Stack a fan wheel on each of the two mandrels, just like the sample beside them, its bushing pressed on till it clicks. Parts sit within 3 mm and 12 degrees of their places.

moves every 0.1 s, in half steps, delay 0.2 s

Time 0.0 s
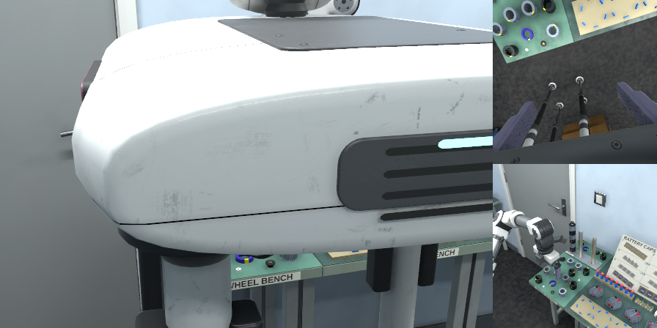C518 R547562517500600500598500520110e464537503

hold
R500494500
R500482500e500482500
R500464500e500464500
R500450500e500452500
R500446500e502450499
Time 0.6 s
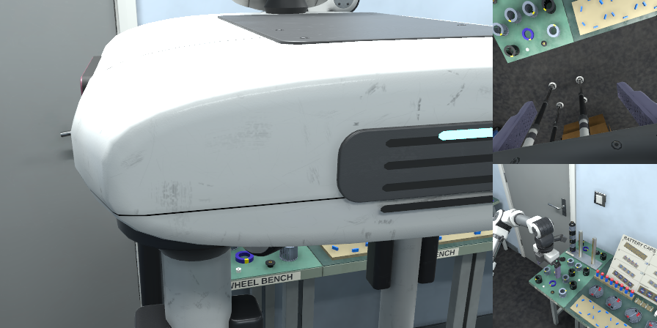C518 R547558517500600500598500520110e464533503

R500450500e502452499
R500456500e500456500
R500466500e498460501
R500480500e497472502
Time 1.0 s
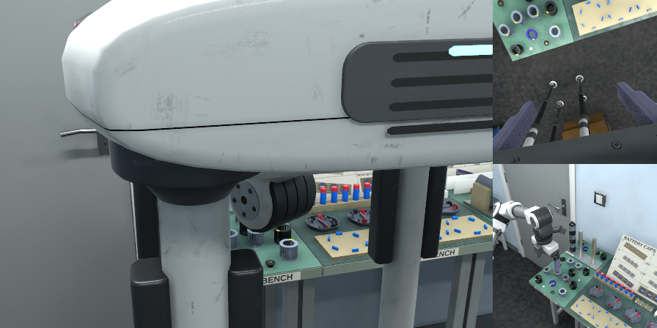C518 R547547517500600500598500521110e464523503

hold
hold
hold
hold
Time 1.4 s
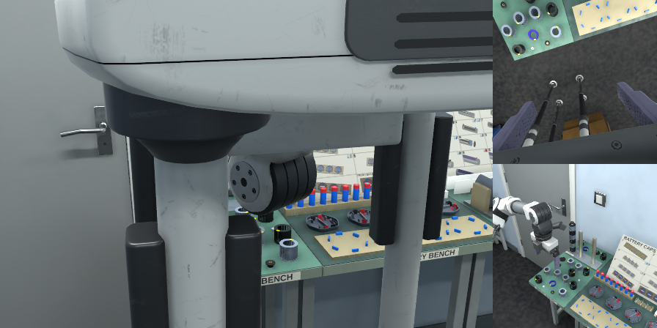C518 R547545517500600500598500521110e463520503

hold
B501501500
B504505499
B507510498
B510514497
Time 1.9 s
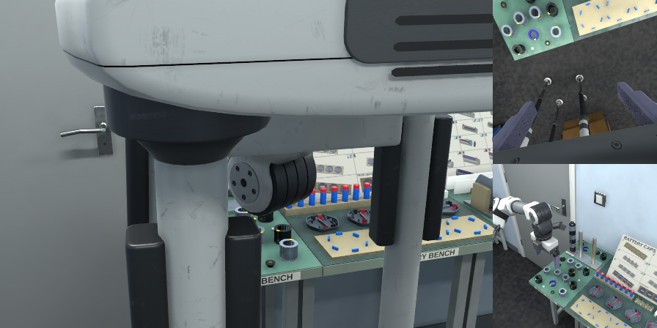C518 R546545517500600500598500520110e463520503

B514519496
B517523495
B520527494
B523530493
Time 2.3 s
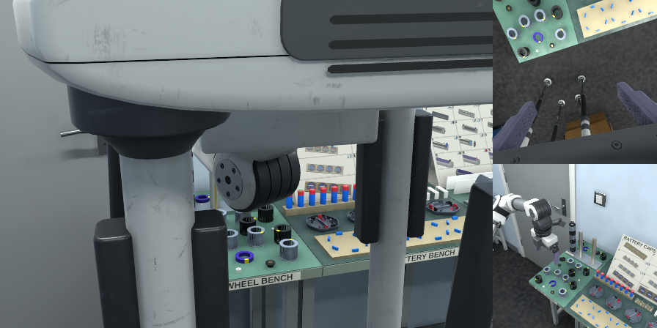C518 R539545521500600500598500519110e456520508

B525533493
B527536492
B529539492
B531542491
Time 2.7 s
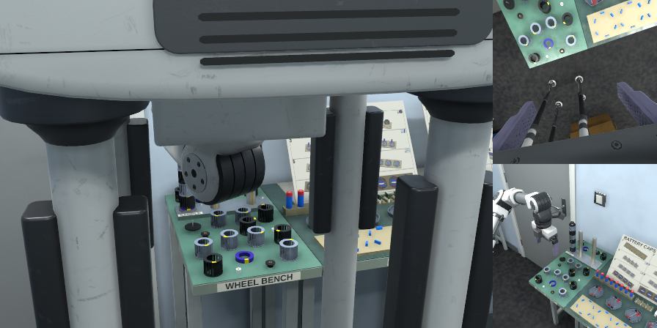C518 R527545528500600500598500517110e443520517

B532543491
B533544490
B534544490
B534545490
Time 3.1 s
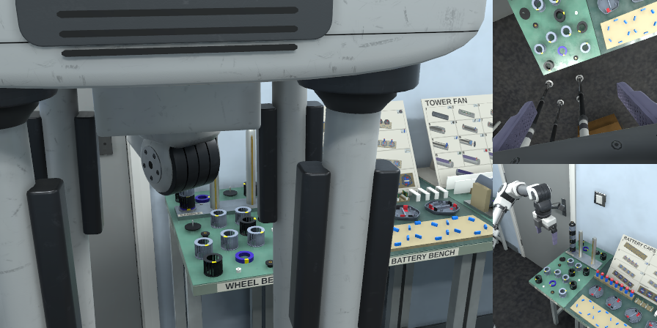C518 R510545537500600500599500515110e426520528

B533545491
B532544491
B532542491
B531541491
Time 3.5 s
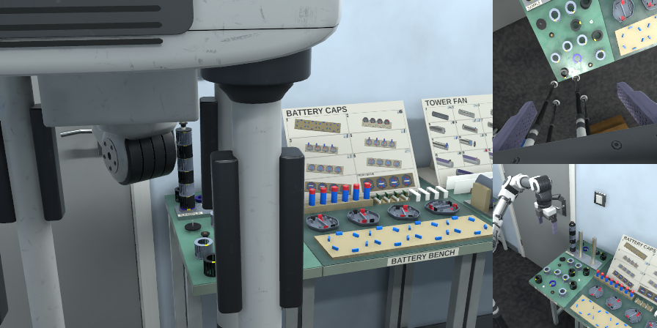C518 R493545548500600500599500512110e409520541

B529539491
B527536492
B525533493
B523530494
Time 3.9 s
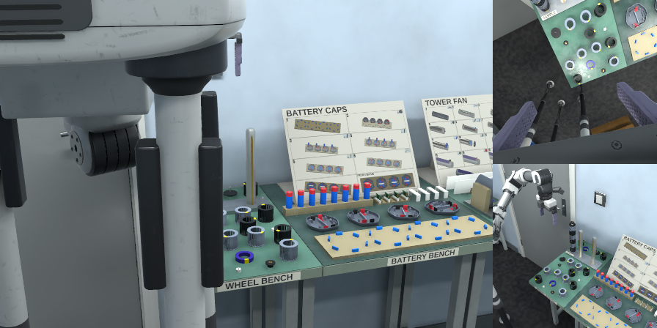C518 R479545557500600500600500509110e395520553

B520527494
B517523495
B513518496
B510514497
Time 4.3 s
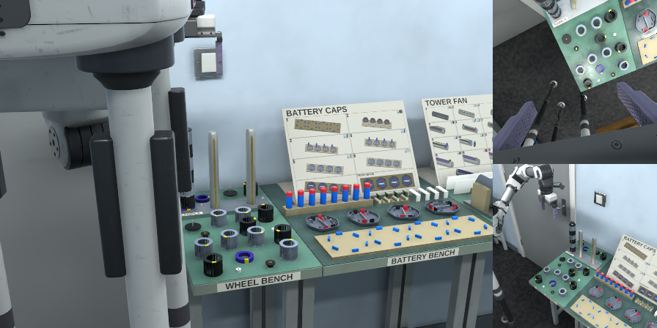C518 R468545564500600500600500508110e384520561

B507509498
B504505499
hold
hold
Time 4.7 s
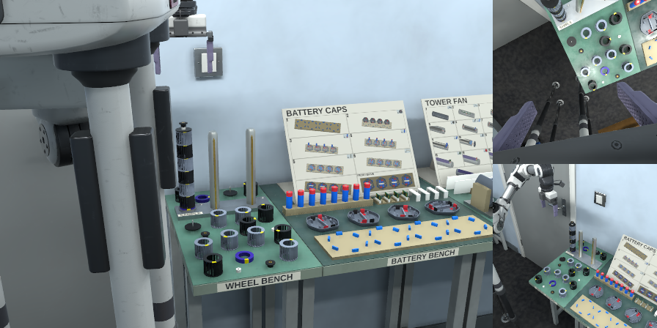C518 R465545567500600500600500507110e381520564

hold
hold
R500502500500500500460
R505512497500500500460
R511526492500500500460
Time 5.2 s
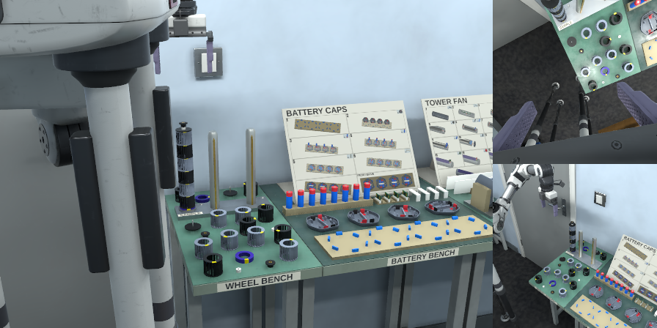C518 R465545567500600500600500507110e381520564

R520550486
R526572482500500500460
R533594477500498500466
R539608472500496500500
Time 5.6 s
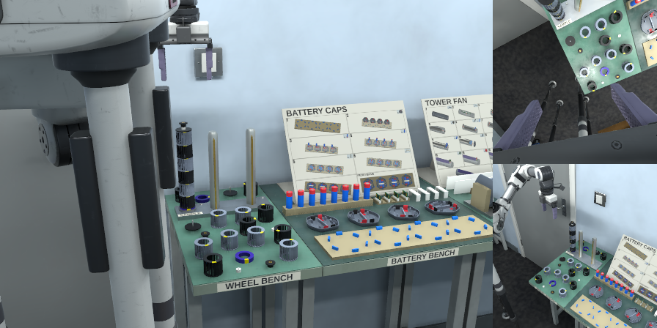C518 R468553565500600500600500507080e382522567

R543614470500496500500
R541614468499496498500e537542535
R541614468499494498500e545560544
R541616468499494498500e552556539
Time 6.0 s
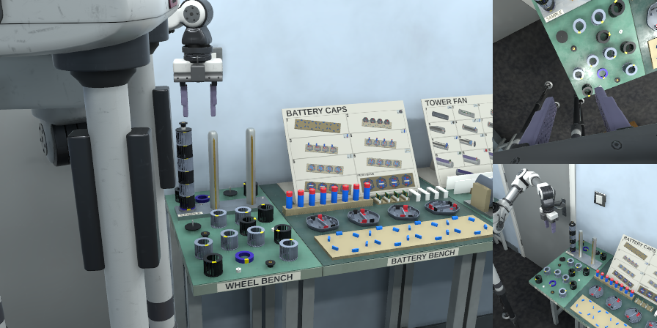C518 R476575559499600500600501509053e388529573

R543614467500494500500e557544533
R543614467502494499500
R543612467502494499500
R541612468499494498500
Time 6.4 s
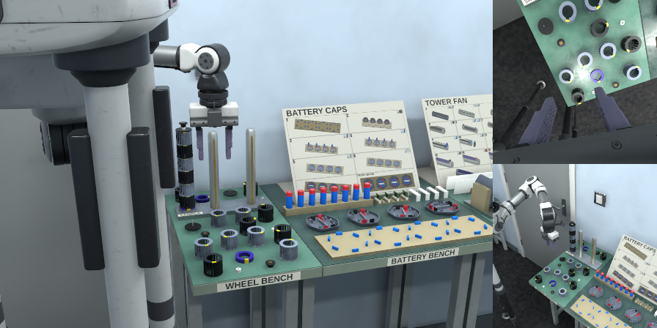C518 R485600552499600500599501514053e401539580

R543612467499496498500
R543610467
R538600471502498499500
R531586478
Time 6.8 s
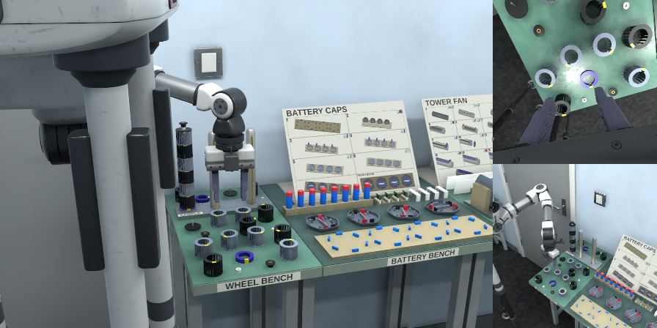C518 R494624545500600500598501517053e416550585

R520560486
R510538493
R503516498
R502504499
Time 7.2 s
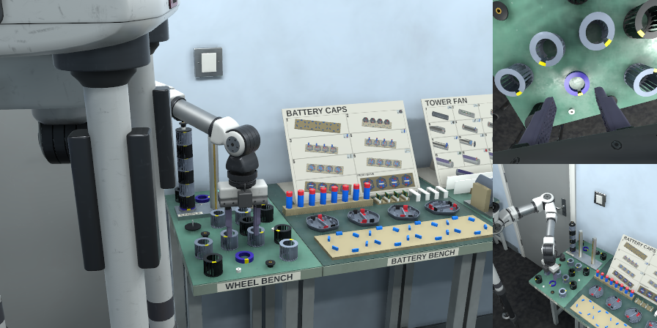C518 R500640541500600500598500518053e425557585

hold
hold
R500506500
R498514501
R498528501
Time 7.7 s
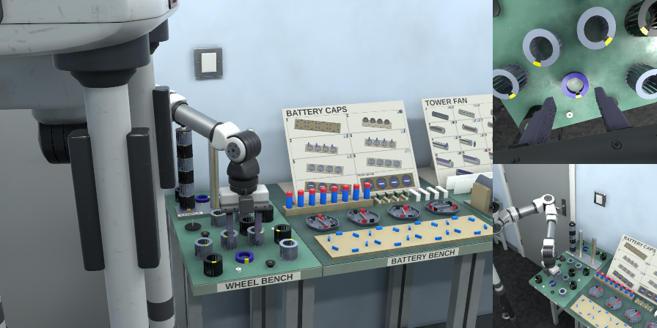C518 R500641541500600500598500518053e425558585

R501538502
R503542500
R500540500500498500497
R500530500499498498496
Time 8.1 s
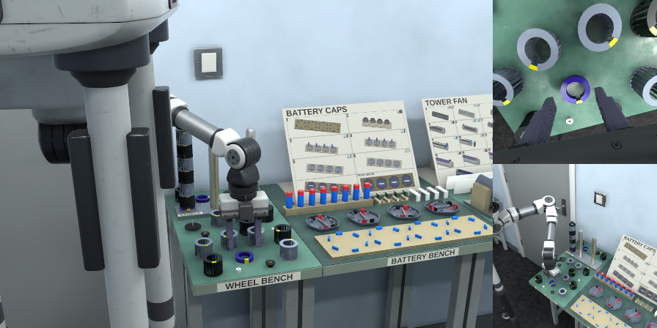C518 R500648541500600500598500518053e426562585

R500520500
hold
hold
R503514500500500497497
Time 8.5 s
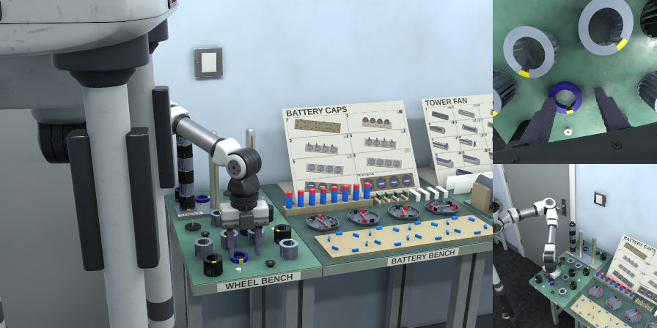C518 R500652541499600500598501519050e427564585

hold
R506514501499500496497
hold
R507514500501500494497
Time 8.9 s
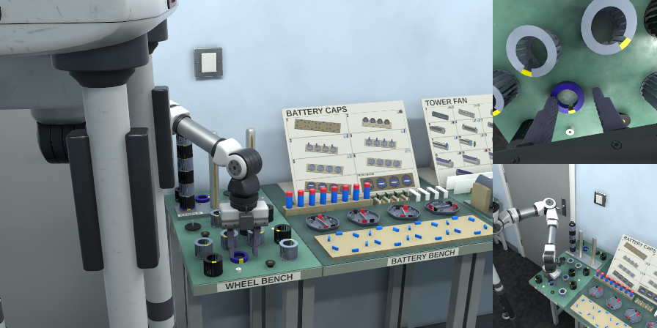C518 R499652541498600500598502519046e427564585

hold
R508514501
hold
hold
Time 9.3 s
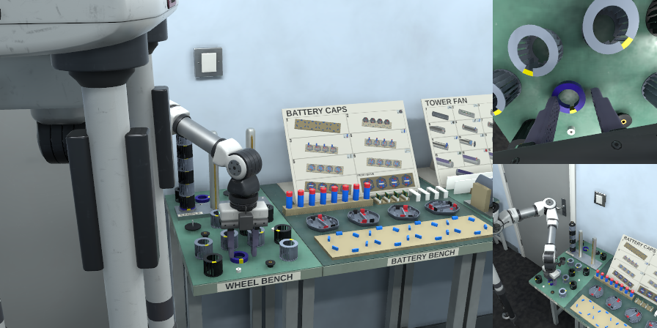C518 R499652541497600500598503519044e428563585

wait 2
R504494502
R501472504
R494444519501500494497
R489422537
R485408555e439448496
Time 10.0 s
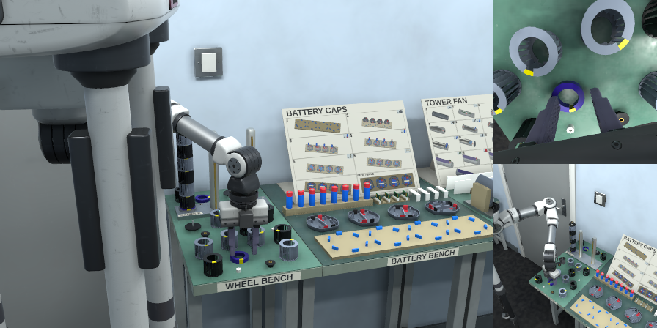C518 R499648542499600500598501519043e424560586

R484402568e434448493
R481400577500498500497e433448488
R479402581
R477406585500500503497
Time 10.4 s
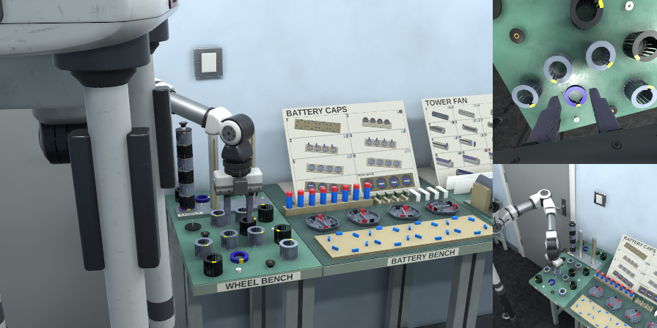C518 R496629554501600501598499519036e411549584

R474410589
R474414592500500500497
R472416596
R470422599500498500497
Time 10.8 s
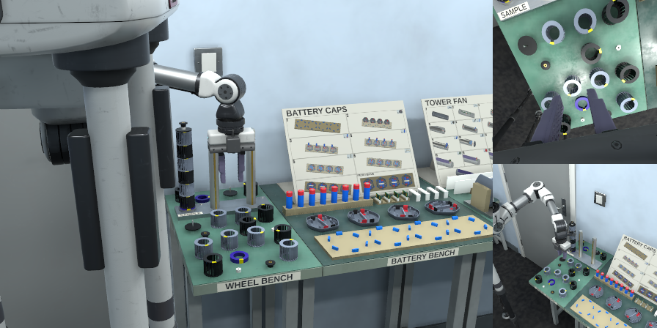C518 R491609572500600500598500519030e400540580

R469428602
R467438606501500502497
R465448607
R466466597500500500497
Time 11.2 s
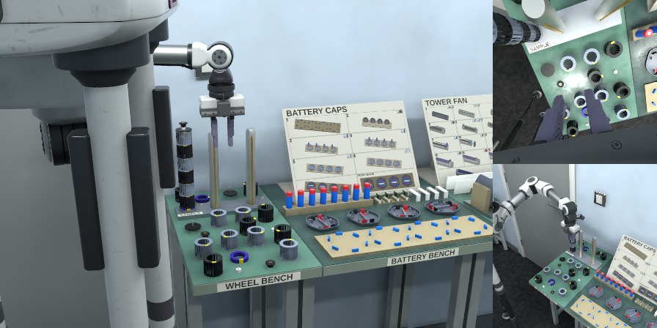C518 R484592593501600500598499520024e394536578

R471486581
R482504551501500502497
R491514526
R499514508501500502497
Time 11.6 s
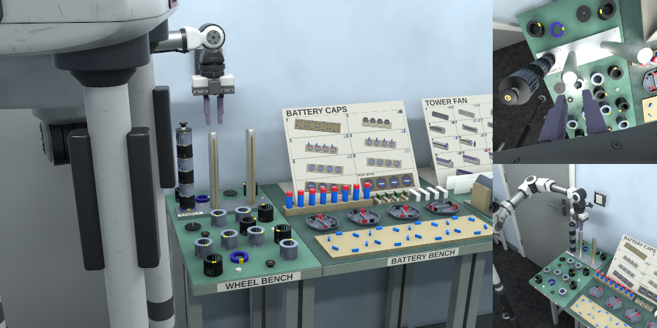C518 R478586612501600499598499520018e394537578

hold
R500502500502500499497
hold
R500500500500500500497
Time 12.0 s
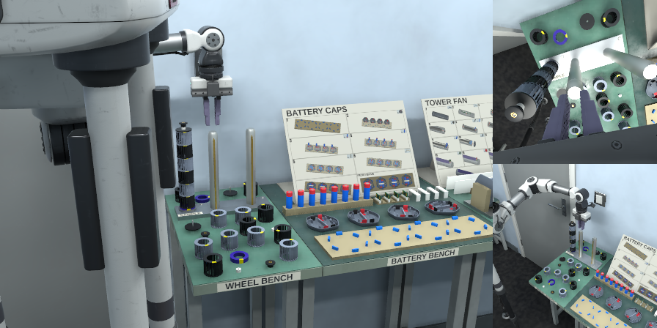C518 R477588613500600500598500520012e394538578

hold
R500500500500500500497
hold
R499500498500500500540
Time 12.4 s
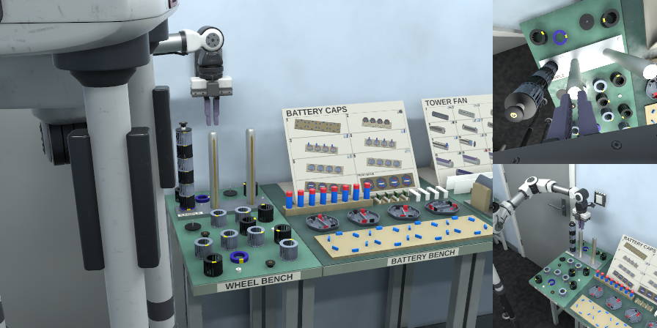C518 R477588613500600500598500520003e394538578

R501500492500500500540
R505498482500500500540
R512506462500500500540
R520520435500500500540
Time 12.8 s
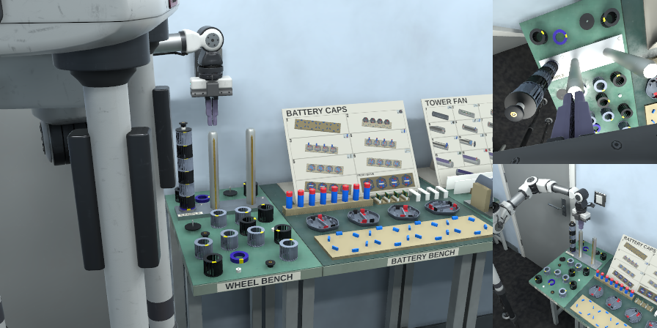C518 R477588612500600500598500520003e394537578

R527538413500498500528
R529552399
R530560393
R530564393497498500500
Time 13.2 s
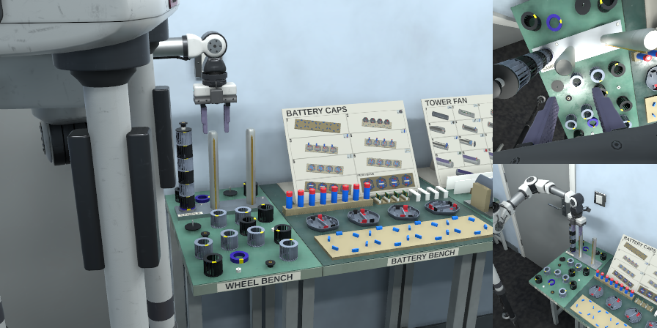C518 R482594598500600501598500520053e394538578

R529568394497496500500
R530572396
R526576398500496500500
R526578401500496500500
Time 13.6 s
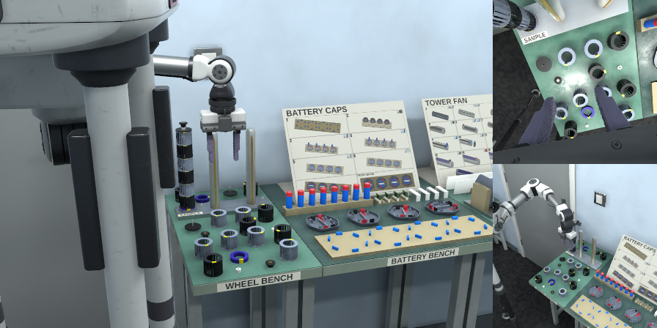C518 R488608576500600500597500522053e399542581

R525582404499496498500
R525584407
R519582416500498500500
R515574428
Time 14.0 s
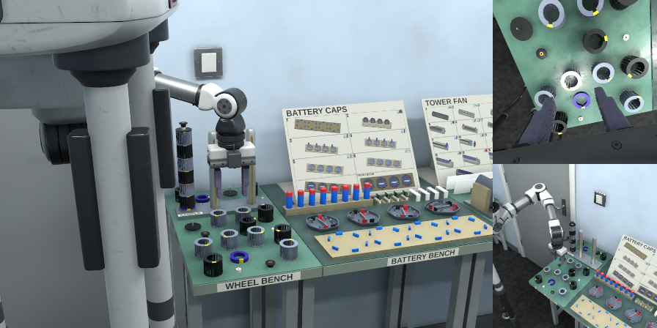C518 R494625555500600500597500525053e412549584

R512560450
R508542473
R502524489
hold
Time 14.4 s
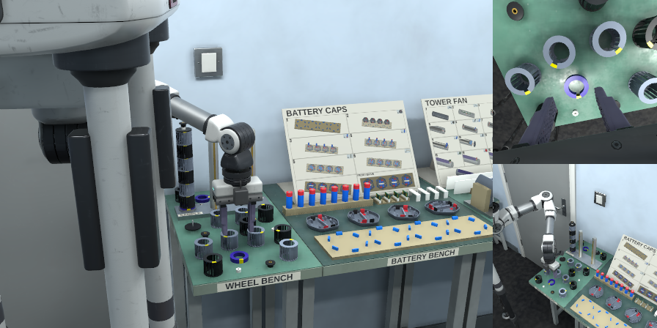C518 R497640542500600501597500526053e422556585

hold
hold
hold
R500510500
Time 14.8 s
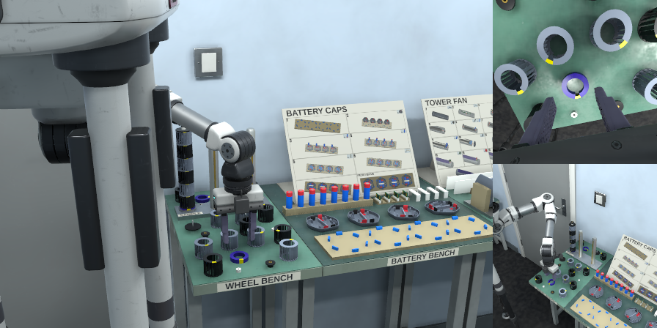C518 R497642541500600500597500526053e422557585

R500524500
R500542500
R501552502499500498497
R501546502
R500532500500500500500
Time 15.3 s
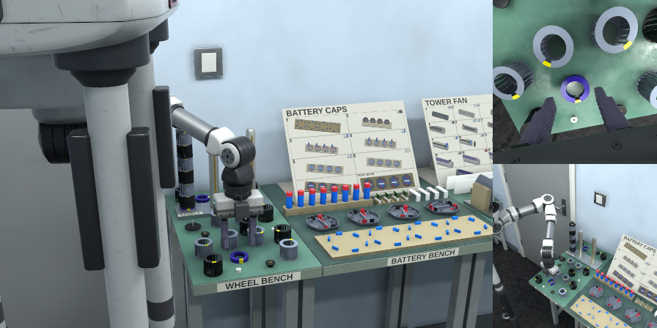C518 R497648541500600500597500526053e424561586

R499516498
hold
R500500500500500500497
hold
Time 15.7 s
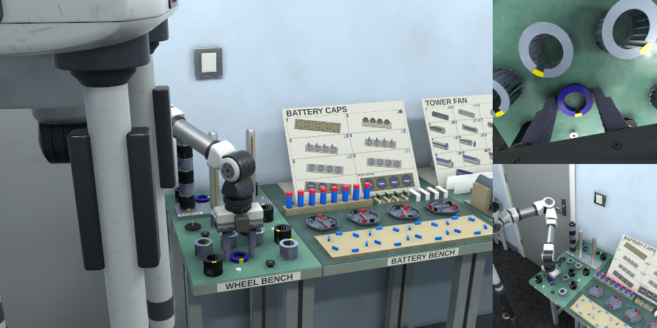C518 R497654541500600500597500526050e424564586

R500500500500500500497
hold
R500500500500500500497
hold
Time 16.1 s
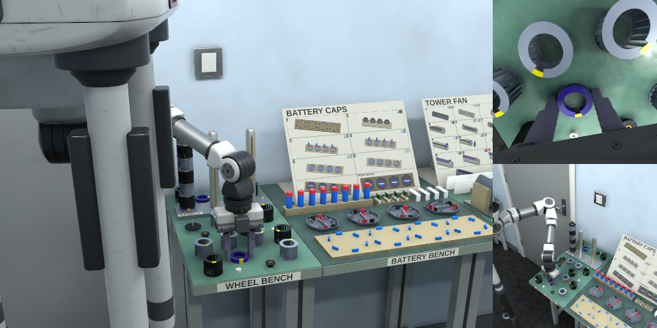C518 R497654541500600500597500526045e424564586

hold
R500486500
R498470504
R495446518
R493426535
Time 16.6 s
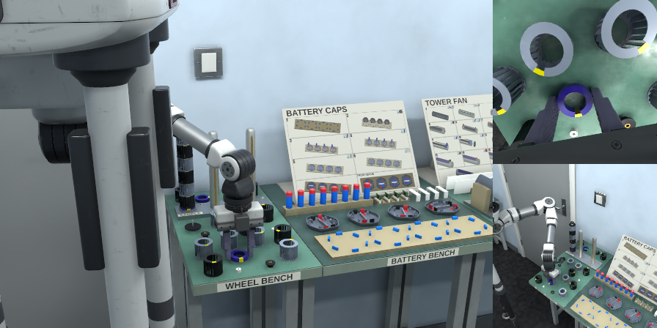C518 R497651542500600500597500526044e424562586

R488410552e443448496
R483402566
R480400575
R479400581500498500500
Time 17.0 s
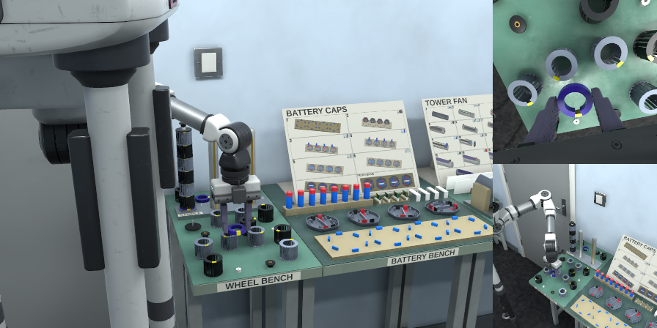C518 R494633551500600500597500526044e413551585

R478406587
R477410592
R476414595
R475418596
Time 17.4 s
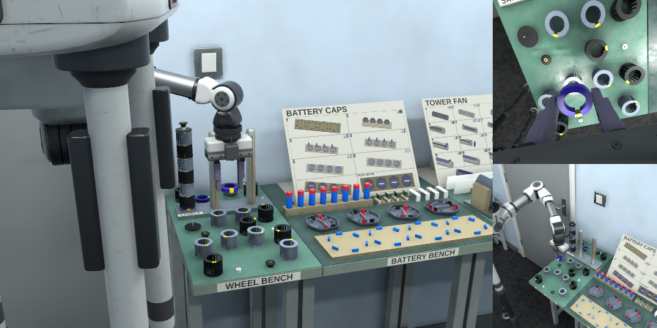C518 R490613569501600500596499526044e400541581

R472424600
R471430606501498502500
R471438608
R471448608
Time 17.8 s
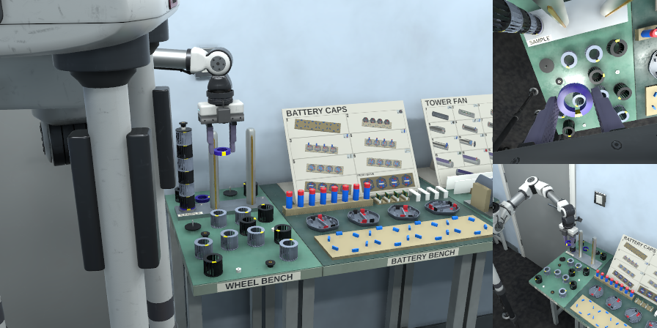C518 R484596590500600500596500527044e394536578

R473466597
R477484579
R487504551
R494516526
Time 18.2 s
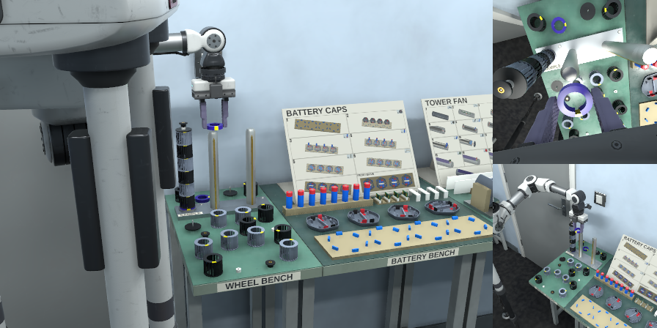C518 R478588610500600499596500527044e394536577

hold
hold
hold
hold
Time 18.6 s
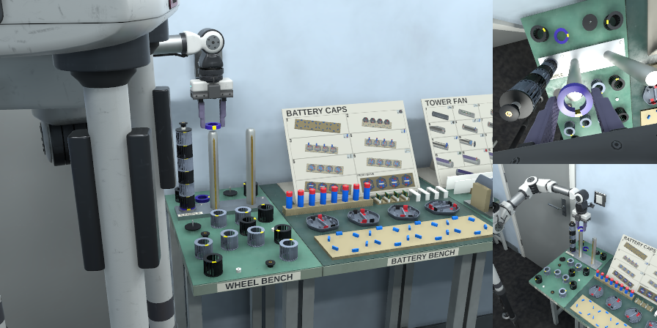C518 R477590613500600500596500527044e394537578

R500510500
R498518501
R498526501
R500530500
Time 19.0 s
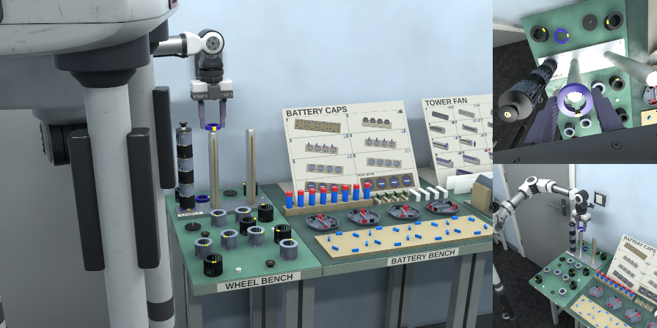C518 R477592613500600500596500527044e394538578

R502532499
R500532500
R500532500508500501500
R500528500515500504500
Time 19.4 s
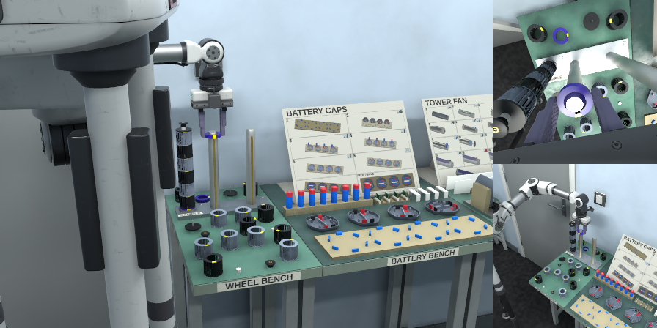C518 R477598613500600500596500527045e393541579

R500520500527500508500
R498514501537500511500
R498512501542500512500
R498512501545500512496
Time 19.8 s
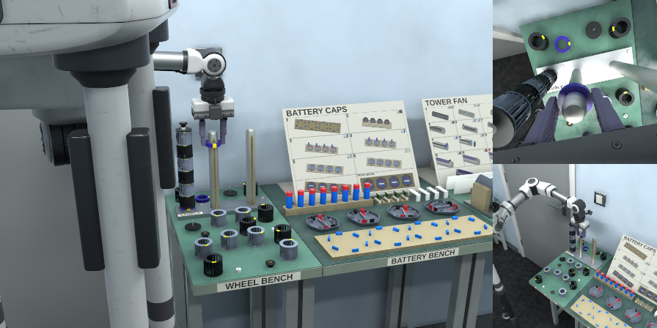C518 R477603614495598519596500527045e393538578

R500514500545500512508e518498505
R501512502544500513500e522512511
R501514502542500512500e530506511
R500512500541500513500
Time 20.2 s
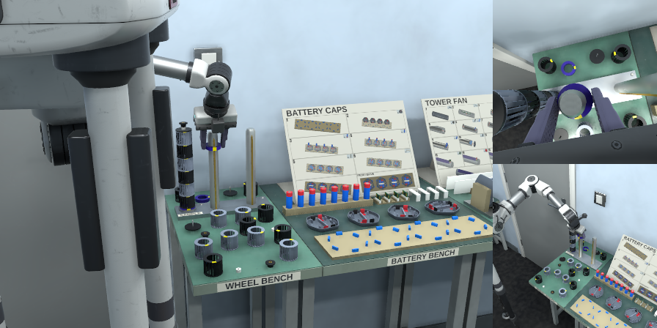C518 R477605614486586550596500527045e397536578

R500516500534500510500
R500524500525500507500
R500538500512500504500
R500552500
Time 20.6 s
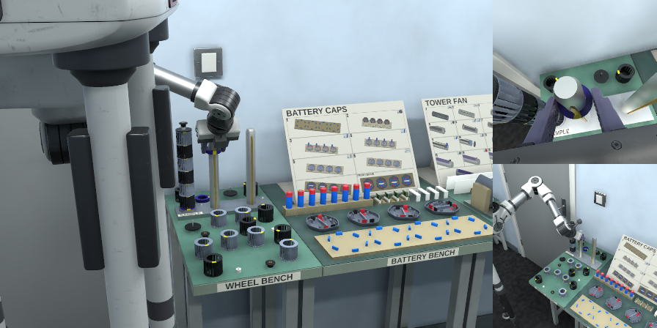C518 R477608614481568570596499527045e405535580

R500566500
R500574500
R500578500
R500578500
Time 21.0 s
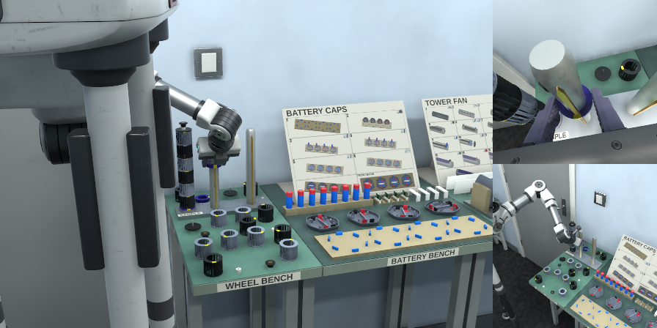C518 R477621614480567571596500528045e408542582

R499578498
R499578498
R500572500
R502562499
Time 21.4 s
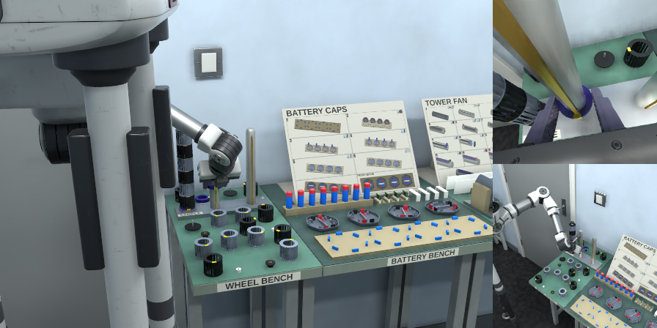C518 R477638614480567571596500527045e412552585

R500546500e507536503
R499530498500500500510
R500514500
hold
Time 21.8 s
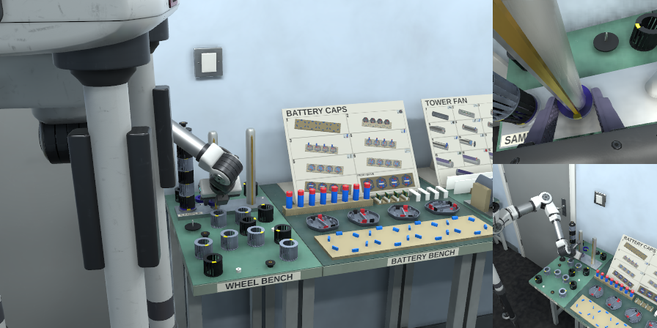C518 R477648614480567571596500528045e414560585

hold
hold
hold
hold
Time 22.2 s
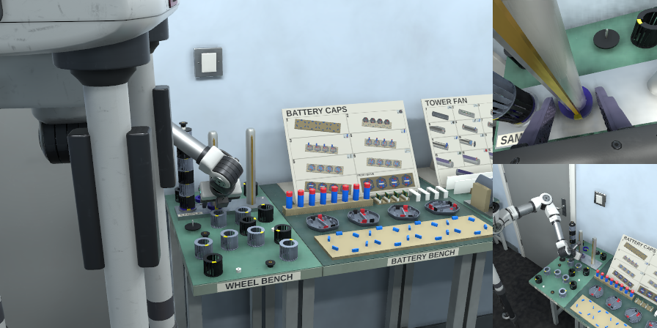C518 R477649614480567571596500528055e414560585

hold
R501492492
R505480479
R511462460
R517446444497500500500
R519430443490500497500
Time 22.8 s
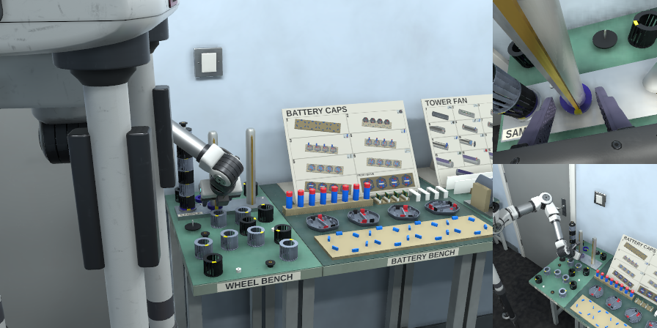C518 R478644610480567571596500528055e415558585

R517420451482500495500
R513414466470500492500e456456489
R511414480458498488500e435466487
R505418494449498487500
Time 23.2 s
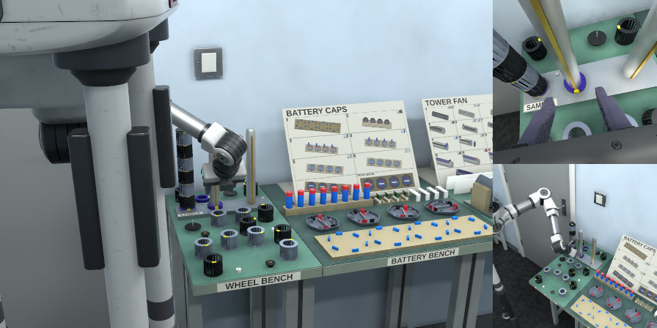C518 R482628599483577562596500527055e411549584

R501420502446500486500
R499420508447500484500
R496420515447498484500
R494424523448500485500
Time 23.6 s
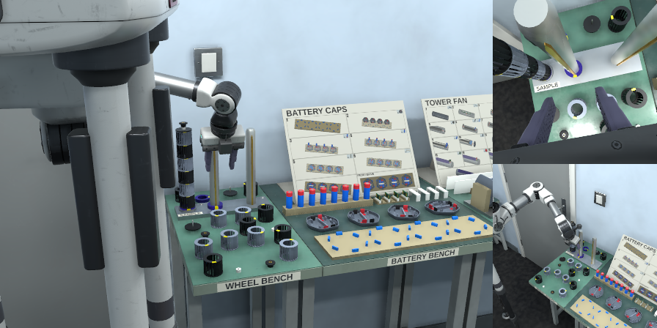C518 R482611599491595530596500527055e397545581

R491428529451500486500
R486438532458492485500
R483450534468482489500
R486466532480466492500
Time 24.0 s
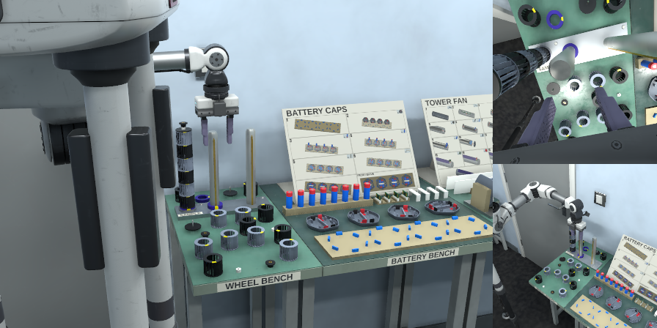C518 R480596604502600495596499529055e393547580

R491478529489448495500
R493486525493436497500
R492488520495430496500
R492490520498428497500
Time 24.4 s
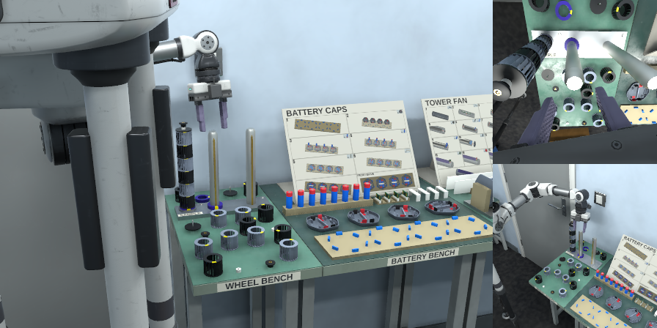C518 R478590610511598486580500559055e391546579

R492492520499428498500
R493494522499428498500
R492496523499430498500
R490496524500432500500
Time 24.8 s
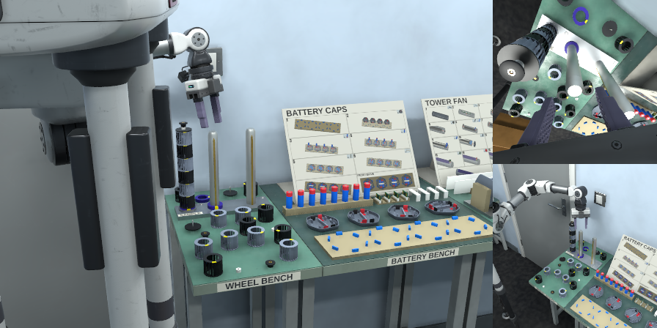C518 R476588614518598492539500592055e386543577

R488498528500438500500
R480504541500452500500
R472516554500466500500
R465540561502482499500
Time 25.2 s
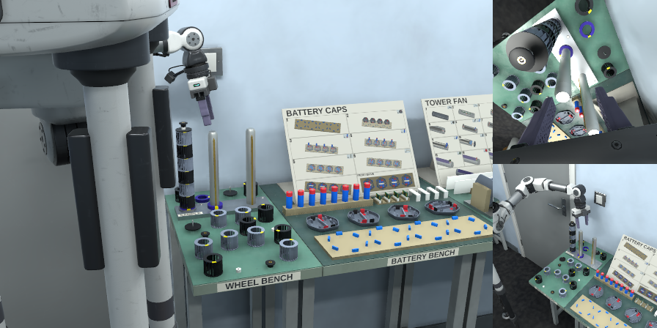C518 R474588621520598500497500600055e384540575

R464564560
R474588543
R486602522
R496604508
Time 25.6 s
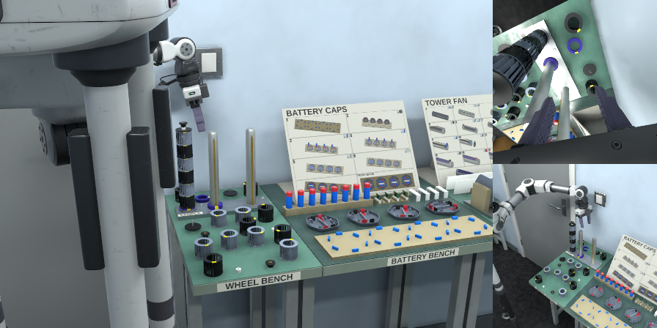C518 R467600632521598502489500599055e383547576

R498598501
R500594500
R500592500
R500588500
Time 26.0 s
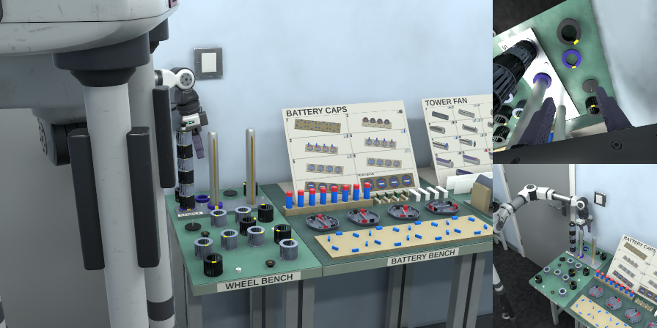C518 R466622633520598502489500599055e382557577

R502580499
R500562500
R500540500
R500518500
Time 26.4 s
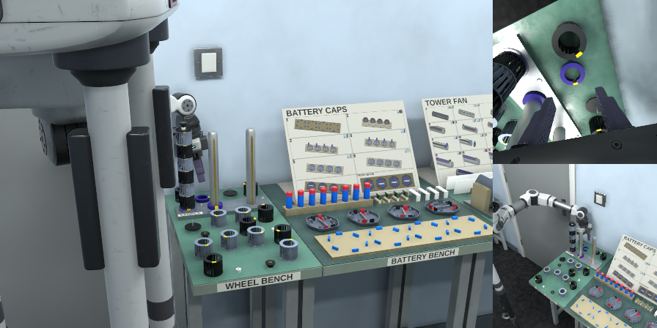C518 R466638634520598502489500599055e383566578

R500504500
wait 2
R500506500
R500514500
R500528500
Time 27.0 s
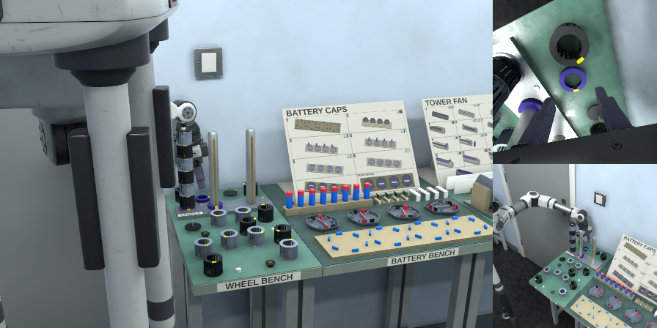C518 R466641634520598503489500599055e384567578

R499538498
R499542498
R500540500500498500497
R500532500498498501496
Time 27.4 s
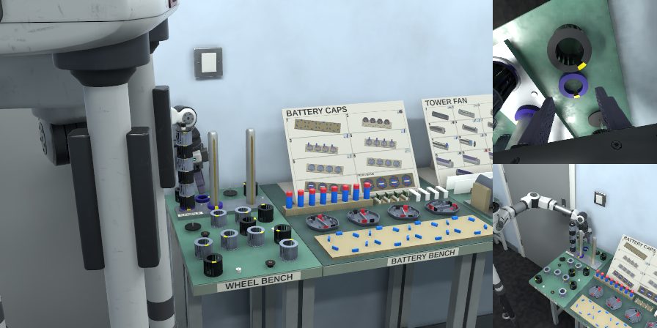C518 R466647633520598503489500599055e384571578

R500520500500500500500
R500508500
R500502500500500500497
R500500500
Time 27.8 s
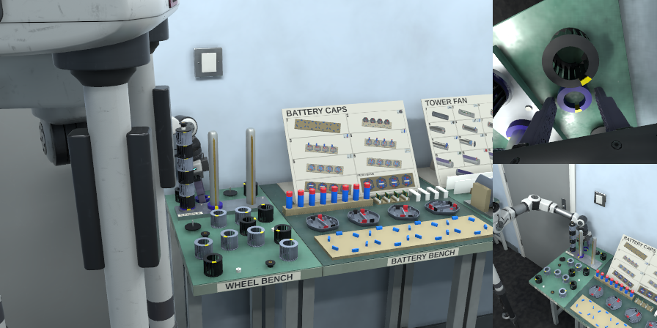C518 R466653634520598502488500599051e385573578

R500500500500500500497
hold
R500500500500500500497
hold
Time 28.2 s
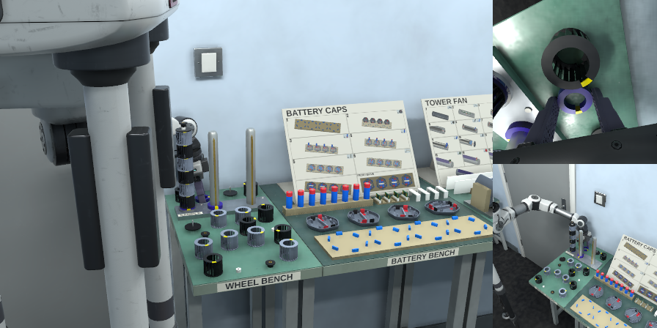C518 R466653634520598502488500599045e385573578

hold
R500488500
R500470500
R500446500
R498428501
R498416501e488464496
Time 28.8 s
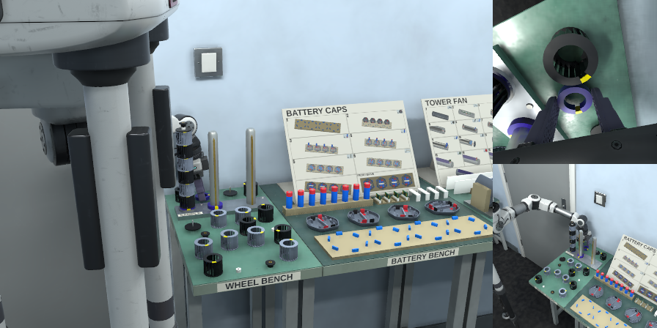C518 R466649633520598502488500599044e384570578

R500412500
R506412498
R512412499
R518414497
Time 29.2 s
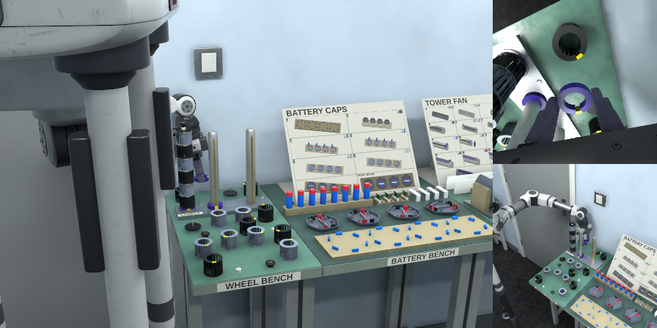C518 R466631633520598503488500599044e383561577

R527414496
R540406494
R549400493
R554406489500506500500
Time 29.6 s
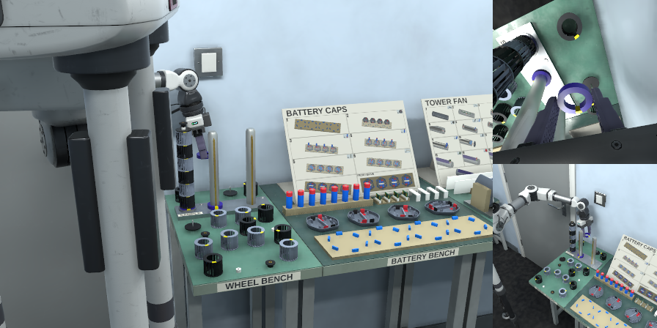C518 R471613633520598502488500599044e386552578

R552418488500514500500
R548432488500532500500
R544442489500548500500
R540450487500560500500
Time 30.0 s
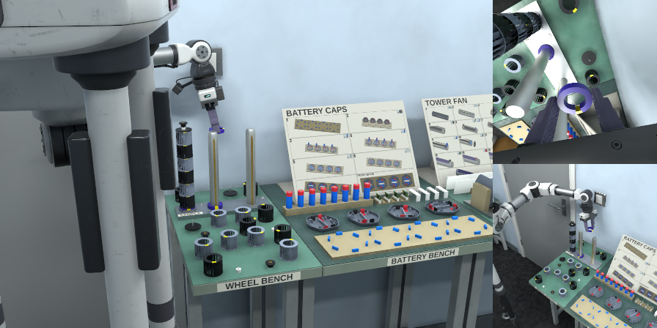C518 R482594630520598501496500600044e396544580

R537456486500566500500
R534460486500568500500
R532462487500566500500
R534464486500566500500
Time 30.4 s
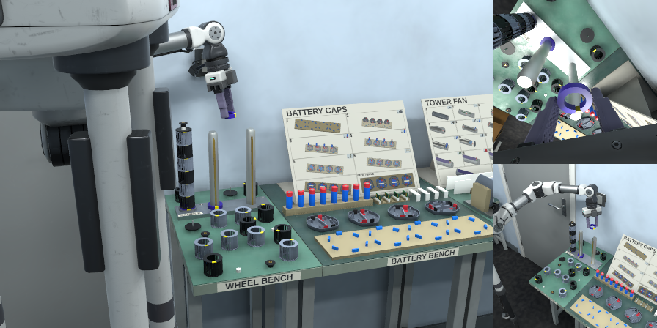C518 R490583627519598492539500592044e406542582

R536464485500566500500
R539470482500566500500
R538480481500562500500
R532508483500556500500
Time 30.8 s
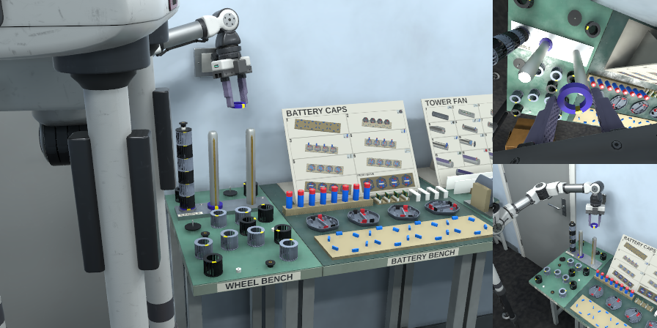C518 R497576624513598484577500563044e419540583

R524536486500548500500
R515560490500534500500
R507566495503518500500
R502556499502508499500
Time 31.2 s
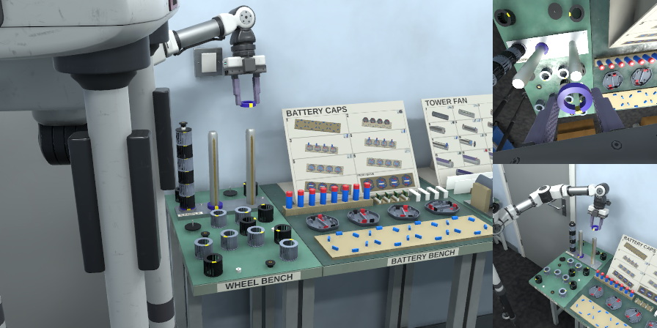C518 R503579621506598480596500529044e426544583

R500538500500502500500
R500520500
hold
hold
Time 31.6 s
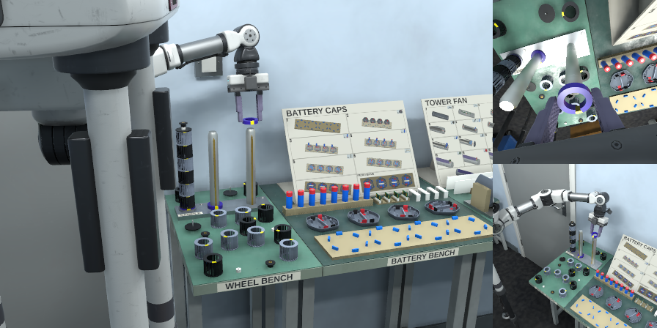C518 R504589620505598480597500524044e425548584

hold
R499512498
R499524498
R500530500
R500530500
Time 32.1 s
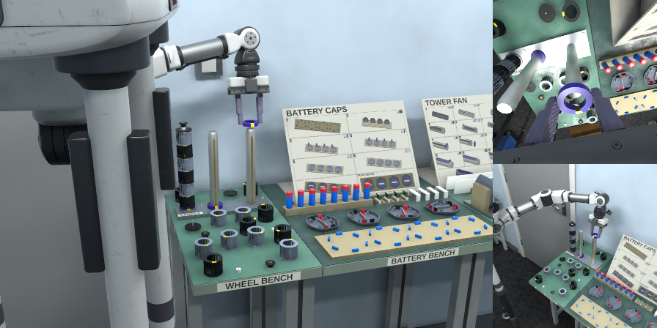C518 R504591620505598480597500524044e424549585

R500532500500502500500
R500534500502502499500
R500530500511500502500
R498522501521500505500
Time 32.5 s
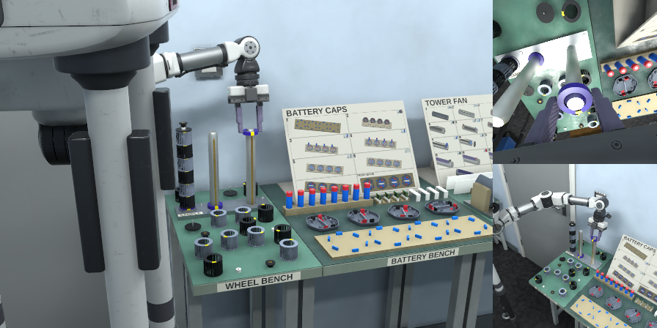C518 R504598620505598480597500524044e424553585

R498514501533500509500
R498512501541500510500
R498512501544500511500
R498512501545500512500
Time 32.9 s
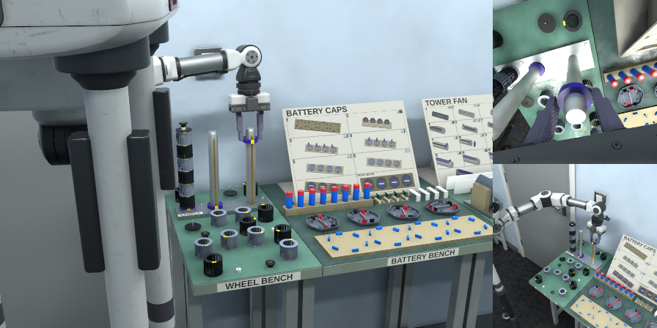C518 R504602620501600499597500524045e420550585

R498510501545500512500
R498510501545500512496
R498510501545500512508
R498510501545500512500
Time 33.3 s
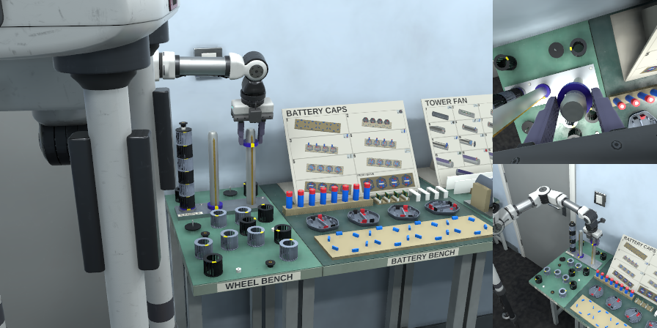C518 R504604621493595532597499523045e419543583

R498510501544498511500
R498512501541498510500
R500516500533500509500
R500522500523500506500
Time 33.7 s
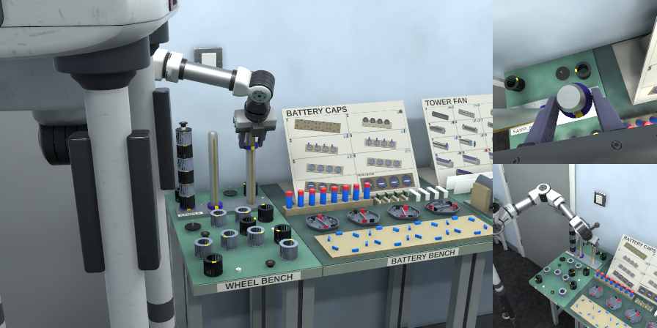C518 R504606621486578561597499524045e425539582

R500538500512500504500
R500554500
R498568501
R499574498
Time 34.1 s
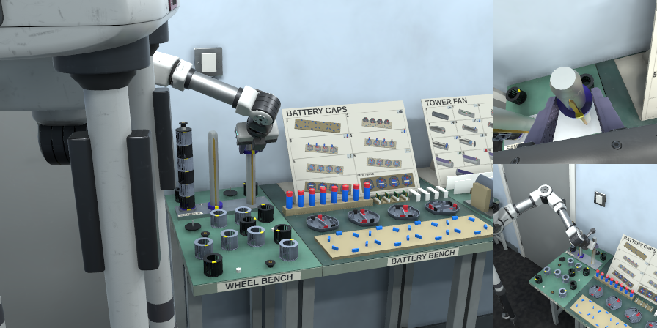C518 R504612621483567572597499524045e429542583

R499578498
R500580500
R500578500
R499576498
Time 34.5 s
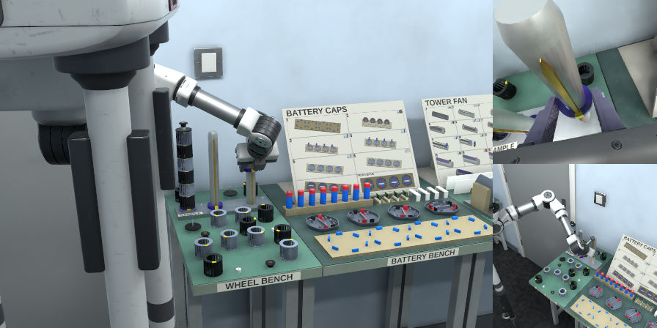C518 R504628621483567572597500524045e432551584

R499570498
R499562498
R500546500
R500528500500500500510
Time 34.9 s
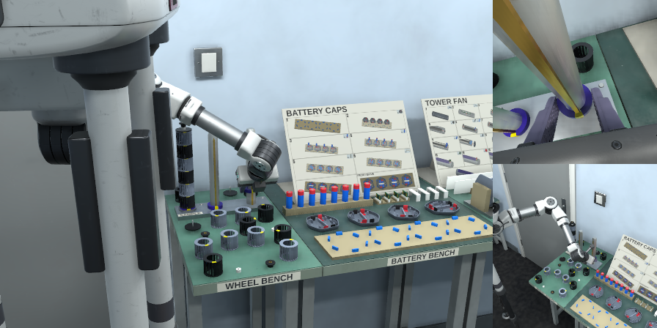C518 R504643621483567572597500524045e435560584

R500512500
hold
hold
R500500500
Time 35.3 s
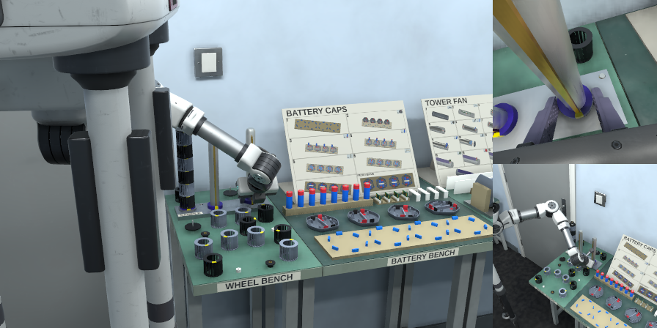C518 R504649621483567572597500524055e436563584

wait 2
R501492492e497502502
R505480479
R510466461494498499500
R514452446488496496500
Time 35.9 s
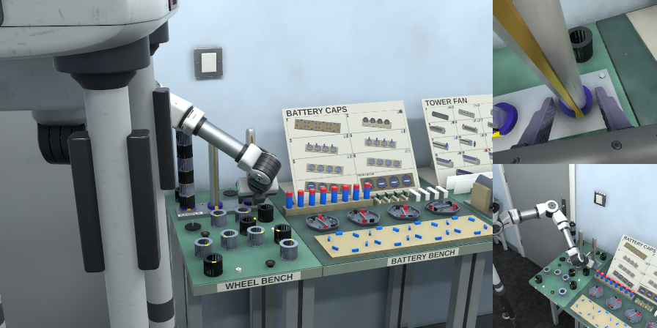C518 R504647620483567572597500524055e436562584

R515438438475492493500
R515430441466486490500
R515426455459482487500
R513422474456480487500
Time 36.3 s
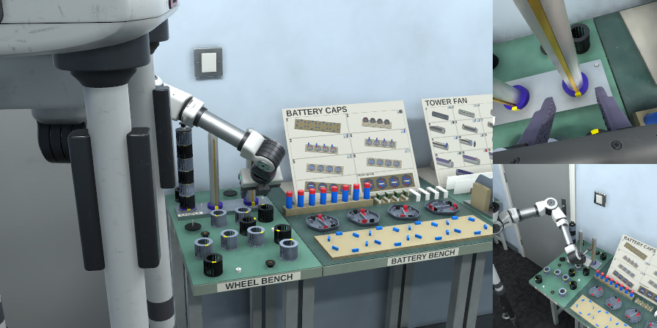C518 R507637609483576562596499528055e434556584

R512420489456478482500
R510420500457474481500e472496502
R509420509459472480500
R508422519461472479500
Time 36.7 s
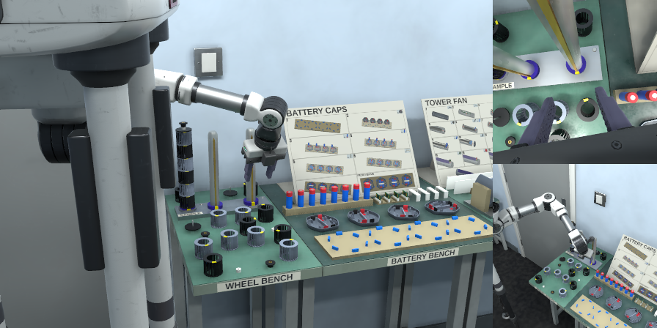C518 R509620603485593533591499542055e427552585

R506420530468470479500
R502420540475468481500
R499420554484466487500
R494424568493464493500
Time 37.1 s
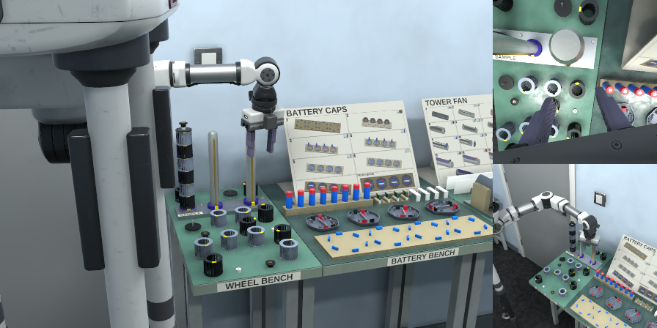C518 R511603608496600506580500560055e424551585

R489434578498464497500
R483450588500464500500
R481476591501466502500
R479502593501468502500
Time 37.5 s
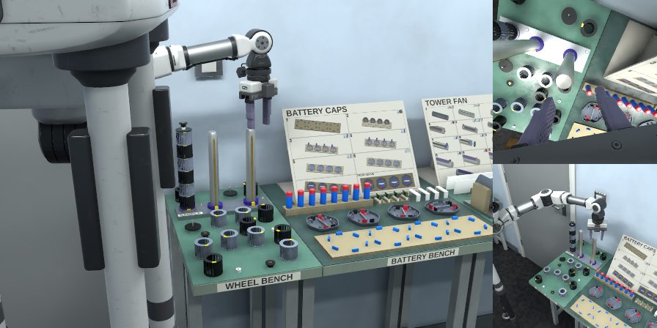C518 R509588623501600499561500579055e429545584

R479536581503472500500
R480566565503476500500
R487594541502480499500
R494612519500484500500
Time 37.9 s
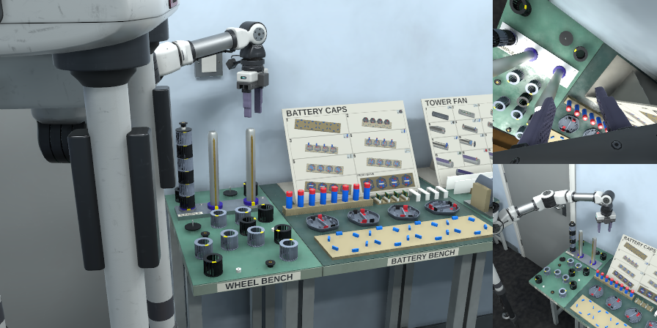C518 R505591640501600499542501591055e437548583

R497618507
R498612501503496500500
R500602500
R500588500
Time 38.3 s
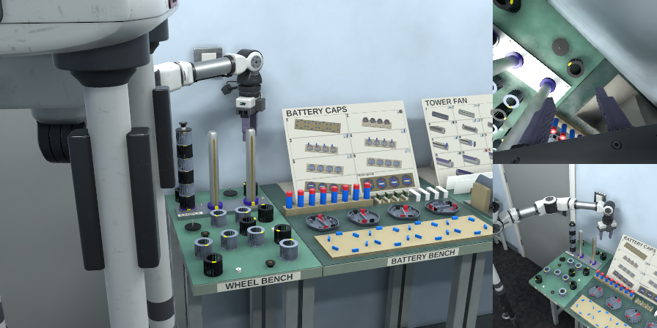C518 R503614644501600499534501594055e435560584

R500564500
R500540500
R500518500
R500506500
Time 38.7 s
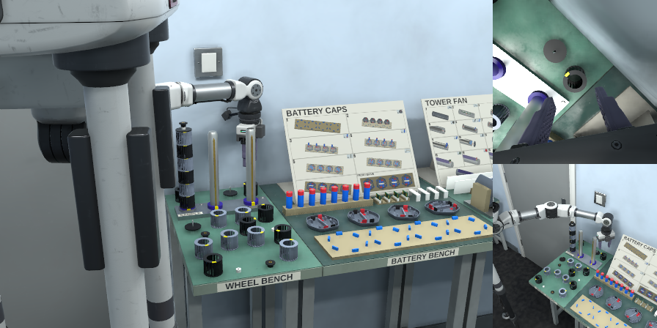C518 R503630644501600500533500594055e435567584

hold
hold
hold
Re500482500
Re507466500
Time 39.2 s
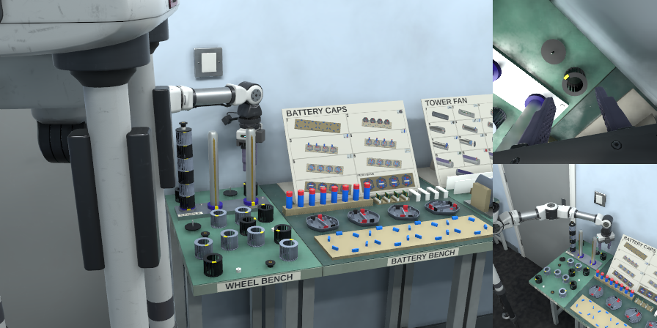C518 R503632644501600500533500594055e435567584

R500500500
Re512458496
R499502498e513448498
Re512454496
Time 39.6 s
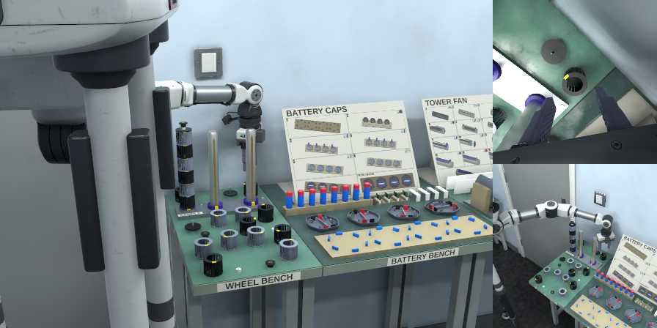C518 R503632644501600500533500594055e436561584

hold
hold
hold
R500510500498500501500
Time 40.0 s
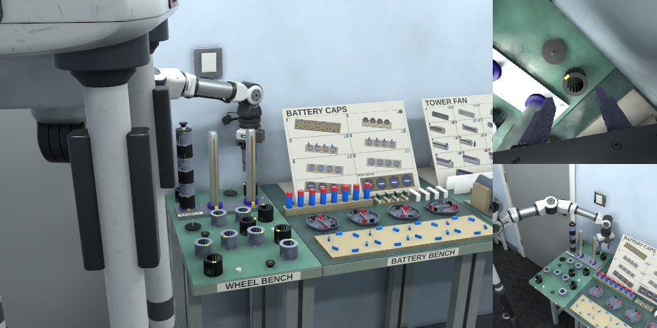C518 R503632644501600500533500594055e438555584

R500522500
R500538500
R501548502
R503556500
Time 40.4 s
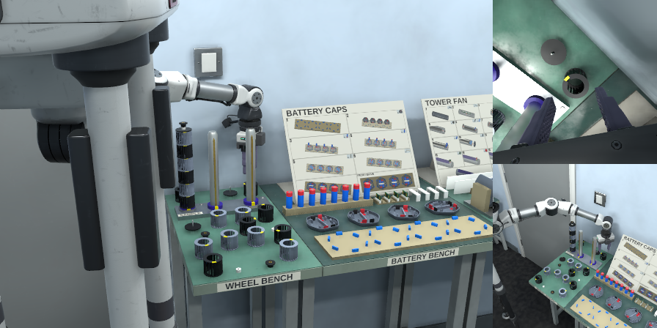C518 R503636644500600499533501594055e439558584

R500554500500500500497
R500544500
R500528500500500500496
R500514500500500500497
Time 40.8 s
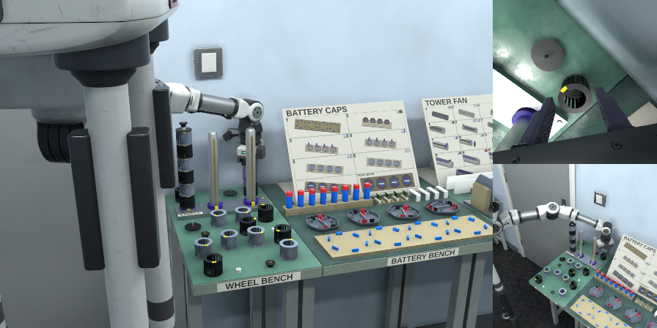C518 R503647645500600499533501594052e441565583

hold
R500502500500500500497
hold
R500500500500500500497
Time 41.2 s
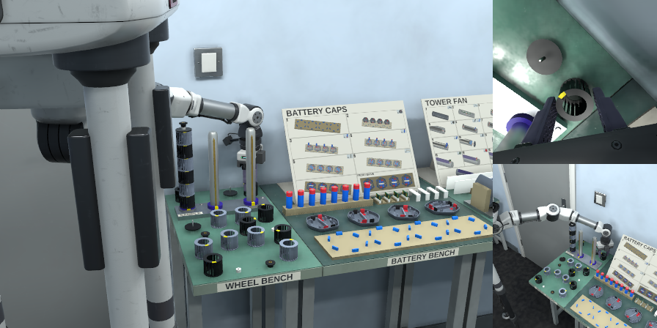C518 R503648644500600499533501594046e442566583

hold
hold
R500488500
R500474500502498499500
R500450500502494499500
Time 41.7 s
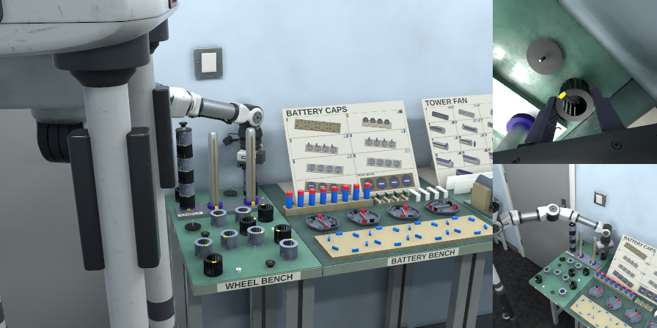C518 R504648644500600499533501594044e442566583

R500430500500488500500
R502420499500478500500
R500422500500466500500e496446498
R500428500498458501500e501454494
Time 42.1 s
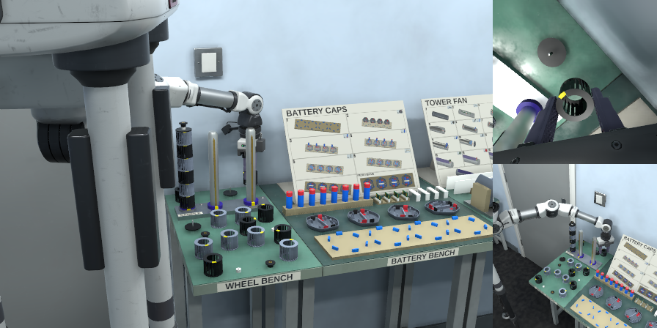C518 R504635644501600500524500597044e439558584

R501432502498454501500
R502436499499450498500
R500434500500448500500
R499432498500444500500
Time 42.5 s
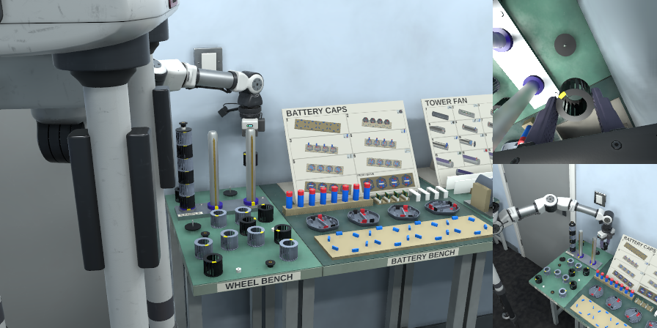C518 R504620644501600500491501600044e438549583

R502432496500442500500
R499432496500442500500
R501432494500444500500
R500432490500444500500
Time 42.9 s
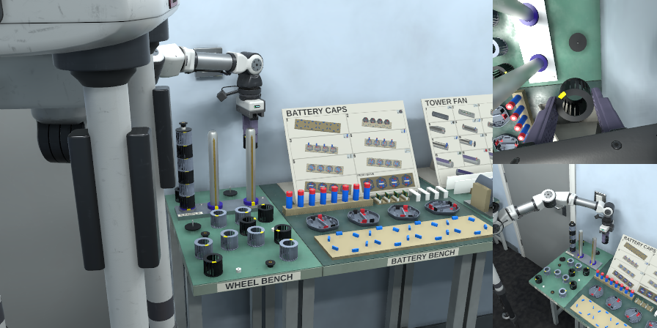C518 R504606644501600500452501588044e438541581

R503432483500442500500
R500434473498442501500
R501440463498444501500e478464489
R501448446500448500500e458470495
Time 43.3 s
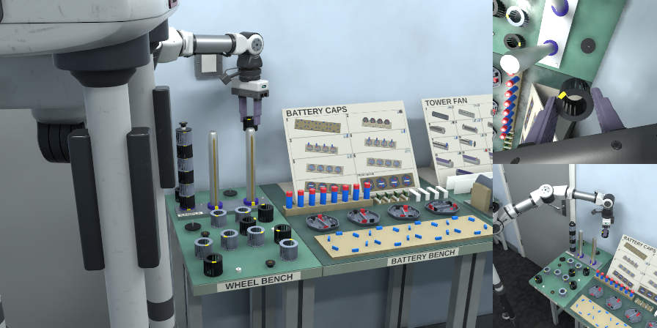C518 R504591640501600500420501560044e437532579

R499458430500454500500e446480499
R499476425500468500500e446494504
R498496431498480501500e454510508
R499512454e470518509
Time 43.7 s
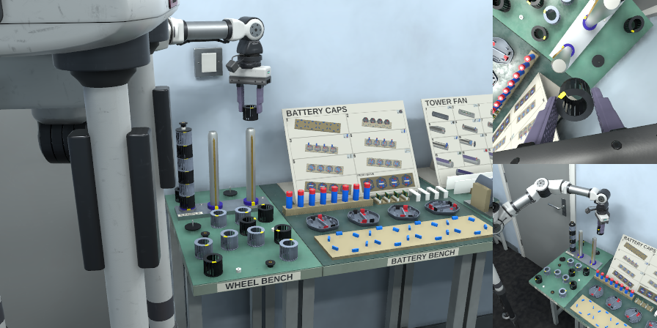C518 R504582627501600501405500532044e427527578

R501518477e484522509
R499514491499500498500
R500504497
hold
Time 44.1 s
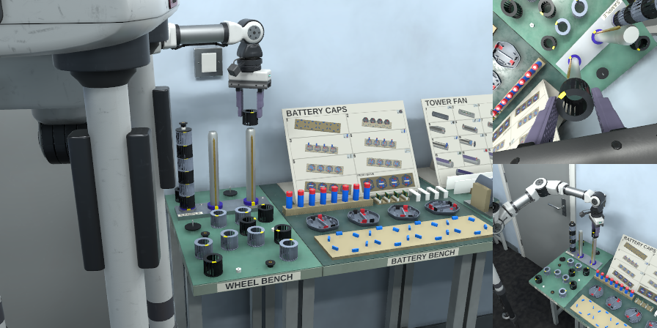C518 R504585620501600500404501528044e422531580

R502500499498500501500
R500502500
hold
hold
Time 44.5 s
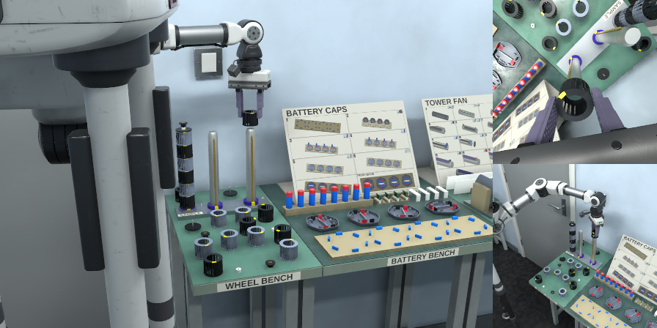C518 R504585620501600499404501528044e422531580

R500508500
R500518500
R498528501
R498530501
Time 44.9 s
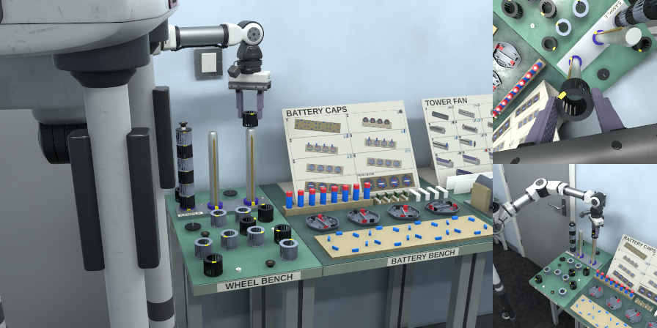C518 R504587620501600499404501528044e422532580

R500532500
R500536500503500500500
R500536500506500498500
R498532501514500495500
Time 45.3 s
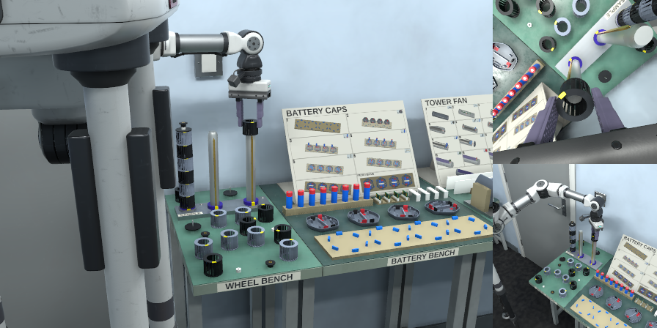C518 R504594620501600500404500528044e422534581

R500528503529500492500
R498524504539500490500e455490495
R499522506545500488500e452502497
R499522506544500486500e459502497
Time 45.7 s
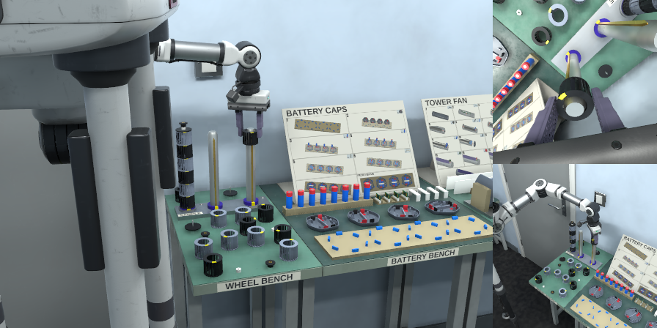C518 R504600621506598518404500528045e415534581

R501520504545500488500e463512499
R500518503547498487500e470518502
R501520504547498487500
R499522506544500486500
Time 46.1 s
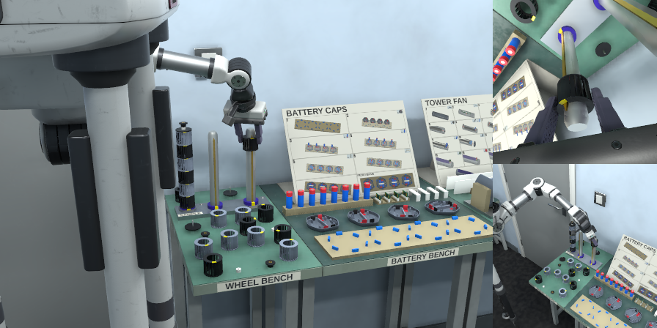C518 R504604621514586549404500528045e407536581

R500526503536500489500
R500530503527500493500
R500544503
R498556501504500499500
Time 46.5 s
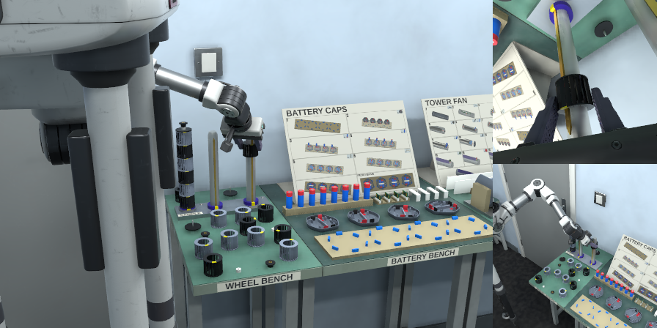C518 R504609622520569570404501528045e406539581

R500570500e514532510
R498578501e523526508
R498580501e519536509
R498578501e511548509
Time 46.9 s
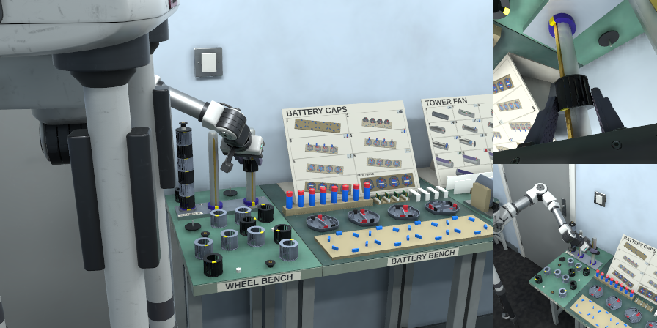C518 R504623622521567571404501528044e409546583

R500574500e513550508
R499566498e513544505
R499548498
R498532501500500500510
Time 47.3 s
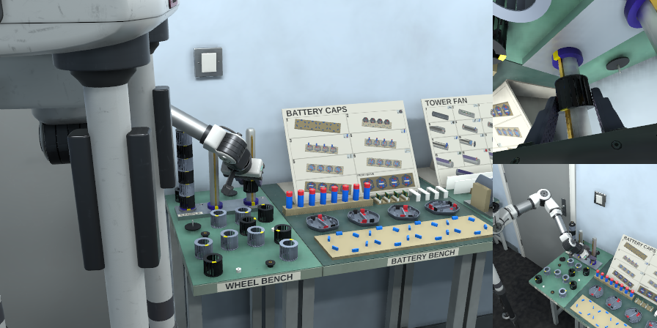C518 R504638622521567571404501528044e412556585

R498514501
hold
hold
hold
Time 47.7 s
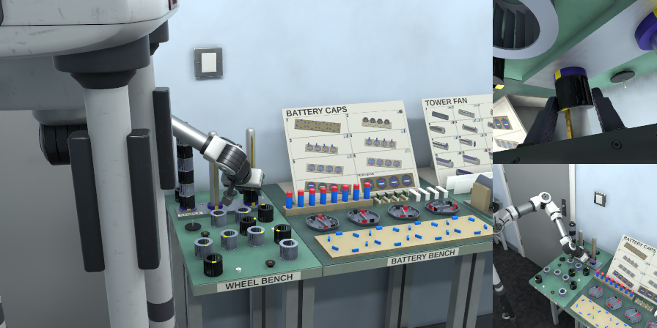C518 R504643622521567571404501528054e413559585

hold
hold
hold
R502500499
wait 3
R499492491
R495484482498500501500
R489472466491500504500
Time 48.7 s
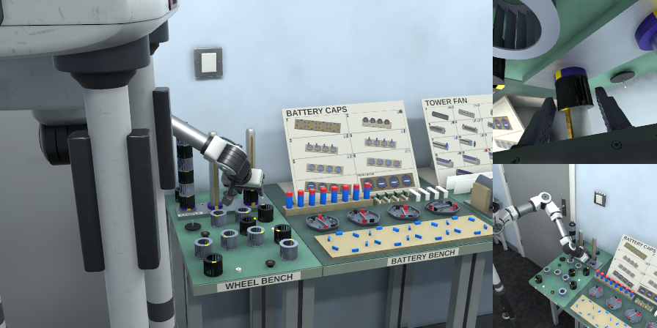C518 R504642622521567571404500528054e413559585

R482466454480500507500
R474472445464498511500e480448492
R465482439452498514500
R461490437444498515500
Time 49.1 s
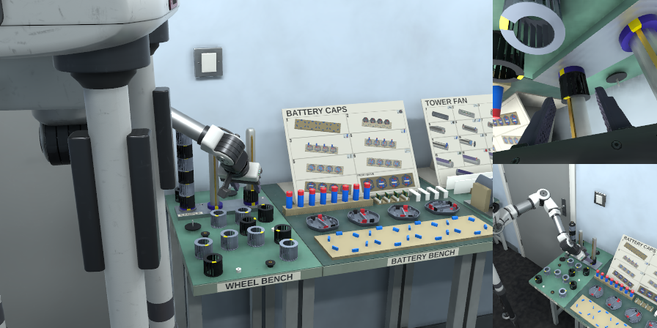C518 R500636613517577561404500527054e409551584

R455498436441498517500
R454504437440498515500
R454510437443498513500
R454516445455498512500
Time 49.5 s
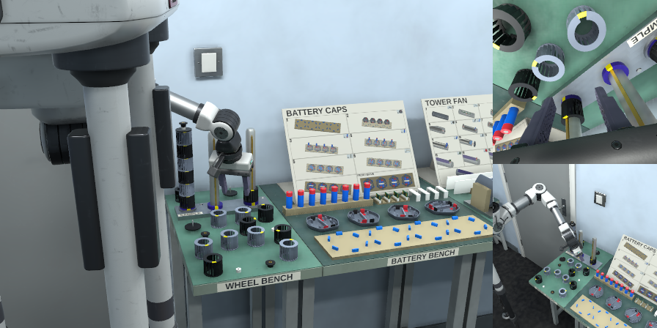C518 R491635599507596525403500526054e403546582

R457522452467500509500
R468524469482500505500
R481522484
R494514495498500501500
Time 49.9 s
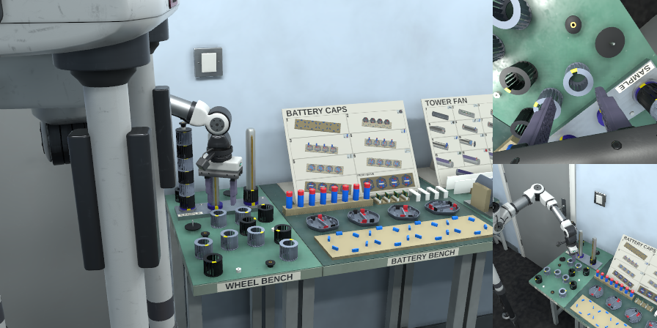C518 R483640589501600501403500526054e397550582

hold
hold
hold
R500506500
R500514500
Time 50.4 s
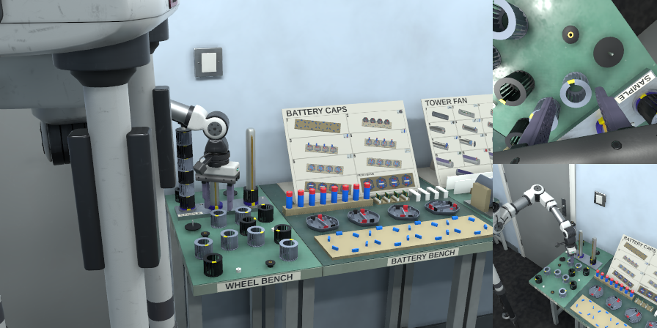C518 R482641589500600500403500526054e397551582

R501526502
R501532502500500500497
R498528501
R500518500
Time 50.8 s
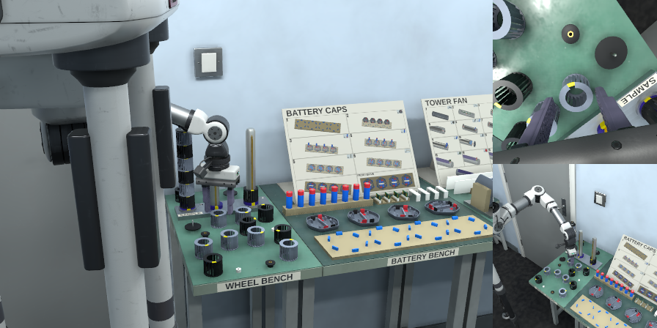C518 R482646589500600500403500526054e398554582

R500508500
R500502500500500500497
R500500500
R500500500500500500497
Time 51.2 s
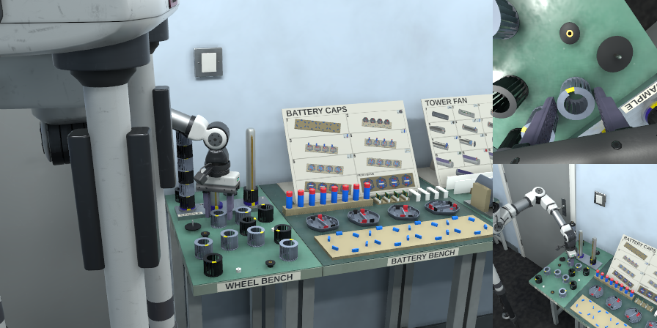C518 R482648589500600500403500525048e398555583

hold
R500500500500500500497
hold
hold
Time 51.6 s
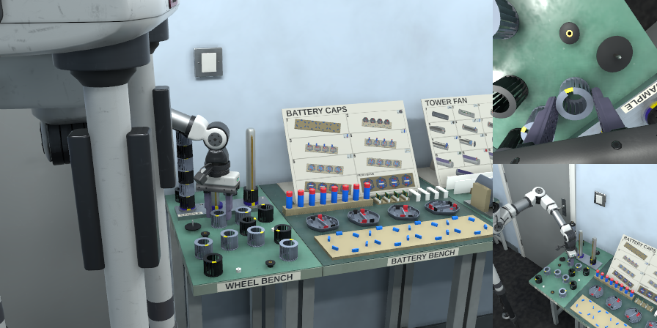C518 R482648589500600500403500525045e398555583

R500488500
R500470500
R500440500500498500500
R500416500500494500500
R503394508500488500500
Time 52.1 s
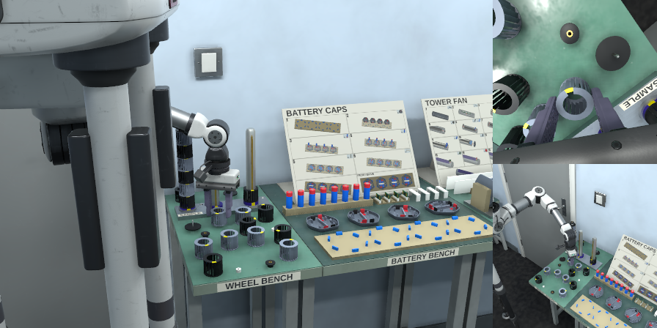C518 R482644589500600500403500525044e397551582

R510384518500484500500
R518382529500478500500
R525386536498476501500
R531390544498474501500
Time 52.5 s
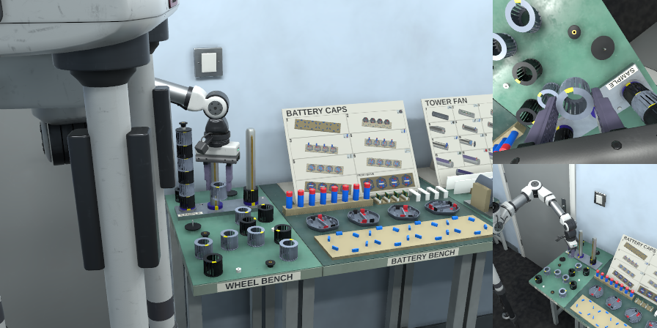C518 R483622591500600501401500516044e396539579

R537396550500474500500e536480502
R541402559500474500500e543498509
R545408564500476500500e555494508
R547418570500480500500
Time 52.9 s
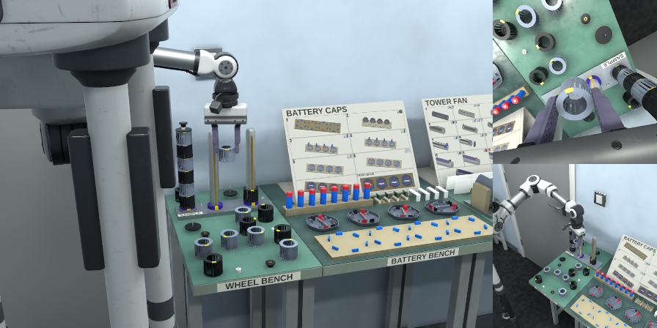C518 R490599600500600500400500497044e403534579

R549432570500484500500
R545462564500490500500
R536490551501494502500
R520514532
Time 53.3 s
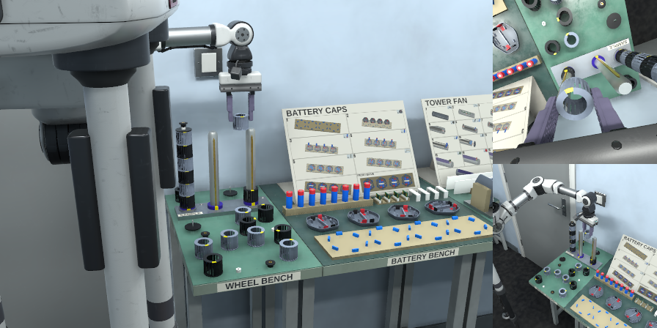C518 R500582615501600499401500484044e418531580

R509522513
R502518503502500499500
hold
hold
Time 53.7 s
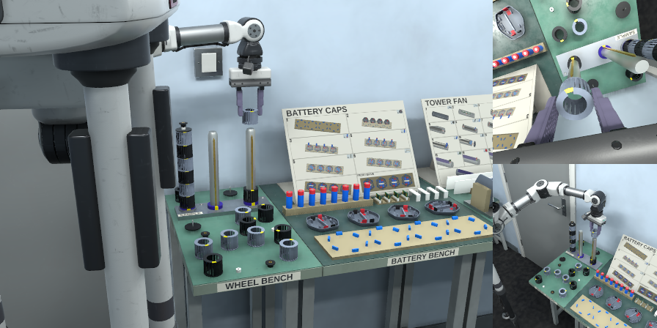C518 R504585620500600499402500482044e423534581

hold
R500510500
R500522500
R500530500
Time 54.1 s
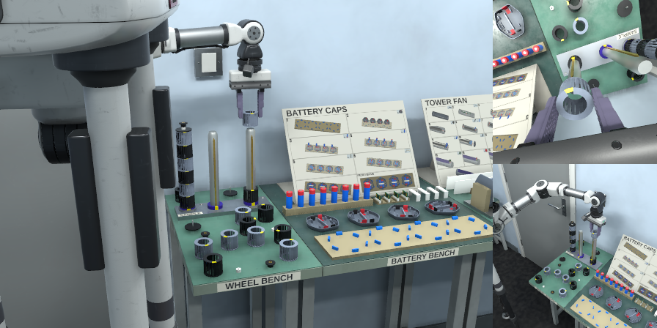C518 R504585620500600500402500482044e422534581

R500532500
R500534500
R500536500502500499500
R498534501508500501500
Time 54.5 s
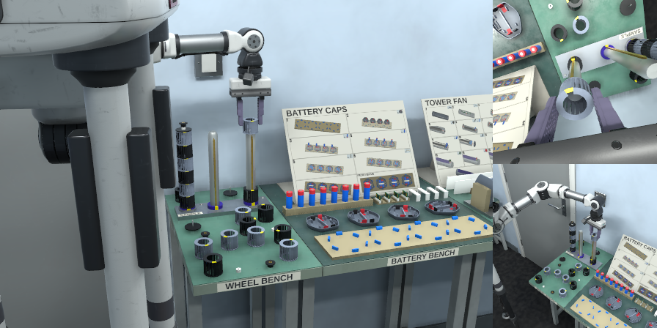C518 R504592620500600500402500482044e422537582

R498530501517500503500
R500524503529500507500
R500522503539500507500
R500522503545500508500e495480493
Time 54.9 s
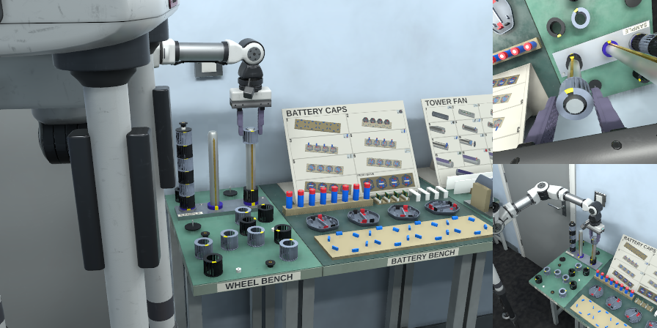C518 R504599621498599512402500482045e420537582

R500520503547500508500e499496498
R500520503546500509500e507500500
R500520503545500508500e511506502
R500520503545500508500e518516505
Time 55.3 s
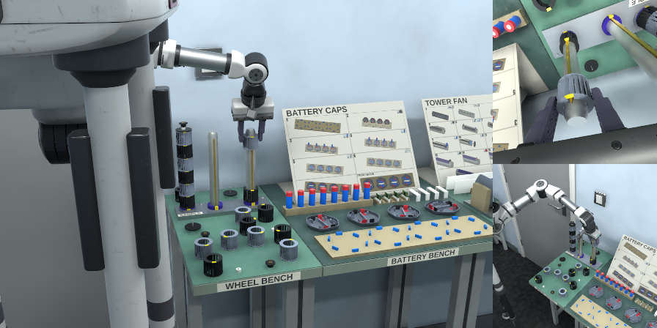C518 R504603621492590544402500482045e420534581

R500522503543500509500e525514504
R500524503535500507500
R498528501525500504500
R500540500514500502500
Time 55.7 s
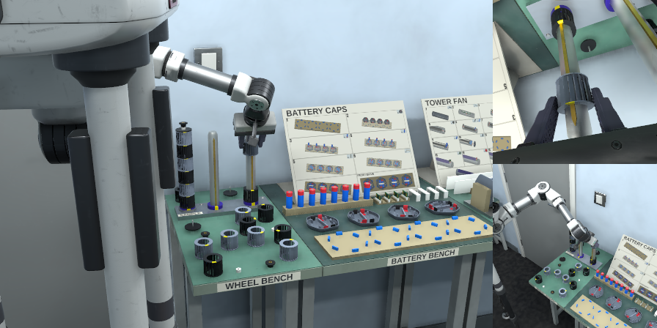C518 R504607622488572568402500482045e425536582

R500554500
R500568500
R500572500
R500570500
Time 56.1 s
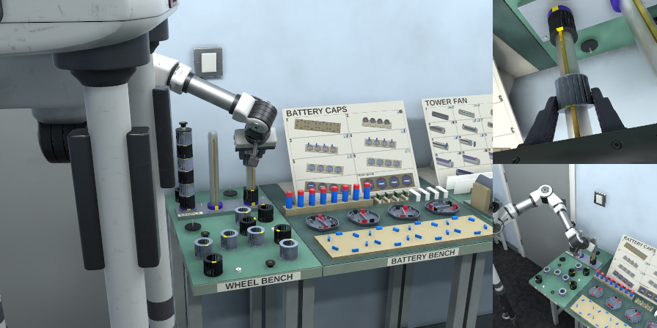C518 R504618622487568573402500482045e428542583

R500564500
R499548498
R500528500500500500510
R500512500
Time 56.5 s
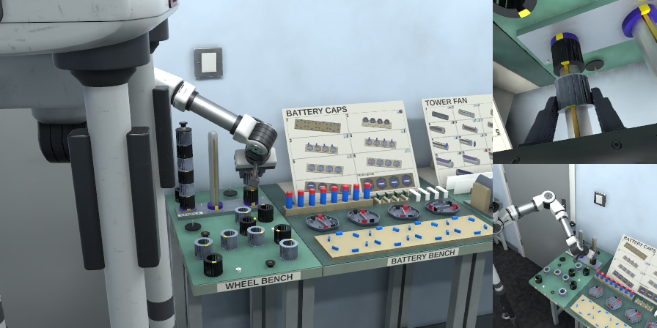C518 R504631622487568572402500482044e430551584

hold
hold
hold
hold
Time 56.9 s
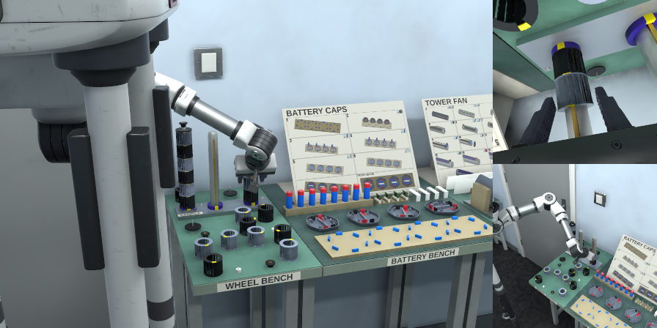C518 R504633622487568572402500482054e431552584

R501492492
R504480478
R508462460e508470494
R511444443500502500500
R511426429500506500500
R507412427500510500500
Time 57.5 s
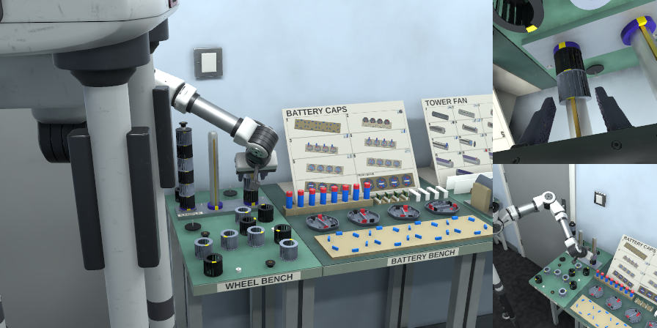C518 R505627616487568573402500482054e432546583

R493400444500514500500
R474396467500518500500e433454491
R455400495498522501500e394482496
R441408520498526501500e369494491
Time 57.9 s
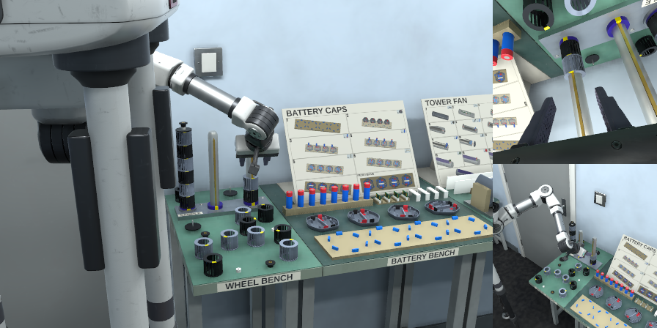C518 R505608603494567574400501491054e424535581

R428422541500528500500e354500480
R419434552503528500500e348518472
R413452561500528500500e349524459
R412468569500528500500
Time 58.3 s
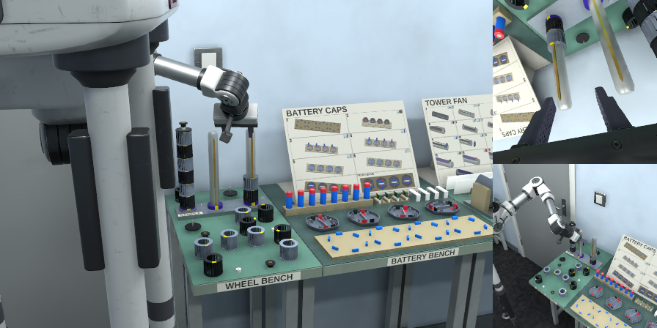C518 R492590607507568573400500510054e395535578

R413484571500528500500
R415498570496528501500
R417516566485526506500
R420530561475524510500
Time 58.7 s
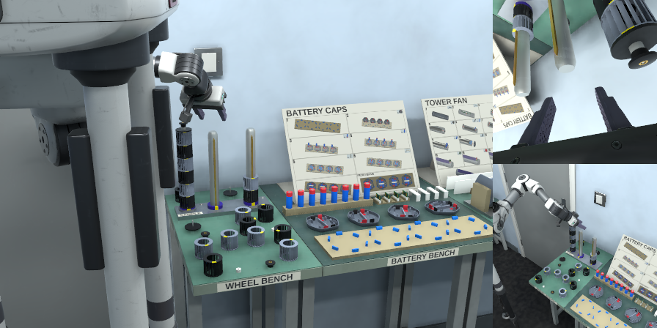C518 R473584621522568570405500530054e368540566

R429544552467522516500
R439558543462520519500
R456576528459516522500
R470588513462512522500
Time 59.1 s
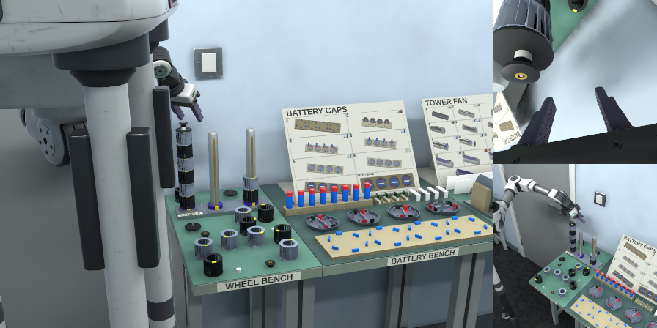C518 R457591633526582551411500545054e362543562

R486592500466510521500
R494590495471506518500
R497586495480504514500
R498580497489502508500
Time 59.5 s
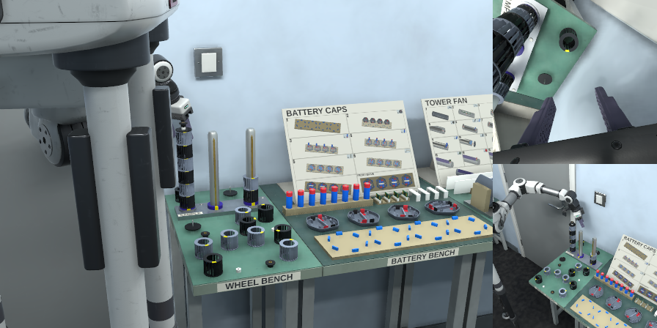C518 R452609636516596524415500553054e370549569

R499576498495500503500
R499574498
R500572500
R500566500
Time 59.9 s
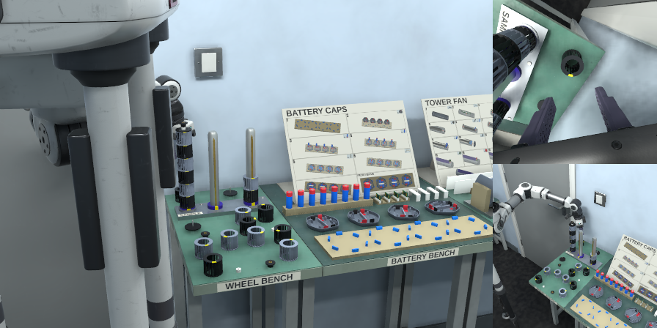C518 R451626635511598516416500554054e373556572

R500552500
R500538500
R500518500
R500506500
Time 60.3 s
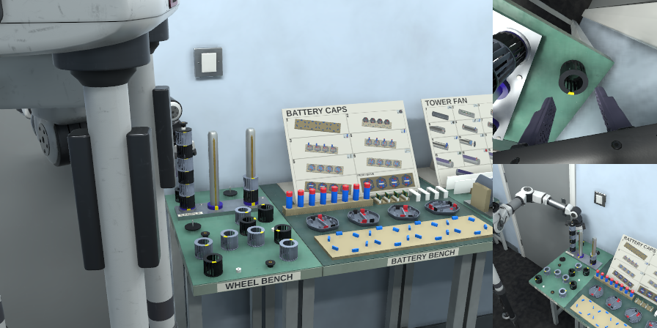C518 R451639635511598517416500554054e374562573

hold
hold
R500506500
R500514500
R500526500
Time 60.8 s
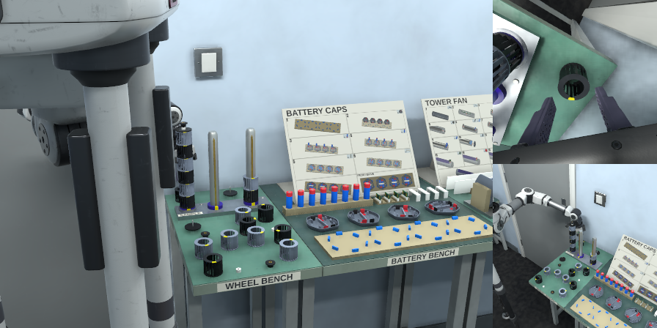C518 R451641635511598517416500554054e374563573

R500532500500500500497
R500530500500500500496
R500520500
R498510501
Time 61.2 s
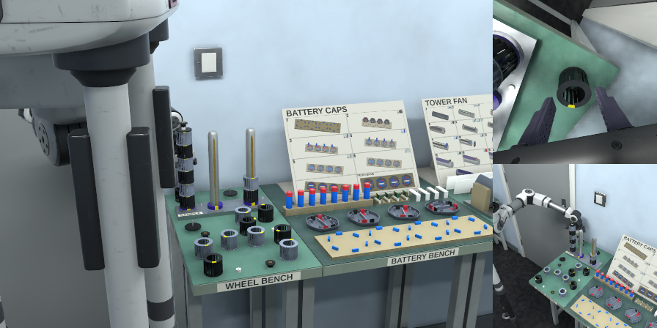C518 R451646635511598517416500554054e375566573

R500502500500500500497
hold
R500500500500500500497
R500500500
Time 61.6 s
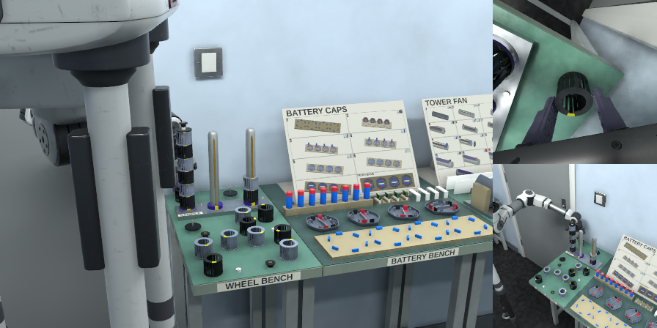C518 R451648635511598517416500554047e375567573

R500500500500500500497
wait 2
R500488500
R500474500
R500454500
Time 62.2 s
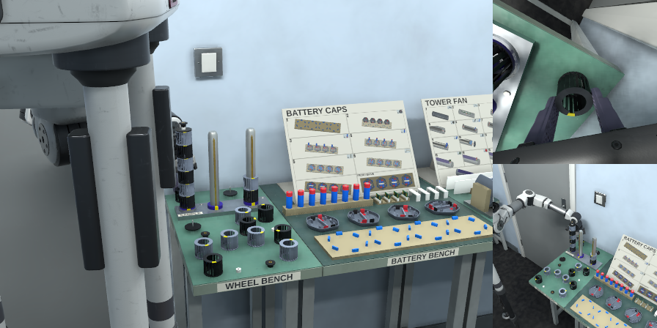C518 R451648635511598517416500554044e375566573

R500440500
R500430500
R499430498
R502430499
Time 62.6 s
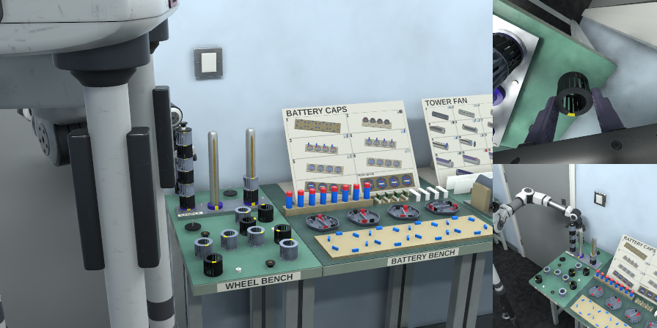C518 R451638635511598517416500554044e374560573

R504430499
R516426499
R528424495
R540424491500508500500
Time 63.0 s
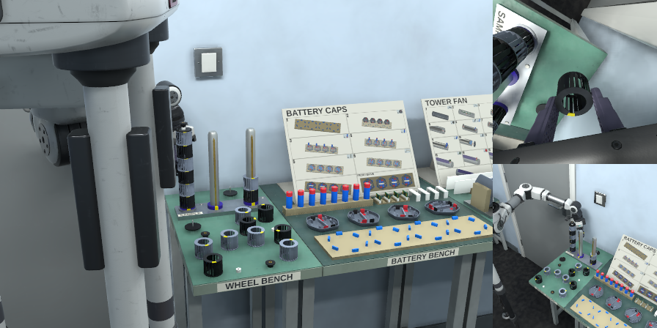C518 R452623635511598517416500554044e373552572

R546424489500516500500
R550428487500532500500
R551434486500546500500
R548444488500556500500
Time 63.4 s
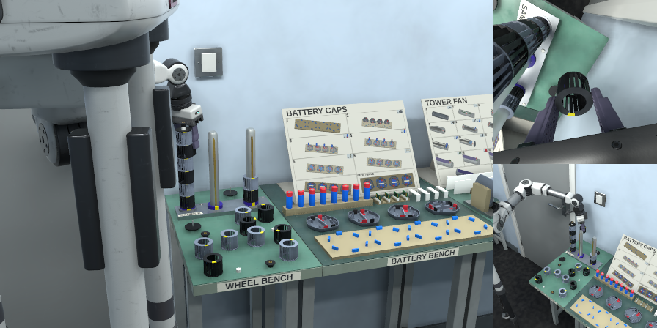C518 R461606633512598516421500561044e379545574

R545452488500560500500
R541458488500562500500
R541460488500564500500
R542462487500564500500
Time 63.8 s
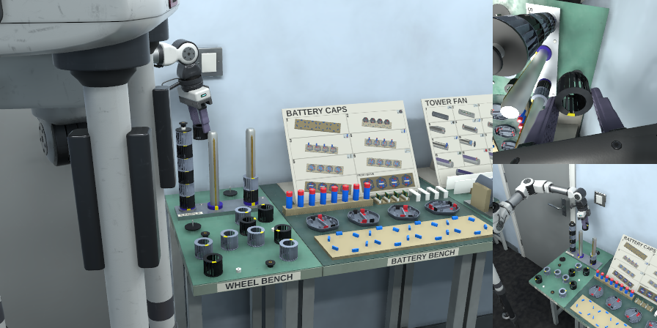C518 R471595630518598510451500587044e385543576

R542462487500564500500
R542462487500564500500
R544464486500564500500
R546466485500564500500
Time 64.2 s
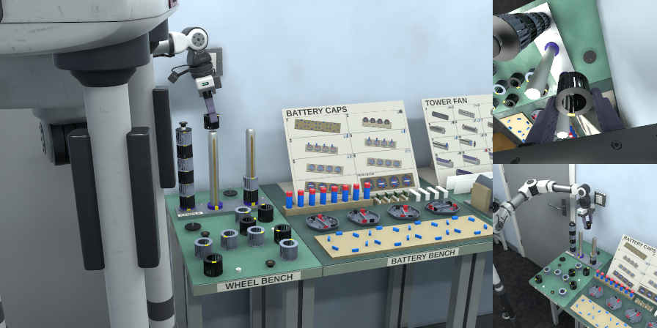C518 R479586627520598501496500600044e393543579

R546468485500564500500
R547472484500562500500
R552476483500562500500
R558484481500556500500
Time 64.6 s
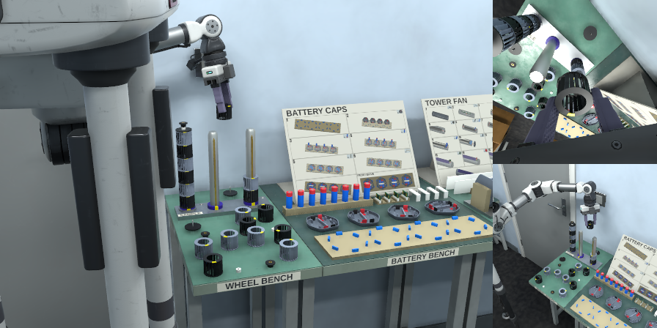C518 R489579624519598492542500591044e405542582

R562496481500546500500
R552518483500534500500
R538538488500522500500
R520540493500510500500
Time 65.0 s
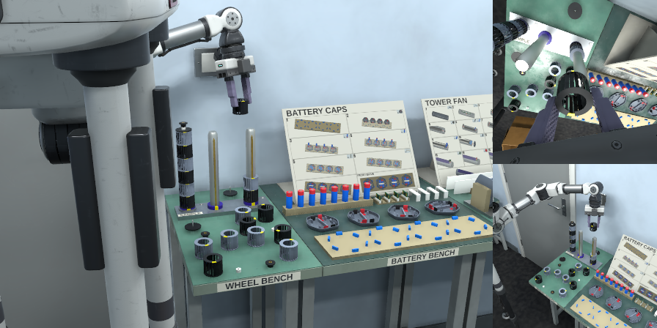C518 R501577620514598485573500569044e419543583

R508532497
R500518500
hold
hold
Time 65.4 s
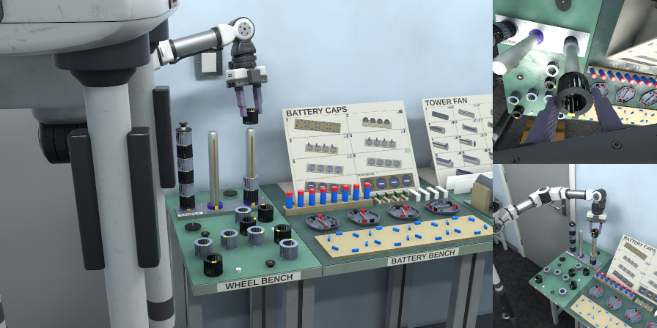C518 R505585619513598484577500563044e420546584

R500510500
R500522500
R500530500
R500532500
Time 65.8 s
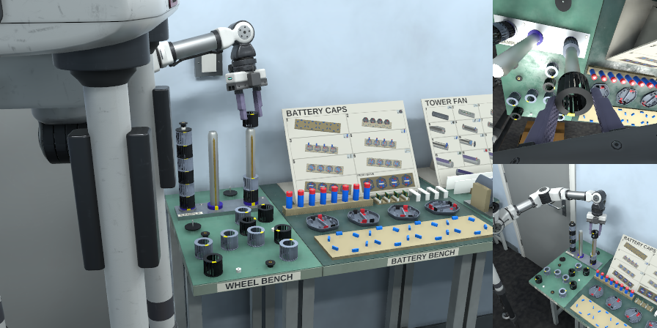C518 R505587619513598484577500564044e420547584

R500532500
R500534500503500500500
R500532500508500504500
R500530500512500511500
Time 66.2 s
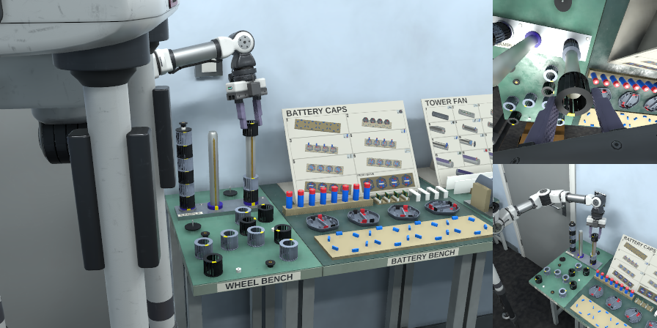C518 R505594619513598485577500564044e419551585

R498524501523500518500
R497522502531500527500
R497520502535500529496
R497522502536500531508
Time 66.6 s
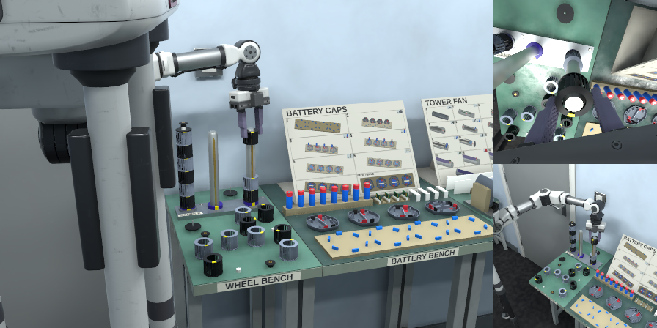C518 R505599619501600500577500564045e421548584

R497520502536500531500
R497520502536500531500
R498518501535500529500
R500518503536500531500
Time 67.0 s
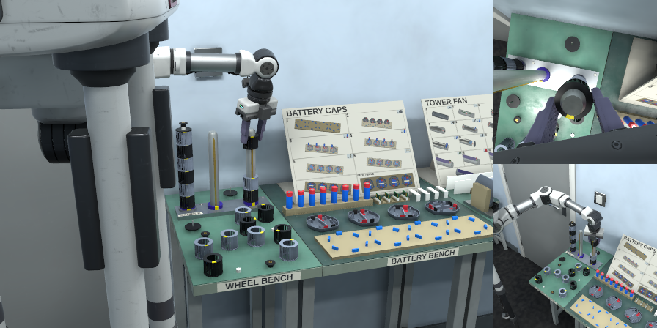C518 R504603620479594527577499564045e429542583

R497518502536500531500
R497518502535500529500
R497520502529500524500
R498524501521500519500
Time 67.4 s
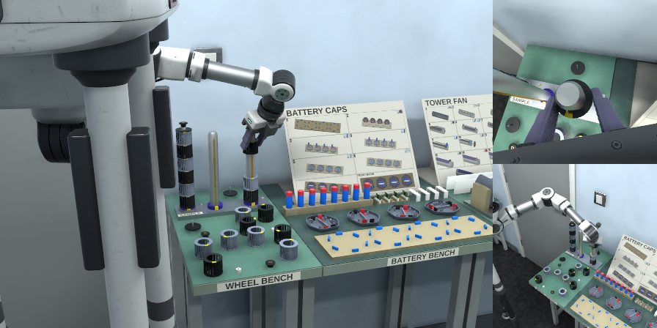C518 R504607621460577549577499563045e440540581

R498536501512500511500
R500546500505500504500
R500556500e506536505
R500558500e506540505
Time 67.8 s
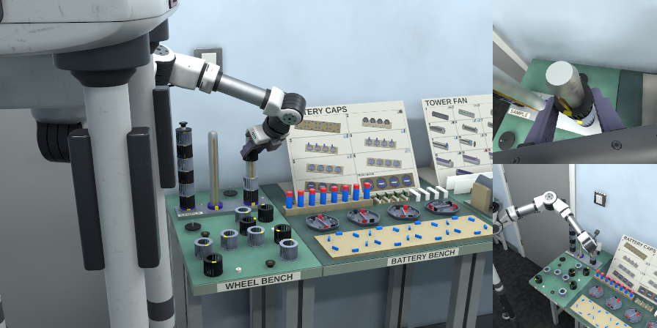C518 R503614621453568557577500564044e446544580

R500546500
R500530500500500500510
R500514500
hold
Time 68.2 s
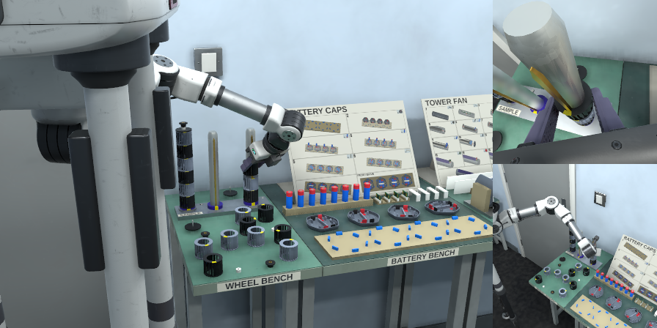C518 R503624621453567557577500564044e447550581

hold
hold
hold
hold
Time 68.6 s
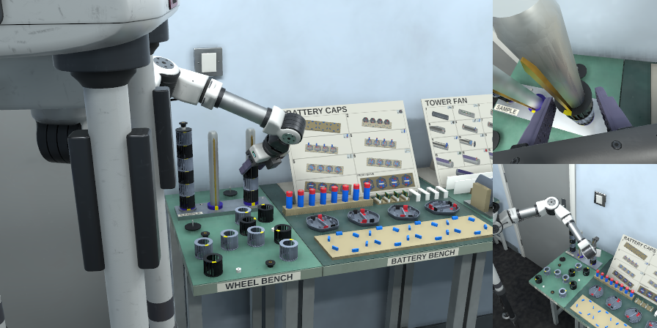C518 R503624621453568557577500564054e447551581

hold
R507492493
R513482484499500498500
R521474471493500493500
R523476460485498489500
R516496447473496480500
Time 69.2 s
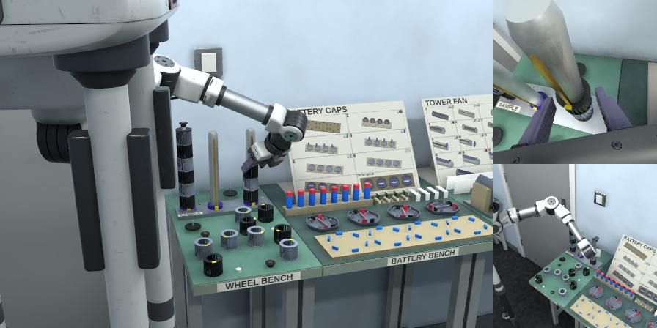C518 R506621618455570556577499564054e448549580

R507520441465494471500
R495538440458492464500
R487546443454490459500
R479550449455490456500
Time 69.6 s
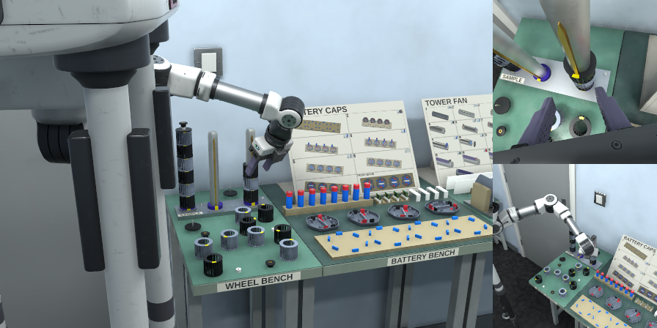C518 R508624606468588536575500566054e438551583

R474552452456490458500
R467552460464492466500
R465552468476494476500
R473544480487496485500
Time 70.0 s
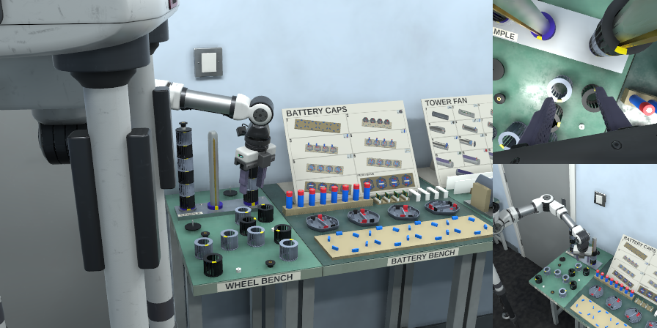C518 R502634596494600506570500571054e417562586

R485534489
R493518497
hold
hold
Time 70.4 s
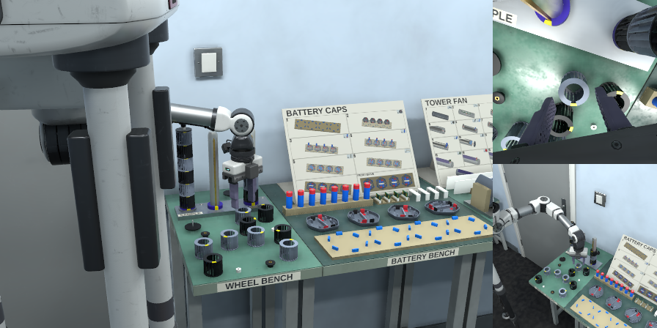C518 R498641593500600500569499572054e409568585

R500500500
R500502500
R500512500
R500522500498500501497e502518499
R500526500
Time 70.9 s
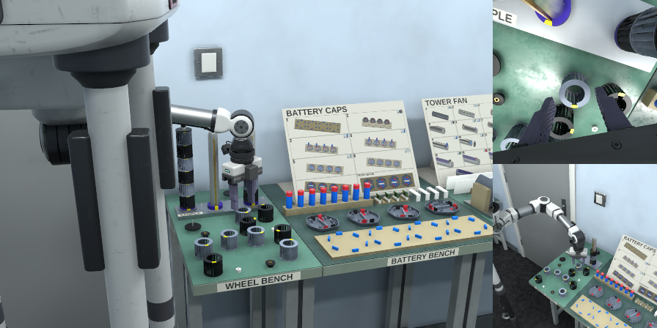C518 R498642594500600500569500572054e409568585

R500526500
R500516500502500499497
R500506500
R500500500500500500497
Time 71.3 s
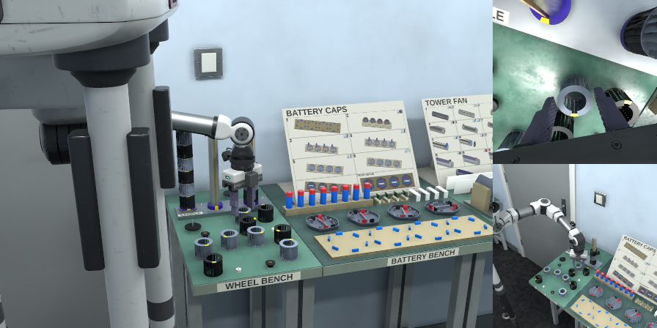C518 R498647594500600500569500573048e410572585

hold
R500500500500500500497
hold
hold
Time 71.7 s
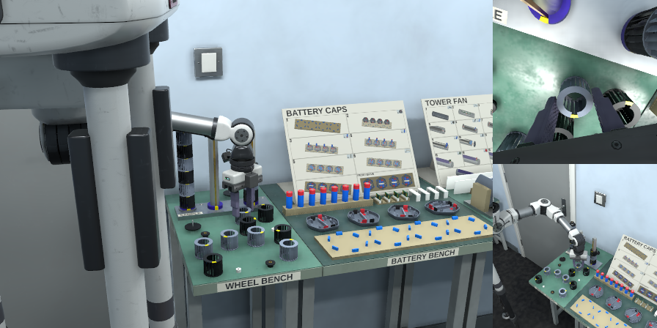C518 R498647594500600500569500573044e410572585

R500488500
R500472500
R499448498
R495426496
R493402497500504500500
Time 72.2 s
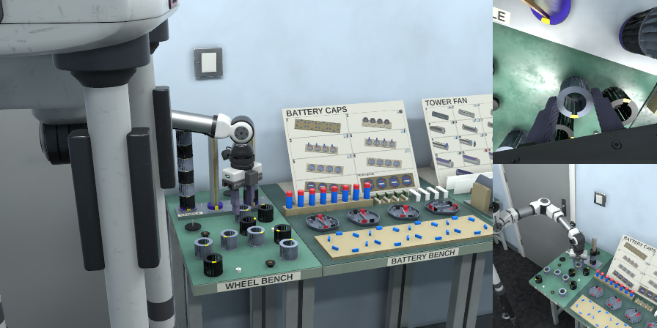C518 R498643593500600500569500572044e409569585

R493386500500508500500
R495382506500512500500
R498382514498516501500
R500386524498518501500
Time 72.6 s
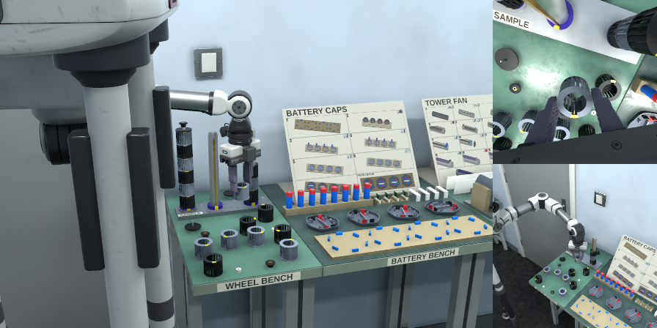C518 R497622593501600500572499570044e406557584

R504388534500518500500e515458497
R509392545500518500500e522460497
R514400558500518500500
R521416571501516502500
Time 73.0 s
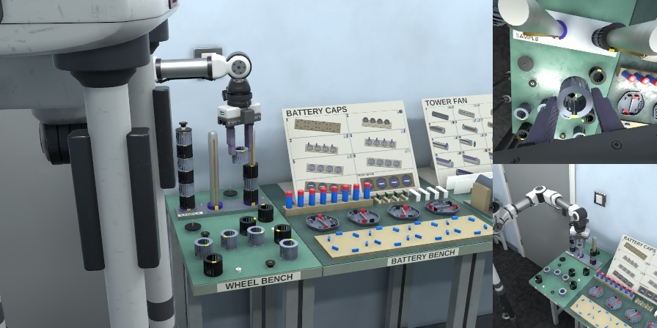C518 R497598599501600500580500560044e409547583

R524434579501512502500
R523464574500506500500
R518492561
R512514538
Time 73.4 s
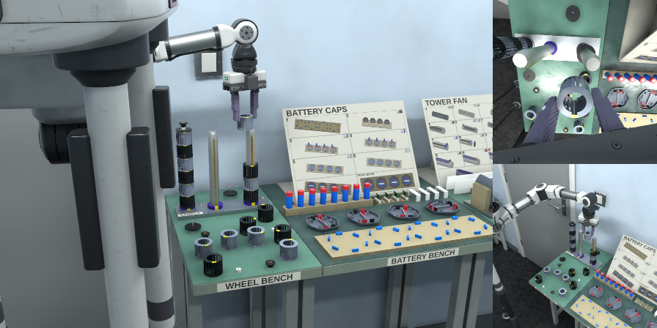C518 R501581613500600499586500551044e419541583

R505522518
R502516506
hold
hold
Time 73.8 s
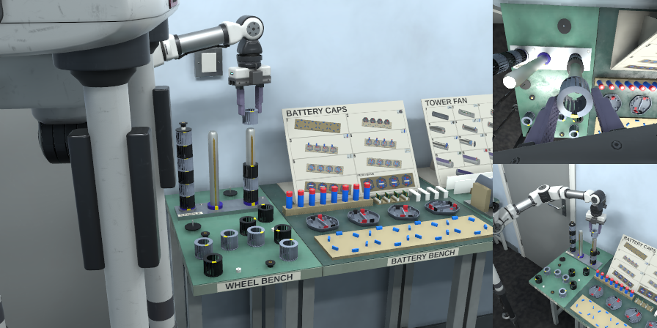C518 R504583620500600499586500551044e423542583

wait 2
R500508500
R500518500
R500526500500502500500
R500528500
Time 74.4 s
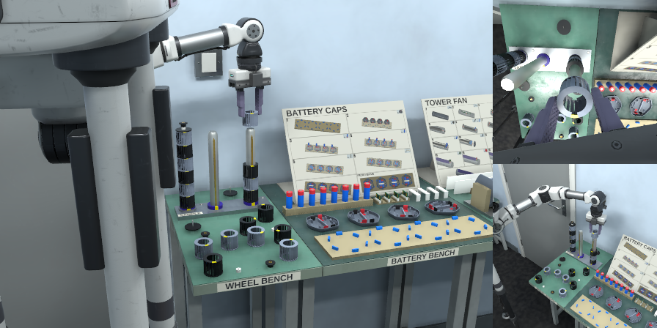C518 R504585620500600499586500551044e422543584

R502530499
R502532499
R500538500
R498546501
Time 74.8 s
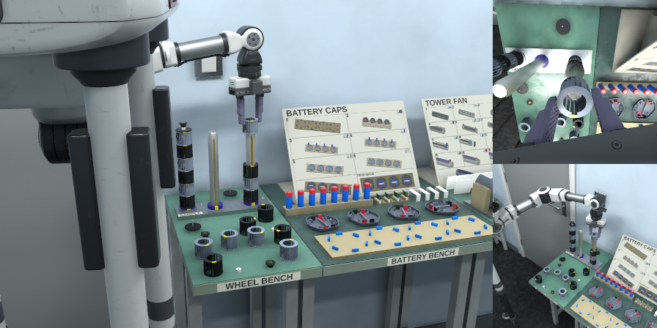C518 R504591620500600499586500551044e422546584

R500558500
R500566500
R500566500
R500558500
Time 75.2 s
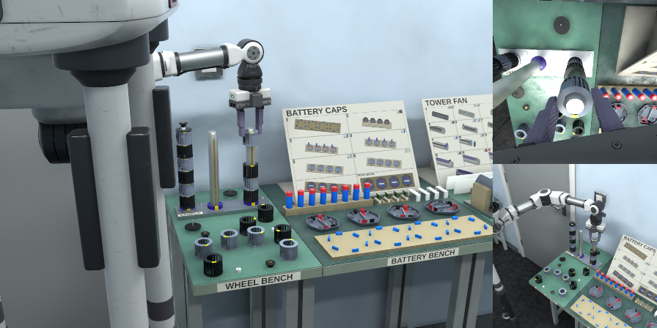C518 R504601620500600499586500551044e420552585

R500540500
R500526500500500500510
R500512500
hold
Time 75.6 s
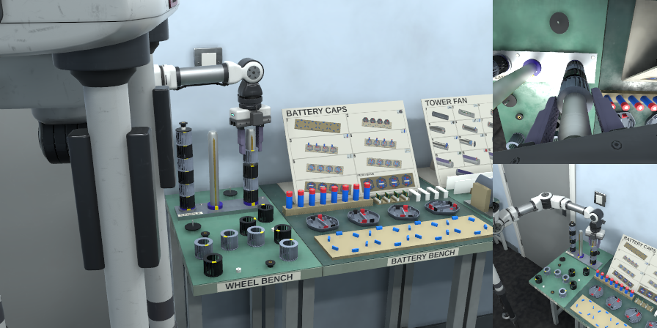C518 R504612620500600499586500551044e420556585

hold
hold
hold
R500488500
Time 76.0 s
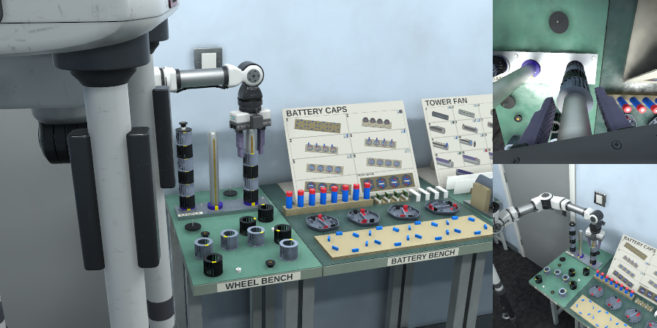C518 R504613620500600500586500551054e420557585

R500478497
R505468487
R509468471
R511480443
R511500419
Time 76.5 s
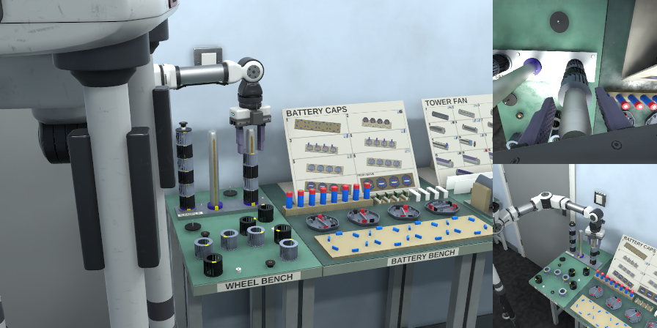C518 R504608619500600500586500551054e420554585

R507526402
R499548398
R491566404500494500500
R488576413500486500500e484540501
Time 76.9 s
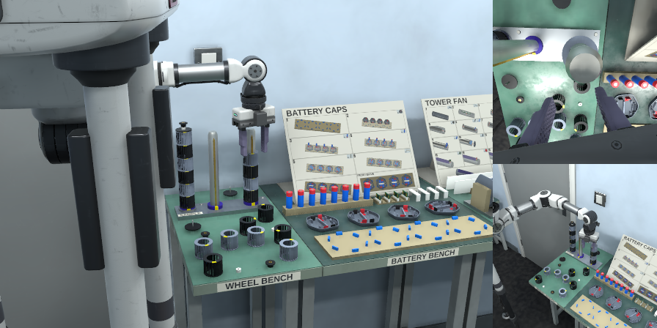C518 R506610601500600500586500551054e416555585

R488582423500480500500
R486586434497478500500
R486582449497482500500
R489572464500488500500
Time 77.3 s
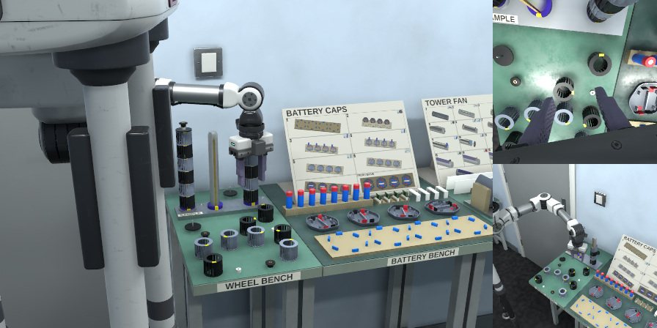C518 R504627584500600501580499560054e413563585

R493554480
R497536492
R500516500
hold
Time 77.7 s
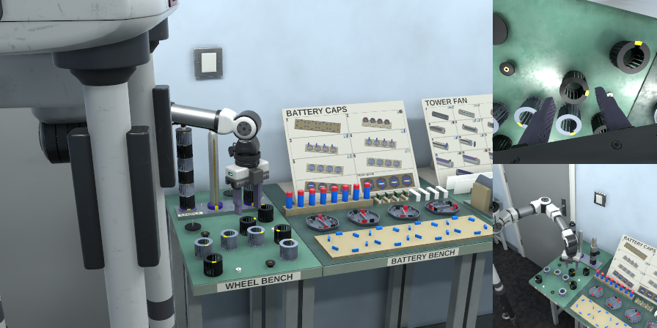C518 R502640577500600501576500565054e412569585

hold
hold
R500510500
R500522500500500500497
R500528500
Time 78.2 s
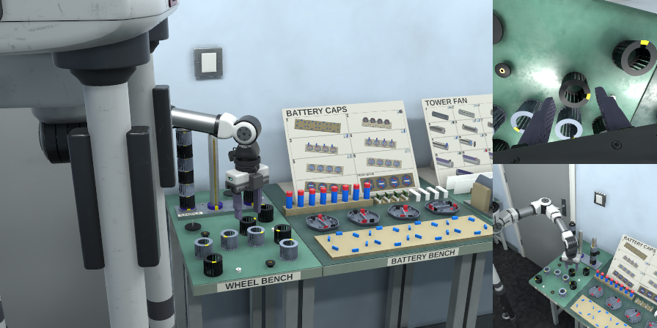C518 R502642577500600501576500565054e413569585

R500526500
R500516500500500500497
hold
R500500500500500500497
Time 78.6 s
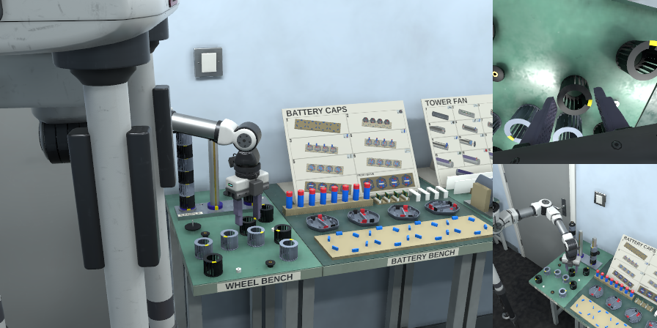C518 R502647577500600500576500565048e413572585

hold
R500500500500500500497
hold
hold
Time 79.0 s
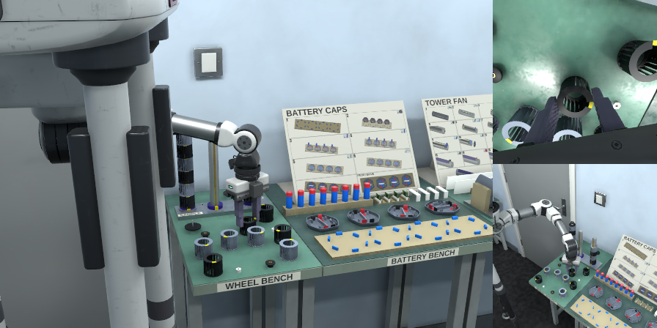C518 R502647577500600500576500565044e413572585

R500488500
R500474500
R501450502500506500500
R501430504500512500500
R503414508500524500500
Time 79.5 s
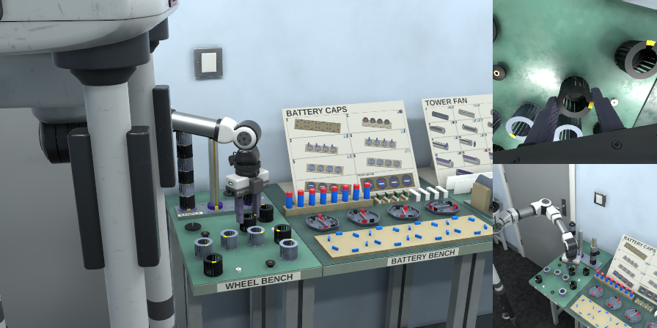C518 R502642577500600500577500564044e413569585

R504410512500536500500
R504414517498546501500e497464500
R502422520498552501500
R503428522500554500500
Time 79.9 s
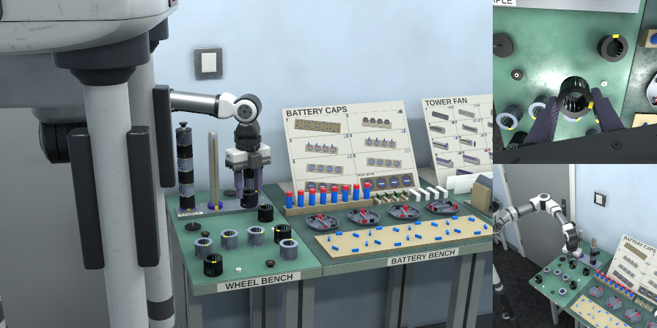C518 R503623580500600500590500544044e412560585

R504430527500554500500
R503434529500556500500
R503436532500556500500
R503438535500556500500
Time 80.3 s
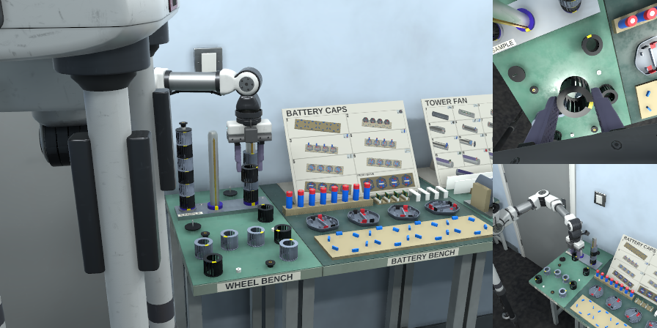C518 R503608585500600500600500505044e412554585

R503440539500556500500
R504442544501556502500
R503444547501556502500
R502448552500556500500
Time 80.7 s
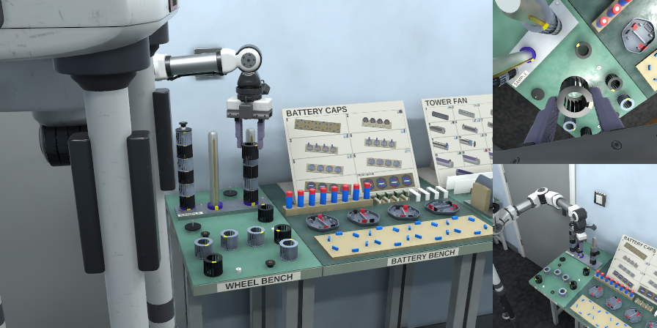C518 R504596593500600500594500465044e414549584

R501452560500554500500
R499454572502548499500
R499460579502542499500
R498476577500528500500
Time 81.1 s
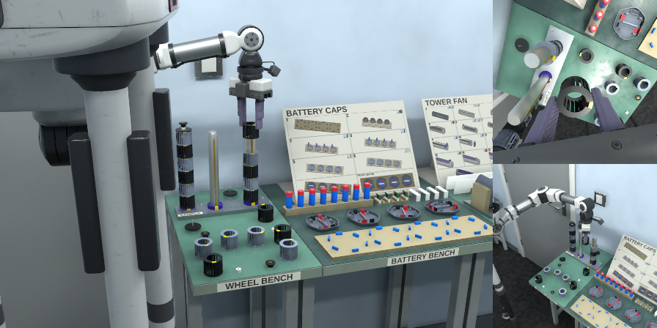C518 R504585606500600499574499432044e418546584

R498492567501516502500
R498506546503508500500
R499514523
R499512508
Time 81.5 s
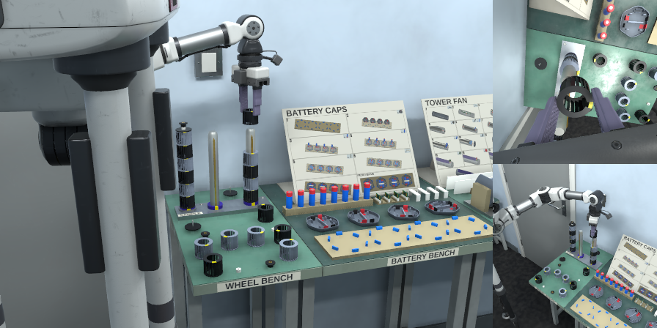C518 R504582619500600499563499422044e423545584

R500506503
hold
hold
R500510500
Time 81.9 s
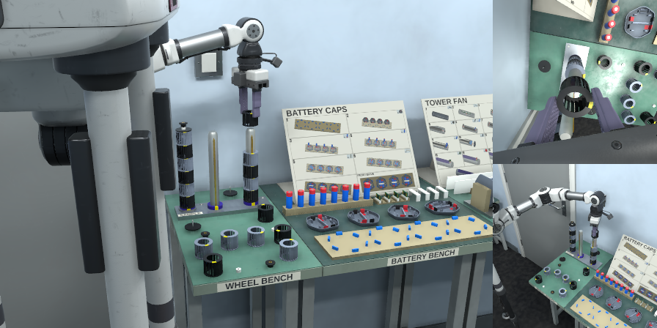C518 R504584620500600500563500422044e423545584

R500520500
R500530500
R500534500
R500536500
R500540500
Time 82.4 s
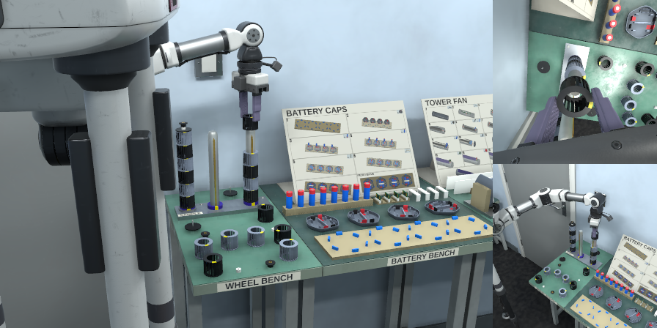C518 R504588620500600500563500422044e422548584

R500550500
R500556500
R500546500
R500530500500500500510
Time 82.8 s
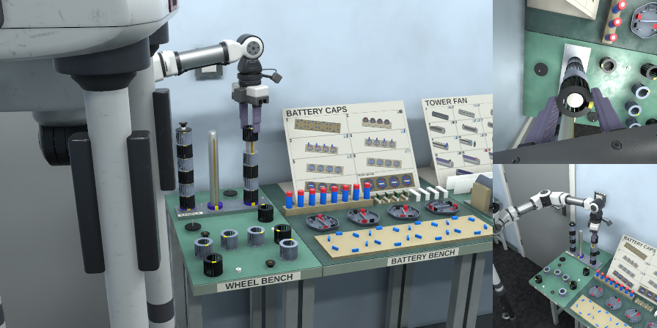C518 R504598620500600500563500422044e421553585

R500514500
R500506500
hold
hold
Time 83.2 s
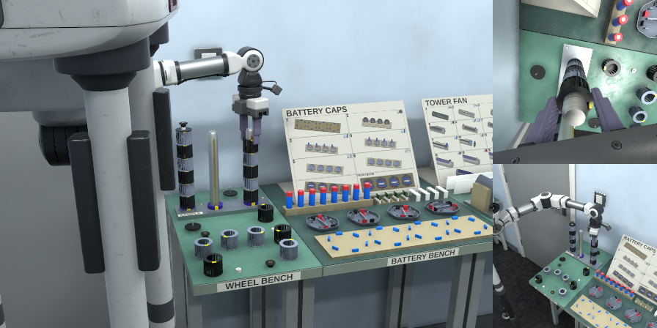C518 R504603620500600500563500422054e420555585

hold
R500486500
R500470500
R500448493
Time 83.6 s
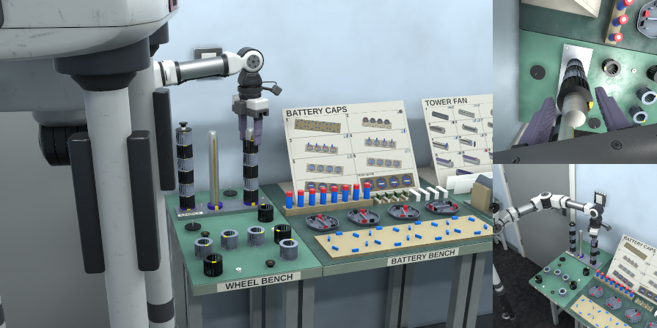C518 R504603620500600500563500422054e421555585

R497434482500498500500
R492440464500496500500
R491462445500494500500
R493498424498488501500
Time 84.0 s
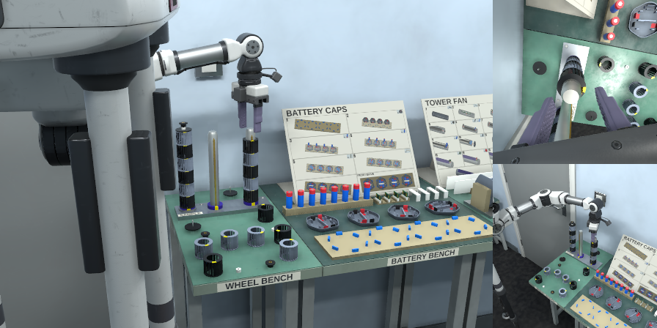C518 R503591616500600500564500423054e419549584

R496532407497480500500
R501558404497474500500
R502570408500470500500e483534504
R505580413500468500500e496540505
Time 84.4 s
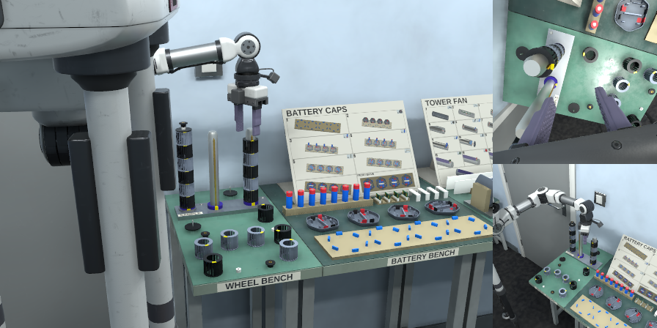C518 R502595599501600500573500432054e413550584

R509584415497468500500
R510588420497470500500
R509590423500470500500
R512594426500472500500
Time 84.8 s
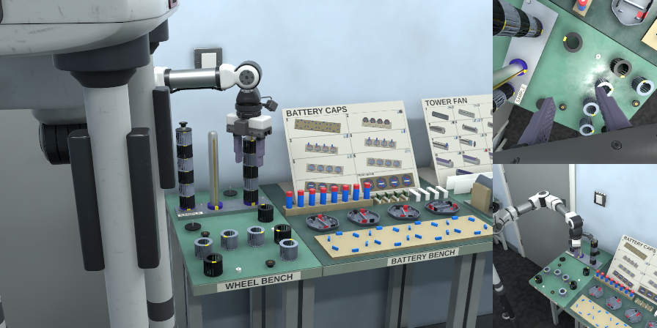C518 R503613581500600500587500450054e413558585

R513594428498476501500
R512588438498484501500
R512578448499492498500
R507558465499496498500
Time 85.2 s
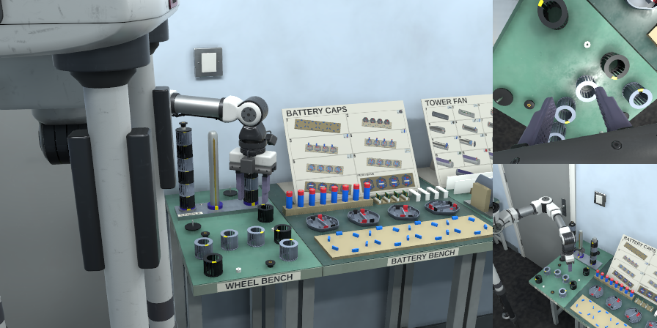C518 R506632567499600500594501466054e418567586

R505538482e508530497
R501518494e503518498
hold
R500500500
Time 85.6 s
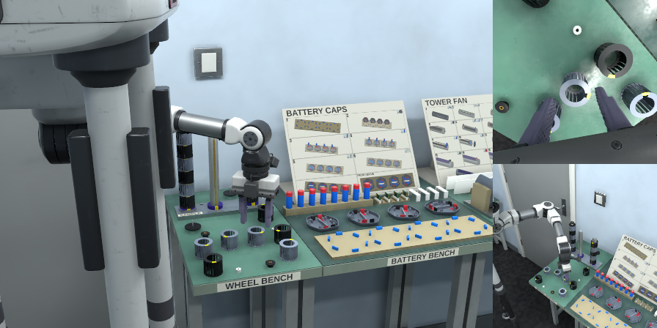C518 R507641562500600500595500468054e420573585

hold
R500502500
R500510500
R498520501502500499497
R498528501
R500526500500500500496
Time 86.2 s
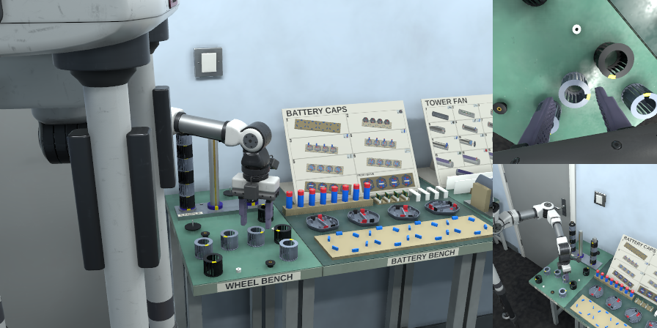C518 R507643562500600500595500468054e420574585

R500516500500500500497
R500506500
R500500500500500500497
R500500500
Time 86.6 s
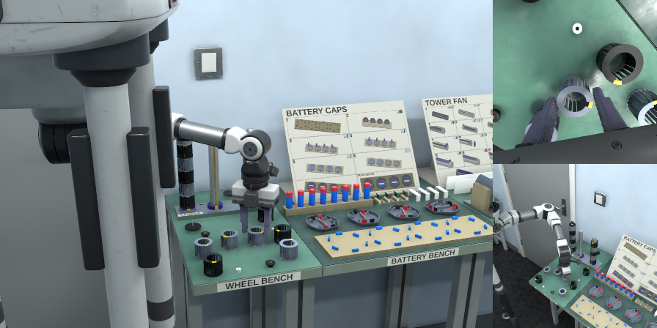C518 R507647562500600500595500468048e420576585

R500500500500500500497
hold
hold
R500488500
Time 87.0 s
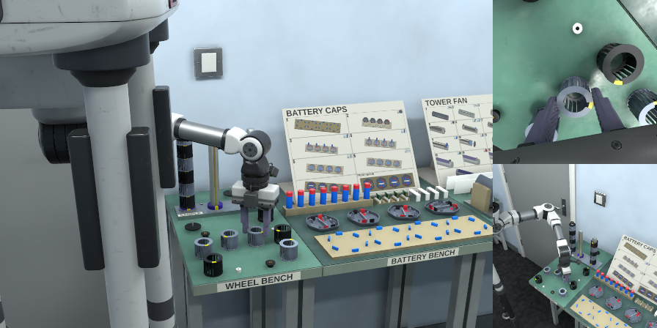C518 R507647562500600500595500468044e420576585

R501472504
R500448517
R499428533500502500500
R498410550500508500500
R500400559500514500500e487452502
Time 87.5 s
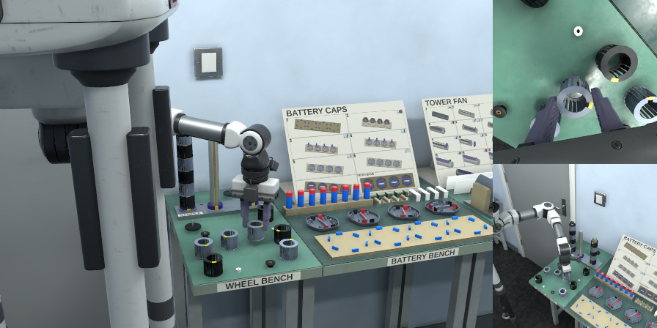C518 R507639564500600500595500468044e419570585

R498398563500520500500
R497402566500526500500
R497406568500528500500
R498408570501530502500
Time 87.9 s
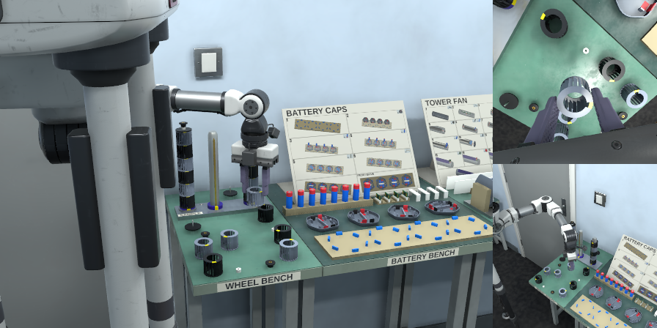C518 R507619576501600500590499457044e416560586

R496410574501530502500
R495414577500530500500
R496418581500528500500
R495422584500526500500
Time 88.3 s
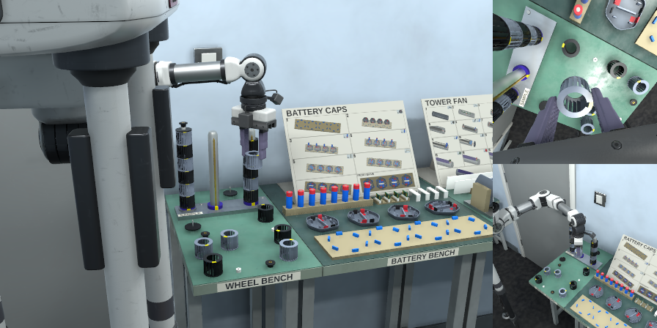C518 R506599591500600500579500438044e416551585

R496430588501522502500
R494442589503518500500
R494468578502510499500
R494494561500504500500
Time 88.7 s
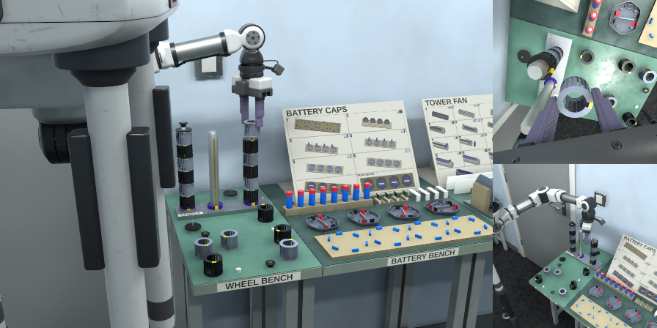C518 R505583609500600499566499425044e421544584

R496514537501502502500
R500522517
R499516506
hold
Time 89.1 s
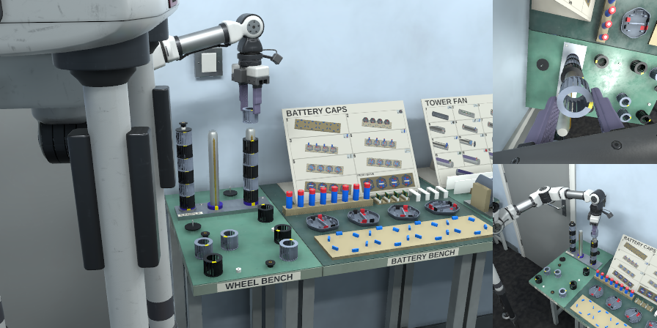C518 R504582620500600499563499423044e423545584

hold
hold
R500508500
R500516500
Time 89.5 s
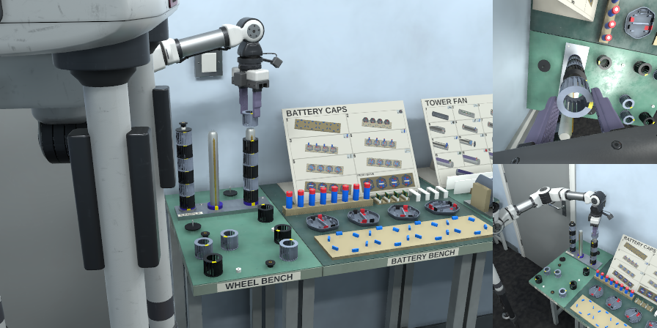C518 R504584620500600500563500423044e423545584

R500524500
R500526500
R500530500
R500530500
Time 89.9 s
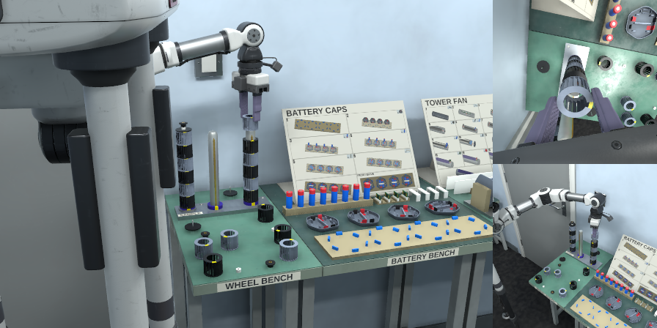C518 R504588620500600500563500423044e422547584

R500526500
R500520500500500500510
hold
R500504500
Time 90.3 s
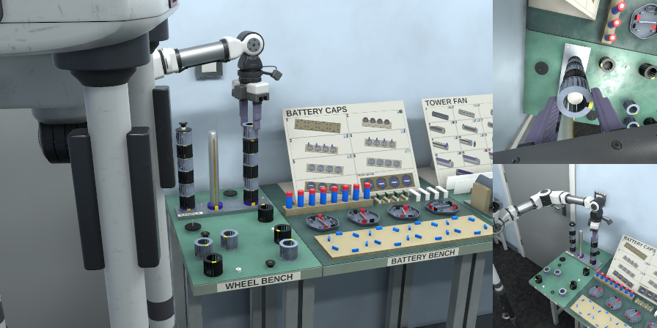C518 R504593620500600500563500423044e422550585

hold
hold
hold
hold
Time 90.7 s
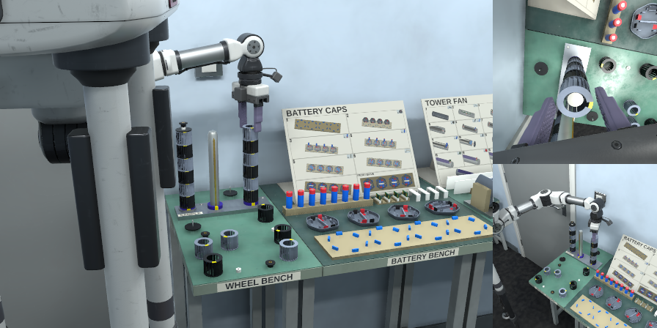C518 R504594620500600500563500423054e422550585

hold
R500488500
R497474500
R489458498
R472454498500500497460
R446474499
R422502504502500499500e422512496
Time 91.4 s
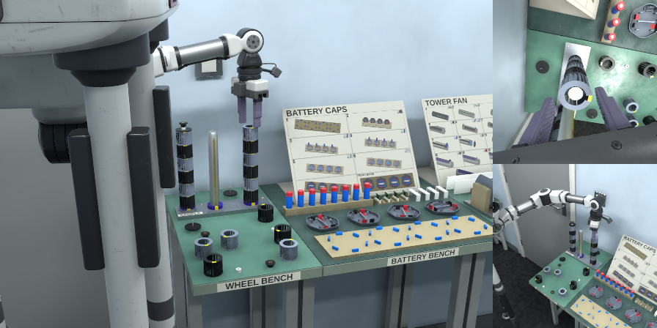C518 R502588620500600500563500423054e419546584

R415536515502500496500
R422564528504498495500
R443586540504488495500
R468594549504478495500
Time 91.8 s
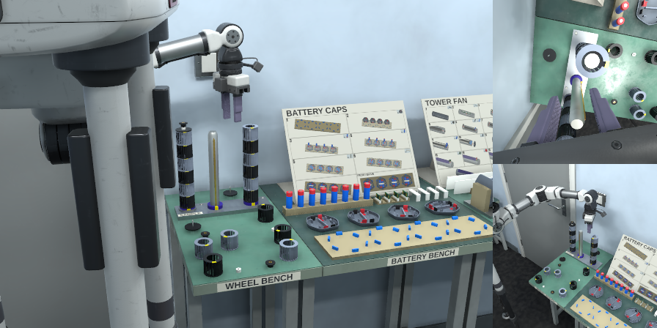C518 R486590622503600502564500423026e402551583

R492594555505470497500
R509592555505464497500
R521592551505460497500
R527592549503462498500
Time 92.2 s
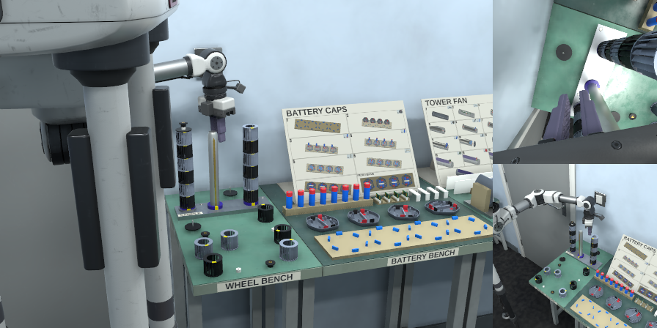C518 R481610633505600506576500435014e401561584

R526588540503470500500
R523580530503480500500
R514560517502490499500
R507540507502496499500
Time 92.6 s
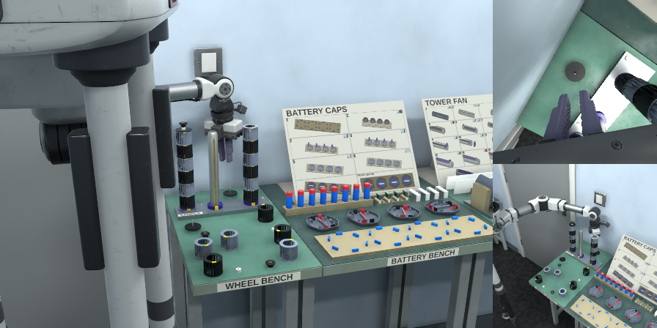C518 R486629642504600508589500455014e410570585

R501518502
R502506499
hold
hold
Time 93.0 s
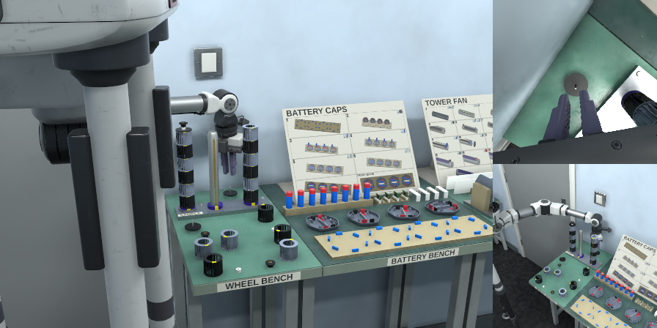C518 R487636643504599509591500458014e411572585

Re501492502
Re502468503
Re505440504
hold
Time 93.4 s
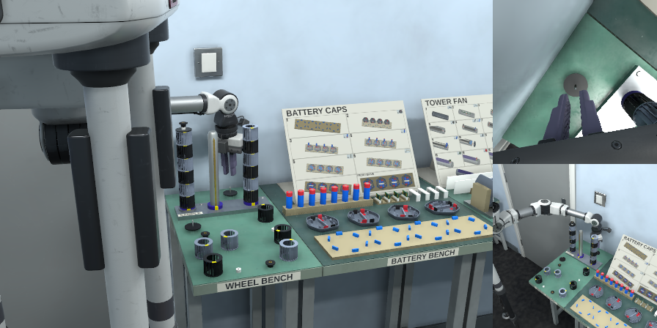C518 R487636643505599509591500458014e412570585

R497500500
Re522424499
Re532400497
Re535418495
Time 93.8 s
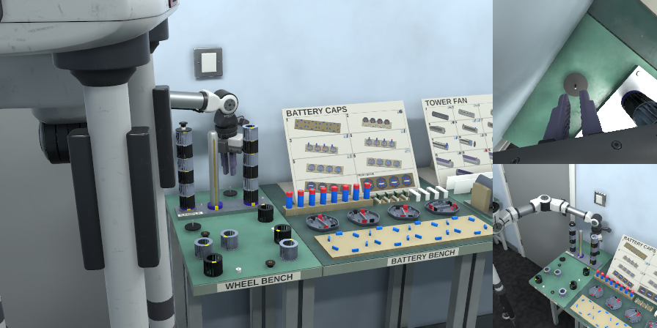C518 R487637643505600509590499457014e413559585

R499500498e524456496
Re513476498
hold
hold
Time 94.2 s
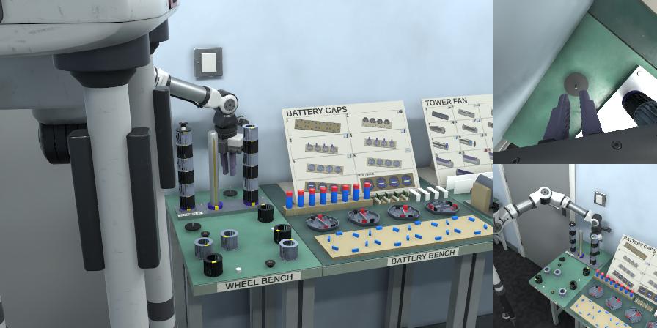C518 R487636643505599509591500458014e418547584

hold
R501508502
R501518502
R502532499
R502544499
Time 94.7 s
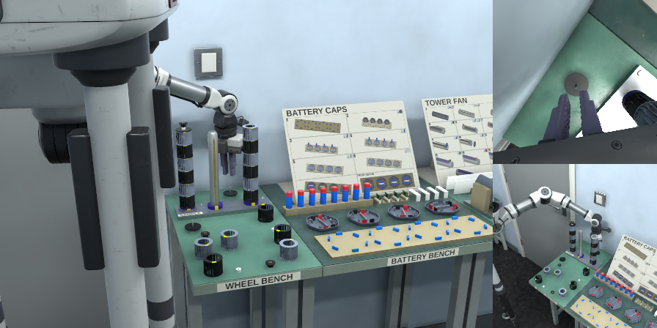C518 R487637644505599509591500458014e419548584

R501550502498500501500
R501548502498500501496
R500536500
R500524500
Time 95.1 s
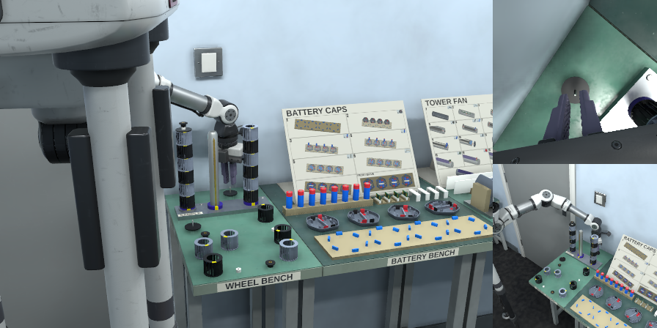C518 R488646644504600508591500458014e421554585

R500510500
R500504500500500500497
hold
R500500500500500500497
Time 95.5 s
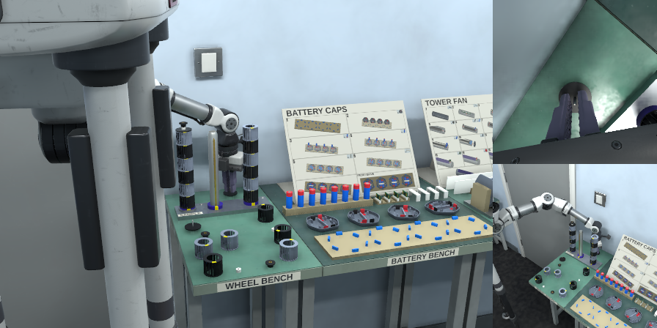C518 R488651644504600509591500458005e421556585

hold
hold
R500488500
R500472500
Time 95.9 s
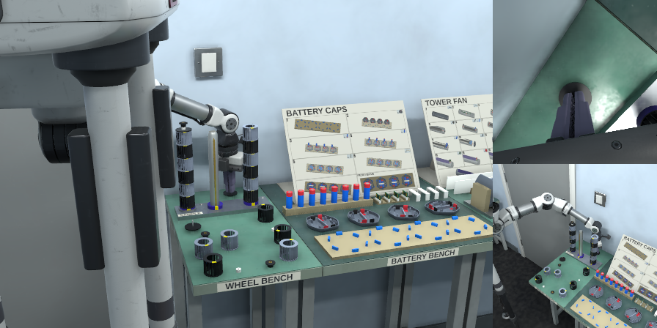C518 R488651644504600509591500458002e421556585

R497446500500500500506
R496424498
R491406491e480436489
R490396485e474428484
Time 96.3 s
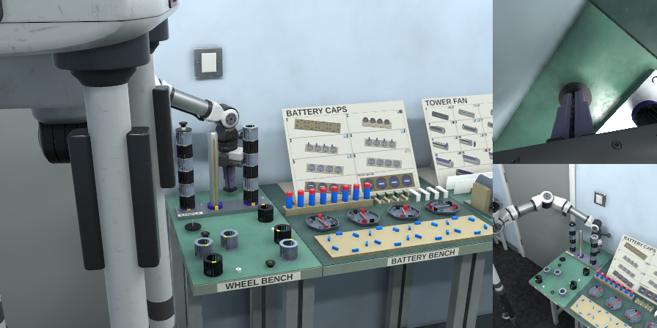C518 R487643644504600509591500458002e419550585

R489386478e469434483
R492382474e462452485
R497382468e461468486
R505382465e466480490
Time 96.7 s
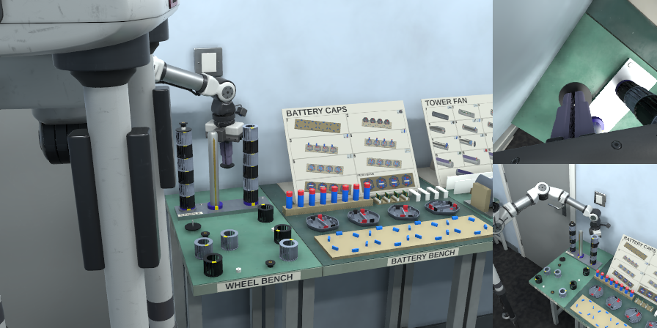C518 R485620640504599509591500457003e412536581

R518384460e481488494
R533390457e499494498
R552406452500500500500e520494501
R565424450e537498504
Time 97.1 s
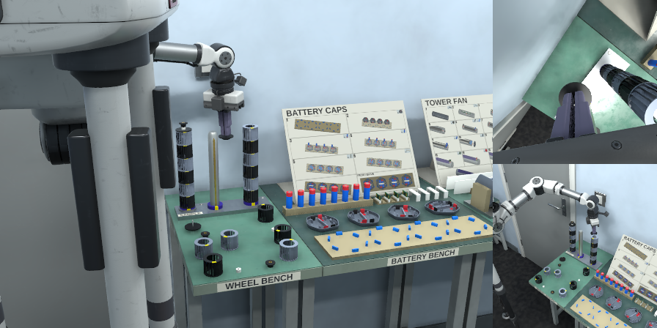C518 R487595632505600509590500457003e408533580

R569458456e547512508
R560488467
R541512481
R519518492
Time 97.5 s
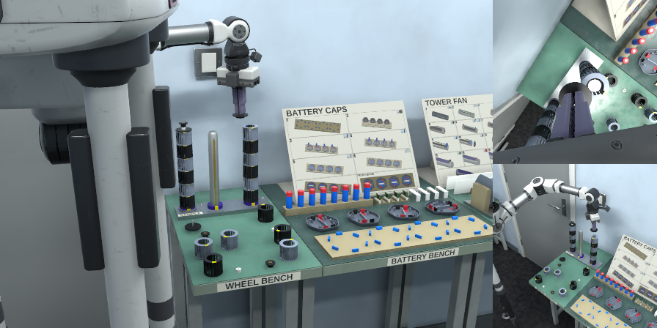C518 R500582622504600509590500457003e416534581

R506516498
hold
hold
hold
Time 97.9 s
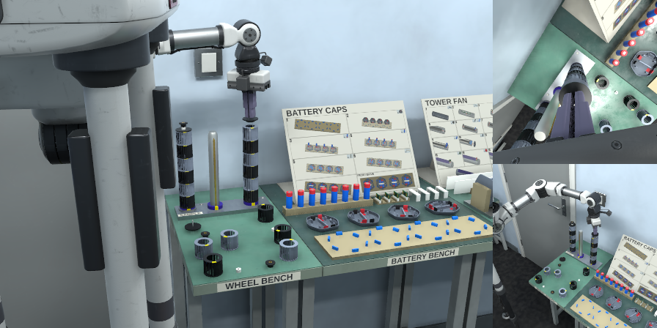C518 R504585621504600509590500457003e418535581

R499510498
R499518498
R500522500
R501520502500500500511
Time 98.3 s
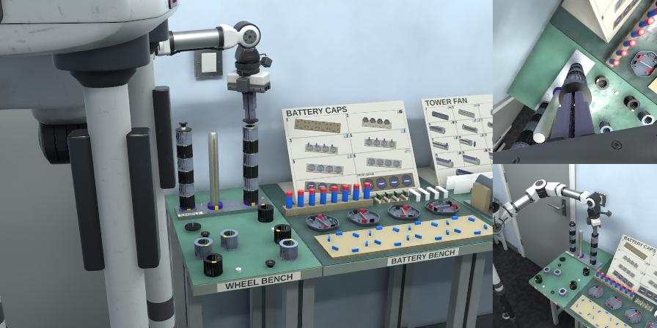C518 R504587620504600509590500457003e417536581

R500512500
R500504500
hold
hold
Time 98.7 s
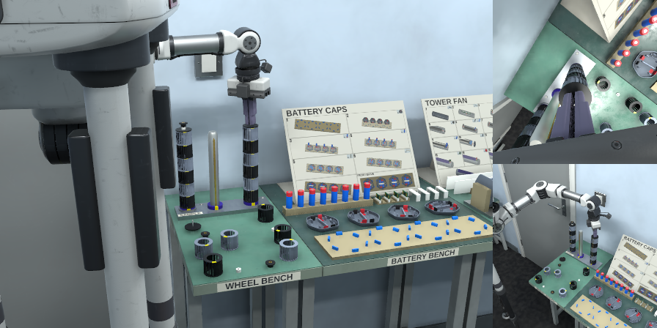C518 R504590621504600509590500457003e417537582

hold
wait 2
R500486500
R500472500
R503462493
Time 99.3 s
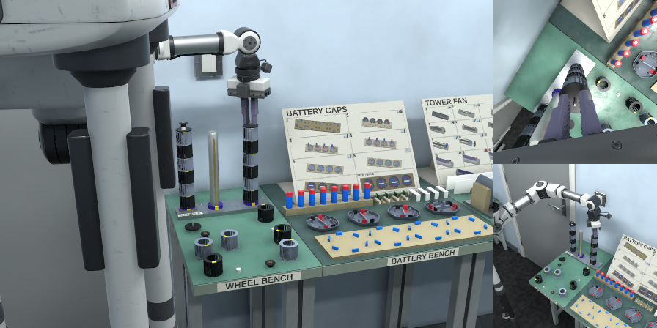C518 R504590621504600509590500457014e417537582

R505464482500500500506
R510486461497498500500
R516516440
R523550421495498503500
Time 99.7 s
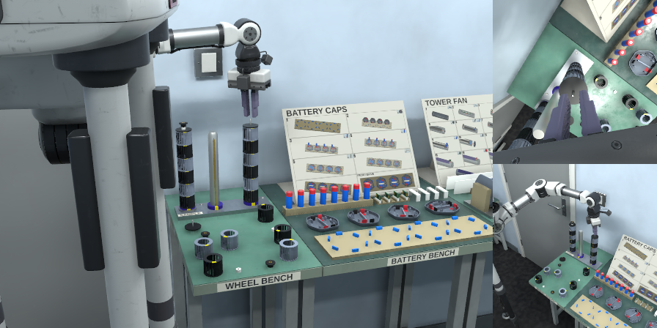C518 R505582618505600509591500457014e418533581

R526572411493498505500
R528588412492498503500
R527598417492498503500
R527604427492498503500
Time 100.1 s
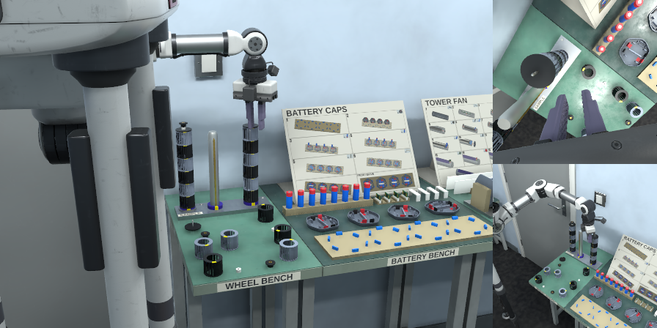C518 R509594601502600505591500459020e419537582

R526608436492496503500
R526614443
R523616450
R520608462
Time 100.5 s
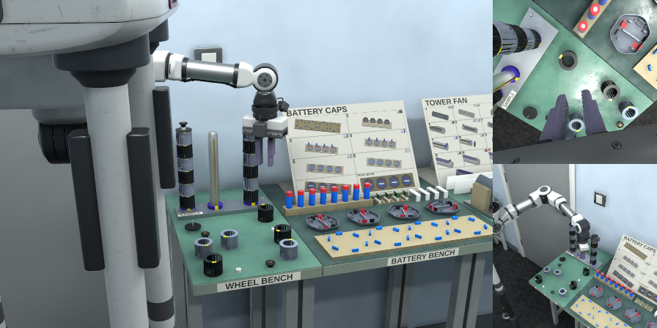C518 R515616587500600500592500461020e426548584

R514592475
R509566489
R505542497
R502520499
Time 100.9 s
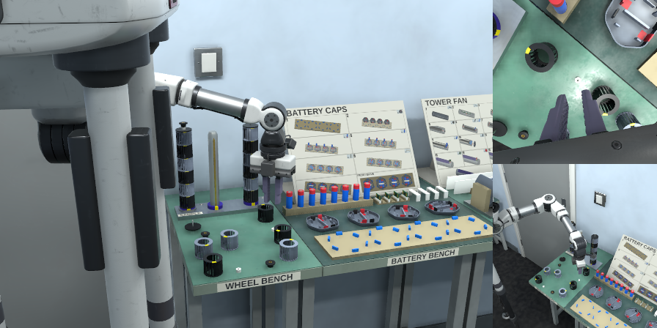C518 R519638580500600500592500461020e432558585

hold
hold
hold
R500510500
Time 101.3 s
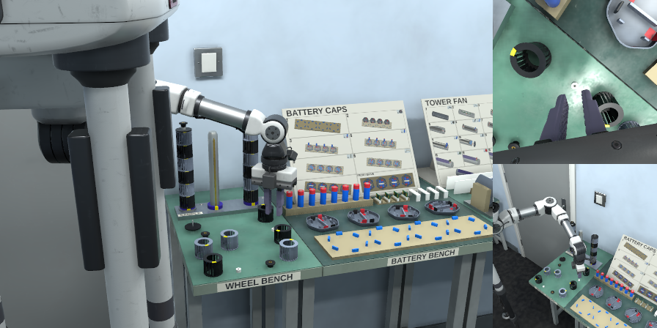C518 R519641579500600500592500461020e432559585

R500524500
R500542500
R500550500
R500544500
R500528500499500498497
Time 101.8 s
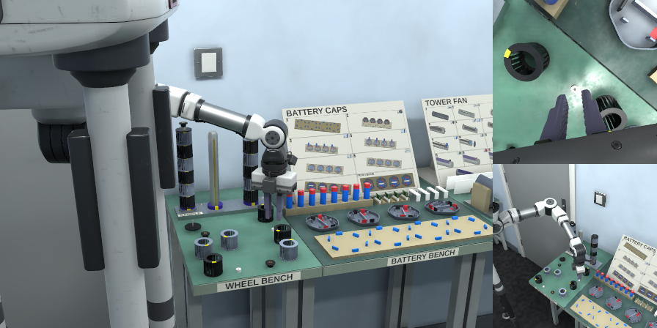C518 R519648579500600500592500461020e433563585

R500514500
R500508500
hold
R500502500500500500497
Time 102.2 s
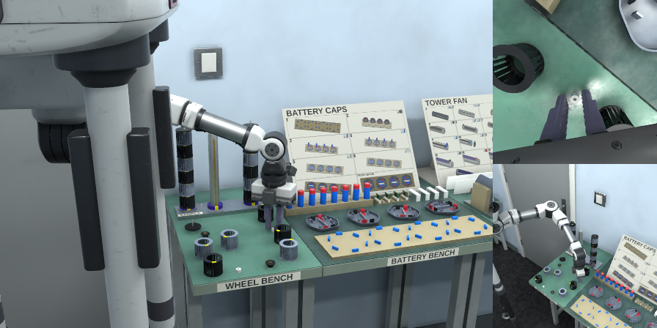C518 R519653579501600500592499461018e433566585

hold
R500500500500500500497
hold
R500500500500500500497
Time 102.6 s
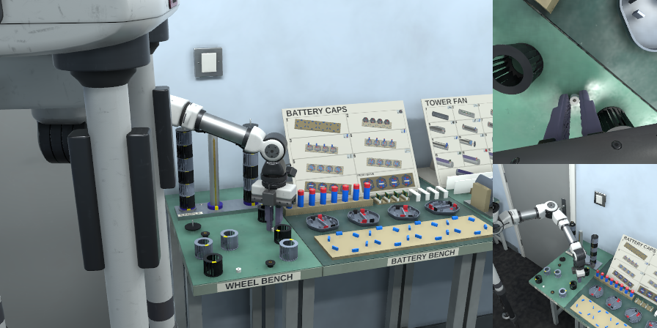C518 R519654579501600500592499461011e433566585

R500498500
R500486500
R497470502
R489444508
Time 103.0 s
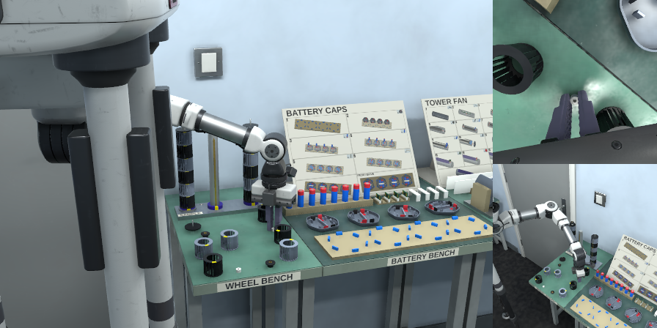C518 R519653579501600500592499461010e433565585

R479420515
R466400524
R458390534
R458386544
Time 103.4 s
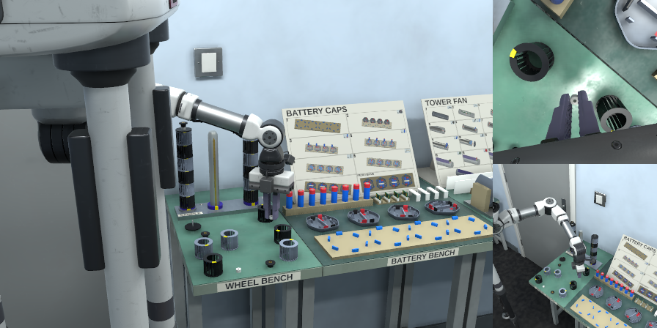C518 R516640582501600500592499461010e427556585

R461388549500500503500
R465390554
R469390561
R474392567
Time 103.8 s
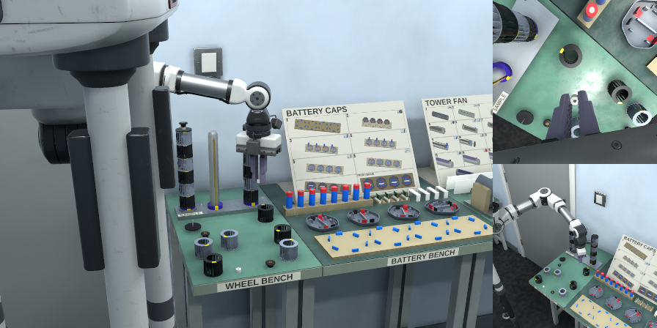C518 R508616591500600500592500461010e417544584

R482394571
R488400577
R496410578
R503434571
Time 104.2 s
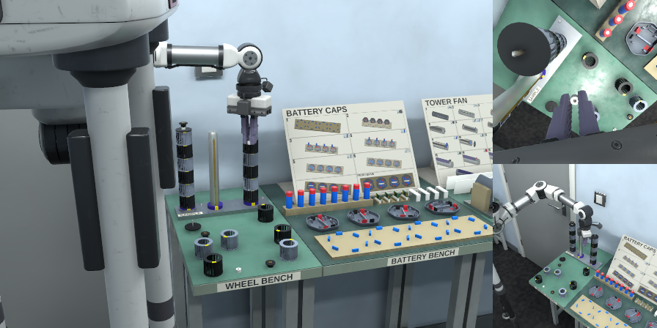C518 R503593605500600500592500461010e415536581

R509460557
R508490539
R505508521
R503512508
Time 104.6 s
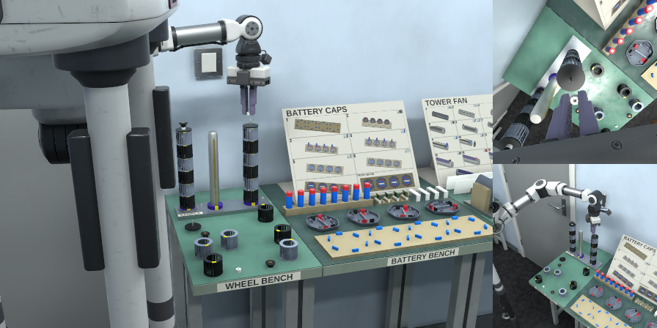C518 R503581618500600499592499461010e422534581

hold
hold
hold
hold
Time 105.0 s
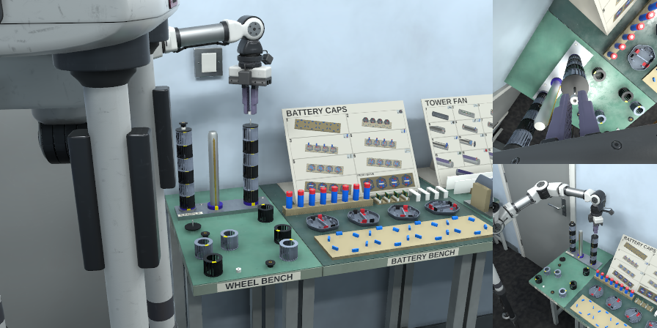C518 R504582620500600500592500461010e423535581

hold
R500502500
R500508500
R498512501
R498512501
R500512500
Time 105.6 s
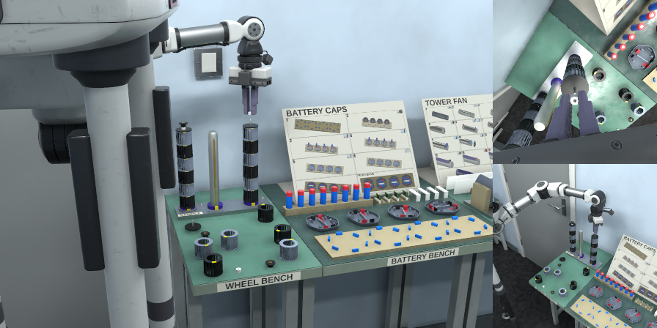C518 R504583620500600500592500461010e422535581

R502512499
R502512499
R500512500
R500512500
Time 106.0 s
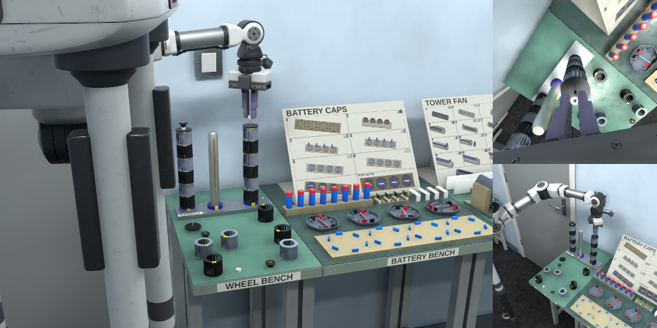C518 R504586620500600500592500461010e422536582

R500512500
R500512500
R500512500
R500510500
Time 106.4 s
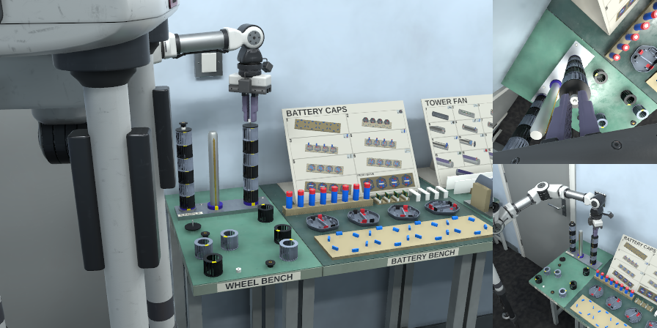C518 R504589620500600500592500461010e422538582

hold
hold
R500500500500500500510
hold
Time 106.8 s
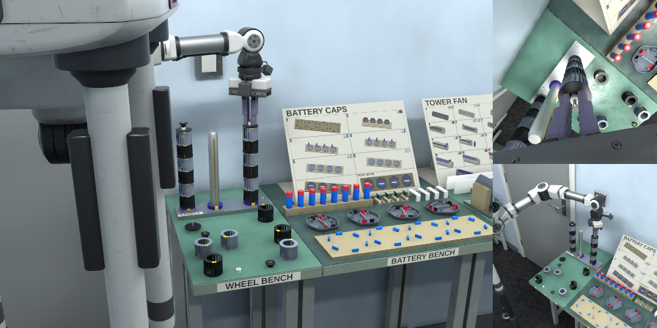C518 R504590620500600500592500461010e422538582

R500498500
R500488500
R500478500
R498470494
R495472486500500500512
R485494469
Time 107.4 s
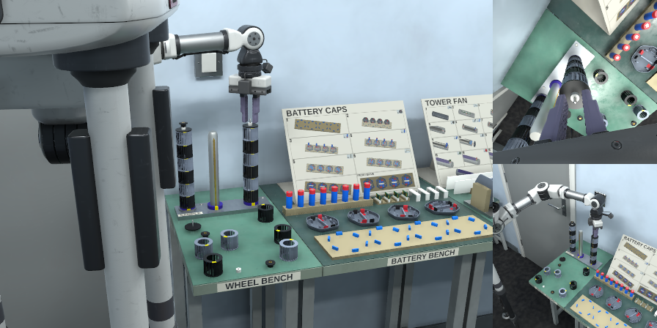C518 R504587620500600500592500461020e422537582

R477522453
R467546435499498498500
R462562424
R457572418500498500500e435510494
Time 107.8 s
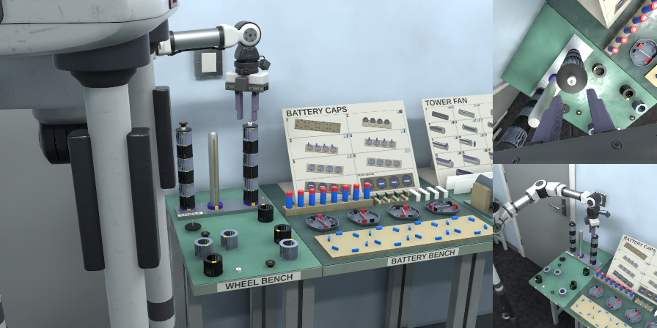C518 R500588613500600500592500461032e413536581

R455578419
R454582425498498501500
R456586426497496500500
R455588429
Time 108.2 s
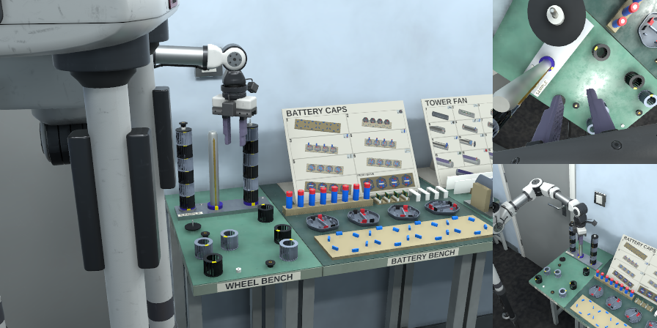C518 R491603596500600501593500463032e400539580

R455588432500498500500
R455590436
R457590439
R463582448
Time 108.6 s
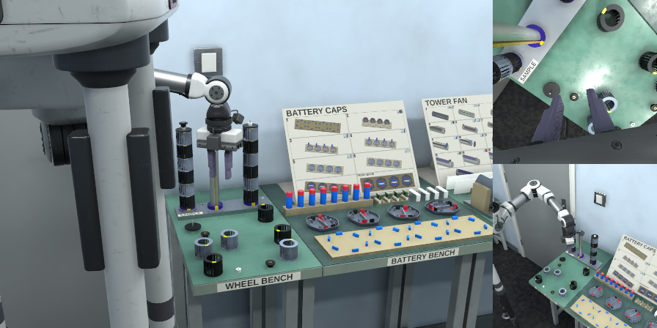C518 R482622581500600501594500465032e392546579

R471570459
R482550474500498500500
R491532487
R497516495
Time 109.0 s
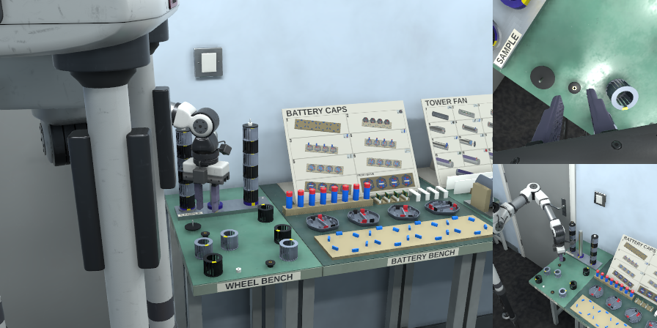C518 R474639572500600501594500465032e388552579

hold
hold
hold
hold
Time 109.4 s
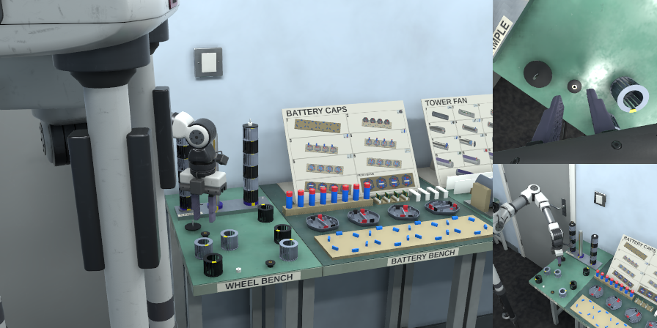C518 R474642571500600501594500466032e388553579

hold
R500500503
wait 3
R498510501
R498524501
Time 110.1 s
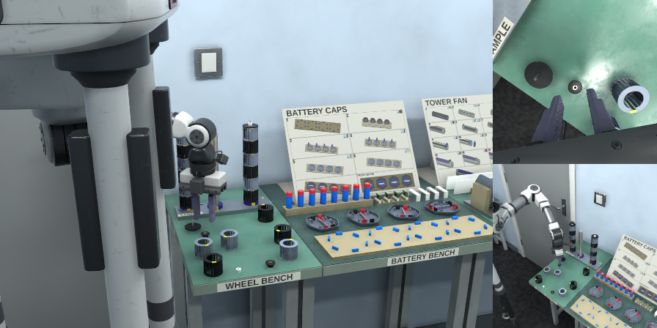C518 R474642571500600501594500466032e388553579

R500540500
R499548498
R500542500
R500528500500500500497
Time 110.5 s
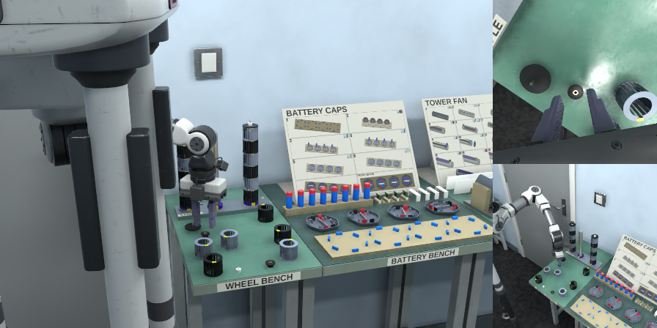C518 R473649571500600500594500465032e389557580

R500514500500500500496
R500506500
hold
R500502500500500500497
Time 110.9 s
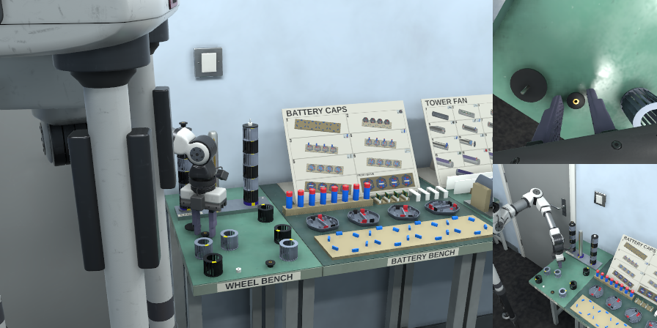C518 R474653571500600501594500466028e390560580

hold
R500500500500500500497
hold
R500500500500500500497
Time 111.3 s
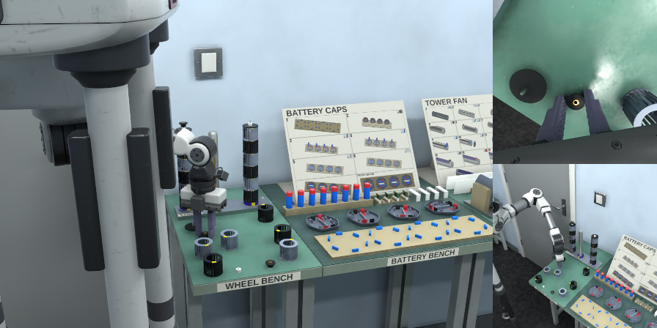C518 R474653571500600501594500465022e390560580

hold
R500500500500500500497
hold
R500500500500500500497
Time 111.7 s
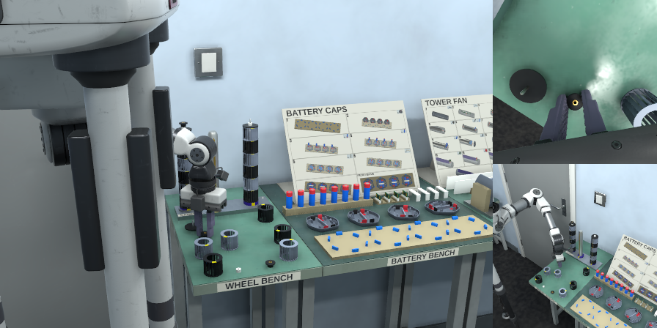C518 R474653571500600501594500465017e390560580

hold
hold
R500488500
R501474504
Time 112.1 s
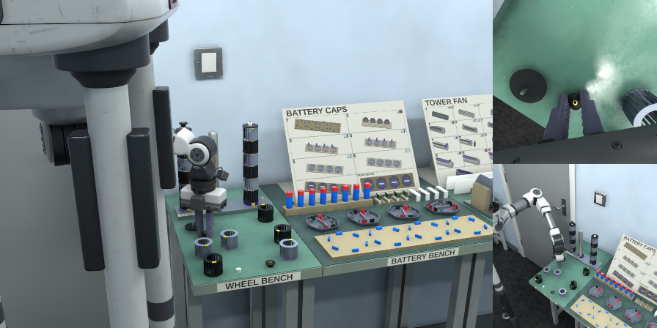C518 R474653571500600501594500465016e390560580

R508452514
R517432527
R524414542
R528402551
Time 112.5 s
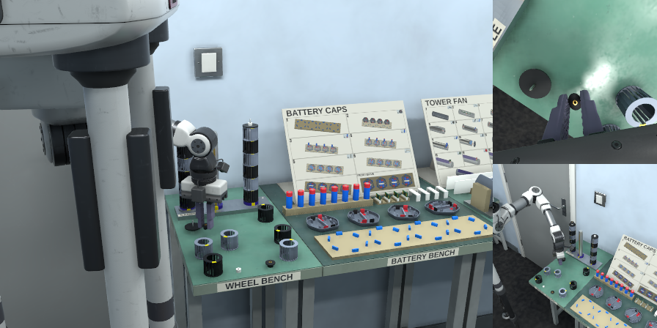C518 R475644574500600501594500465016e390554580

R533398557
R534398559
R535400561
R536402562
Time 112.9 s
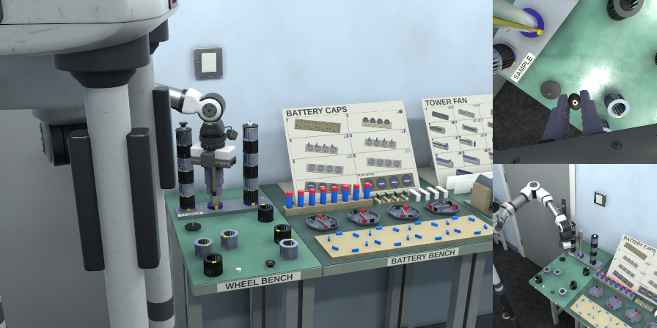C518 R482622585500600500594500465016e393544579

R538402564
R539404566500502500500
R543408568
R544412569
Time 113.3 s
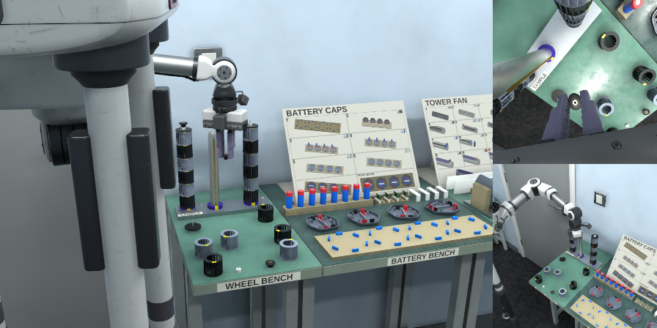C518 R490601598501600500594500465016e401537580

R545416571
R544426569
R541446562
R533470550
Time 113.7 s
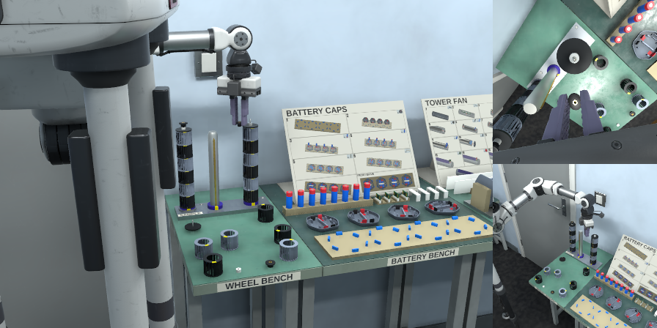C518 R499584613501600499593499464016e414533580

R520496532
R510512518
R503514508
R501506502
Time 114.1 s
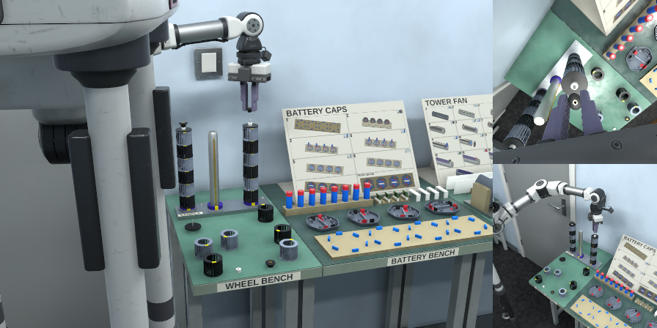C518 R504581620501600499593499464016e423533581

hold
hold
hold
R500504500
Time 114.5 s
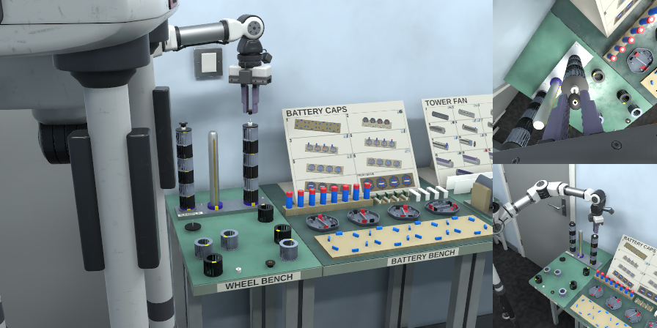C518 R504582620501600500593499464016e423534581

R500510500
R500512500
R500512500
R500512500
R500512500500498500496
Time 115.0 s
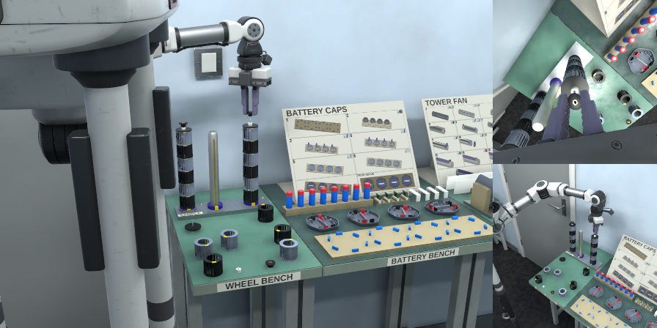C518 R504583620501600500593499464017e422535581

R500512500
R500512500498500501497
R500512500
R500510500500500500508
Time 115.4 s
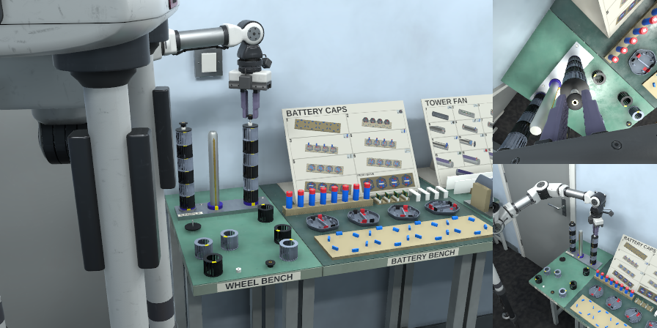C518 R504586621501600500594499465020e422536582

hold
hold
R500500500500502500508
hold
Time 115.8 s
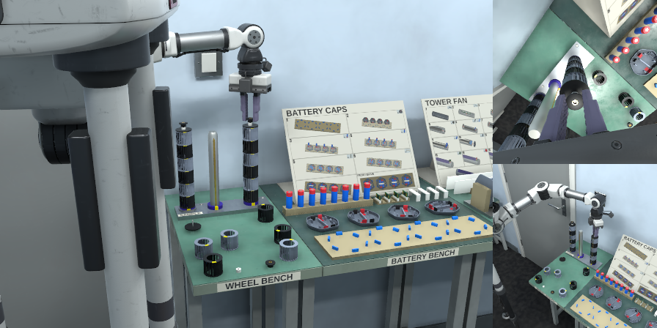C518 R504588621500600500594500465021e422536582

R500500500500500500500
hold
hold
R500500500500500500492
hold
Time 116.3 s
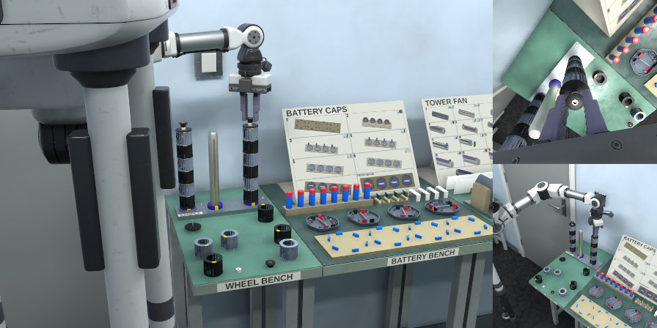C518 R504588621500600500594500465022e422537582

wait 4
R500504500
R500508500
R500512500
R500516500
R500518500
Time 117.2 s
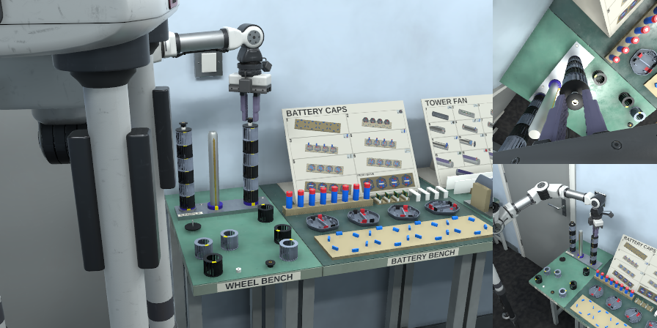C518 R504588621501600500594499465021e422537582

R498522501
hold
hold
hold
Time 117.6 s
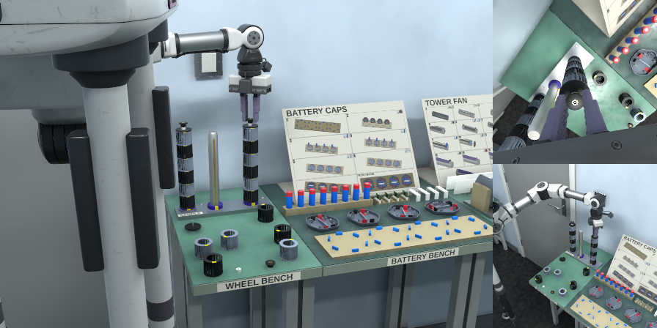C518 R504588620501600500594499465021e422537582

R500510500500500503511
R500500500
R500490500500500500500
R500478497
R501468484
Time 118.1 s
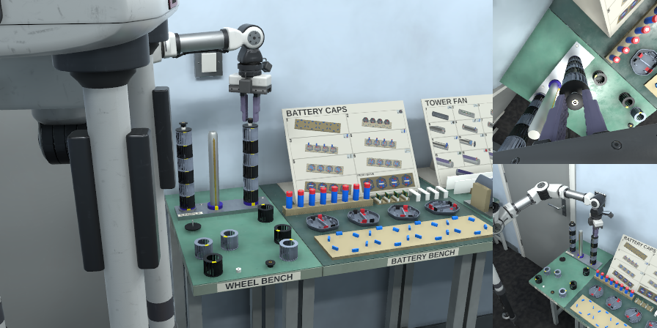C518 R504588620500600500594500465022e422536582

R505470469500500500521
R511492446
R518518424500502500500
R522542409500504500500
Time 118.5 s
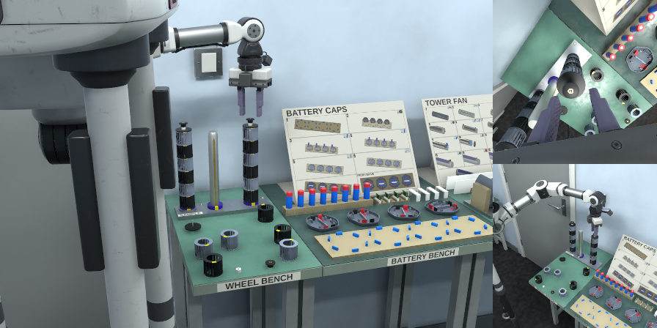C518 R505582616501600500594499465053e421533581

R527556403500508500500
R528568404498512501500
R529576409498516501500e516518506
R529582416498516501500
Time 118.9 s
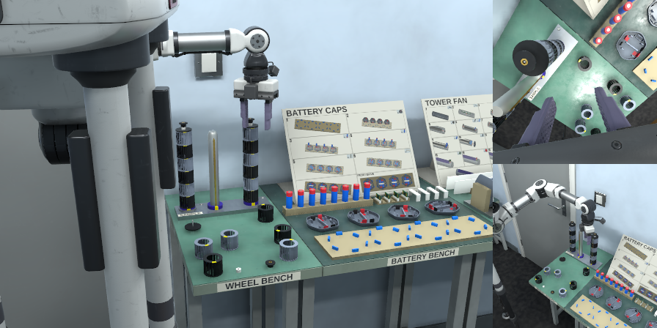C518 R510591597500600501592500461053e420536581

R530584420500516500500
R532590427499518498500
R531596432499518498500
R531600439500516500500
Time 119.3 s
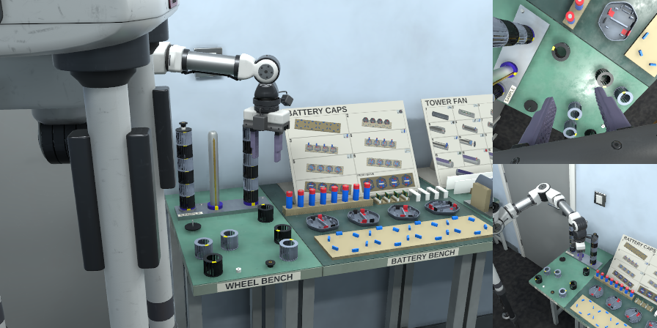C518 R516609580500600501587501450053e427542583

R530600445500512500500
R527592459500508500500
R521582471499506498500
R513560484
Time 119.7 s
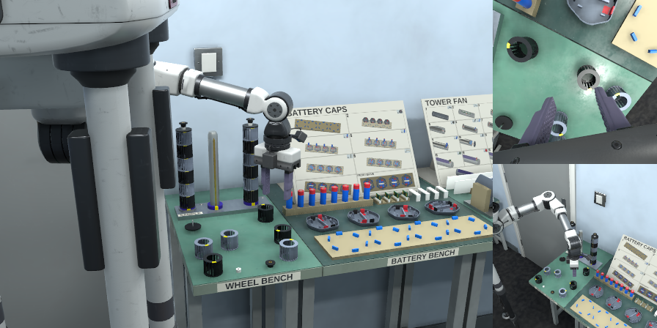C518 R522630567500600500581501442053e437552584

R505538494
R500516500
hold
R500500500
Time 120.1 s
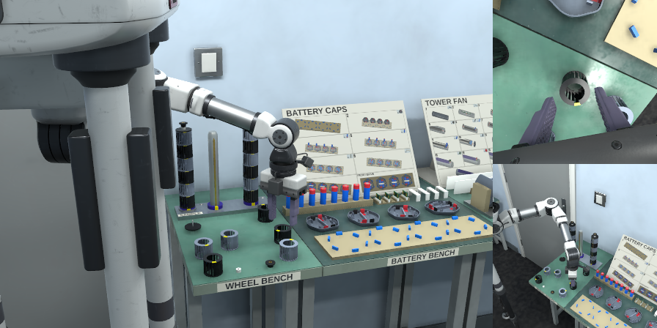C518 R525641564500600500580500440053e439557583

hold
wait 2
R500506500
R500514500
R500524500
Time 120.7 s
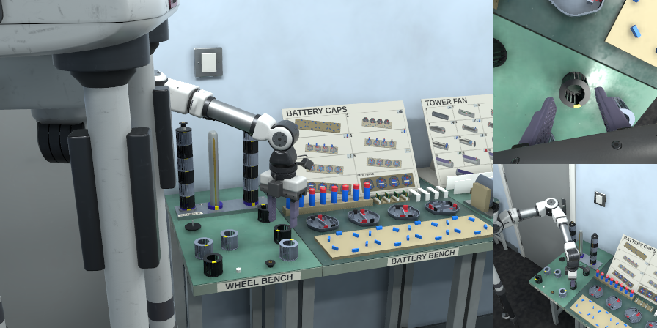C518 R525642564500600500580500440053e439558583

R500530500500500500497
R500526500
R500518500
R500510500
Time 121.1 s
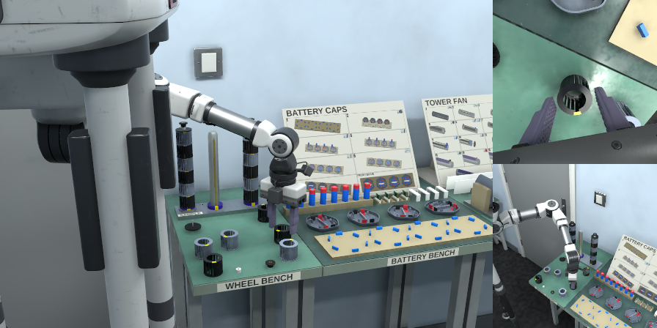C518 R525647564500600500580500440052e440561583

R500504500500500500497
hold
R500500500500500500497
hold
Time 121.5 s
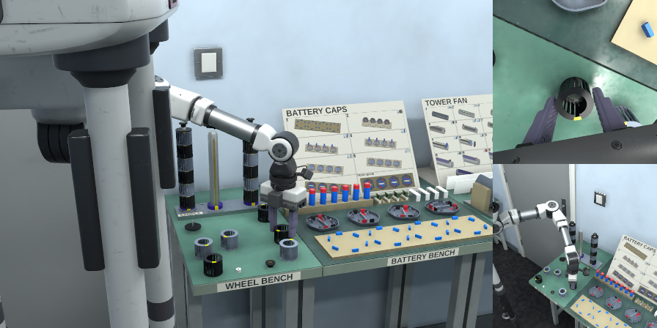C518 R525649564500600500580500440047e440561583

R500500500500500500497
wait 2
R500488500
R498472504
R493450517501496502500
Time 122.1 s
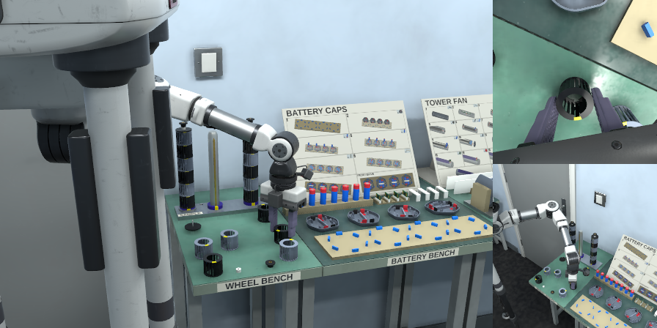C518 R525648564500600500580500440044e440561583

R485430530501492502500
R475414542500486500500
R468408549500478500500
R464410552498468501500
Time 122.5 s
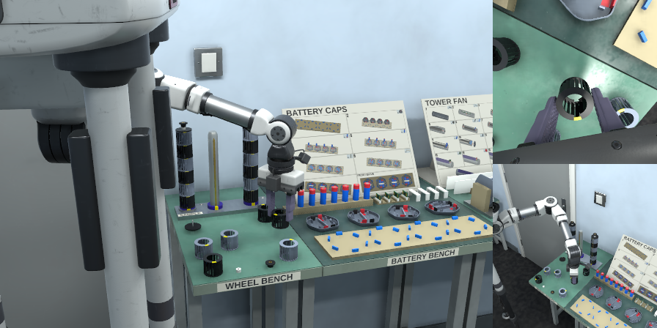C518 R522634570500600501583500445044e435553584

R461416552498462501500
R458420552500460500500
R455424551500460500500
R452426551500458500500
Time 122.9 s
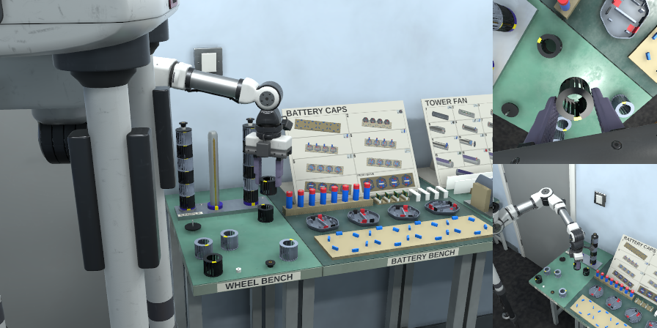C518 R513616581500600500595500468044e424543583

R451428552500458500500
R446430552500458500500
R445432553498458501500e450480488
R440436554498460501500e451496493
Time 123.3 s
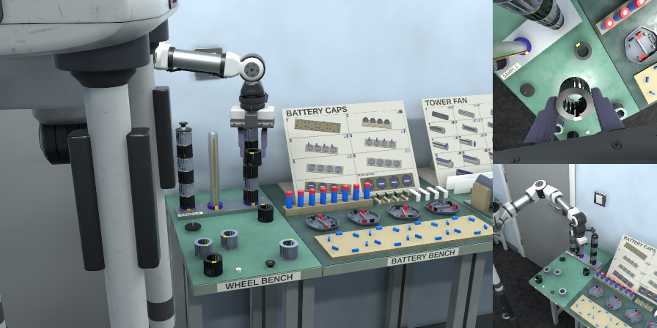C518 R503600592501600500600499498044e413535581

R435438558501462502500e451492490
R429442559501468502500e451478483
R429448559500476500500
R435468553500486500500
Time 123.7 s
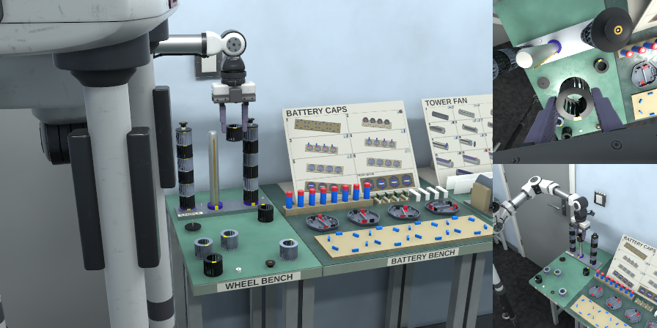C518 R489587603500600500597500525044e402532578

R447488542500492500500
R467506526
R484516511
R495514503
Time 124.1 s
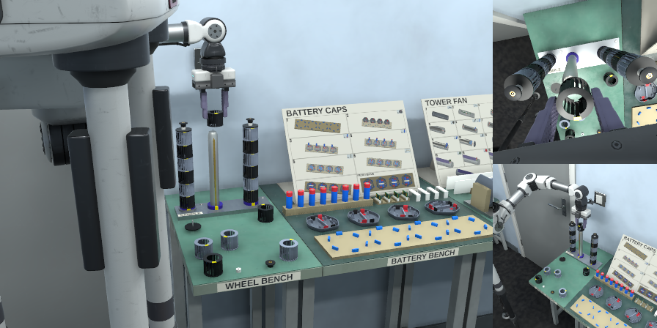C518 R478583612501600500595499532044e395531576

hold
R500502500
hold
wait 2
R500508500
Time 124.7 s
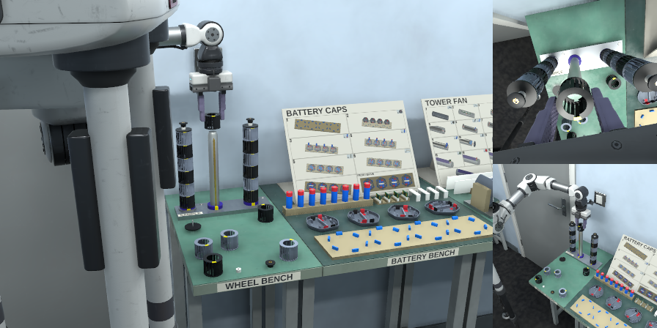C518 R477585613500600500595500532044e394532576

R500518500
R500526500
R500530500
R500532500
R500534500501500502500
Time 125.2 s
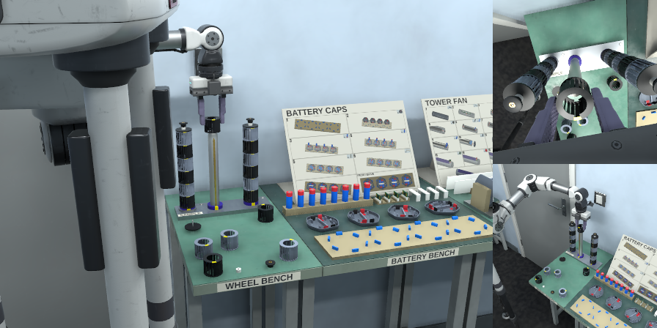C518 R477589613500600500595500532044e394534577

R500534500507500503500
R500532500513500505500
R500528503526500509500
R500526503537500511500
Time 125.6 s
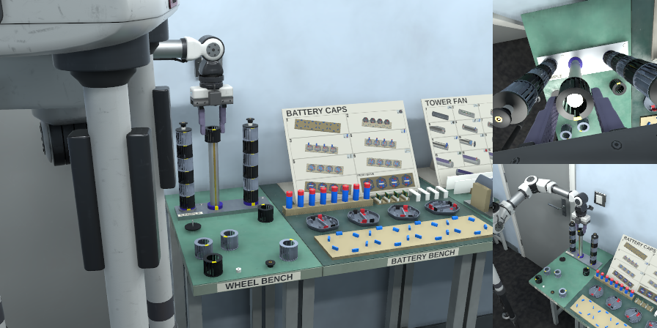C518 R477596613499600503595500532044e394536577

R500524503544500513508e507492500
R500520503545500515500e513504505
R500520503545500515500e518520512
R500520503545500515500e525514512
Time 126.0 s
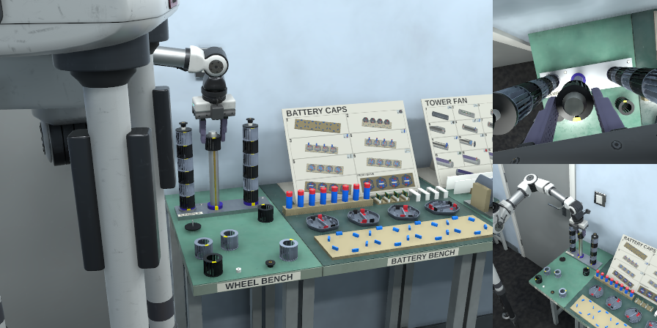C518 R477601614490595530595500532045e395534577

R500520503545500515500e539500510
R500520503543500516500e547492508
R500524503535500512500
R498530501526500509500
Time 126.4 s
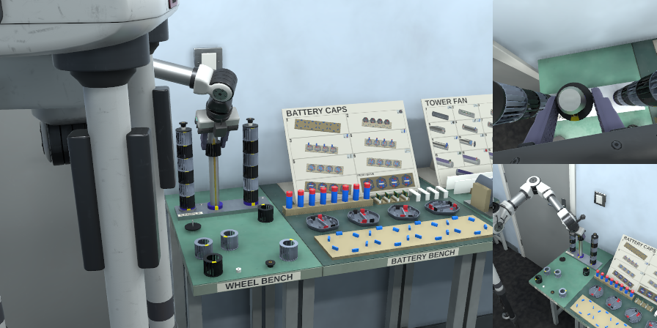C518 R477606614481579558595499532045e402535579

R500544500513500505500
R500560500
R500570500
R500576500
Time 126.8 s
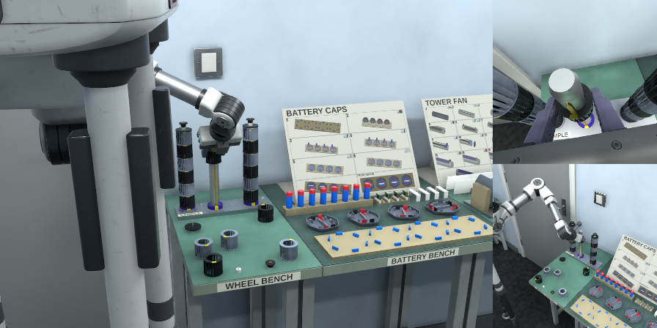C518 R477613615476567570595500532045e408539582

R500578500
R500578500500500500500
R500574500
R500566497
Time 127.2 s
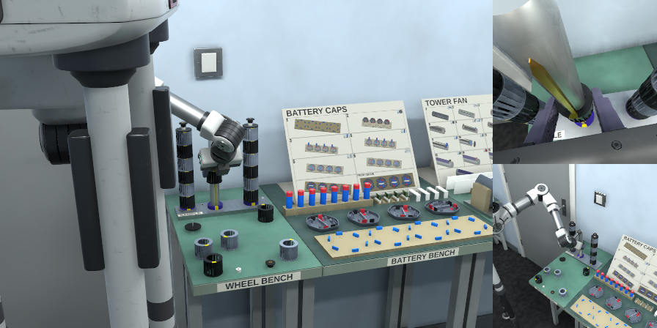C518 R477629615476567570595500532045e412548584

R500548497
R500530500499500498510
R500514500
hold
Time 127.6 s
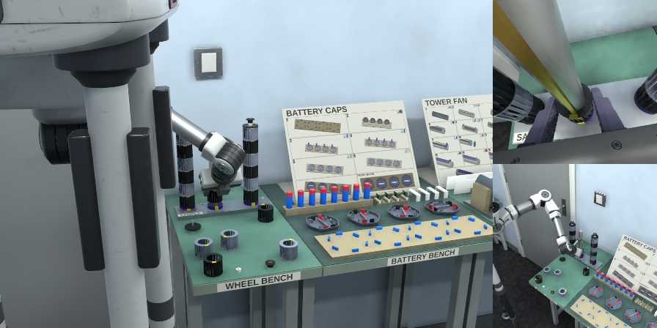C518 R477641615476567570595500533044e415555585

hold
R500500500
hold
hold
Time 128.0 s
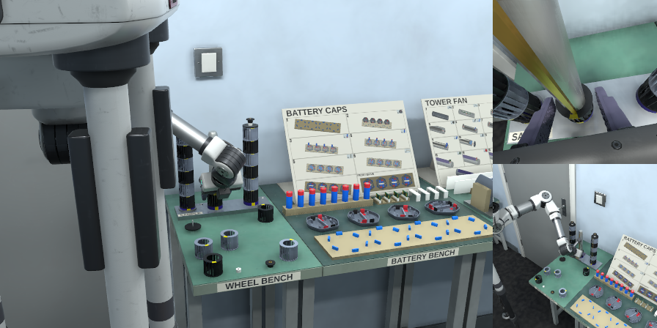C518 R477642615476568570594499533055e415555585

hold
R503492490
R508482480498500501500
R514468461493504497500
R519462443485510496500e480480497
R519470426474520494500
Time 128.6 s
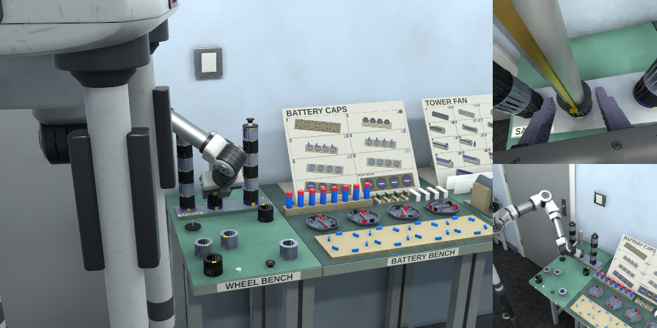C518 R479639610477569569595500532055e415553585

R520484417463526492500
R522494413454530491500
R521500412451532493500
R520506410451534496500
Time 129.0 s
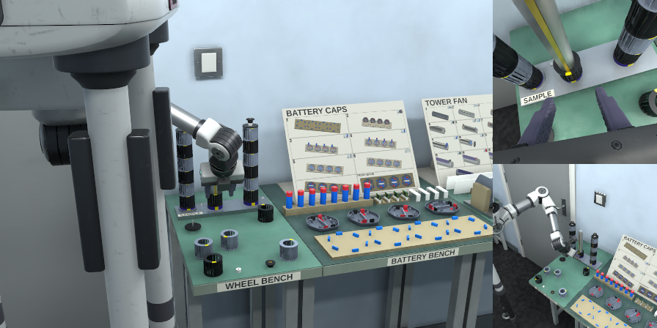C518 R483635594492585552599500515055e407550584

R520508410450534498500
R521510407450532501500e491530501
R519514406452530504500e506538505
R517518410465524505500
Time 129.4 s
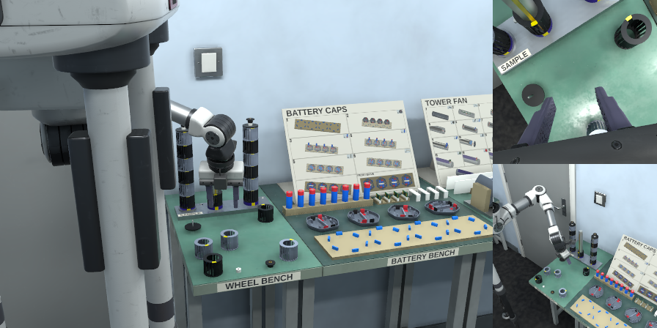C518 R487636575502598520600500491055e401553583

R517520420476516504500
R511522443487508502500
R507520471
R502512489
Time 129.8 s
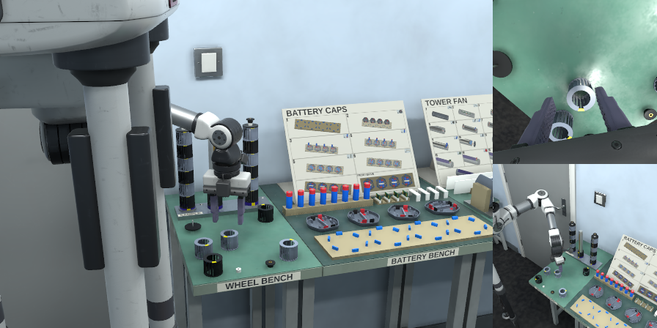C518 R490640558500600501597500478055e407559585

hold
hold
hold
R500506500
R500514500
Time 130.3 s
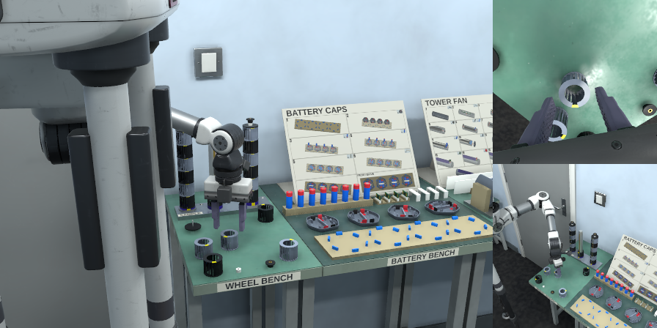C518 R490641557500600501597500478055e407560585

R500524500
R500532500498500501497
R500528500
R500518500
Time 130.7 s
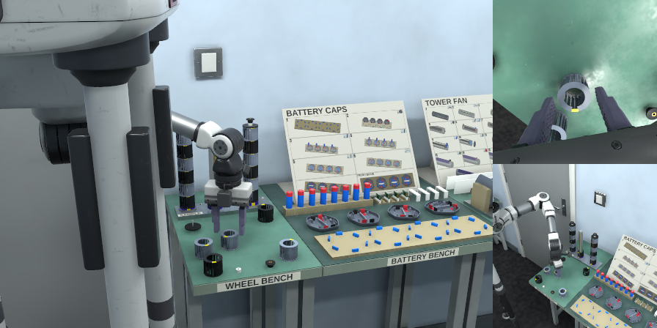C518 R490646557500600500597500478055e408562585

R499508498
R500504500502500499497
R500500500
R500500500500500500497
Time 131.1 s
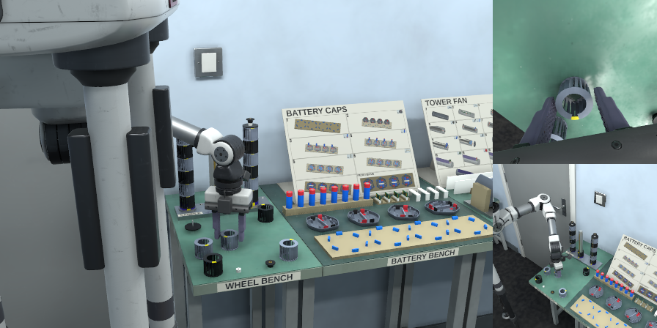C518 R490649557500600500597500478048e408564585

hold
R500500500500500500497
hold
hold
R498488501
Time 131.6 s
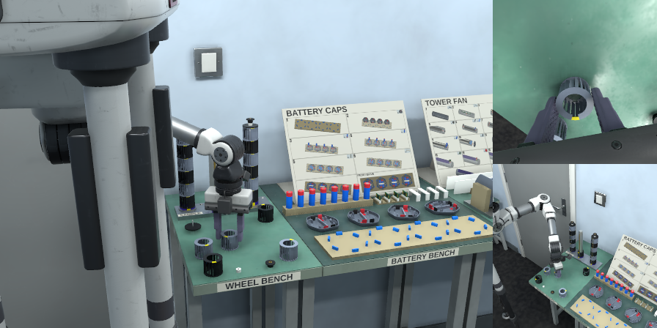C518 R490649557500600500597500478044e408564585

R498472504
R495450513500498500500
R490432524500496500500
R486412539500490500500
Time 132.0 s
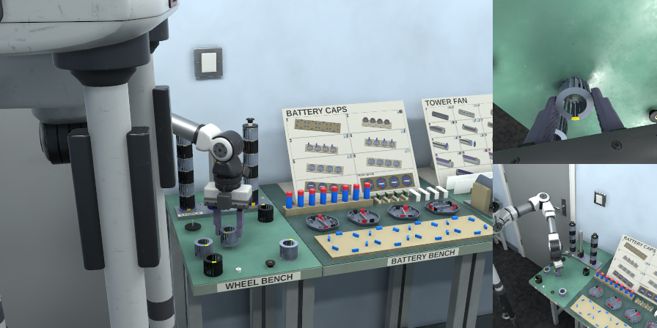C518 R490643558500600501598500478044e407560585

R482402547500482500500e454452486
R481402553500474500500
R482406554498468501500
R484408558498466501500
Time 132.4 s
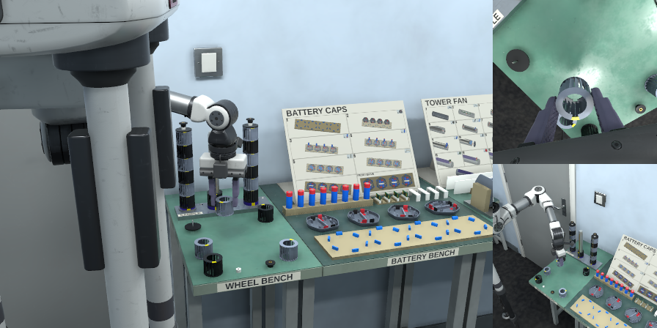C518 R486623567500600501599500490044e398550582

R484410560500466500500
R482414564500466500500
R483416566500466500500
R485420572500466500500
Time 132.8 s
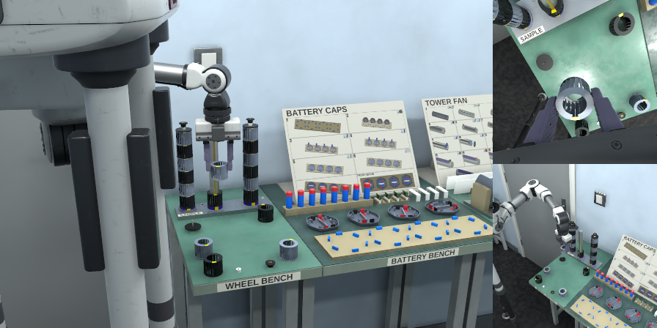C518 R483604580500600500599500515044e392541578

R484426578500466500500
R485434586500470500500
R487442592501478502500
R487462590501486502500
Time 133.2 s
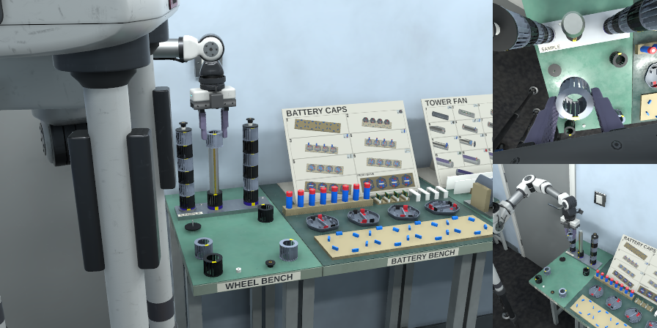C518 R479588596501600500593499538044e390534576

R490484580500492500500
R495504555500496500500
R500514527
R501512509
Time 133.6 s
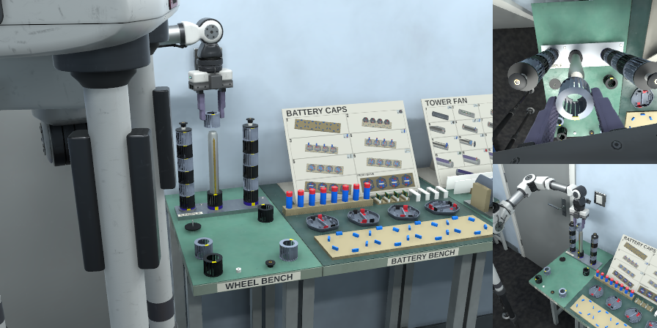C518 R477583612501600499590500544044e394534577

hold
hold
hold
hold
hold
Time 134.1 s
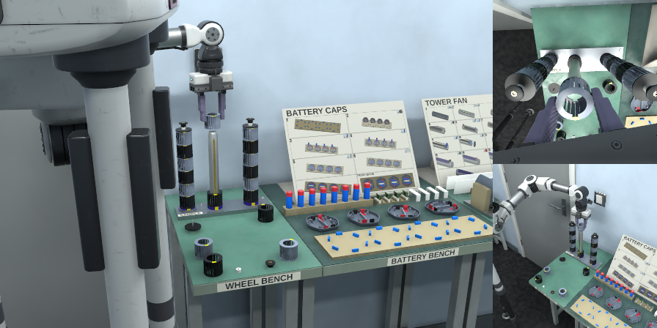C518 R477585613500600500590500544044e394535577

R499500498
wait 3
R500510500
R500520500
R500528500
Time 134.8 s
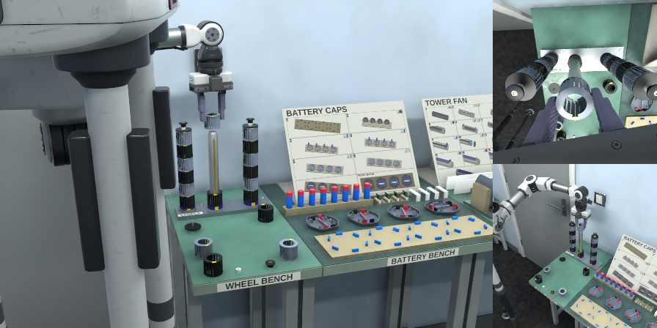C518 R477586613500600500590500544044e394535577

R501530502
R500532500
R500534500
R500534500507500503500
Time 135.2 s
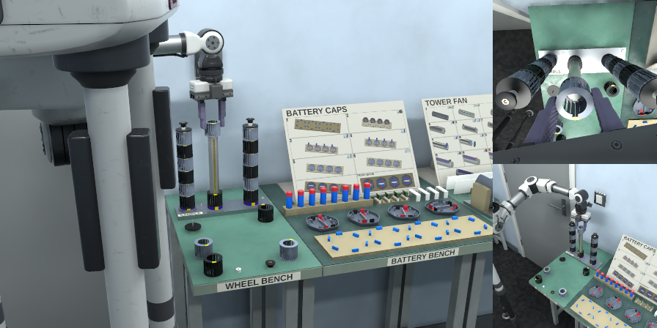C518 R477592613500600500590500545044e394538578

R500532500513500505500
R498528501525500512500
R500524503534500517500
R500522503539500521500
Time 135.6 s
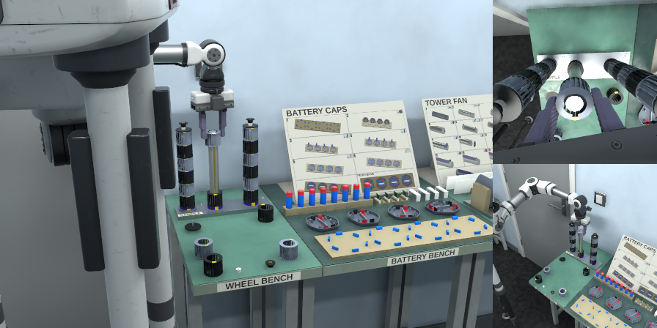C518 R477599613496599510589499545045e394538578

R500520503541500520500e529486504
R498520501542500522500e529502509
R498520501542500522500e539500510
R498520501541500520500
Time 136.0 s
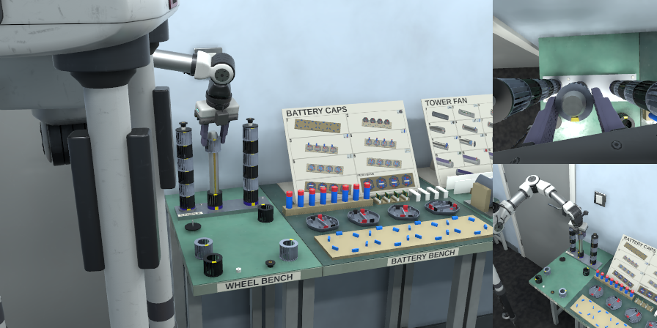C518 R477603614481590539589500545045e400534579

R498520501540500518500
R500524500533500516500
R500528500524500513500
R500540497513498508500
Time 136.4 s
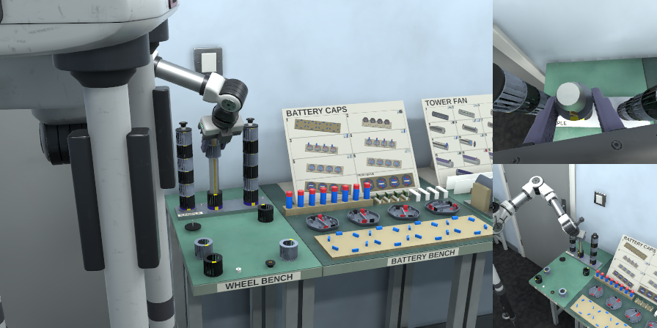C518 R477607614470572563590499545045e410533580

R500554497
R502568499
R500574500
R500572500
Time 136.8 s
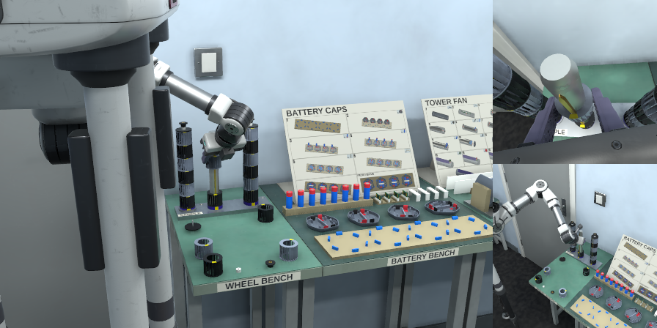C518 R477618614467567566589499545045e415539582

R500566500
R500548500
R500530497499502498510
R500514500
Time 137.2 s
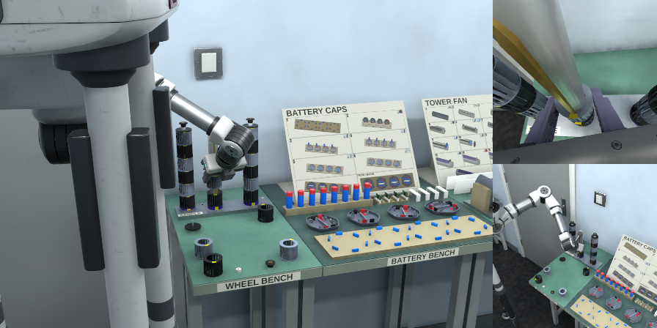C518 R477631614467567566589499545044e418547584

R500506500498500501500
R500500500
R500500500500500500500
hold
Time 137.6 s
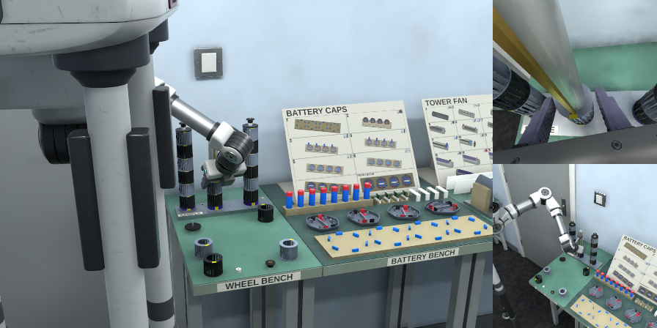C518 R477633614467567566589500545054e419548584

hold
hold
R504492492
R511482480
R520470462497500500500
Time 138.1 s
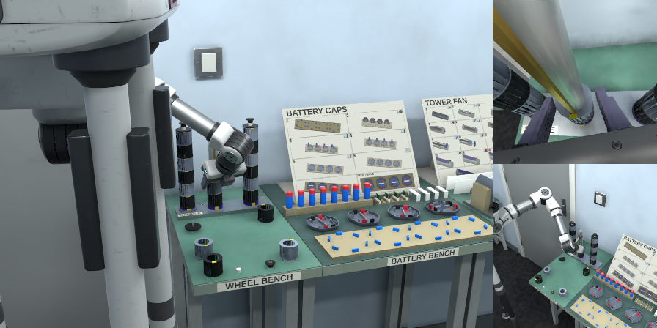C518 R477633614467567566589500545054e419548584

R530464445493502497500
R535474421487502495500
R534490403480504489500e510506500
R526504391472506488500e495518503
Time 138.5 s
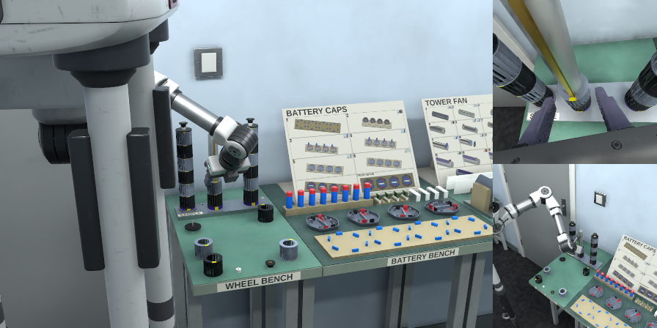C518 R482627605469570564590500544054e422545584

R516512391467508484500e481524504
R510518388464508484500e472528505
R505520389462508485500e467536506
R501520390461508486500
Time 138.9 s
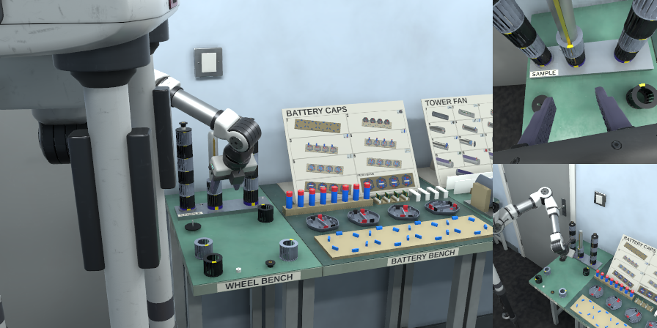C518 R487628582479584550592499540054e419549585

R496522390461508486500
R493522390461508486500
R492522388461508486500
R488524386465506488500
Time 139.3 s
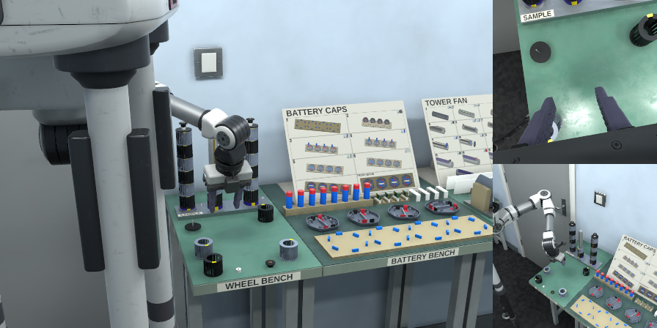C518 R486632559491596526594500534054e413557585

R486526385471504491500e494556499
R485526398481504494500e513550498
R487524416488502496500e522540499
R491522445
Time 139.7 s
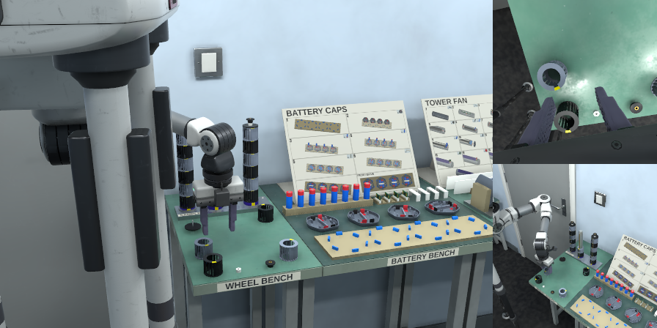C518 R484637536499600504595499530054e412568585

R495518472
R498510490
R498504497
hold
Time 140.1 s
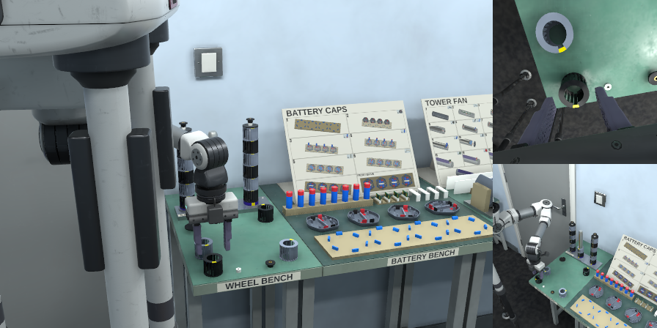C518 R482642526500600501596500530054e415572585

hold
R500506500
R500514500
R500524500
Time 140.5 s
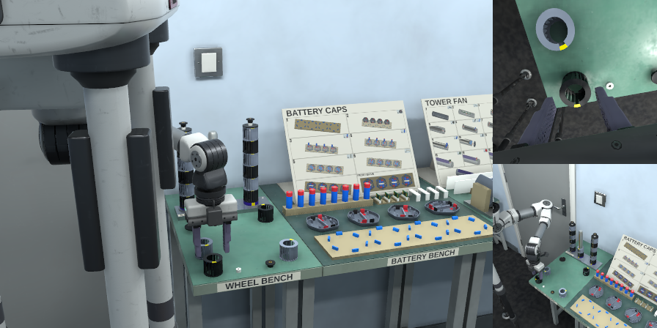C518 R482642526500600501596500530054e415572585

R500530500500502500497
R500526500
R500518500
R500510500
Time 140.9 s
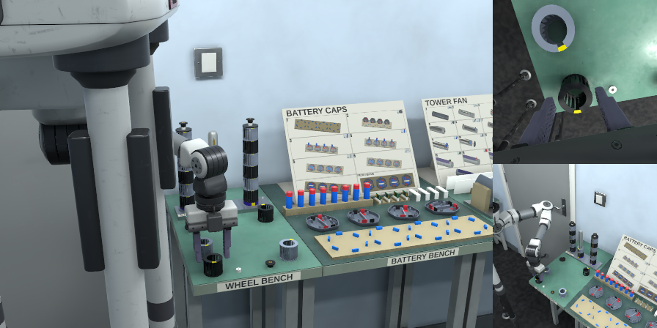C518 R482647526500600501596500529054e415575585

R500504500500500500497
hold
R500500500500500500497
hold
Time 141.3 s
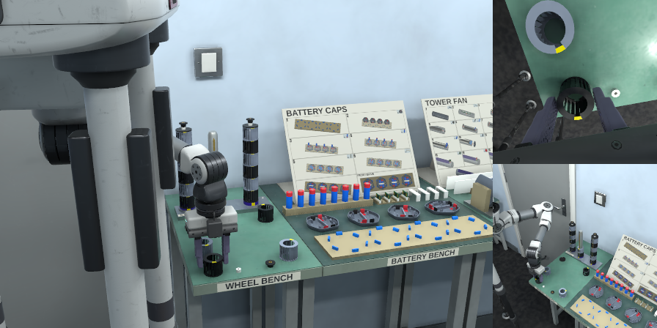C518 R482649526500600501596500529048e415575585

R500500500500500500497
hold
hold
R500488500
R501472504
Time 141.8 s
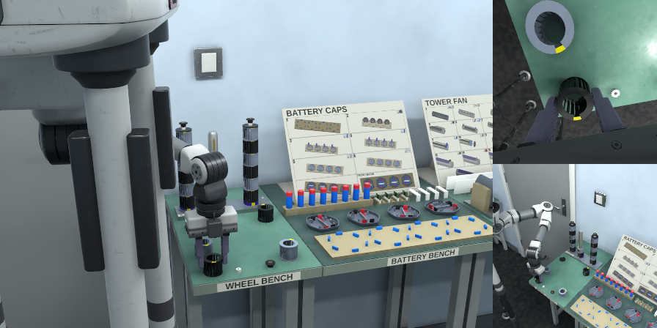C518 R482649526500600501596500529044e415575585

R499452520
R499434540
R498418560500498500500e446452496
R499408572
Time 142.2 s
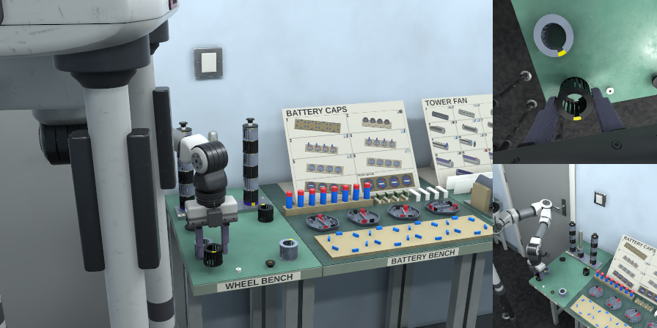C518 R482639530500600501596500529044e411569585

R499408582500498500500
R497410590500498500500
R495414594498496501500
R496418596e458468485
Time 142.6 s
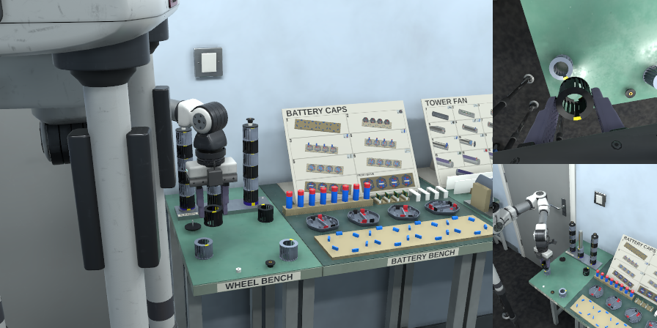C518 R482620546501600500595499530044e399558583

R496422598501496502500e472474488
R496426603
R494430607
R494434607500498500500
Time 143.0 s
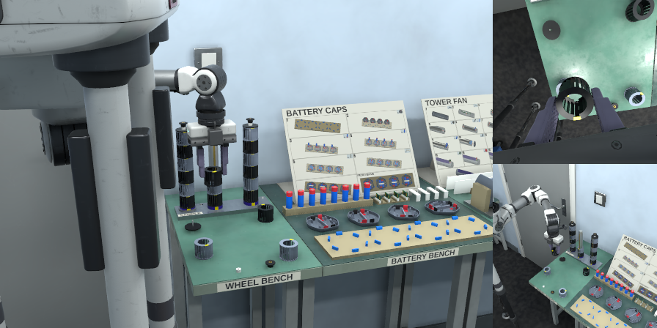C518 R481603566500600500595500532044e391552580

R493438608
R492442611
R492450613e508458494
R492458611503498500500e515452494
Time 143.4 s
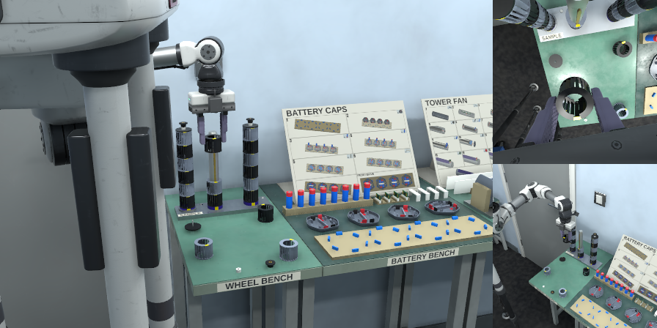C518 R479590589500600499594500533044e390547579

R491472599503498500500e519470499
R495488579
R497504551
R498514526
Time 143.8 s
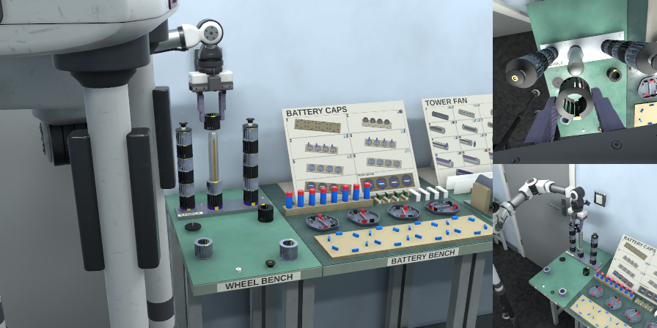C518 R477583609500600499594500534044e394541579

R500512507
R501506502
hold
hold
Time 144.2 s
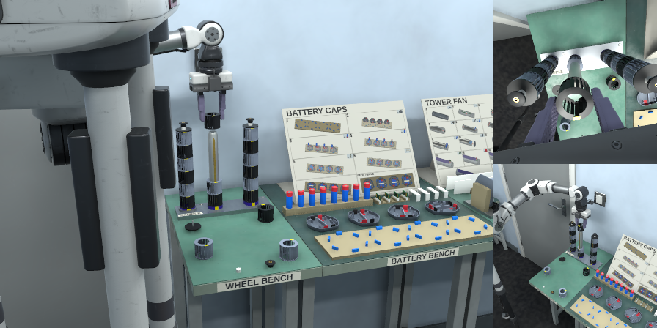C518 R477585613500600500594500534044e394542579

R502508499
R502518499
R500526500
R498530501
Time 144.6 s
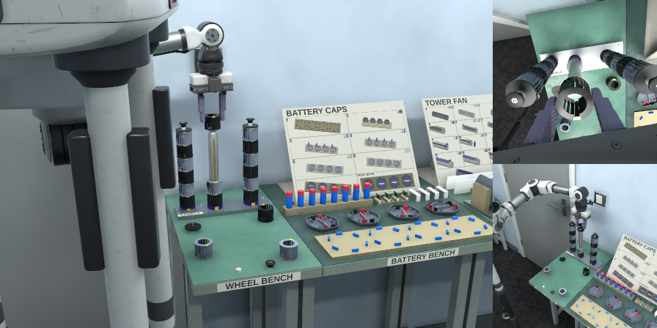C518 R477587613500600500594500534044e394542579

R499532498
R499534498
R500534500506500501500
R501532502512500504500
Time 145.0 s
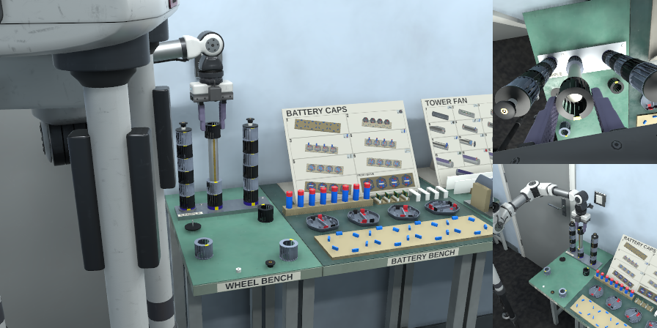C518 R477593613500600500594500534045e393546580

R500528503523500508500
R500524503534500513500
R500522503542500515500
R500520503545500515500
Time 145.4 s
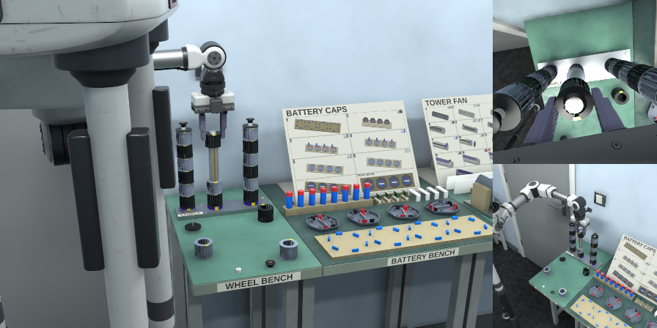C518 R477600613494599516594500534045e393544580

R500520503545500515500
R500520503543500516500
R500520503543500516500
R500520503542500515500
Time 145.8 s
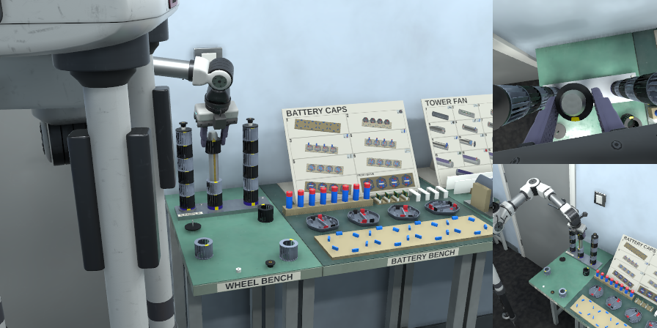C518 R477604614483587546594500534045e398538579

R500524503538500512500
R498528501529500509500
R500538500515500507500
R500548500505500504500e518534512
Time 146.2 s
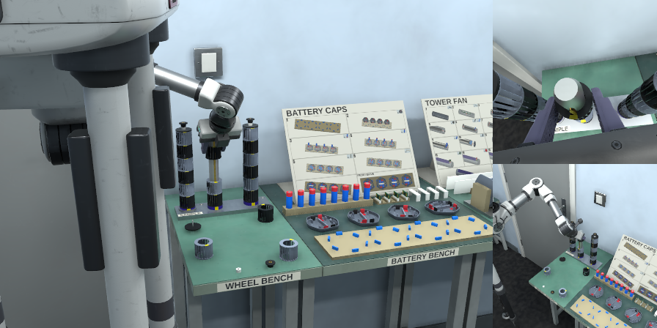C518 R477608614476569568594499534045e406537581

R500556500
R500558500
R500546500
R499530498500500500510
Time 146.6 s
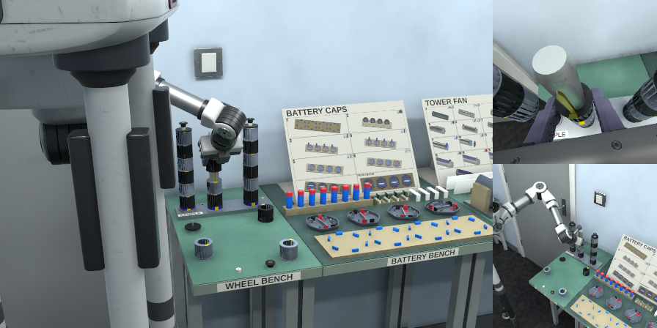C518 R477619615475567570594500534044e409544583

R500514500
hold
hold
hold
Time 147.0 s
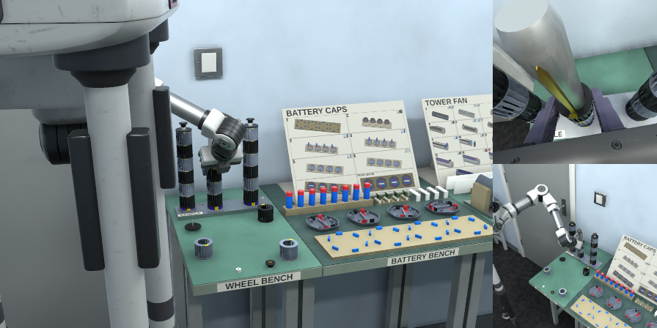C518 R477624615475567570594500534048e410546584

hold
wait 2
R503492490
R507482478
R511472460496504498500
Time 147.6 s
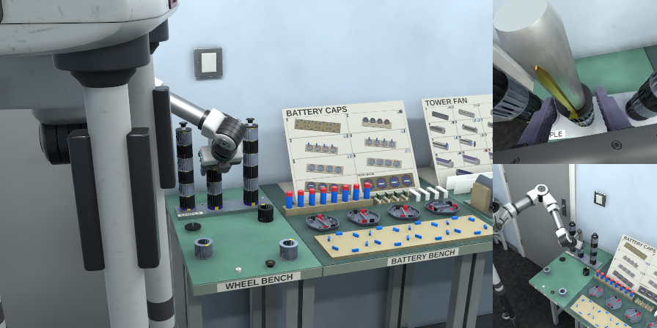C518 R477623614475567570594500534054e410546583

R514468444490508497500
R510484424481514494500
R506504408473522492500
R501520404464530494500e448516495
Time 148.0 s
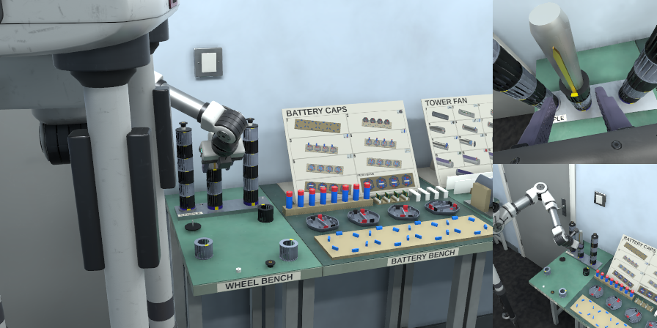C518 R480618602481573566596500529054e409542583

R498528406458534493500
R496534407455534495500
R494536409456534497500
R494538409457534501500
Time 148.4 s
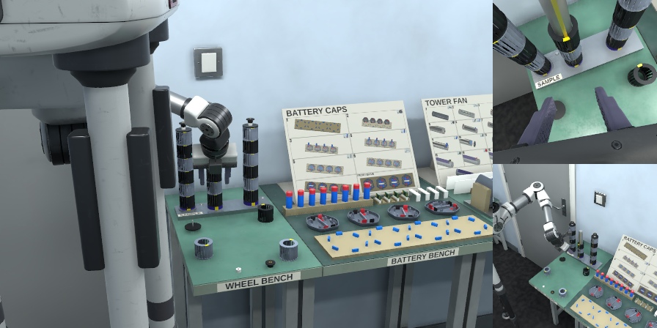C518 R479623583497589546600500506054e398546581

R492538408456534504500
R488540406457534505500
R487542404461532508500e492548503
R487542412470524506500e508546504
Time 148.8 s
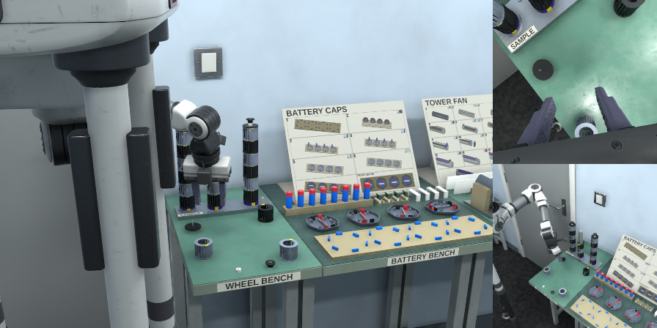C518 R478631563503599516598500481054e392553580

R488542420480514507500
R491536445490506502500
R497528471
R499516488
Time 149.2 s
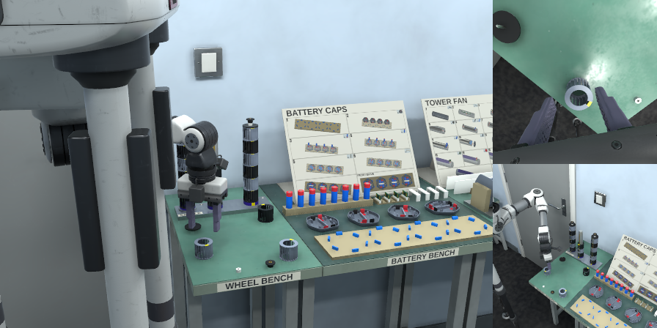C518 R475640547500600501595500469054e394561582

hold
hold
hold
R498510501
R498522501501502502497
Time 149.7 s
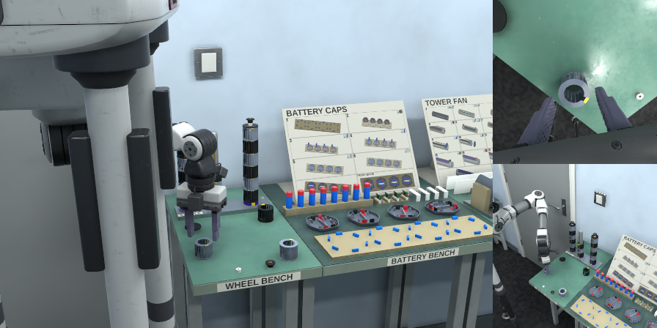C518 R475642546500600500595500469054e395562582

R500528500
R500526500500500500500
R500516500499500498497
hold
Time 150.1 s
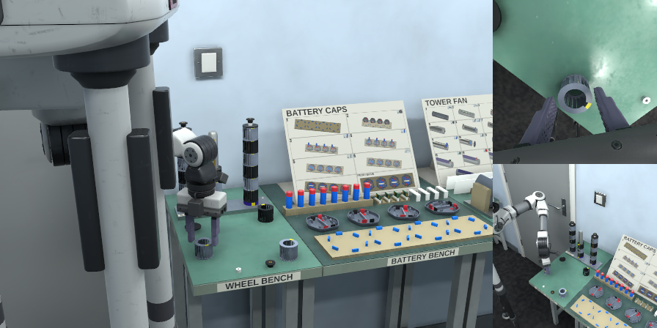C518 R475647546500600501595500468051e396564582

R500500500500500500497
hold
R500500500500500500497
hold
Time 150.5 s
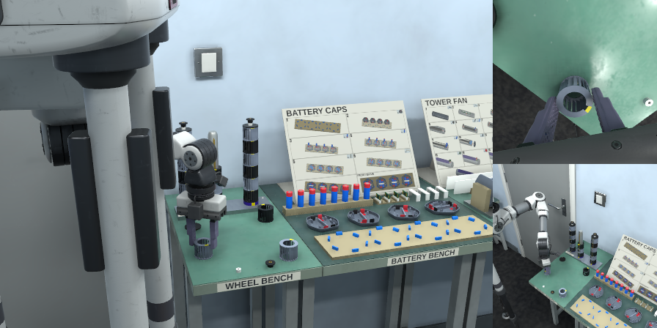C518 R475648546500600500595500468044e395565582

hold
R501488502
R499472506
R495450518
R491432533500502500500
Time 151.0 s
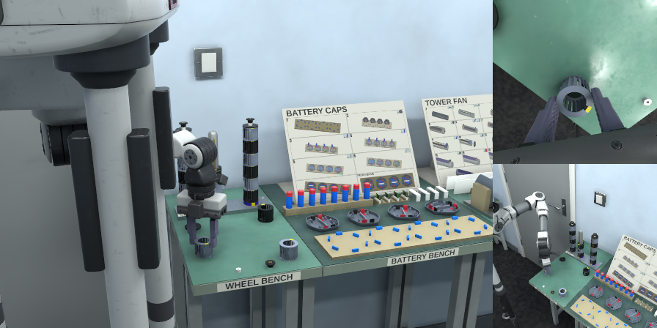C518 R475645546500600500595500468044e395563582

R488414552500504500500e455448481
R487404565500506500500e454450476
R490400573500508500500
R494402578500510500500
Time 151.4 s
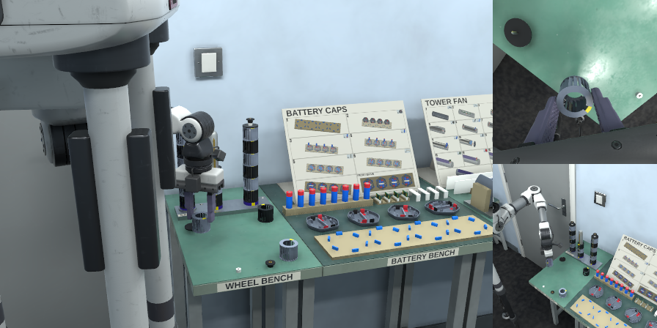C518 R473628556500600500594500466044e386553578

R496406581501512502500
R500410583501512502500
R503412588500512500500
R506414591500512500500
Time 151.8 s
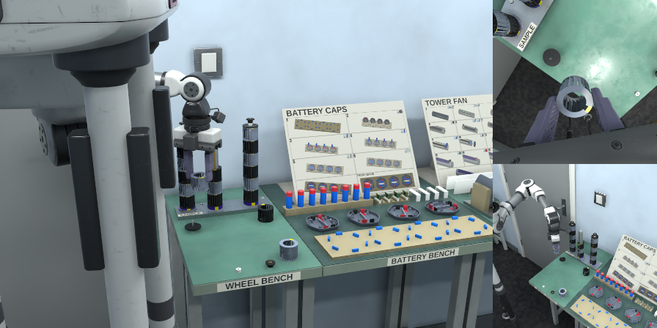C518 R472607572500600500591500458044e381544574

R508420595500512500500
R511426595500512500500
R514432600501510502500
R517442601501506502500
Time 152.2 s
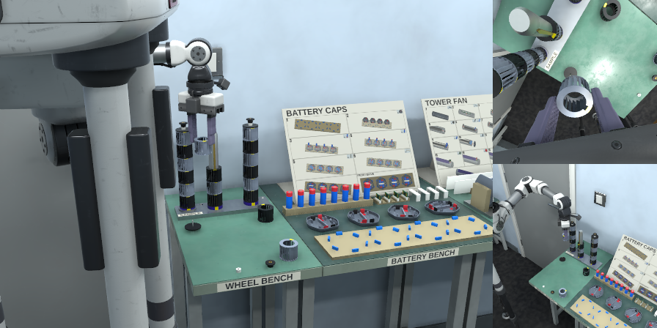C518 R473590592500600500587500450044e384539575

R518464588502504499500
R515486570
R509506545
R505516521
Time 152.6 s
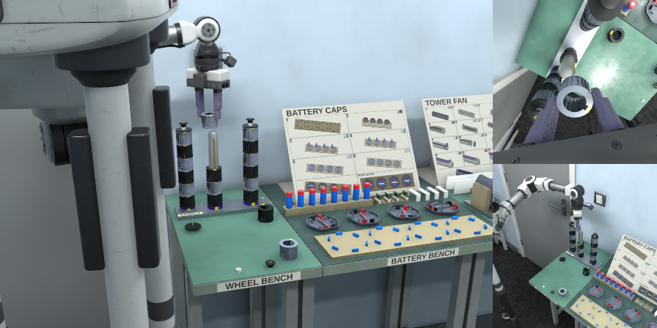C518 R476581610501600499585499447044e393537577

R502514506
R501506502
hold
hold
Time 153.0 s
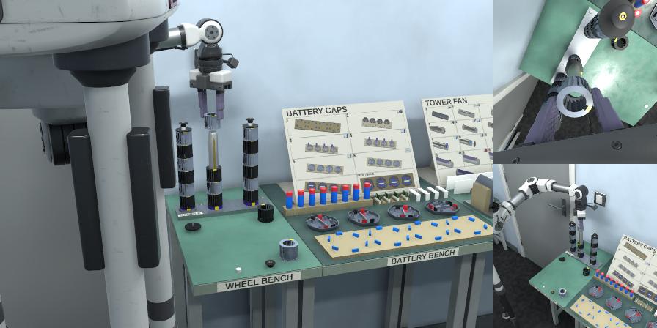C518 R477584613501600500585500447044e394538578

R500508500
R500516500
R500524500
R500528500
R500532500
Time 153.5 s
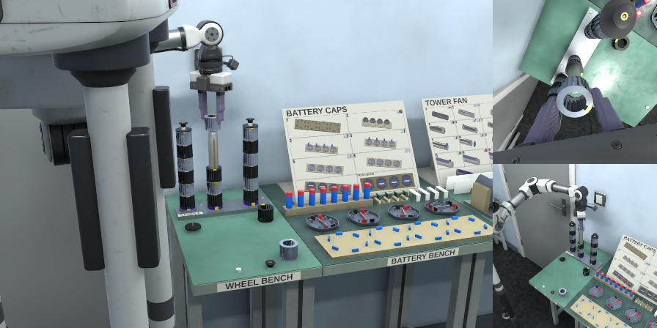C518 R477586613501600500585500447044e394540579

R500534500
R500540500
R500546500
R500558500
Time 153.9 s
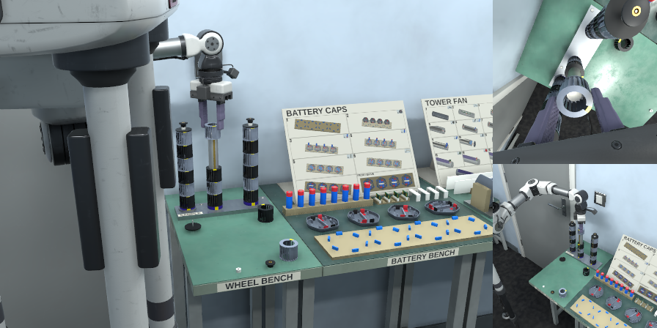C518 R477593613500600500585500447044e393543579

R500566500
R500566500
R500556500
R500540500
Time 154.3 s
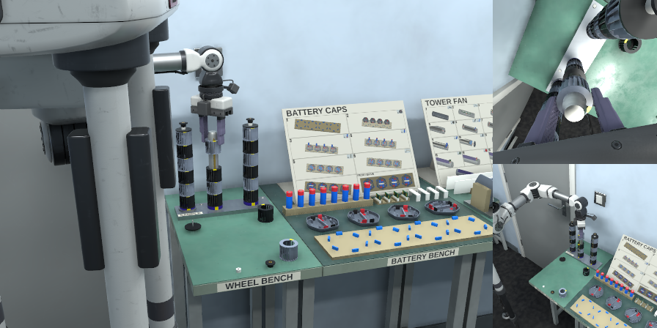C518 R477605613500600500585500447044e392550580

R500524500500500500510
R500512500
hold
R500500500
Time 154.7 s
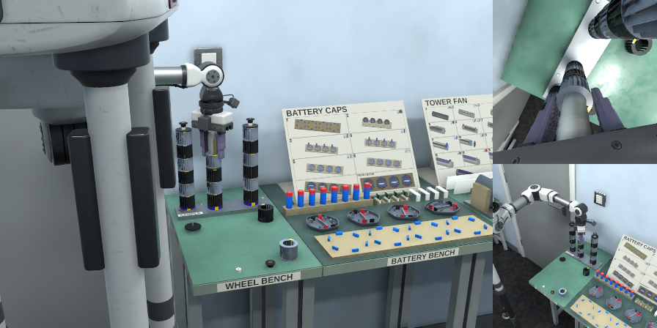C518 R477613613500600500585500447044e392553581

R500500500
hold
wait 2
R500486500
R500470500
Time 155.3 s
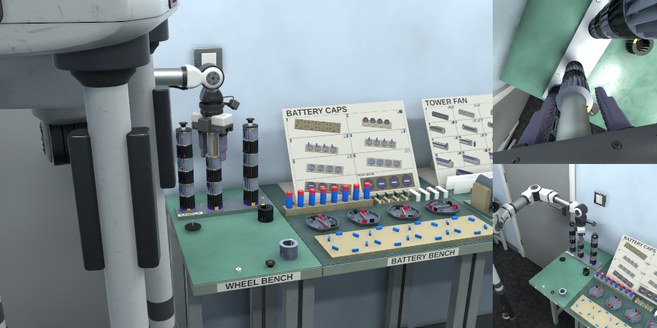C518 R477613613500600500585500447054e392553581

R500442500
R500420500
R506410498
R516418491
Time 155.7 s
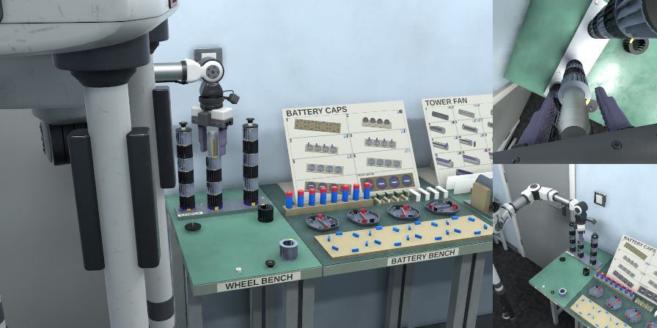C518 R477604613501600500585500447054e393547580

R539442480
R566468468
R591502458504500499500
R603530455508500497500
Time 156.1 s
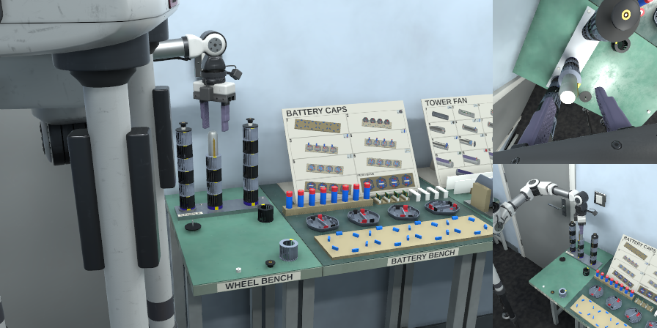C518 R483590610501600500585500447054e399541580

R599558457510498493500
R590578464511498492500
R572596474510500493500
R557612480505500497500
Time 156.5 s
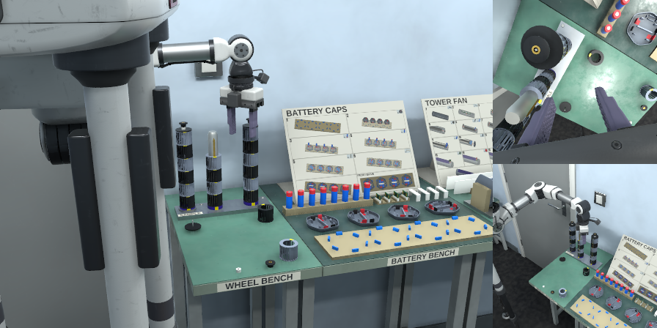C518 R503597601503600506586500448054e414544583

R536624489
R518626497
R506616501
R501598502
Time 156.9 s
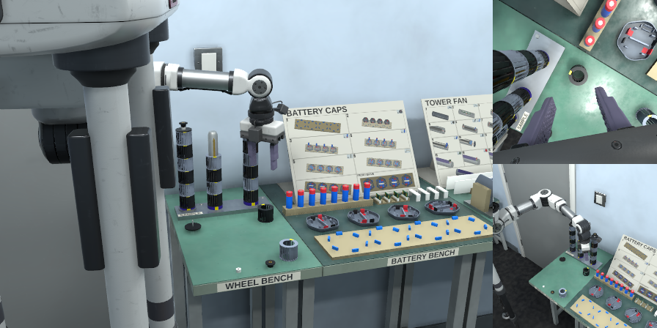C518 R514621598505600509586501448054e422556585

R500570500
R498544501
R500520500
hold
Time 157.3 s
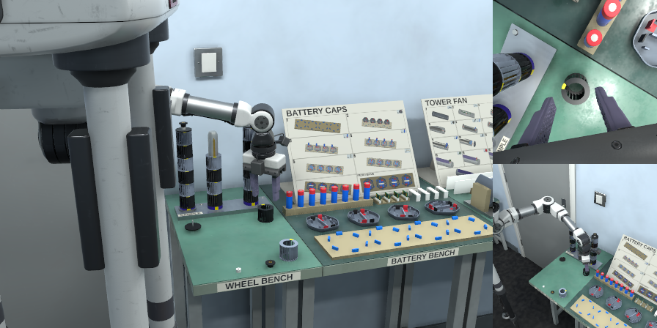C518 R514640598505599509586500448054e423564586

R500500500
hold
R498502501
R499512498
R499522498500500500497
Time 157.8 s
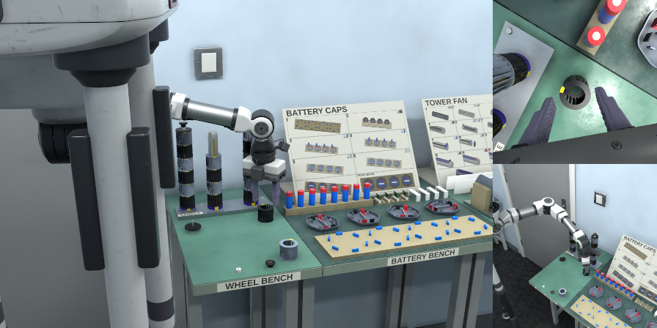C518 R514641598505599509586500448054e423564586

R500528500
R501526502500500500496
R500516500500500500497
hold
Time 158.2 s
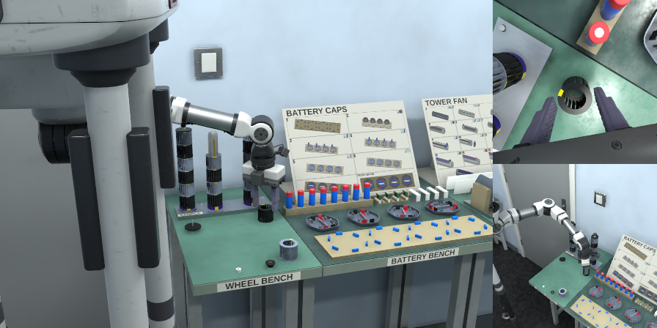C518 R514646598505599509586500448050e423567586

R500500500500500500497
hold
R500500500500500500497
hold
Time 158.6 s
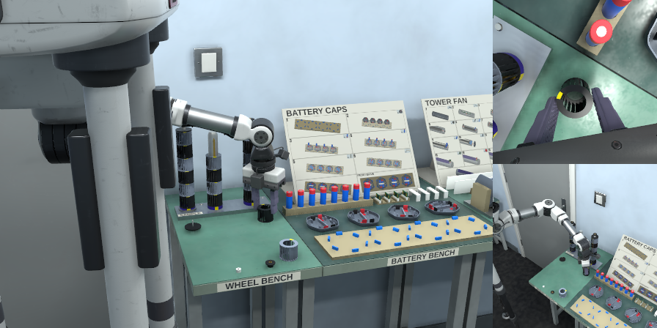C518 R514647598505599509586500448044e424567586

hold
R500488500
R500472500499498498500
R500448500500488500500
R496432501500478500500
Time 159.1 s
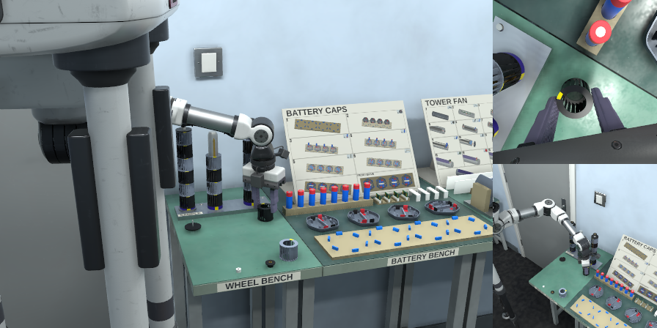C518 R514644598505599509586500449044e423566586

R492424499500462500500
R486428500500448500500
R487436502500438500500
R485444503498434501500
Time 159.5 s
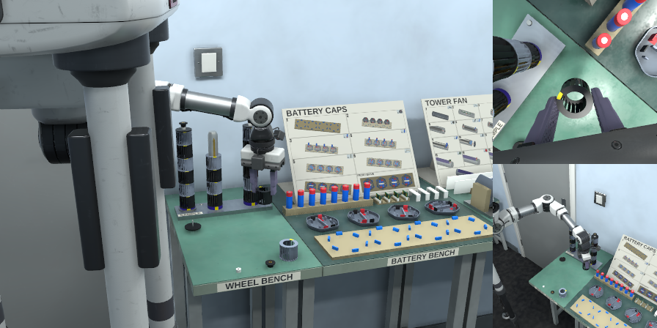C518 R513630598503599510596500473044e421557586

R485450503498434501500
R483454504500432500500
R483458504500432500500e493482497
R482458505500432500500
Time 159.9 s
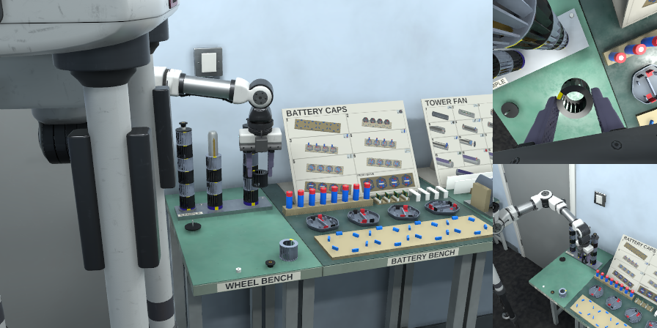C518 R509619598498599510598500521044e420551585

R482460505500430500500
R480458507500430500500
R479460505500432500500
R480460507500432500500
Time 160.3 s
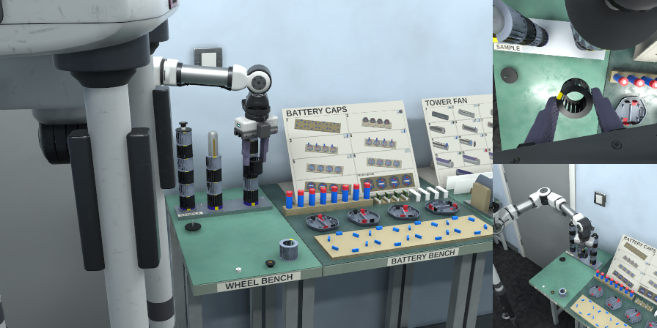C518 R505610599494600508575500566044e419546584

R479460508500432500500
R479462508500432500500
R477462509498432501500
R477462509498432501500
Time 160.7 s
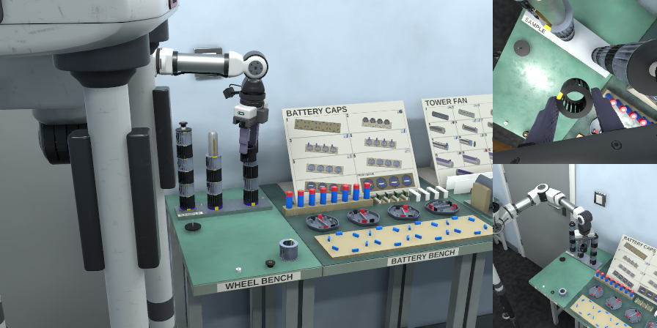C518 R501601601491600504535499594044e417541583

R475464510500430500500
R474464511500430500500
R474464511500432500500
R473464514500434500500
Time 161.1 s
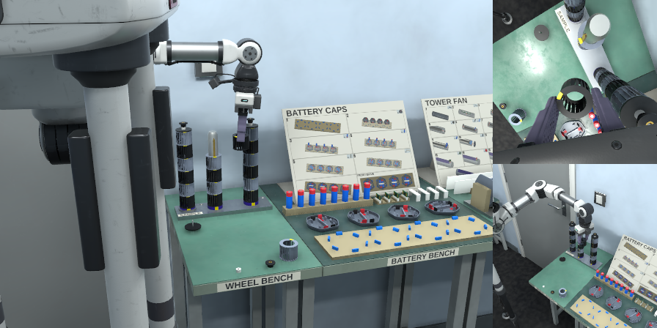C518 R496594603490600498485500599044e413536581

R468464517500434500500
R464462518500434500500
R456462521500440500500
R451464527500448500500
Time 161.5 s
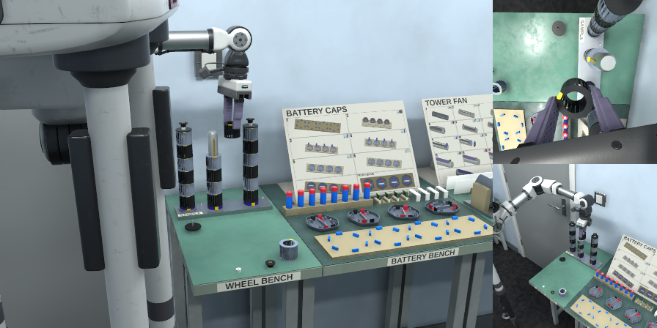C518 R489586606493600494440500580044e408531579

R449478528500462500500
R454494528500476500500
R471510518498488501500
R486520508
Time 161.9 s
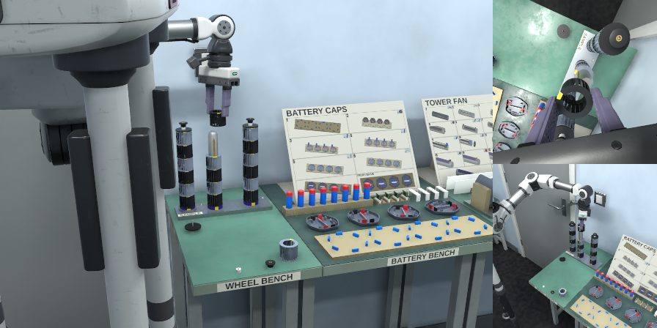C518 R479581612495600492420500560044e401527576

R497516502
R498506501
hold
hold
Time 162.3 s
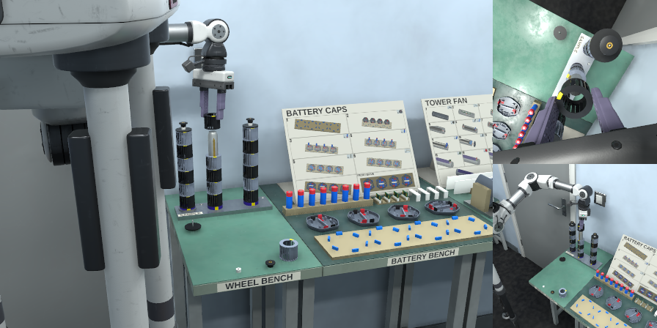C518 R477584613494599491419500558044e400529576

R500508500
R500516500
R500522500502500499500
R500526500
R500530500
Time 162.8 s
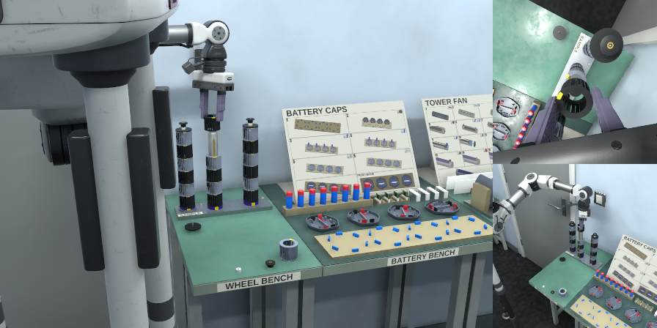C518 R477586613494599492419500558044e399530577

R500532500
R500536500
R500540500
R502544499
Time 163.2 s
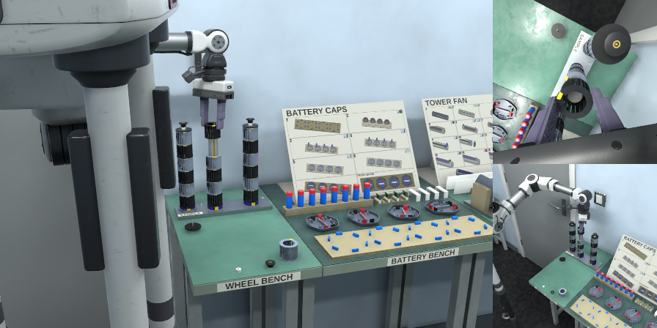C518 R477592613495600492419500558044e399533578

R500546500
R500536500
R500524500500500500510
R500512500
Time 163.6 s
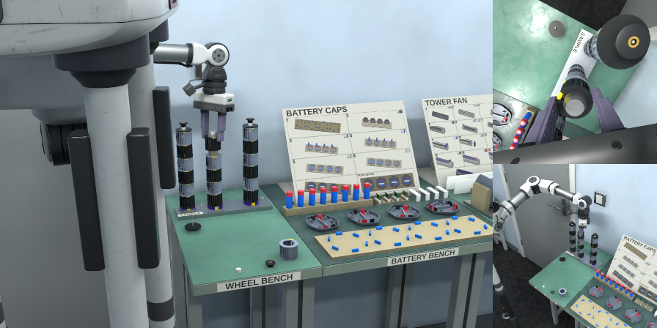C518 R477601613495600492419500558044e398537579

hold
R500500500
hold
hold
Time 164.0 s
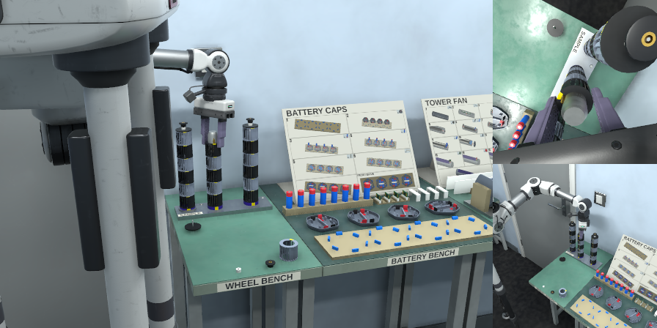C518 R477604613495600492419500558054e398538579

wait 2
R500488500
R500474500
R502452499
R504438495
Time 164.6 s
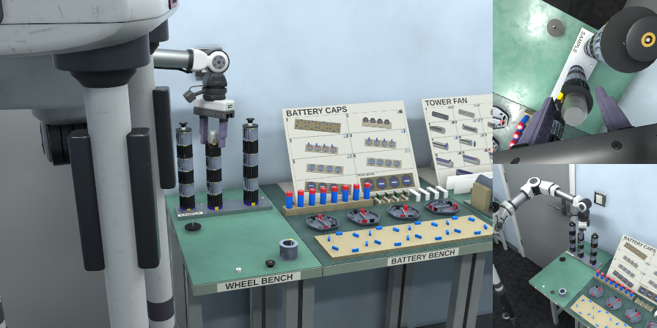C518 R477602613495600492419500558054e398536579

R516440484
R530454467
R550480446e523500506
R563502426502500499500e526520513
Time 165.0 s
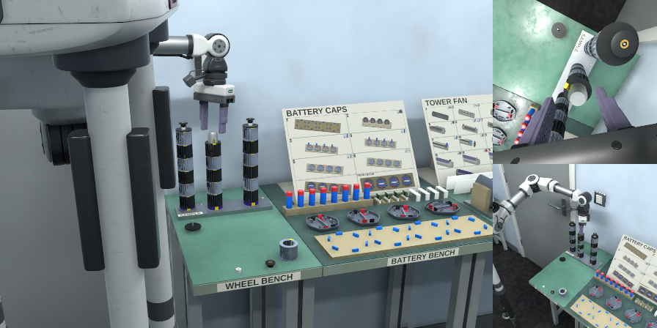C518 R479590611495600492419500558054e400531577

R572524418503500498500e535522515
R572538415505500497500
R570550415505500497500
R566556417505500497500
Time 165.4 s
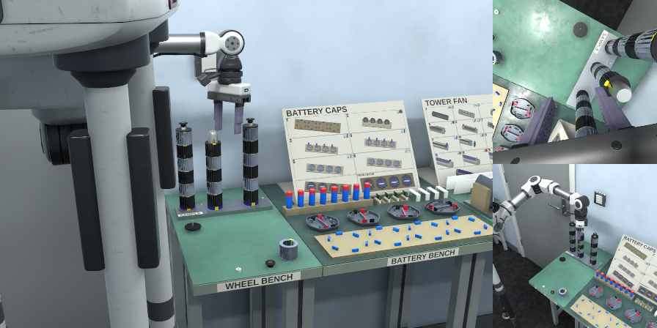C518 R493592595496600494419500558054e408534580

R563560419502500496500
R560564419504500495500
R557568418
R556570419503500498500
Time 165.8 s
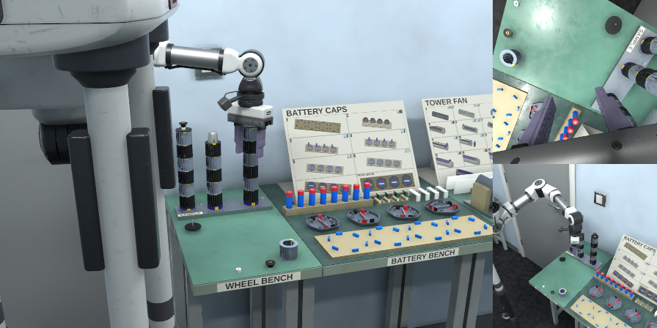C518 R506604578498600497418500558054e419537582

R551574420503500498500
R550576421
R545580422
R540580425
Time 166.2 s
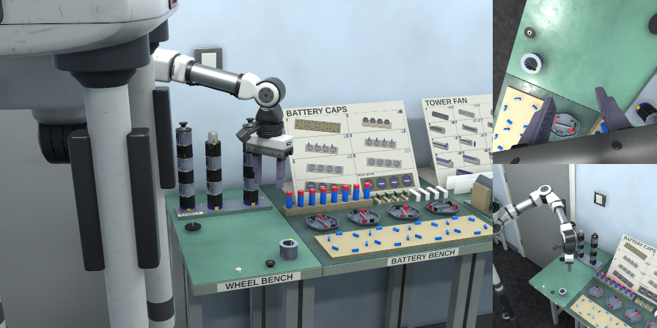C518 R518619561500600500418499558054e434543582

R530574435
R523564450
R514548468
R506532484
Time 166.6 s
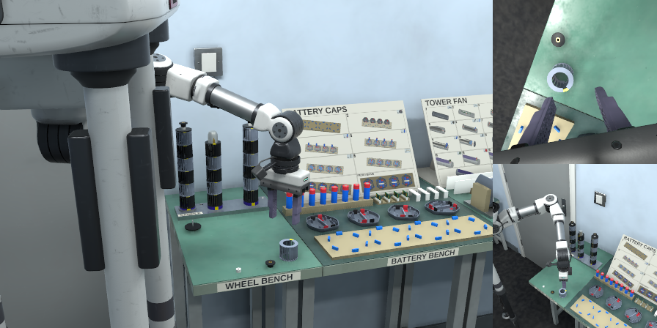C518 R526636546500600500418499558054e448551581

R501516494
hold
hold
hold
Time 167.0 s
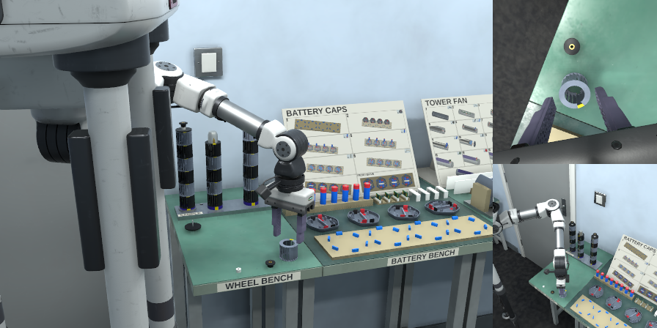C518 R527641543500600500418500558054e450553580

R501512502
R501522502500500500497
R500528500
R500526500
R500516500
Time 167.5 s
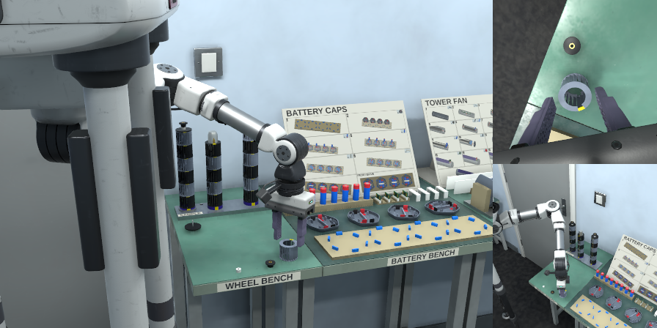C518 R527645543500600500418500558053e451556580

R500504500502500499497
hold
R500500500500500500497
hold
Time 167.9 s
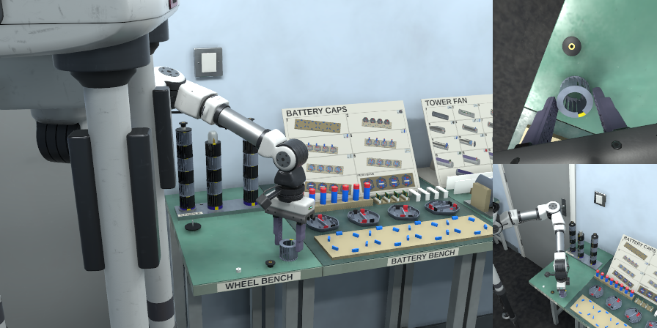C518 R527647543500600501418500558048e451557580

R500500500500500500497
hold
hold
R500488500
R498472504
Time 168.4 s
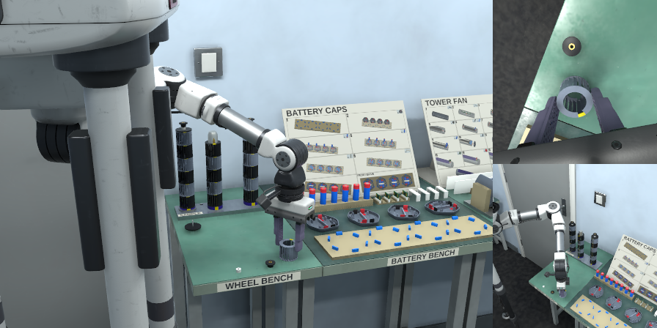C518 R527647543500600501418500558044e451557580

R488450518499506498500
R478434535499514498500
R467426547500528500500
R465426551501540502500
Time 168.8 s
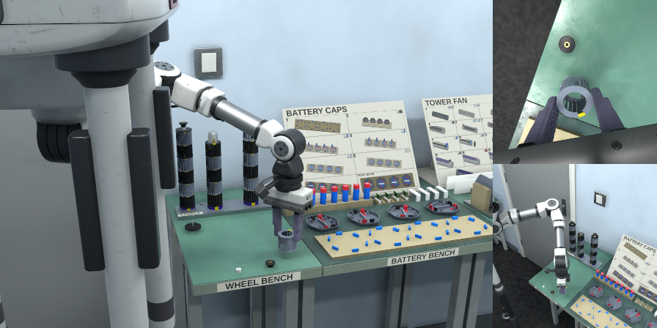C518 R525638547501600500421501561044e445551581

R465432551501550502500
R467440547500556500500
R468446545498560501500
R471450542498562501500
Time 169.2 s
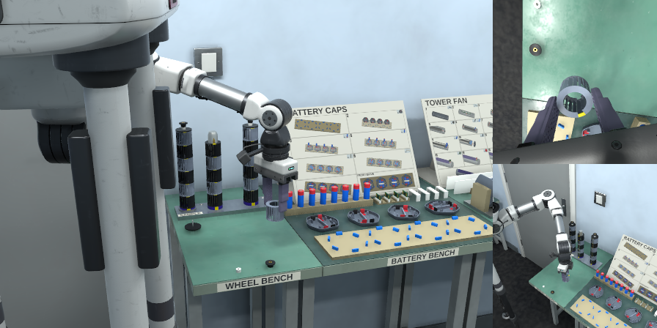C518 R518623557501600501446500584044e433544583

R471454542500562500500
R471456542501562502500
R471456542501564502500
R471456542500564500500
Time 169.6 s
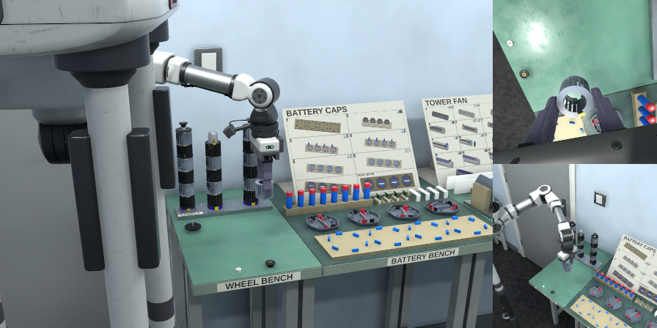C518 R511613566501600500489500599044e423541583

R469458543500564500500
R469458543500562500500
R469458543500562500500
R468460545501564502500
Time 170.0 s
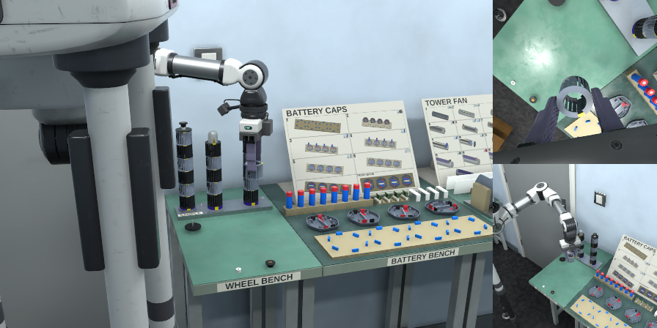C518 R505604575501600500534500594044e414540582

R468462545501564502500
R469462546500564500500
R467462547500562500500
R466464549501562502500
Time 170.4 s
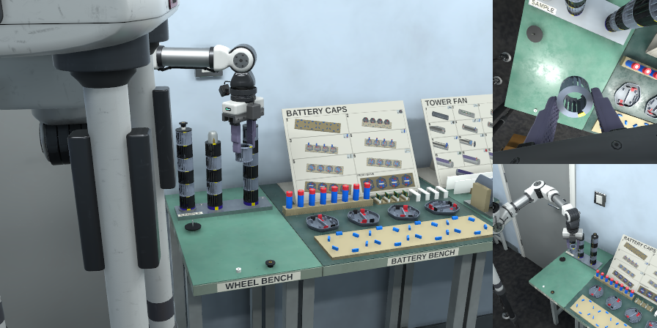C518 R498595585501600500573500569044e407540582

R462462551501562502500
R457462557500558500500
R451462566500552500500
R447466571500544500500
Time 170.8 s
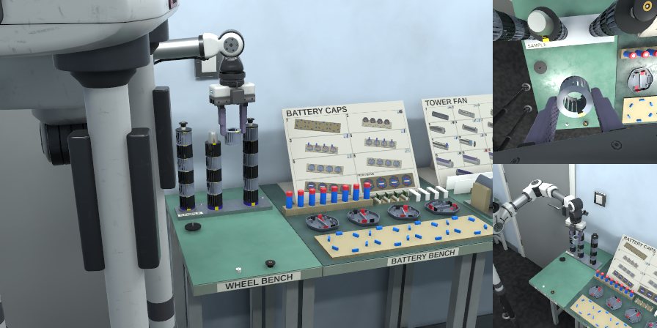C518 R490587596501600500595499531044e401540581

R449476570501532502500
R454488564501520502500
R468502542
R483512521
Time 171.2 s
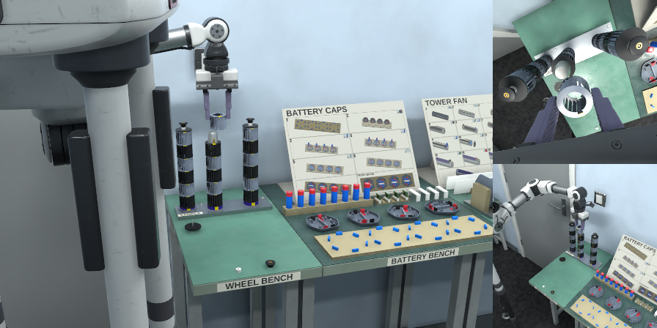C518 R479582610500600500600500507044e396541579

R496512508
hold
R500502500500502500500
hold
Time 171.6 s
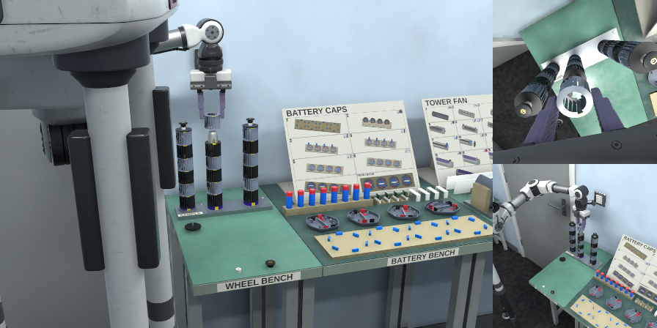C518 R477584613500600500600500506044e395542579

R500500500500500500500
hold
R500506500
R500516500
R500524500
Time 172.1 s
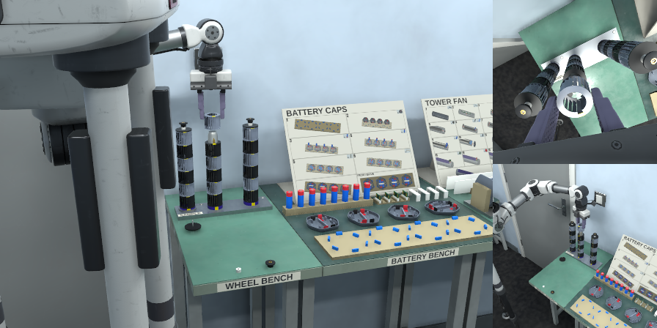C518 R477584613500600500600500505044e395542579

R500528500
R500530500
R500530500
R500526500
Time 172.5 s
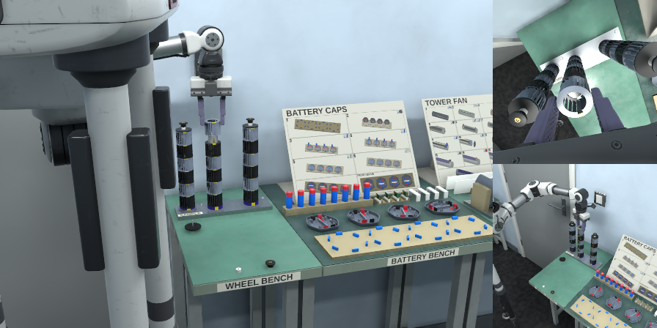C518 R477590613500600500600500505044e394545580

R500520500500500500510
R500510500
hold
hold
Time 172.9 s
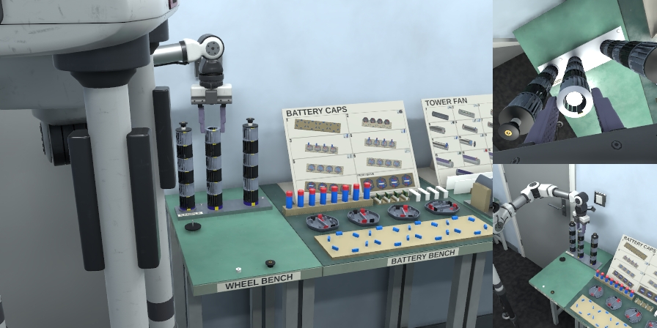C518 R477594613500600500600500505044e394547580

R500500500
hold
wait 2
R500486500
R500474497
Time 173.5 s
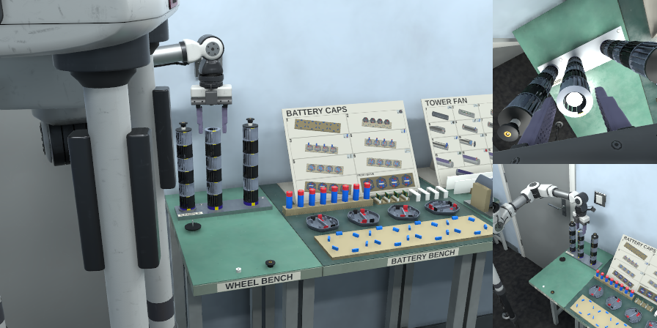C518 R477594613500600500600500505054e393547580

R501468484
R500474468500500500460
R497500443e478502493
R493532424e468518493
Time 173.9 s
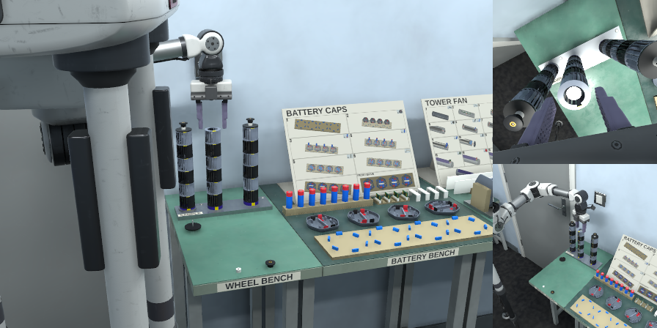C518 R477589611500600500600500505054e393544579

R487566416e464536494
R480590419
R475606430
R470612443
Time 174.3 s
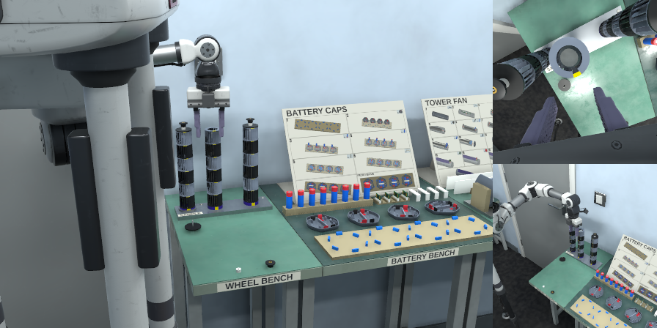C518 R476598595500600501600500505036e386550578

R466618458500502500500
R465620468500504500500
R469610480
R474594491
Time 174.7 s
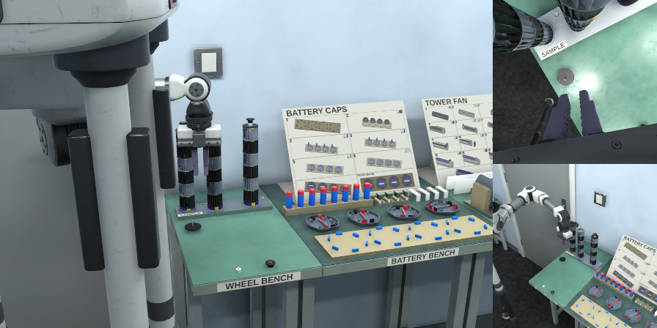C518 R469622585500600501600500505014e378562575

R483568497
R492544499
R497520500
hold
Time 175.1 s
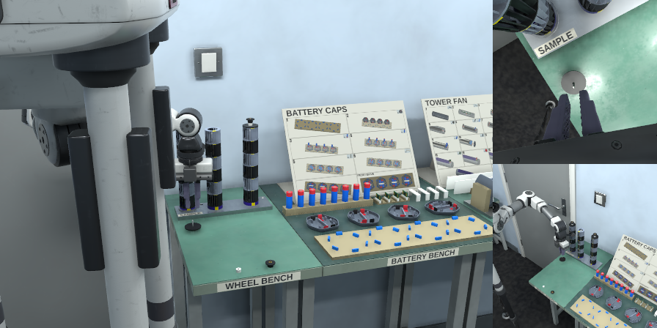C518 R464640583500600500600500504014e375569573

hold
R500508500
R500518500
R500532500
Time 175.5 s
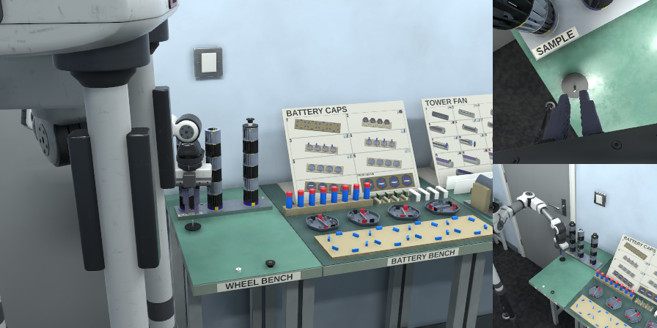C518 R464642583500600501600500504014e375570573

R500542500500500500496e500530497
R500538500
R498526501
R500512500500500500497
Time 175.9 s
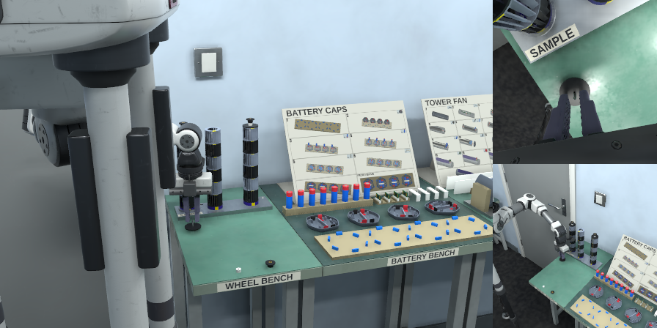C518 R464650583500600500600500504010e375575573

R500504500
R500500500500500500497
hold
hold
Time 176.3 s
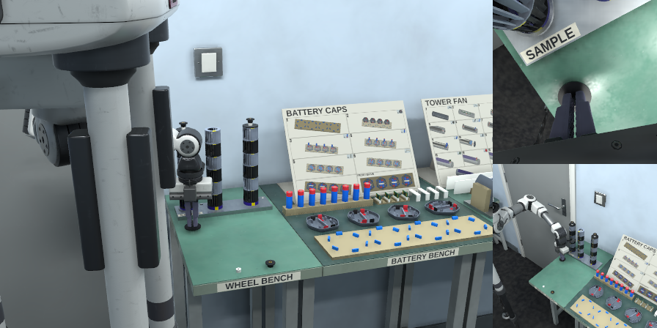C518 R464651583500600500600500504002e376575573

hold
R500488500
R500472500500500500506
R498444501
R497420500
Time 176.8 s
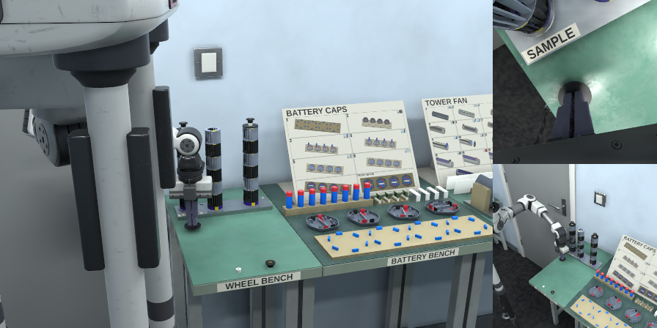C518 R464649583500600501600500504002e375574573

R496398505
R496384508
R500378517e496444498
R506378525
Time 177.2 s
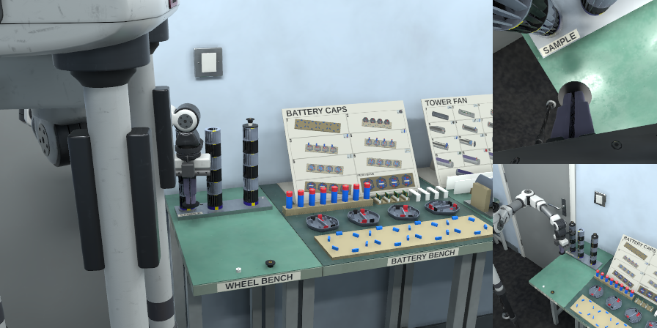C518 R463628584500600501600500504003e373563573

R512380538
R518384546
R525390556
R532398566
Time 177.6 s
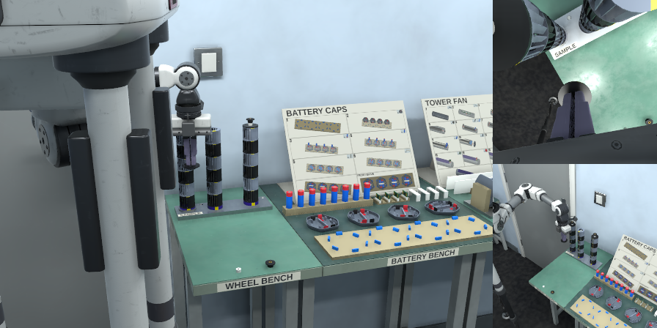C518 R465603591500600500600500504003e376551573

R537414574
R541432576
R538462568
R531492554
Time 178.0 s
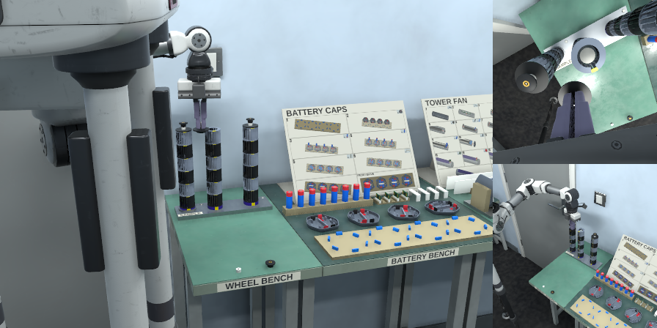C518 R473584605500600499600500504003e388542577

R519514533502500499500
R509522516
R502518506
R500508500
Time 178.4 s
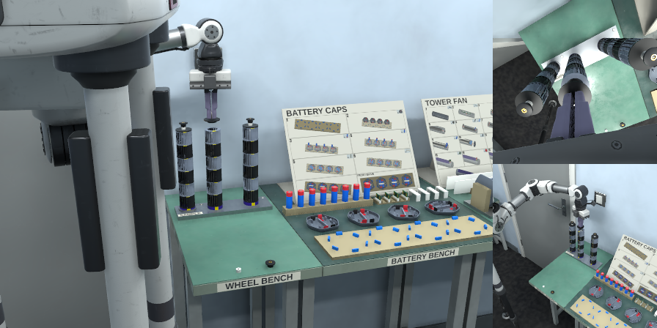C518 R477585613500600500600500504003e394542579

hold
hold
R500510500
R500518500
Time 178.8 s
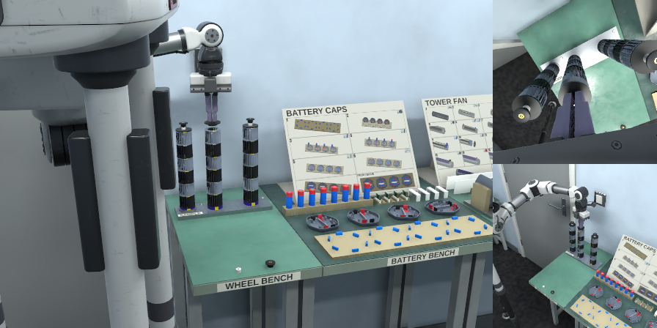C518 R477586613500600500600500504003e394543579

R500522500
R500518500500500500511
R500512500
R500506500
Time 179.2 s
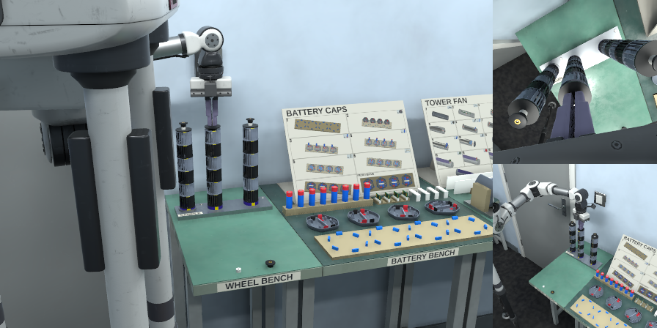C518 R477589613500600500600500504003e394545580

hold
hold
hold
hold
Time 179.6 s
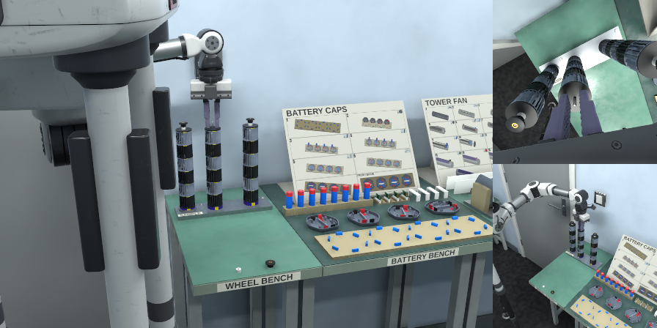C518 R477590613500600500600500504014e394545580

hold
R500488500
R500478500
R500468497
R500470490500500500506
R501488470
R502516447
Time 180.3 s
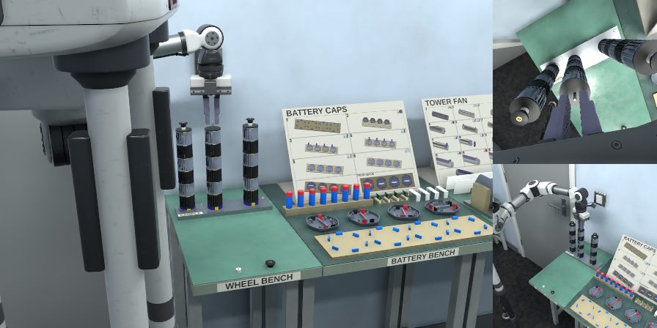C518 R477585612500600500600500504014e394542579

R507540427
R510554413
R513560403
R513564400500502500500
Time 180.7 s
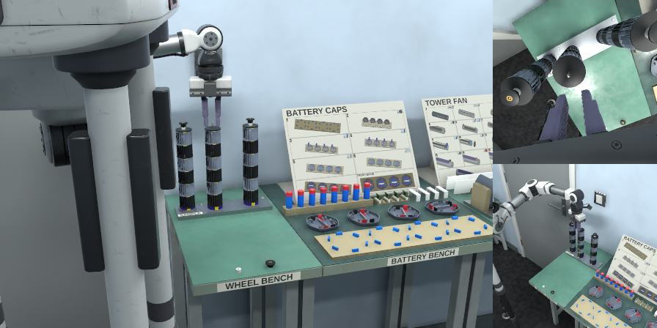C518 R478590600500600500600500504020e391544579

R516566401
R519566401
R522564402497502500500
R523564401497504500500
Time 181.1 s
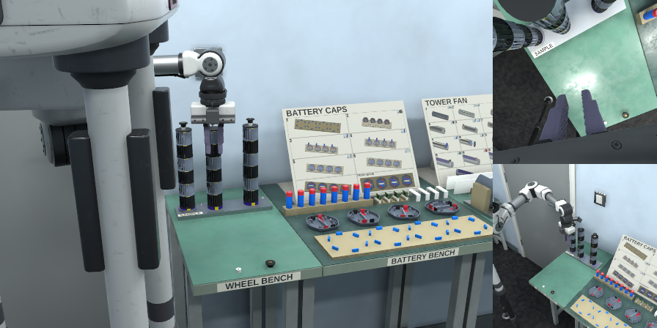C518 R481603580500600501600500503020e391549580

R524564402e546530517
R526564401500502500500e553534519
R527564403500502500500
R527566403500502500500
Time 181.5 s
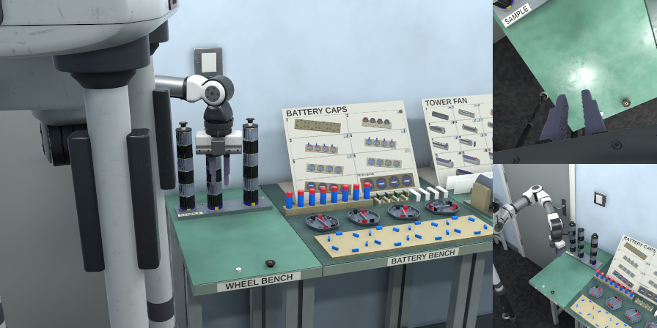C518 R486617559500600500600500501020e401555583

R530564403499502498500
R531562408
R529556419
R523550435
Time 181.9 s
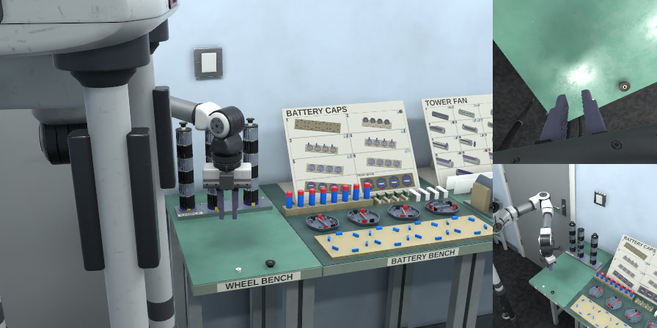C518 R492631539500600501600500500020e418562586

R515536458
R509526479
R504514492
hold
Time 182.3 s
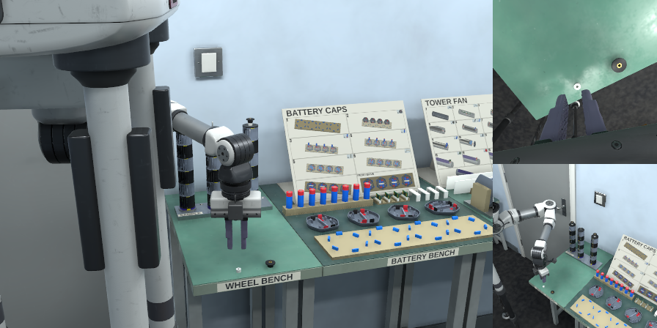C518 R497641527500600500600500500020e429567585

hold
hold
R500510500
R500524500
R500542500e505526497
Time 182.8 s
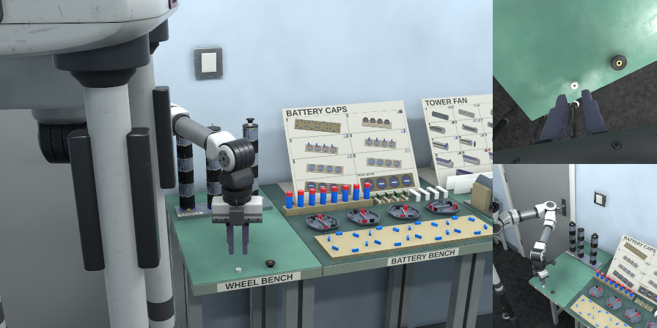C518 R497642526501600500600499500020e430568585

R500550500e502534496
R498542501
R498528501500500500497
R500516500
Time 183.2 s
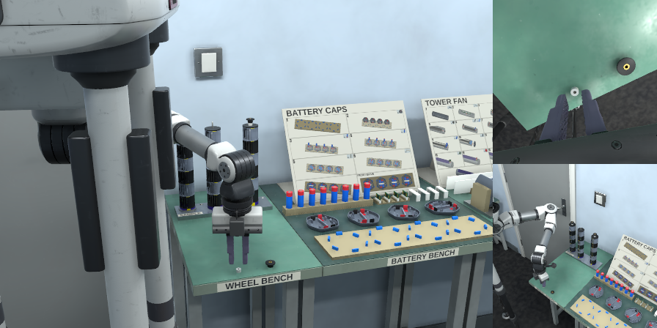C518 R497651526500600500600500500020e430574584

R500508500
hold
R500500500500500500497
hold
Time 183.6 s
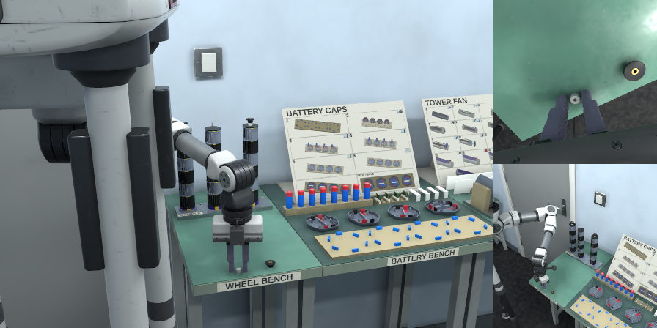C518 R497654526500600500600500500017e430575584

R500500500500500500497
hold
R500500500500500500497
hold
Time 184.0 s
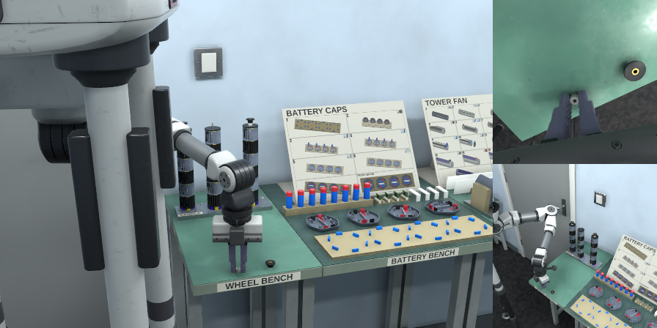C518 R497654526500600500600500500012e430575584

hold
R501488502
R499472506
R494450523
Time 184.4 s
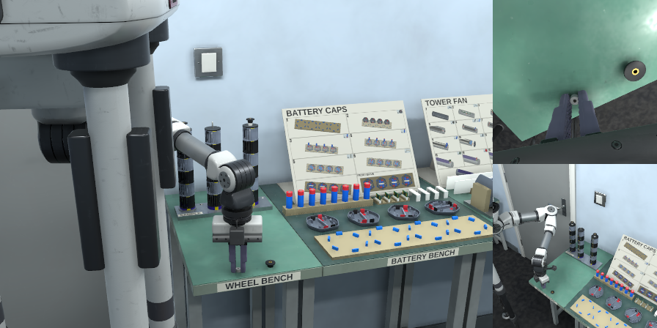C518 R497653526500600500600500500011e430574584

R491430543
R487416565
R485410579
R483410588e426446496
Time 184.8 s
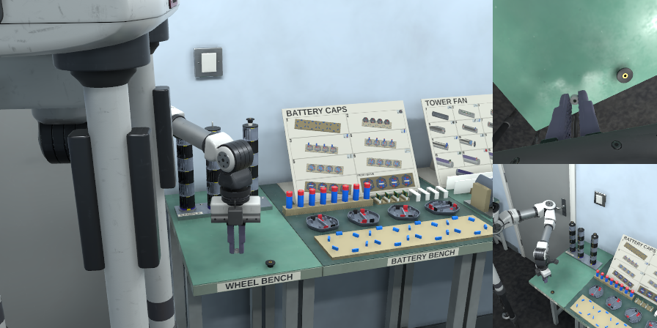C518 R495639535500600500600500499011e422565586

R483410590e428456492
R481414594e435458487
R480416597e439464486
R478416598
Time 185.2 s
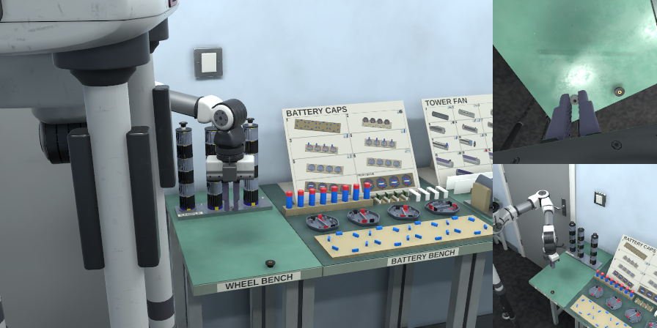C518 R491620553500600500600500499011e406554584

R480420600
R478424601
R476424602
R478426604
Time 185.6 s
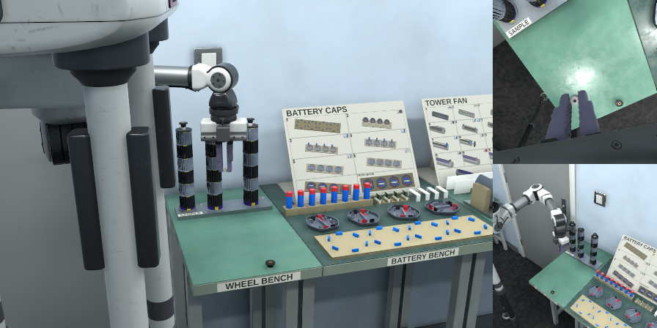C518 R487603574500600500600500499011e396548581

R476430605
R474438606
R473444604
R477458592503500500500
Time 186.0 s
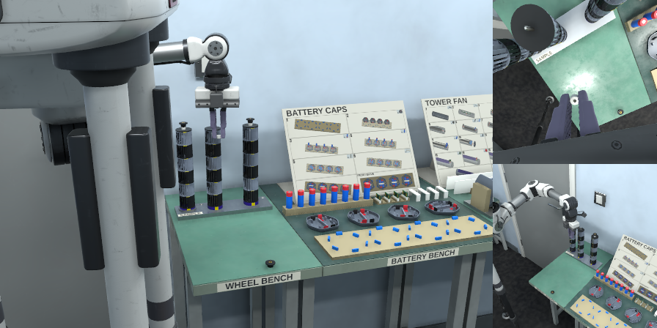C518 R482588596500600499600500499011e393543579

R481472574
R487492548
R493504525
R499508508
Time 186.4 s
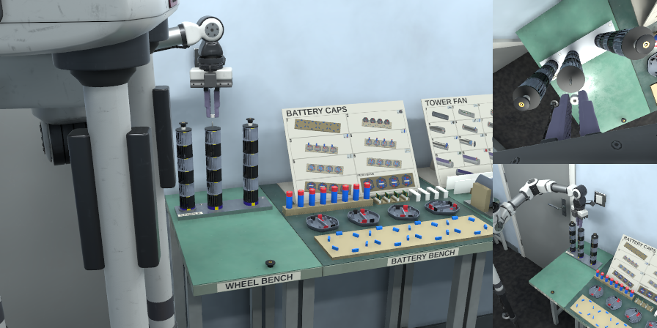C518 R477582612500600500600500499011e394541579

hold
hold
R500500500
hold
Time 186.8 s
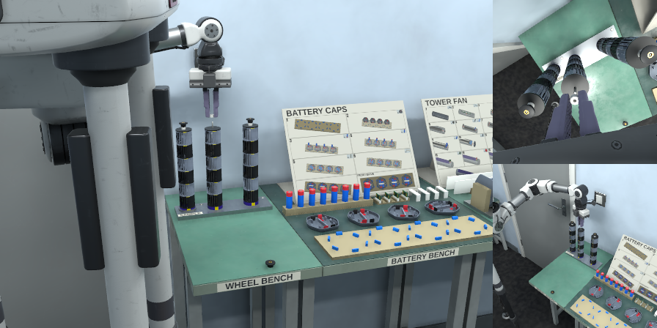C518 R477582613500600500600500499011e394541579

R500504500
R500510500
R500512500
R500512500
R500512500
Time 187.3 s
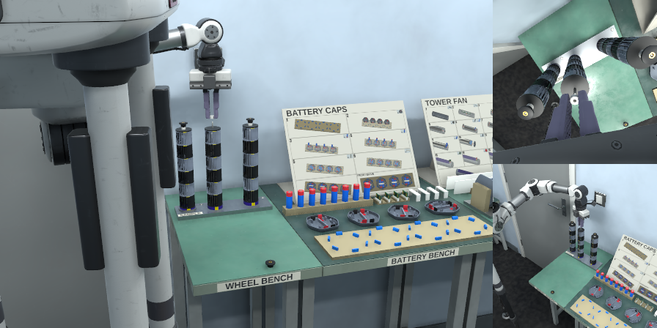C518 R477584613500600500600500499011e394542579

R500512500
R500512500
R500512500
R500512500
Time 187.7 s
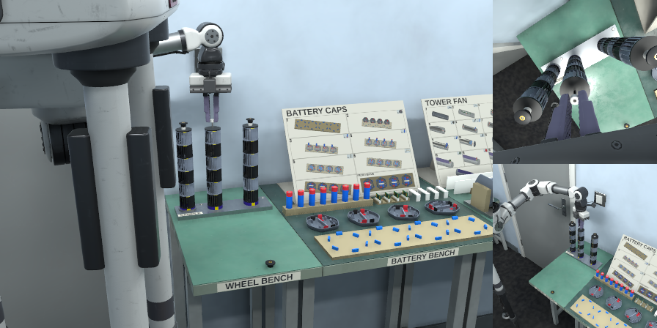C518 R477587613500600500600500499011e394543579

R500512500
R500512500
R500512500
R500508500
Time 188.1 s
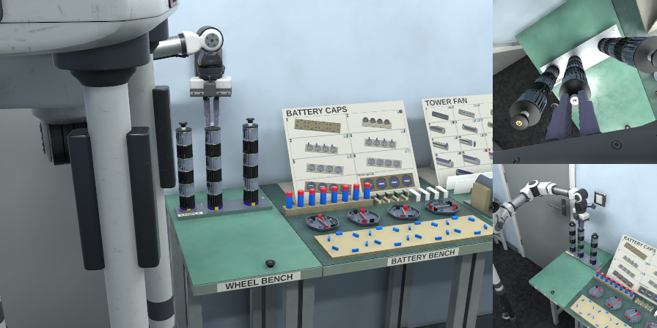C518 R477589613500600501600500499011e394544580

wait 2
R500500500500500500509
R500498500
R500486500
R502474499
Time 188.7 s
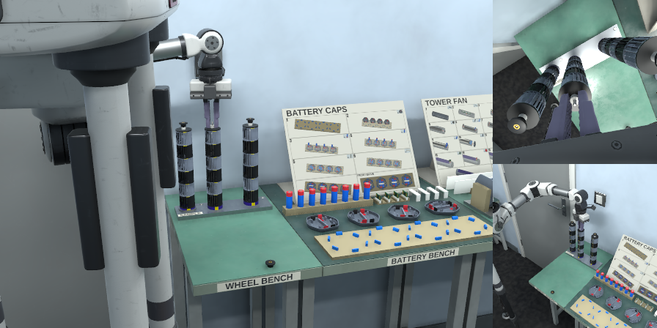C518 R477590613500600500600500499011e393545580

R504468492
R507472483500500500512
R516496460
R524528434
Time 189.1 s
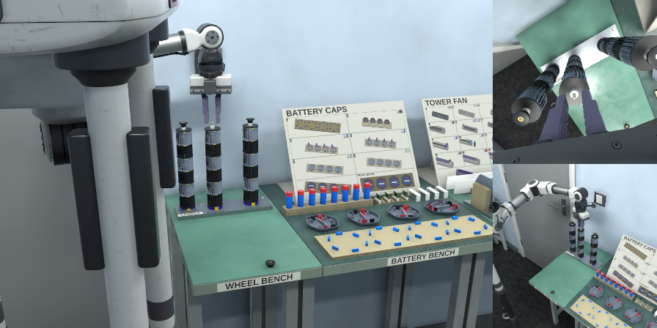C518 R478585612500600500600500499027e394542579

R533552415
R538564405
R542570400
R542574400
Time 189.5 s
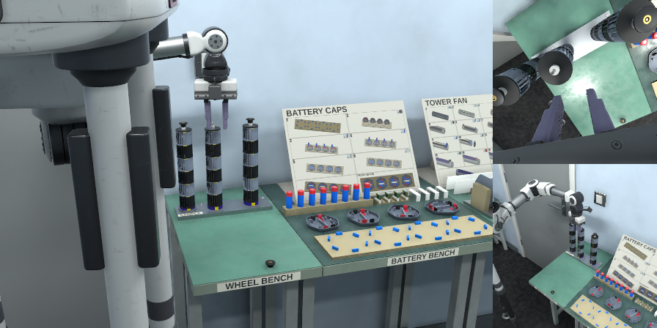C518 R483592597500600501600500499032e395544580

R544572399
R545572400500498500500
R545572400
R546572402497498500500e568536513
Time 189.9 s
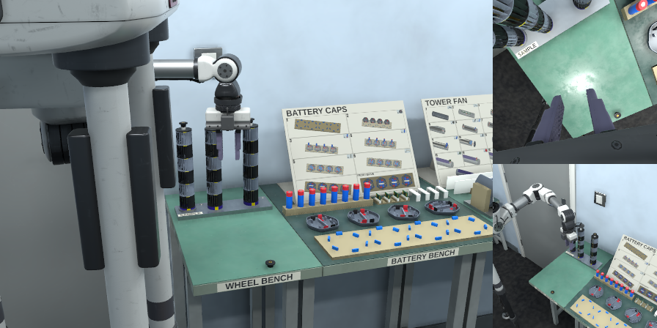C518 R492607576500600501600500500032e404549583

R548572401e574540512
R549570402499498498500e585538506
R551568403e592538502
R551568406e597542495
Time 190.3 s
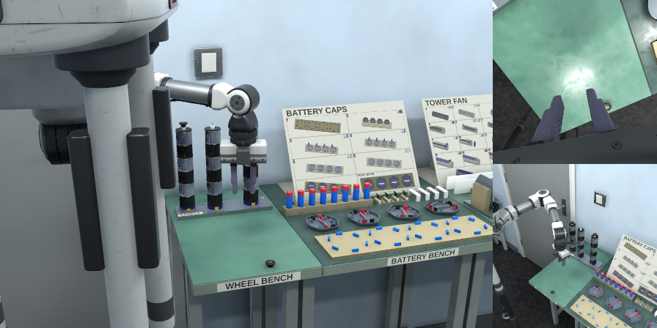C518 R502622555500600500600500501032e420557585

R548564415
R541554430
R528542453
R514530475
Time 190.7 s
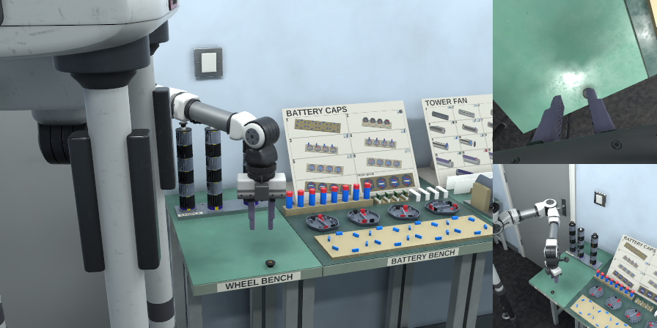C518 R513636537500600501600500502032e439565584

R504516492
R502504499
hold
hold
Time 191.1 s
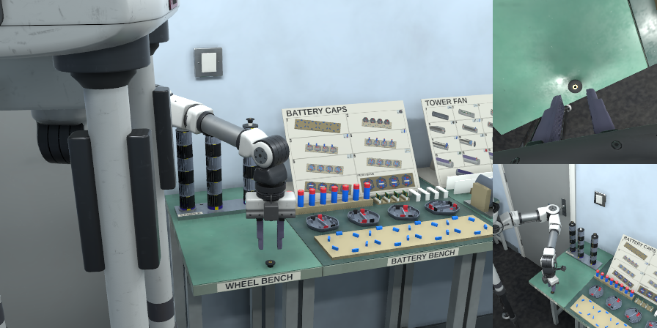C518 R516642532500600500600500502032e442567583

R500510500
R500524500
R500540500
R501548502
R500542500
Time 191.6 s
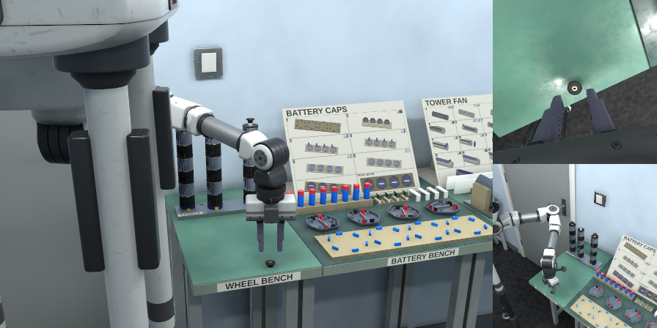C518 R516645532500600500600500502032e443570583

R500528500500500500497
R500514500
R500506500500500500496
R500502500
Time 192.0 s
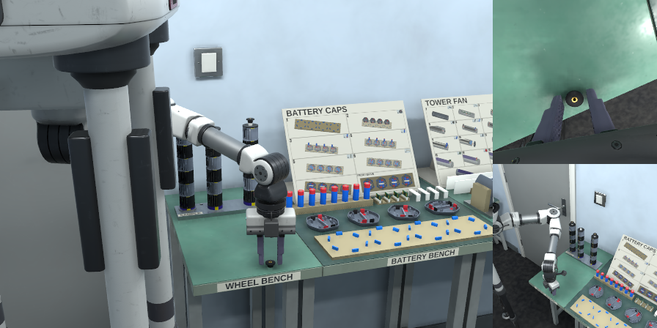C518 R516653532500600500600500502032e443573582

hold
R500500500500500500497
hold
R500500500500500500497
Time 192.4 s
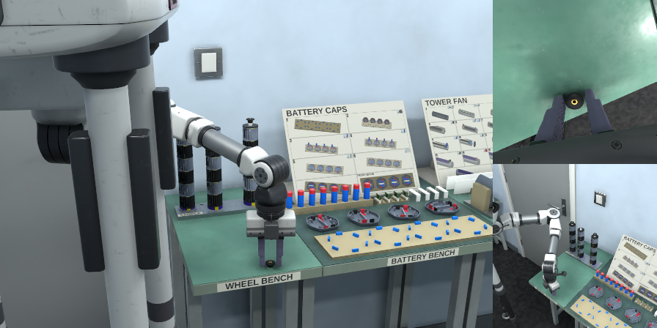C518 R516653532500600500600500502025e443573582

hold
R500500500500500500497
hold
R500500500500500500497
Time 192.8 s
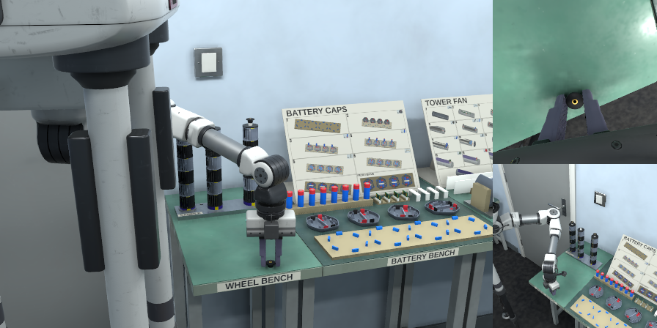C518 R516653532500600500600500502020e443573582

hold
R500500500500500500497
R500498500
R500488500
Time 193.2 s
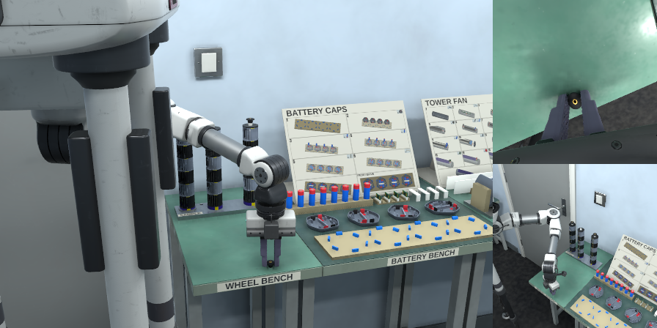C518 R516653532500600500600500502017e443573582

R499472506
R491450521
R482430540
R474416560
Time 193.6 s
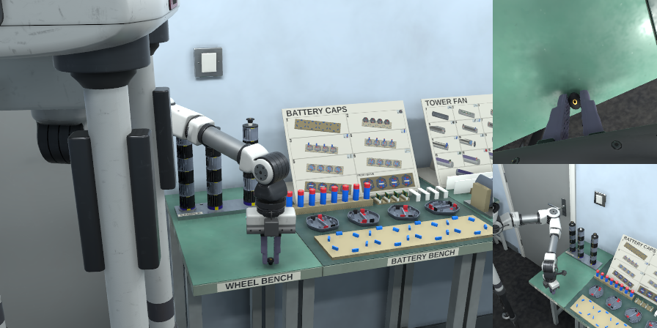C518 R515649533500600500600500502016e441570583

R467410575
R463408582e421452506
R462410585e419458503
R462414588e427460497
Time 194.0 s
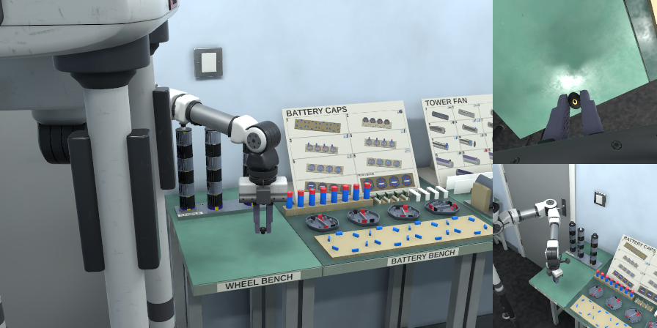C518 R509631546501600500600499502015e426558585

R460416589e428464495
R458420590e433466491
R456422594
R456424594
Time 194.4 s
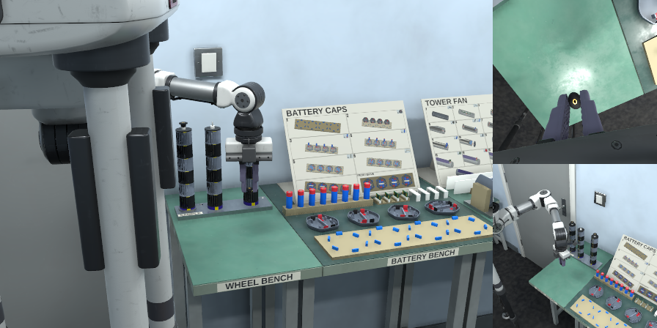C518 R501613564501600500600499502015e411551584

R455426595
R453428597
R452432599
R452436599
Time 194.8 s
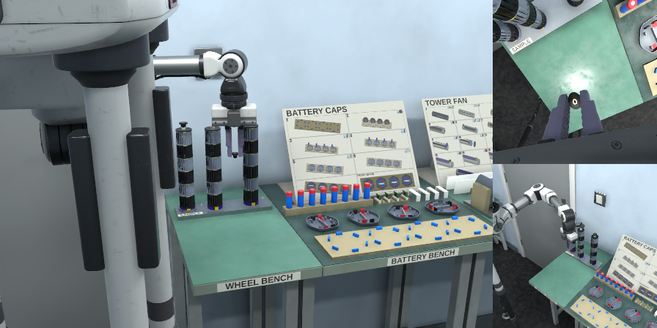C518 R491596584500600500600500502015e400545581

R453442597
R458456586
R466472570
R478490545
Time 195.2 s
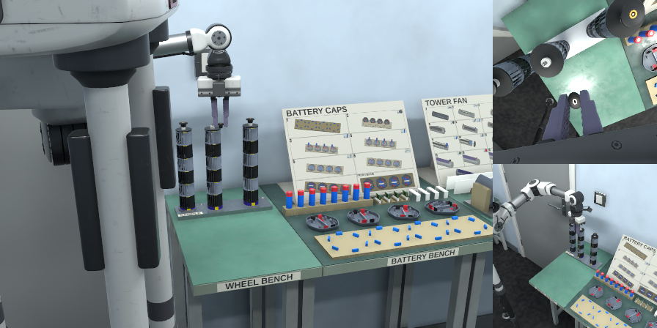C518 R482583605501600499600499502015e395541579

R489502522
R496506508
hold
hold
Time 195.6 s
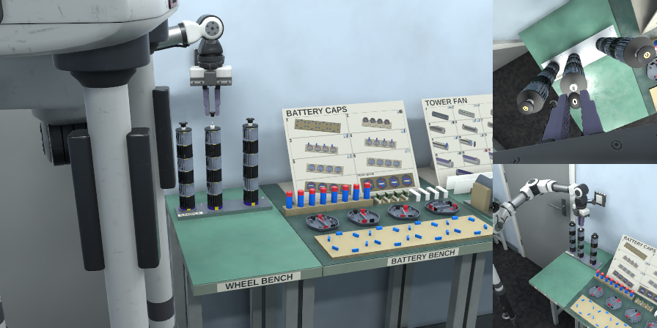C518 R477581613500600500600500501015e395541579

hold
R500502500
R500506500
R500512500
R500512500
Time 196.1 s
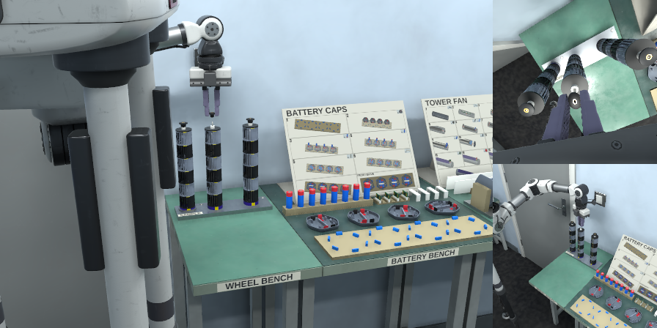C518 R477582613500600500600500502015e395541579

R500512500
R500512500
R500512500
R500512500
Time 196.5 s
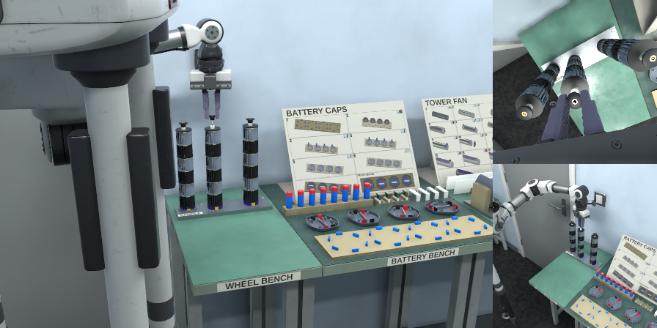C518 R477584613500600500600500502018e394542579

R500512500
R500512500500500500497
R500506500500500500508
hold
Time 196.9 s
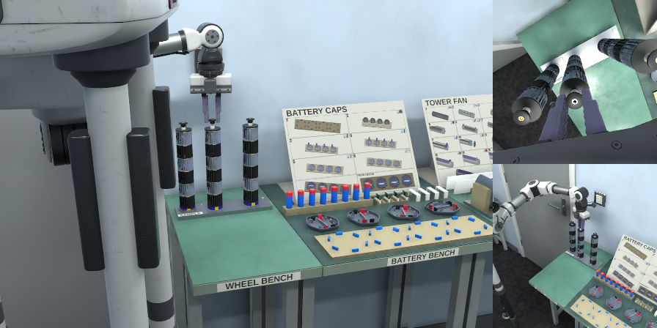C518 R477587613500600500600500502020e394544580

R500500500
hold
R500500500500500500508
hold
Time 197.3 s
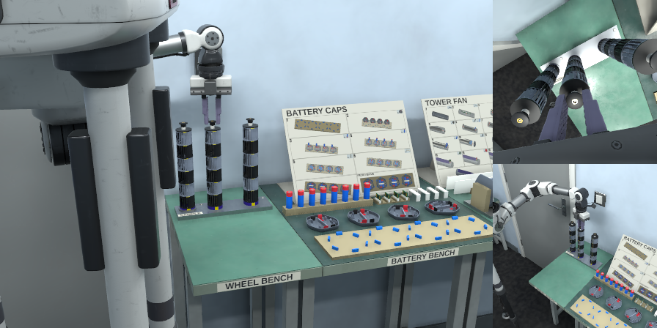C518 R477588613500600500600500502022e394544580

hold
R500500500500500500492
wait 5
R500504500
R500508500
R500512500
R500516500
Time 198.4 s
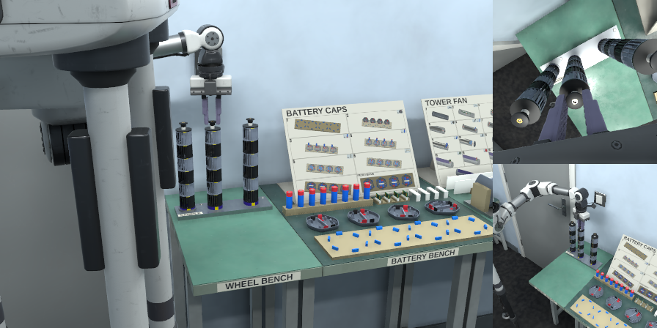C518 R477588613500600500600500502021e394544580

R500520500
R500522500
hold
hold
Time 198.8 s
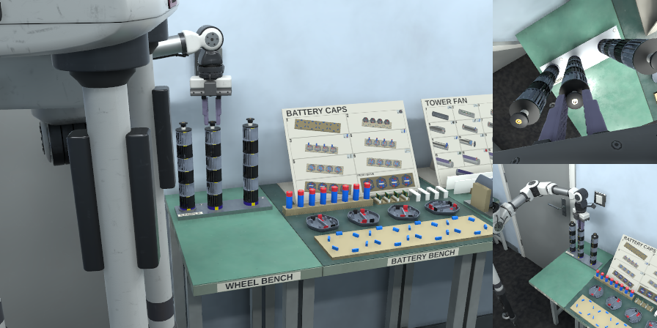C518 R477588613501600501600499502021e394544580

R500510500498500501511
R500500500500500500500
R500488500
R500472500
R500448497
R503436490500500500540
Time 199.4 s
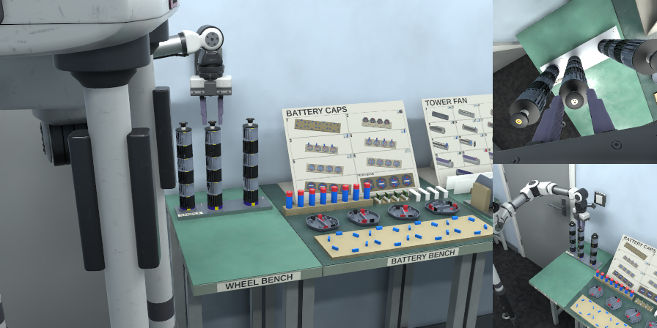C518 R477586613501600501600499502032e394543579

R510438466500500500540
R518450439500500500540
R522466416500500503540
R525480407498500501538
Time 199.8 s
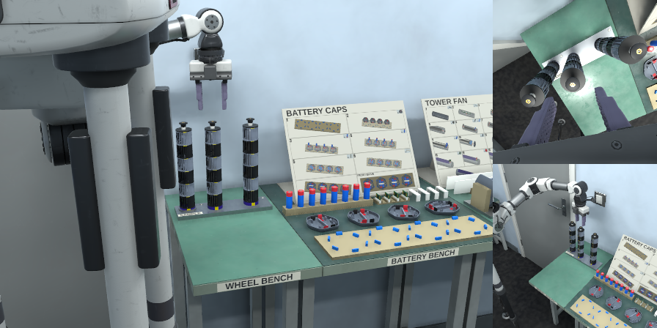C518 R479574608501600501600499502068e395536578

R528492407
R525500414
R518500436
R510500459
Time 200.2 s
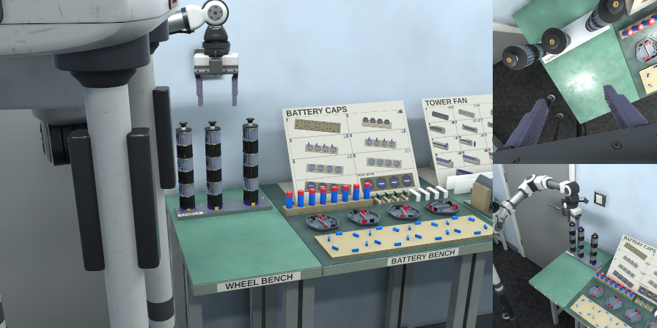C518 R484570589500600501600500502091e397532577

R505500479
R503502493500500500500
hold
hold
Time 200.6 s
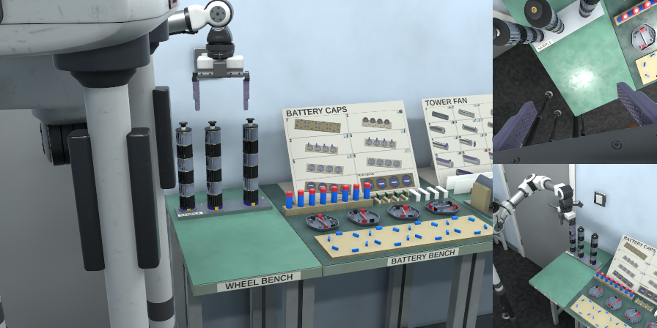C518 R486570581500600501600500502110e398531577

hold
hold
hold
hold
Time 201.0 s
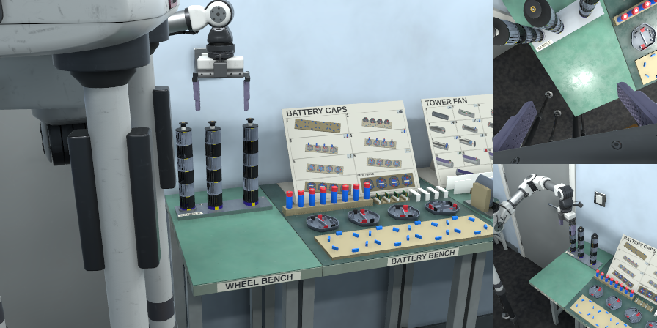C518 R486571581500600501600500502110e398532577

hold
hold
hold
hold
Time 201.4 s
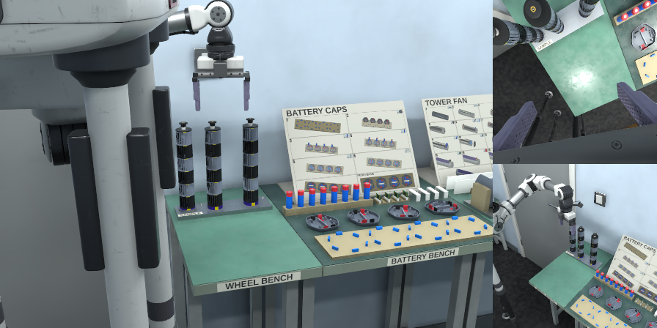C518 R486571581500600501600500502110e398532577

done
